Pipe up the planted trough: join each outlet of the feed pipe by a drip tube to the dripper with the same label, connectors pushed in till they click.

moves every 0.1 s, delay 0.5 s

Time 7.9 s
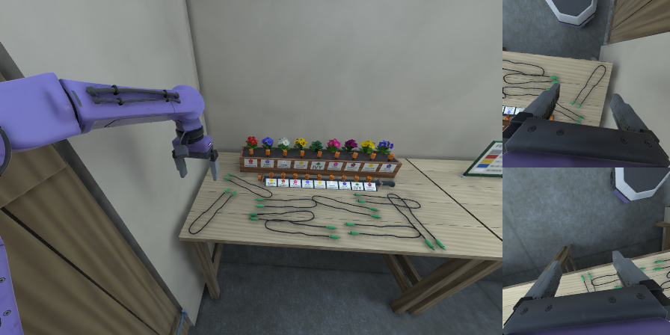C536 R660604287500600500401500514094e589523252 L459591353500600500401500514094e431522275

hold
L499498505
L497496512
L496493521501495500500
L494491529503487499500
L495492529506475498500
L496493523509465497500
L497495516511457495500
L498495511512453494500
L498496509512451492500
L498496509512451490500
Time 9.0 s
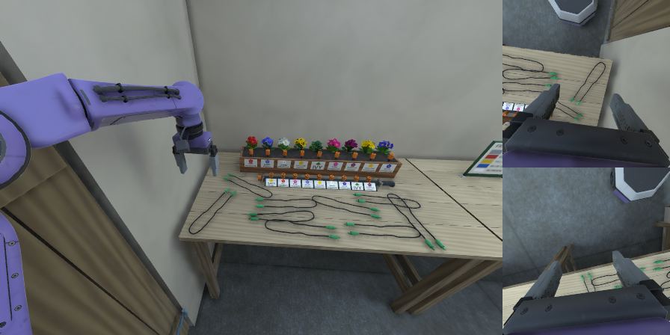C536 R660604287500600500401500514094e589523252 L458589359500600501400500507094e433524279

L498497510512452488500
L497497510511452486500
L497496509511452485500
L497496509510453483500
L498496509510453482500
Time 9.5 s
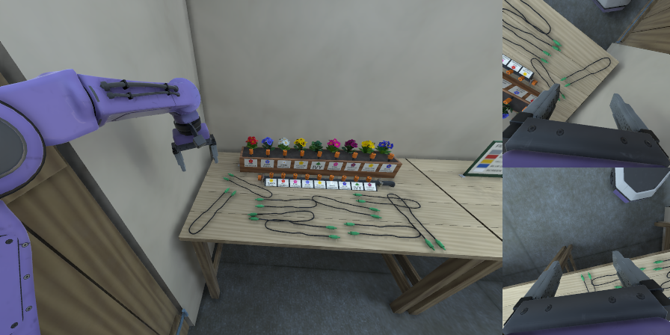C536 R660604287500600500401500514094e589523252 L457587365502599516413510452094e439521274

L498497509510454480500e515495487
L498497510510455479500e515496487
L498497509510456478500e514497488
L498496509509456476500
L498496509509457474500
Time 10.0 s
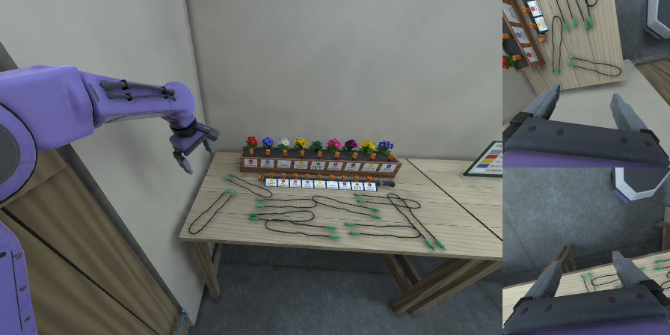C536 R660604287500600500401500514094e589523252 L456586368505594533461532414094e445518268

L498496509509458473500
L498496509509458471500
L498497509508460470500
L497497509508460469500
L498497509508462468500
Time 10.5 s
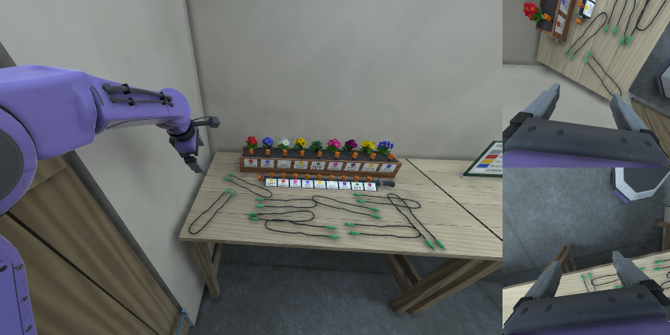C536 R660604287500600500401500514094e589523252 L456585372507587548526545415094e451516264

L498497509508464468500
L498497509507468470500
L497496510506474474500
L497497508504482482500
L498498506502490489500
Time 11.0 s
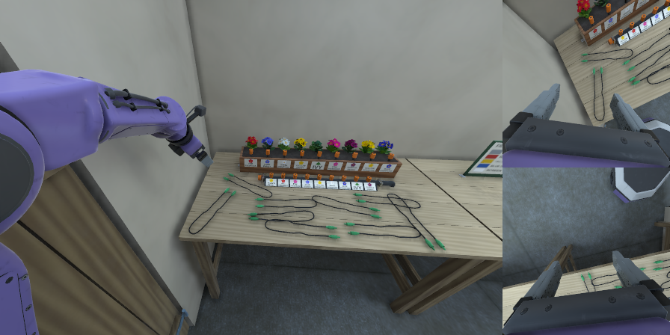C536 R660604287500600500401500514094e589523252 L455584376509578562580532449094e455516261

hold
hold
hold
hold
B500500497
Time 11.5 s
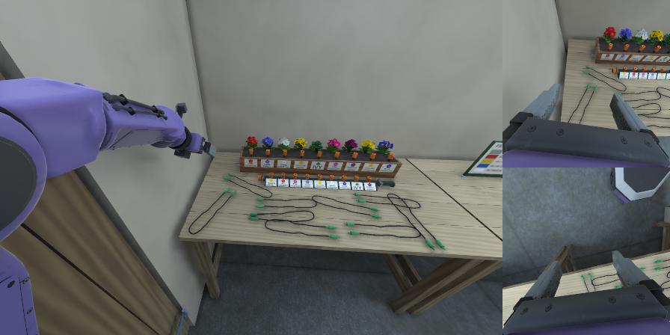C536 R660604287500600500401500514094e589523252 L454582379510569572599503484094e456516261

B500500488
B500500476
R501500498 L502499500 B500500463
B500500452
B500500441
R501500498 L502500499 B500500433
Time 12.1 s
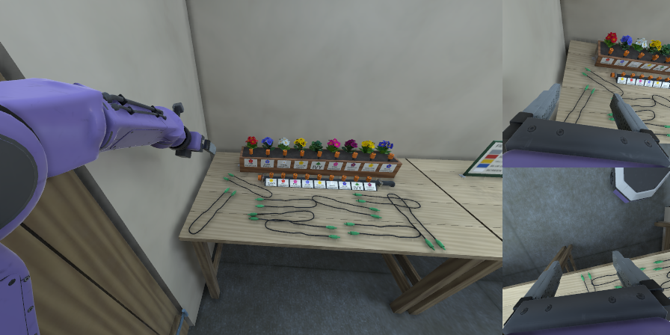C536 R660604287500600500401500514094e589523251 L454582379510568572599500486094e456516261

B500500427
L501500499 B500500422
B500500419
L501499500 B500500418
R500500499 B500500419
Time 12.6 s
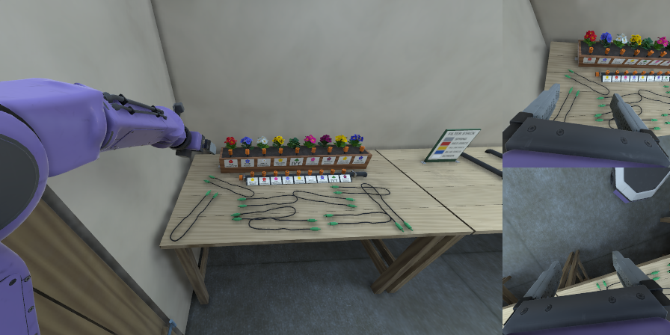C536 R660604287500600500401500514094e590523249 L454582380510568572599500486094e457516262

B500500422
B500500426
B500500433
B500500441
R499499501 L498500500 B500500452
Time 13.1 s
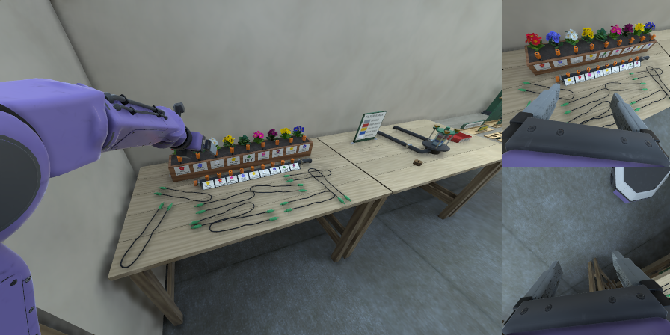C536 R660604287500600500401500514094e590523249 L455582380510568572599500486094e457516262

B500500463
B500500474
R498499502 L497500500 B500500486
L497500499 B503500496
R499500502 B511500500
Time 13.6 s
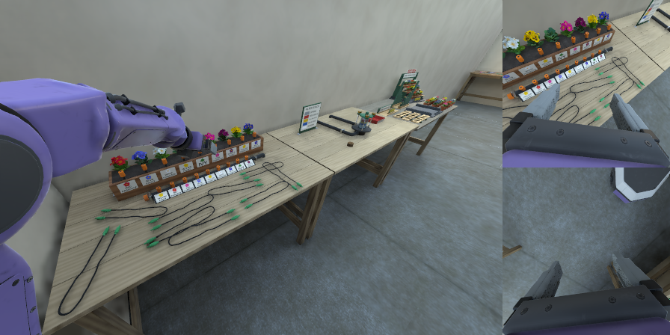C536 R660604286500600500401500514094e589523250 L455582380510568572599500486094e457516262

B522500501
B533500500
B543500500
B552500500
B559500500
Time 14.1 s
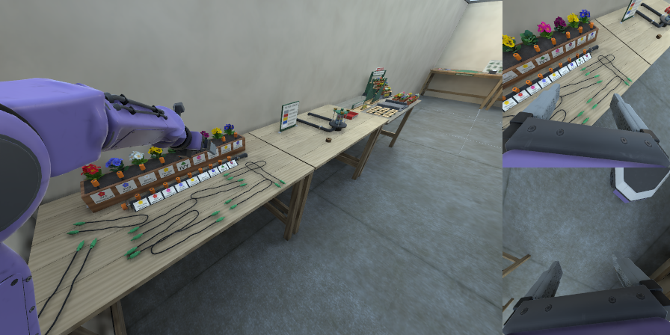C536 R660604287500600500401500514094e589523253 L454582380510568572599500486094e456516263

B565500499
B569500499
B571500499
B570500499
B568500499
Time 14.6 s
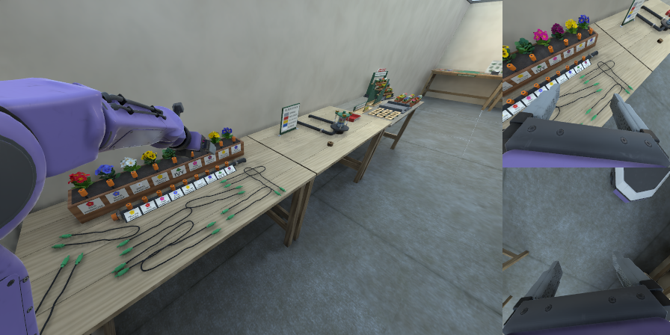C536 R660604287500600500401500514094e589523255 L454582379510568572599500486094e456516264

B565500499
B560500500
B553500500
B544500500
B534500499
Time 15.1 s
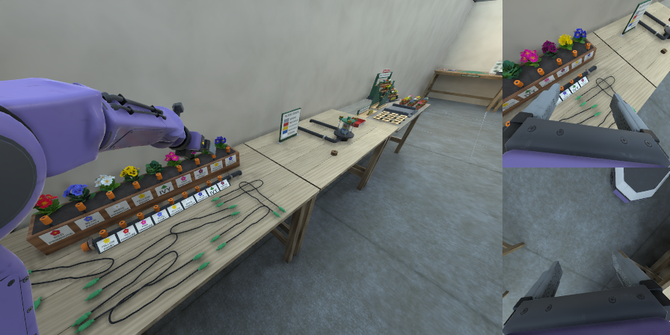C536 R660604287500600500401500514094e589523254 L454582379510569572599500486094e456516264

B523500499
B512500500
B504500504
B500500513
B499500526
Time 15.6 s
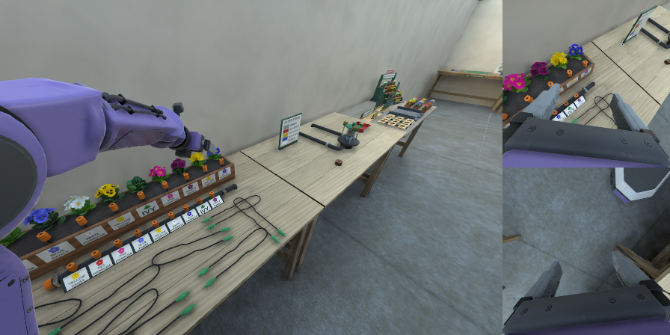C537 R660604287500600500401500514094e589523252 L454583379510569572599500486094e456516261

R498499502 L498501501 B500500539
L497502502 B500500550
B500500560
B500500568
R499499500 L498499498 B500500575
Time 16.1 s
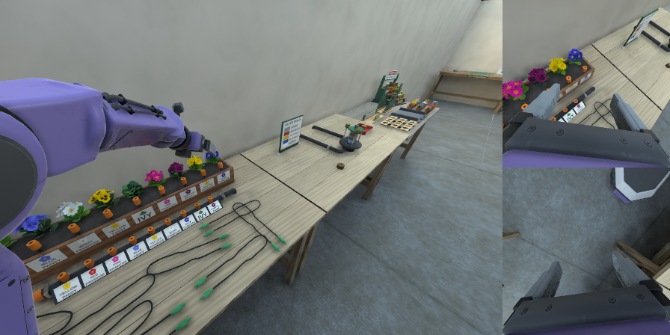C536 R660604287500600500401500514094e588523253 L454582379510568572599500486094e455516261

B500500579
B500500581
R499500501 L499500500 B500500580
B500500578
B500500574
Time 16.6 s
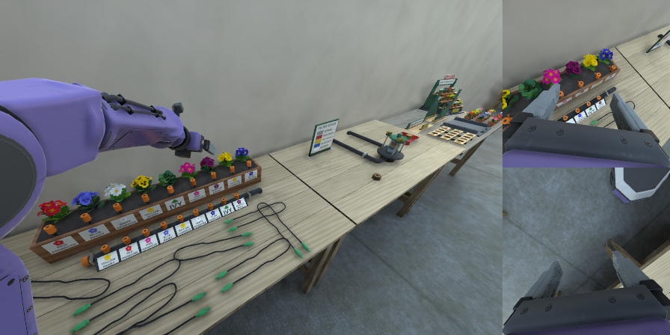C536 R660604287500600500401500514094e587523254 L454582379510568572599500486094e454516260

B500500568
B500500559
R501500499 B500500549
L502499500 B500500537
R502500498 B500500524
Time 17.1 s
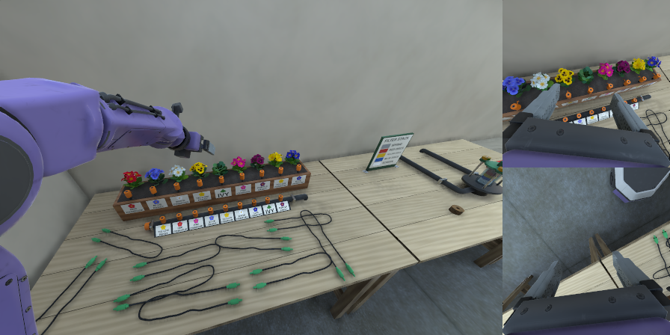C536 R660604288500600500401500514094e587523254 L453582379510568572599500486094e454516260

B500500511
R502500497 L503500500
hold
hold
L500500500
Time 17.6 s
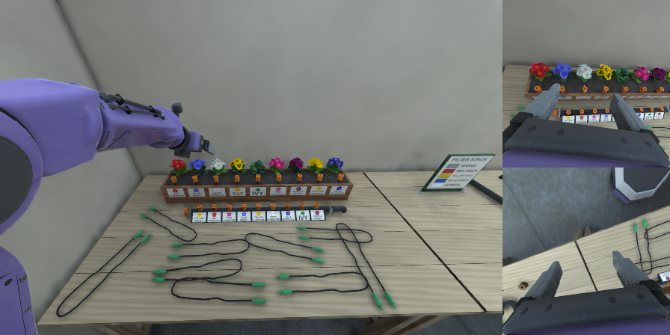C536 R660604288500600500401500514094e588523252 L454582379510568572599500486094e455516261

hold
hold
hold
L494506496500500500460
L487514493500499499460
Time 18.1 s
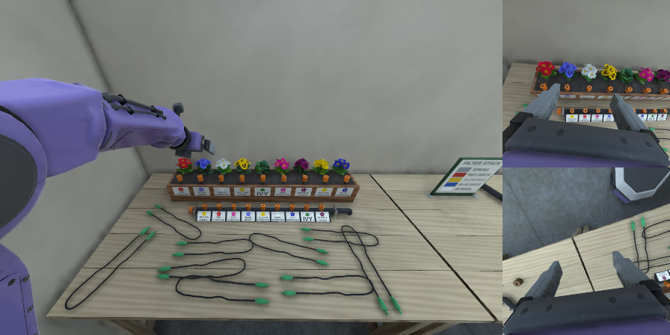C536 R660604287500600500401500514094e588523252 L454582379510568572599500486094e455516261

L472528486502496495460
L462539480503493491479
L464538480504489486500
L472531483504487484500
L480523487505485483500
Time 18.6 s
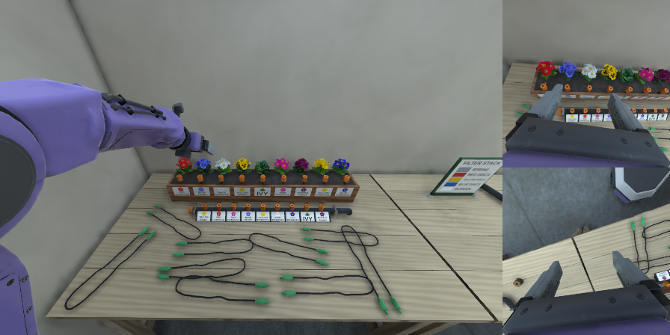C536 R660604287500600500401500514094e588523252 L453583379510568572599500486054e454516261

L485519490504485483500e440512499
L484519490505481480500e454512500
L481520489505476476500e464512501
L478523488506470471500e458517503
L475526486505466468500e446527504
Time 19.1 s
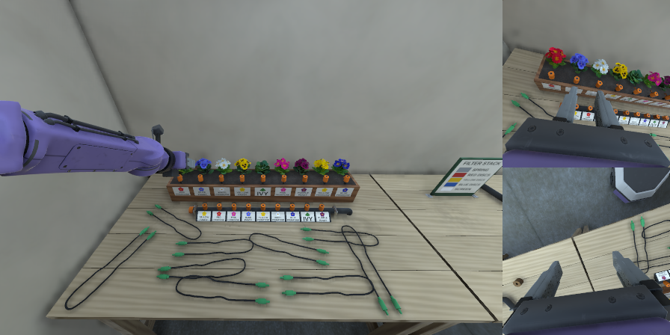C536 R660604287500600500401500514094e589523252 L441596373511563577599484499033e429515260

L473530485503462467500e435539506
L470532484500459468500e432549507
L470534483497457468500e435558508
L469534483494456469500e441563507
L470535482491456470500e448567507
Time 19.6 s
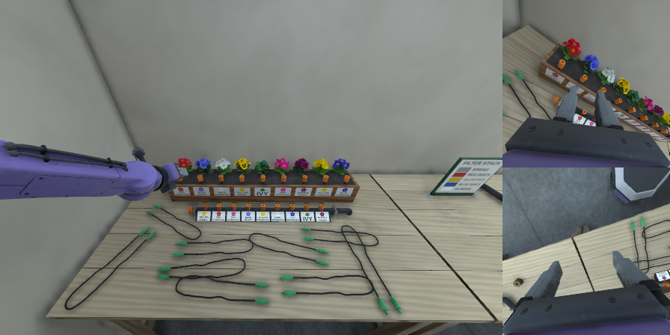C536 R660604287500600500401500514094e589523252 L434604368504554584584453527033e410521260

L470534482489457471500e456569506
L470535482487457471500e464568505
L470535482485457471500e473561504
L470535481483457471500e483545503
L471535482481458471500e491531504
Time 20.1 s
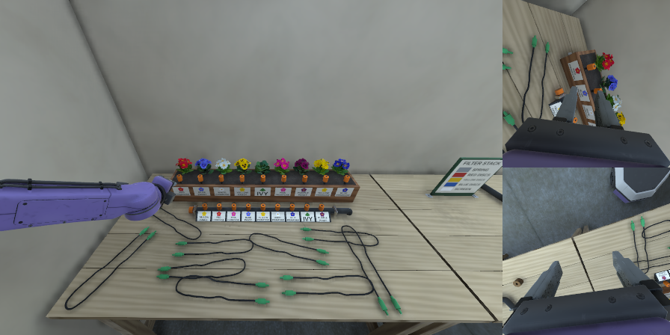C536 R660604287500600500401500514094e589523252 L423616362482559578533428562033e386542263

L472534482479460471500e496519504
L473534483478461471500
L474535483477462470500
L474537483477463470500
L475539484479468473500
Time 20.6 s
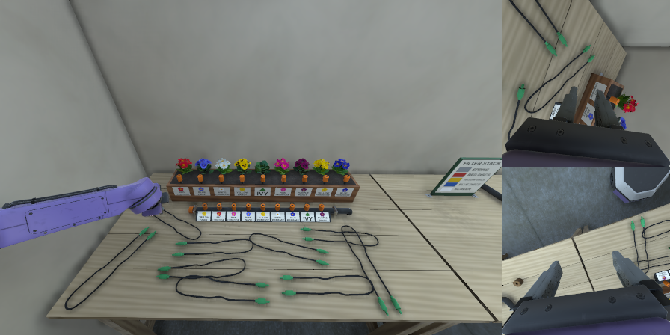C536 R660604287500600500401500514094e589523251 L412629356472582551467442574033e376563264

L477540486484476480500
L481536488490486487500
L488525492495493493500
L493513496498497497500
hold
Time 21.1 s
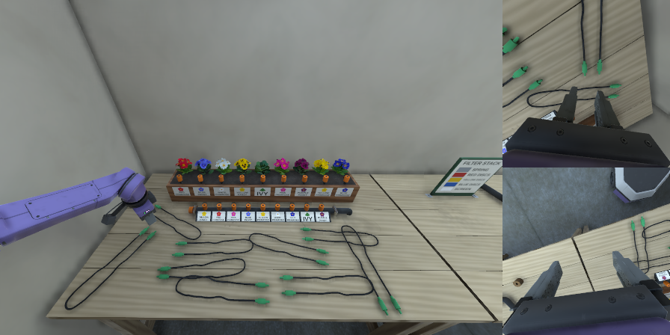C536 R660604287500600500401500514094e589523251 L402643349492599514418486556033e375569266

hold
L500500500
hold
L500505500500500500491
L500515502499500501500
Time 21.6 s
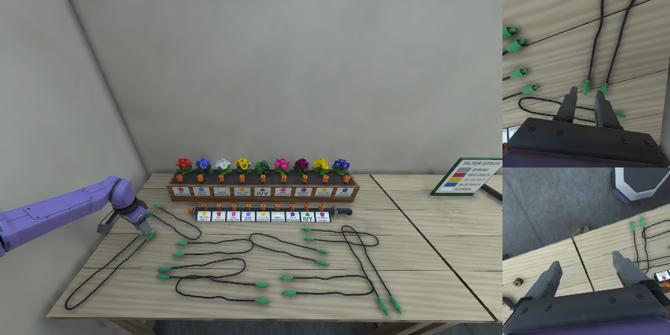C536 R660604287500600500401500514094e589523252 L397652346503600505411500545033e375573266

L500527503498500501500
L500535504498499501500
L500537503498499501500
L500531502
L500522501
L500513501
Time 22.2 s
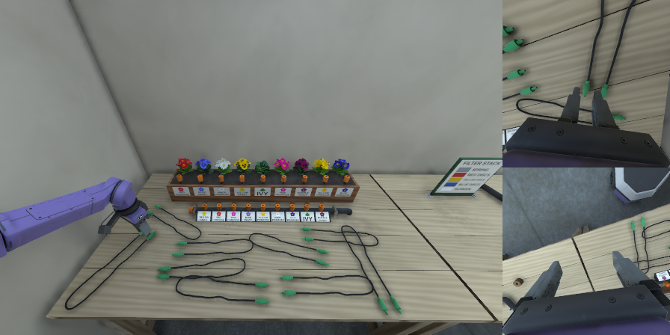C536 R660604287500600500401500514094e589523252 L397656347502600504411500545024e376572268

L500507500
hold
L500504500
hold
L500504500500500500494
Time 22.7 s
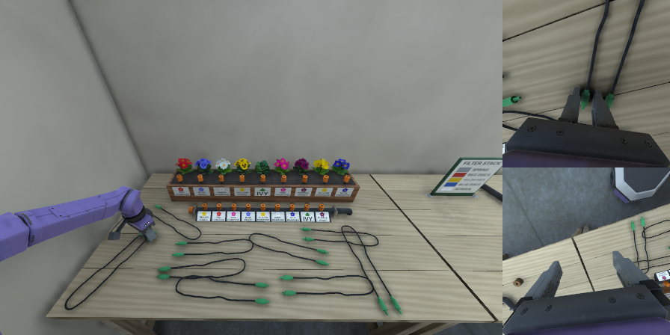C536 R660604287500600500401500514094e589523251 L397667347501600502410500545024e379573274

hold
hold
hold
L499504500500500500481
hold
hold
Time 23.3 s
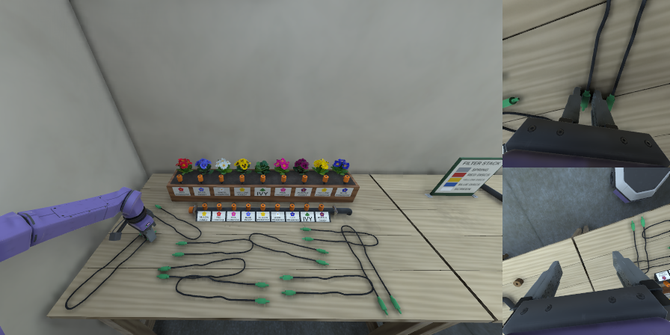C536 R660604287500600500401500514094e588523252 L397667348501600502410500545018e378573275

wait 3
L500496501
L503487501500502500500
L512472502501508500500
L523459503502518501500
L531457503504530502500
L534462504505541502500
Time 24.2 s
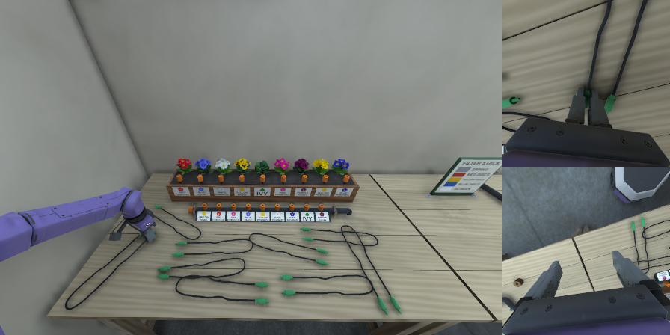C536 R660604287500600500401500514094e588523252 L397667348501600502410500545012e378573275

L534470505506548503500
L534475505506551504500
L535478505507552506500
L536480506508552507500
L538482506509552508500
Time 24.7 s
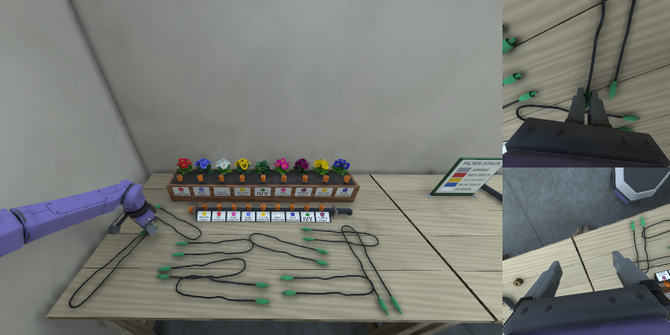C536 R660604287500600500401500514094e589523252 L403656349500600504421498561012e378569272

L538483507510552509500
L538485507512551511500
L538486507513550513500
L538487508516549515500
L539487509518547518500
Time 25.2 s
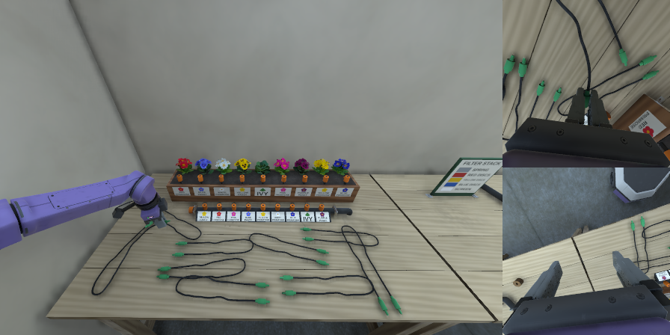C536 R660604287500600500401500514094e589523252 L417646351499599513476487596012e380565273

L539488510521545520500
L539489511525542522500
L539490512529537524500
L539491513532533525500
L539492514536527527500
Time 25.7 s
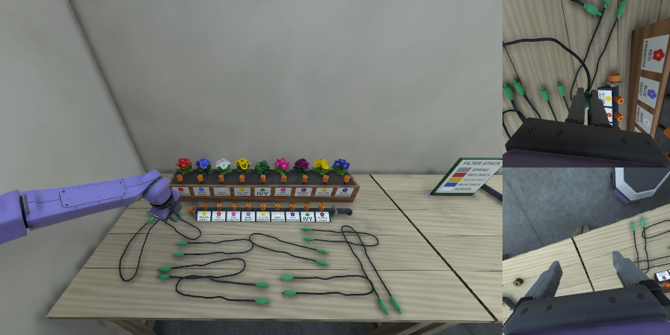C536 R660604287500600500401500514094e589523252 L431641354497595531543474586012e383560276

L539493516539523527500
L538494520543518526500
L537496524546514524500
L535501529548510522500
L533507534548507520500
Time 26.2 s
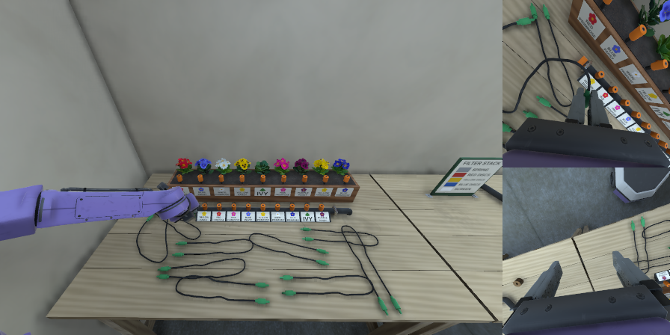C536 R660604287500600500401500514094e589523252 L445637359493577563586473543012e391554282

L527516538539505514500
L520524540527503509500
L511525533515502504500
L503521524
L499513514
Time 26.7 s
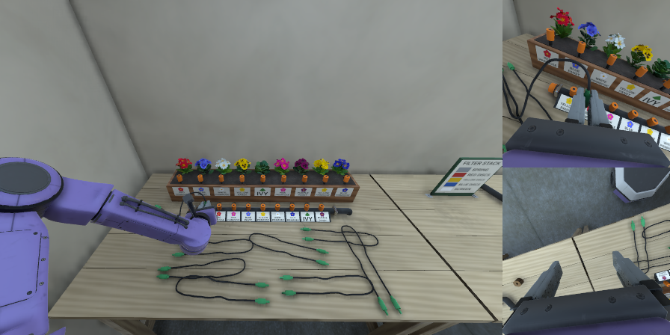C536 R660604287500600500401500514094e589523252 L457636368488528595599492514012e418556301

hold
hold
hold
hold
hold
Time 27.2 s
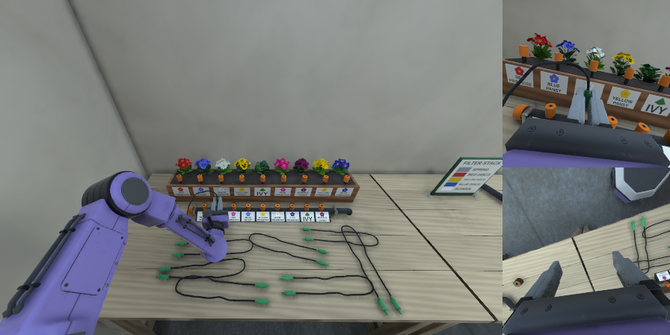C536 R660604287500600500401500514094e589523251 L463644380491498600600499509012e434571308

hold
hold
hold
L500501500501500501500
L500503499
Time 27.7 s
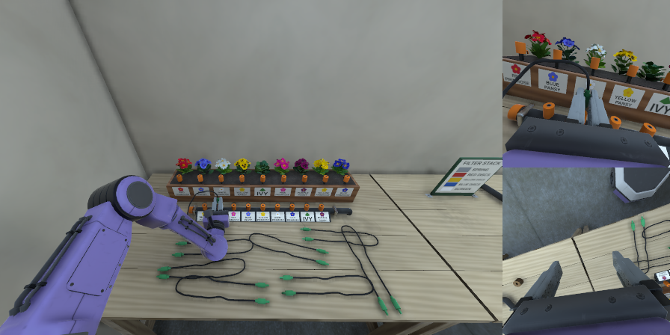C536 R660604287500600500401500514094e589523251 L463645381491498600600500509012e434572309

L500505499
L500507499
L500509500
L499511500499500500500
L499510500
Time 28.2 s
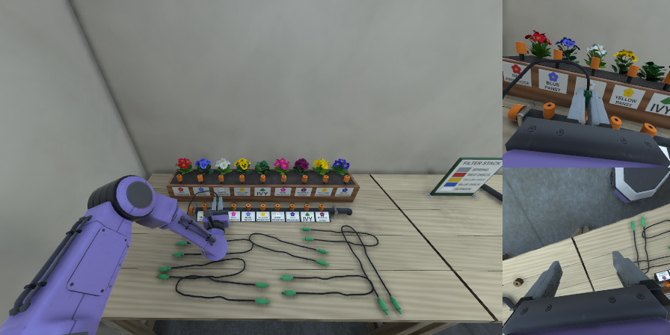C536 R660604287500600500401500514094e589523252 L463645381490497600600500510012e434572309

hold
L500504499499500500500
L500501499
hold
L500500499499500500500
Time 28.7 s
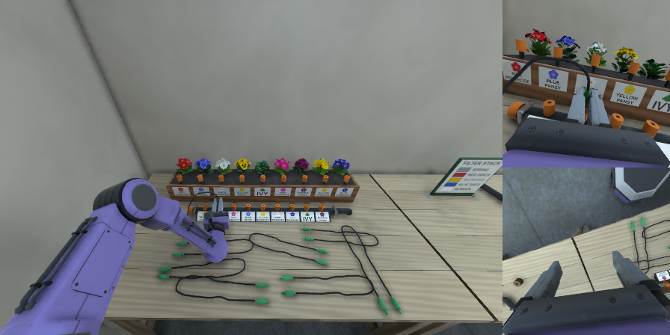C536 R660604287500600500401500514094e589523252 L463648382491496599600500510012e435575309

hold
hold
hold
L499515500497500500500
L499527502495500500500
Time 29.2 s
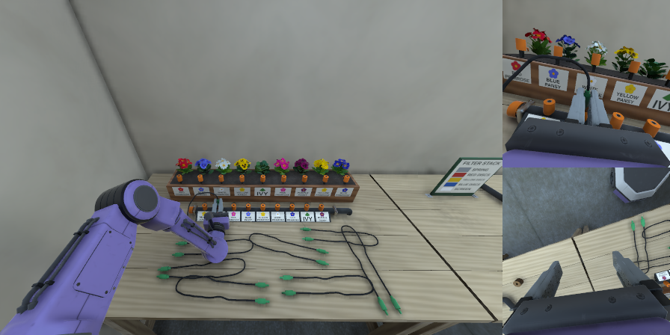C536 R660604287500600500401500514094e589523251 L463648381491496599600500509012e435575309

hold
L499523501
L499514500496500500500e502501500
L500506498497500500500
L500501498499500501500
L500498497
hold
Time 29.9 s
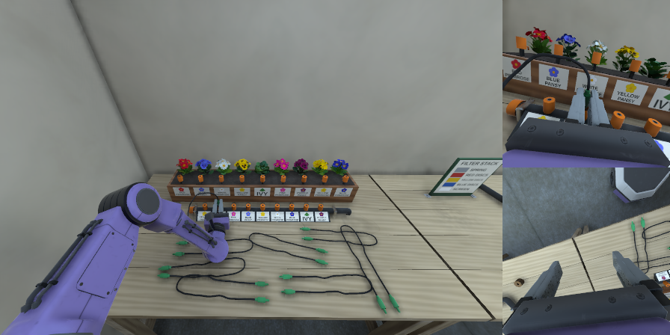C536 R660604288500600501401500514094e588523254 L462649384490495599600500510012e435578312

L500497498
hold
hold
hold
L500499497500500500522
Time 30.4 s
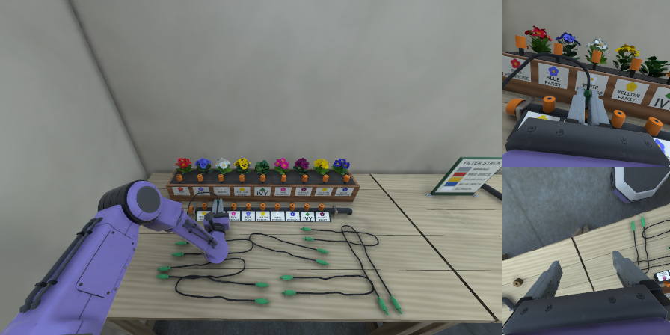C536 R660604287500600500401500514094e589523251 L463649381490496599600501510012e436575309

L500500497
L500501498
hold
hold
hold
hold
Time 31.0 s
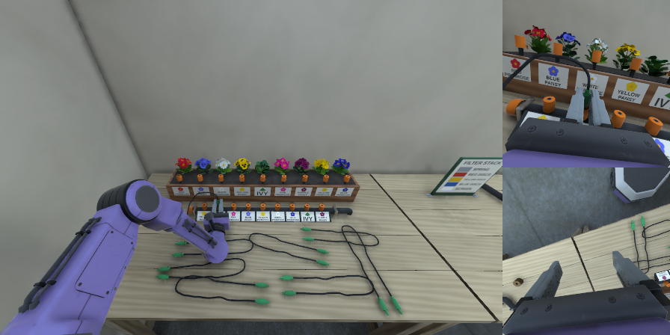C536 R660604287500600500401500514094e588523251 L463649381490497599600501510034e436575309

hold
hold
hold
L500490502499500499490
L500481503498501499500
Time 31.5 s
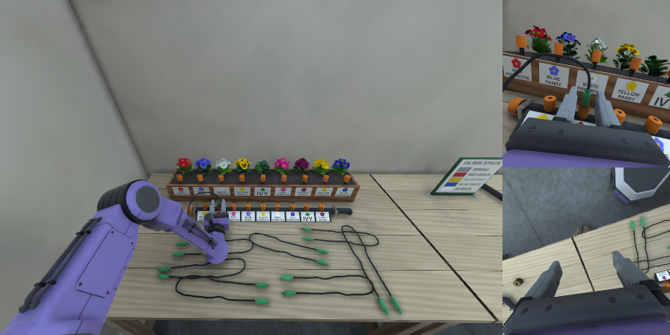C536 R660604287500600500401500514094e589523251 L463649381490497599600501510034e436575309

L500480503
L500487502
hold
hold
hold
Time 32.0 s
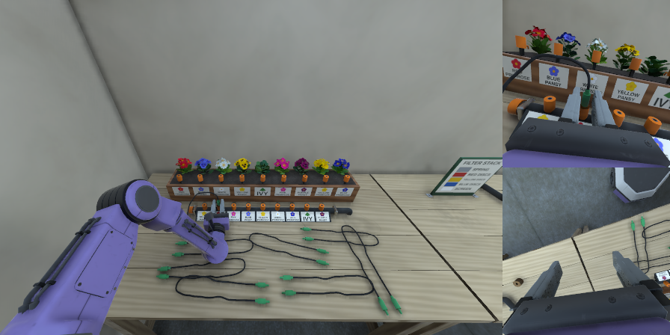C536 R660604287500600500401500514094e589523251 L463647381490497599600500510024e435573309

L500500500500500500476
hold
hold
hold
hold
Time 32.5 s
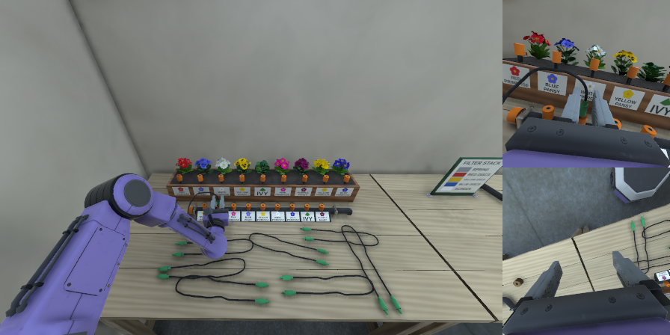C536 R660604287500600500401500514094e589523251 L463644382491498600600500509024e433571308

L500504499499500500500
L500509499498500500500
L500517501496500500500
L499524502494500500500
L499523502
L499520501495500500500
L500510499497500500500
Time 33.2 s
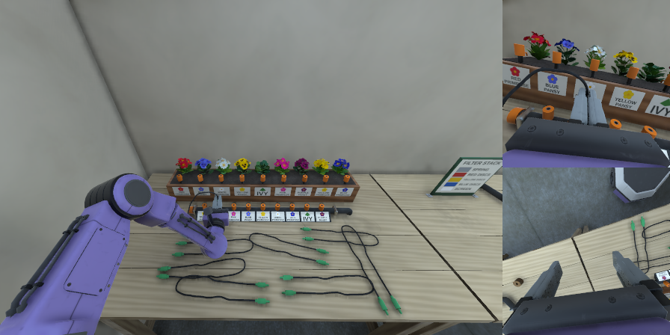C536 R660604287500600500401500514094e589523252 L463644383491498600600500509006e433571309

L500503498498500500500
L500499497499500500500
L500496497
hold
hold
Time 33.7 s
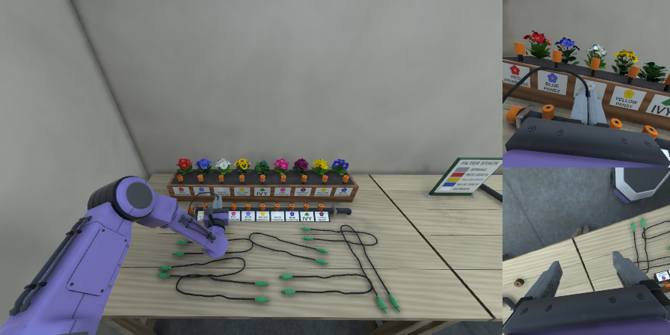C536 R660604288500600501401500514094e588523253 L463645384490498600600500510006e433573311

L501495497
hold
L501495497501500500500
hold
hold
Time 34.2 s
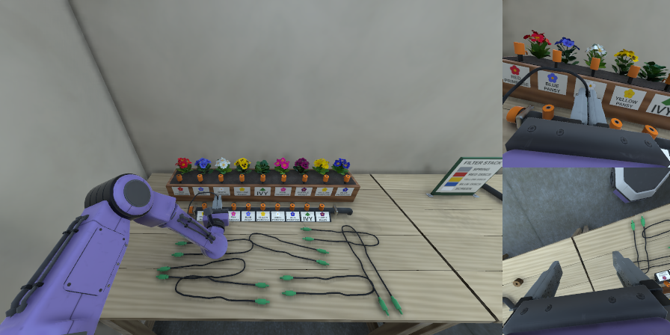C537 R660604287500600500401500514094e589523251 L463644382491499600600500510006e433571308

L501497497501500500527
L501498497
hold
hold
hold
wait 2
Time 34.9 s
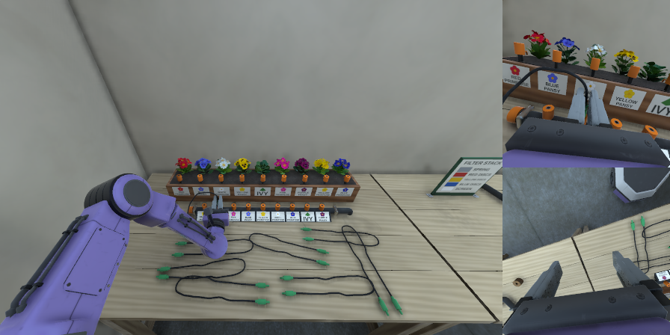C536 R660604287500600500401500514094e589523251 L463644382490498600600500510033e433571308

hold
hold
hold
hold
L500499491
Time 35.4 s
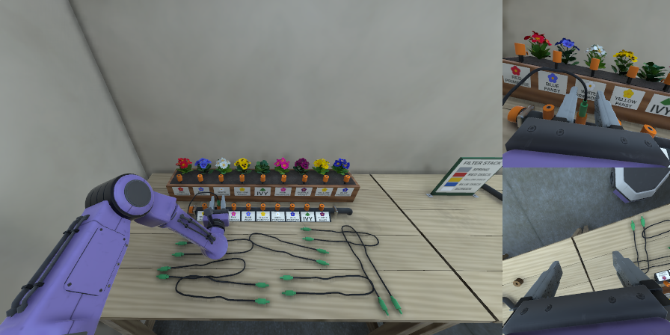C536 R660604287500600500401500514094e589523251 L463644382490498600600500510033e433571308

L500494481
L499477468
L495458463e495453487
L489436472
L482422488
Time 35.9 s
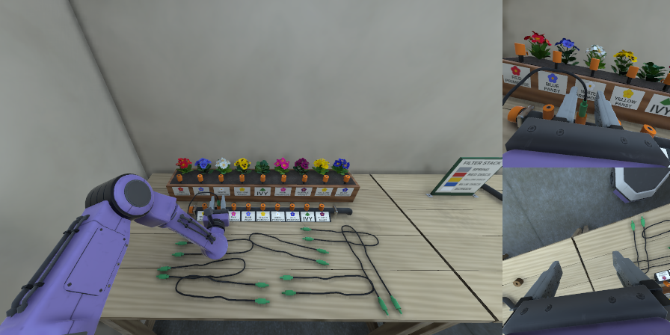C536 R660604287500600500401500514094e589523251 L463644381490498600600500510033e433571308

L477414507
L474413521
L473414532e447461455
L472416538e453471457
L472419542e461479462
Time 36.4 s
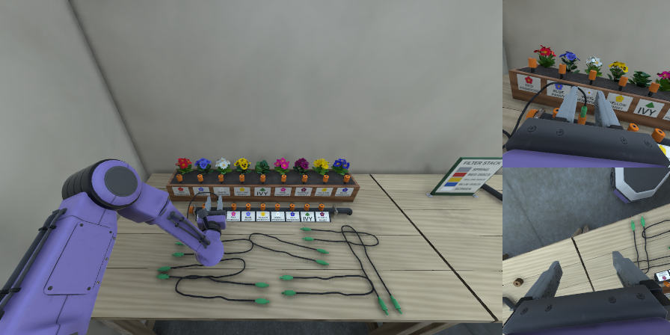C536 R660604287500600500401500514094e588523252 L461628371491499600600500509033e429555303

L473424544
L476435540
L481448533
L487466521
hold
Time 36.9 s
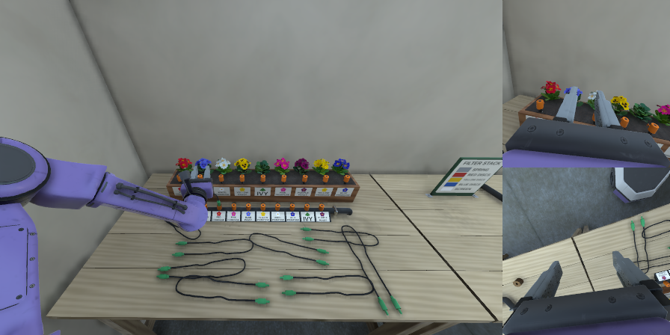C536 R660604287500600500401500514094e589523252 L451596382490498600600500510033e410540287

hold
hold
L500499501
hold
B500500499
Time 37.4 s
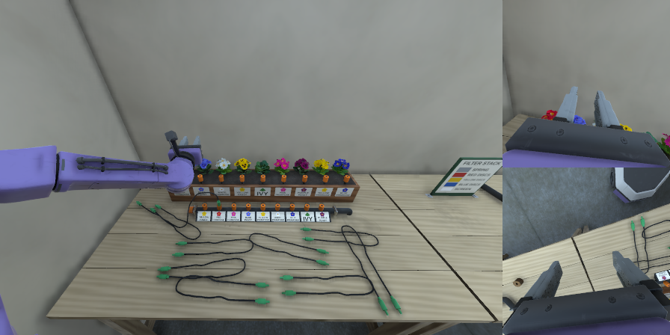C536 R660604287500600500401500514094e589523251 L444578394490498600600500510033e404538281

L500500500 B503500490
B509500474
R501500499 L501501501 B515499455
R503502500 L504501503 B520499442
B522499435
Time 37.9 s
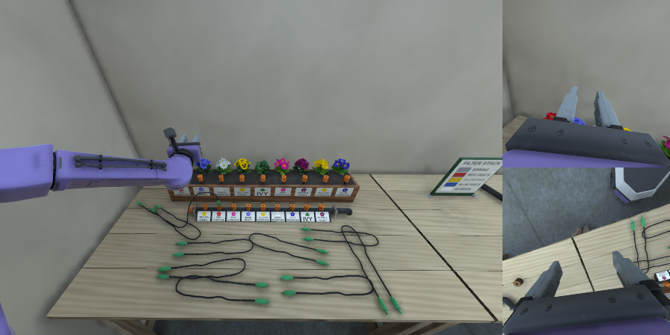C536 R660604287500600500401500514094e589523251 L443577394491498600600500509033e404538281

B522499435
B520499439
B517499451
B511500469
L498500499 B504500487
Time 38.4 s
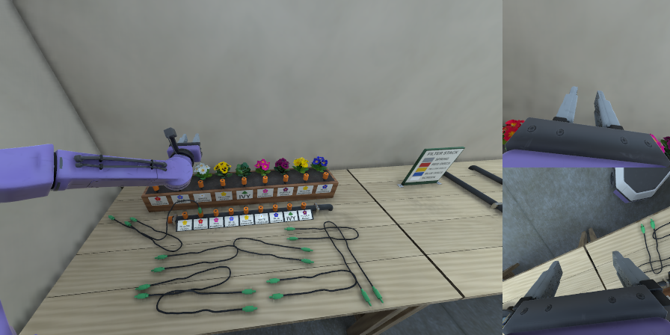C536 R660604287500600500401500514094e589523251 L444577394491498600600500509033e404538281

R497499501 L496500498
hold
hold
hold
hold
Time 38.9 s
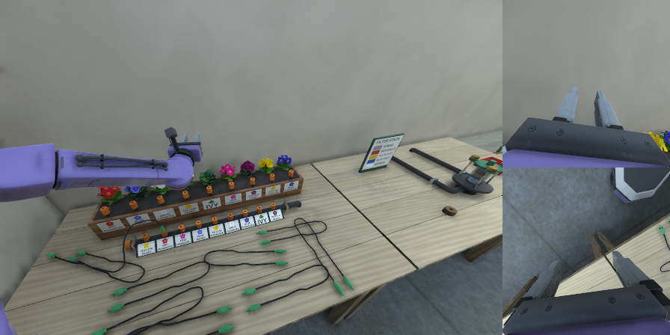C537 R660604286500600500401500514094e588523251 L444577394490498600600500510033e404538280

hold
R500499499
hold
hold
hold
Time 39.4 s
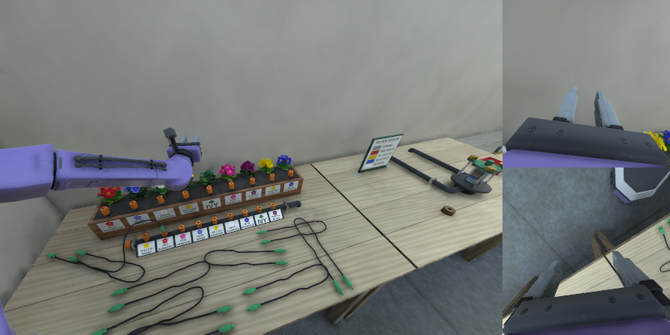C536 R660604287500600500401500514094e588523251 L443577394491498600600500509033e404538281

L495497497
L486495493
L468498484499499501500
L451506475498498503500
L438516468492495509500e464502459
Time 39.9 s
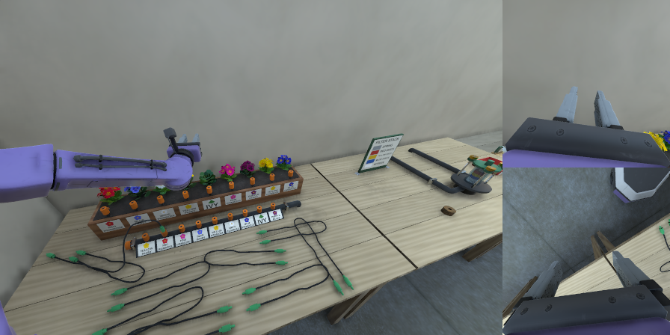C536 R660604287500600500401500514094e589523251 L443577394491498600600500509033e404538281

L433523465486492514500e475493456
L443522470484492516500
L457517477485493514500
L470513484487494512500
L477512488488496511500e533466490
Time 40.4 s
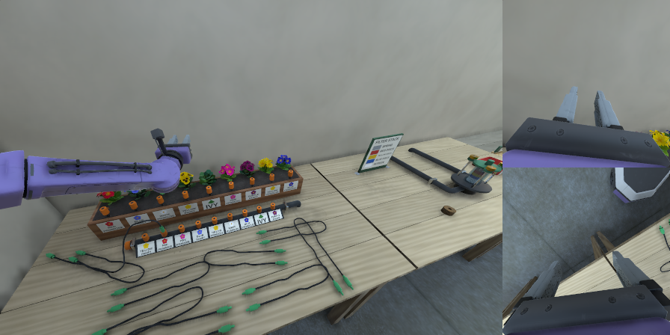C536 R660604287500600500401500514094e589523251 L431578388489500599599503511033e394539272

L478511489488496511500e566449495
L478509489489496511500e573450497
L472510485486496513500e566461496
L460517479479496519500e559471494
L445525472471498524500e557477495
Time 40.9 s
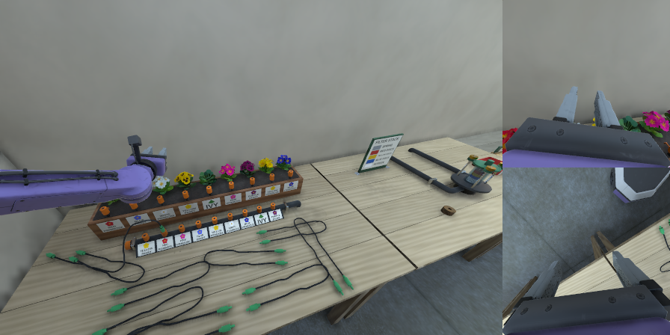C536 R660604287500600500401500514094e589523252 L415585379479516597596524517033e393533262

L434531467465501528500
L431534464461505528500
L431535463460510527500
L432536463459515525500
L431538463460520522500
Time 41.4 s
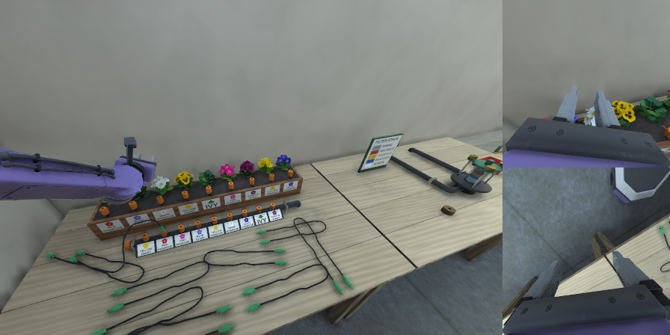C536 R660604287500600500401500514094e588523252 L403591373471531590588546512033e417518260

L431540463460524518500
L432541463461528515500
L433541463462531512500
L434542462464534509500
L434543463465535506500e443538506
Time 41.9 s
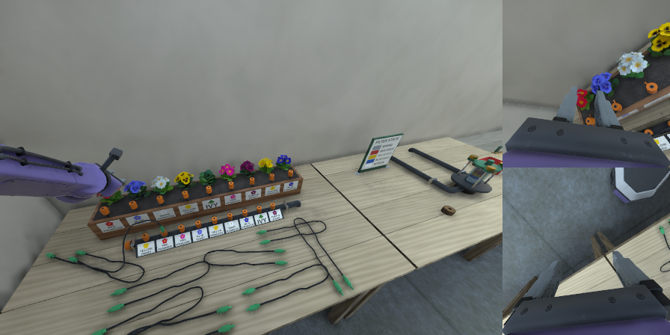C536 R660604287500600500401500514094e588523251 L377604360466562571565570471033e423517262

L435545463466537503500e452543518
L436547464467538501500e460550529
L439548466467539499500
L440549467469537498500
L442552468473533498500
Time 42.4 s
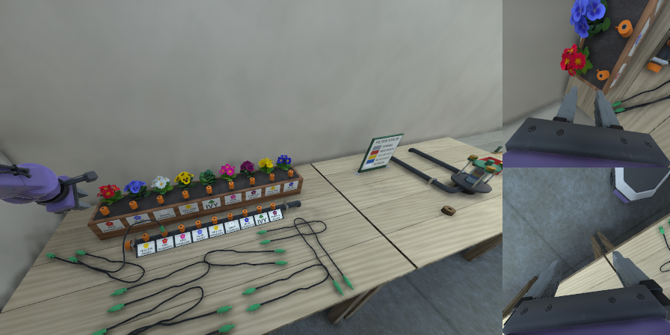C536 R660604287500600500401500514094e589523252 L352619346478586546532551420033e402526261

L446552469479525499500
L457549474487516500500
L471539481493508500500
L484524490
L493512496
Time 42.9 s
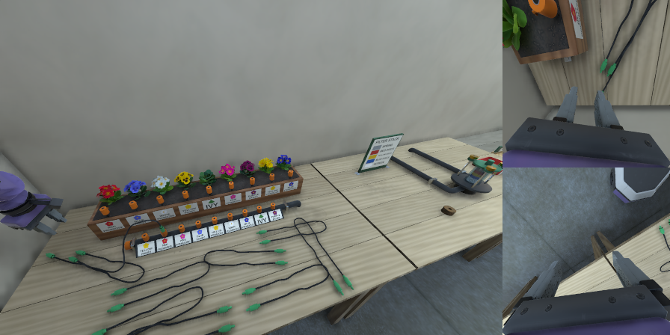C536 R660604287500600500401500514094e589523251 L329638333494599513486512402033e386549272

L497504499
hold
hold
hold
hold
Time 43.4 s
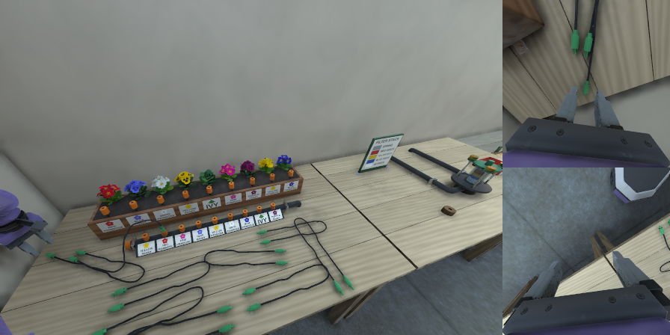C536 R660604287500600500401500514094e589523251 L318652326496600501472500404033e381567275

hold
L501499501
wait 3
L500511501500500501492
L499522501
L498533502
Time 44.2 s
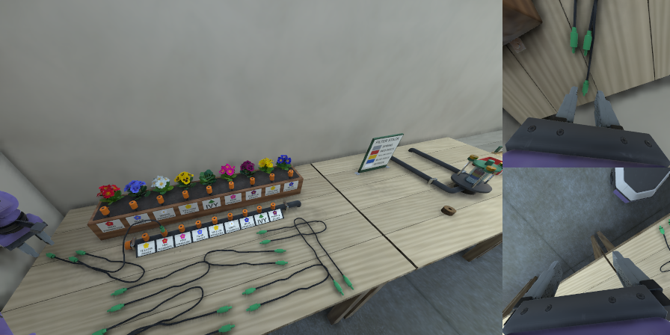C536 R660604287500600500401500514094e589523251 L318652326495600501473500404033e380568275

L497536501500500501500
L497532501
L498524500
L499515500
L500508500
L500504500
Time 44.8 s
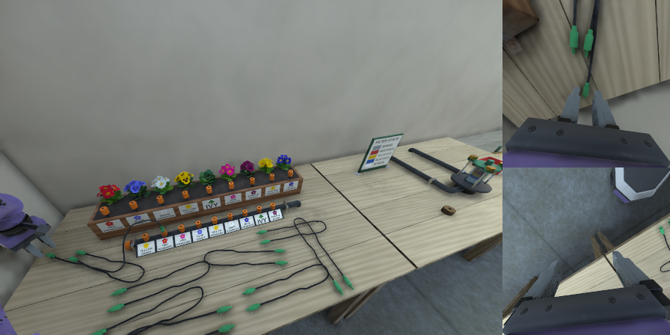C536 R660604287500600500401500514094e589523251 L317658327495600501472500404025e380573277

hold
hold
L500500500500500500494
hold
hold
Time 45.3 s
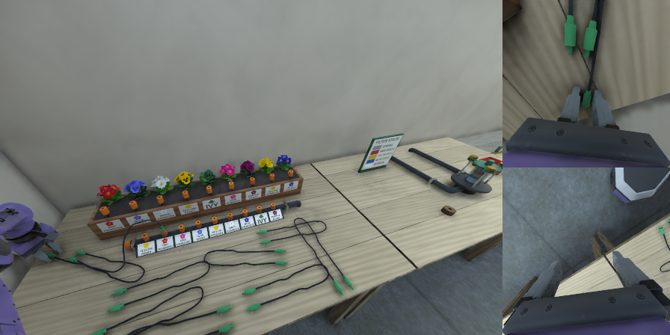C536 R660604287500600500401500514094e589523251 L317666327494600501473500404025e381579278

hold
L500500500500500500480
hold
hold
hold
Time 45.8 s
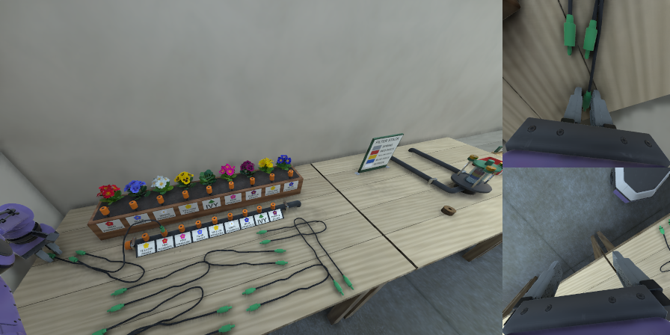C536 R660604287500600500401500514094e589523251 L317666327494600501473500404019e381579278

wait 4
L499501499
hold
hold
hold
L500494499
L502486500501499501500
L508472503503495502500e504459495
L514461504506490504500e508442494
L518455504511480506500e516429493
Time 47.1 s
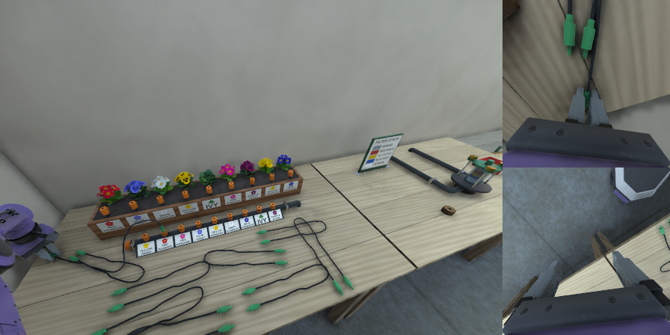C536 R660604287500600500401500514094e589523251 L316666327494600502473500404012e380579278

L520457503516470509500e524426492
L520461502520463511500e533429494
L520464501523459511500e540436498
L521466501525458511500
L522468502527458510500
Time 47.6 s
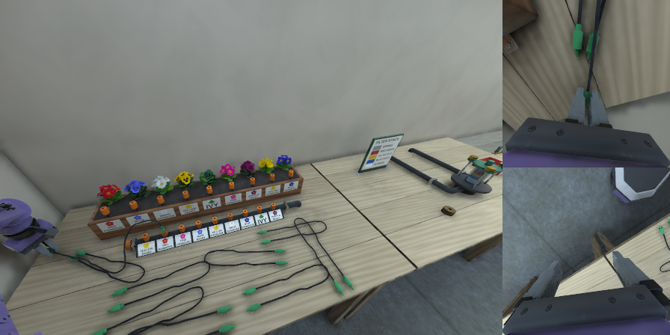C536 R660604287500600500401500514094e589523251 L320657329490599506480504402012e383565277

L523469503529458509500
L524470504530459508500
L525471505532461506500
L525472505534463505500
L526473506537466503500
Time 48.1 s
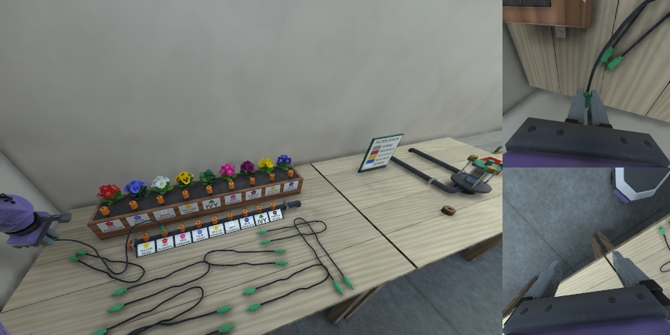C536 R660604287500600500401500514094e589523252 L328643330469592524527533410012e397540277

L526473506539468501500e514481484
L527474507541471498500e499483475
L528474507543474496500e489487471
L529474509545479494500e485491472
L529475509547483492500e488495480
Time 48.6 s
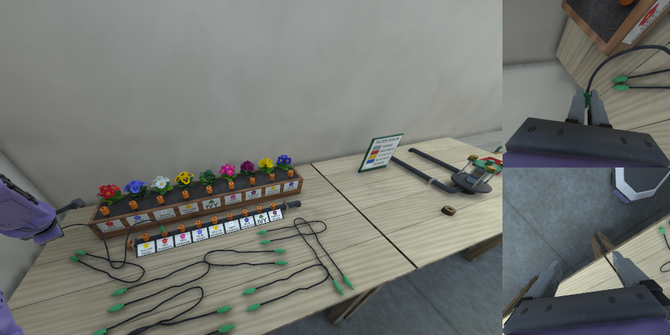C536 R660604287500600500401500514094e589523251 L337632333445575538560567455012e413529277

L529475510548487490500e493497488
L530475512549492487500e497500497
L530476514549496485500e500502503
L531477515549501483500e502505511
L531481520548505481500e494511513
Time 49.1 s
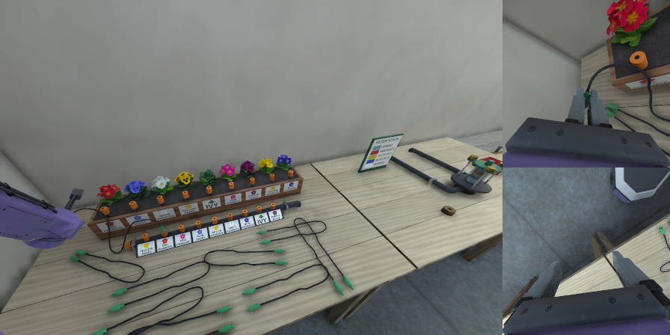C536 R660604287500600500401500514094e589523252 L348623335432552553568571518012e411524268

L530485527546509480500e481518513
L521498532537509483500
L508513535525507488500
L498522530514504494500
L494522522e477530515
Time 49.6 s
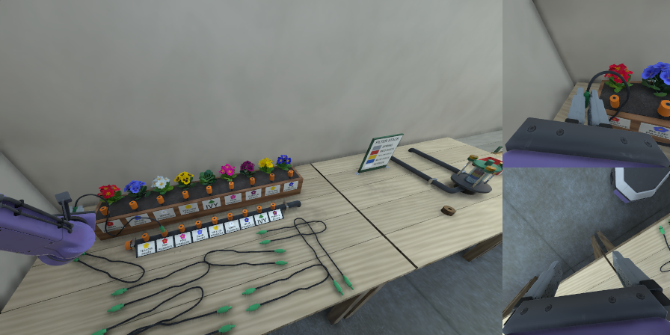C536 R660604287500600500401500514094e589523252 L359614341435523573576532557012e410525269

L495516512e483520507
L497508505
hold
hold
hold
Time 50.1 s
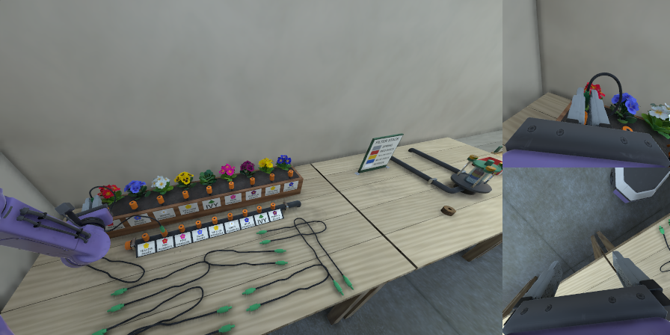C536 R660604287500600500401500514094e589523251 L364617352444506583583500556012e401536276

hold
hold
hold
hold
hold
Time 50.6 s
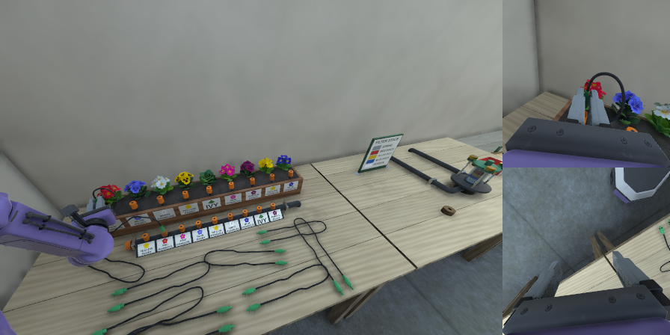C536 R660604287500600500401500514094e589523252 L363619354444505583583500556012e398539276

L500503501501500500500
L500506501
L500509501501500501500
L500510500
L500513500
L500516500499501499500
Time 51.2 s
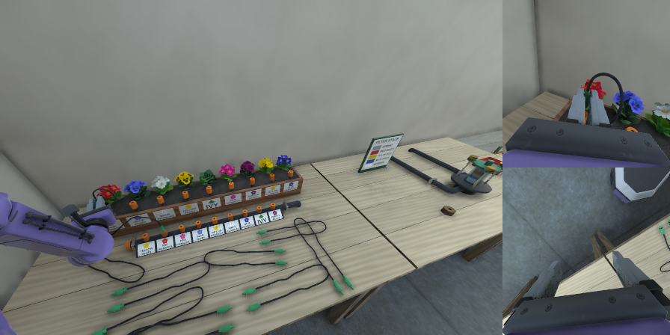C536 R660604287500600500401500514094e589523251 L363619354444505583583500556012e398539276

L499520500498500498500
L499525501496500497500
L498529502494500496500
L497532503
L498527502
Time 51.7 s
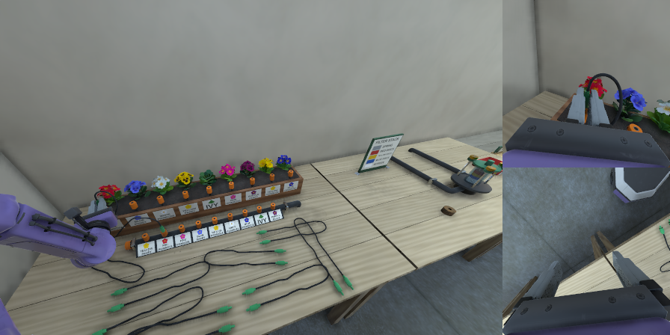C536 R660604287500600500401500514094e589523252 L362622354444503583583500556012e397543279

L496505505499500499500
hold
hold
hold
hold
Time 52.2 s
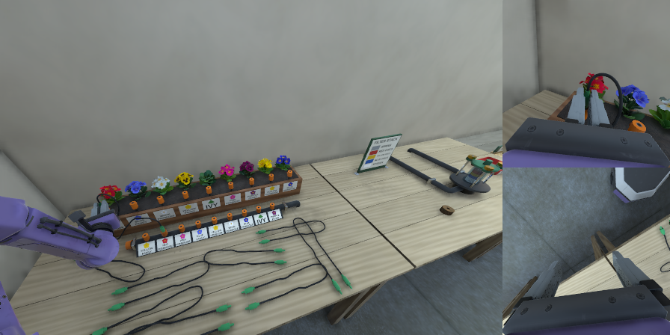C536 R660605288500600501401500514094e587523253 L361626356444503583583500556012e393547282

L497503504500500500522
L498502502499500500500
L501501498
L507498489499501500500
R501501499 L512495480499500500500
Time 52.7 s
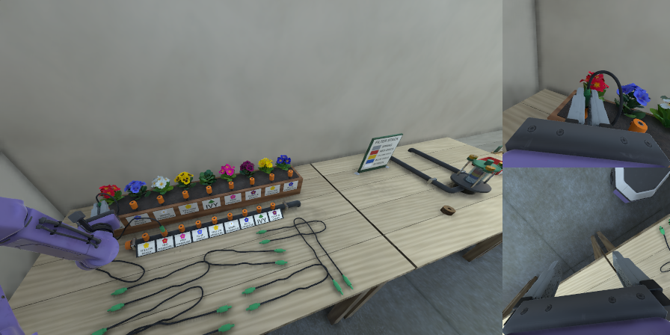C536 R660604287500600500401500514094e588523252 L362625355444503583583500556012e395546281

L516493468495499502500
R500501500 L519492460489496505500
L514493460478494510500e529464490
L507495465468492514500e536461489
L498500471459492517500
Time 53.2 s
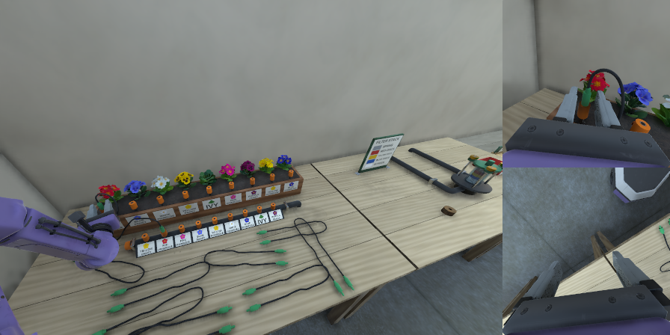C536 R660604287500600500401500514094e589523251 L363626353444504583583500556034e396544279

L490504477455494517500
L486509482453498516500
L483511486452502514500
L482512489452507512500e540486504
L482513491452511510500
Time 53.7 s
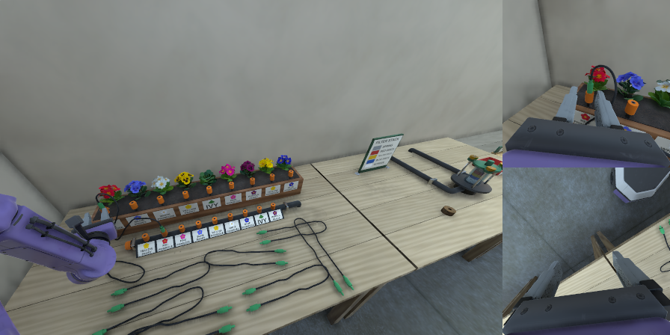C536 R660604287500600500401500514094e589523252 L368624340439516577579521558034e406532276

L483514492453515508500
L483514493454519506500
L483515494456523504500
L483515495458527501500
L483515495460531499500
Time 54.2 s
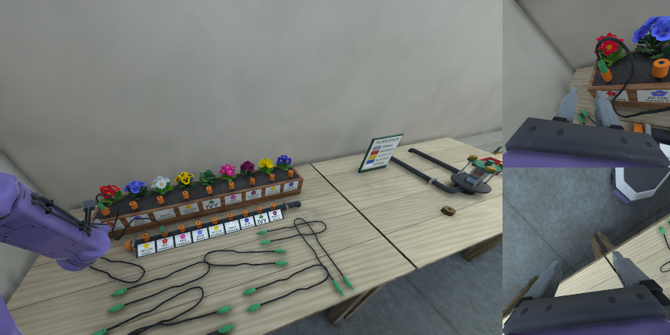C536 R660604287500600500401500514094e589523252 L362627334432546558569566529034e420525276

L482516495462534497500
L482516495465536496500
L483516495467538494500
L483517495469539492500
L484517495471540491500
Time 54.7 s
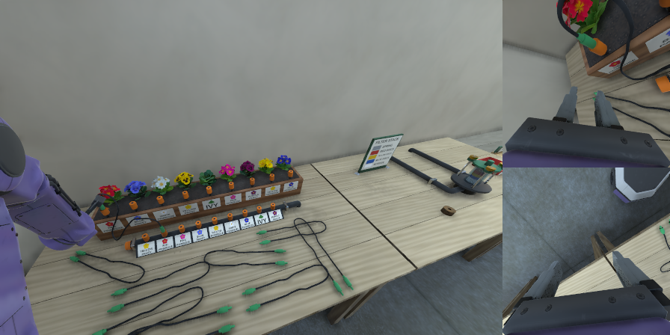C536 R660605287500600500401500514094e589523251 L356633332442571541564570469034e426526280

L484518496473541489500
L484518496475542488500e443532485
L485519497476541487500e447539489
L486521497478539488500
L486525497482531490500
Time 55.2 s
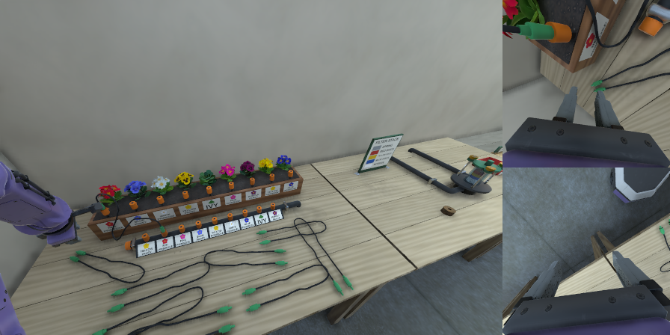C536 R660605287500600500401500514094e589523252 L349639331465590527539540417034e409530276

L487527496488522493500
L491522497493512496500
L495513498497506498500
hold
hold
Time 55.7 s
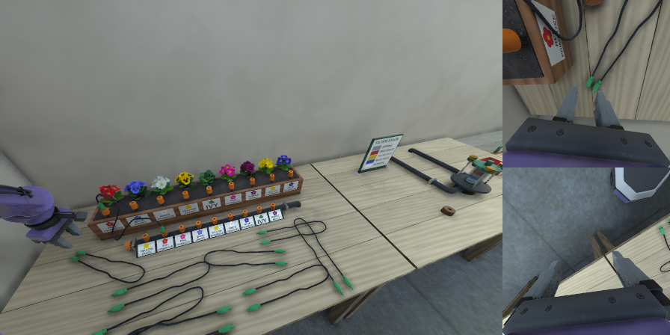C536 R660605287500600500401500514094e589523252 L344646330490599508491507401034e391544273

hold
hold
L510510500500499499483
L519520499500498499500
L524531498499497498500
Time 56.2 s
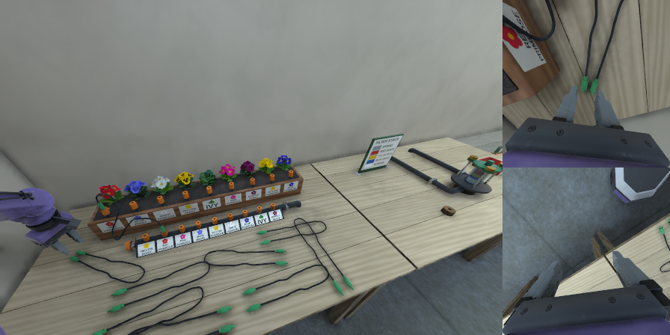C536 R660605287500600500401500514094e589523252 L341653329496600501477500403034e387551274

L523536498499497498500
L517534499
L510527499
hold
L502508499501499500507
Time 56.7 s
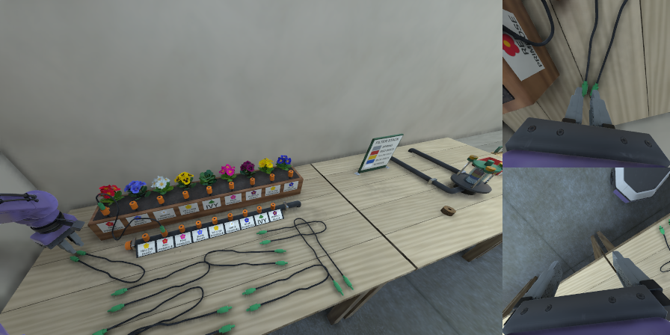C536 R660604287500600500401500514094e589523252 L345657329497600501478500402017e387551275

L501503498
L500501497500500500509
L499500496
L498500495500500500504
L499500495
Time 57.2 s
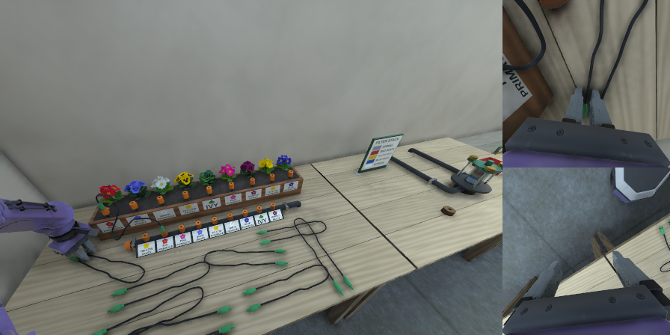C536 R660604287500600500401500514094e589523252 L349667329498600500480500402022e387556278

L499500495
hold
L499498498
L496487501
L492475504500500502500
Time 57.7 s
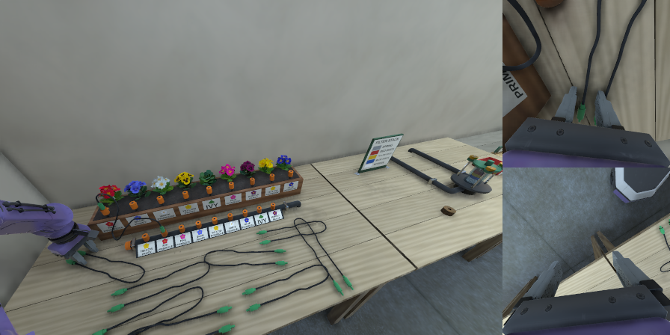C536 R660605287500600500401500514094e589523251 L349667327498600500480500402035e387555277

L486466509e503488494
L482465511500500503500e501492495
L484474509e500496496
hold
L495495503500500501500
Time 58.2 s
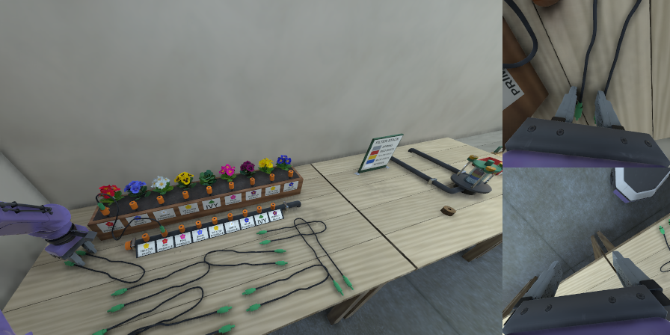C536 R660604287500600500401500514094e589523251 L348664327498600500481500402035e387553277

hold
hold
hold
L508507498500500499482
L515516497500500498500
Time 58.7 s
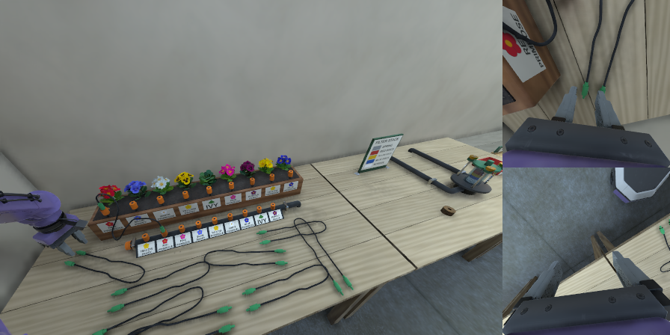C536 R660605287500600500401500514094e589523252 L343655330495600501481500402035e388551275

L519525497500500497500
L517530498500500497500
L512528498
L506523499
L502514499
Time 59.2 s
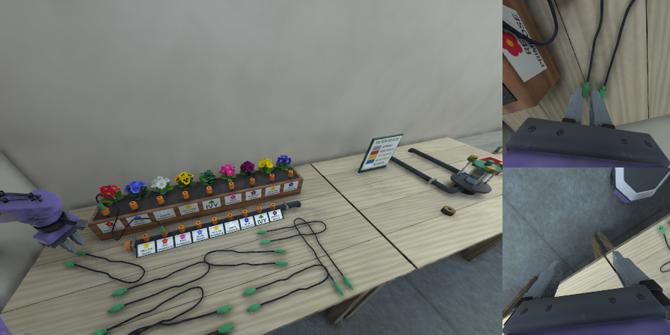C536 R660605287500600500401500514094e589523252 L345657330495600501480500402017e388551276

L501507500500500500506
L500502498
L500500497500500500507
L499500495
L499500495500500500505
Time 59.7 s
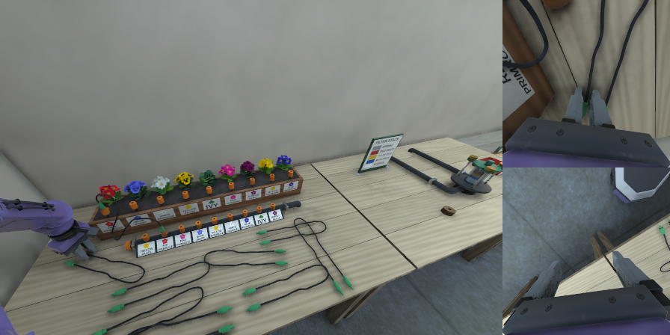C536 R660605287500600500401500514094e589523252 L349666329498600500480500402017e387556278

L499500495
L500500495
hold
L499498498
L496487501
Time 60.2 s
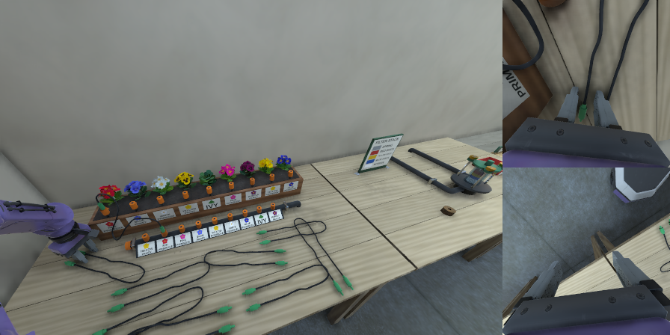C536 R660605287500600500401500514094e589523252 L349667328498600500480500402035e387555278

L492475504500500501497
L486466509501500502497
L482465511501500503500
L484474510
hold
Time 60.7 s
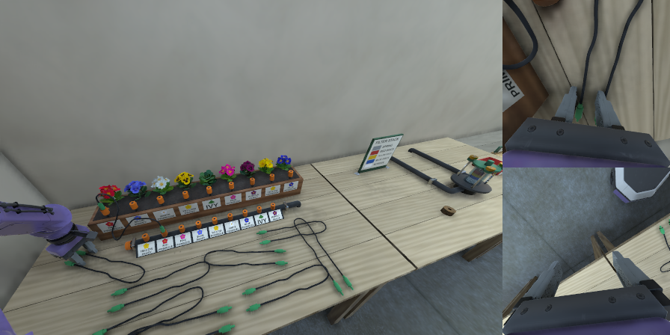C536 R660605287500600500401500514094e589523252 L348666327498600500480500402035e387555277

hold
hold
hold
hold
L507506498500500501490
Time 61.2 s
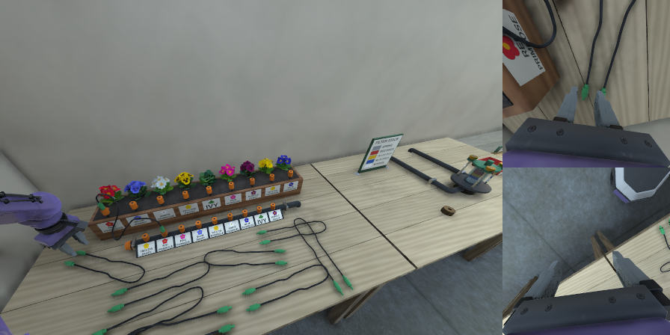C536 R660605287500600500401500514094e589523252 L343656330495600501481500402032e388551276

L512514497
L514522497500500502500e502503505
L511527498
L507525499
L502521499
L496513501
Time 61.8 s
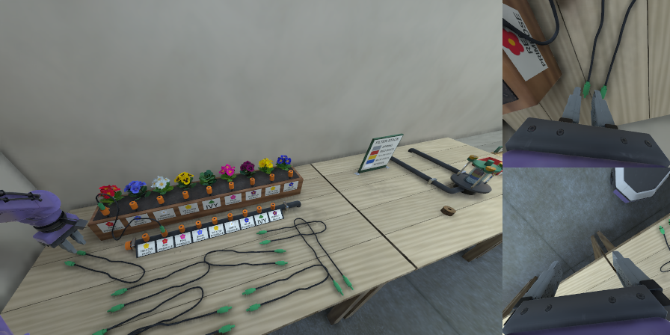C536 R660605287500600500401500514094e589523252 L344657330495600501481500402022e388551277

L490507501
L486503502
L485502503
L488503503
L493504501
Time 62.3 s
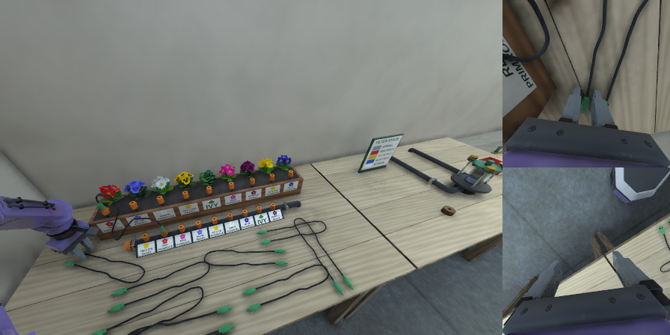C536 R660604287500600500401500514094e589523251 L347665329493600501481500402022e388554279

L498503501
hold
hold
hold
hold
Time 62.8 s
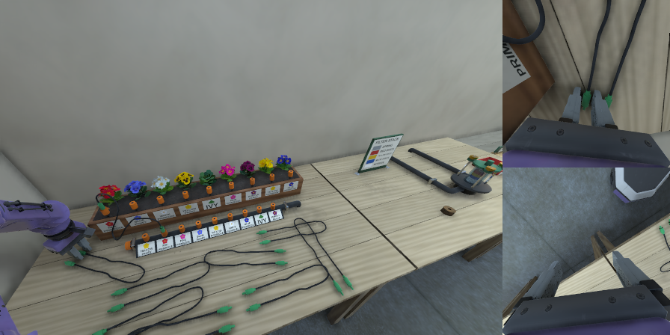C536 R660604287500600500401500514094e589523252 L342666330493600501481500402022e386558279

L500500500500500500477
hold
hold
hold
hold
hold
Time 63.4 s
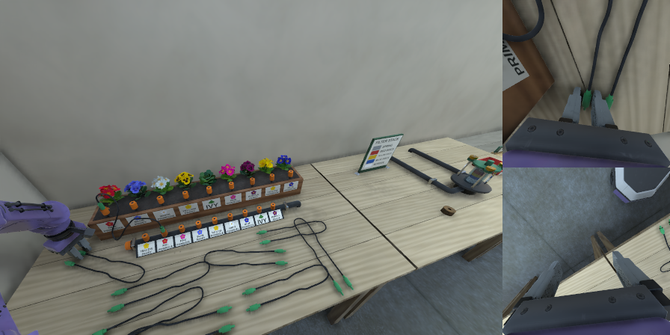C536 R660604287500600500401500514094e589523252 L342667330493600501481500402012e386559279

L501494500
L506486500
L520473502502498500500
L538463504504495500500
L558459506512486500500
L573459507519477500500
L583464507526469497500
L588468507531465495500
L590473507534463491500
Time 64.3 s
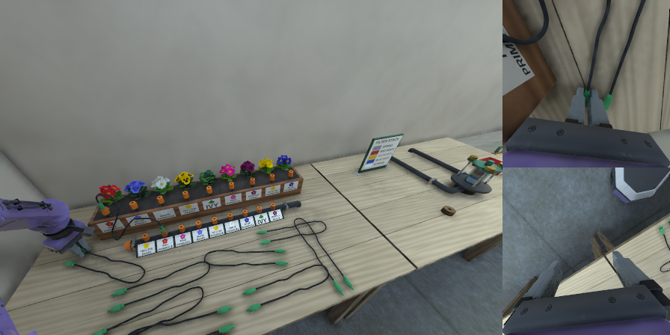C536 R660604287500600500401500514094e589523251 L345662331493600502481501402012e389552278

L591476508535463488500
L592479509536464485500e520477480
L592481510536466482500e508488487
L593484510536468479500e495501497
L593484511537470476500e486514511
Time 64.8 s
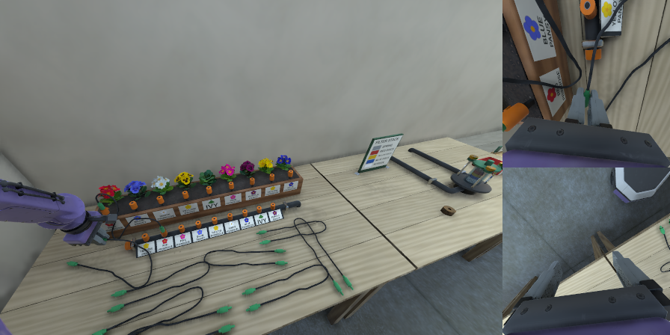C536 R660605287500600500401500514094e589523252 L373648335490596528513529405012e406529272

L593486512537473473500e484527530
L593486514537475471500e493538549
L593486517538478469500e512545565
L593488519538481466500e537550573
L593491522538484464500e560553573
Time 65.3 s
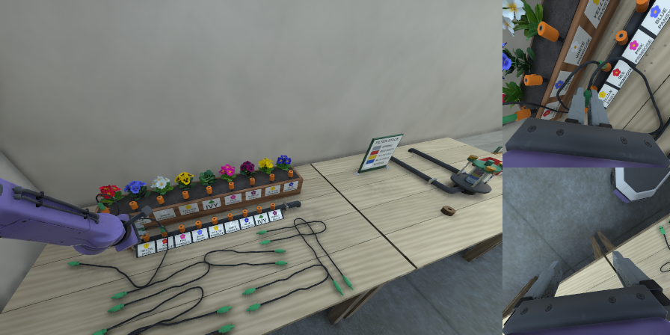C536 R660605287500600500401500514094e589523252 L408641339486576564559558444012e410525268

L593495525538488463500
L591503532535492464500
L584511538530495468500
L564522543521498476500
L542529545513499485500
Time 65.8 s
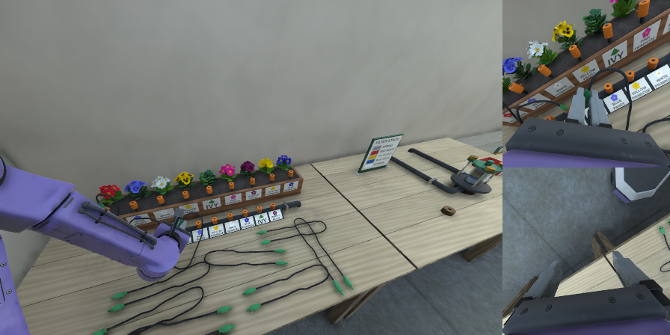C536 R660604287500600500401500514094e589523252 L443636346484543589589545494012e417539290

L521528538
L508522528
L502514516
hold
hold
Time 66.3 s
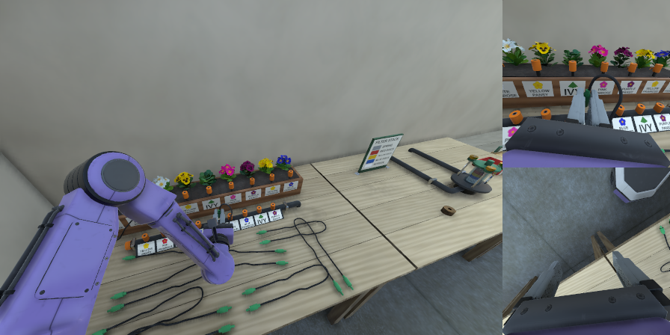C536 R660605287500600500401500514094e588523251 L473638359485511598599505514012e441561306

hold
hold
hold
hold
L500503501
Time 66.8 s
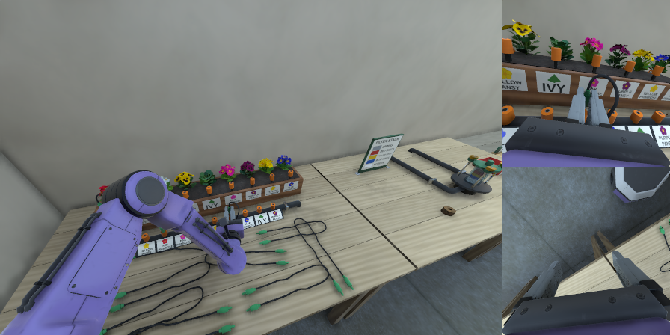C536 R660604287500600500401500514094e589523252 L477645368486508599599500515012e442569308

L500506501501500500500
L500509501
L500510501
L500514501500501500500
L500519500498500500500
L499525502496500500500
L499528503494500500500
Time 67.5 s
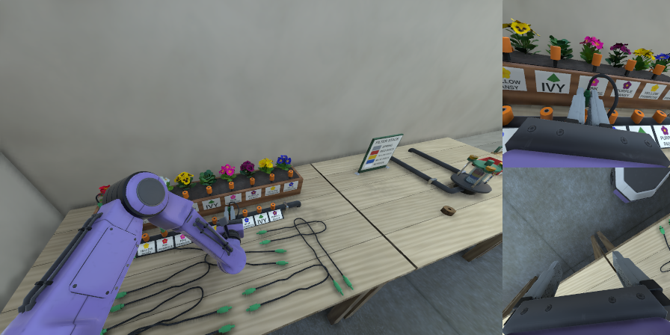C536 R660604287500600500401500514094e589523252 L476646368486507599599500514012e443570309

hold
L499519502494501500500
L500503504499500500500
hold
hold
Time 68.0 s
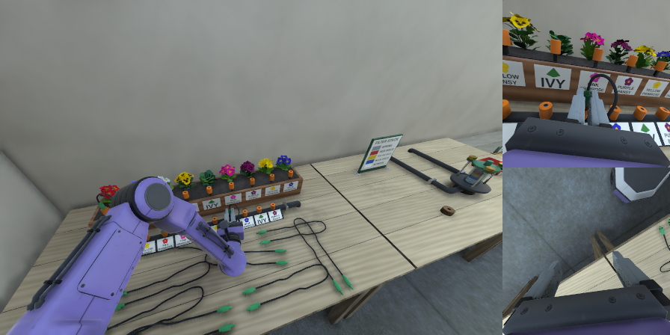C536 R660604288500600501401500514094e589523253 L476650370485506599599500515012e444575311

hold
hold
hold
L499501503
L499500502
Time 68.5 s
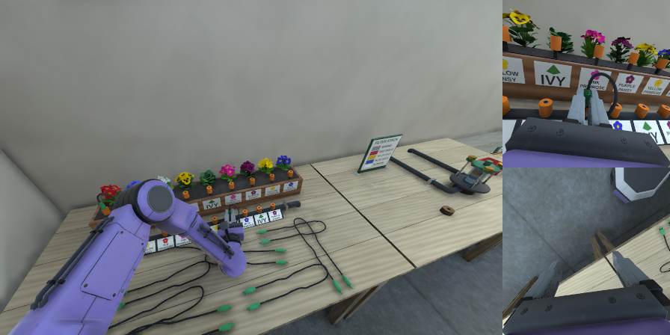C536 R660605287500600500401500514094e589523252 L476651369485506599599500515012e444574310

L499500501
L499499500
L499499500500500500522
L499499499499500500500
L500499496499501500500
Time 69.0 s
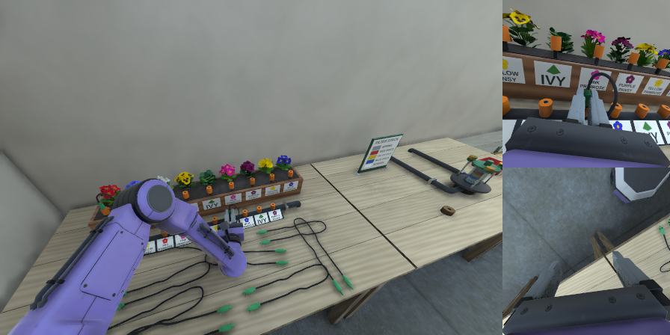C536 R660604287500600500401500514094e589523252 L476651369485506599599500515012e444574310

L501498488
L501497476499501500500
L494490458497502502500
L484484444492506506500
L466481443483513513500
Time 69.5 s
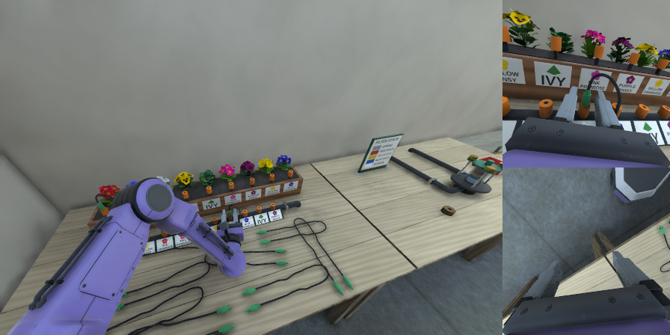C536 R660604287500600500401500514094e589523251 L476650368485506599599500515034e444574309

L450482448474519519500e431432473
L439486458468524523500e407426454
L435491464465526524500e403424433
L433496468462526524500e418427416
L432499470460526525500e448430411
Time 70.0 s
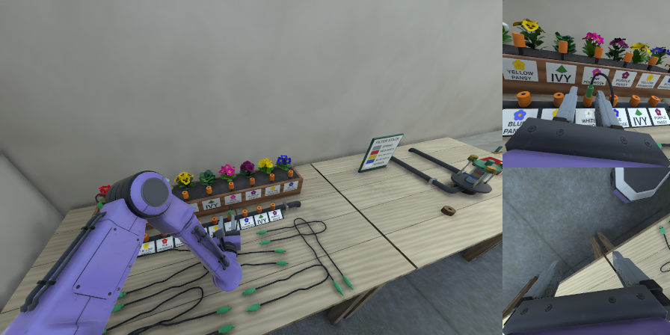C536 R660605287500600500401500514094e588523251 L473647354491513599599506508034e441564307

L430501472459524527500e485436419
L427502474459522528500e517445438
L424502477460522529500e537458460
L421501480460523529500
L420502482460526528500
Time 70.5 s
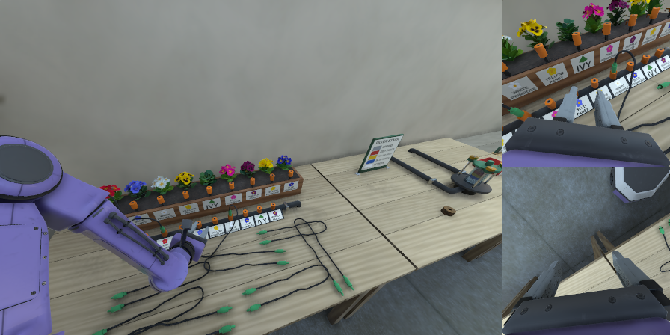C536 R660604287500600500401500514094e589523252 L449643341510554583589532468034e411536284

L419504483460528525500
L420508484461530518500
L421512485464530512500
L431518487472523506500
L445522489482515503500
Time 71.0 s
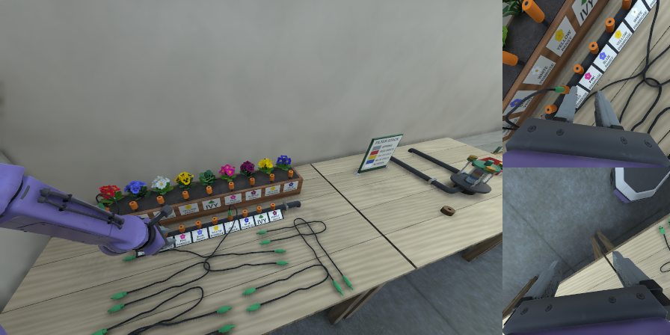C536 R660605287500600500401500514094e589523252 L422644333504591542559532426034e419521269

L464518492
L481511496496503501500
hold
hold
hold
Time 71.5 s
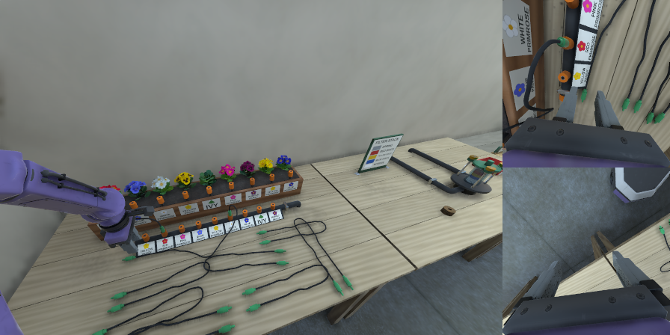C536 R660605287500600500401500514094e589523251 L395650327496600502526503404034e412529276

hold
L500500500
hold
L499505499500499500489
L497516499
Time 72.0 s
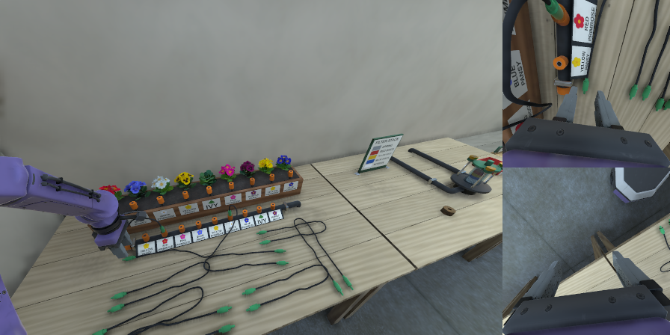C536 R660605287500600500401500514094e589523252 L390652326495600498524499403034e410531278

L495526499501498499500
L495534500501498499500
L496533500
L498527500
L499518500
L501510500
L502505500
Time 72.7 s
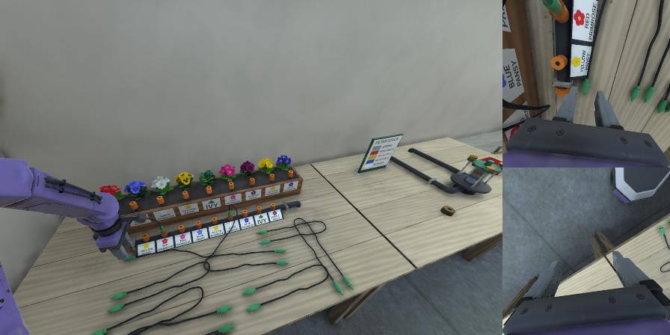C536 R660605287500600500401500514094e589523252 L389657326496600498525500403034e408535281

L503503500
L503503500
L502504500
hold
hold
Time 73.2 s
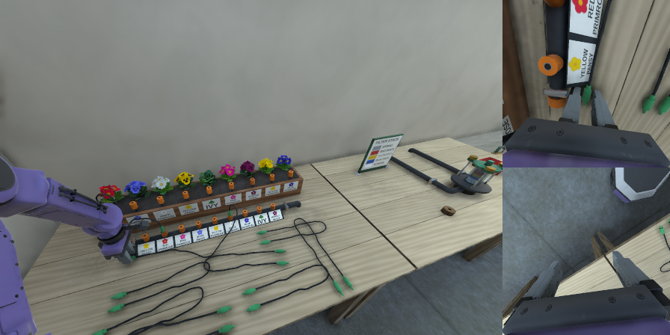C536 R660605287500600500401500514094e589523252 L389666326496600499526500403023e407540285

L500501500
L500501500500500500496
hold
hold
hold
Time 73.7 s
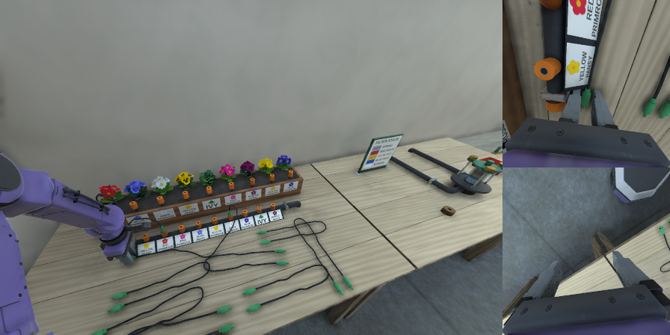C536 R660605287500600500401500514094e589523252 L389667326496600499526500403023e407540286

L500500500500500500481
hold
hold
hold
L500493501
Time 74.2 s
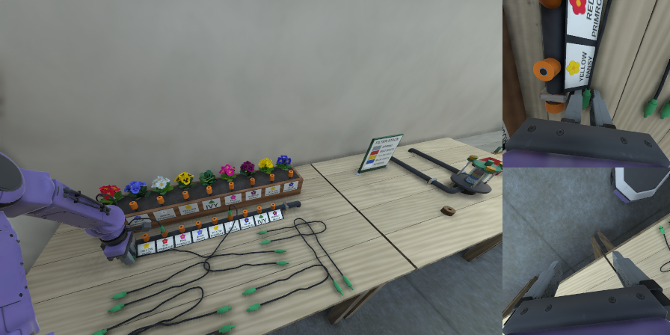C536 R660605287500600500401500514094e589523252 L389667326496600499526500403019e407541286

L501483502501499500500
L504467506508498502500
L507454509517497503500
L509450512529495506500
L510451515540494507500
L511455517546491507500
L512457518550490505500e513478472
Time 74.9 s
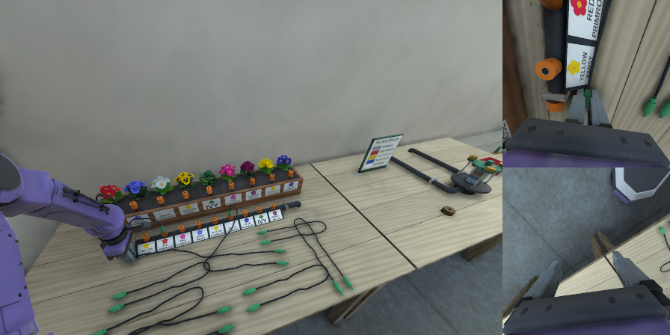C536 R660605287500600500401500514094e589523251 L390665326496600500527501404012e408538284

L512458520551487501500
L513459521551486498500e497498493
L514459522550484492500e497505508
L515460523549483486500e494512517
L516462523546483478500e482517515
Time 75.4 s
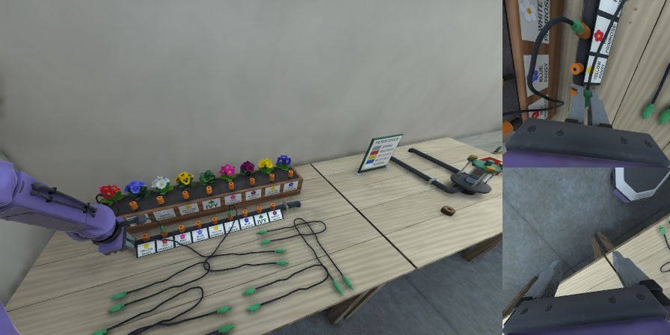C536 R660605287500600500401500514094e589523252 L393647332487591540532542415012e415524270

L516463524543484471500e469521508
L516465525538486465500e466520503
L515466526534488461500e472518503
L516467528531490457500e472518500
L516469531528491455500
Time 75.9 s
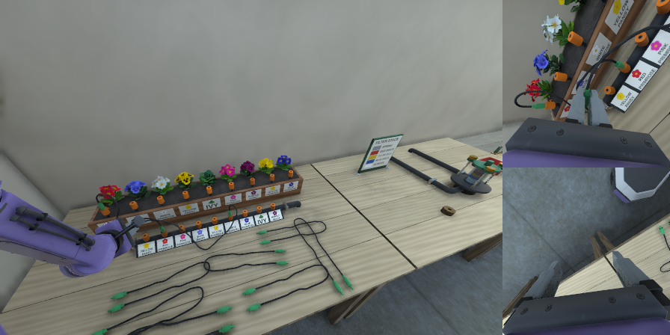C536 R660605287500600500401500514094e589523252 L398632340478550584548580464012e414525271

L517473535525493453500
L515480539522495454500
L510497542517497463500
L504514542512499475500
L500523533506500486500
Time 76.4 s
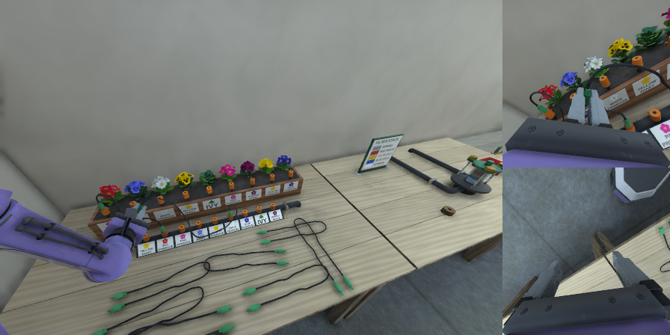C536 R660605287500600500401500514094e589523252 L405619350477517596583554510012e403531271

L498522522
L499515511
hold
hold
hold
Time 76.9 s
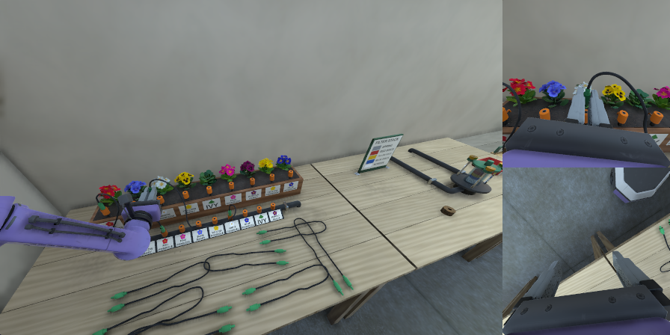C536 R660604287500600500401500514094e589523252 L409615365476504597597504524012e391546275

hold
hold
L500504500501499500500
L500508500
L500510500
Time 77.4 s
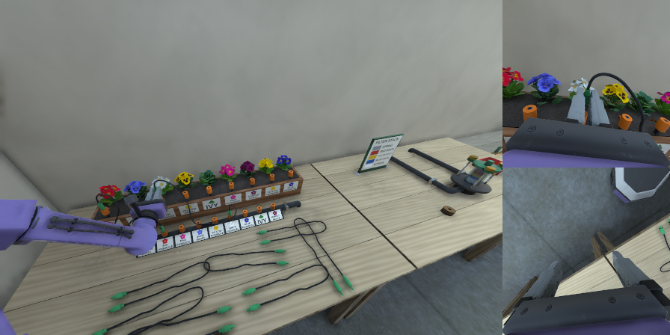C536 R660605287500600500401500514094e589523252 L409620369477504597597500523012e390550278

L500511501e505506510
L500515501e504507510
L500520501499501500500
L500526501496501500500
L499531503494501499500
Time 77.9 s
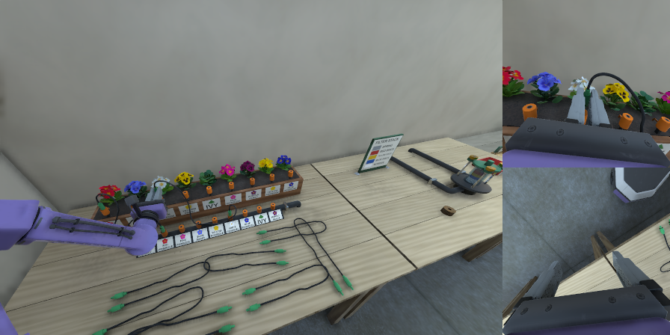C536 R660605287500600500401500514094e589523252 L409621369476503597597500524012e390551279

L499528503
L499519502494500499500
L498504505499500500500
hold
hold
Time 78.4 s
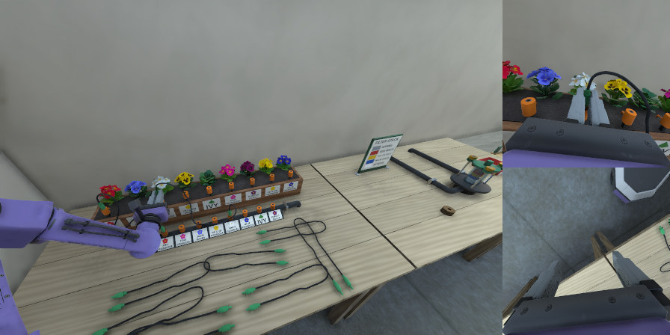C536 R660605287500600500401500514094e588523253 L408625370476501597597500524012e391555285

hold
hold
L499503504
hold
L499502503
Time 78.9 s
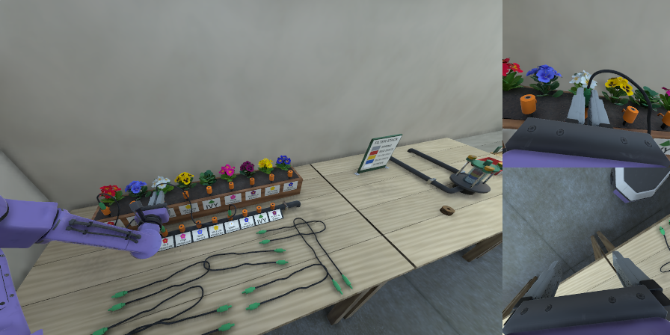C536 R660605287500600500401500514094e588523253 L408626370476501597597500524012e391555284

L499501502
L499500501
R499500502 L499500500
R499500502500500500460 L499499500500500500522
R495502502500500500460 L499499499
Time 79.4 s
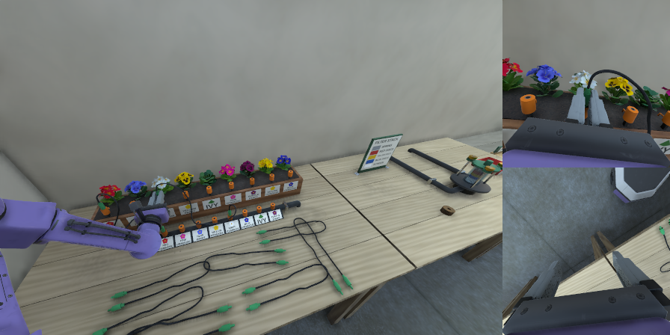C536 R660604287500600500401500514094e589523252 L408626370476502597597500524012e391555283

R488506504500500500460 L500499498499500500500
R474513508502501500476 L502499493
R457521513506504501500 L504498487
R448525516513510503500 L509489479
R447525517523519506500e477483481 L515474474
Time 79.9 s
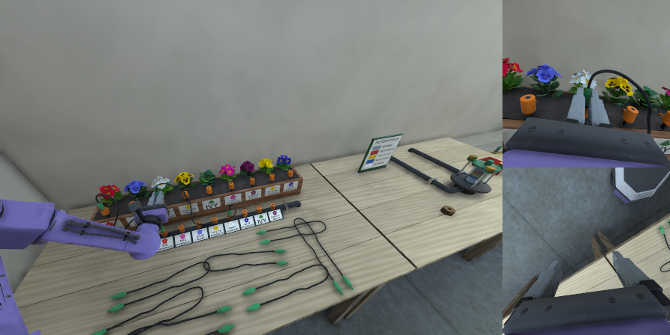C536 R660604287500600500401500514073e589523252 L408626369476502597597500524027e391554282

R452522514529527509500e480485480 L523457481
R458521512532533512500e482488483 L531443496501499502500
R462520511530537514500e484492488 L535436516502498503500
R464519512527540516500e484495494 L536435532502496503500
R464518512523541517500e483497501 L535437543501497502500
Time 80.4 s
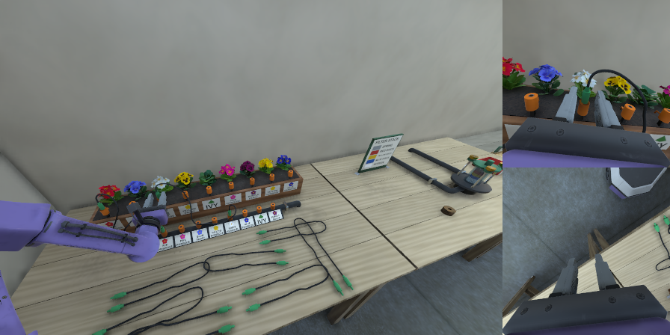C536 R648611291499600508402497519034e581519249 L410624365476503597597500524034e391551279

R464518512520543519500e480500508 L534440549500499500500
R464519511516544520500e474503516 L533443552499502498500
R464519510513545521500e468506522 L532446553498504497500
R465519511509545521500e465507521 L528453549499504497500
R465520511506545521500e468504513 L523462542
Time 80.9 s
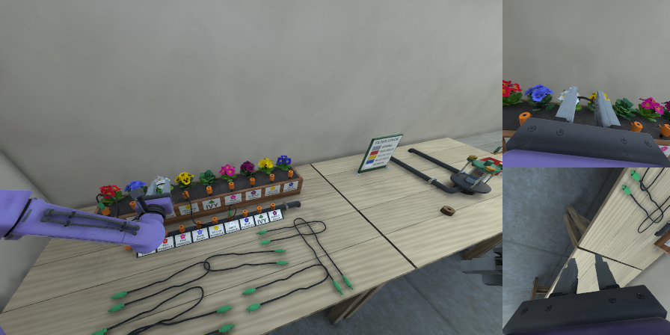C536 R631619297496589546421468553034e574516245 L421603368474501596596502526034e396540275

R464520511502545522500e473502504 L516474530500502498500
R464521510498545523500 L509484517
R463521509495545523500
R463522509491545523500e509494487
R463522509488544522500e547492478 L500500501
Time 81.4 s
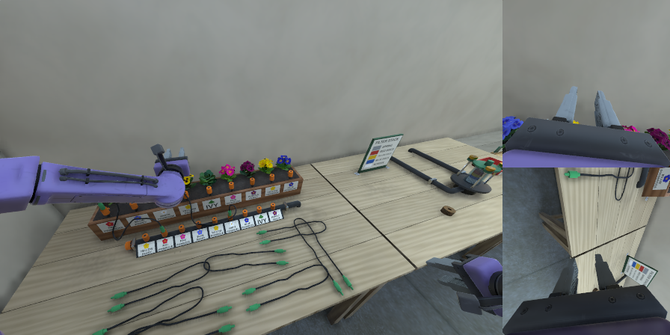C536 R617626301506578562473442577034e563518252 L433583387475502597597501525034e402537278

R464521511485543521500e583497475
R465521511481541520500e597510485
R465520510478540519500e590524502
R464522510474538519500e568533522
R460525509472536518500e546539539
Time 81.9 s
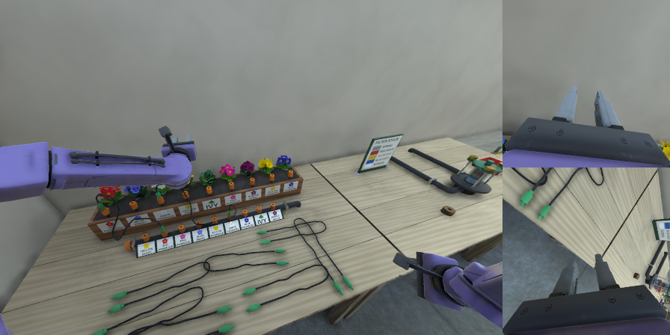C536 R604635305516585550537447577034e561516249 L436577393476503597597500524034e404537280

R461528508474529515500e525538545
R464531507481520511500e509533544
R474526505e501524533
R485517503495505503500
R493508501
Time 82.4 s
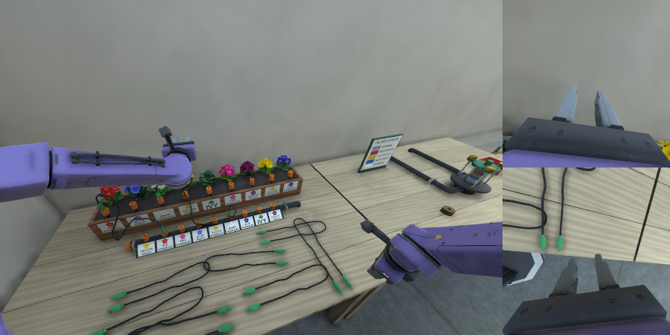C536 R590643309512598518583480553034e590524251 L436577393477502597597500523034e403537280

hold
hold
hold
hold
hold
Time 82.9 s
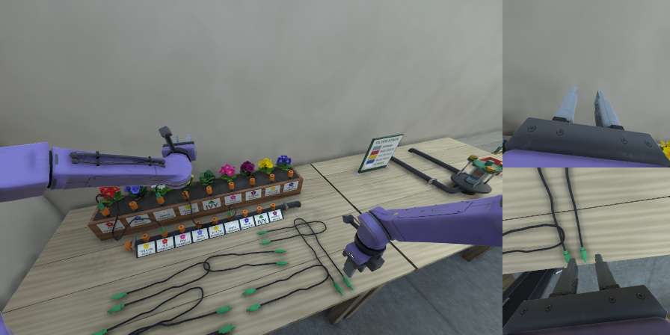C536 R579653311502600495594500535034e593533263 L436578393477503597597500523034e404537280

hold
L499499500
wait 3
R500511499500500500491
R499522498
R499533497
R500536497499500500500
R500531497
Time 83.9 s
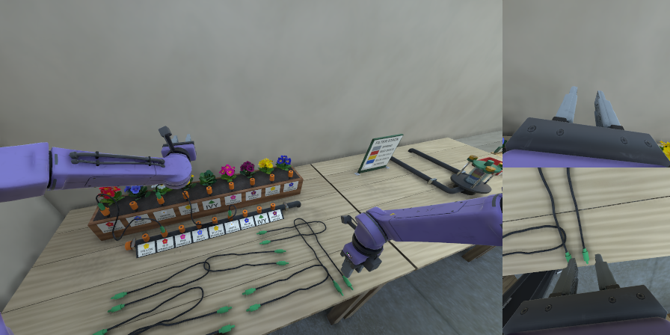C536 R579653311502600495594500535034e593533263 L436577393477503597597500523034e404537280

R500524498
R500515499 L500500499
R500509499
hold
hold
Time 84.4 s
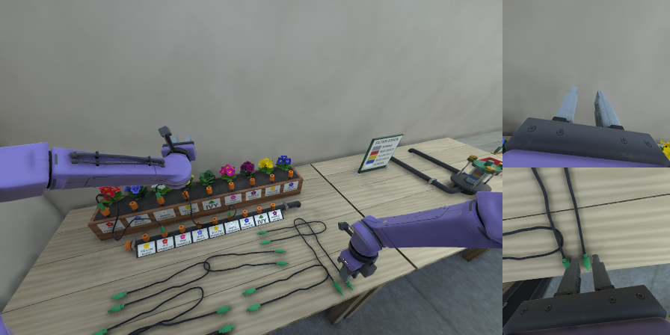C536 R579663310502600494594500535025e592539269 L436577393477503597597500523034e404537280

hold
R500501500500500500494
hold
hold
hold
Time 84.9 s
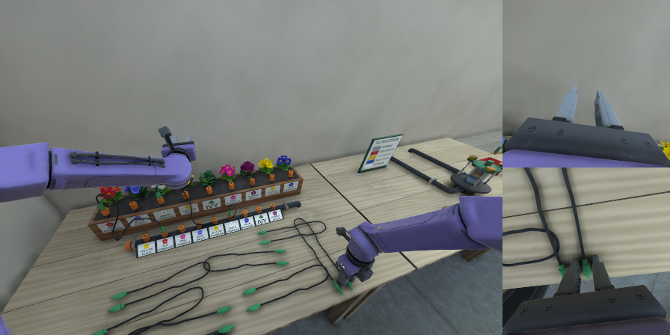C536 R579667310502600494594500535025e592541272 L436577393477503597597500524034e404537280

R500501500500500500482
hold
hold
hold
R500494500
R500485500e498489491
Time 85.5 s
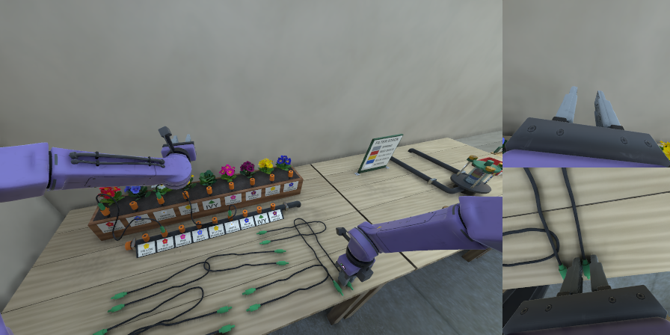C536 R579667310502600494594500535013e592541272 L436577393477503597597500524034e404537280

R499465502501500500500e500478479
R497446504502500501500e502469467
R495428507506500503500e508463452
R493417510510500505500e513463440
R492411514515500507500e515467432
R490411515518500507500
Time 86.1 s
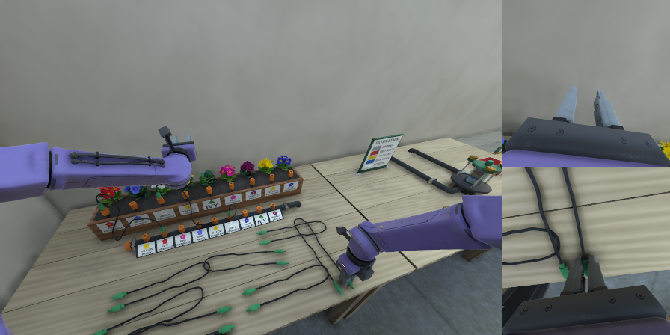C536 R579664310502600495594500535012e592538269 L436577393477503597597500524034e404537280

R490418515518500507500
R490428513516500506500e518493446
R491436512514499505500e543517456
R491432514515500504500e564542463
R492423516518501504500e569554469
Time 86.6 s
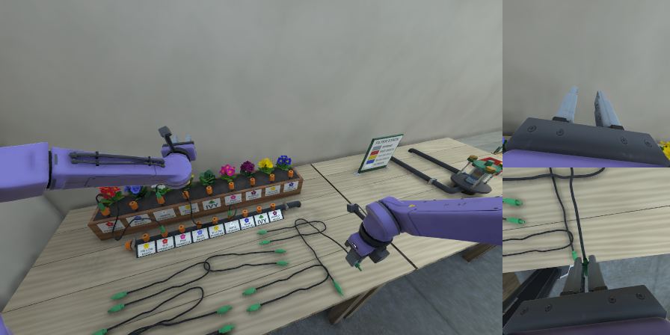C536 R576634315496600509594501535012e596525248 L436577393477503597597500523034e404537280

R494414518521503504500e555551476
R494408519523504504500e536539484
R492407518523504504500e523528493
R490406518523504503500e515521502
R491406519522505503500e510515509
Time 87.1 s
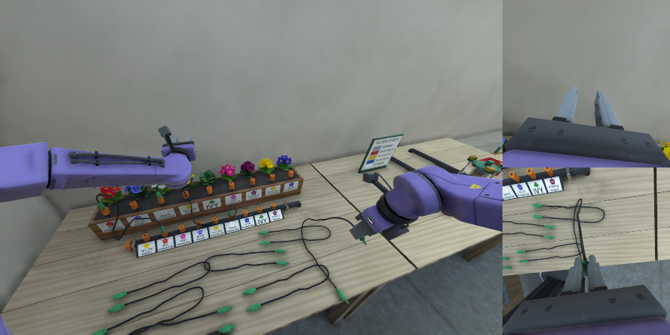C536 R572607319489595528593500536012e612531231 L436577393477503597597500523034e404537280

R493407519522505504500e505511515
R502409520522505504500e504510518
R513412522522505504500e504512518
R533424523522505505500e508517511
R554439525522505505500
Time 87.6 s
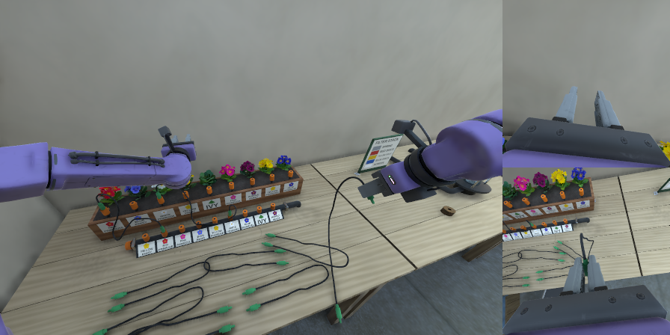C536 R569572326487582555595494531012e623543228 L436577393477503597597499524034e404537280

R571456525521505505500
R580469523519504504500
R574479520514503503500
R562485515509502502500
R542491511
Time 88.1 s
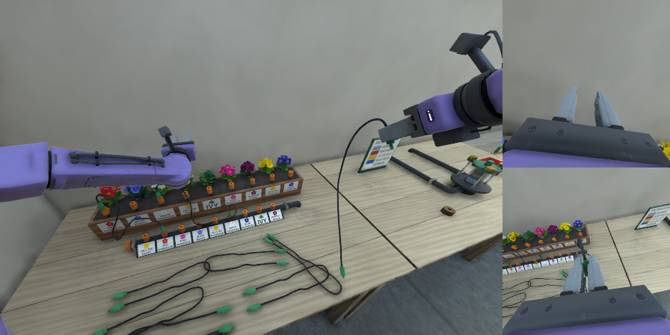C536 R576540335487563577597493522012e625548233 L436577393477503597597499523034e404537280

hold
hold
hold
hold
hold
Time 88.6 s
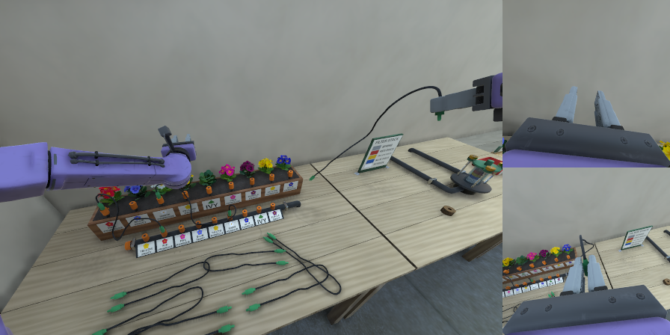C536 R601532342487548587598494518012e629555230 L436577393477503597597500523034e403537280

hold
hold
hold
R499500500
hold
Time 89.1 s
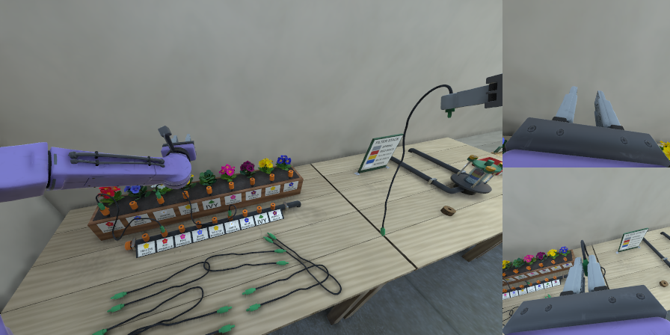C536 R604531343488547587598494517012e629555230 L436577393477503597597500524034e404537280

hold
hold
hold
hold
hold
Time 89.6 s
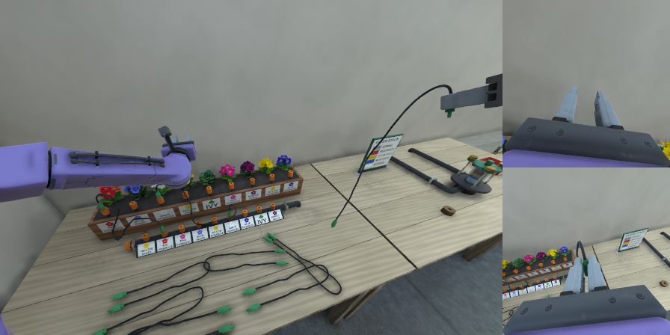C536 R604531343488547587598494517012e629555230 L436577393477503597597500523034e404537280

hold
hold
hold
hold
hold
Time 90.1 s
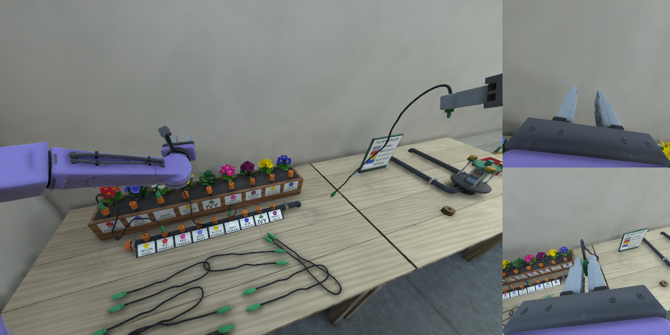C536 R604531343488547587598494517012e629555230 L436577393477503597597500523034e404537280

hold
hold
hold
hold
hold
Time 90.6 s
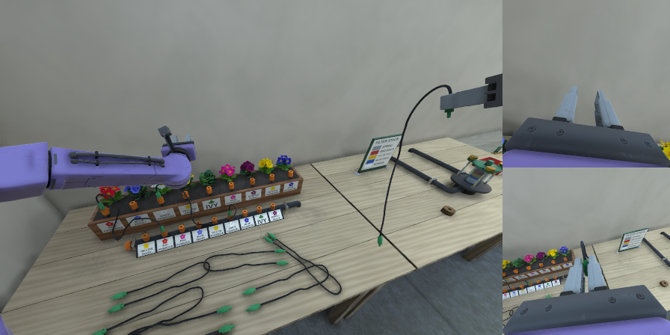C536 R604531343488547587598494517012e629555230 L436577393477503597597500524034e404537280

hold
hold
hold
hold
hold
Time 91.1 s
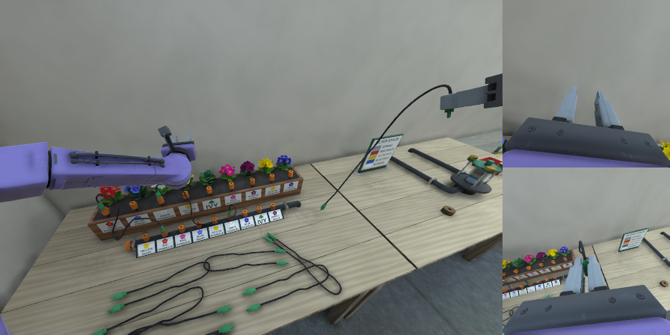C536 R604531343488547587598494517012e629555230 L436577393477503597597500524034e404537280

hold
hold
hold
hold
hold
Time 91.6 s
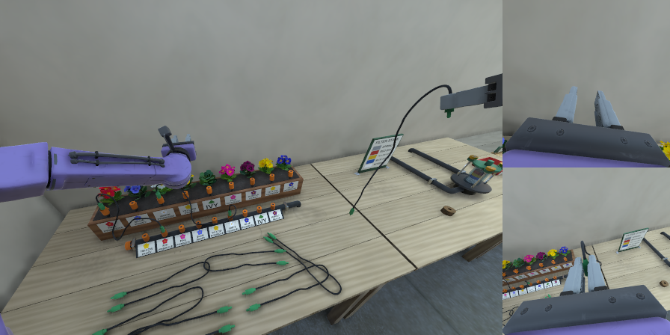C536 R604531343488547587598494517012e629555230 L436577393477503597597500524034e404537280

hold
hold
hold
hold
hold
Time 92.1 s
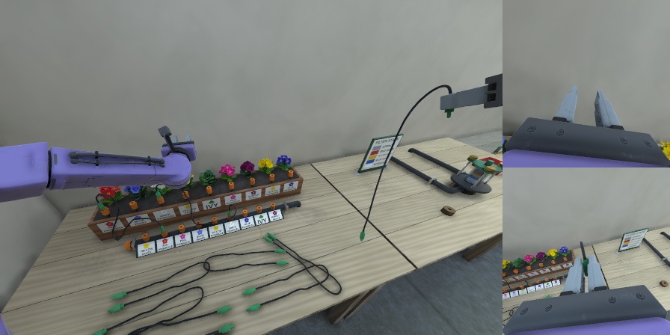C536 R604531343488547587598494517012e629555230 L436577393477503597597500524034e404537280

hold
hold
hold
hold
hold
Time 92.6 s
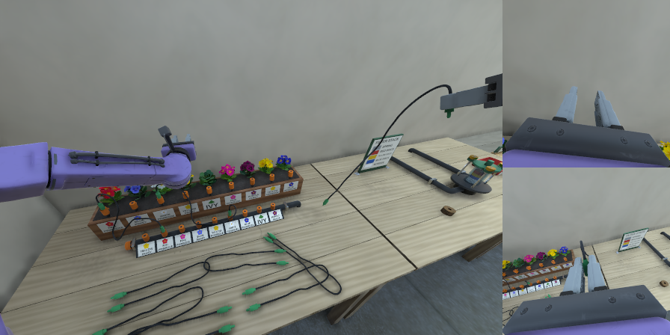C536 R604531343488547587598494517012e629555230 L436577393477503597597500524034e404537280

hold
hold
hold
hold
hold
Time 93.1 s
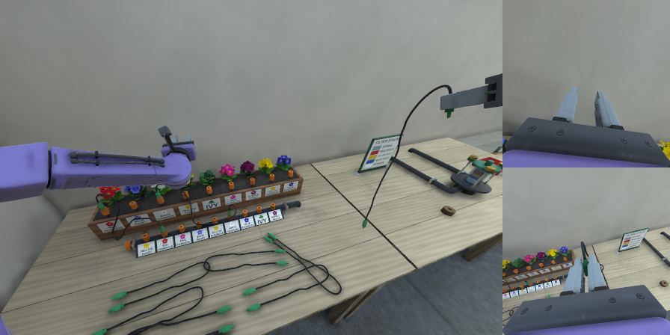C536 R604531343488547587598494517012e629555230 L436577393477503597597500524034e404537280

hold
hold
hold
hold
hold
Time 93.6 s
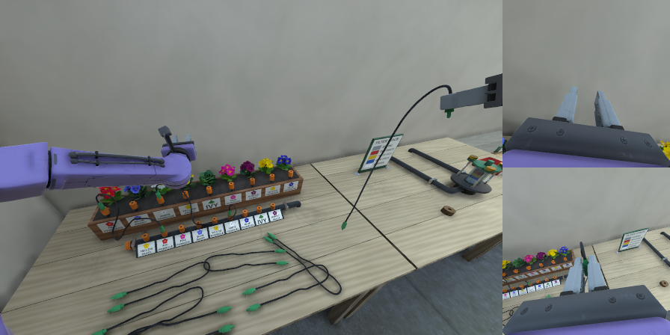C536 R604531343488547587598494517012e629555230 L436577393477503597597500524034e404537280

hold
hold
hold
hold
hold
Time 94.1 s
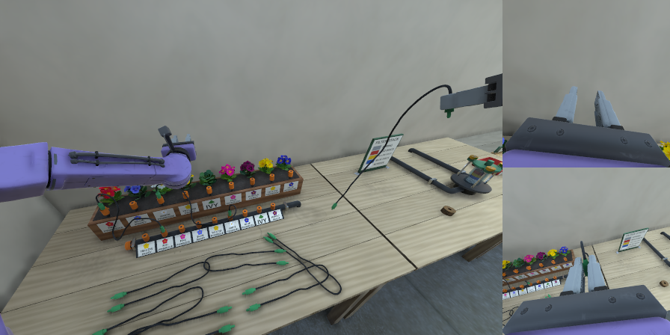C536 R604531343488547587598494517012e629555230 L436577393477503597597500524034e404537280

hold
hold
hold
hold
hold
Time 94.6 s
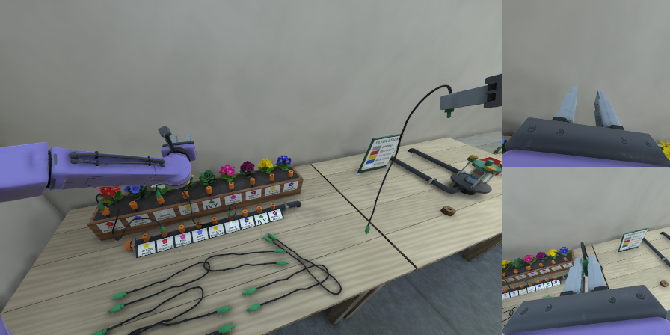C536 R604531343488547587598494517012e629555230 L436577393477503597597500524034e404537280

hold
hold
hold
hold
hold
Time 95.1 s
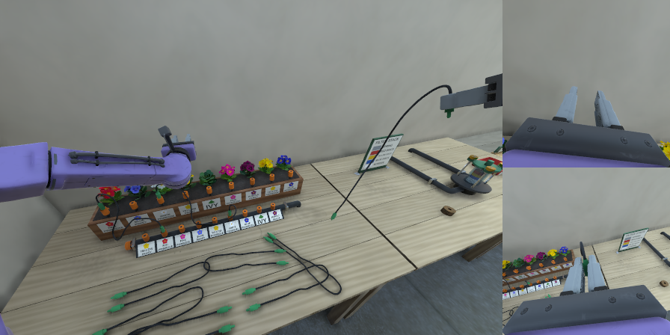C536 R604531343488547587598494517012e629555230 L436577393477503597597500524034e404537280

hold
hold
hold
hold
R496513501
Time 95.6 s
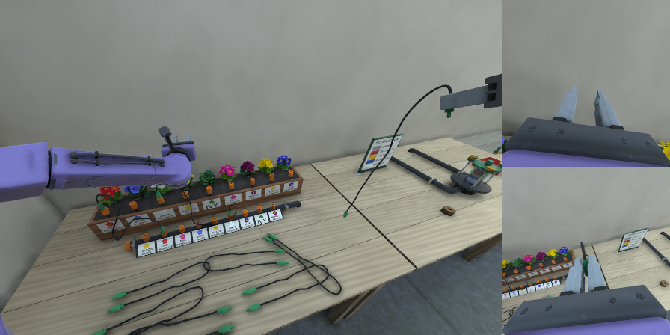C536 R604531343488547587598494517012e629555230 L436577393477503597597500524034e404537280

R492528502501500501500
R484551504504500501500
R477567507506501502500
R465575510509500503500
R453575513511499505500
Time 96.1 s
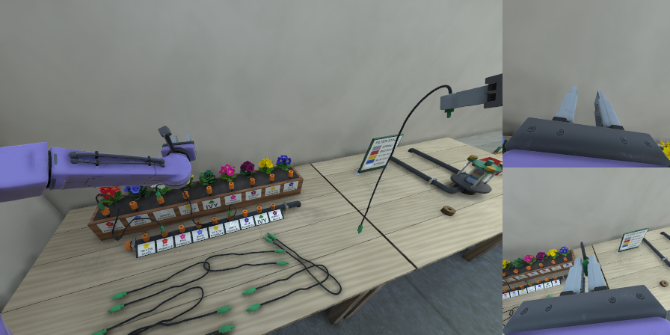C536 R604532343488547587598494517012e629556230 L436577393477503597597500524034e404537280

R439568516512498505500
R427559518512497506500
R420552520511495506500
R417549521511494506500
R420552520511492505500
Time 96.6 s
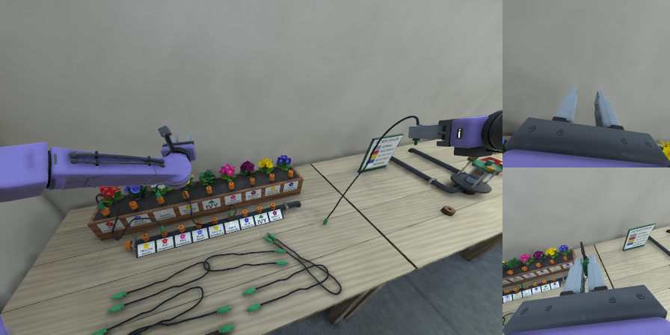C536 R594555346488540591599495515012e633567227 L436577393477503597597500523034e403537280

R424559519510491505500e486508555
R433567517509490505500e485522555
R441574516509490505500e486536552
R449579517508489504500
R455583518507489503500
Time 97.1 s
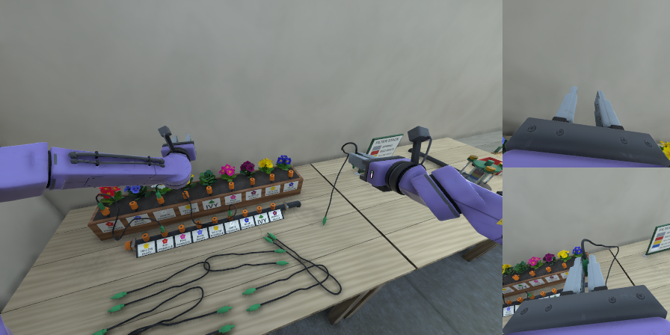C536 R567576354482525595598499519012e631566238 L436577393476503597597500524034e404537280

R459584522507488503500
R461584528506489502500
R462580538506489502500
R463575546505491501500
R467566549503494501500
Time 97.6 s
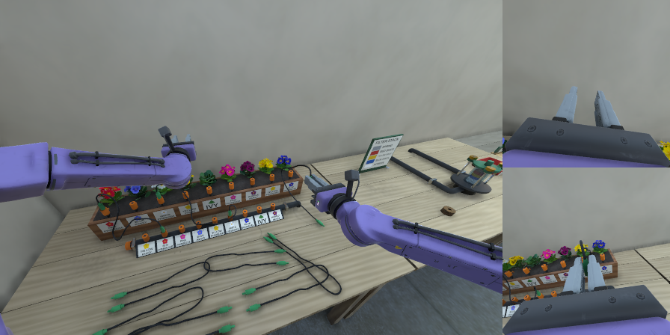C536 R544603360468514594595501532012e625577257 L436578393476503597597500524034e404537280

R472556546
R481541536500499500500
R489528525
R496515515
hold
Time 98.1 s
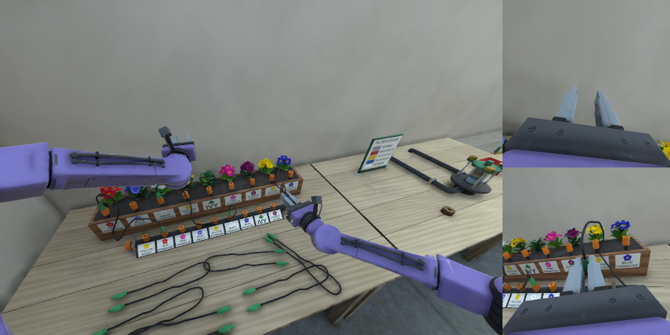C536 R528633374454506589589500546012e611600272 L436578393476503597597500524034e404537280

hold
hold
hold
hold
hold
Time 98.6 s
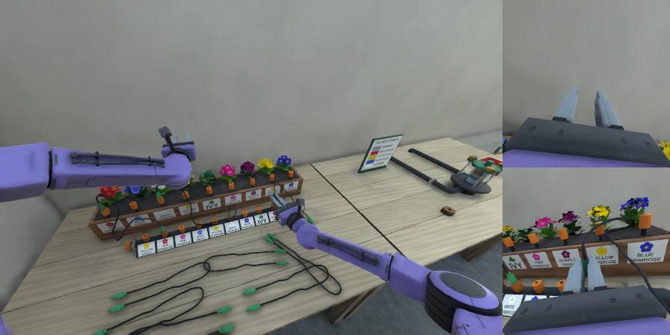C536 R523644383453506588588500547012e601608277 L436578393477503597597500524034e404537280

hold
hold
R501499501
hold
hold
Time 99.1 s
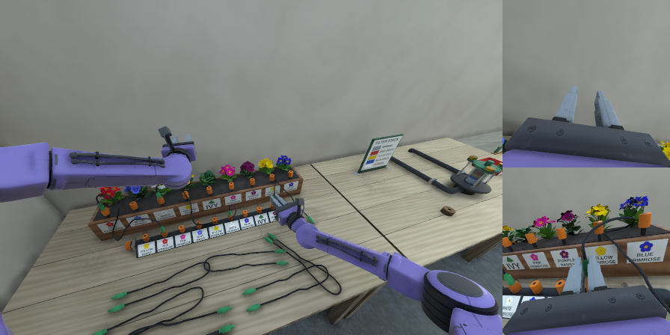C536 R523644384453506588588500547012e600608277 L436578393477503597597500524034e404537280

hold
hold
R500504500501500500500
R499508500
R499511499501500501500
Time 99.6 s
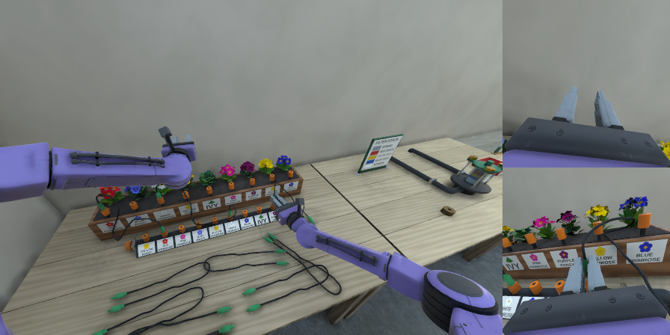C536 R523644384454506588589500547012e600608277 L436578393477503597597500524034e404537280

R499511500
R500514500500500500500
R500519501498500499500
R500526502496500498500
R500533503494500497500
hold
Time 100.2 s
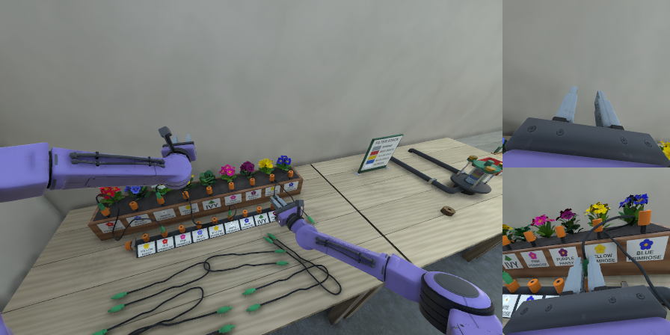C536 R523647384454505588589500546012e599610277 L436578393477503597597500524034e404537280

R501521503496500498500
R501510502498500499500 L500504506
R501503501499500500500e504502497
R501499501
R501496500500500500500 L501501503
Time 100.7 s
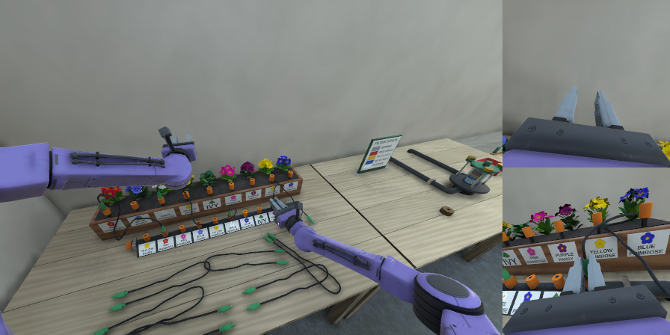C536 R523651386454505588589500546013e597613280 L436577393477502597597499524034e404537282

hold
hold
hold
hold
R501498501500500500522
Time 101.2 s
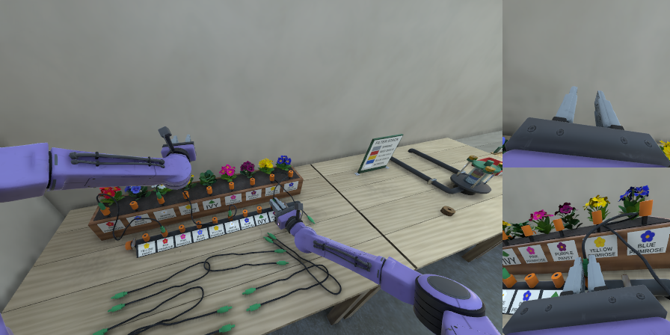C536 R523650384454505588589501547012e598612277 L435577393477503597597500523034e404537280

R502499499
R504502492
R509498485
R519487474500499500500
R530474465499498499500
R541460463495496496500
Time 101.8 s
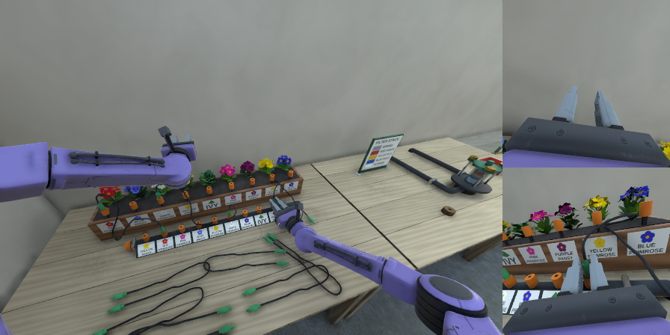C536 R523649384454505588589501546034e598612277 L436577393477503597597500524034e404537280

R548448467490496493500 L500499499
R551442475488500490500
R552439482487507489500
R554438488488515490500
R558437494489521491500
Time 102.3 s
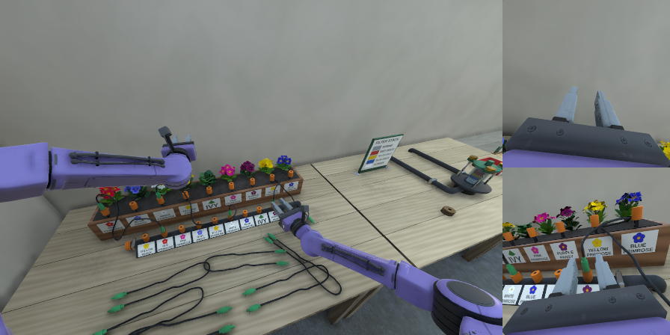C536 R530645376453506588588500547034e610607270 L436578393477503597597500523034e404537280

R561436498491525494500
R563435501493527496500
R563434504496528499500
R562434507498529501500
R560435509500528503500
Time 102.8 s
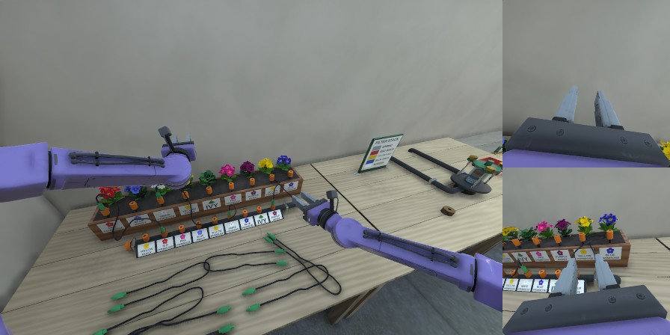C536 R549623369460523589591496542034e623576261 L435577393477503597597500524034e404537280

R558437510501526505500
R551444510501521504500
R542454508501514503500
R528468506501508502500
R516482503
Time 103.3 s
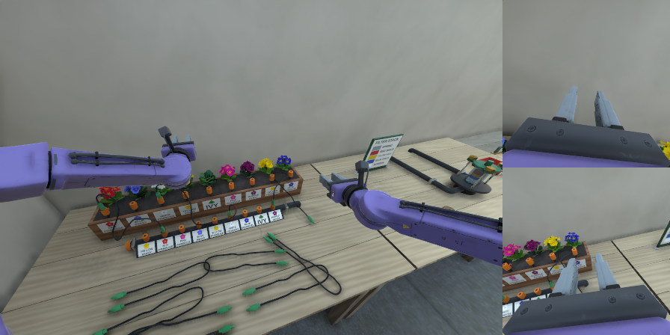C536 R572599370492531595599495509034e622555252 L435577393477502597597500524034e404537280

hold
hold
hold
hold
B500500501
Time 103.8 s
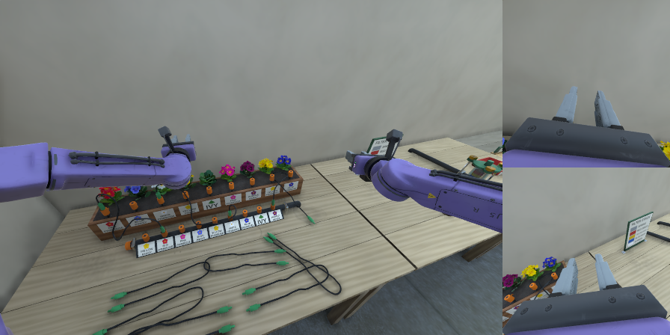C536 R588581373512530595599500487034e620549248 L435577393477503597597500524034e404537280

B500500508
B500500523
R498500500 B500500542
R497500501 L497501500 B500500557
R496499501 L496501500 B500500565
R497499501 L496500499 B500500566
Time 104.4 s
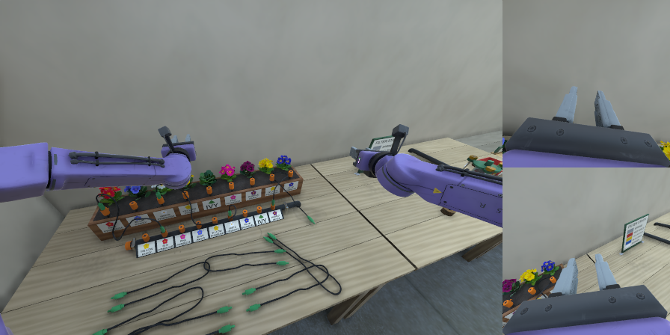C536 R589580374513529595599500487034e620549248 L435577393477503597597500524034e403537279

B500500561
B500500549
L502499499 B500500532
R502501499 L503500500
R504501499 L504500501
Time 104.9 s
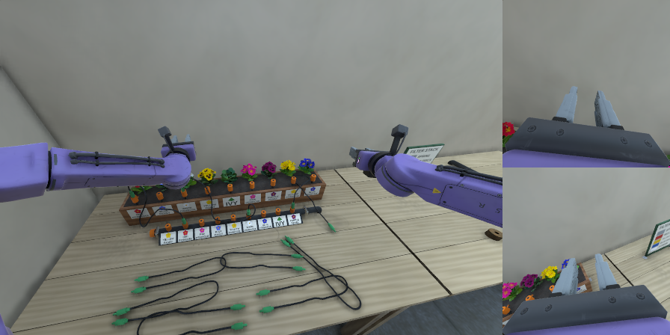C536 R589580374513529595599500487034e619548251 L435578393476503597597500524034e402537277

hold
R502500499
hold
hold
hold
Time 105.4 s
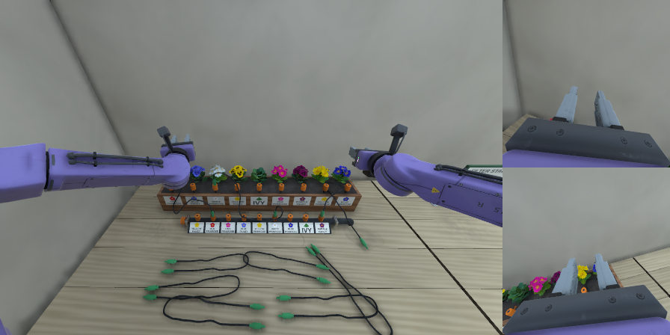C536 R589580374513529595599500486034e620548248 L435578392477503597597499523034e404537280

hold
R501501499
R502508497
R505517493499500500500
R511536486496502500500
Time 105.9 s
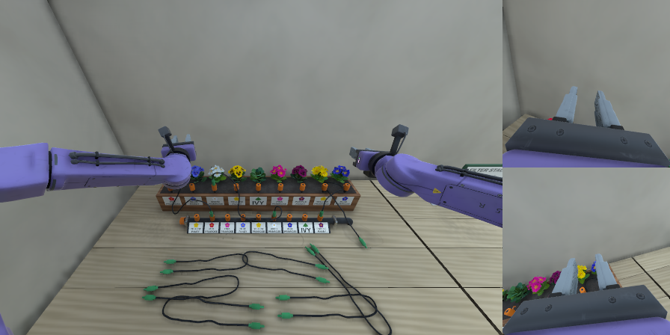C536 R589580374513529595599500487034e620549248 L436578393477503597597499524034e404537280

R516553479490504500500
R520564475479507499500
R521568473466510498500
R521567472456510497500
R519567472451508498500
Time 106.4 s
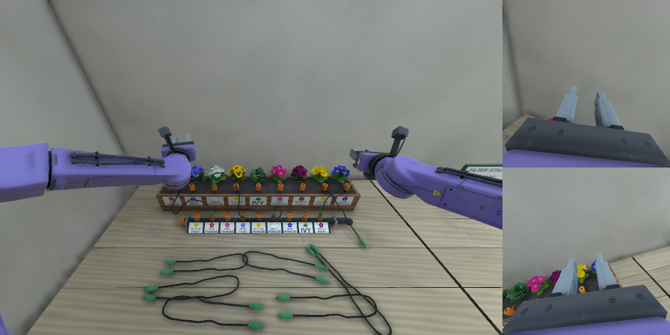C536 R590582372513530595599500486034e622550247 L436578393477503597597500523034e404537280

R518566472449503501500
R517567472448498505500
R516566472449492510500
R514567473451486514500
R512566474455481516500
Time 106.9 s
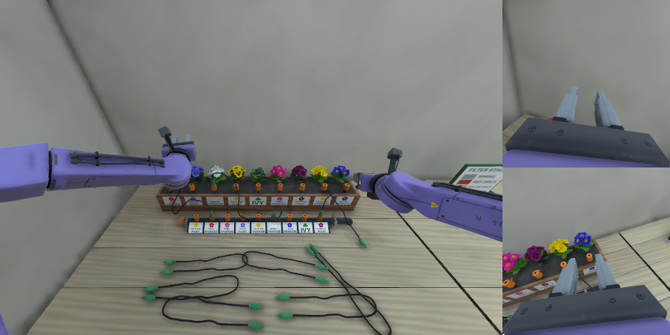C536 R598606364523559577597491478034e618546250 L435577393476502597597500524034e403537280

R512565476461477516500
R510559480472480513500
R508551485483486508500
R505535490492492504500
hold
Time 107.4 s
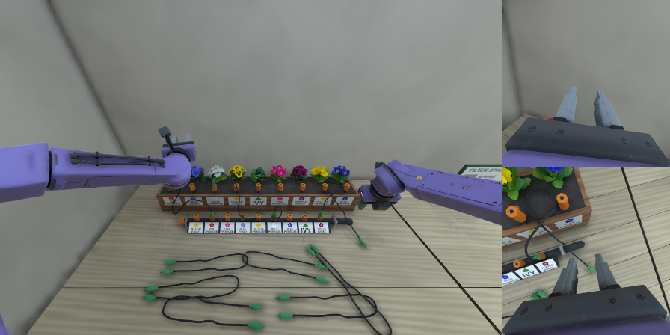C536 R605632353515596524599486492034e612553264 L435577393477503597597500523034e404537280

hold
hold
hold
hold
hold
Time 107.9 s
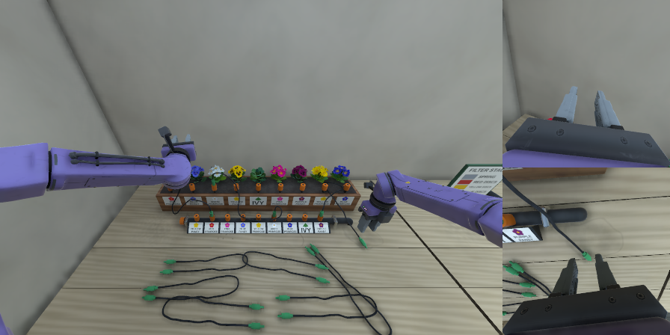C536 R609652347500600495599500514034e610565272 L435578393477503597597500523034e403537280

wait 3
R501503496506495502491
R501507493512490505500
R501513491521482509500
R499517491529476512500
R497521494532475511500
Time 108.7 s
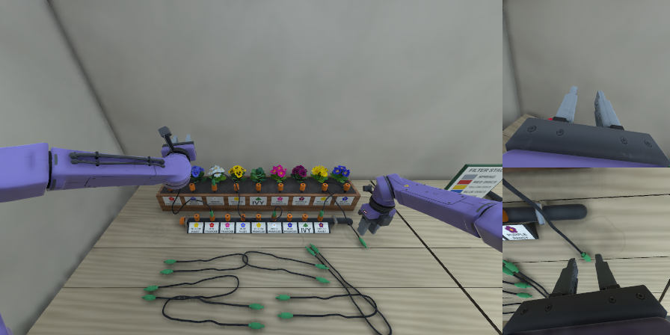C536 R609653347500600495599500515034e610565272 L435577393477503597597500524034e404537280

R495523498531477509500
R495522502523484506500
R495519504
R497513504
R498509502502499501494
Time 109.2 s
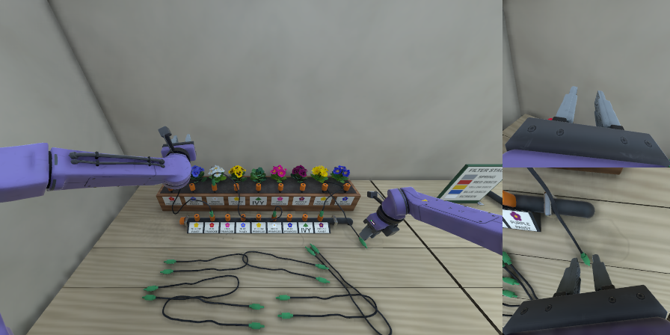C536 R609658344489598519593504537025e623568258 L435577393477503597597500523034e404537280

hold
R500502500500500500500
hold
R500500500500500500481
hold
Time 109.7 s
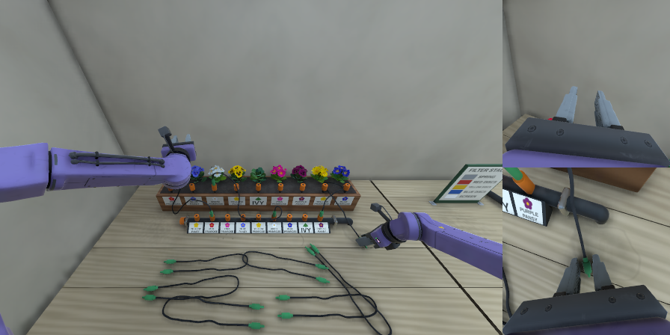C536 R608665345480591535587500550019e628575252 L435578393477503597597500523034e404537280

hold
hold
R499493500
R498485501
R492469502502501500500
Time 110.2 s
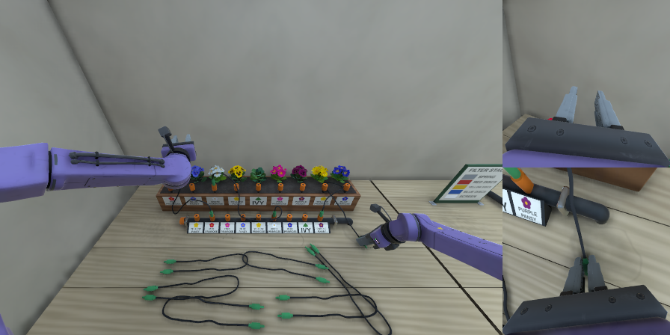C536 R608665345479591535587500550012e627575252 L435577393477503597597500523034e404537280

R484454503505502500500
R472441506513506502500
R462433508522510503500
R452432511529513505500
R445433515533514507500
R439436518534514509500
R435439523535513510500
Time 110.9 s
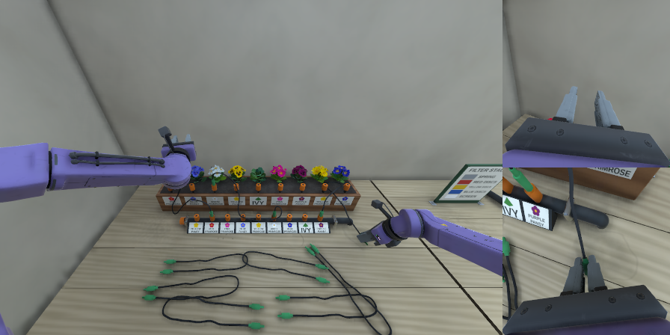C536 R605656345480590538587499549012e629571248 L435578393477503597597500524034e403537280

R433443528536513511500
R434447535537512511500
R437454546538512512500
R442463556538510513500
R451479566536509513500
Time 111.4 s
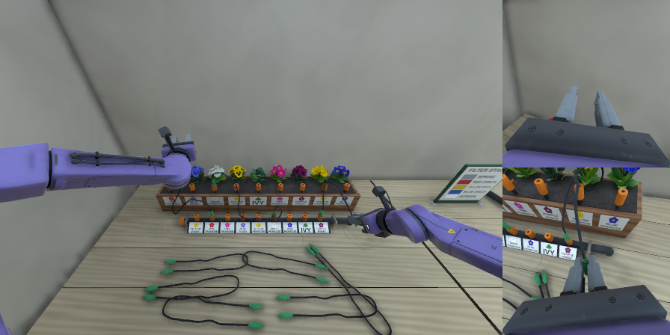C536 R587632351485569571595490530012e631568240 L435577393476502597597500524034e404537280

R461495571532507511500
R473511566523505508500
R483520555
R492521538
R497518524
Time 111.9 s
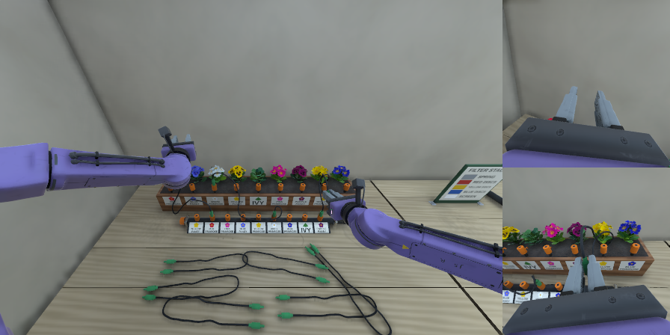C536 R564614366492528596599493511012e623574259 L435577393476503597597500524034e404537280

R500512513
hold
hold
hold
hold
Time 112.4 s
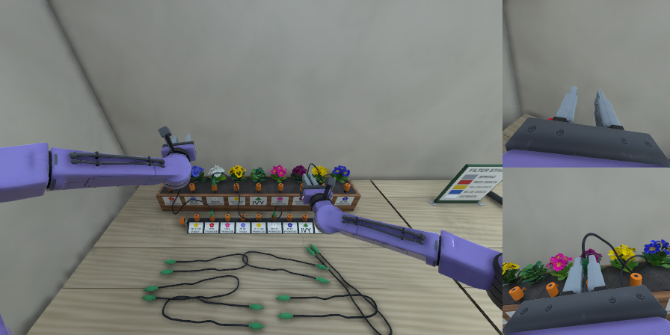C536 R555617387495503600600500505012e610585275 L435578393476503597597500524034e404537280

hold
hold
hold
R501500501
hold
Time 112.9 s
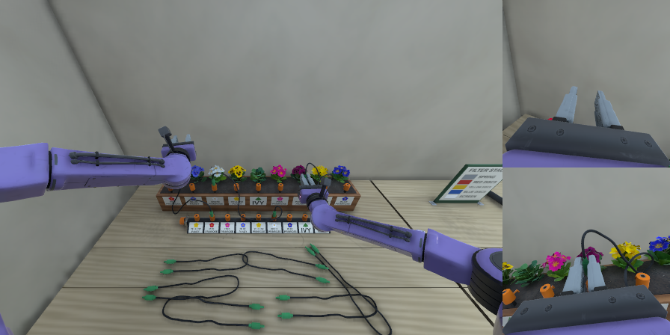C536 R555620390495503600600500505012e608586277 L435578393477503597597500524034e404537280

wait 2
R501504500501500501500
R502508499
R502510499
R501511500501500500500
R501515500500500500500
R500520500499500500500
R501527502496500500500
R502531504494500500500
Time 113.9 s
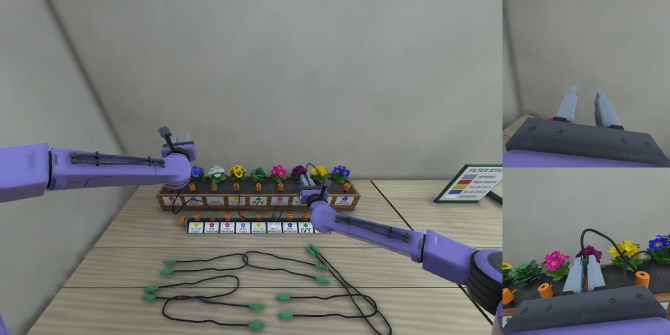C536 R555622390495503600600501505012e608587277 L435577393477503597597500523034e404537280

R502528504
R502519503495500500500
R502512501497500500500
R501505500499500500500
R501501500
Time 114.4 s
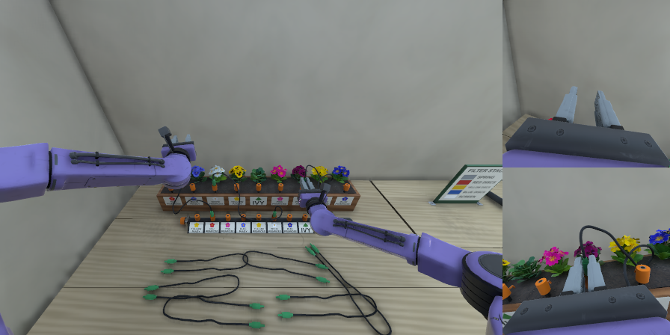C536 R555626391495502600600501505012e607590279 L436577393477502597597499524034e404537281

R501498500
R501497500499500500500
hold
hold
hold
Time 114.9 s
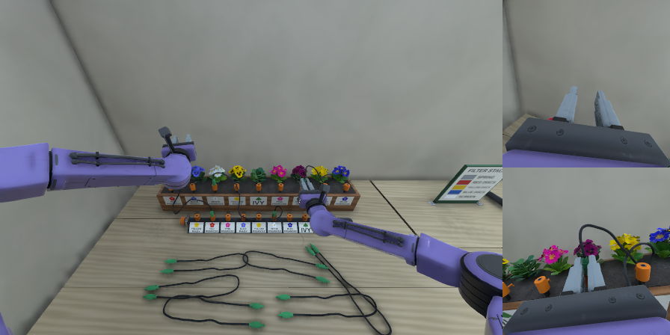C536 R555626390495501600600501505012e608590278 L436578393477502597597499523034e404537280

R501499500501500500522
R501500498
R501501490
R500500480500500499500
R501496460497500497500e523491480
R502491443492500493500e531483471
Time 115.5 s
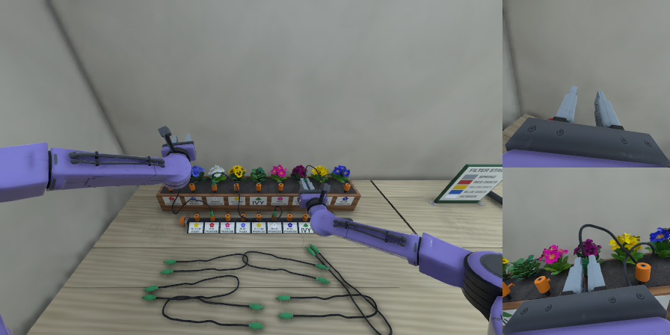C536 R555626389495503600600501505012e608589277 L435577393477503597597500523034e404537280

R502491433482500484500e534469465 Le500502500
R502492432473498476500e529456465
R501496433466495470500
R500500435462491468500
R499505435459487468500
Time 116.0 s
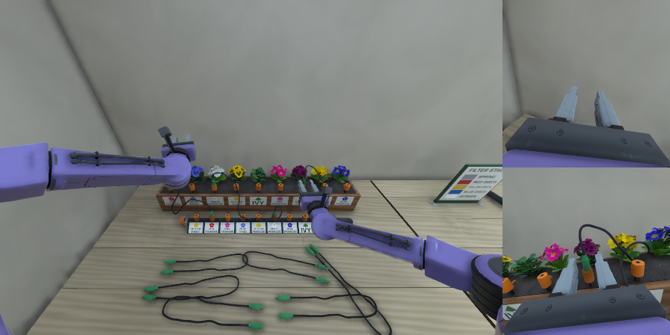C536 R556624383495503600600499505034e613587272 L435577393477503597597500523034e404537279

R499509435458484469500
R499514436458481471500
R499519437458479474500
R499524439458476476500
R499528441458474479500e488477501
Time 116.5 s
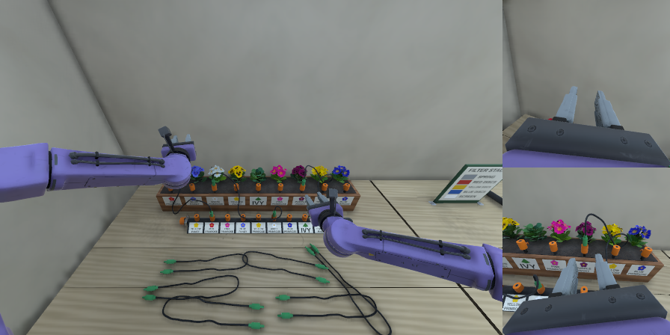C536 R557623358498539592594470515034e622569261 L435578393476503597597500524034e404537280

R499532444457472482500e487485508
R499536447457470485500
R498541450458470489500
R498545454460471493500
R498546463469478496500
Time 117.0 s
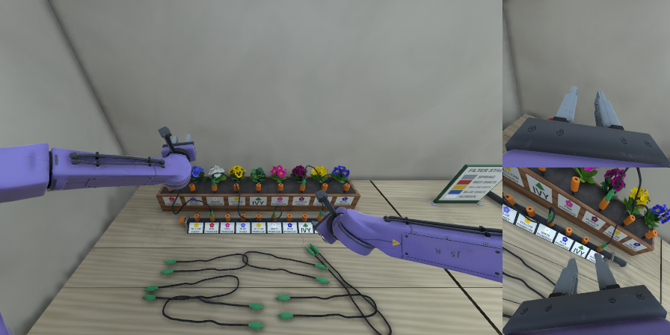C536 R557629335501580560571457556034e619555256 L435578393476502597597500524034e404537280

R498543473480485498500
R499531484
R500518492
hold
hold
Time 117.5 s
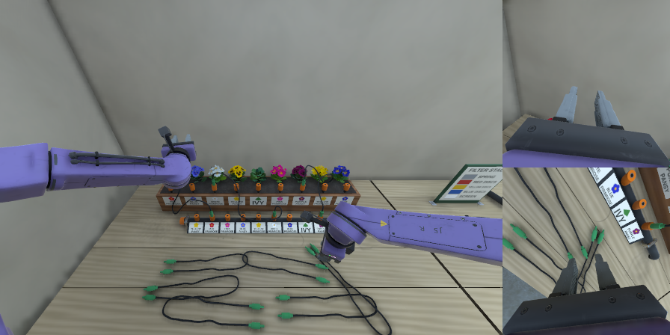C536 R557643316504599511536488592034e613554263 L435577393476503597597500524034e404537280

hold
hold
R500511499500500501491
R500522498
R500533497
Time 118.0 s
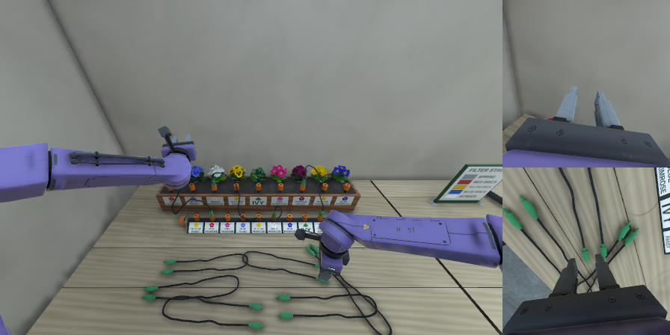C536 R557653311505600499527499596034e612557267 L435577393477503597597500523034e403537280

R500536497
R500531498500499501500
R500524499
R501515500
R501509500500500500500
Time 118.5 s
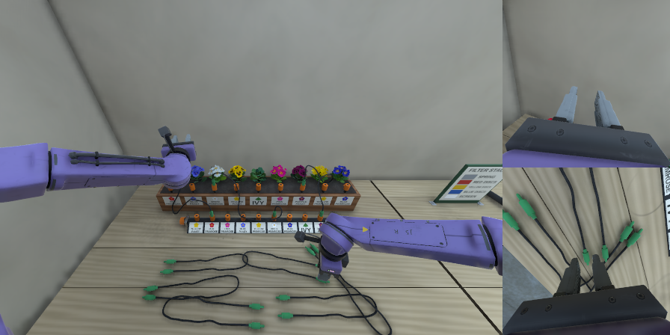C536 R557658310504600499527500596025e612559268 L435577393477503597597500523034e403537280

hold
R500502500
hold
R500500500500500500494
hold
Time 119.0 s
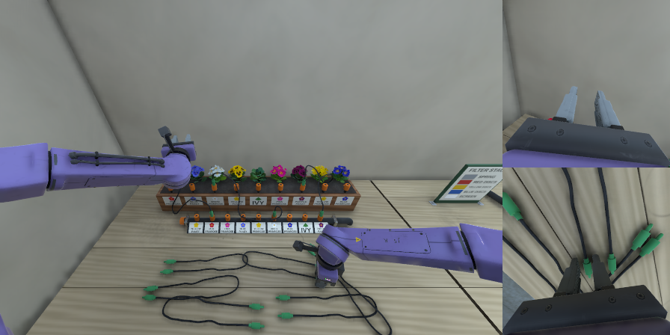C536 R557667310504600499526500596025e611564271 L435577393477503597597500523034e403537280

hold
hold
R500500500500500500481
hold
hold
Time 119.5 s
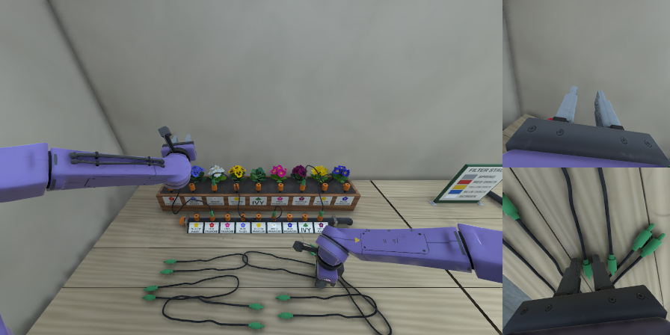C536 R557667310504600499527500596019e611564271 L435577393477503597597500524034e403537280

hold
hold
R500493500
R499483500
R496464500
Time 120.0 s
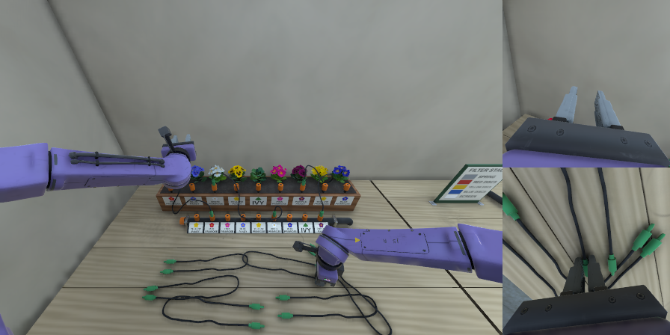C536 R557667310504600499527500596012e611564271 L435577393477503597597500524034e403537280

R492446501500501500500
R485429502501503500500
R480419503501506500500
R474415504502509500500
R471413505503511500500
R469413505503513501500
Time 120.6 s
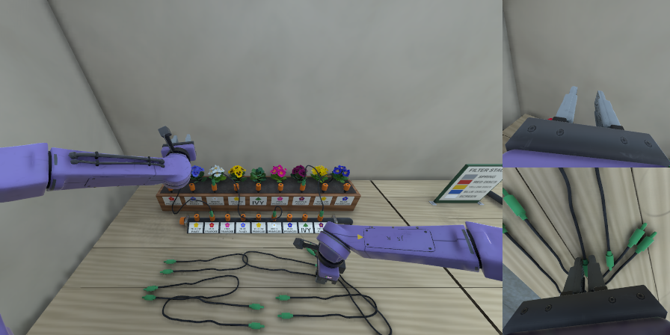C536 R556659310504600499527500596012e612560268 L435577393477503597597500524034e403537280

R468412505503513501500
R468412505503513501500
R467412505504513501500
R467413505504513501500
R467413505504513502500
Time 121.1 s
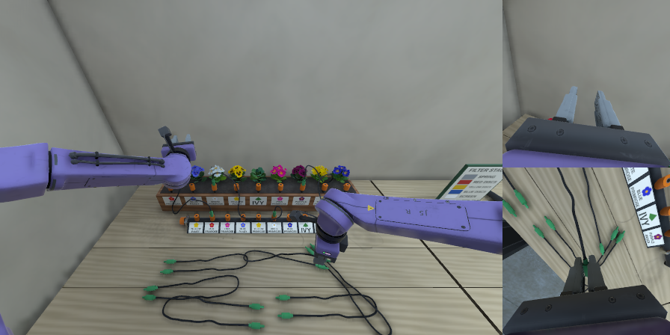C536 R547628312504600502537497593012e609547263 L435577393476503597597500524034e404537280

R468413505504513502500
R468412505505513502500
R468413505505513502500
R468413505505513502500
R471412504506513503500
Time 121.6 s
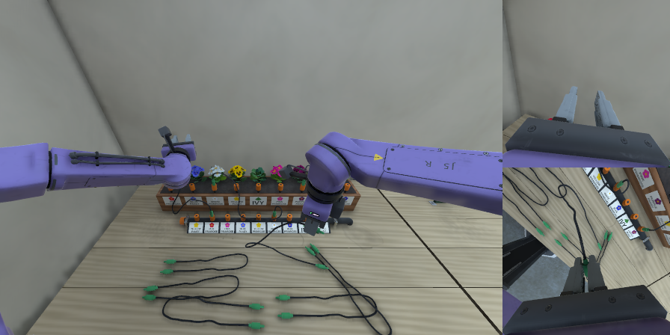C536 R535595314503600506553493585012e600534259 L435577393476503597597500524034e404537280

R479413503506513503500
R505423500507512503500
R534437496507512503500
R562456493507512503500
R580472490507512504500e552507470
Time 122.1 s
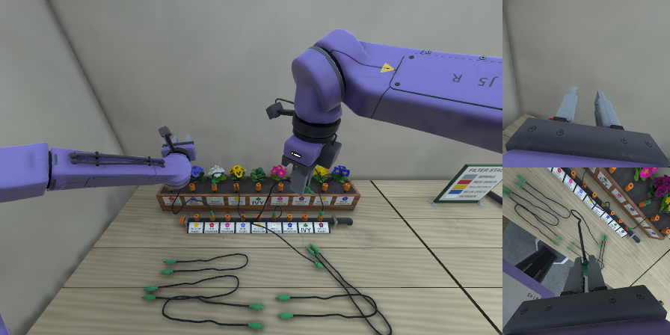C536 R523561316502599512567490574012e584523255 L435577393476503597597500524034e404537280

R589484489507511504500e564517473
R592491488508511504500e568526475
R592493488508510503500e564530474
R592494488509510503500e559534474
R592493488509510503500e551535472
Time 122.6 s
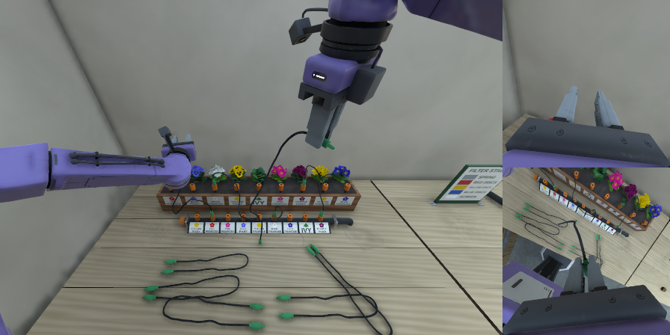C536 R535538315500598521578487561012e586519246 L436577393477503597597499523034e404537280

R593494488509509504500e546537474
R592494488508508503500e537533474
R588495489506506502500e530530478
R576495491504504501500e521523483
R560496492
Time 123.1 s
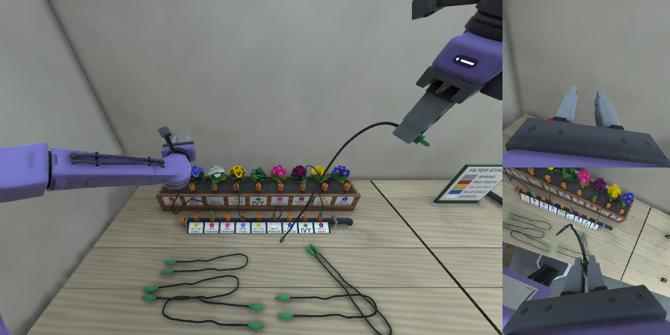C536 R569535310498595532586486549012e610530236 L435578393477503597597500523034e403537280

R539498495
hold
hold
hold
hold
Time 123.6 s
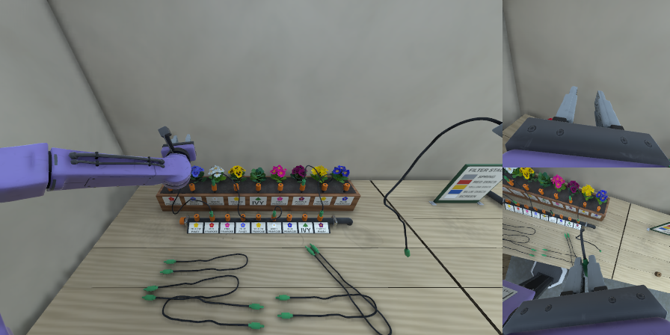C536 R600532307496592539590486541012e621541229 L435577393477502597597500523034e403537280

hold
hold
hold
R500500500
hold
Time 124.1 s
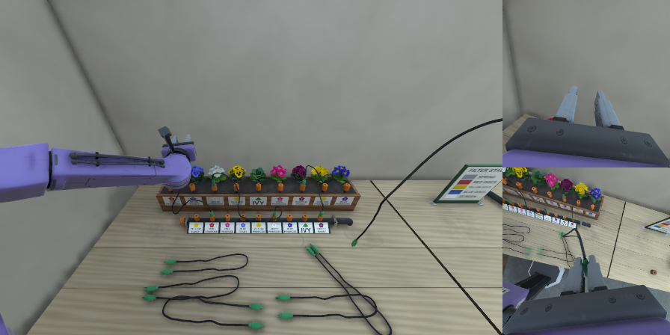C536 R605532306497592539590485541012e622542228 L435578393477503597597500524034e404537280

hold
hold
hold
hold
hold
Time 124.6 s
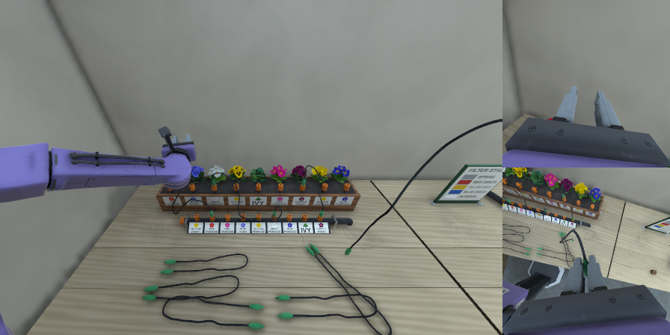C536 R605532306497592539590485541012e622542228 L435578393477503597597500524034e404537280

hold
hold
hold
hold
hold
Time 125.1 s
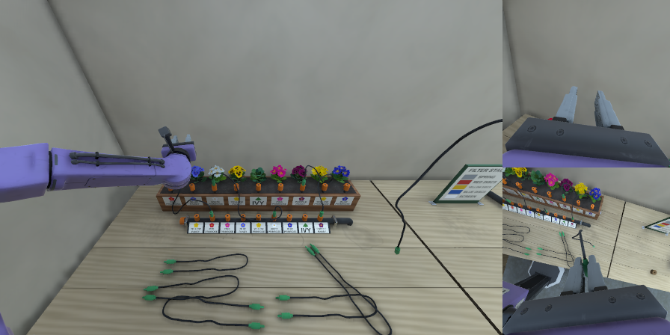C536 R605532306497592539590485541012e622542228 L435578393477503597597500524034e403537280

hold
hold
hold
hold
hold
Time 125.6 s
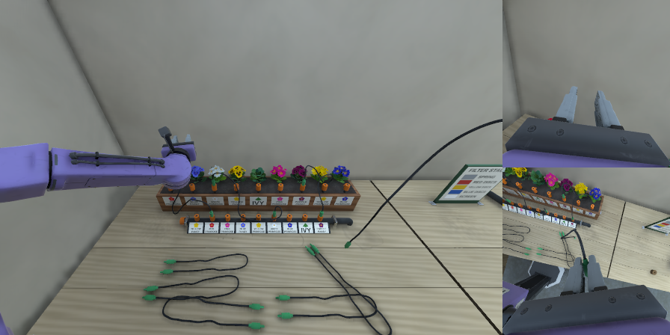C536 R605532306497592539590485541012e622542228 L435578393477503597597500524034e403537280

hold
hold
hold
hold
hold
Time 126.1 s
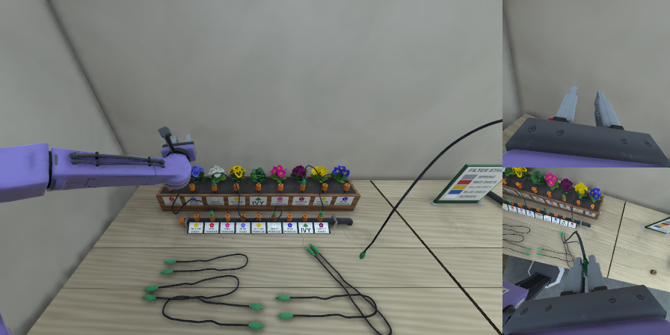C536 R605532306497592539590485541012e622542228 L435578393477503597597500524034e403537280

hold
hold
hold
hold
hold
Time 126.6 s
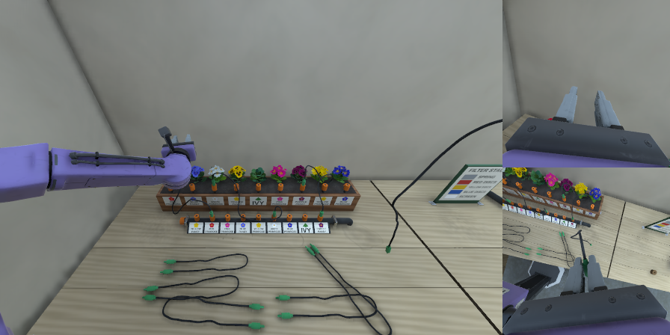C536 R605532306497592539590485541012e622542228 L435578393477503597597500524034e403537280

hold
hold
hold
hold
hold
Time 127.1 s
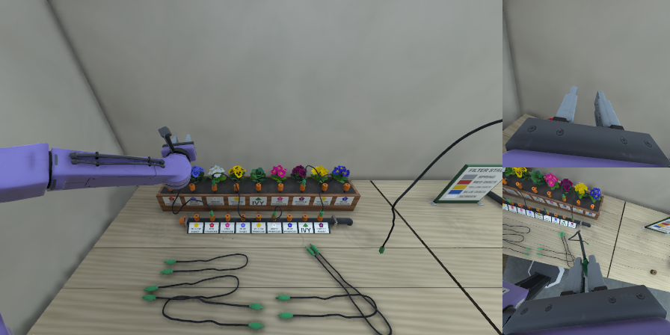C536 R605532306497592539590485541012e622542228 L435578393477503597597500524034e403537280

hold
hold
hold
hold
hold
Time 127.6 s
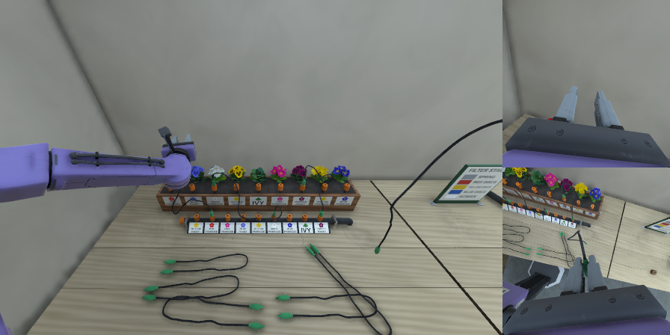C536 R605532306497592539590485541012e622542228 L435578393477503597597500524034e403537280

hold
hold
hold
hold
hold
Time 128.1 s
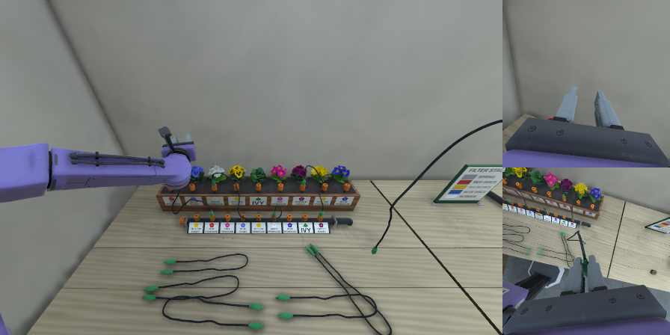C536 R605532306497592539590485541012e622542228 L435578393477503597597500524034e403537280

hold
hold
hold
hold
hold
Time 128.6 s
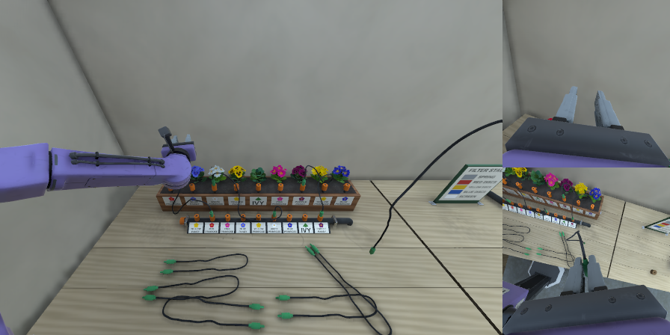C536 R605532306497592539590485541012e622542228 L435578393477503597597500524034e403537280

hold
hold
hold
hold
hold
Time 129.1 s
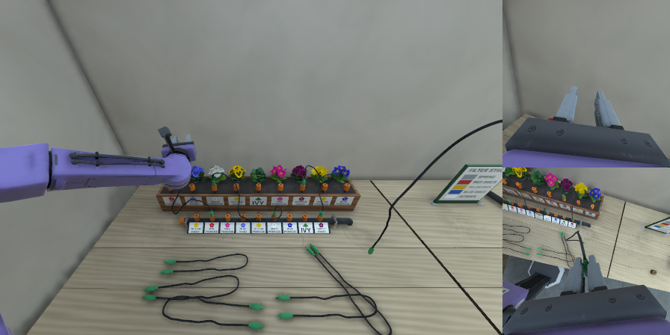C536 R605532306497592539590485541012e622542228 L435578393477503597597500524034e403537280

hold
hold
hold
hold
hold
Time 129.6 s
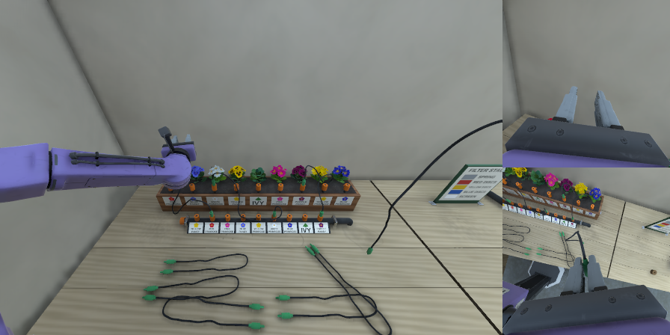C536 R605532306497592539590485541012e622542228 L435578393477503597597500524034e403537280

hold
hold
R497513502501501501500
R493529505503502501500
R486551509507504503500e526546500
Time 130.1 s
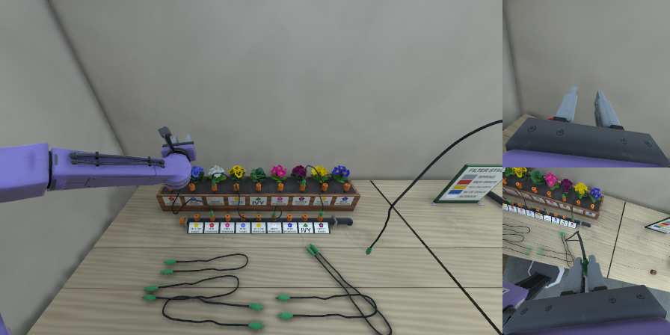C536 R605532306497592539590485541012e622542228 L435578393477503597597500524034e403537280

R479566514511506505500e529559497
R470574520515507507500
R459574525519508509500
R446566532521508510500
R435558537523507510500
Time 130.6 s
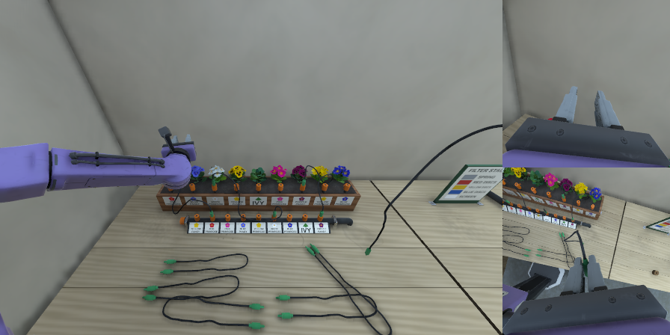C536 R604539307497591542591485539012e625547228 L436578393477503597597500523034e404537280

R428551542524506511500
R426548544524504511500
R428551543525503510500
R432557540525501510500
R439566535525500509500
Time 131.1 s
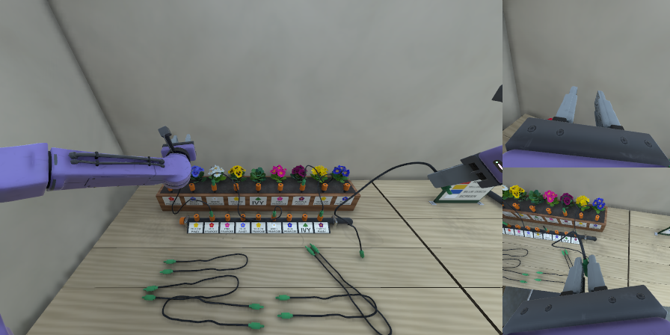C536 R589565318495579562596486525012e633566226 L435577393477503597597500523034e403537280

R445573531525499509500
R452580529525499509500
R458583528525499508500
R463584531526498508500
R467583536526498508500
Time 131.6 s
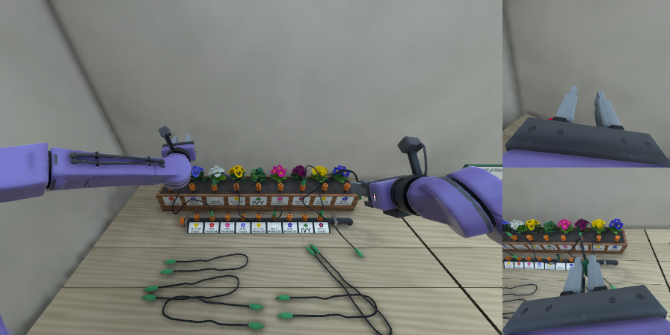C536 R563586334492555583598491516012e632567235 L435577393476503597597500524034e404537280

R470579545524498507500
R474574552521498506500
R479566554515498504500
R484556550510498502500
R489542539
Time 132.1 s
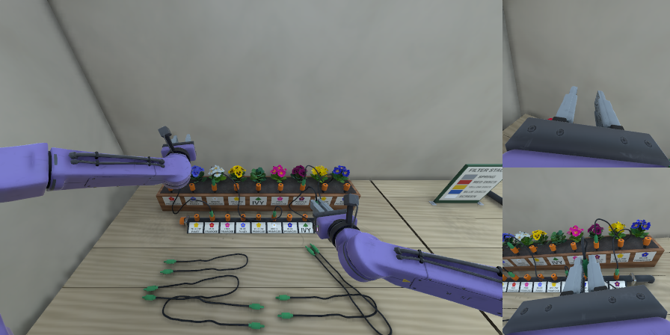C536 R549616346488525596599497513012e626578256 L435577393476503597597500524034e403537280

R494528527e479520515
R498516516
hold
hold
R500501501
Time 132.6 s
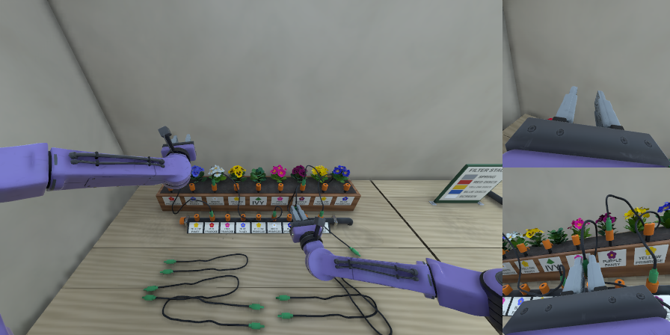C536 R541640365485505599599501515012e611595273 L435578393476503597597500524034e404537280

hold
hold
hold
hold
hold
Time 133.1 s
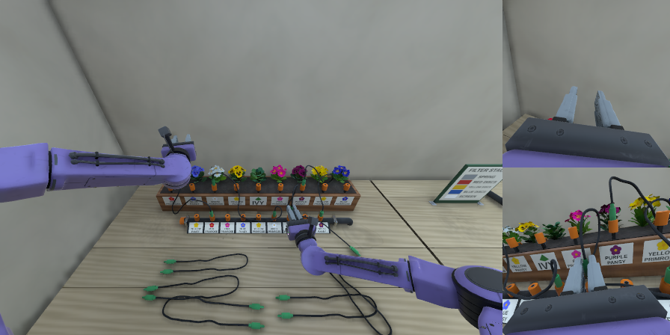C536 R540644369485504599599500515012e608598275 L435578393477503597597500524034e403537280

hold
hold
hold
hold
hold
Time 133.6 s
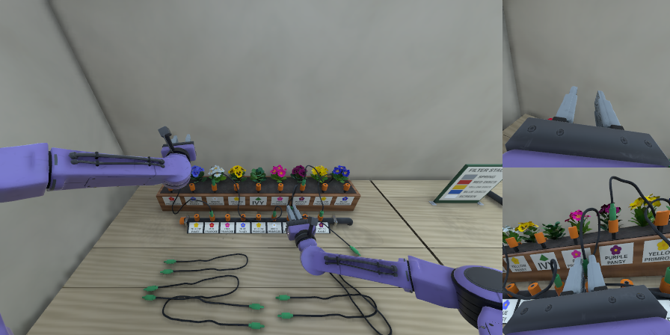C536 R540644369485504599599500515012e608598275 L435578393477503597597500524034e403537280

hold
R500504499
R500508499501500501500
R500511499
R500511499
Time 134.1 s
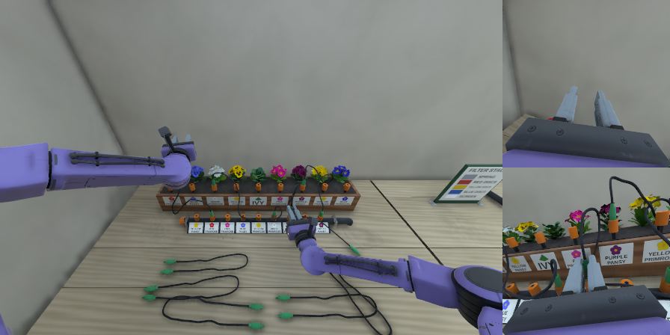C536 R540644369485504599599500515012e608598275 L435578393477503597597500524034e403537280

R500515500499500500500
R500519500498500500500
R501524502496500499500
R501529503494500499500
R501526503
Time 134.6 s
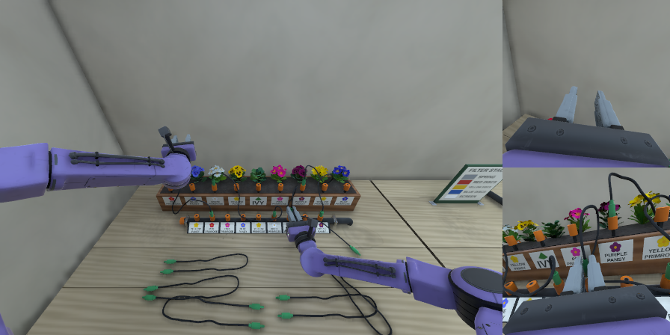C536 R540647369485503599599501515012e607600275 L435578393477503597597500523034e403537280

R501522502495500499500
R501511501497500500500
R501504500498500500500
R501500500499500500500
R501497499
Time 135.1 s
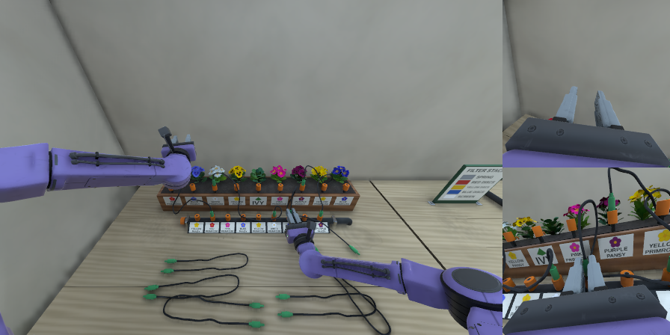C536 R540650371485503599599500515012e606602278 L436577393477502597597499524034e404538282

hold
hold
hold
hold
R500498499500500500522
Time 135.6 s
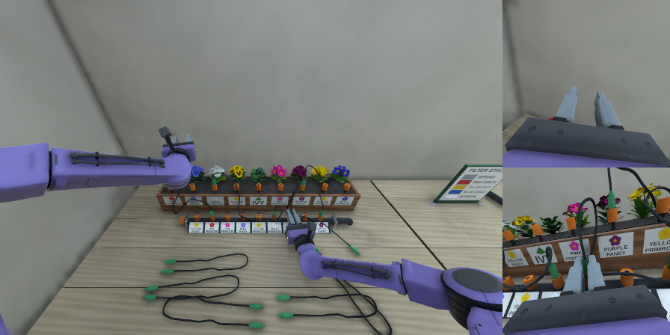C536 R540650368485503599599501515012e606601276 L435578393477503597597500523034e404537280

R500499499
R500501499
hold
hold
hold
hold
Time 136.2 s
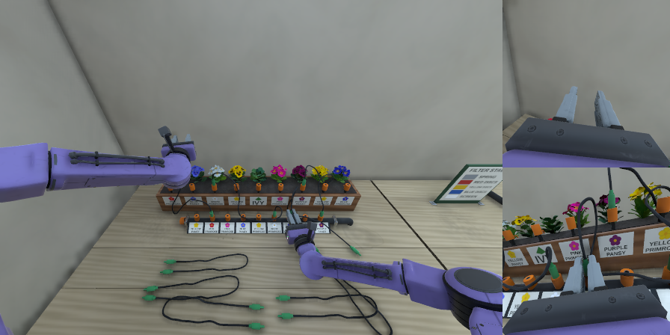C536 R540649368485503599599501515034e606601275 L435577393477503597597500523034e403537280

hold
hold
hold
R501499491
R504498480500499500500
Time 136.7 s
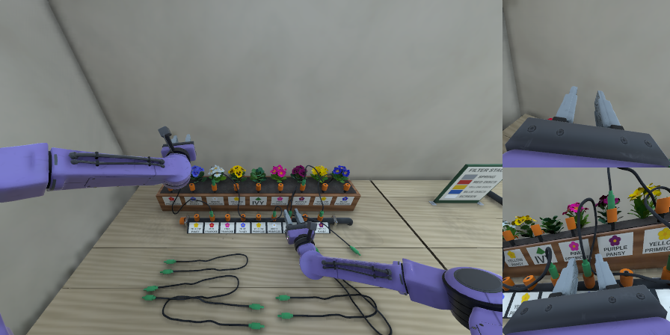C536 R540650368485504599599501515034e606601276 L435578393477503597597500524034e403537280

R511492462497496499500
R519486448492490499500
R527483447483482499500
R533483451475474499500
R538487460467470499500
R541491465462469500500
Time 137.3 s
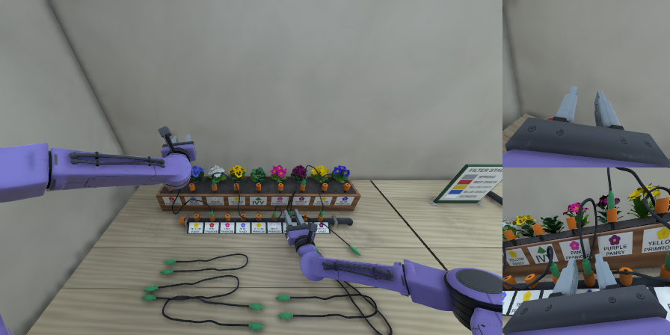C536 R541650365485504599599500515034e609600273 L436578393477503597597500523034e404537280

R540492472461472501500
R539493477461477501500
R541493482462482499500e487437502
R547496485460486492500e475433516
R554499486457489484500e463435529
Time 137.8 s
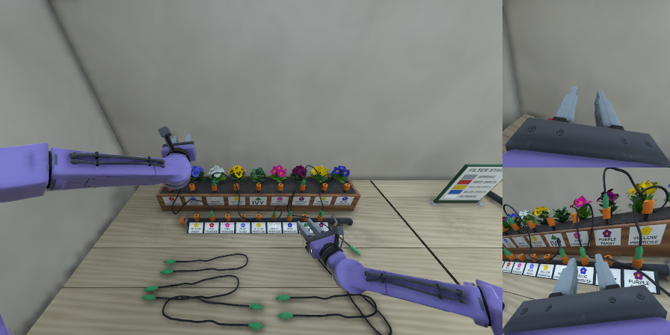C536 R552645348461530587592505540034e628583251 L435577393477502597597500523034e403537280

R559502486460491473500
R562503488467491464500
R563506490481486459500
R561510492493480460500
R553518493499479469500e478487515
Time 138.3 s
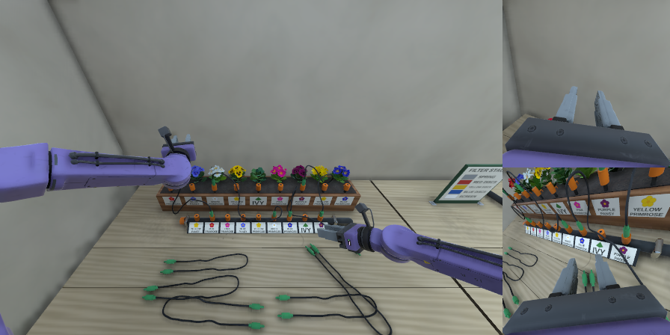C536 R567644340442566548578528556034e625560250 L435577393476502597597500524034e403537280

R543523495501483480500e493502510
R528520497500490489500e500507507
hold
R506506500
hold
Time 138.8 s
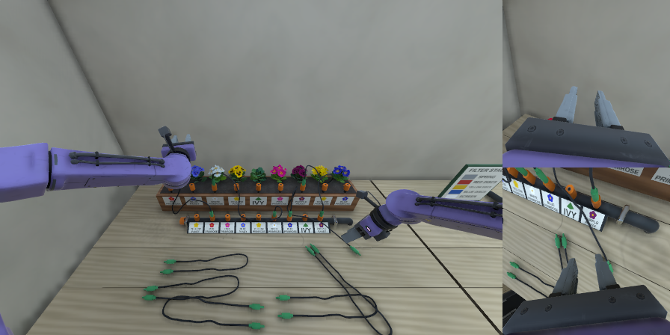C536 R589646336474595516577510562034e609544260 L436578393476503597597499524034e404537280

hold
hold
R499511501500500500491
R497522502
R495531504500500499500
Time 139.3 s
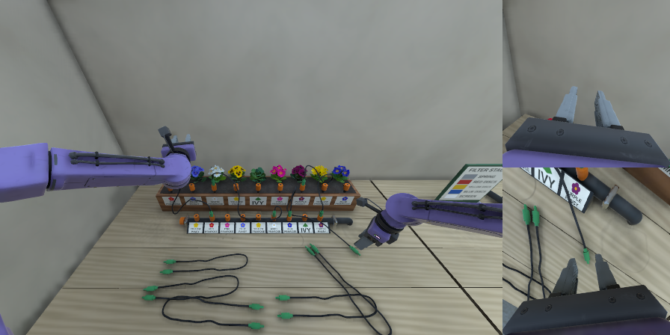C536 R598652335485598514570501571034e609546262 L435578393477503597597500524034e403537280

R494534505
R495530504
R497523503
R498515502
R499509501500500500500
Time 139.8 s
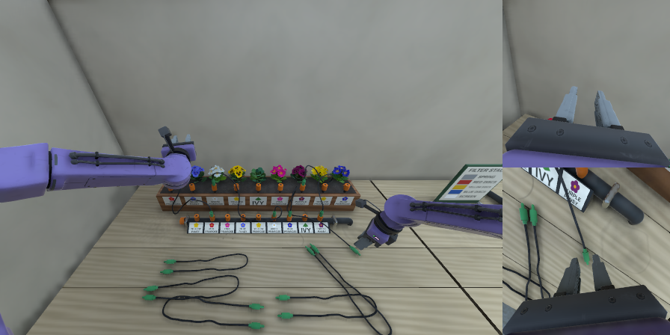C536 R598656336485598514570500571025e608548265 L435577393477503597597500524034e403537280

hold
hold
hold
R500500500500500500494
hold
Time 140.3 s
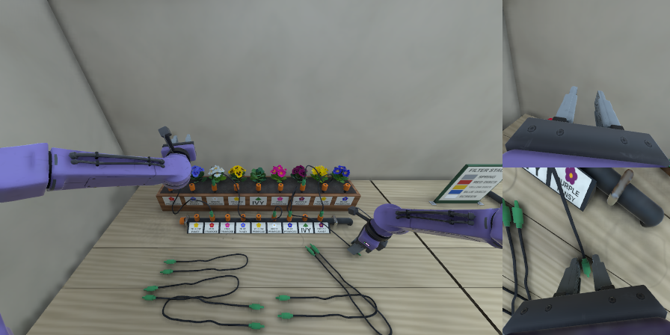C536 R596666337486598514570500571025e606553270 L435578393477503597597500523034e403537280

R500500500500500500481
hold
hold
hold
hold
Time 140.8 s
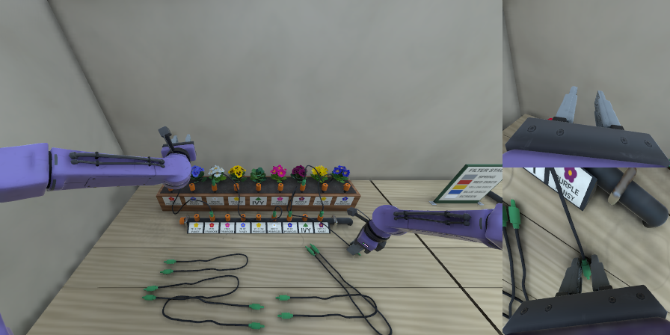C536 R596667337486598514570500571019e606553270 L435578393477503597597500524034e403537280

hold
R499499499
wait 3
R500492500
R500482501501500500500e503491491
R501462504505503502500
R503445507511507504500
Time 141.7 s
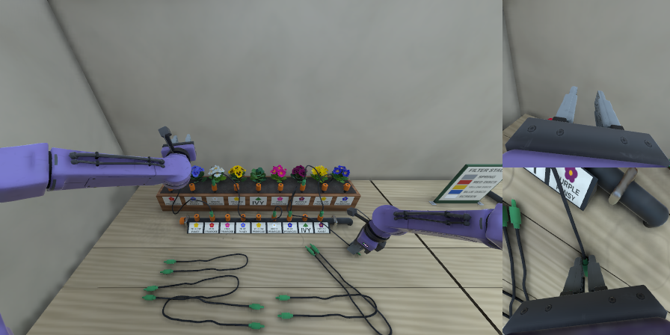C536 R596666337486598514570500571012e606553270 L435578393477503597597500524034e403537280

R505431513520513511500
R507424518529516518500e538486433
R507423525536517525500e550509425
R508424531540516528500e555532426
R509427539543516527500
R509431547545517524500
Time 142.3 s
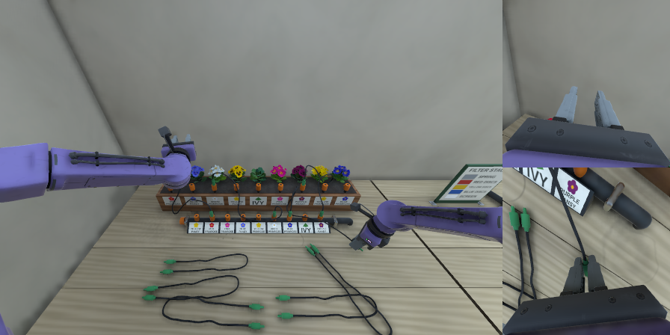C536 R596655338485597520573497568012e609545261 L435578393477503597597500523034e403537280

R511440557545521519500
R513452565544527515500
R515469574542532513500e502545537
R514487577538533512500
R507505572529526510500
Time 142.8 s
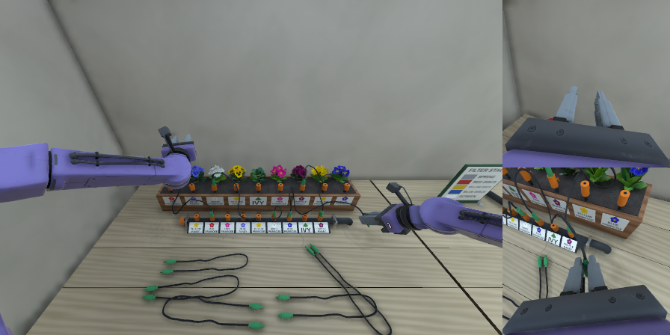C536 R599627349467568565587495549012e627554237 L435577393477502597597500523034e403537280

R500518562520516508500
R497523545
R497521530505504502500
hold
R499508507
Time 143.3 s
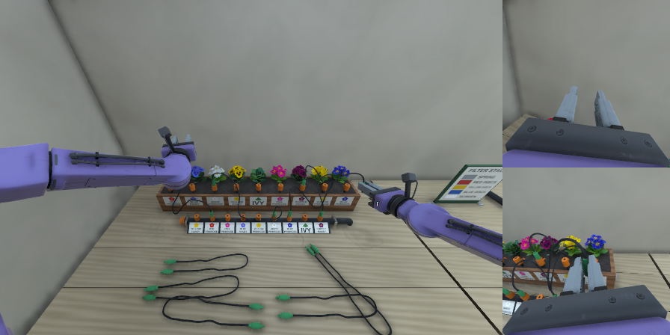C536 R603612376489519598599495512012e628570250 L435578393477503597597500524034e403537280

hold
hold
hold
hold
R500505500503500500500
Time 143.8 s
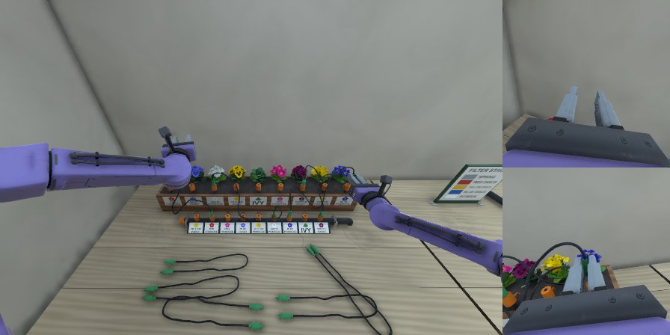C536 R603619390498505600600500502012e621576263 L435578393477503597597500524034e403537280

R500509500505500501500
R500512500505500501500
R501511500
R501514499
R500517499499500500500
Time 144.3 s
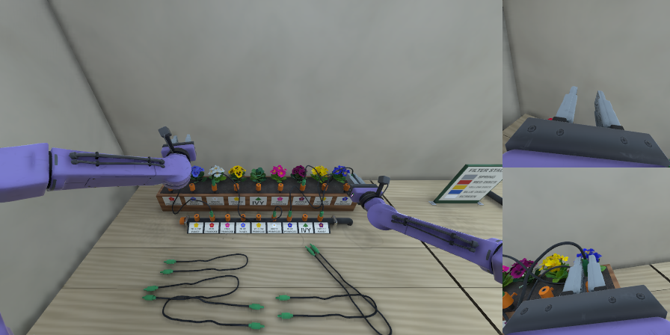C536 R603619391499505600600500501012e620577264 L435578393477503597597500524034e403537280

R500521500497500500500
R501526501495500500500
R501531502493500500500
R501534503492500500500
R501529502
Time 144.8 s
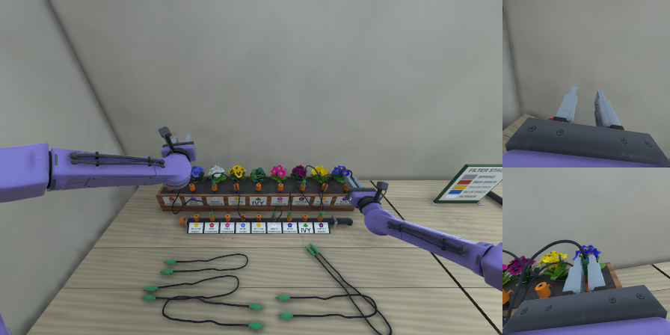C536 R603623391499500600600501501012e620581266 L435578393477502597597499524034e404537280

R501521501495499500500
R500512500497499500500
R500504499498499500500
R500500499499499500500
R500498499
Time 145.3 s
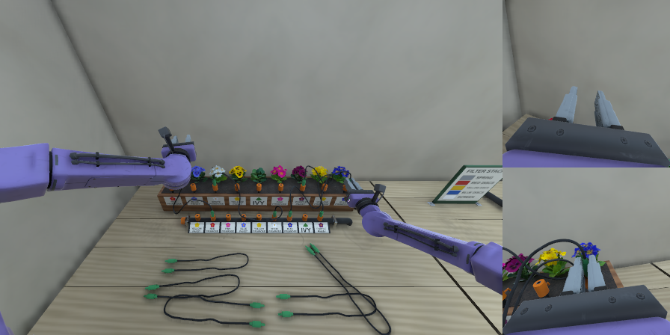C536 R604626393500500600600500500013e619583269 L436577393477502597597499524034e405538282

R500497499
hold
hold
hold
R500498498500500500522
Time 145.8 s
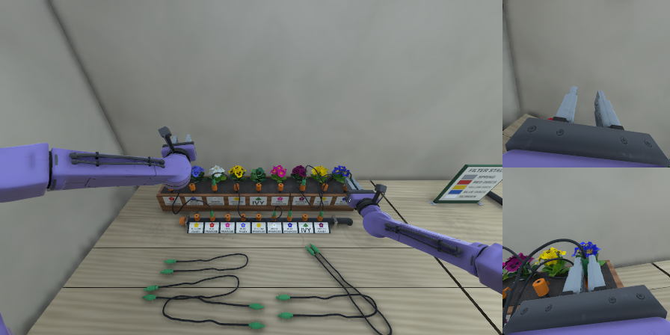C536 R603625390499500600600500501012e619581266 L435578393477503597597500523034e403537280

R500499497
R499499490
R498500479
R496497459499501499500
R492492440497503496500
R482490425490507489500
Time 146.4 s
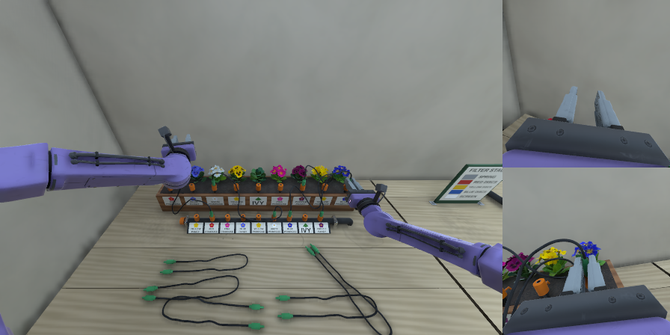C536 R603625390499500600600500501030e620581265 L435578393477503597597500524034e403537280

R471491418482511481500
R458495418473512474500
R447502420466511469500e498461485
R439509424460506467500
R435514427457502466500
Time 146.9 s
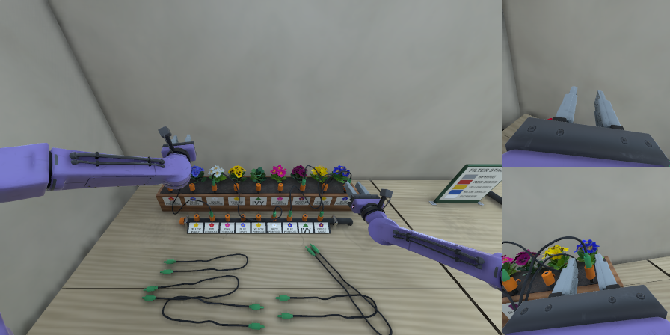C536 R602624378500502600600498500034e627577253 L435578393477503597597500523034e403537280

R432517431455495466500
R429519434455489468500
R426520438455483472500
R424521442455478477500
R422522445456473482500
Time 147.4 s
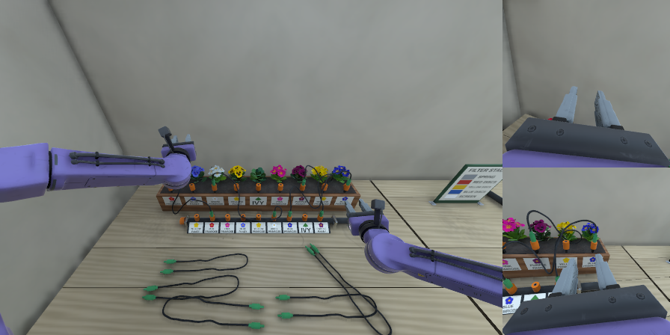C536 R585622349519533593593464494034e627562248 L435577393476503597597500524034e403537280

R420523447457468487500
R418524449459465492500
R417525450460463496500
R417527452460462499500
R417529453461462502500
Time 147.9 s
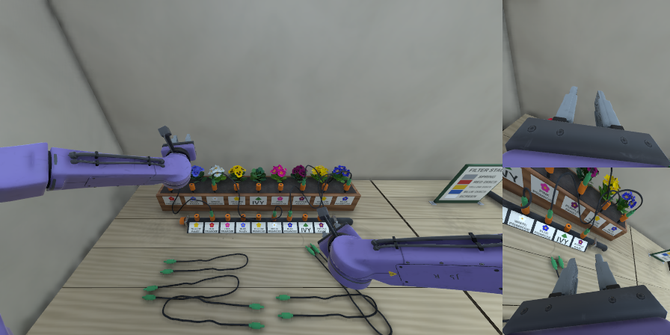C536 R558628325526570567570439537034e607543262 L436577393476503597597500524034e404537280

R418532455464465503500
R421533458469471503500
R434534466478479502500
R449533474486487502500
R468524483
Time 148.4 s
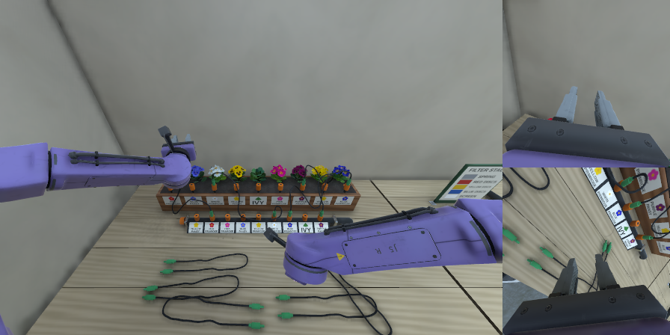C536 R529638307513594531535466587034e591545275 L435577393476503597597500524034e404537280

hold
R493506496
hold
hold
hold
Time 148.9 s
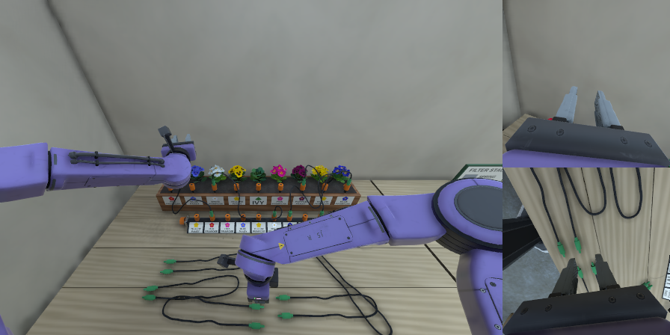C536 R504650293506600501505498600034e574557287 L436577393476503597597499524034e404537280

R500511499500500500491
R500523499
R501533498
R501536499
R501531499
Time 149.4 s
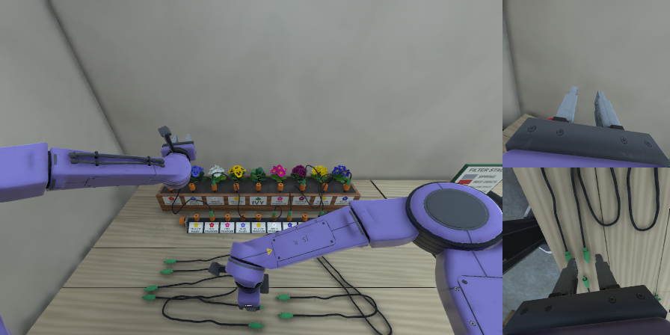C536 R501653291505600500504500600034e572558288 L435577393477503597597500524034e404537280

R500524499
R500516499
R500509500
hold
hold
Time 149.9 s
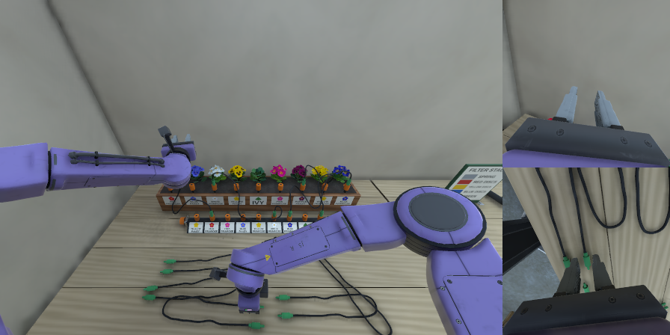C536 R501662291505600500504500600025e570564290 L435577393477503597597500524034e404537280

hold
R500500500500500501494
hold
hold
hold
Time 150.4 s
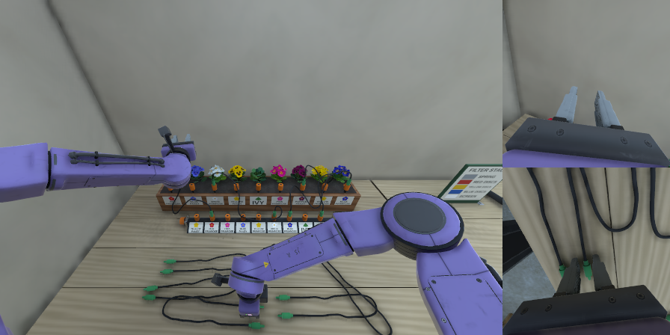C536 R501667291505600500504500600025e569567291 L435577393477503597597500524034e404537280

hold
R500500500500500500481
hold
hold
hold
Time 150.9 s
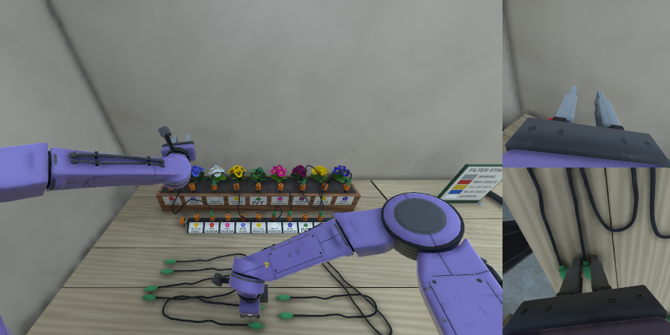C536 R501667291504600500504500600019e569567291 L435577393477503597597500523034e403537280

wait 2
R500494500
R500485500
R498467499501501500500
R495449499501502500500
R490432499502505500500
R486421499502508501500
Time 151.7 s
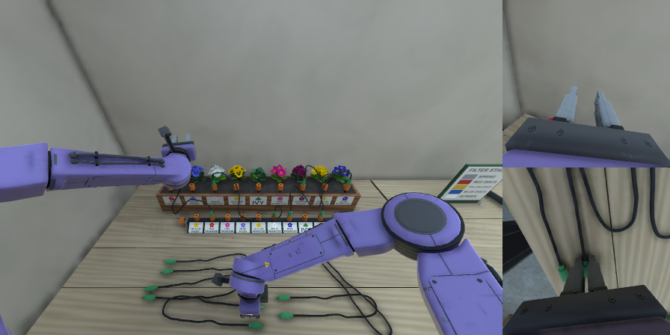C536 R501667291504600500504500600012e569567291 L435577393477503597597500524034e404537280

R482415499503511501500
R479412498503513502500
R477411498503514503500
R476411498503515504500
R476411498503515505500
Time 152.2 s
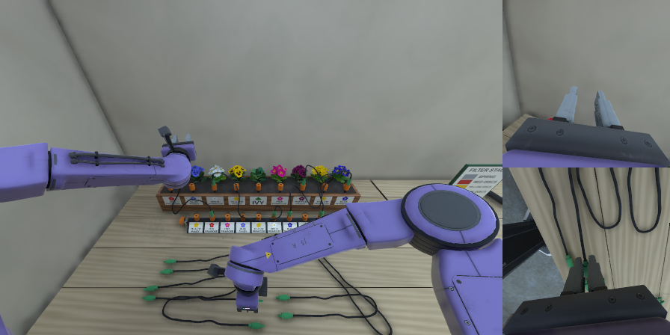C536 R499648291504600502508498600012e572557287 L435577393477503597597500524034e403537280

R476411498503516505500
R476412498503516506500
R475412498503515506500
R475412498503515507500
R475411498502514508500
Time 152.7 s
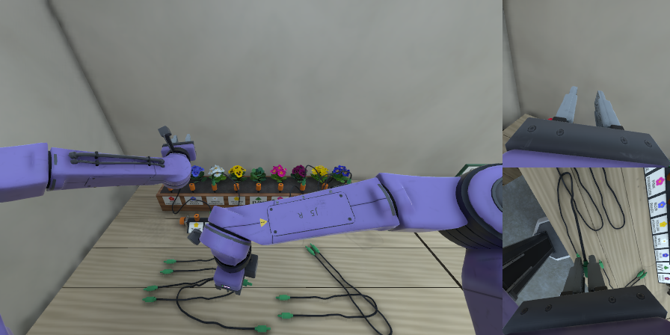C536 R490615291500600506526495596012e572543280 L435577393476503597597500524034e404537280

R476411498502514509500
R478411498501514510500
R484411499501513510500
R495413502501512511500
R518422506501511512500
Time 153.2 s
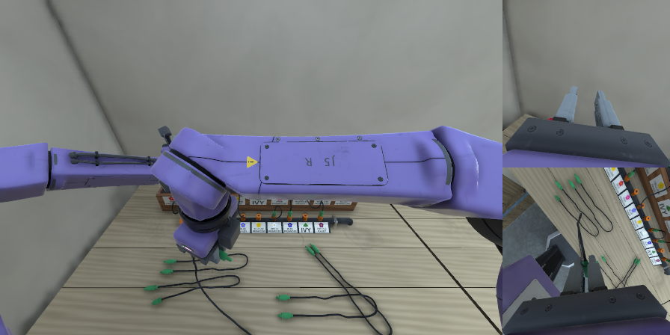C536 R481582290494599510545494589012e567531271 L435577393476503597597500524034e404537280

R542434510501511513500
R564451514501510514500e559497485
R578465516501509514500
R584476517502508512500
R582483516501506510500
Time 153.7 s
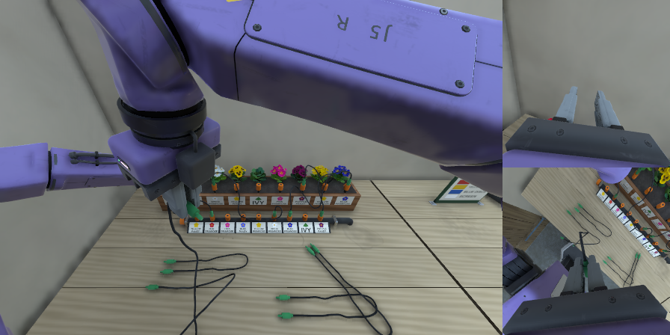C536 R477548290483598513560500580012e562523262 L436577393476503597597499524034e404537280

R571488514501504507500
R557492511
R537496507
hold
hold
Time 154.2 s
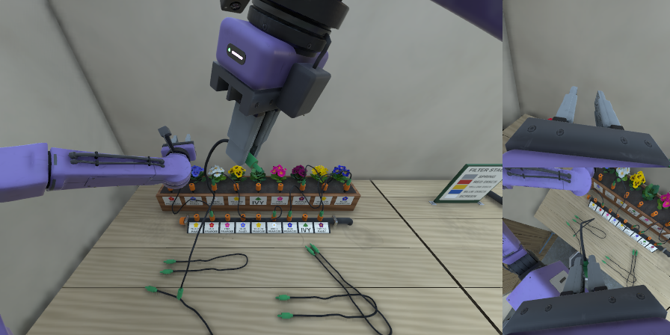C536 R503534296467593518568510573012e586525257 L435577393477503597597500523034e403537280

hold
hold
hold
hold
hold
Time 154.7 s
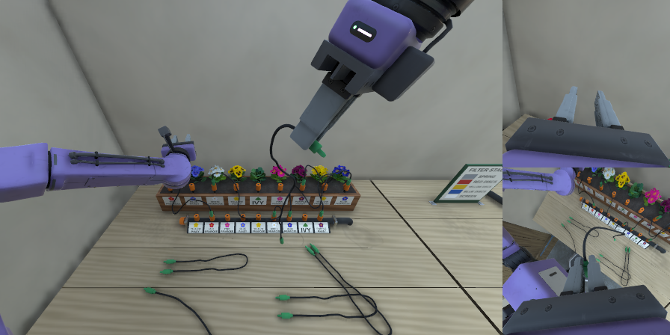C536 R518532299465592518569512572012e597528254 L435577393477503597597500523034e403537280

R500499500
hold
hold
hold
hold
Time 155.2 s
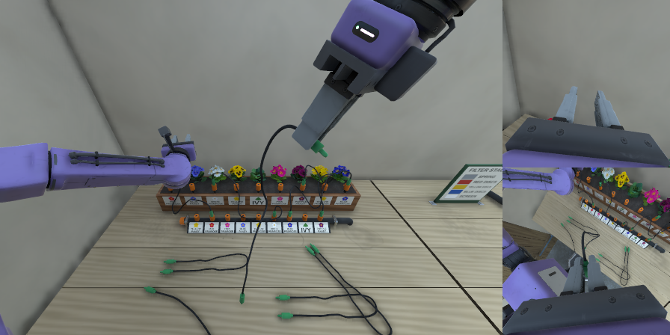C536 R518532299465592519569512571012e597528253 L435577393477503597597500524034e403537280

hold
hold
hold
hold
hold
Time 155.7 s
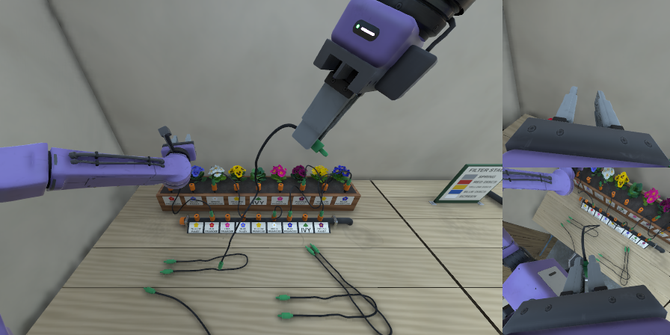C536 R518532299465592519569512571012e597528253 L435577393477503597597500523034e403537280

hold
hold
hold
hold
hold
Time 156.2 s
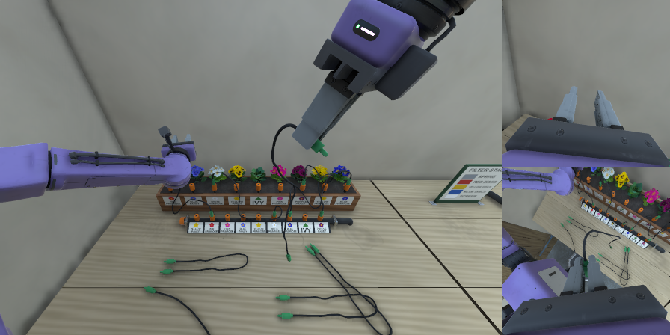C536 R518532299465592519569512571012e597528253 L435577393477503597597500523034e403537280

hold
hold
hold
hold
hold
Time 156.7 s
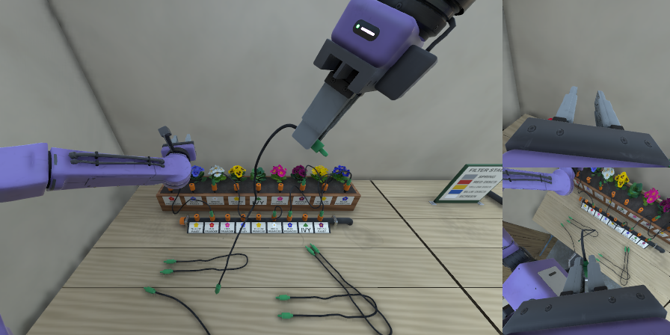C536 R518532299465592519569512571012e597528253 L435577393477503597597500524034e403537280

hold
hold
hold
hold
hold
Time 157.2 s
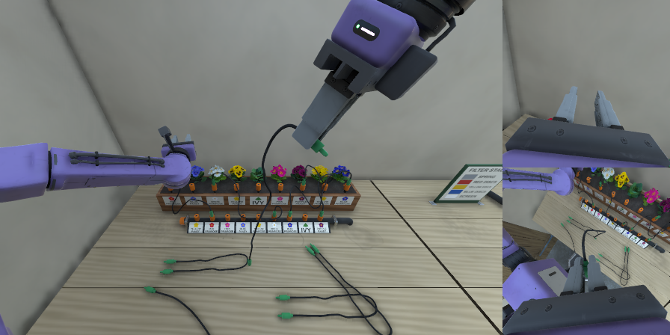C536 R518532299465592519569512571012e597528253 L435577393477503597597500524034e403537280

hold
hold
hold
hold
hold
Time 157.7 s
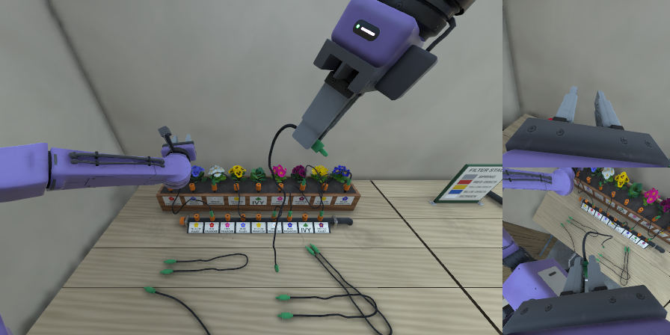C536 R518532299465592519569512571012e597528253 L435577393477503597597500524034e404537280

hold
hold
hold
hold
hold
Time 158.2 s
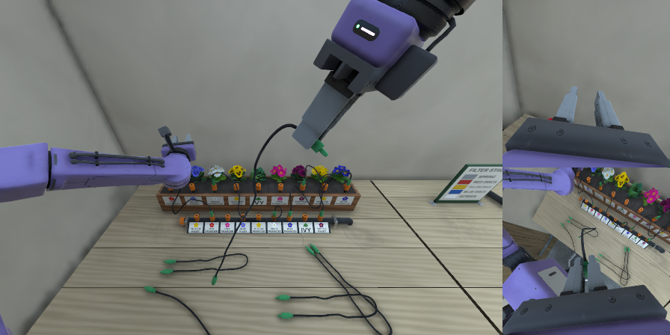C536 R518532299465592519569512571012e597528253 L435577393477503597597500524034e404537280

hold
hold
hold
hold
hold
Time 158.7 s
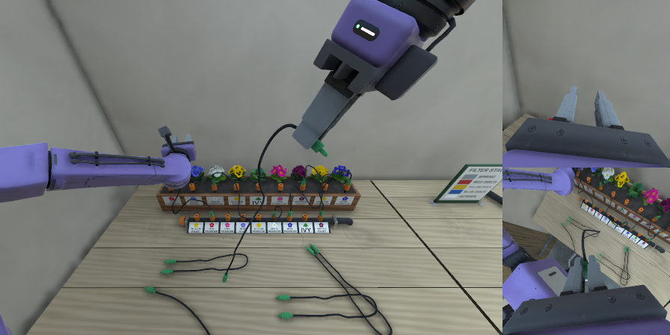C536 R518532299465592519569512571012e597528253 L435577393477503597597500524034e404537280

hold
hold
hold
hold
hold
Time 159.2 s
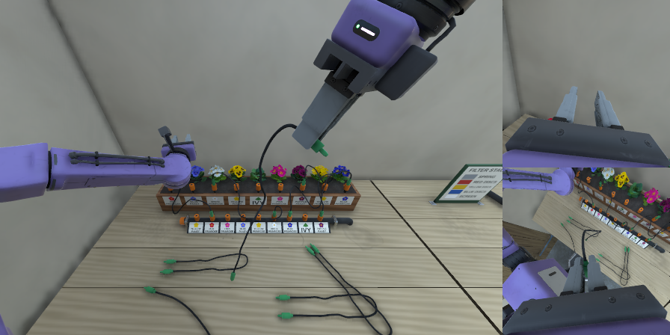C536 R518532299465592519569512571012e597528253 L435577393477503597597500524034e404537280

hold
hold
hold
hold
hold
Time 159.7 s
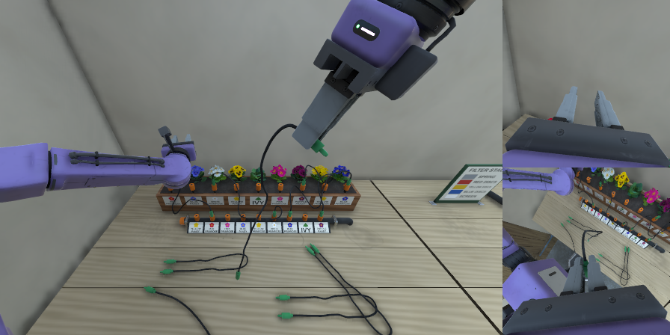C536 R518532299465592519569512571012e597528253 L435577393477503597597500524034e404537280

hold
hold
hold
hold
hold
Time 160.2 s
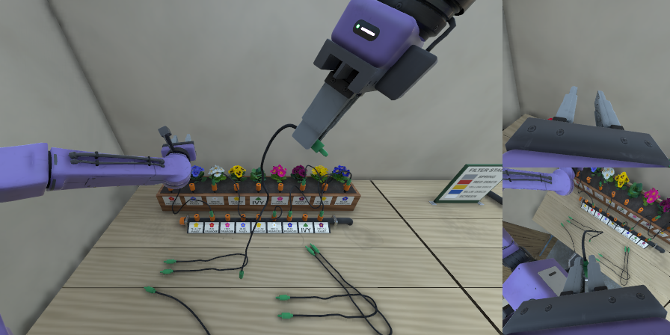C536 R518532299465592519569512571012e597528253 L435577393477503597597500524034e404537280

hold
hold
hold
hold
hold
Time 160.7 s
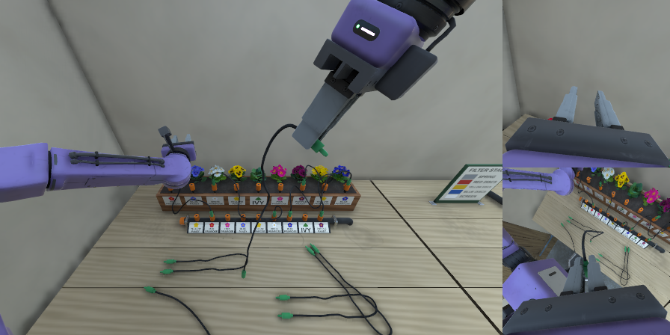C536 R518532299465592519569512571012e597528253 L435577393477503597597500524034e404537280

hold
R499513502500501501500
R497527505501501503500
R493548511503502507500
R489564516505503513500
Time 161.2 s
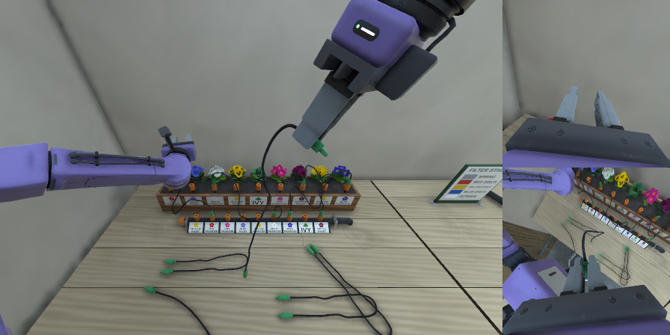C536 R518532299465592519569512571012e597528253 L435577393477503597597500524034e404537280

R483573523509504518500
R477576530512504521500
R469570539516504521500
R462563548519504520500
R457557554522505518500
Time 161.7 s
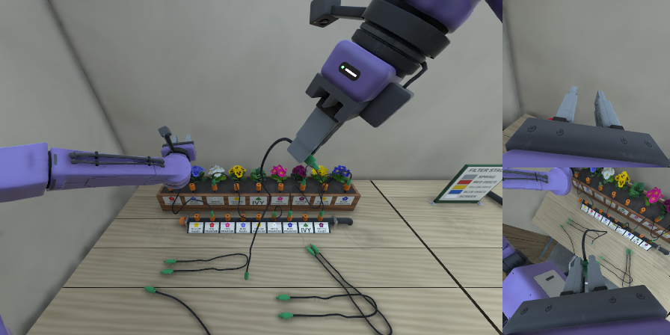C536 R516543302461589522570514571012e603535256 L436577393477503597597499523034e404537280

R455554557524506517500
R458557553525507514500
R462562547525507512500e483531534
R468568539524508510500e482542536
R473571534523510509500e479558538
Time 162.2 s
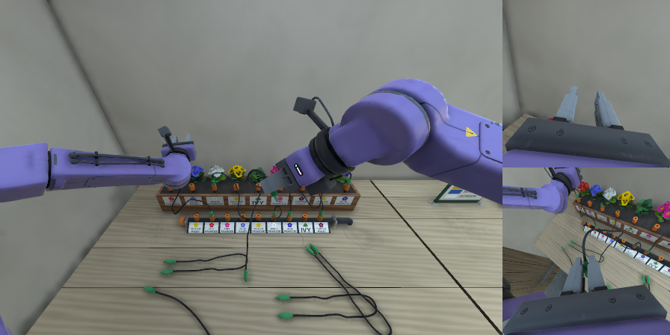C536 R505569318442571540570518569012e611551263 L435577393477503597597500523034e403537280

R475575531523512509500
R477577531523514509500
R477577534524516510500
R476576537523517510500
R475573543521516510500
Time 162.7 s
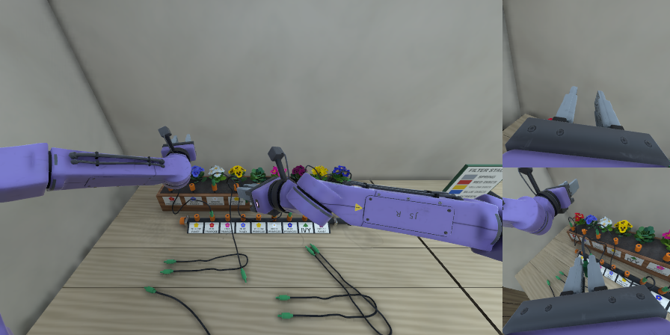C536 R492593336439545565575508565012e605564276 L435578393476503597597500524034e404537280

R473568549519515508500
R474561549514511506500
R477552545509507503500
R483540535
R489528525
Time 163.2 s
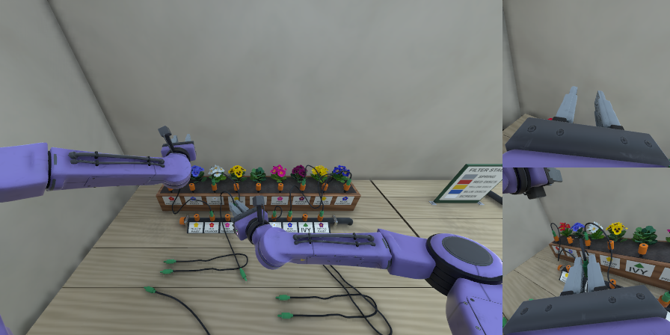C536 R483622350450518585586501550012e590595287 L435577393476503597597500524034e403537280

R495517515501501500500
R498509509
hold
hold
hold
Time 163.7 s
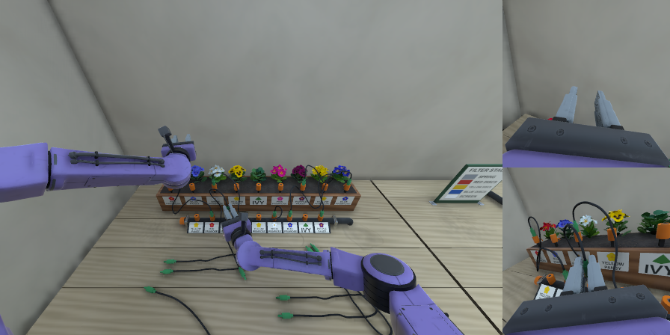C536 R474641366458504591591500542012e572611287 L436577393476503597597500524034e404537280

hold
hold
hold
hold
hold
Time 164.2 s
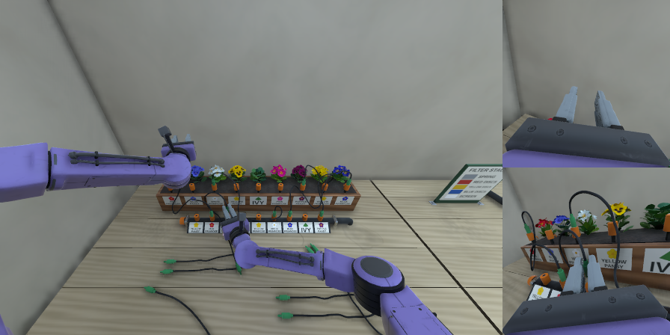C536 R474643368458504591591500542012e569612287 L435577393477503597597500524034e404537280

hold
R500503499
R501507498
R501510498
R501511499
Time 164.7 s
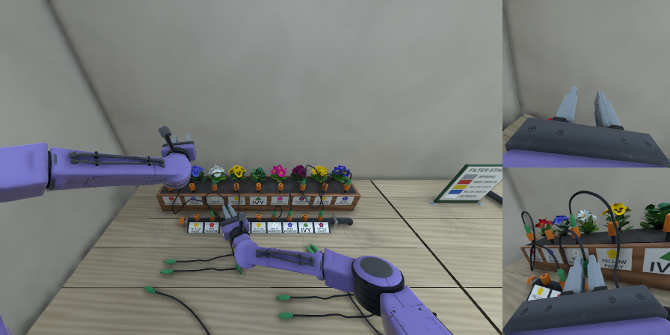C536 R474643368458504591591500542012e569612287 L435577393477503597597500524034e404537280

R500515500
R500519500499500500500
R501524502497500499500
R500527503495500498500
hold
R500519502496500498500
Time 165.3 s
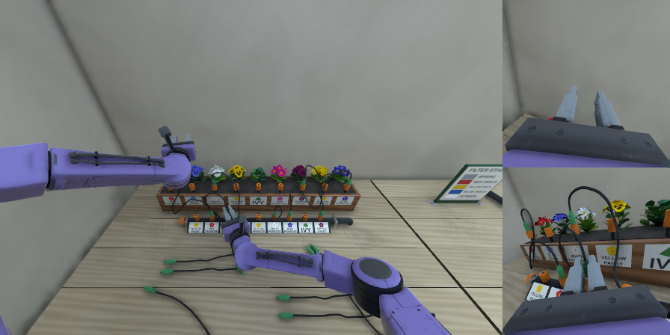C536 R474646368459504591591500542012e568614286 L435577393477503597597500524034e403537280

R501510501497500499500
R501503500499500500500
R501499500
R501496500500500500500
hold
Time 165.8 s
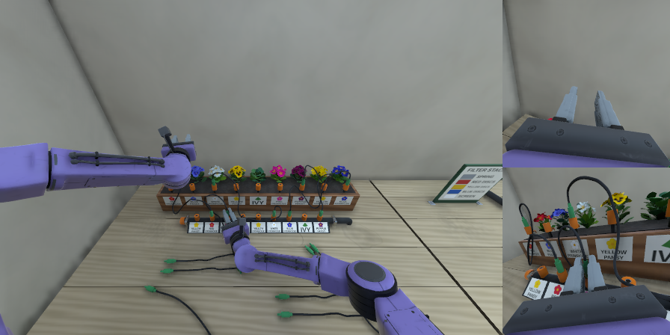C536 R473650369458503591591500542012e566616287 L435577393477502597597500524034e403538282

hold
hold
R501496499
hold
hold
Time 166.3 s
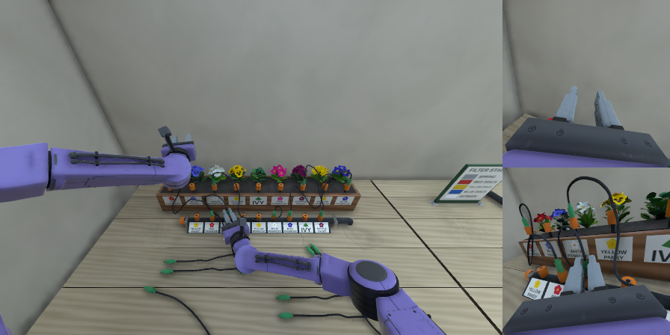C536 R474649367458503591591500542012e567615286 L435577393477503597597500523034e404537280

R501497499501500500522
R502498498
R504502491
R508501483500500499500
R513495469499500494500e527497497
R517488457498500488500
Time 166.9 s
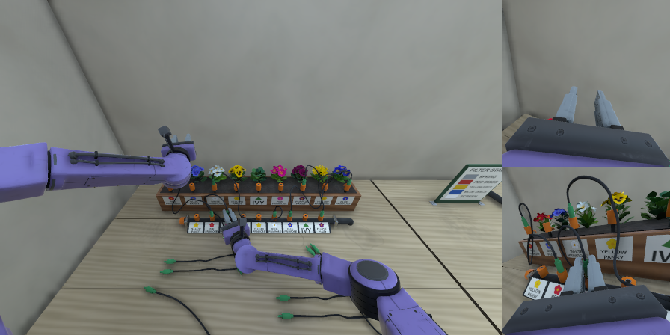C536 R474648367458503591591500542030e568614285 L436577393477503597597500524034e404537279

R518485454495498476500
R516486457490496466500
R512488462482494460500
R510492463475492459500
R508494462467492462500
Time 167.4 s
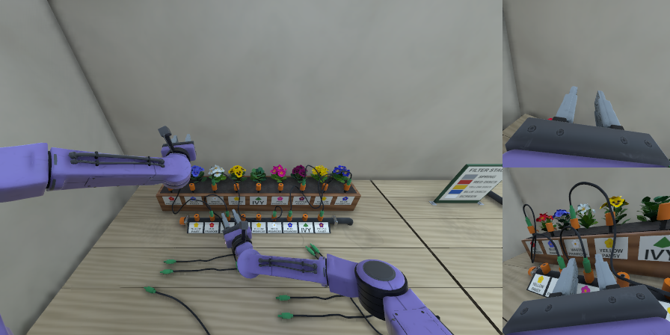C536 R477647360459506591591496542034e574614285 L436578393477503597597500523034e404537280

R507496460462492466500
R505498459458493470500
R503500458455493473500e477458505
R501504458454495475500e470472505
R499506458453495476500
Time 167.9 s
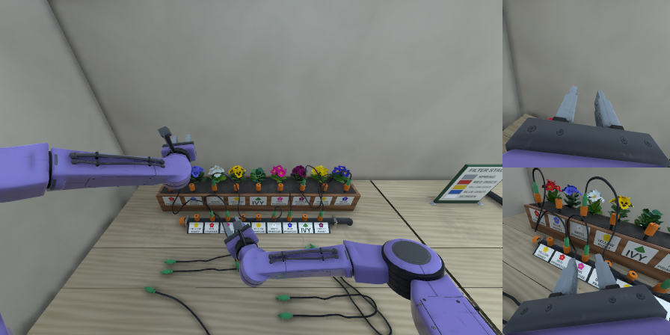C536 R482643346464543583579467552034e582593290 L435578393476503597597500524034e404537280

R498511460453496478500
R497515462454496480500
R496521469463497485500
R497525476474498490500
R498521485
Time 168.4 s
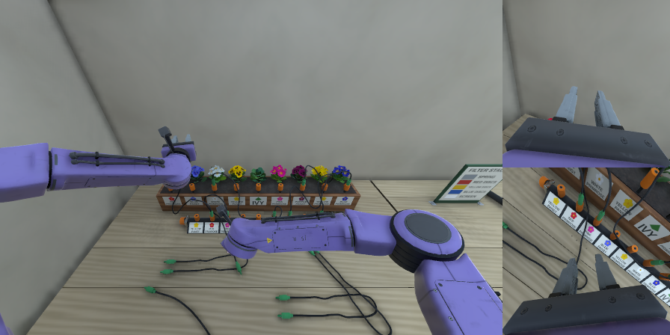C536 R484644332484589543563475574034e574577292 L435578393476503597597500524034e404537280

R500514492493500498500
hold
hold
hold
hold
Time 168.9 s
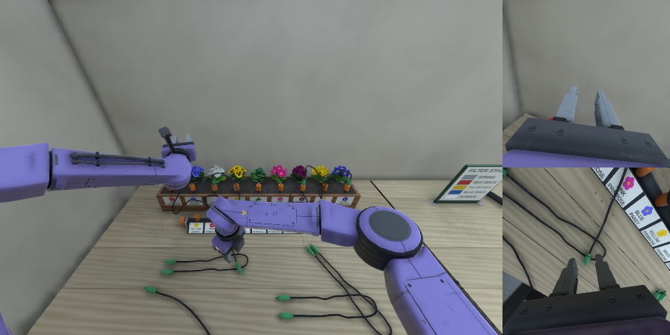C536 R484651320503600500557499582034e560579293 L436578393476503597597499524034e404537280

R503504499503506501491
R507508498505514503500
R510515498509525506500
R511520499511532509500
R510525500512534510500
R507528501510531510500
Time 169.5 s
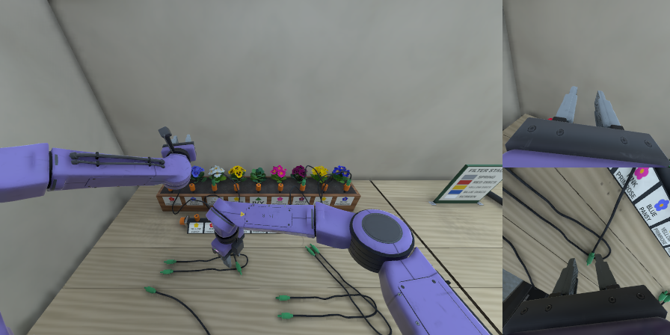C536 R484653320504600497557500582034e559580293 L435578393477503597597500524034e404537280

R504525502507522507500
R502521502
R500514501
R500509501501501501494
hold
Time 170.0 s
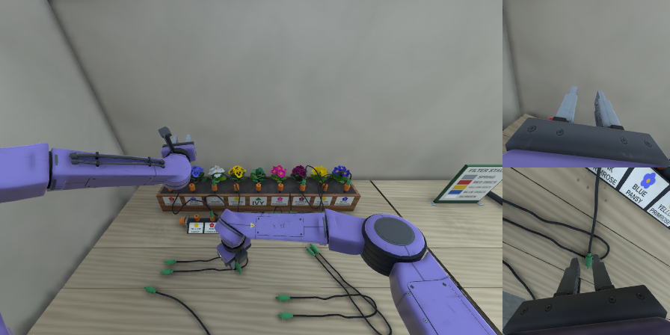C536 R487660319496599509581498558025e569586293 L435578393477503597597500523034e403537280

hold
R500501500500500500500
R500501500500500500481
hold
R500501500
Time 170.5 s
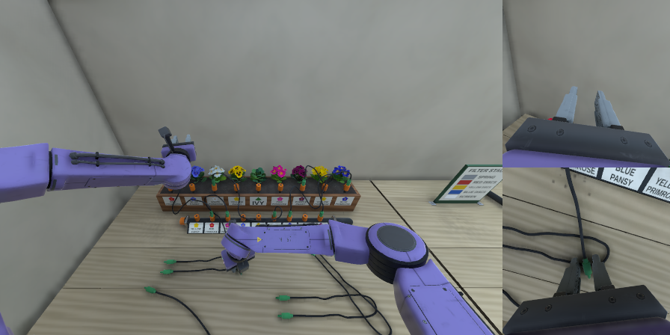C536 R488666320493599515589500546019e571590292 L435578393477503597597500524034e404537280

hold
hold
hold
R501494500
R502485501
R507467506502502499500
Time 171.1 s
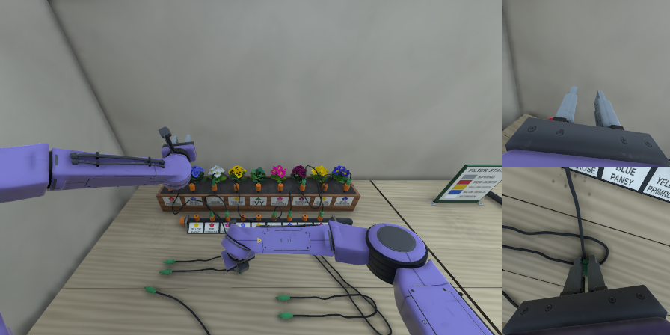C536 R488666320493599515589500546012e570590293 L435578393477503597597500524034e404537280

R514450512506505498500
R524436520516512495500
R534429527526518493500
R542428535535523493500
R546430541540525495500
R549434547543523498500
R551438552546521500500
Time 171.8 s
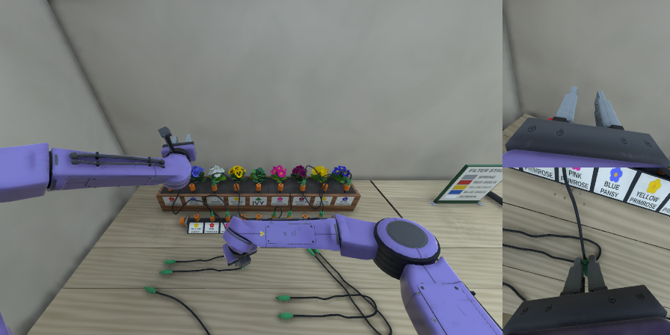C536 R491654323495598521591496542012e574582292 L435578393477503597597500523034e404537280

R551443557547516503500
R551448562548512505500e521485488
R548456569549507507500
R544466575549502509500
R537481580547496510500
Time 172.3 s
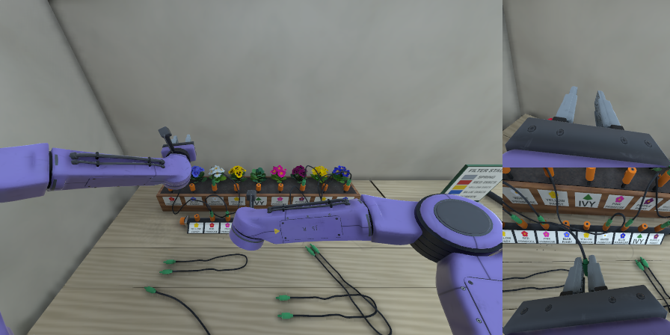C536 R508629339512576564598479507012e580563288 L435578393477502597597500523034e404537280

R530496582541491509500
R521511573530491505500
R514521561518493502500
R508523542
R504519527
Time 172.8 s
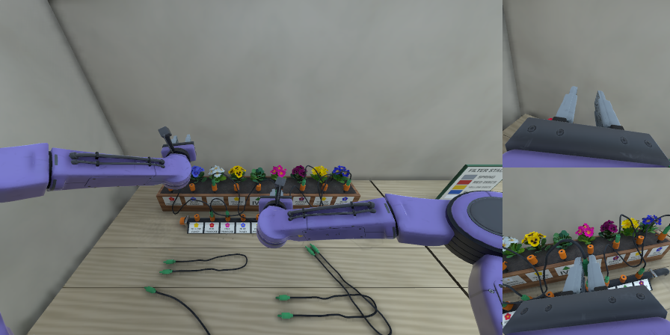C536 R525612366515526595599492486012e588562286 L435578393477502597597500523034e404537280

R502513514
hold
hold
hold
hold
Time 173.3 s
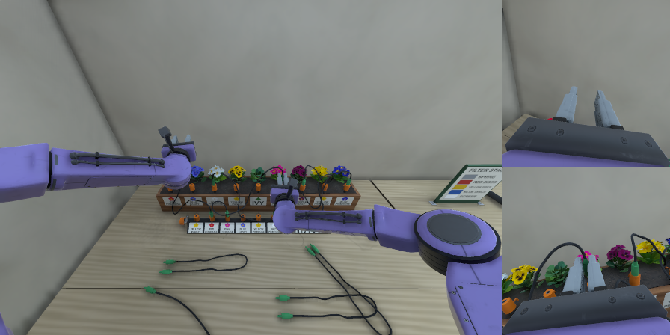C536 R531617388507500600600500493012e586576289 L435578393477503597597500524034e404537280

hold
R500505500
R501509500
R501512500501500501500
R501511500
R500512500500500500500
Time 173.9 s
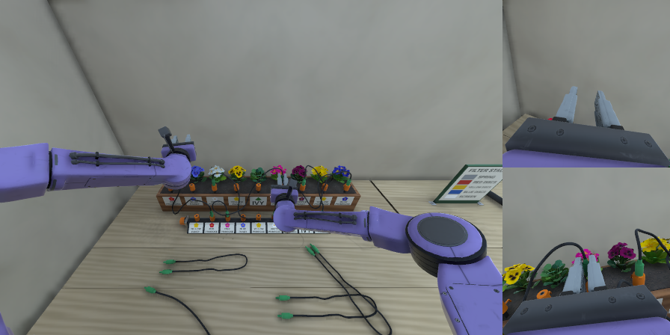C536 R531619389506501600600500494012e585578289 L435578393477503597597500524034e404537280

R500512499499500500500
R500510500
hold
R500504499
R500501499499500500500
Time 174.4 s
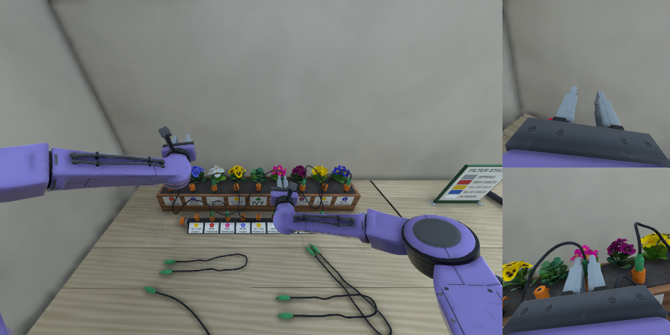C536 R531623389506500600600501494012e584580290 L435578393477503597597500523034e404537280

R500500499
hold
R500500499500500500500
hold
hold
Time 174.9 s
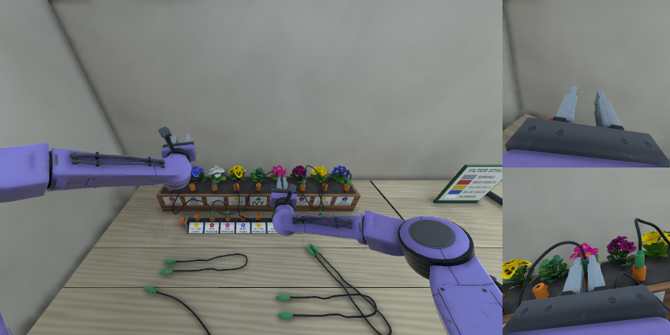C536 R531624390507500600600500493012e584581290 L435578393477502597597500524034e404537280

hold
R500515500497500500500
R500527502494500501500
hold
R500520501495500500500
R500510499497500500500
R500502498499500500500
R500498498500500500500
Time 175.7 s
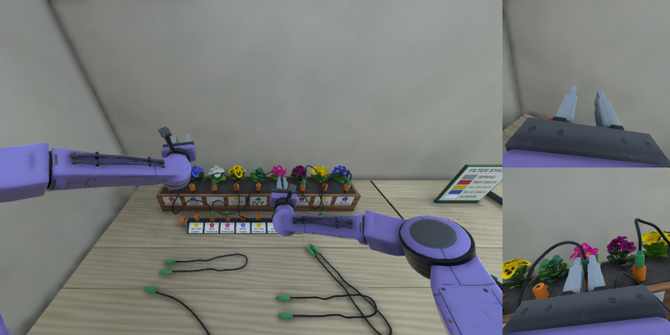C536 R531624390507500600600500493012e584582290 L435578393477502597597500524034e404537280

R500496497
R500495498
hold
hold
hold
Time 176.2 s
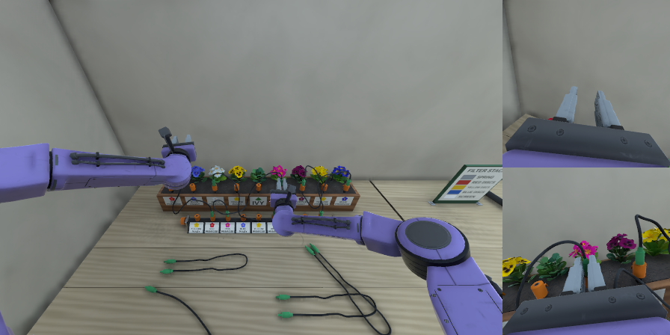C536 R531626390507500600600500493012e584582290 L435578393477503597597500523034e404538280

R500497497501500500522
R500499496
R500500489
R500499481
R502491464
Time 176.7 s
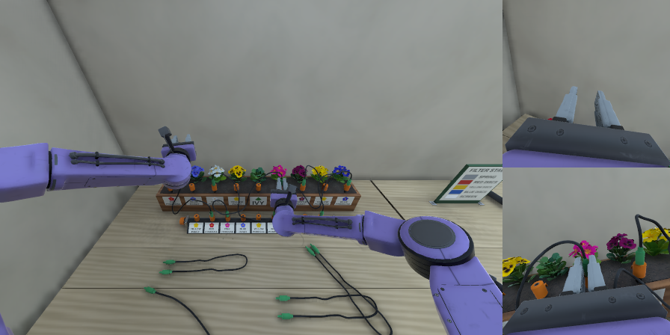C537 R531625389507501600600500493012e584581289 L435578393477503597597500523034e403537279

R505481448
R516467439
R528457438
R544449451
R555444466
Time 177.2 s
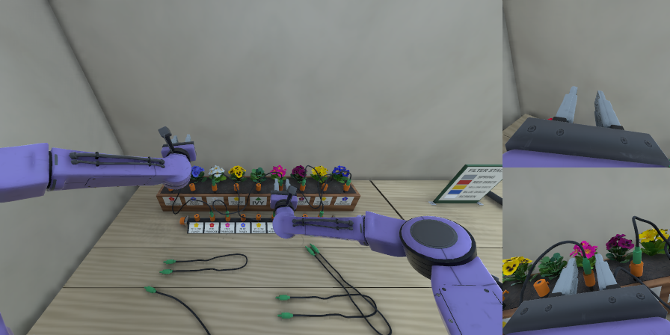C536 R531625386507500600600501493034e586579289 L435578393477503597597500523034e404537280

R564442484
R569443498
R571445510
R572447519
R571451525
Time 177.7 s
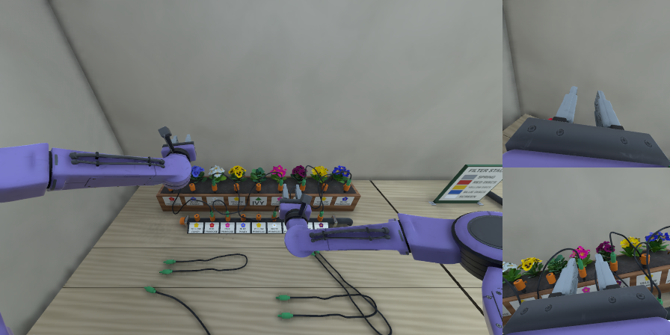C536 R540612366506500600600500494034e603566278 L435578393477503597597499523034e404537280

R568455529
R558462527
R547470523
R530480515
R516490508
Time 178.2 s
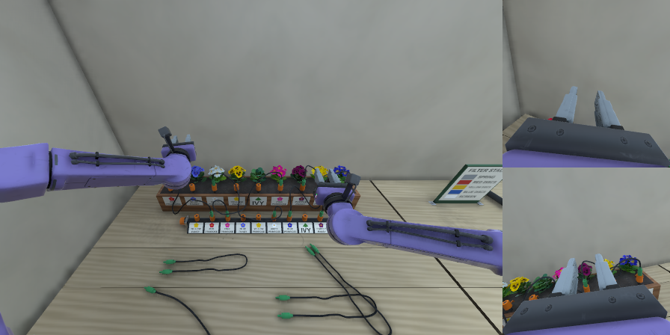C536 R566591367507500600600500493034e621561257 L435578393477502597597500523034e403537280

hold
hold
R501499500
hold
B499500501
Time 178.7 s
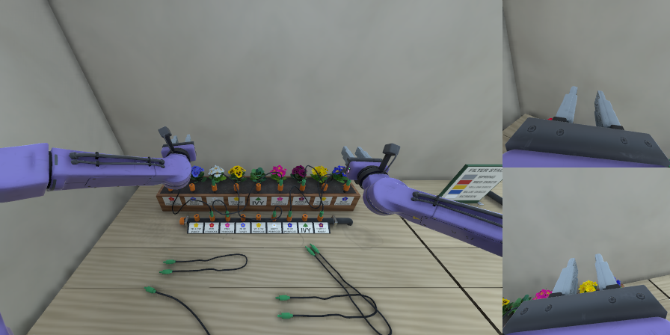C536 R585578376507500600600501493034e625562251 L435578393477503597597500523034e403537280

B490500508
B475500521
R498498497 L498498496 B460499535
B451498544
R495495494 L496496493 B450498544
B458499535
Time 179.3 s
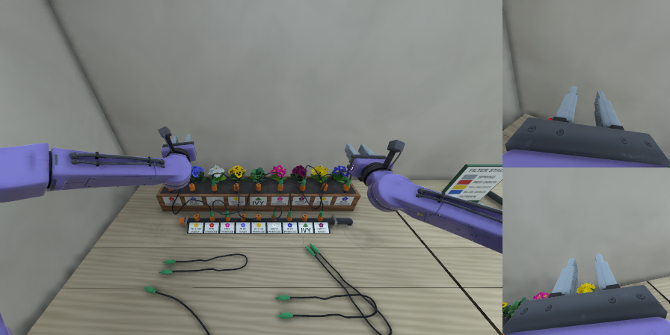C536 R586578376507500600600501493034e624562250 L435578393477503597597500524034e403537278

B475499520
R505505506
R505505506 L504504507
hold
hold
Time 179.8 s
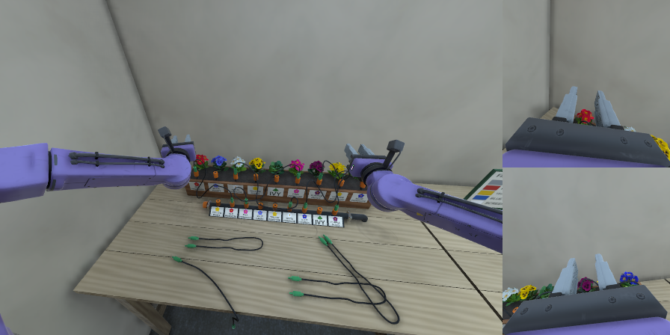C536 R586577377507499600600500493034e625562252 L436577393477502597597499523034e403538278

L499497496
hold
hold
hold
hold
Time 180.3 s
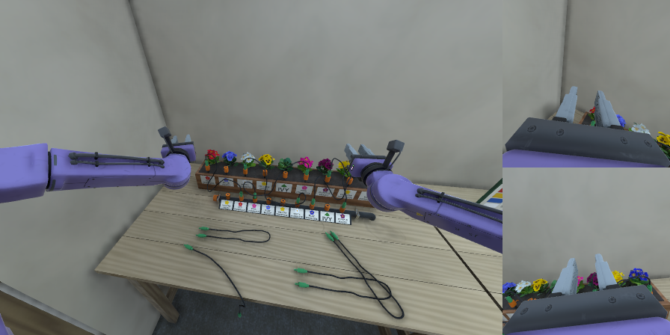C537 R586578376507500600600501493034e624561250 L435578392477503597597500523034e403537279

hold
hold
hold
hold
L502508496
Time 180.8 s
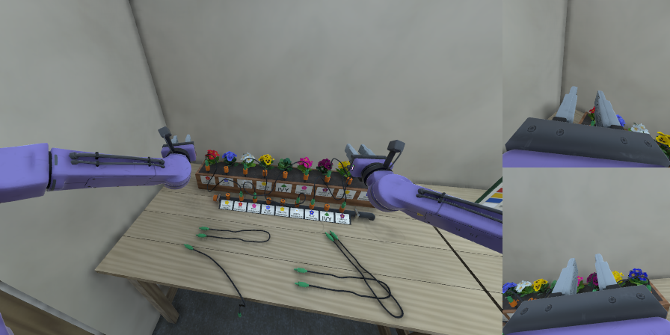C536 R586578376507500600600501493034e625562251 L435578393477503597597500523034e403537279

L504517489499500501500
L508534478495498504500
L511547470490495508500
L511551468480491516500
L510549469471489522500
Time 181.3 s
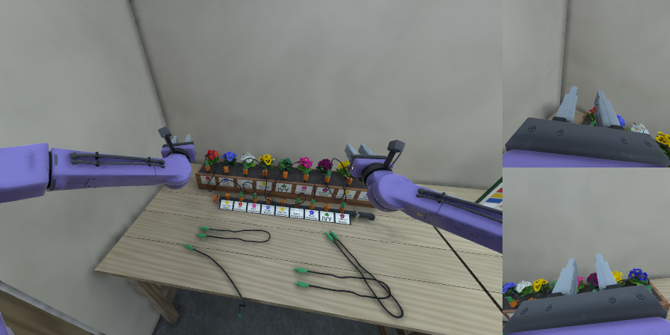C536 R586578376507500600600501493034e625562251 L435578393477503597597500524034e403537280

L509544472463490527500
L509541473458493529500
L508539475455498528500
L508539475453504526500
L508539475453510523500
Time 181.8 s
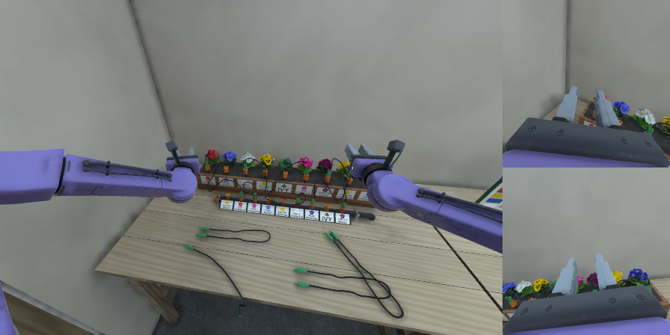C536 R586578376507500600600500493034e625562251 L439592384471512595595512528034e410535282

L509539475453516520500
L509539476454521517500
L509539476455526514500
L509539476457531510500
L509539476459534506500
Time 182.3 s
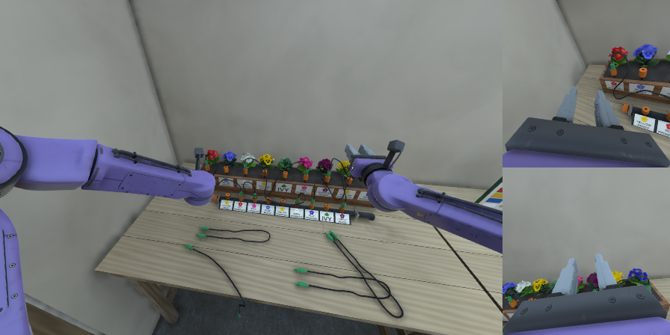C536 R586578376507500600600501493034e625562251 L442607375455546577581558513034e421531284

L509539477461537502500
L509539477463539499500
L509539477464541497500
L509539478466542495500
L508541478466541493500
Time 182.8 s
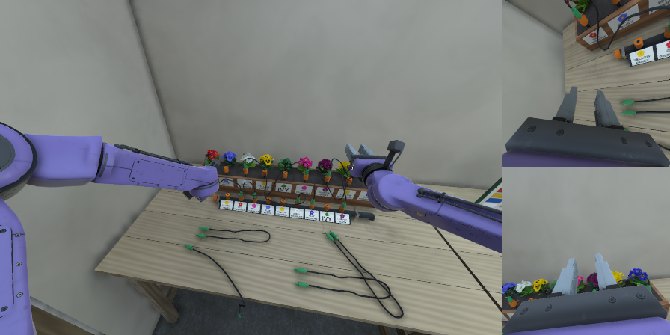C536 R586578376507500600600501493034e625562251 L445622365462576552562563453034e418534286

L508542478468539492500
L507543480475531493500
L506541482483521495500
L504531488491512497500
L503518493
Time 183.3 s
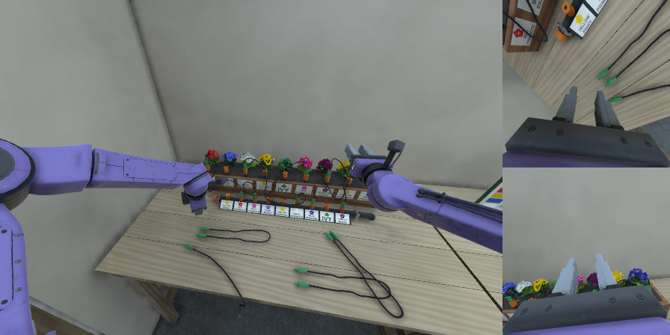C536 R586578376507500600600501493034e625562251 L449637357483596524525528407034e410543290

hold
hold
hold
hold
hold
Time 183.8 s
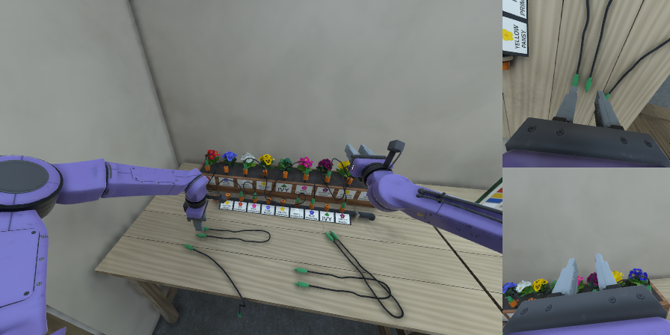C536 R586578376507500600600501493034e625562251 L451652350495600501494500400034e408553295

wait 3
L500511500500500501491
L499522500
L499533500
L498536500
L498531500
L498524500
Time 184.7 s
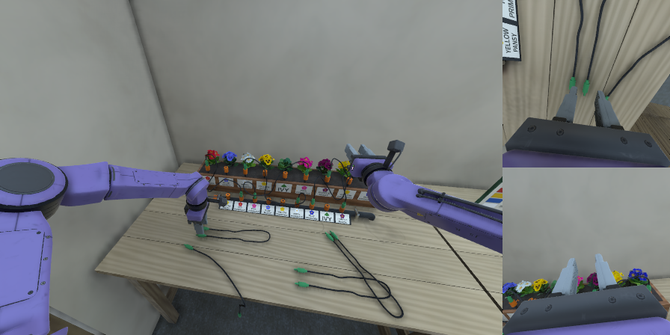C536 R586578376507500600600501493034e625562251 L451653350495600500492500400031e408554296

L499515500501500500500
L499509500
hold
hold
hold
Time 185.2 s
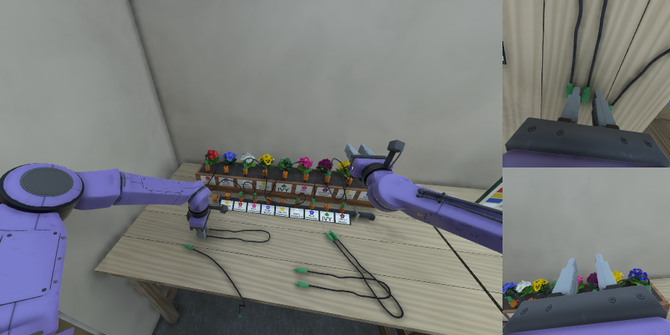C536 R586578376507500600600501493034e625562251 L451664350494600500492499400025e410560299

L500501500500500500494
hold
L500501500
hold
L500501500500500501481
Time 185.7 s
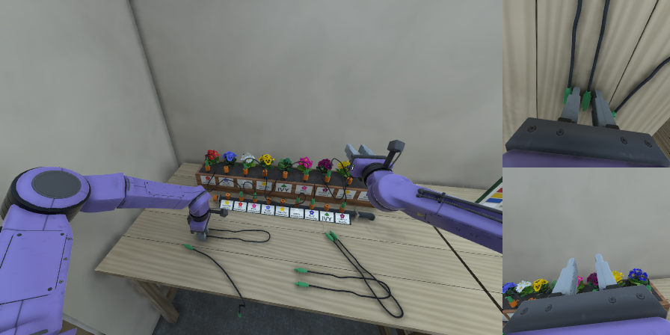C536 R586578376507500600600501493034e625562251 L451667350494600501492500400025e410561300

hold
hold
hold
L501494501
L504484501501499499500
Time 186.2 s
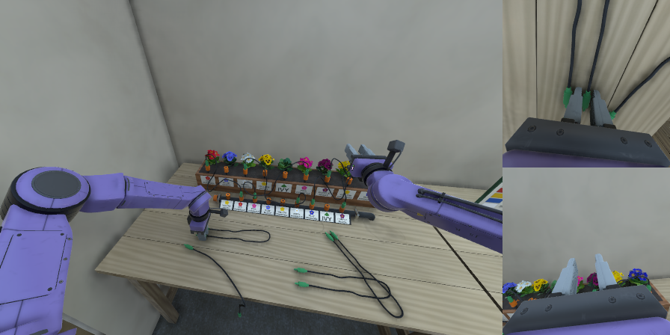C536 R586578376507500600600501493034e625562251 L451667350494600501492500400012e411561300

L514468504505496498500e501480492
L526454507510490497500
L539450511519482493500
L547453514527475489500
L552460517533470484500
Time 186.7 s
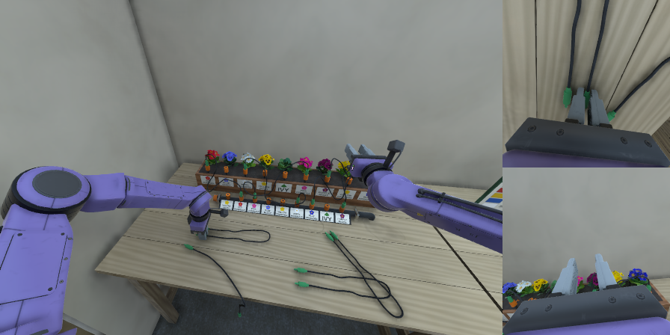C536 R586578376507500600600501493034e625562251 L451666350493600501492500400012e411560299

L555465518535468480500
L558470519535468475500
L560474519535470472500e521497507
L562477521534472468500
L563479523534474465500
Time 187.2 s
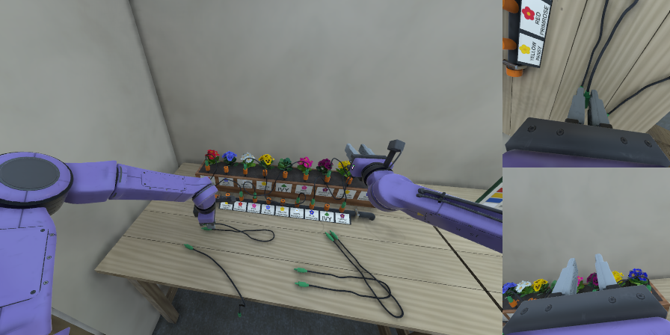C536 R586577376507500600600501493034e625561251 L464649355499597525516525404012e413549295

L563481526533477461500
L562483528533480459500
L561486531532483457500
L558491534531486456500
L555499541530489455500
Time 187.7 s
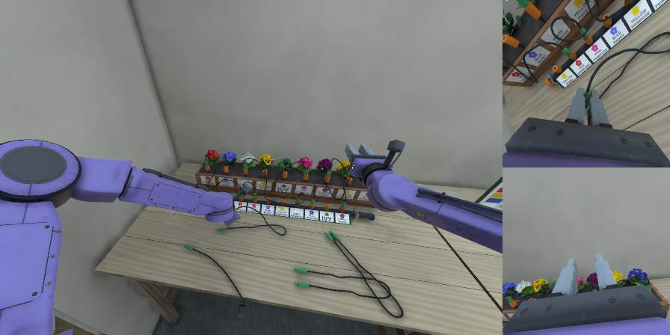C536 R586578376507500600600501493034e625562251 L486640363509574567561548438012e421548298

L549508546528492456500
L540519548522496466500
L528527545515498477500
L517527536
L508522525
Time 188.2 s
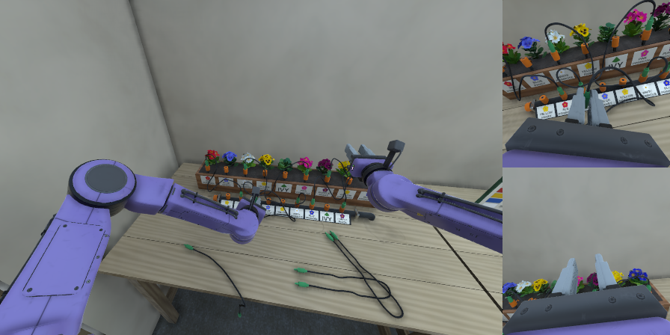C536 R586578376507500600600501493034e625562251 L508635375520532593593525472012e434566308

L502514514
hold
hold
hold
hold
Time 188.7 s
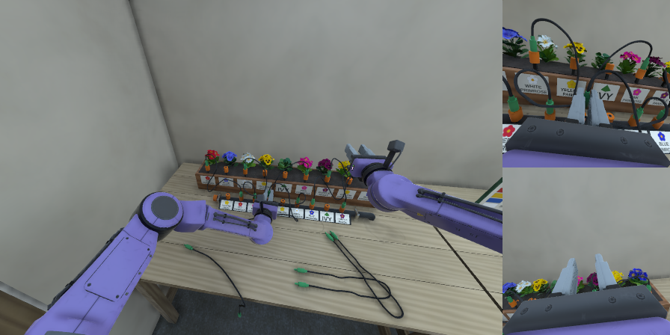C536 R586578376507500600600501493034e625562251 L520643391523506597597500477012e448588309

hold
hold
hold
hold
hold
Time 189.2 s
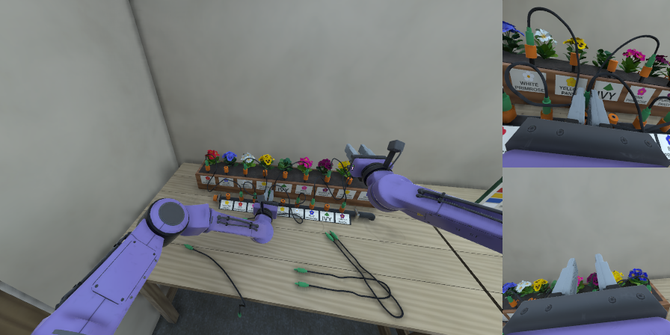C536 R586578376507500600600501493034e625562251 L520645392522505597597500478012e449590309

hold
hold
hold
hold
hold
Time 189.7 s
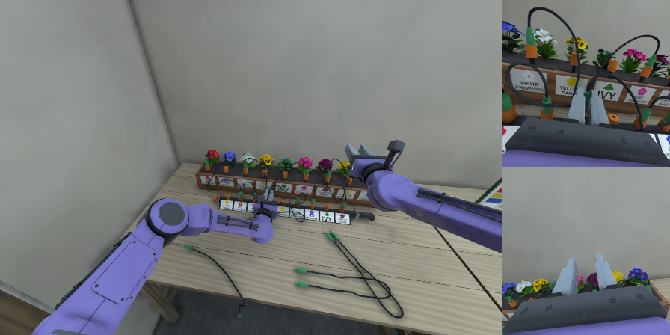C536 R586578376507500600600501493034e625562251 L520645393522505597598500478012e449590309

hold
hold
L500503500501500500500
L500506499
L500509499
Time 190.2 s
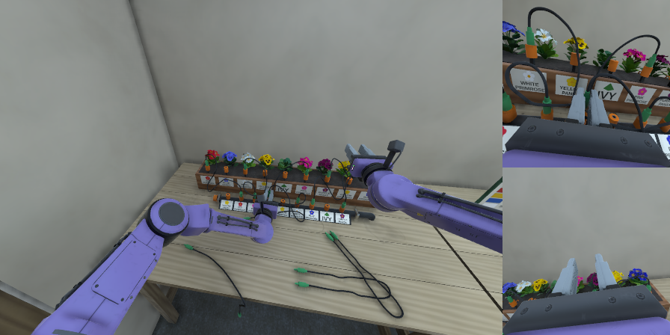C536 R586578376507500600600501493034e625562251 L520645393522505597598500478012e449590309

L500510499
L500514500
L500520501499500500500
L500526502496500501500
L500531503494500501500
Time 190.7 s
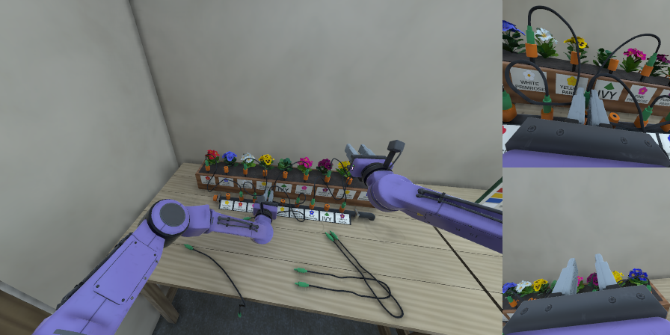C536 R586578376507500600600501493034e625562251 L520646392522505597598500478012e449591309

L500528503
L500521502495500501500
L500511501497501501500
L500504499498501501500
L500500499499501501500
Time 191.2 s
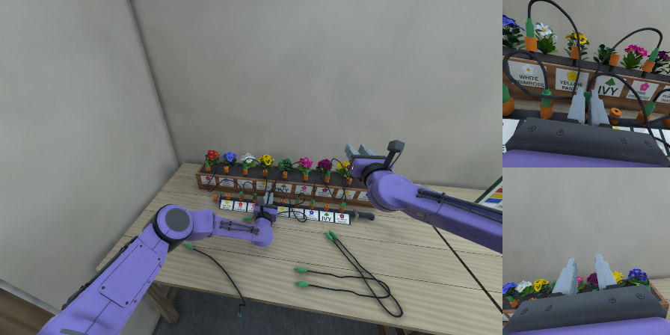C536 R586577377507499600600500493034e625562253 L520650394522504598598500478012e452596310

L500497499
hold
L500496499500500500500
hold
hold
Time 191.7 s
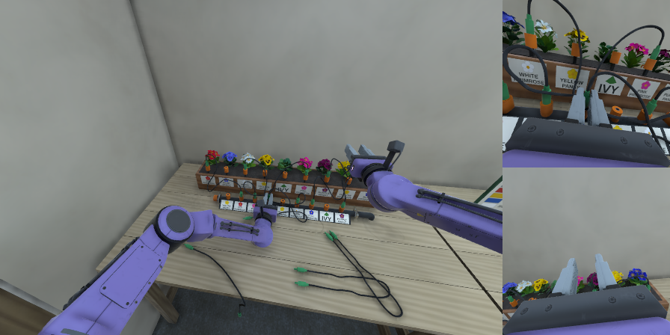C536 R586578377507500600600501493034e625562251 L520650393522504597598500478012e451595309

hold
hold
L499499499501500500522
L499500497
L497499490
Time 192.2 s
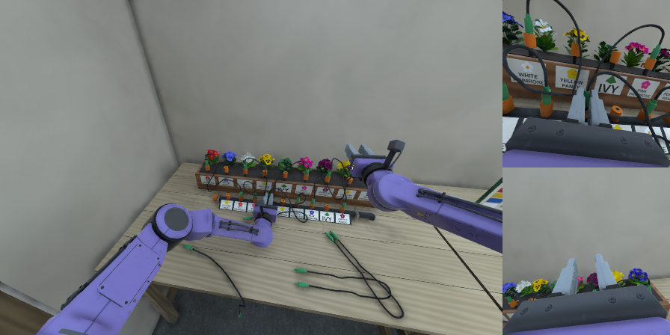C536 R586578376507500600600501493034e625561250 L520650392522505597597500478012e450594308

L495500481499499501500
L492495470496497505500
L488489461491493512500
L487488461483489522500
L487488467477487530500
L488490474471488536500
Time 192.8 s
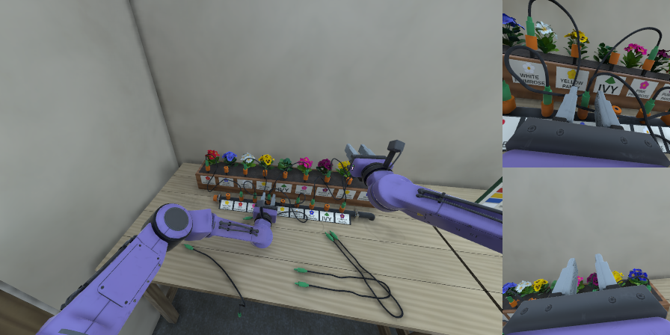C536 R586578376507500600600501493034e625562251 L520650390522504597597500478034e450593309

L489492478467493539500
L488493480463500539500
L486493482461507537500
L483494485459514532500
L482495489459520527500
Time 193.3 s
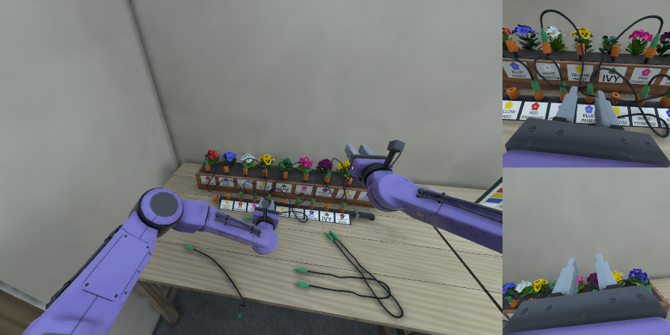C536 R586578377507500600600501493034e625562251 L515645378506527596597522488034e448579310

L481499493458525522500
L480502497459529517500
L480506500459532512500
L481508502458534508500
L483512504458533506500
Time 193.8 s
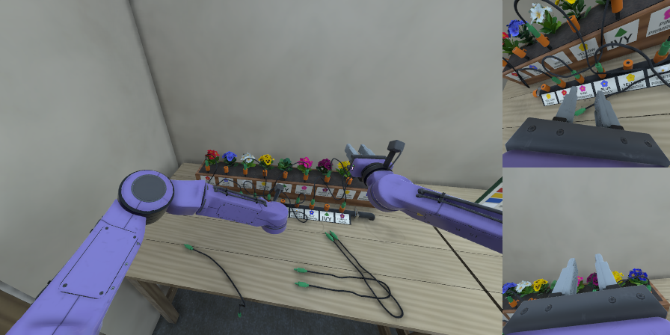C536 R586578376507500600600501493034e625562251 L509643372489568572576553462034e445567308

L486515504460531504500
L490521502467526503500
L493524501476519501500
L496520501486512501500
hold
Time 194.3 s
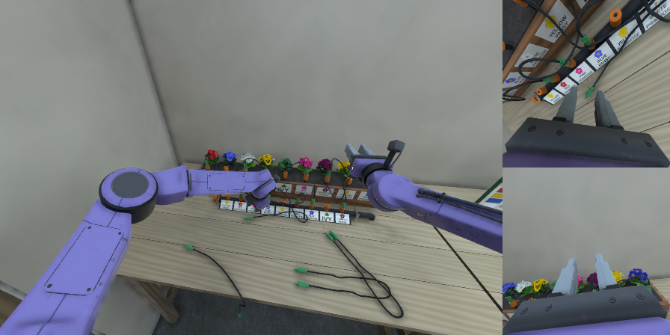C536 R586578376507500600600501493034e625562251 L502645372494595529542529414034e440569309

hold
L499501500
hold
hold
hold
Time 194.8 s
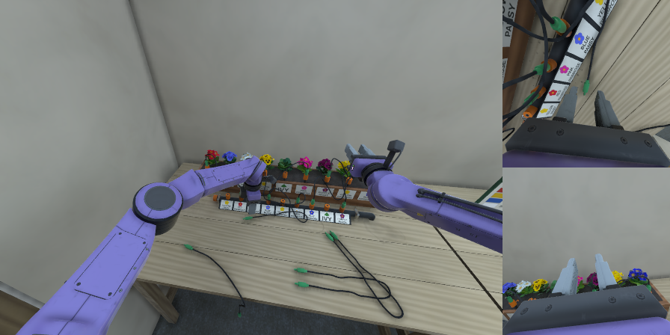C536 R586578376507500600600501493034e625562251 L498653373495600499519500402034e450579309

hold
L499511500500500500491
L498522499
L497533499500499500500
L497536499
L498532499
L499524499
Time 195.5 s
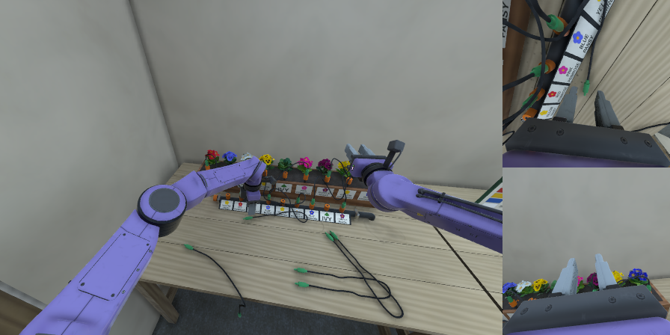C536 R586578376507500600600501493034e625562251 L498653373495600499518500402025e451580309

L499515500
L500509500
hold
hold
L500501500
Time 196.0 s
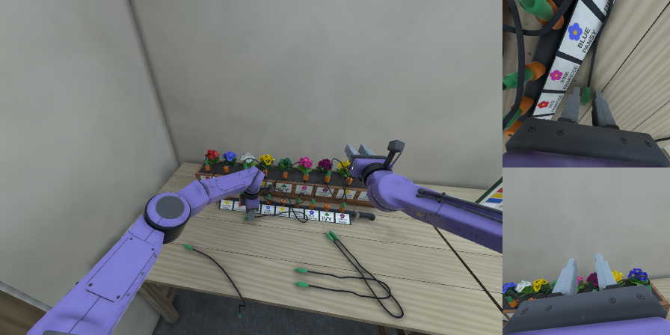C536 R586578376507500600600501493034e625562251 L497665373495600499519500402025e452587309

L500501500500500500494
hold
hold
hold
L500501500500500500481
hold
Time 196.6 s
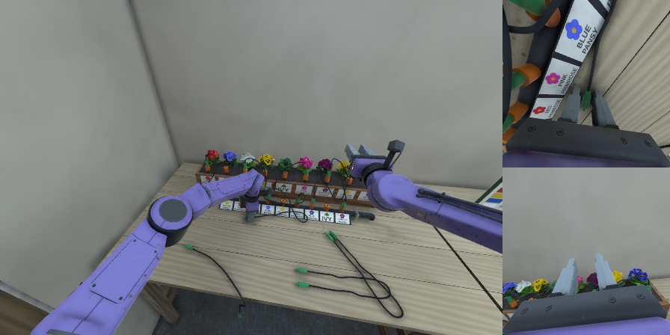C536 R586578376507500600600501493034e625562251 L497667373495600499519500402025e453588309

hold
hold
L499493499
L498483500501499500500
L494464503505495500500
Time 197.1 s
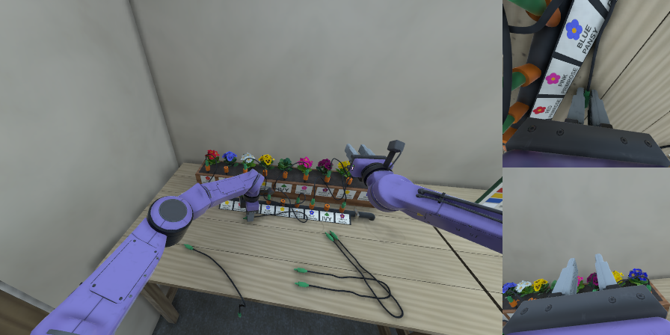C536 R586578376507500600600501493034e625562251 L497667373495600499519500402012e452588309

L490448505512490500500
L485439508521481500500
L482438510530474498500
L479440512536469495500
L478443514539467491500
L476445516540467487500
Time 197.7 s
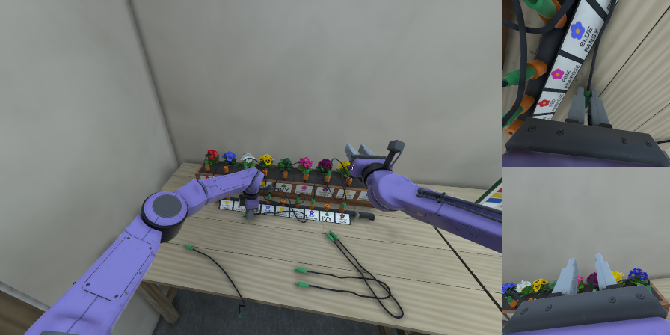C536 R586578376507500600600501493034e625562251 L496659373494600503523504403012e447582309

L475447519540468484500e461474485
L474449523540470480500
L473451527541473478500
L472454532542476475500
L473459537542478473500
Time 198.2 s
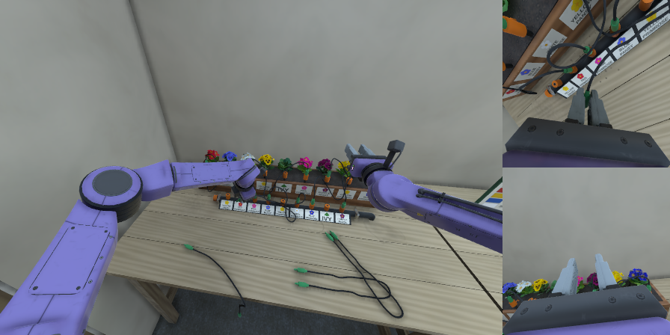C536 R586578376507500600600501493034e625562251 L488637378491590544557541429012e429563306

L475466544542482470500
L477475550542485468500
L478487557542489467500
L482498560540492468500
L485511560531496475500
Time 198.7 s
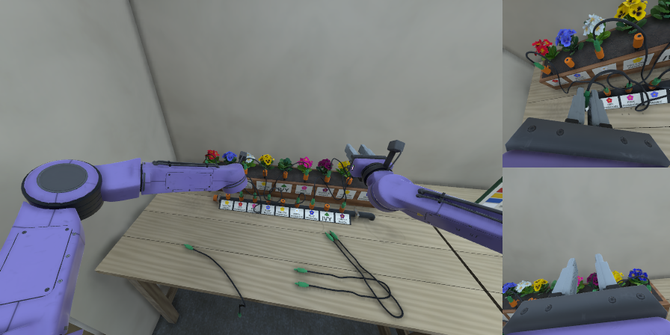C536 R586578376507500600600501493034e625562251 L477619389489558581587545480012e417559302

L489521555521498483500
L493523543
L496520529
L498513515
L498508507
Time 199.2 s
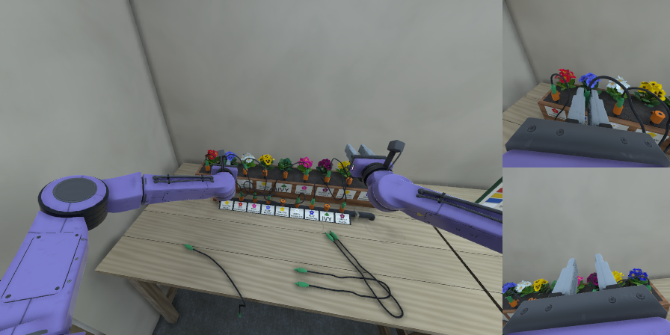C536 R586578376507500600600501493034e625562251 L469613410489514598599508510012e417573305

hold
L499502501500500500500
hold
hold
hold
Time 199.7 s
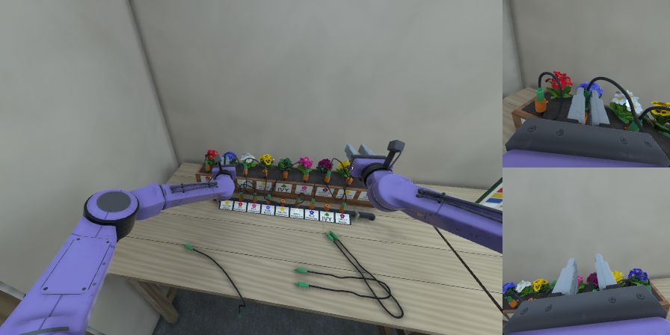C536 R586578376507500600600501493034e625562251 L468620421490506599599500510012e423583308

hold
L500503499501500500500
L500506499
L501509499502500500500
L501509500501500500500
L500513500
L500516500499500500500
L500521500497500500500
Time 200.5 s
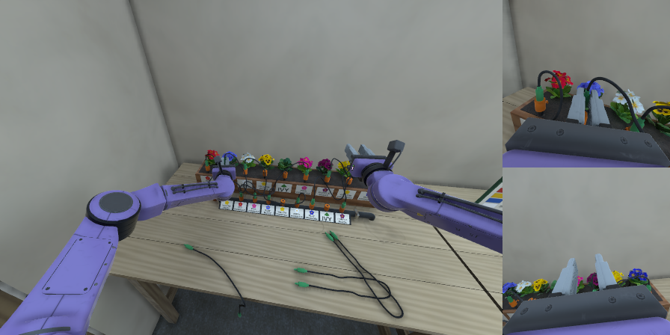C536 R586578376507500600600501493034e625562251 L467620421490505599599500510012e424583308

L499526502495500500500
L499531503493500499500
L499534504492500499500
L499529503
L500519502495500500500
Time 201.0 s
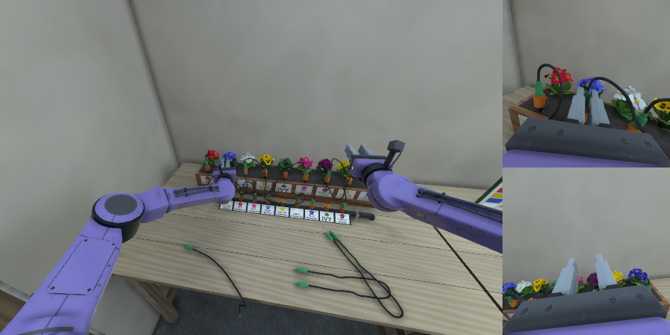C536 R586578377507500600600501493034e625562251 L467623422490503599599500510012e425586309

L500511500497500500500
L500504499499500501500
L500500499
L500497499500500500500
hold
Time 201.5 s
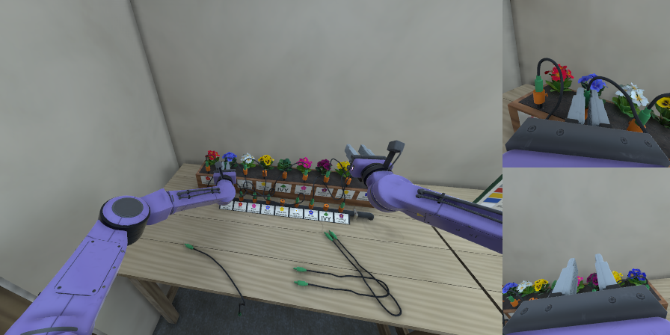C536 R586577377507499600600501493034e624562253 L467626424489504599599499511012e426588311

hold
L500496499500500500500
hold
hold
hold
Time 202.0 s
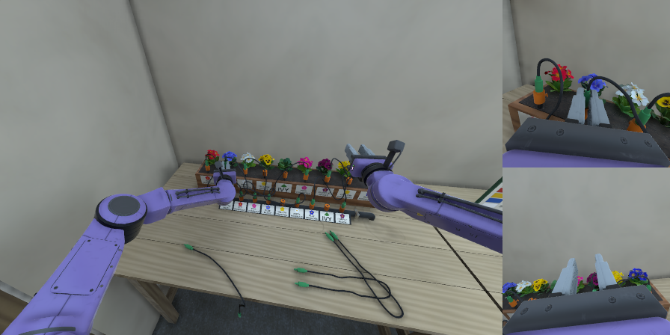C536 R586578376507500600600501493034e625562251 L467625421489504599599500511012e425586308

L500498498500500500522
L500500497
L501500489
L501502479499500501500
L502497460497501504500
L502493443493501509500
L501491434485502518500
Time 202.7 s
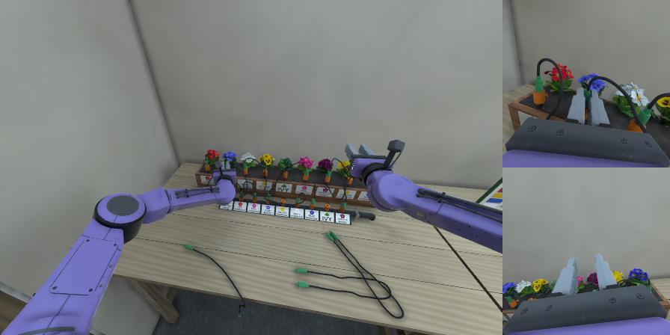C536 R586578376507500600600501493034e625561251 L468625421489504599599500511032e425585308

L499492434476504528500
L496496438470507535500e471455481
L494500441466510538500
L492504443465513538500
L490505444465517537500
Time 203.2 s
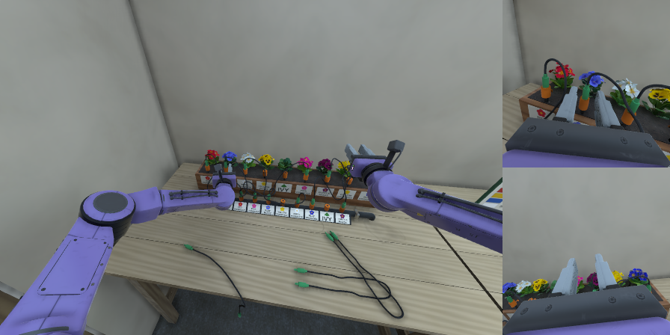C536 R586578376507500600600501493034e625562251 L468624409490507599599505510034e417578305

L487508445465520535500
L484511446465523534500
L481515448465526531500
L479518450464529529500
L478520451464531526500
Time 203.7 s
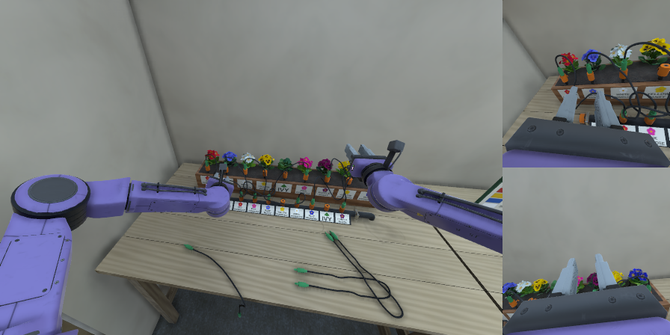C536 R586578376507500600600501493034e625562251 L467622387489540591588547489034e407561298

L477521453465533524500
L477524454465536521500
L475526456465537518500
L475528458466539515500
L474530460466540511500e487510494
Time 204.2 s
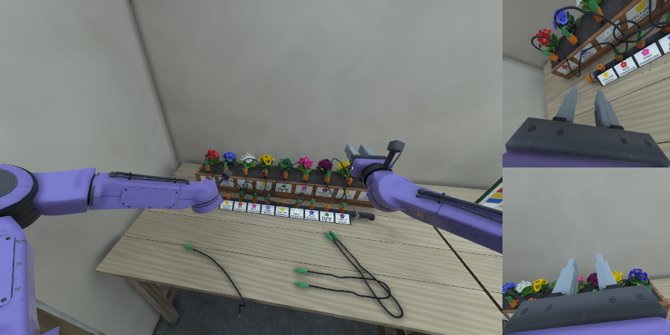C536 R586578376507500600600501493034e625562251 L460627367490572568552562441034e400552289

L474534461467540508500
L474538462469538505500
L477540468476530502500
L482539475484520501500
L488529485
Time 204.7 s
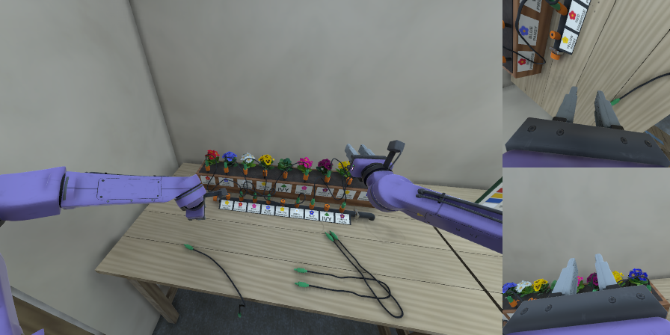C536 R586578376507500600600501493034e625562251 L451636350492594534501534406034e395551284

L494517492
hold
hold
hold
hold
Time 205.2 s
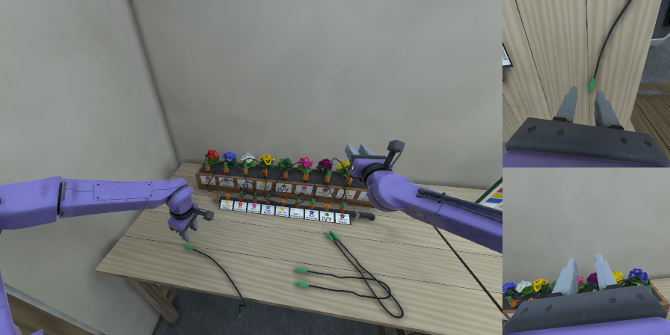C536 R586578376507500600600501493034e625562251 L443650338495600504461502408034e392557284

L500511500500500500491
L499522500
L499532500
L498535500
L499531500
L499524500
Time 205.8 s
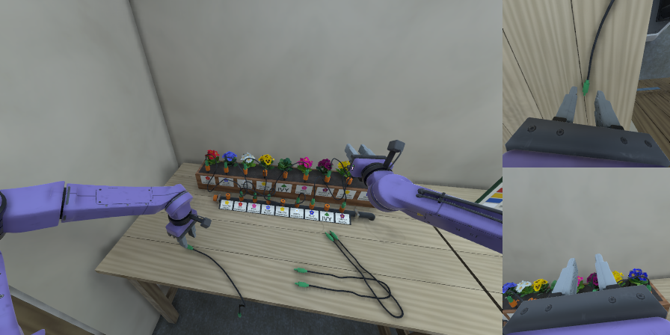C536 R586578376507500600600501493034e625562251 L442653336495600502459500409034e392558285

L499515500
L500509500
hold
hold
hold
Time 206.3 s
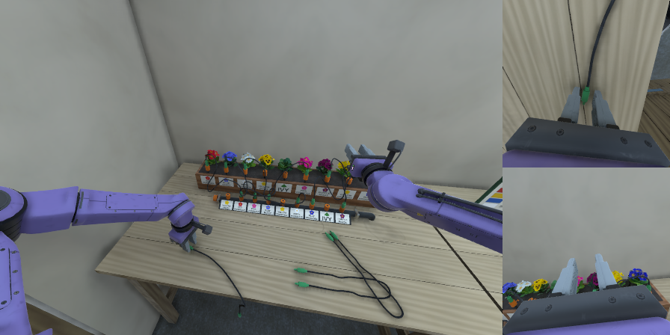C536 R586578376507500600600501493034e625562251 L441665336495600502459500409025e394562289

L500501500500500500494
hold
hold
hold
L500501500500500500481
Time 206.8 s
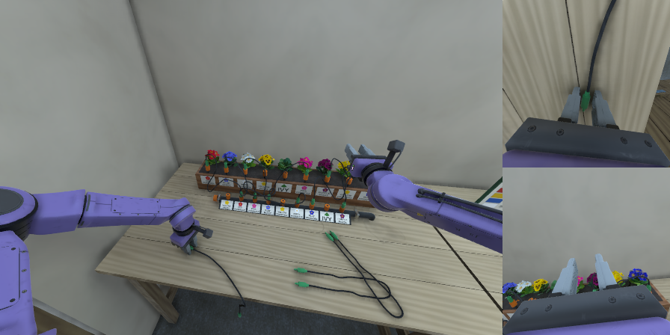C536 R586578376507500600600501493034e625562251 L441667337495600502459500409025e394563290

hold
hold
hold
hold
hold
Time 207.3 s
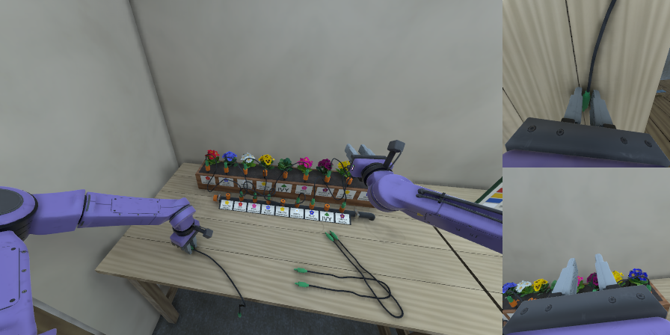C536 R586578376507500600600501493034e625562251 L441667337495600502459500409012e394563290

L500494500
L499486500
L499467500
L498448500501499499500
L497430499504496499500
L495419500506492498500
L494413499509489497500
L493410500510487495500
L493409499511486494500
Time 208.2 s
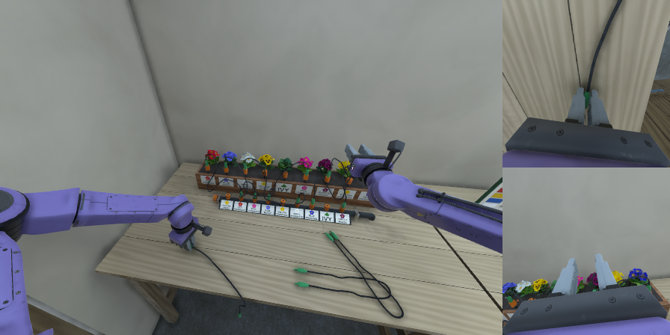C536 R586578376507500600600501493034e625562251 L441660337495600503459501409012e392560286

L493409500512486493500e475509463
L493409500512486492500e476521472
L493408500511485491500e480527482
L492408500511485489500e486524489
L491408500510485488500e492514493
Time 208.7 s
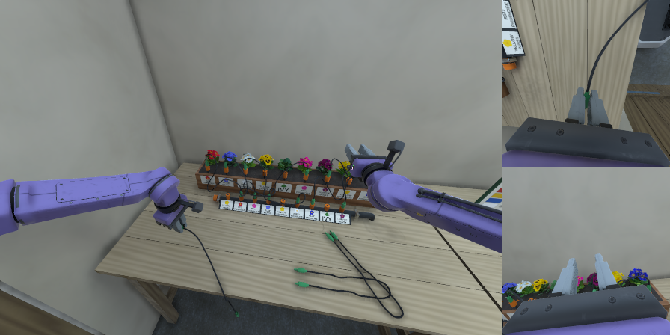C536 R586578376507500600600501493034e625562251 L439628337499599514471513405012e383553270

L491408500510486488500e497505497
L492407500510487487500e501494497
L493408500509487487500e505489502
L496408500509487486500
L507411500509488485500
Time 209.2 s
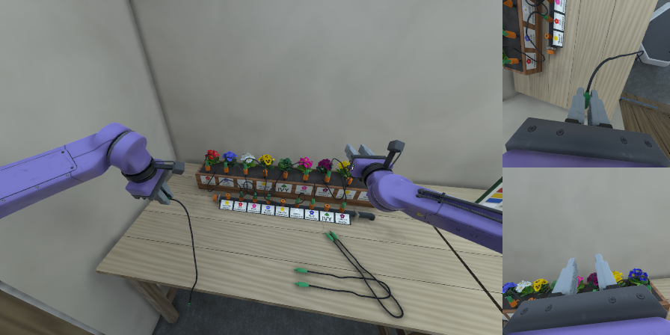C536 R586578376507500600600501493034e625562251 L437593337507595529491530405012e376561262

L520415499509488485500
L542427498509489484500
L561442498508489484500
L577459498508490483500
L585471499508490483500
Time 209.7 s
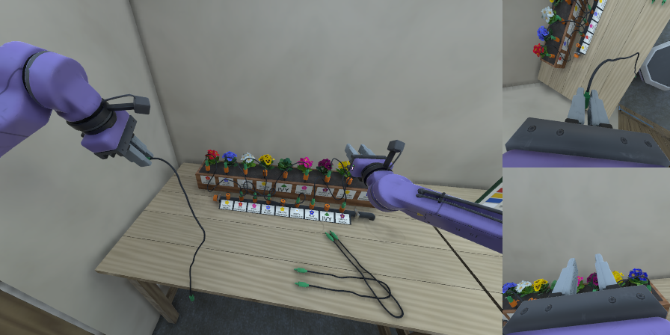C536 R586578376507500600600501493034e625562251 L434559337517589543514541410012e378556263

L588480498507492485500
L586484498506493487500
L576488497505496490500
L561492498
L540495499502499496500
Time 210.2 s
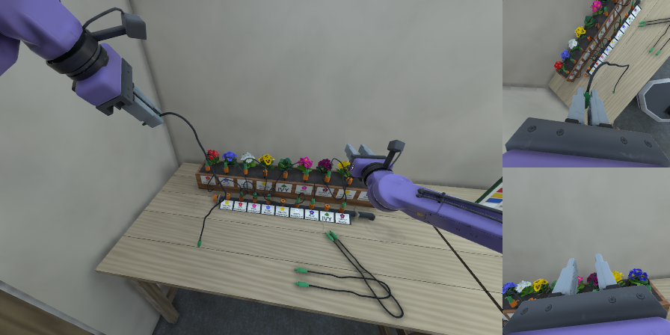C536 R586578376507500600600501493034e625562251 L455537337526579555535545418012e387544268

hold
L508499500
hold
hold
hold
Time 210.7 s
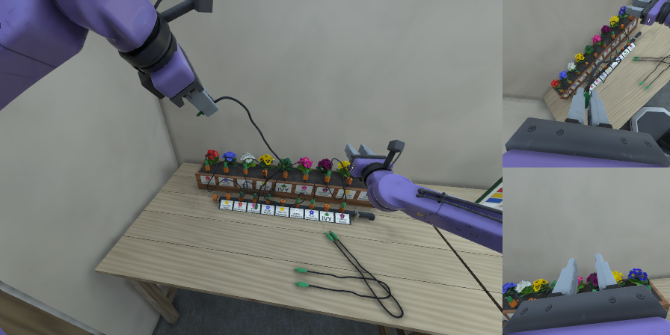C536 R586578376507500600600501493034e624562251 L482532336532572561545545423012e399536274

hold
hold
hold
L500500500
hold
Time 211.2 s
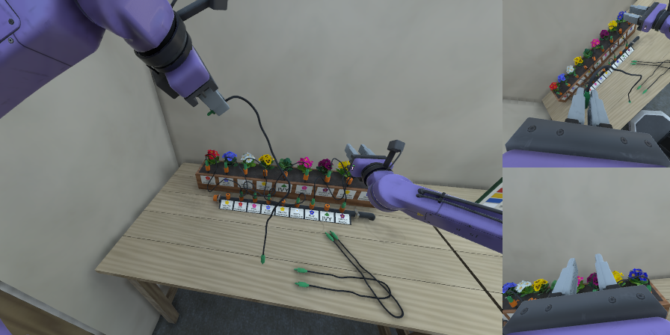C536 R586578376507500600600501493034e625562251 L484531336532572562546545423012e400535275

hold
hold
hold
hold
hold
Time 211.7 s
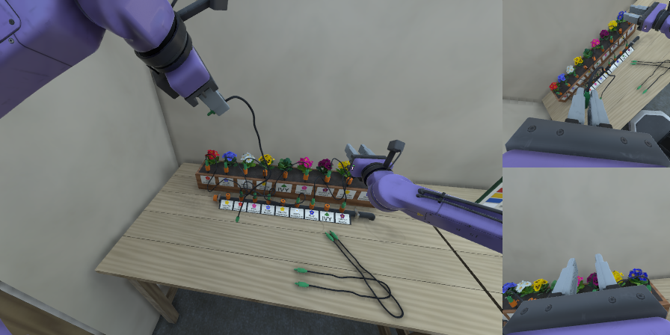C536 R586578376507500600600501493034e625562251 L484532336532572562546545423012e400535275

hold
hold
hold
hold
hold
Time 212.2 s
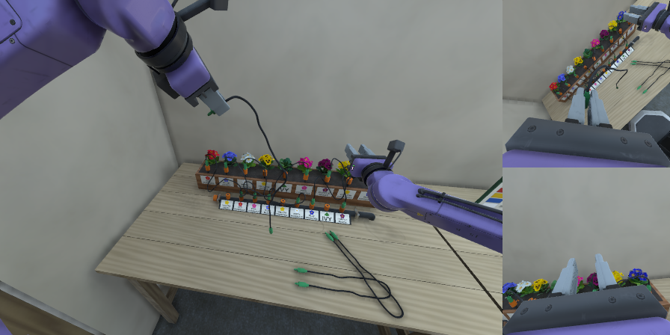C536 R586578376507500600600501493034e625562251 L484532336532572562546545423012e400535275

hold
hold
hold
hold
hold
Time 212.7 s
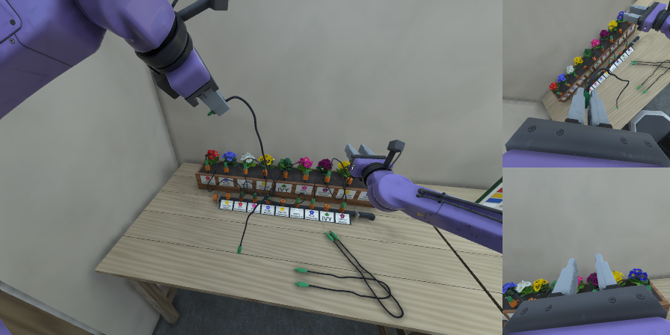C536 R586578376507500600600501493034e625562251 L484532336532572562546545423012e400535275

hold
hold
hold
hold
hold
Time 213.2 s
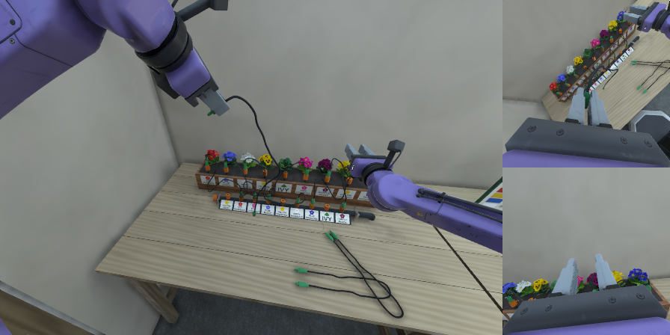C536 R586578376507500600600501493034e625562251 L484532336532572562546545423012e400535275

hold
hold
hold
hold
hold
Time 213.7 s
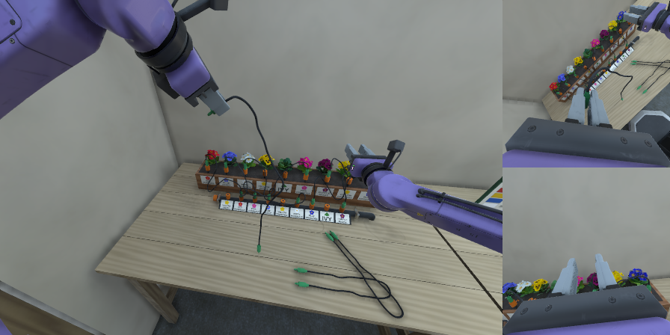C536 R586578376507500600600501493034e625562251 L484532336532572562546545423012e400535275

hold
hold
hold
hold
hold
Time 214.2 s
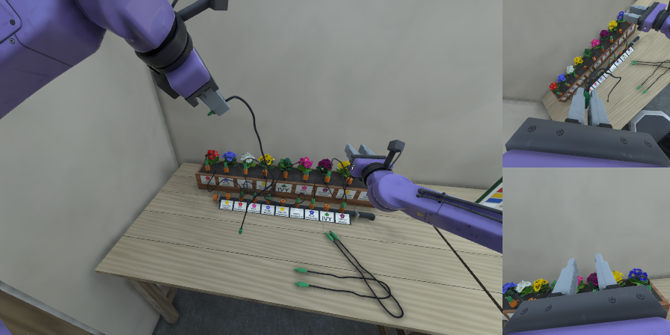C536 R586578376507500600600501493034e625562251 L484532336532572562546545423012e400535275

hold
hold
hold
hold
hold
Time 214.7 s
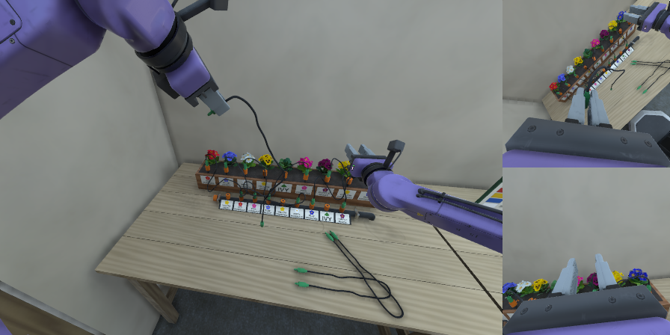C536 R586578376507500600600501493034e625562251 L484532336532572562546545423012e400535275

hold
hold
hold
hold
hold
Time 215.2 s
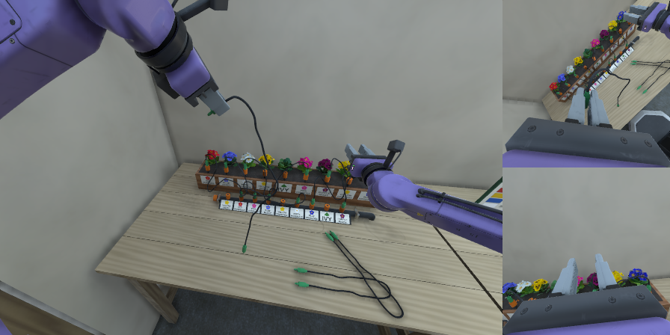C536 R586578376507500600600501493034e625562251 L484532336532572562546545423012e400535275

hold
hold
hold
hold
hold
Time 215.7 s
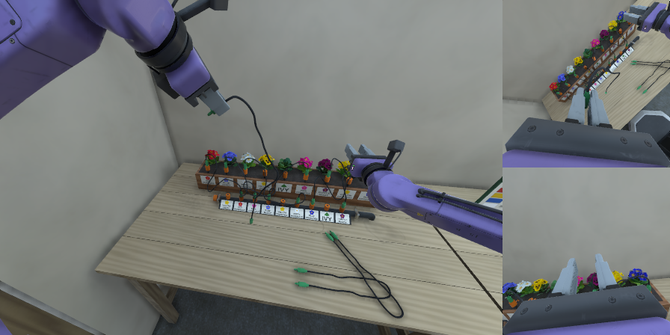C536 R586578376507500600600501493034e625562251 L484532336532572562546545423012e400535275

hold
hold
hold
hold
hold
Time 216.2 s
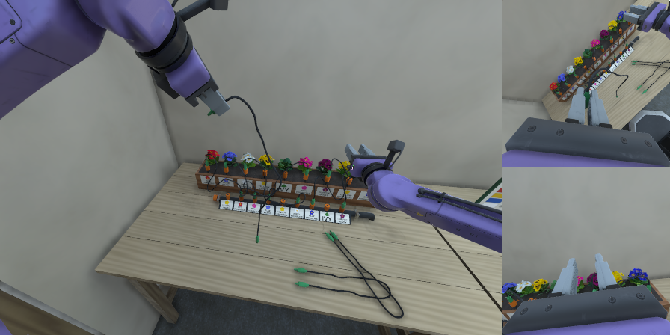C536 R586578376507500600600501493034e625562251 L484532336532572562546545423012e400535275

hold
hold
hold
hold
L499514501e494509505
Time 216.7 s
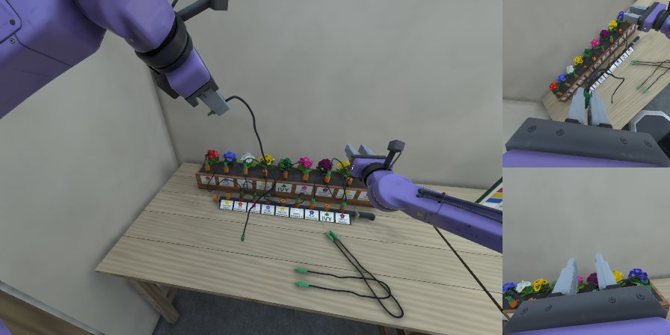C536 R586578376507500600600501493034e625562251 L484532336532572562546545423012e400535275

L498530504501499498500
L496552509503496493500
L493569515505493488500
L489579523508490484500
L485582531509489481500
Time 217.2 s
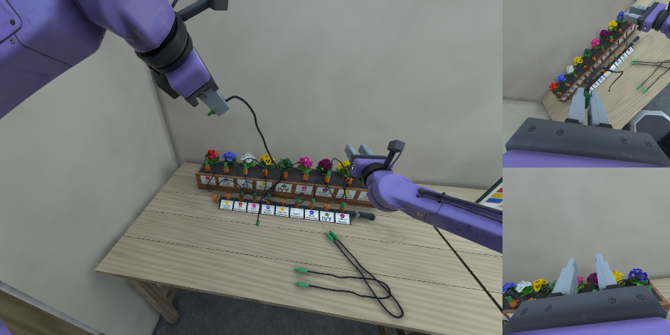C536 R586578376507500600600501493034e625562251 L484532336532572562546545424012e400536275

L481577541510488479500
L477572550511487478500
L475570554511486478500
L474573554511485479500
L477578547511485479500
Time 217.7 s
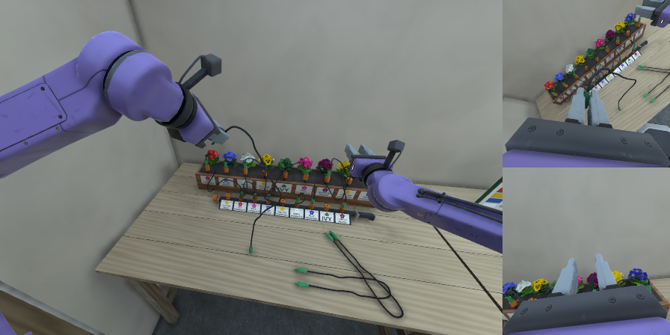C536 R586578376507500600600501493034e625562251 L481556343535562570559543432012e388551277

L481583540512485480500
L486587534512485480500e501543512
L490589532512486480500
L494589535512486479500
L498586539512487479500
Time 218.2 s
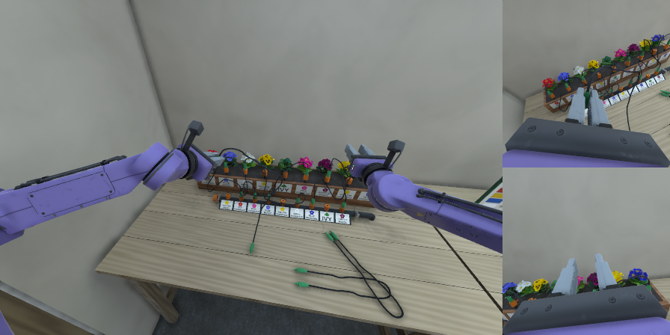C536 R586578376507500600600501493034e625562251 L472584363535541584581532451012e380569275

L502581547512488480500
L506574554511489482500
L508564555508492486500
L509553551
L507538539
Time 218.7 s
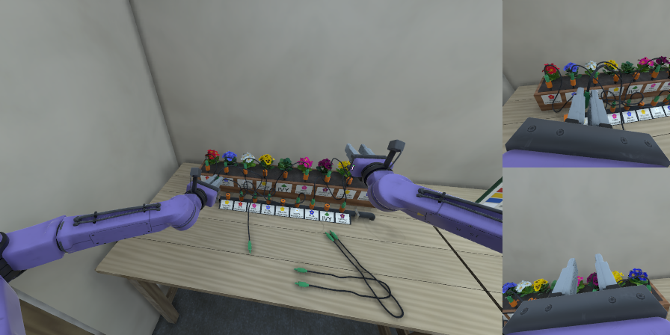C536 R586577376507500600600501493034e625561251 L468617377526519595595514471012e384585283

L505525526
L502513515
hold
hold
hold
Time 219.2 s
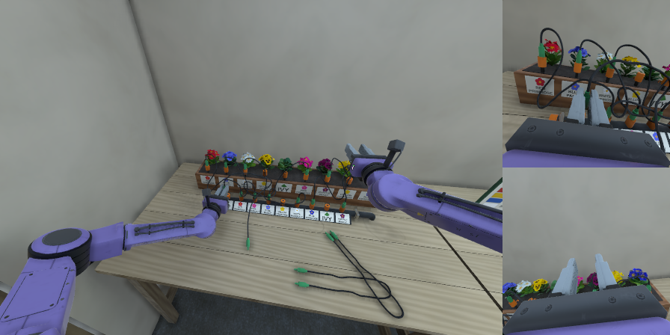C536 R586578376507500600600501493034e625561251 L470641395519506598598500481012e400600295

hold
hold
hold
L500503500501500500500
L501506499502500500500
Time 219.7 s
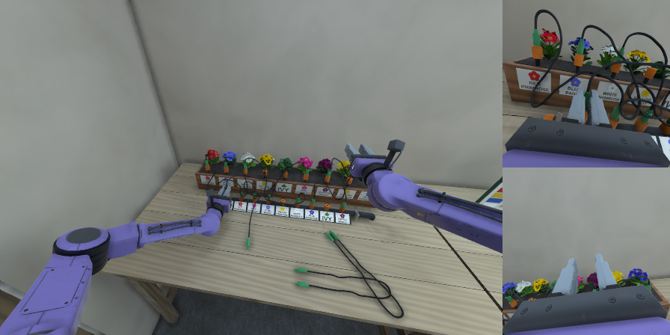C536 R586577376507500600600501493034e625561251 L471644399519505598598500481012e404602297

L501509499
L501510500
L500515500500499500500
L500520501498500500500
L500527502496500501500
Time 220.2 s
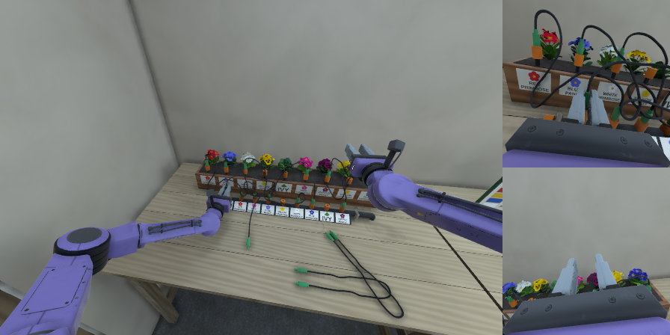C536 R586577376507500600600501493034e625561251 L471645399519505598598500481012e404602297

L500533503493500501500
L499529503
L499523502494500501500e501507498
L499514501497500501500
L500504499499500500500
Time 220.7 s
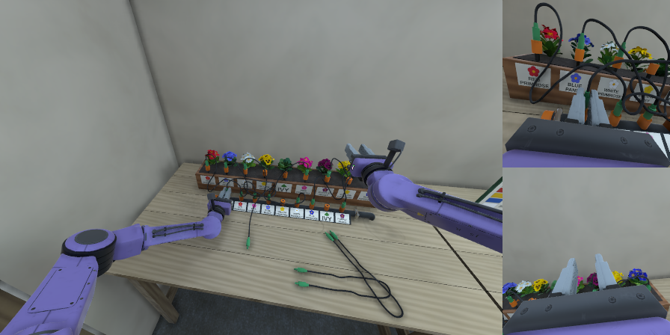C536 R586577377507500600600501493034e625562252 L471648400518503598598500482012e407605299

L500500499
L500497499500501500500
hold
hold
hold
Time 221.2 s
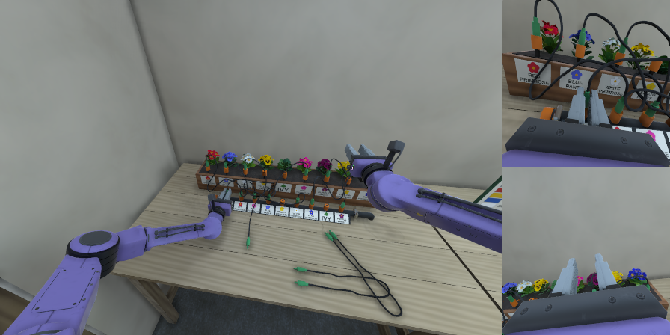C536 R586577377507500600600501493034e625562252 L471650401518504598598500482012e407606299

hold
L500498499501500500522
L500500497
L498500489
L497499479499500500500
L495492460493500500500
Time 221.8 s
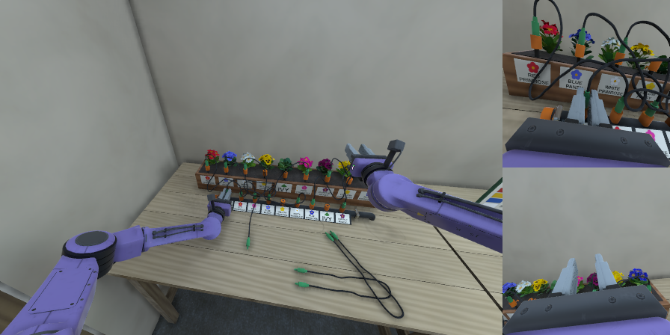C536 R586578376507500600600501493034e625561251 L471650399518504598598500482012e406605297

L496484443486499500500
L502480432473498501500
L511480428461497503500
L523485429452498505500
L534492429447499508500e504459510
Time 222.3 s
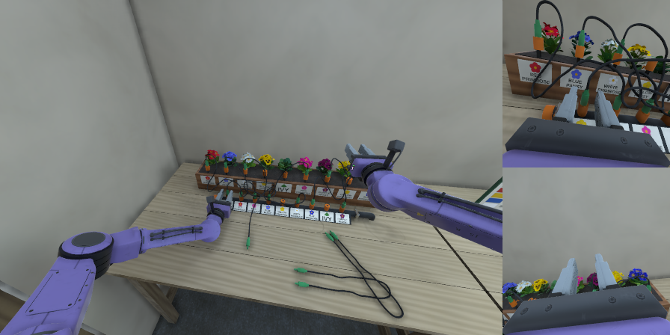C536 R586578376507500600600501493034e625562251 L470649394518505598598500482034e403604295

L541499430445500509500
L546504431444500510500
L548510434445500510500
L548515438447500510500
L542522449459500508500
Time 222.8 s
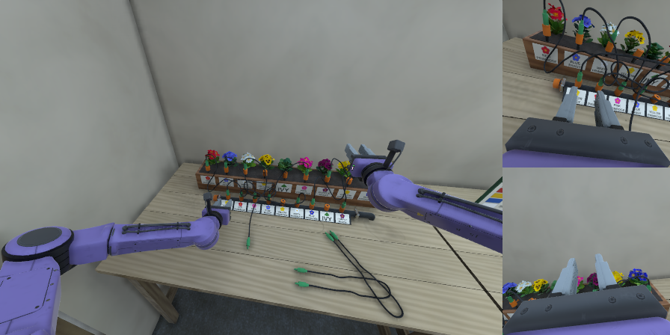C536 R586577377507500600600501493034e625562251 L474642370513548587599495487034e393590292

L533526461472500505500
L520522476485500502500
hold
L503506495497500500500
hold
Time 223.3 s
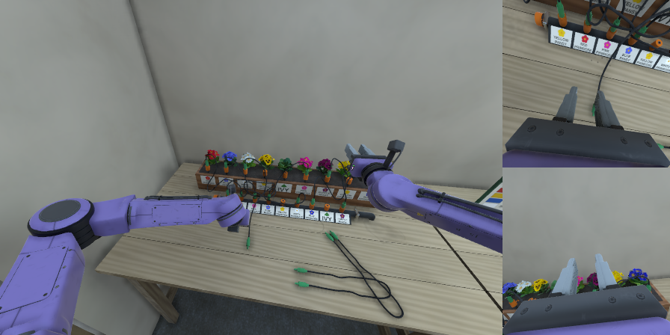C536 R586578376507500600600501493034e625562251 L491646347504593537600499490034e409582303

hold
hold
L501511502500500500491
L501522504
L501532506499500500500
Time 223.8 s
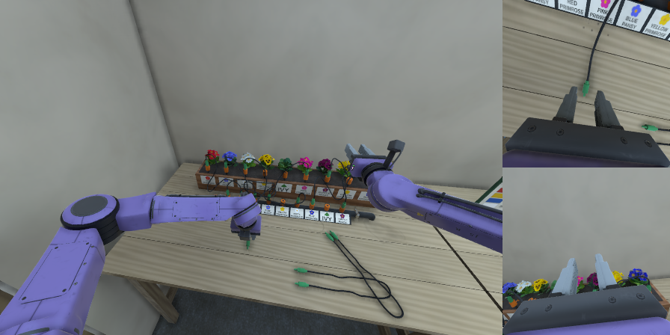C536 R586577376507500600600500493034e625562251 L496652341502597524600500490034e416584306

L501535507
L501530506
L500523505
L500515503
hold
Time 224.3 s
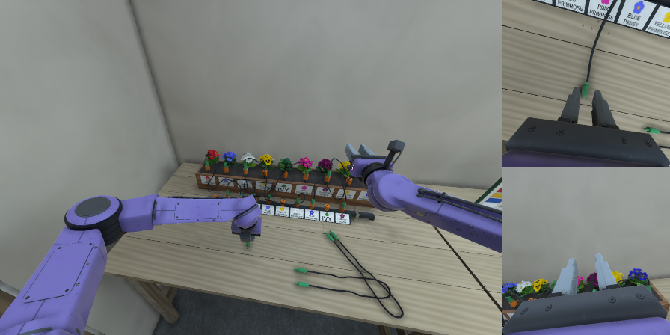C536 R586578376507500600600501493034e625562251 L497657342502597524600500491025e417586306

L500504501
L500502500
hold
L500500500500500500494
hold
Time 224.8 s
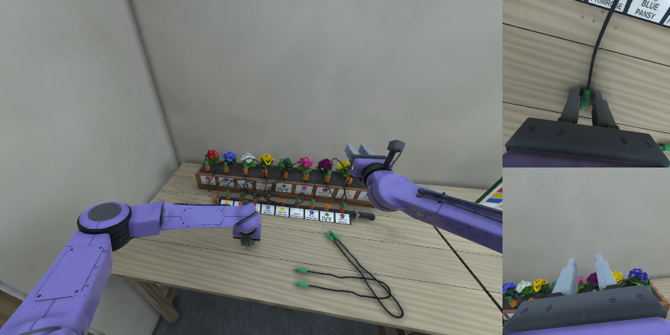C536 R586578376507500600600501493034e625562251 L497666344502597523600500491025e418590306

L500500500
hold
L500500500500500500481
hold
hold
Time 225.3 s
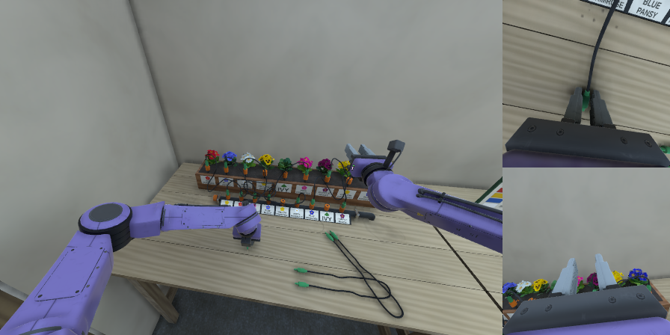C536 R586578376507500600600501493034e625562251 L497666344502597523600500490019e418591306

hold
L500492500
L501482501501500500500
L503462507504497501500
L506444515509494502500
L510429527520489504500e516465505
L513422538531486505500e525458505
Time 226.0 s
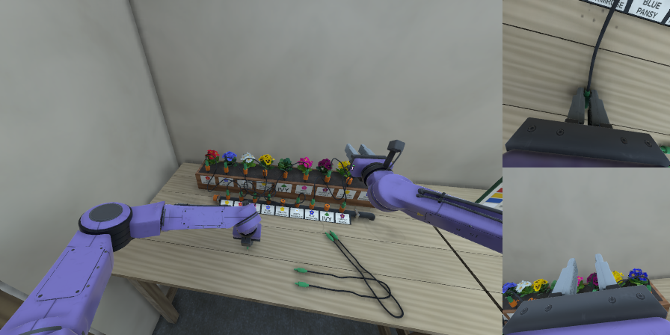C536 R586578376507500600600501493034e625562251 L497666344502597523600500490012e418591306

L517421548541486504500e530459504
L519422556546489502500
L521427564549495500500
L522433571550500498500
L523444578550507497500
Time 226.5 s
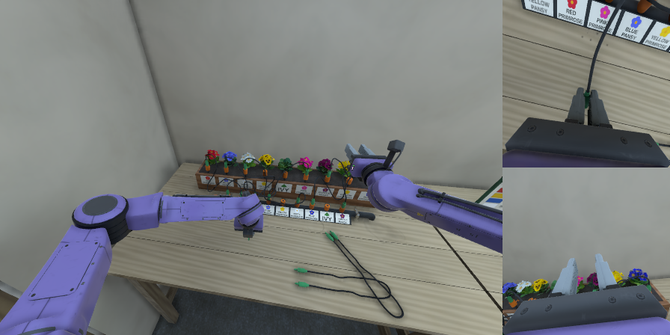C536 R586578376507500600600500493034e625562251 L499649349498594534600503497012e422580307

L524455584549513496500
L524472589546518497500
L522489589541521498500
L518508580530518500500
L513522566518513501500
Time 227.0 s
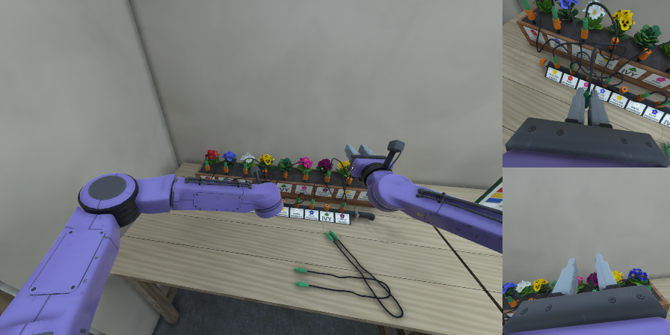C536 R586578376507500600600501493034e625562251 L505622372490559580599502510012e432570308

L508525547
L505522529503504501500
L502515515
hold
hold
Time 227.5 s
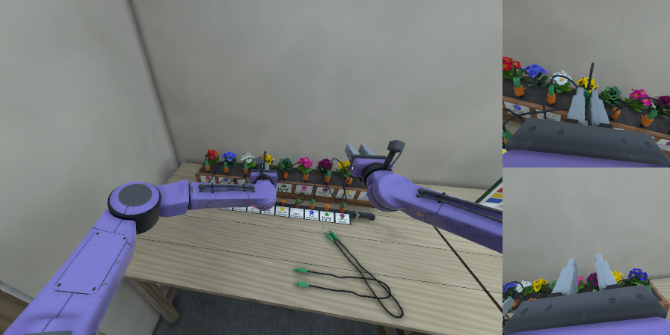C536 R586578376507500600600501493034e625562251 L514613405510509599599498490012e441583310

hold
hold
hold
L500504500501500500500
L500508500502500500500
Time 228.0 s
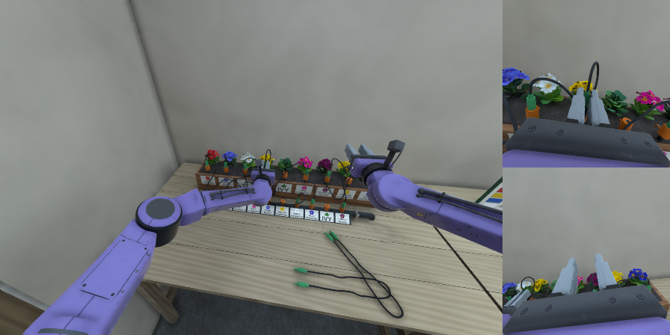C536 R586578376507500600600501493034e625562251 L515619415515505599599500485012e446589309

L500510500
L500511500
L500513500500500500500
L500516501499500500500
L500521502497500500500
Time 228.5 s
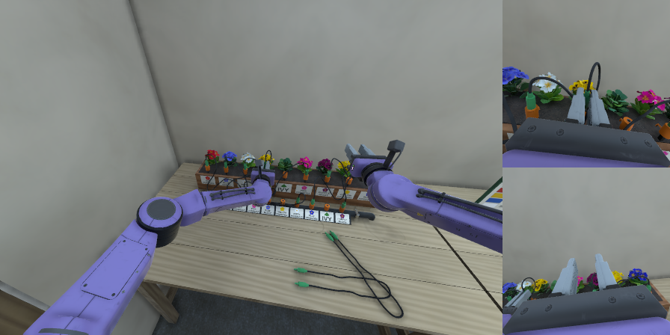C536 R586578376507500600600501493034e625562251 L515620415515504599599500485012e447590309

L500527503495500501500
L500531504493500501500
L500534504492500501500
L500530504493500501500
L500521503495500501500
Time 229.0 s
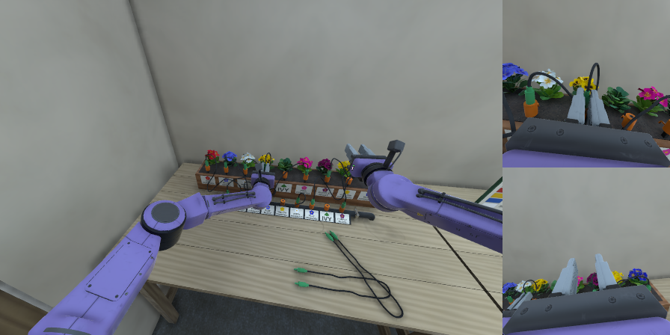C536 R586577377507500600600501493034e625562252 L515623415515502599599500485012e449593310

L500512501497500501500
L500505500499500501500
L500501500
L500498500500501500500
hold
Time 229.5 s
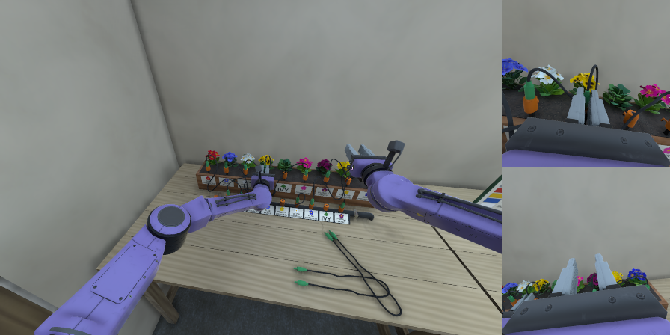C536 R586577377507499600600501493034e625562254 L516626417515503599599500485012e451595311

hold
L499498500500500500500
hold
hold
hold
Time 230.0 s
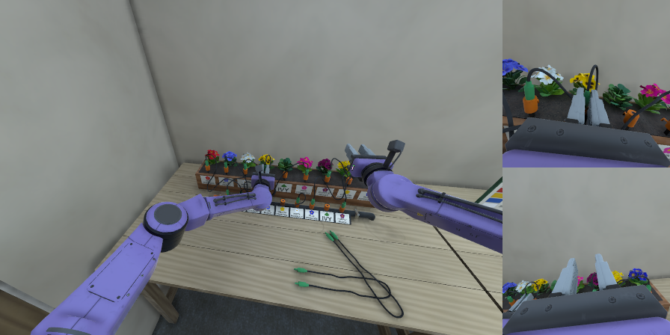C536 R586577376507500600600501493034e625562251 L516625415515503599599500485012e448593309

R496506494 L500499499500500500522
R491514487 L499500498
R482529474497500503500 L498501490
R474542464492500508500 L496499479
R471549459483500517500 L489491460
R470549458474501525500 L479483443498500500500
R471547459467503531500e502496491 L465474433495499501500e433463497
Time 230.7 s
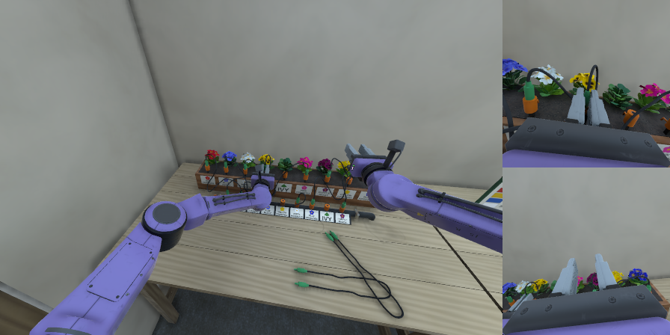C536 R585578376507500600600501493034e625562251 L515625415515503599599500485034e448592309

R471546459463506533500e498488495 L451467433492499501500e424459489
R471546460461510533500e495485501 L437462445490499501500
R471546461460513532500e491485509 L427459459489499501500
R472546461459518530500 L419458477489499502500
R472546461459521528500 L415459492489499502500
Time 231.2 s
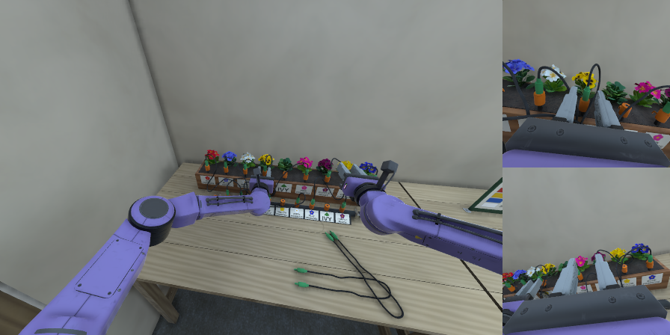C536 R577594363506519598598517491034e627563247 L512622403515504599599500485034e434585309

R473546461460525526500 L414461507489499502500
R473546461461528524500 L416465516489500501500
R473546461463532521500 L428471520491500500500
R474546462465535519500 L442477519494500500500
R474546462467538516500 L463485514
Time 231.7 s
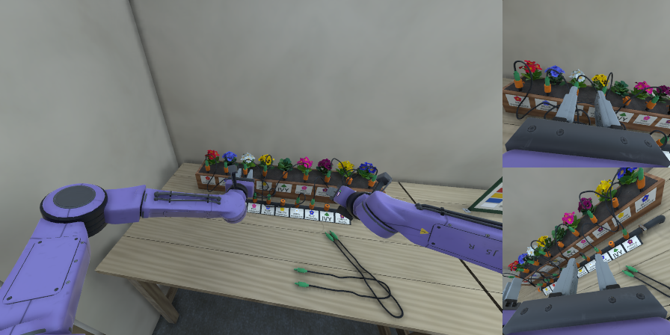C536 R567611348502565576581544461034e624559250 L487608385514517598599500486034e404571299

R475547463469541514500
R475549463472542512500
R476550464475541510500
R479548469482531507500 L499499500
R483543475489520504500
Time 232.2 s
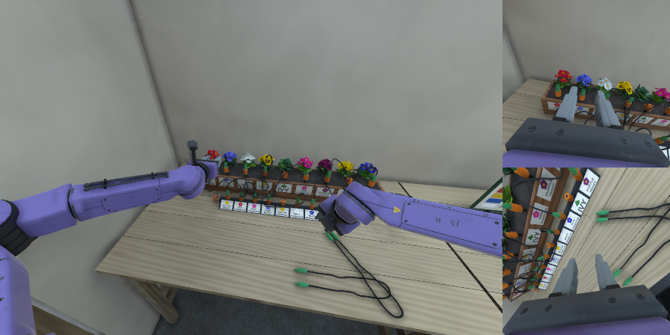C536 R557629334500594535543532416034e618559261 L459597391513529595599500486034e388569285

R489531484
hold
hold
hold
hold
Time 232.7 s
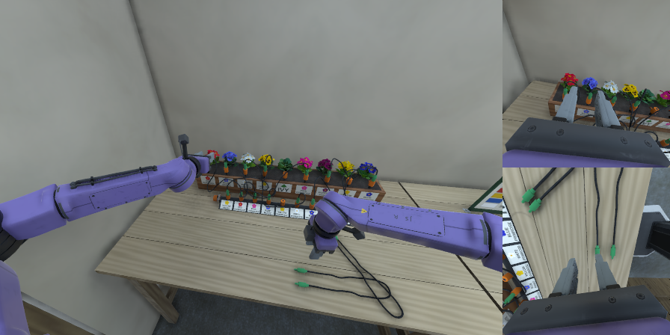C536 R548647320495600503493503400034e613566270 L456595392513530595599500486034e387569284

hold
R500511499500500500491
R499522499
R499532499
R499535499
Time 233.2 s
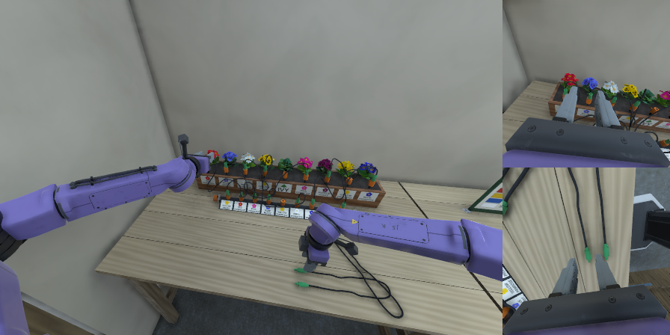C536 R546653317495600501487500401034e613569271 L456595392513530595599500486034e387569284

R499531499
R499524499
R499516500500500500500
hold
hold
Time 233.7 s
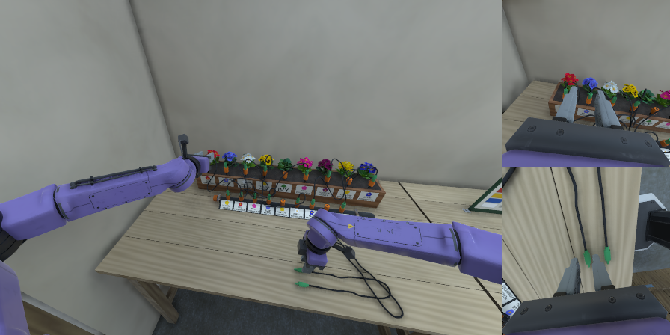C536 R545661317495600501487500401025e612572273 L456595392513530595599500486034e387569284

R500502500
hold
R500501500500500500494
R500500500
hold
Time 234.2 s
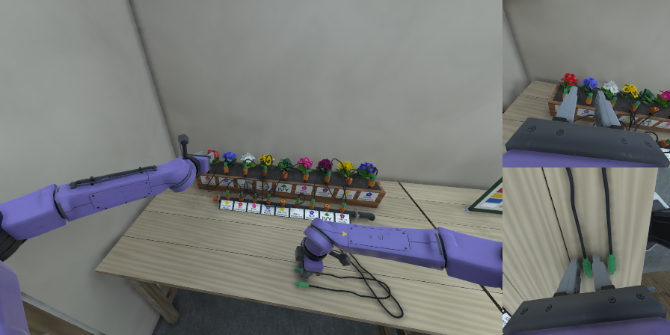C536 R545668317495600501487500401025e610575275 L456595392513530595599500486034e387569284

hold
R500500500500500500481
hold
hold
hold
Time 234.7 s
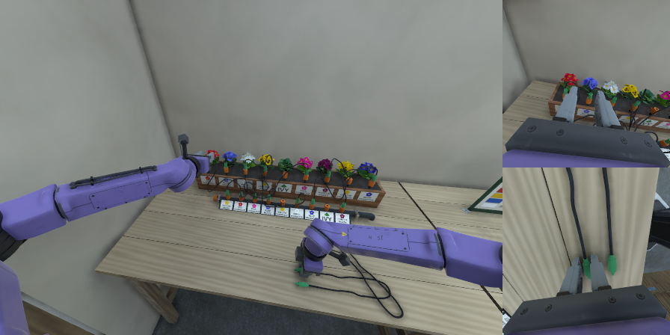C536 R545668317495600501487500401019e610575275 L456595392513530595599500486034e387569284

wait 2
R500494500
R501485499
R503466499
R506448498502499499500
R510430497505495499500
R515420495508492498500
R519414493511488498500
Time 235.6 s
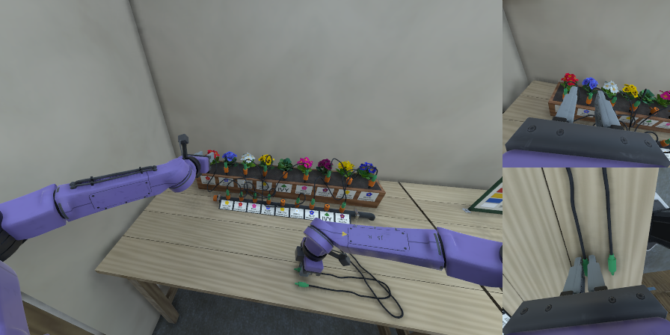C536 R545667317495600501487500401012e611575274 L456595392513530595599500486034e387569284

R522412492513486497500
R524411492514485496500
R524411492514485495500
R525410492514485494500
R525410491514485494500
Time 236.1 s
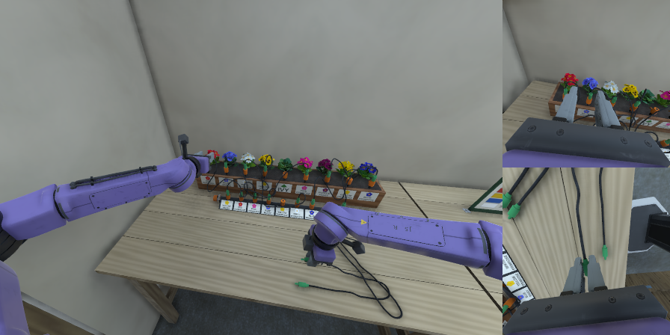C536 R549642316496600508494507400012e617563264 L456595392513530595599500486034e387569284

R525410491514485493500
R525410491515485493500
R525411492515486492500
R525410492515486492500
R525410492514486491500e501493478
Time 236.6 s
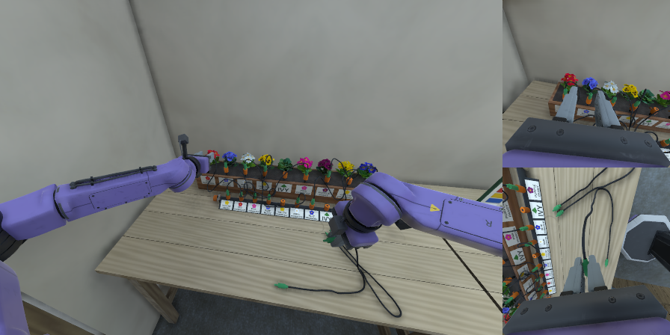C536 R558608313498597526514526404012e624555246 L456595392513530595599500486034e387569284

R525410492514486491500e500495485
R528411494514487490500e499496491
R533414497515487490500e498496495
R543423506515488489500e499498495
R554434516515488489500
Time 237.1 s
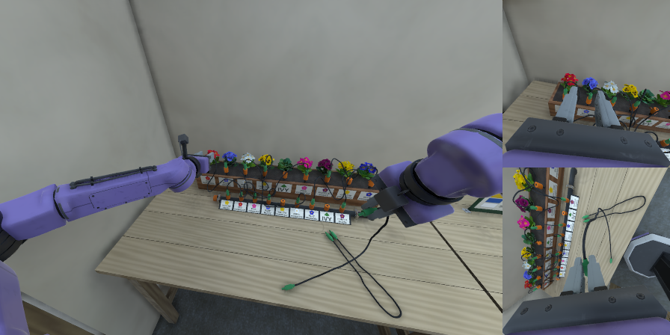C536 R568574311500590544534541416012e627551232 L456595392513530595599500486034e387569284

R564449526513490489500
R569462532511491490500
R564474531508494492500
R553483527
R535490518
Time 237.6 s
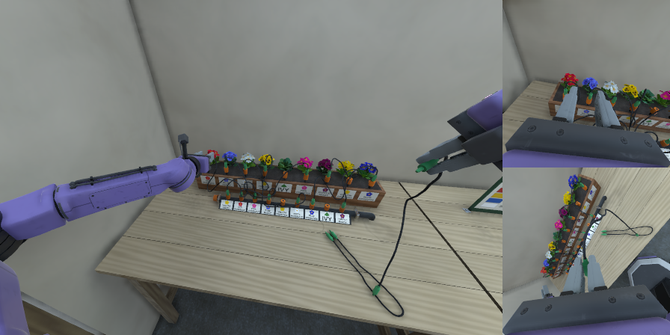C536 R581543311501580560553550432012e627550230 L456595392513530595599500486034e387569284

R518495510502500498500
R507498504
hold
hold
hold
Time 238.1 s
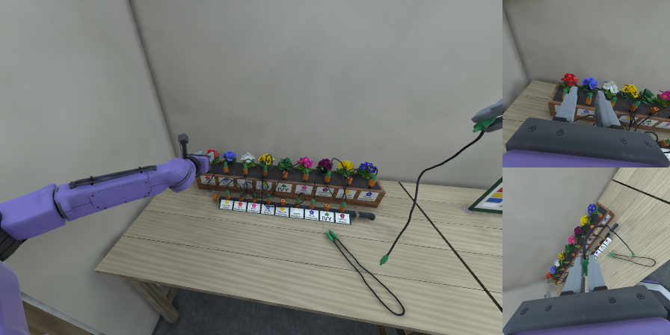C536 R603532321503573568563551442012e626550230 L456595392513530595599500486034e386569284

hold
hold
hold
hold
hold
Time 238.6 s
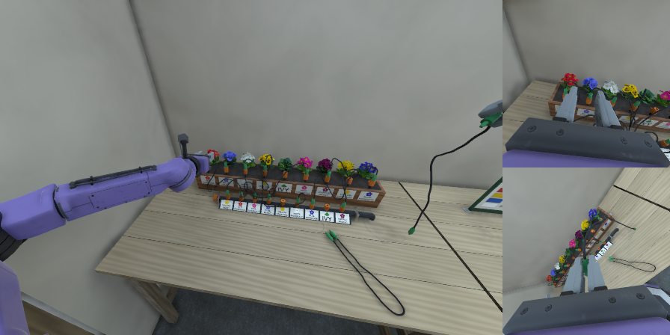C536 R605532323504573569564551442012e627550230 L456595392513530595599500486034e387569284

hold
hold
hold
hold
hold
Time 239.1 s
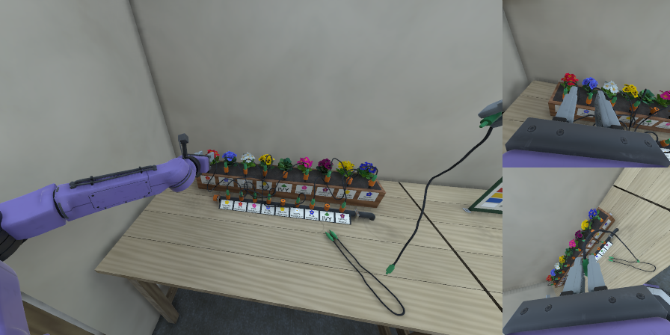C536 R605532323504573569564551442012e627550230 L456595392513530595599500486034e387569284

hold
hold
hold
hold
hold
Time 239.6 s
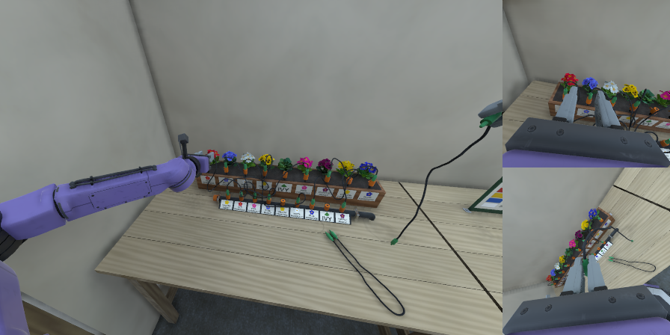C536 R605532323504573569564551442012e627550230 L456595392513530595599500486034e387569284

hold
hold
hold
hold
hold
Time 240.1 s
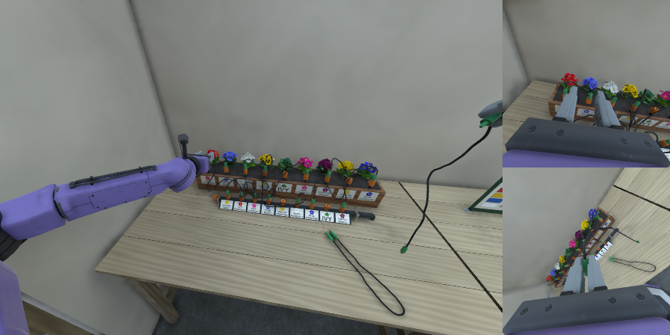C536 R605532323504573569564551442012e627550230 L456595392513530595599500486034e387569284

hold
hold
hold
hold
hold
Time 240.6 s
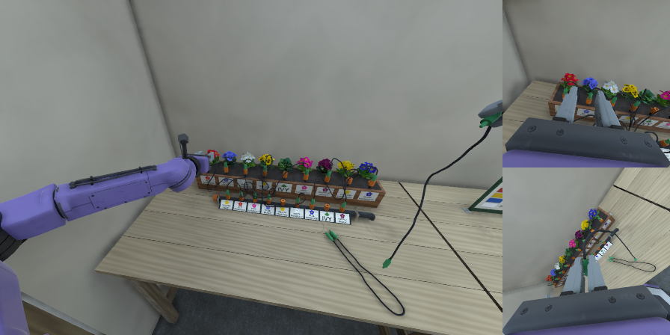C536 R605532323504573569564551442012e627550230 L456595392513530595599500486034e387569284

hold
hold
hold
hold
hold
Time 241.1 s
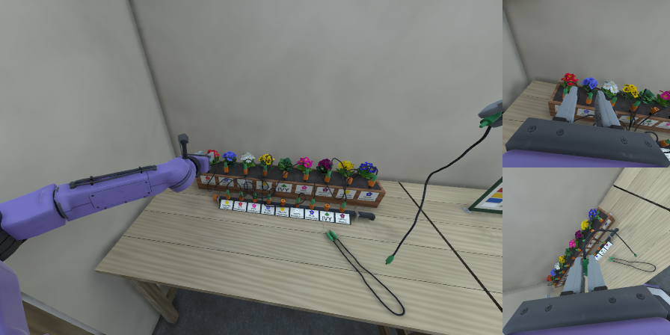C536 R605532323504573569564551442012e627550230 L456595392513530595599500486034e387569284

hold
hold
hold
hold
hold
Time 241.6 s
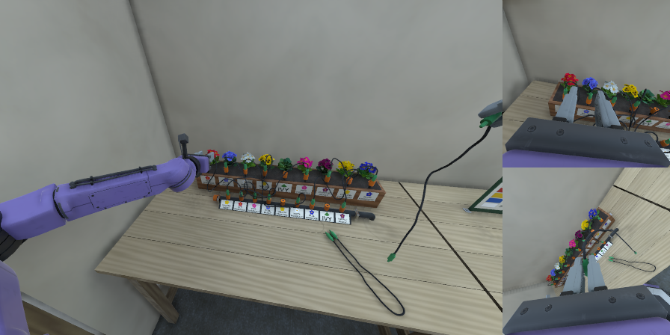C536 R605532323504573569564551442012e627550230 L456595392513530595599500486034e387569284

hold
hold
hold
hold
hold
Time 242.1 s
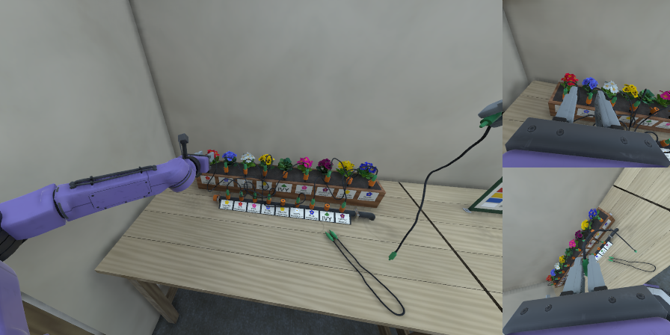C536 R605532323504573569564551442012e627550230 L456595392513530595599500486034e387569284

hold
hold
hold
hold
hold
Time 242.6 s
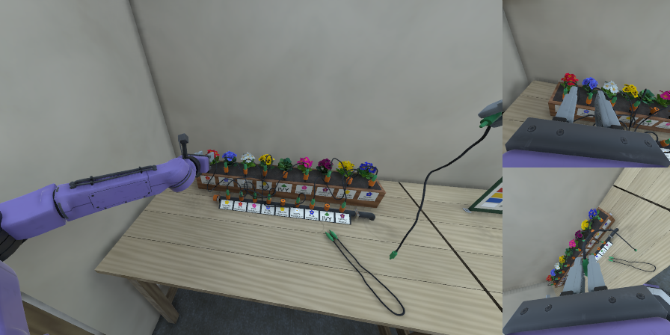C536 R605532323504573569564551442012e627550230 L456595392513530595599500486034e387569284

hold
hold
hold
hold
hold
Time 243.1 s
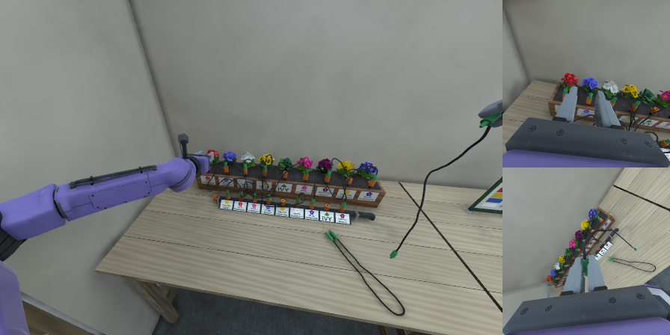C536 R605532323504573569564551442012e627550230 L456595392513530595599500486034e387569284

hold
hold
hold
hold
hold
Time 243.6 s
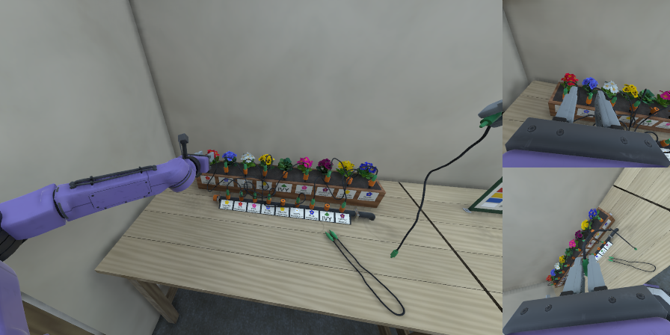C536 R605532323504573569564551442012e627550230 L456595392513530595599500486034e387569284

hold
R497512502501499500500
R493527504
R486547509504497497500
R478562514506495494500
R468570520510493491500
R458571525512491489500
R447565530513490487500
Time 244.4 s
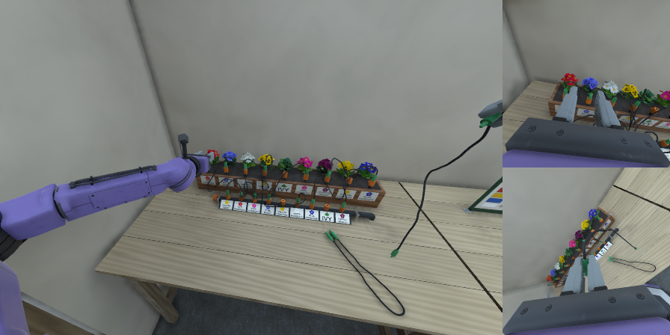C536 R604533323503572569564551443012e628552230 L456595392513530595599500486034e387569284

R438556535514490486500
R431548539514490486500
R427542542514490485500
R427541543514491485500
R428543543514491484500e473481562
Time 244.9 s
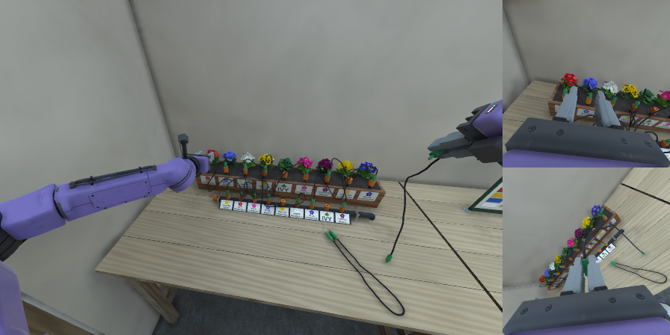C536 R594556330505564576572550453012e632564228 L456595392513530595599500486034e386569284

R431549541515492484500e468487566
R436556538515493483500e463495568
R443564534515494483500
R449571532514494483500
R456575531514495483500
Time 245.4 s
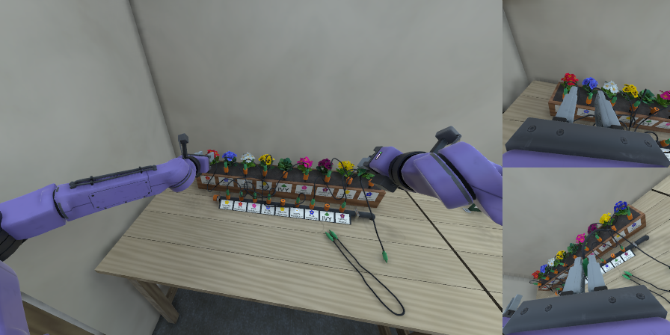C536 R569574344507549587586541470012e626557244 L456595392513530595599500487034e387569284

R462578531514495483500
R469579535515496482500
R475578541515497482500
R482574549513498484500
R488569556511499486500
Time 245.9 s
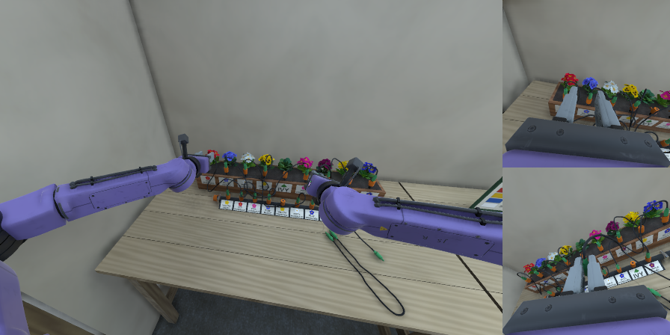C536 R547597358508531595595526483012e611558269 L456595392513530595599500487034e387569284

R494560555508499490500
R498550550
R501536538
R502524526
R502513515
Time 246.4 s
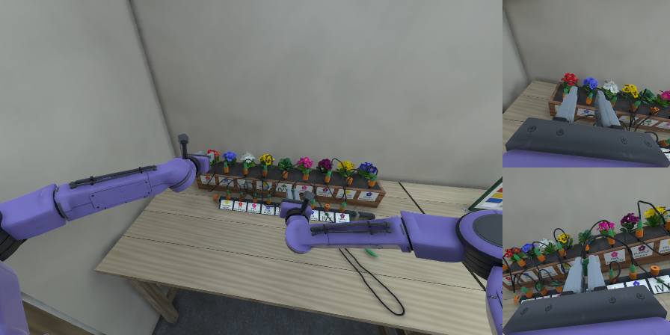C536 R537627373509512599599507490012e590575287 L456595392513530595599500487034e387569284

hold
hold
hold
hold
hold
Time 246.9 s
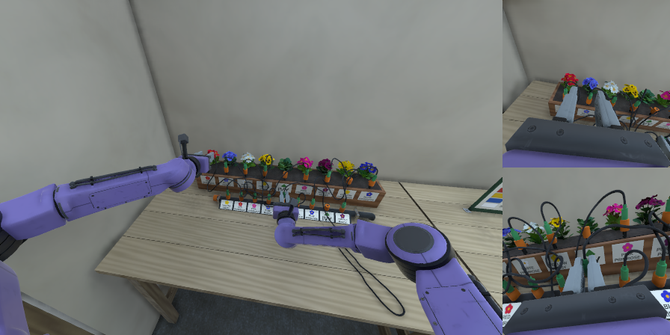C536 R535644389509506599600501491012e580589291 L456595392513530595599500487034e387569284

hold
R502503500
R502507500501500499500
R502510500
R501511500
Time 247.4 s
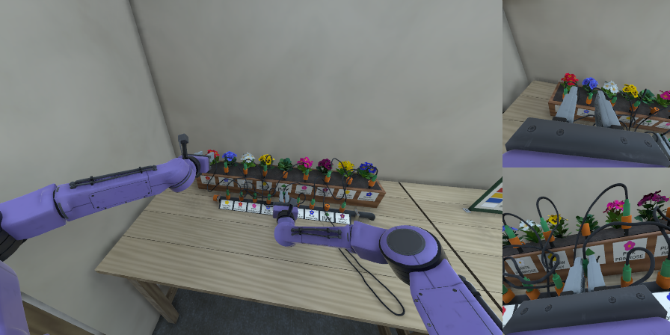C536 R536644390509506599600500491012e580590291 L456595392513530595599500486034e387569284

R501515500500500500500
R501519500499500500500
R501525501496500501500
R501531502494500501500
R501527502
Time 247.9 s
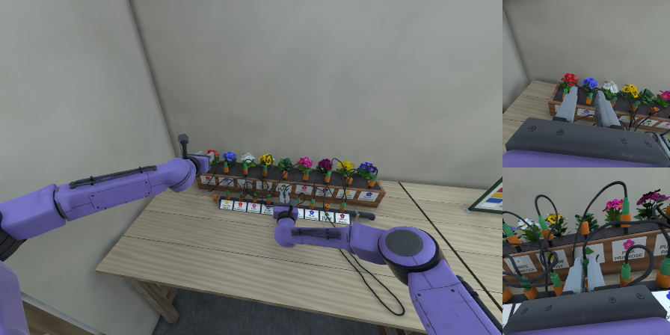C536 R536647390509505599600500491012e579591291 L456595392513530595599500486034e387569284

R500522502495500500500
R500511501497500500500
R500503499498500500500
R500499499499500500500
R500497499
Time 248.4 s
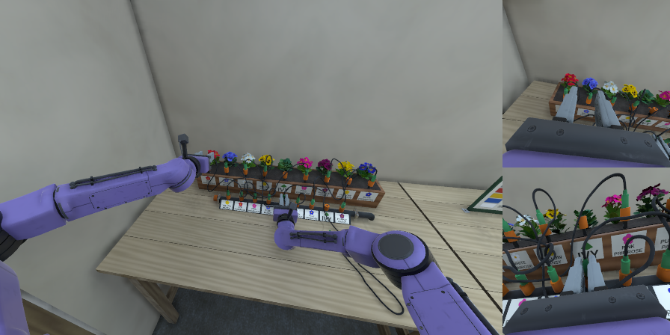C536 R537650392509504599600500491012e577596293 L456594392513529595599500486034e387569286

R500496499
hold
R500496499500500500500
hold
hold
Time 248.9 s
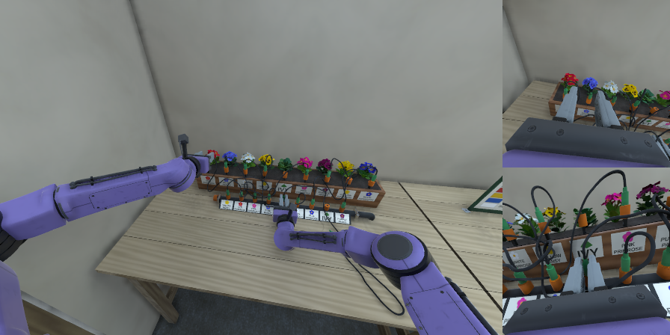C536 R536650390509504599600500491012e578594291 L456595392513530595599500486034e387569284

hold
R500498499501500500522
R500499499
hold
hold
R500503500
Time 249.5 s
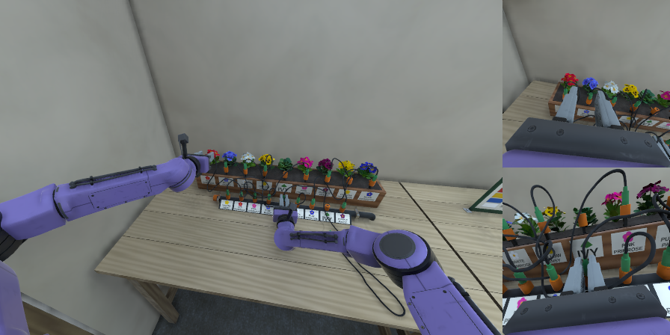C536 R536650390509505599600500491012e578593290 L456595392513530595599500486034e387569283

hold
hold
hold
hold
R500500500
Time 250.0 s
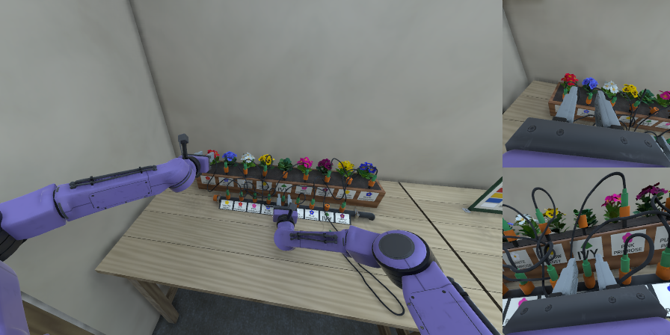C536 R536650390509504599600500491034e578594291 L456595392513530595599500486034e387569284

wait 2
R499499491
R500497479499500500500
R504492459495502500500
R511486443490504499500
R524483438478509498500
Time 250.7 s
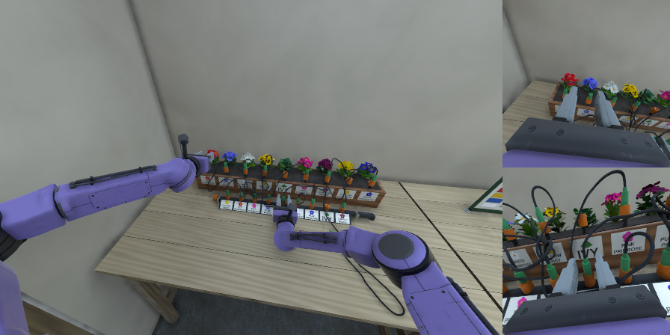C536 R536650390509504599600500491034e578594291 L456595392513530595599500486034e387569284

R535483440465513497500
R545486447455514495500
R550490453450511494500
R554494458447506494500
R557496461446500496500
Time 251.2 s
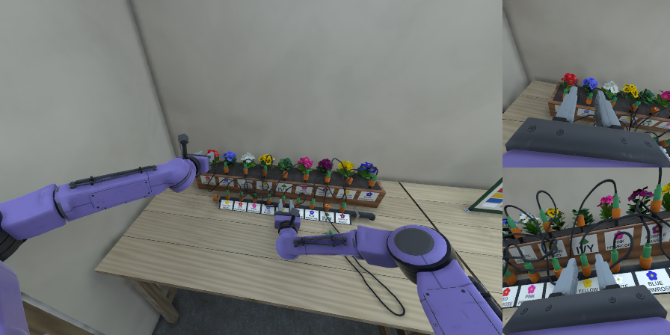C536 R539647376513513598599498487034e586585289 L456595392513530595599500486034e387569284

R558498464446493499500
R558499466448487502500
R559500468451480506500
R559502470454473508500
R560504472459466509500
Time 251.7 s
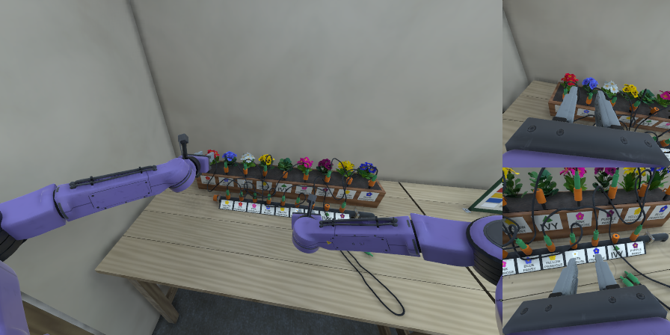C536 R559644359529564571596478481034e603567279 L456595392513530595599500486034e387569284

R561506473464461509500
R562509474471457507500
R562513475477457506500
R554519478485466504500
R543523483491477502500
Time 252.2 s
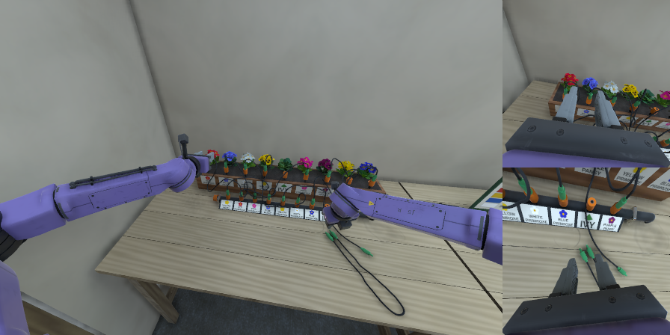C536 R581644347515596523596480520034e615563267 L456595392513530595599500486034e387569284

R528519489
R515512494
hold
hold
hold
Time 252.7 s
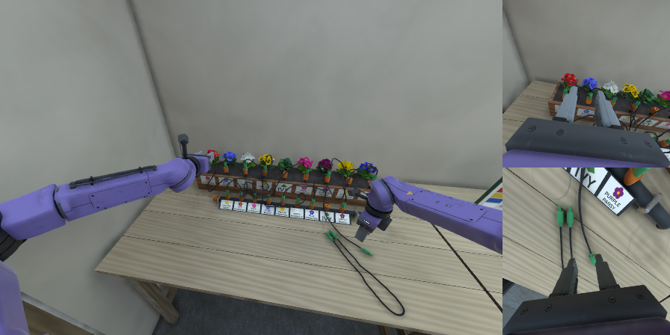C536 R603650338503600498575499566034e620567262 L456595392513530595599500486034e387569284

hold
R500512499500500500491
R500523498
R500533498500499500500
R500536498
R501532498
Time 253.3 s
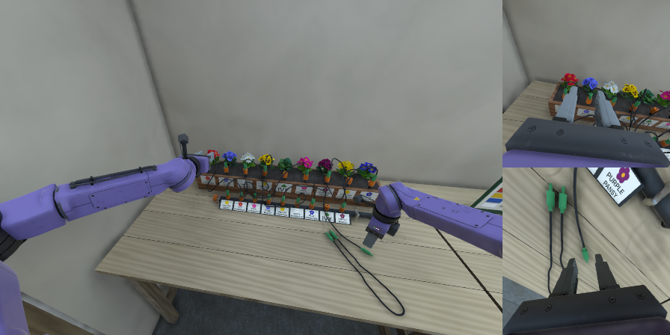C536 R607653337504600496572500569034e621568261 L456595392513530595599500486034e387569284

R501524499
R501516499
hold
hold
R500502500
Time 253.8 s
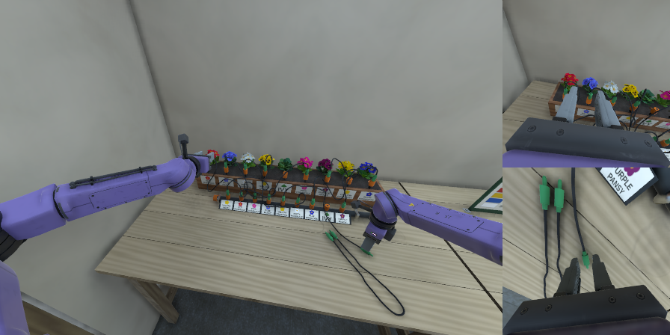C536 R607662336504600496571500570025e620573263 L456595392513530595599500486034e387569284

hold
R500500500500500500494
hold
hold
hold
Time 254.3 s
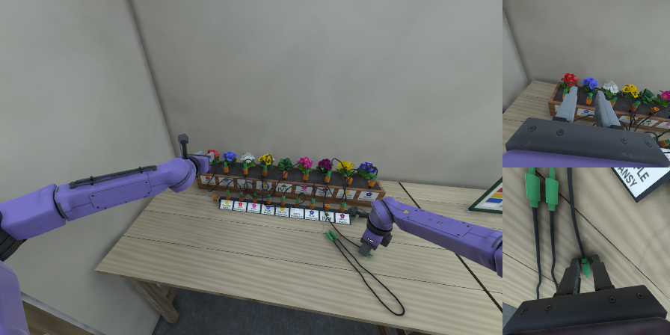C536 R607667336504600497571500570025e620574264 L456595392513530595599500486034e387569284

R500500500500500500481
hold
hold
hold
hold
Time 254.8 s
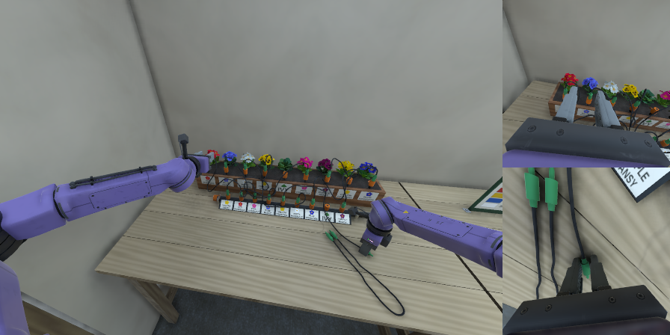C536 R607667336504600497571500570019e620574264 L456595392513530595599500486034e387569284

hold
R500494500
R499485501
R499468505503502499500
R498452510508505498500
R497441516518512497500
R496436521528518495500e518485465
R495436527536523496500e519490462
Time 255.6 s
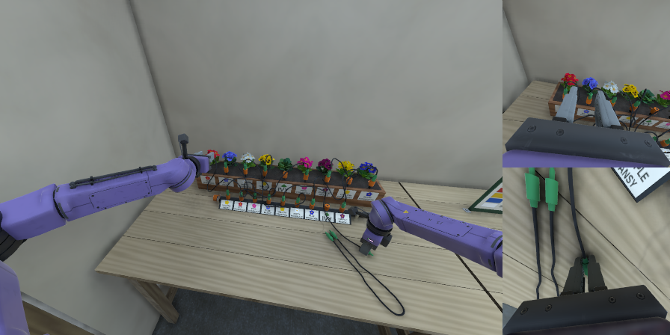C536 R607666336504600497571500570012e620574264 L456595392513530595599500486034e387569284

R495437532540524497500
R495440537543524500500
R495442541544523502500
R496445545545522505500
R497448548545520508500
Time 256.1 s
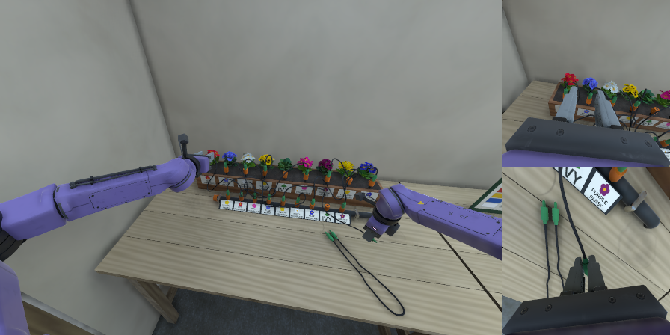C536 R606646342509598519581481556012e625567255 L456595392513530595599500486034e387569284

R499454552546518510500
R501460556547516512500
R503469561547513513500
R506478564547510514500
R509491568546507514500
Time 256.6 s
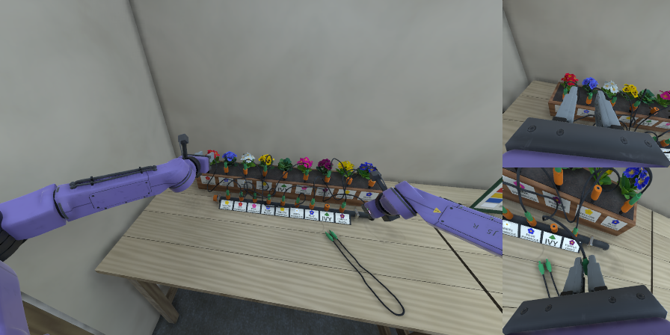C536 R605624357520574564592464512012e628568247 L456595392513530595599500486034e387569284

R511503569542504514500
R511516562531501511500
R510524551
R508524535
R506520522503500501500
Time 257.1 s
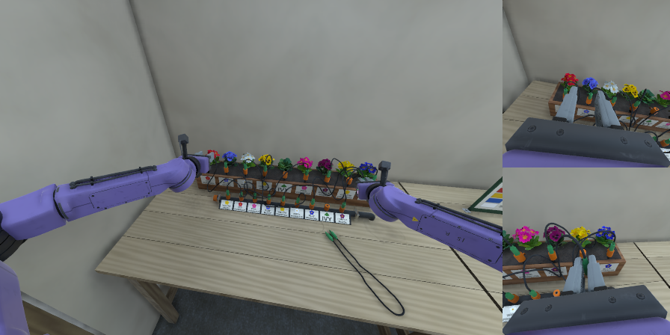C536 R607612381526529592596484478012e626575256 L456595392513530595599500487034e387569284

R504513512
hold
hold
hold
hold
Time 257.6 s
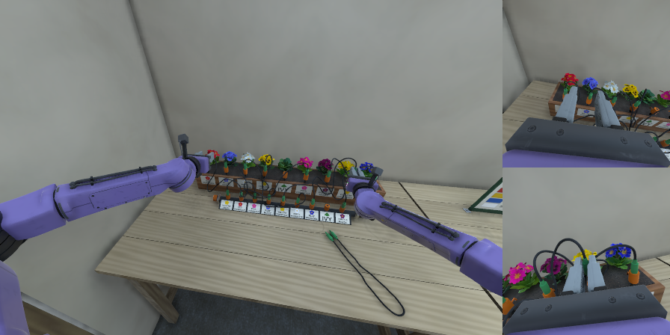C536 R610618399525506597597500475012e616588269 L456595392513530595599500487034e387569284

hold
R501504500501501500500
R502509500
R502511500
R501511500
R501513500
R500517499499500501500
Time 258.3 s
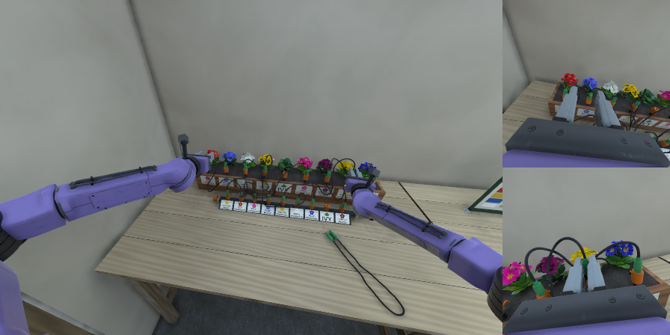C536 R610620401525506597597500475012e615589271 L456595392513530595599500486034e387569284

R501522500497500501500
R501527502495500502500
R502532503493500502500
R502536504492500502500
R502531503
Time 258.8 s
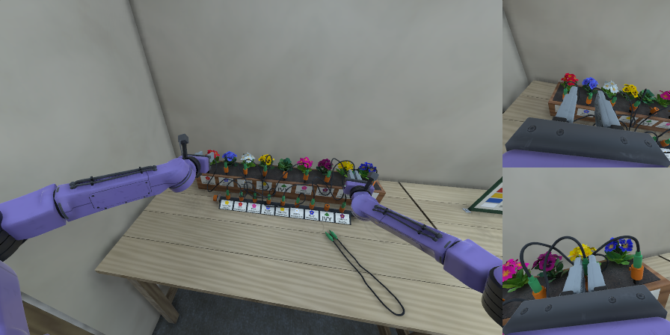C536 R611624401526504596596500474012e614592272 L456595392513530595599500486034e387569284

R501521502495499501500
R501513500497499500500
R500506499499499500500
R500502499
R500499499499500500500
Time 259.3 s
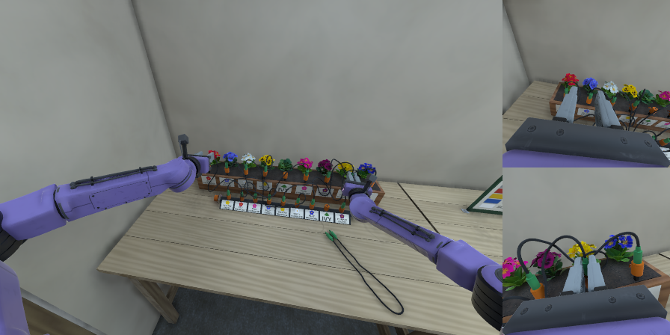C536 R612626403527504596596501473012e613594275 L456595392513529595599500486034e388569286

hold
hold
R500498499
hold
hold
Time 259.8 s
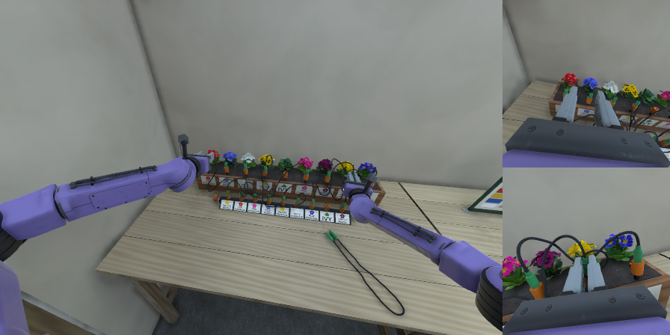C536 R611626401526504596596501474012e613592272 L456595392513530595599500486034e387569284

R500499499500500500522
R500500498
R497500490e507501492
R494500480499500501500
R489496463499502507500
R485493450499505514500
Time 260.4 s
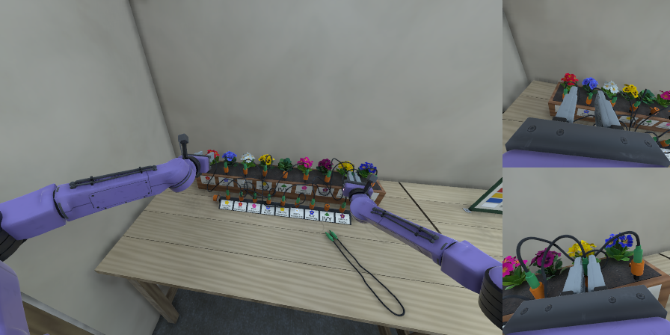C536 R611625401526504596596501474024e613592271 L456595392513530595599500486034e387569284

R484492447498510526500
R485493451496515537500
R486496458494519544500
R487498462493521547500
R486501463492524548500
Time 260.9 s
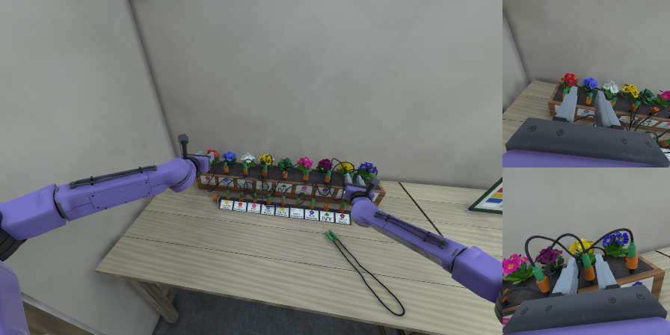C536 R608625392528506596596506472034e619590265 L456595392513530595599500486034e387569284

R485502464492526547500
R484505464491528546500
R484506465490530545500
R483510466489532544500
R482514468488533542500
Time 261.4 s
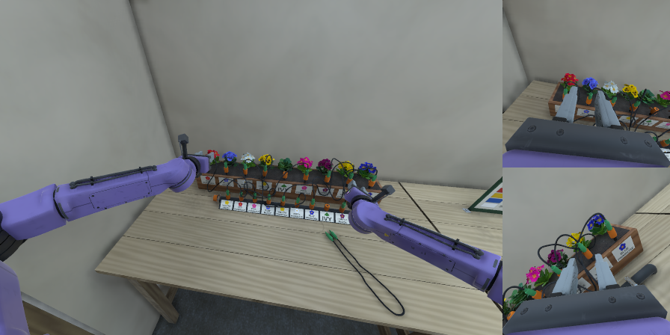C536 R604623376539530587572549450034e625586258 L456595392513530595599500486034e387569284

R481519471487535541500
R480522474487536539500
R480526477486538538500e489510516
R481528480485538536500
R482530483484539534500
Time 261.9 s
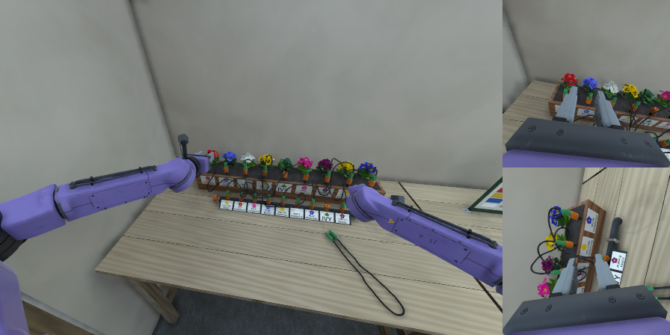C536 R598625363541564565512566426034e624583259 L456595392513530595599500486034e387569284

R483532485484540533500
R484534488483540531500
R485536490484538529500
R488538493487530523500
R491539495491522516500
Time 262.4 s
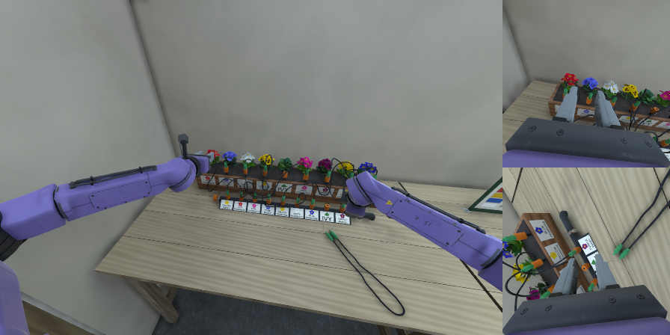C536 R591634354526591533446542427034e621586264 L456595392513530595599500486034e387569284

R494530497
R497518498497506504500
hold
hold
hold
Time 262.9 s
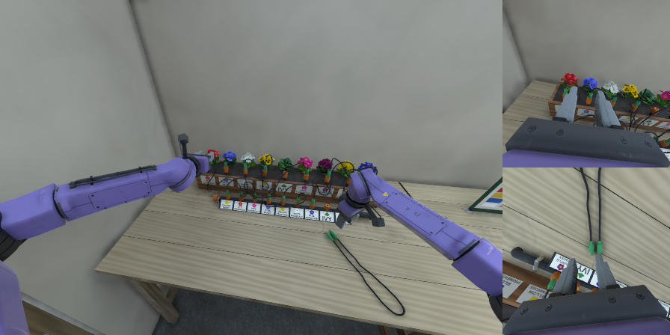C536 R586648350501600507410504456034e616593268 L456595392513530595599500486034e387569284

hold
R503510493499500500481
R506521486498500499500
R509532482
R509537483498500499500
R506534487
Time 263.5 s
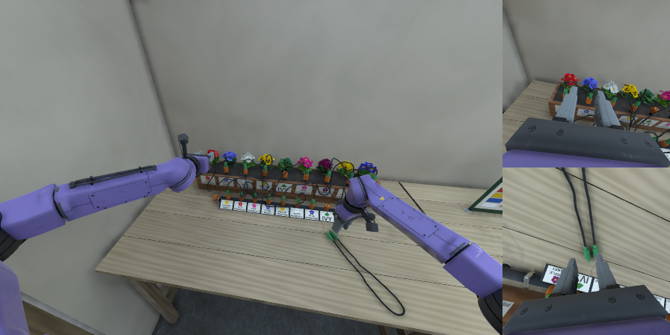C536 R585653350498600505408500461034e616596269 L456595392513530595599500486034e387569284

R503526492
R501516496
R500508498500500499507
R499503499
R498501499500500500506
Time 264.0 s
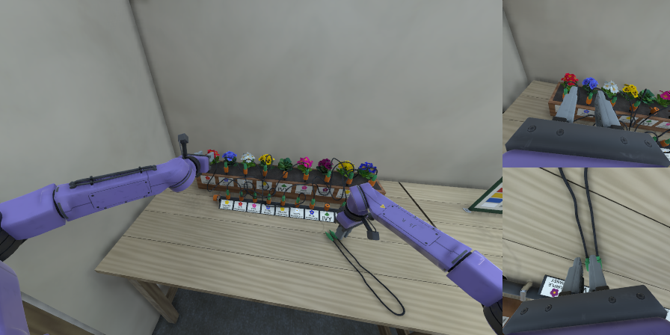C536 R587662345499600503408500461015e617599265 L456595392513530595599500486034e387569284

R496500498
R495500498500500500505
R495500498
R496500498
hold
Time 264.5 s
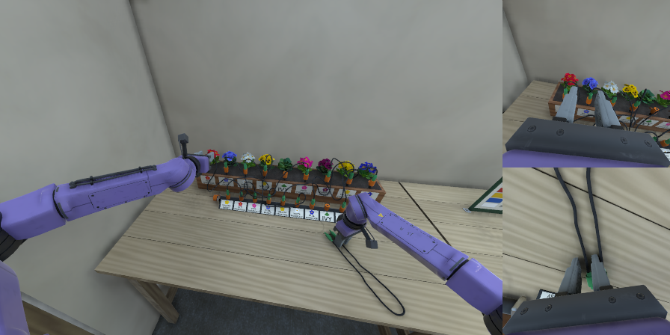C536 R588667343500600502408500461028e617601265 L456595392513530595599500486034e387569284

R499498500
R499487504
R499474508501500501500
R498466516502500501500
R497466521503500502500
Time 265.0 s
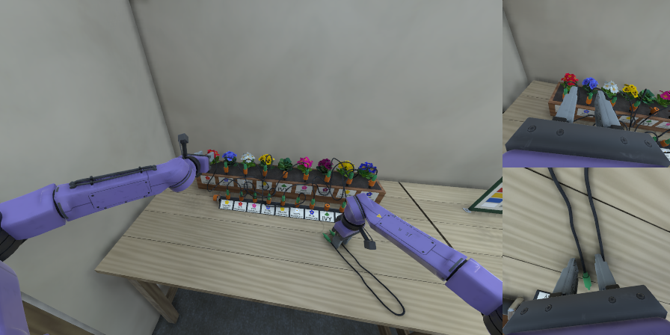C536 R586667343500600502408500461033e618601264 L456595392513530595599500486034e387569284

R497474518
R498485512
hold
hold
hold
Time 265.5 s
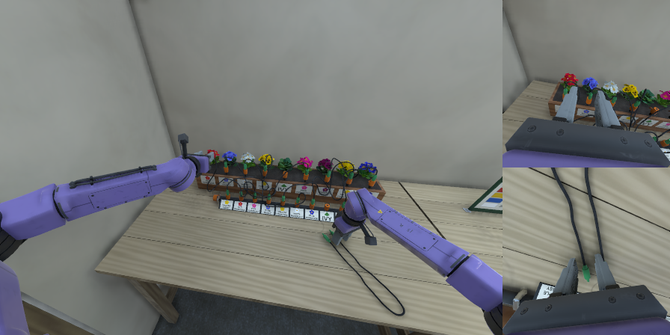C536 R586660346499600503408500461033e617598266 L456595392513530595599500486034e387569284

hold
R500509502499500499492
R500518503
R500526504498500499500
R501528503
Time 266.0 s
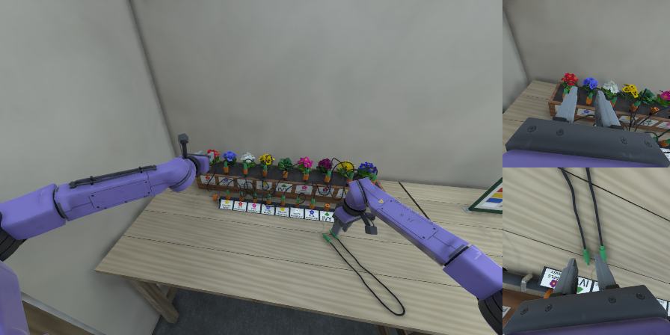C536 R585655349498600505408500461033e616597268 L456595392513530595599500486034e387569284

R500525502499500499500
R500520501e494512502
R500513500
R500508500
R500504500
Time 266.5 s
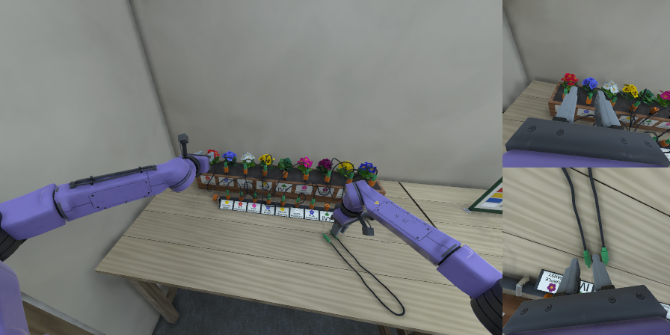C536 R585661350498600503408500461025e614599270 L456595392513530595599500486034e387569284

hold
hold
R500500500500500500494
hold
hold
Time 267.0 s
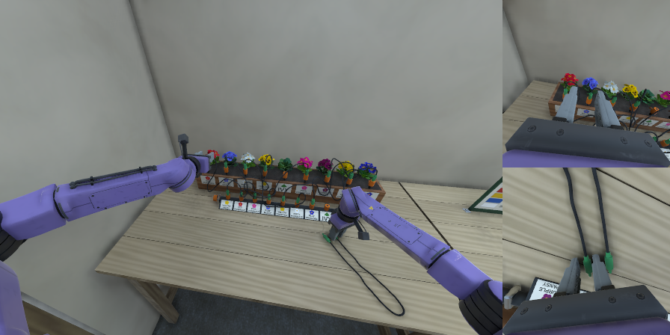C536 R585667351499600503408500461025e612602270 L456595392513530595599500486034e387569284

hold
R500500500500500500481
hold
hold
hold
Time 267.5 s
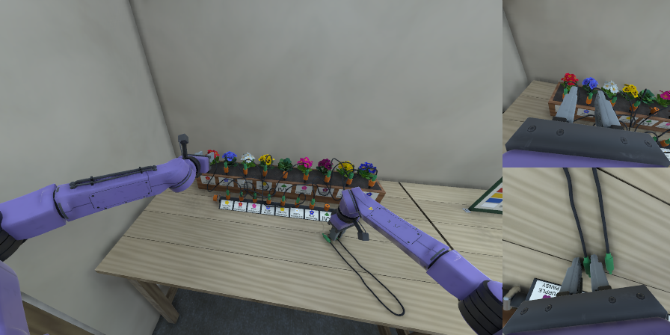C536 R585667351499600503408500461019e612602270 L456595392513530595599500486034e387569284

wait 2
R500492500
R500484500501499499500
R500471501504494493500
R499463502507488486500
R500461503511481476500
R499465504513474469500
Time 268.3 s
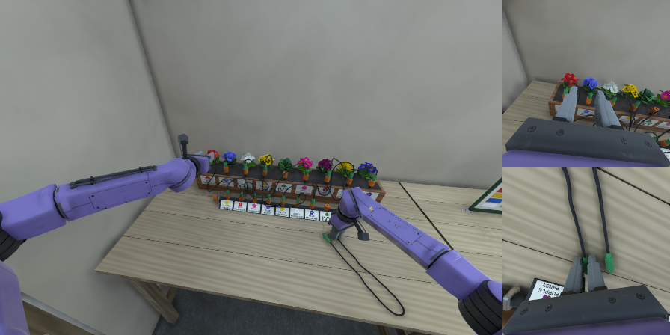C536 R585667351499600503408500461012e612602270 L456595392513530595599500486034e387569284

R499469505514470464500
R499472506514467462500
R499472507512466462500
R499473508511466461500
R498474509509466461500
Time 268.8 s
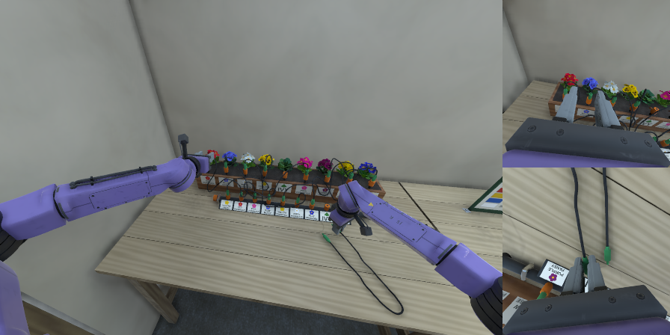C536 R585655352517597514418522447012e615595270 L456595392513530595599500486034e387569284

R497475511508466460500
R497476514506466460500
R497478517505466459500
R498481519504466459500
R498485522504467459500
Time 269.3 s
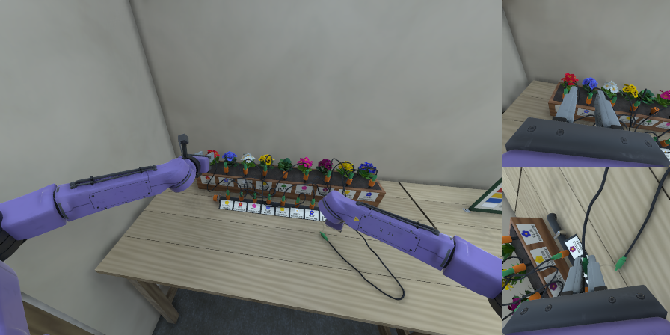C536 R585645354549575544469562428012e615587270 L456595392513530595599500486034e387569284

R498490524503467458500
R499494525503468458500
R500499525503468457500e503503497
R500503525503469457500
R501507525502469456500
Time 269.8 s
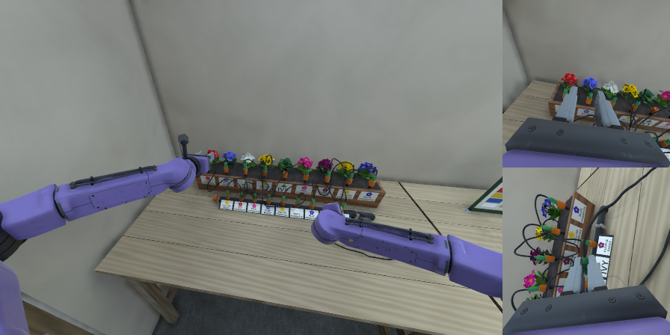C536 R584637361554543573537566435012e615581271 L456595392513530595599500486034e387569284

R502511526502471458500
R503518530502476465500
R504525532501483475500
R504526529501490485500
R503521522500495493500
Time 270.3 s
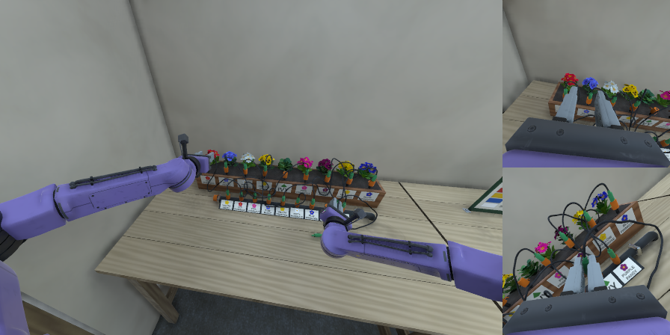C536 R584636371534513593588532464012e615581271 L456595392513530595599500486034e387569284

R502514513
hold
hold
hold
hold
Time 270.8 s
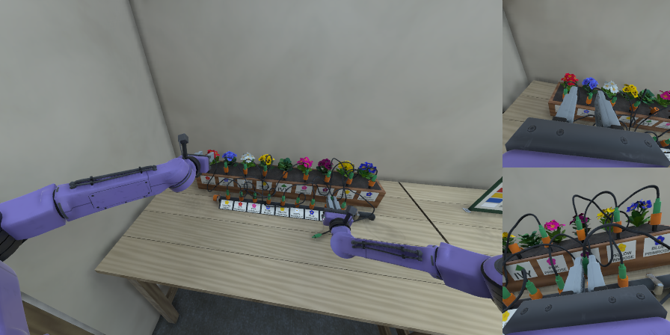C536 R585644381514503599599500486012e611586274 L456595392513530595599500487034e387569284

hold
hold
hold
hold
R501503500501500500500
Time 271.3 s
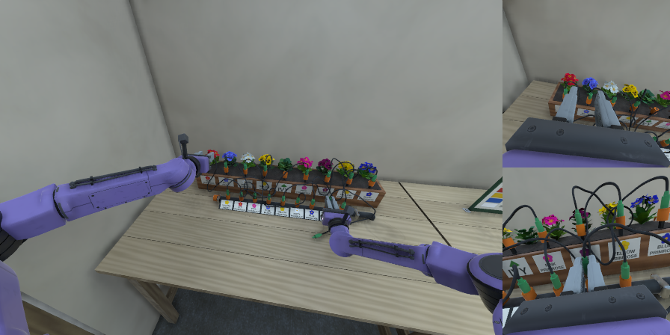C536 R585645383514503599599500486012e610587275 L456595392513530595599500486034e387569284

R501507500
R501510500
R500511499
R500515499
R500520500498500500500
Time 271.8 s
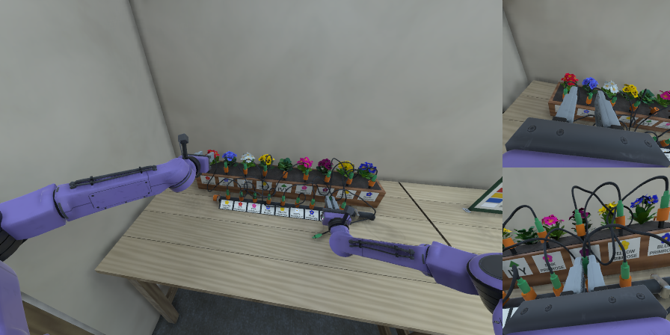C536 R585645383514503599599500486012e610587276 L456595392513530595599500486034e387569284

R500527501496500501500
R501533503493500501500
R501528502
R501522502494500501500
R501511500497499500500
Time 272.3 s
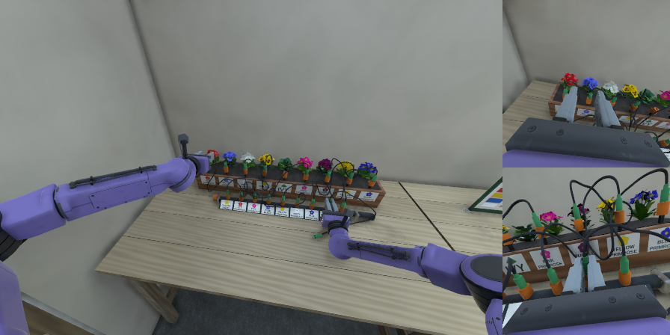C536 R585649383514501599599500486012e608590277 L456595392513529595599500486034e387569285

R500504499499499500500
R500500499
R500498499
R500497499499500500500
hold
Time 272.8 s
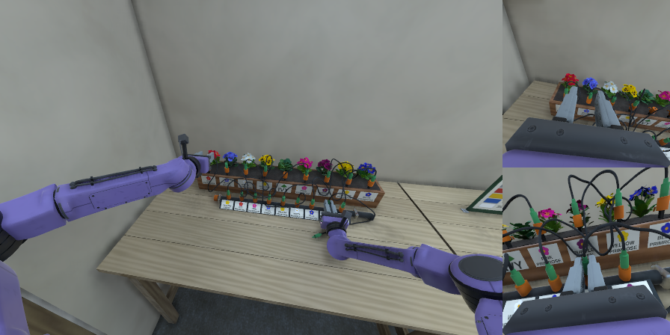C536 R586651385514502599599501486012e608592279 L456595392513529595599500486034e388569286

R499497499500500500500
hold
hold
hold
R499498499500500500522
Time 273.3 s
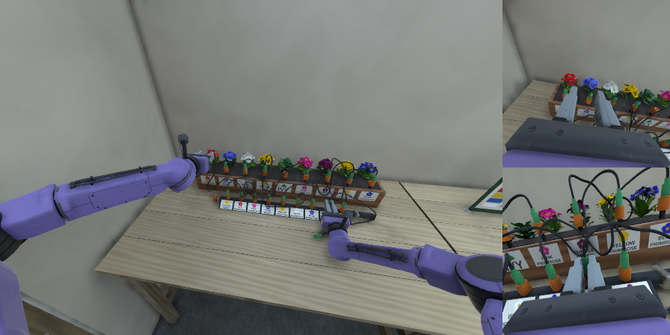C536 R585651383514502599599500486012e608591276 L456595392513530595599500486034e387569284

R499499499
hold
hold
R501503500
hold
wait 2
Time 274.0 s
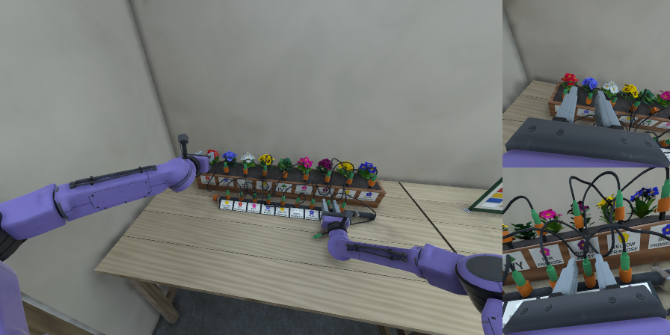C536 R585650383514502599599500486034e608590277 L456595392513529595599500486034e387569284

hold
hold
R499499491
R497497481500501501500
R495493466496504504500
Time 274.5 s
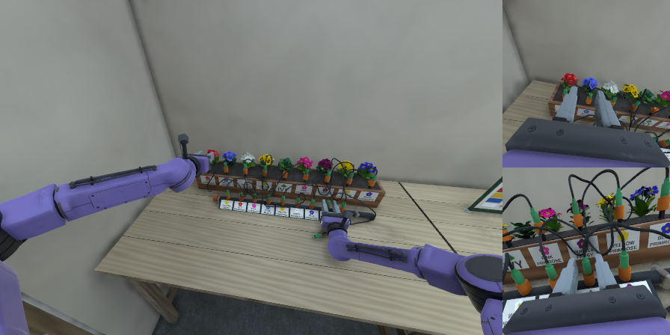C536 R585651383514502599599500486034e608591277 L456595392513530595599500486034e387569284

R492490457490508509500
R493488458481515516500
R493489464474521522500
R493490471468524526500
R491492473464524528500
R488492474462521531500
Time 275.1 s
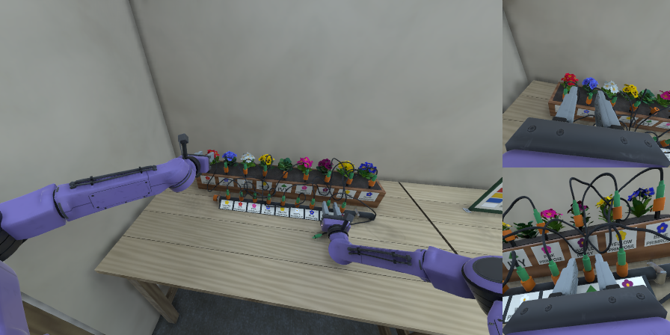C536 R584650377516504599599502484034e612588273 L456595392513530595599500486034e387569284

R486492474461519533500
R482493476462516536500
R479494478463515538500
R476498480464516538500
R475502483464518537500
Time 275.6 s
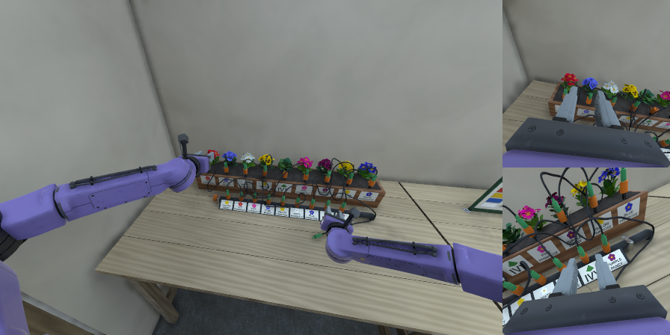C536 R583646364534544583587518455034e616576269 L456595392513530595599500486034e387569284

R477508486464521532500e484511519
R478513489464523527500
R482520492470520519500
R486524495477515512500
R491520497
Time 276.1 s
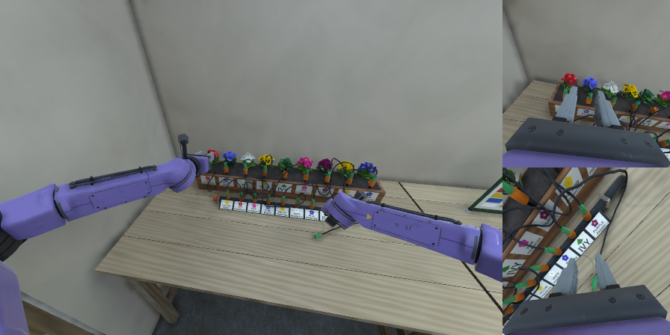C536 R577644356518588543564523426034e616573269 L456595392513530595599500486034e387569284

R496512498493504502500
hold
hold
hold
hold
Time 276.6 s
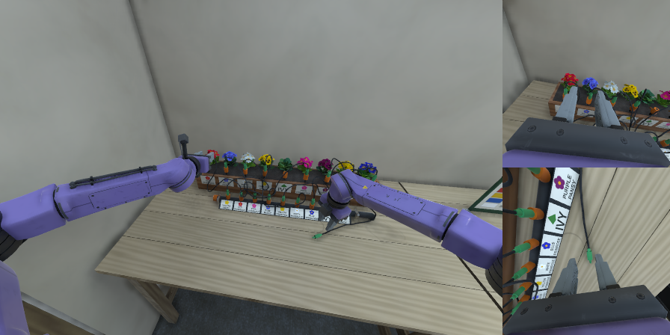C536 R570651352496600502537503407034e608578277 L456595392513530595599500487034e387569284

R500512500500500500491
R500523499
R499533499500500501500
R499536499
R499531499
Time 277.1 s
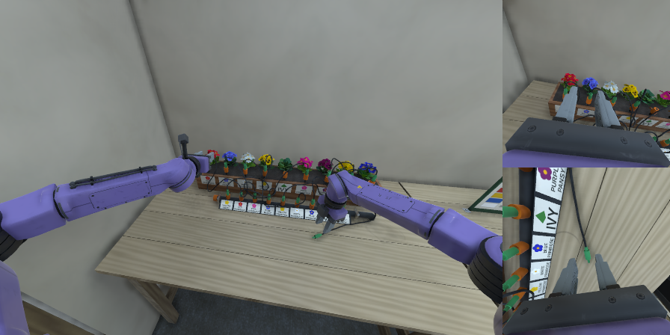C536 R569653351495600498536500407034e606579278 L456595392513530595599500486034e387569284

R499524500
R499515500
R499509500
hold
hold
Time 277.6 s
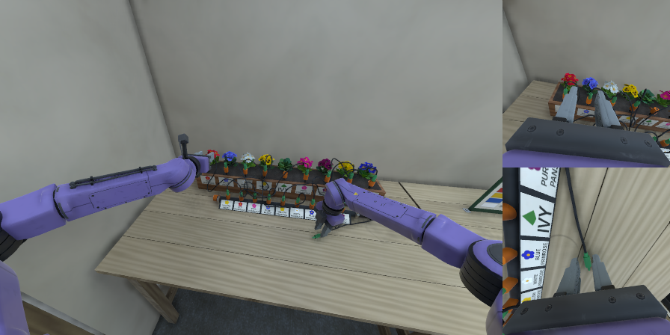C536 R569663351494600498536500407025e605584279 L456595392513530595599500486034e387569284

hold
R500500500500501500494
hold
R500500500500500500481
hold
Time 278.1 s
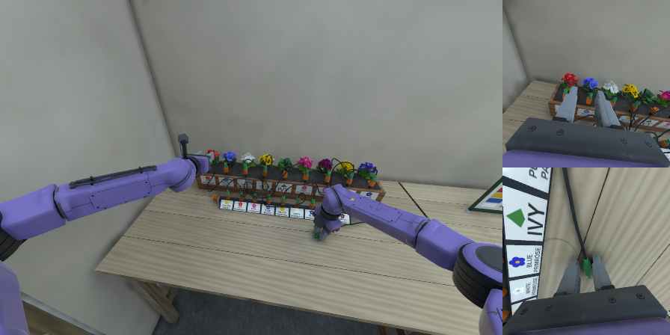C536 R569667351494600498536500407025e605586279 L456595392513530595599500486034e387569284

hold
hold
R500493500
R499485501
R495468504503498499500
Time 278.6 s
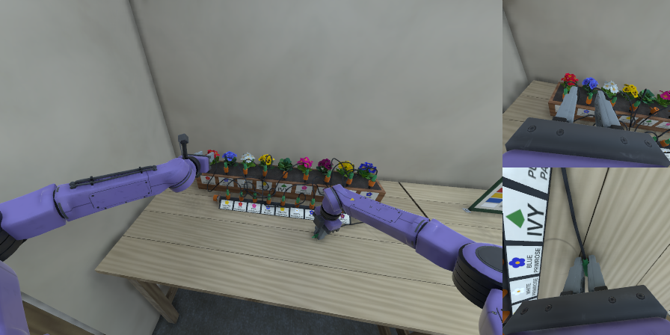C536 R569667351494600498535500406012e605586280 L456595392513530595599500486034e387569284

R489453507507495498500
R483441512517489494500
R477437517526483489500
R473437521532479482500
R470439525533478476500
R467441529533480471500
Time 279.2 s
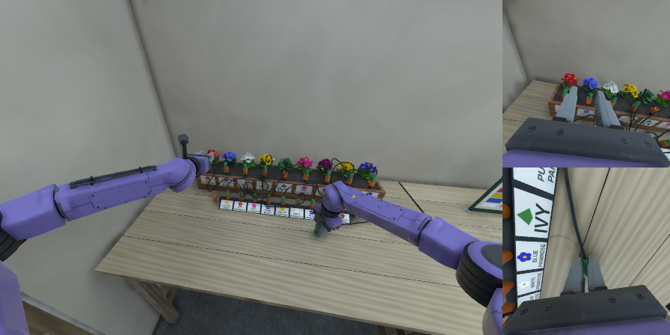C536 R568660352495600501537502407012e606583279 L456595392513530595599500486034e387569284

R466444532532482468500
R465446537533484467500
R465449540534484467500
R467453545535483468500
R469457550536482470500
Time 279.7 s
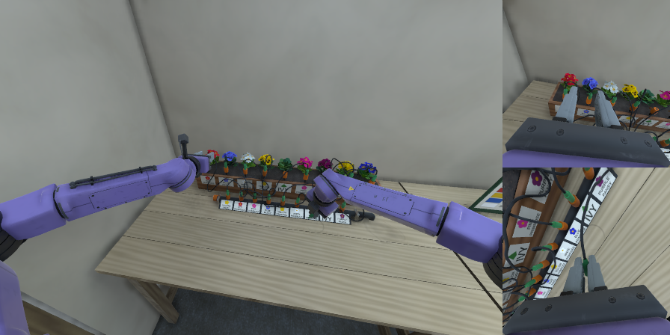C536 R558637360512592538561523424012e605569278 L456595392513530595599500487034e387569284

R473465557536479472500
R477474563535477473500
R483488568532475474500
R489501571529477476500
R495514564521482482500
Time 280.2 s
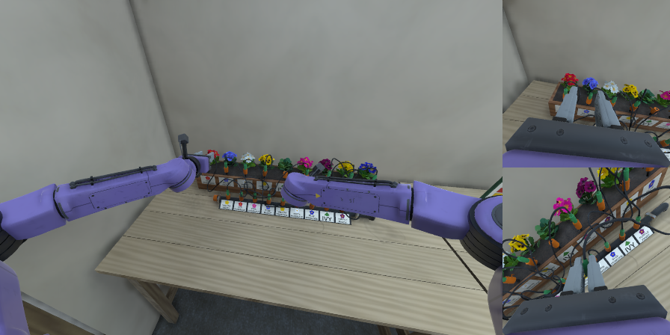C536 R546618376532556577585520450012e589559284 L456595392513530595599500487034e387569284

R500522553
R502522537
R504519524502498497500
R504512513
hold
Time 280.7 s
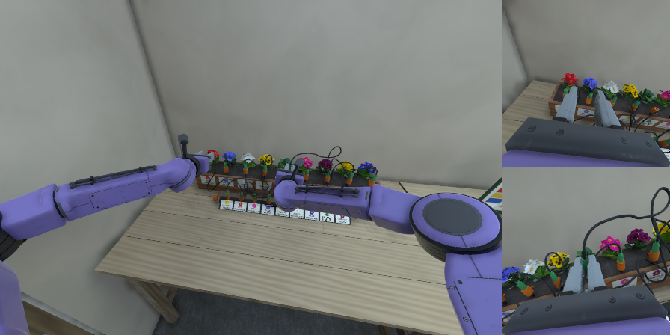C536 R539613401517511598598504482012e578569290 L456595392513530595599500487034e387569284

hold
hold
R501501500
hold
hold
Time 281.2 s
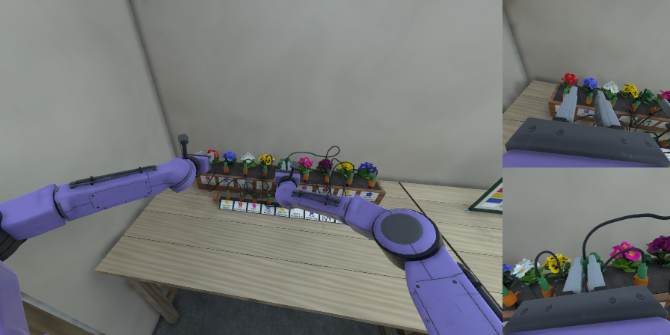C536 R539619411512505599599500488012e572579292 L456595392513530595599500486034e387569284

hold
hold
hold
hold
hold
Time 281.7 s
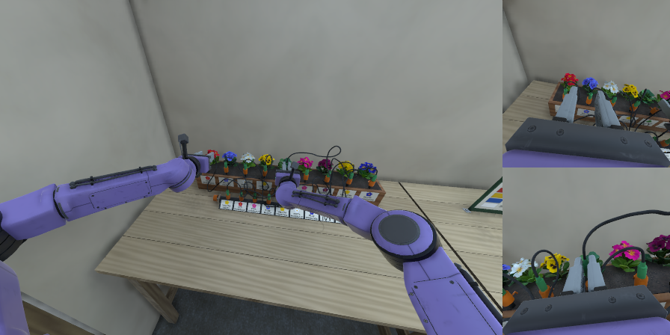C536 R539620411513505599599500487012e572580292 L456595392513530595599500486034e387569284

hold
R500503500
R501507499501500501500
R500510499
R500511499
R500513499
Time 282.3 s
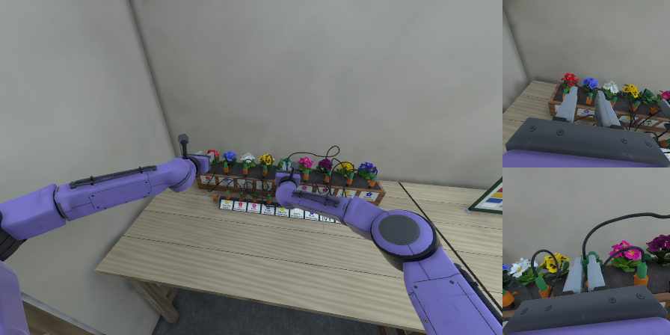C536 R539620411513505599599500487012e572580292 L456595392513530595599500486034e387569284

R500516500499500500500
R500520501497500500500
R500526502495500500500
R501529503493500501500
R501532504492500501500
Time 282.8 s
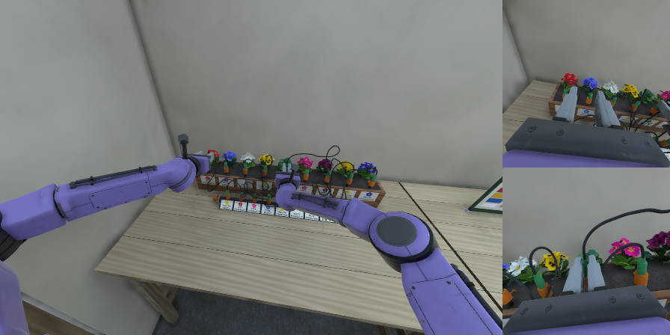C536 R539622411513504599599501487012e571582293 L456595392513530595599500486034e387569284

R501524503494500501500
R501519502495499501500
R500511501497499500500
R500504499499499500500
R500500499
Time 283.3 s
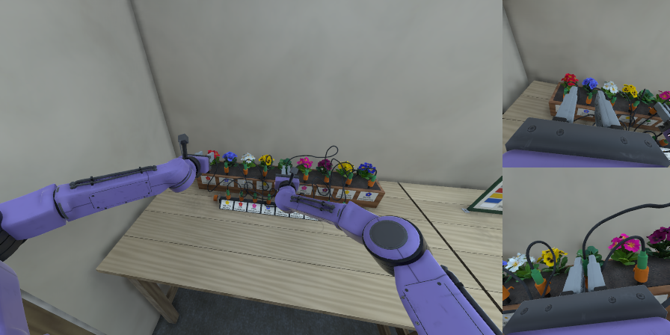C536 R540625413513504599599501487012e570586295 L456595392513529595599500486034e387569286

R500497499500500500500
hold
hold
hold
hold
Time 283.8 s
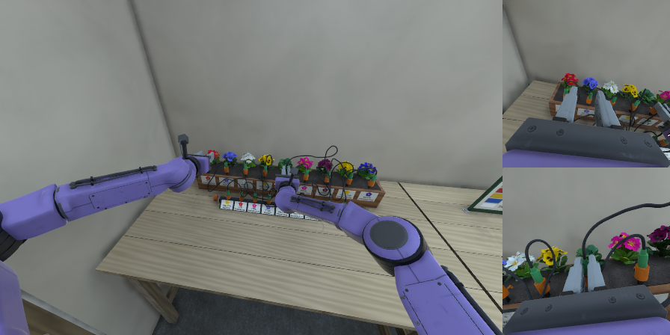C536 R540625412513504599599500487012e571584293 L456595392513529595599500486034e387569285

hold
hold
hold
R500498499500500500522 L498499492
R500499497 L495499482
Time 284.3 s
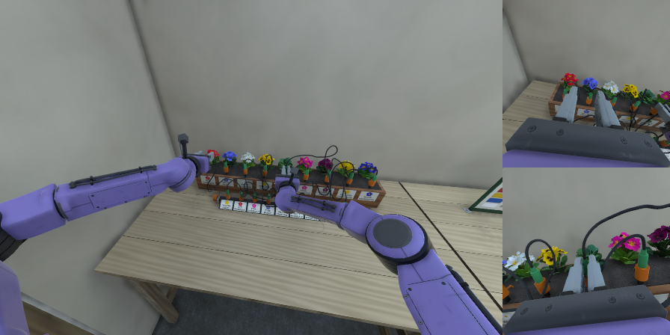C536 R539625411513505599599500487012e571583292 L456595392513530595599500486034e387569284

R499501490 L490499467
R498500480 L487500455
R498493461498500500500 L486500451
R500487443495500501500 L488500454
R507481428485500502500 L492500467
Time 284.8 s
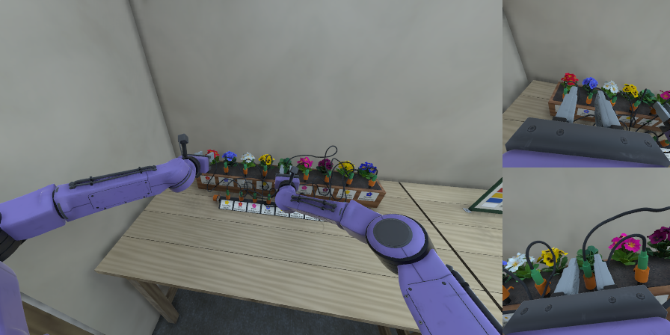C536 R539624411513505599599501487034e571583293 L455595390513530595599500487034e386569283

R515477419474501504500
R525474417465501505500
R532473417460500505500
R540473420458500506500
R547473424458499506500
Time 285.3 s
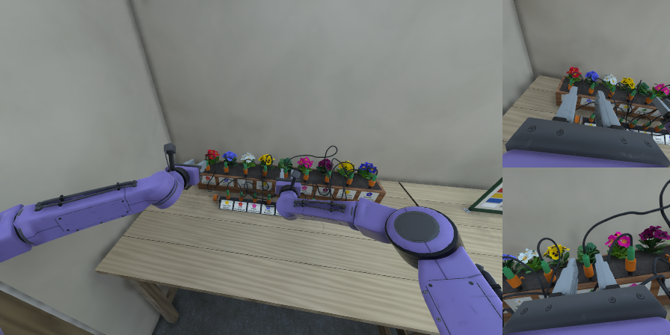C536 R539622396512509599599501487034e581572290 L451595374513529595599500486034e377573272

R554473430457499507500
R560473436457499507500
R564474443458499508500
R565476449461499508500
R557479459469499507500
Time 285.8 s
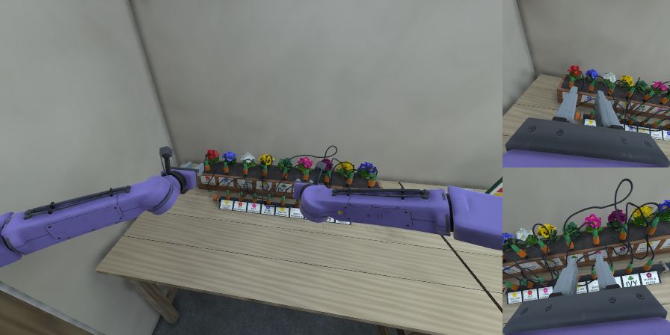C536 R553612367513555583599499485034e604549270 L451595373513529595599500486034e376574270

R547483469479499505500
R531489481
R518494490
R508498496497500500500
L500500500
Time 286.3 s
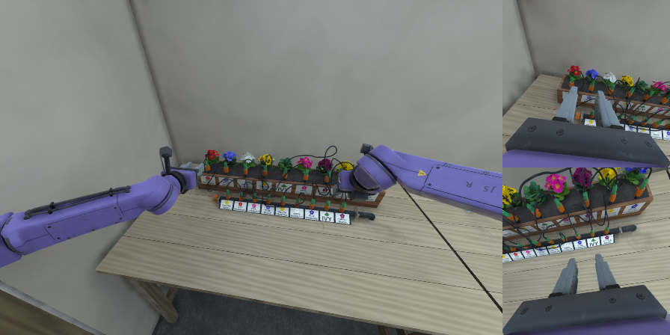C536 R577602346507589545599500486034e617546250 L450595373513530595599500486034e376574270

hold
hold
hold
hold
hold
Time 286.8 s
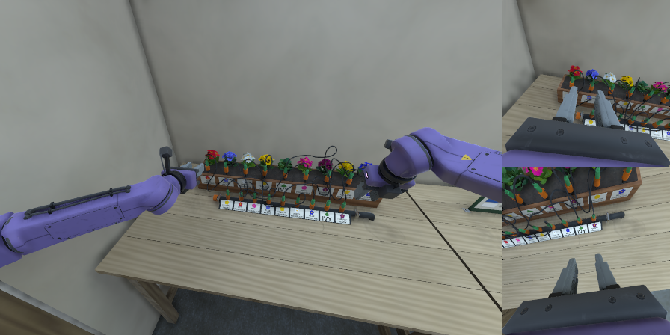C536 R585600341505593536599500486034e620546246 L450595373513530595599500486034e376574270

hold
hold
hold
hold
hold
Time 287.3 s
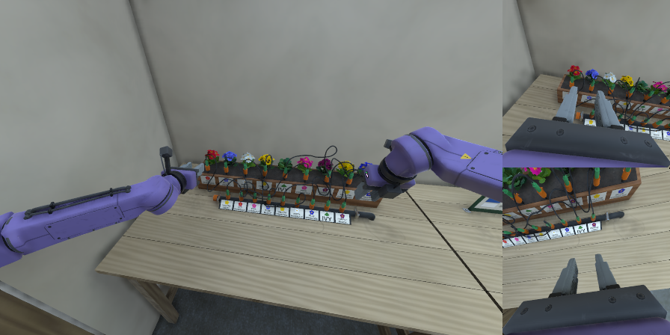C536 R585600341505593536599500486034e619546246 L451595372513530595599500486034e376574270

hold
hold
hold
hold
hold
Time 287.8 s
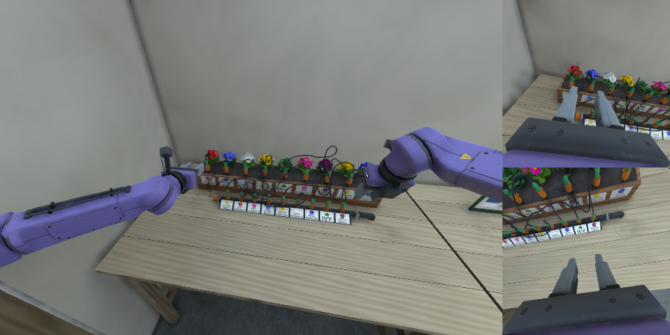C536 R585600341505593536599500486034e619546246 L451595372513530595599500486034e376573270

done
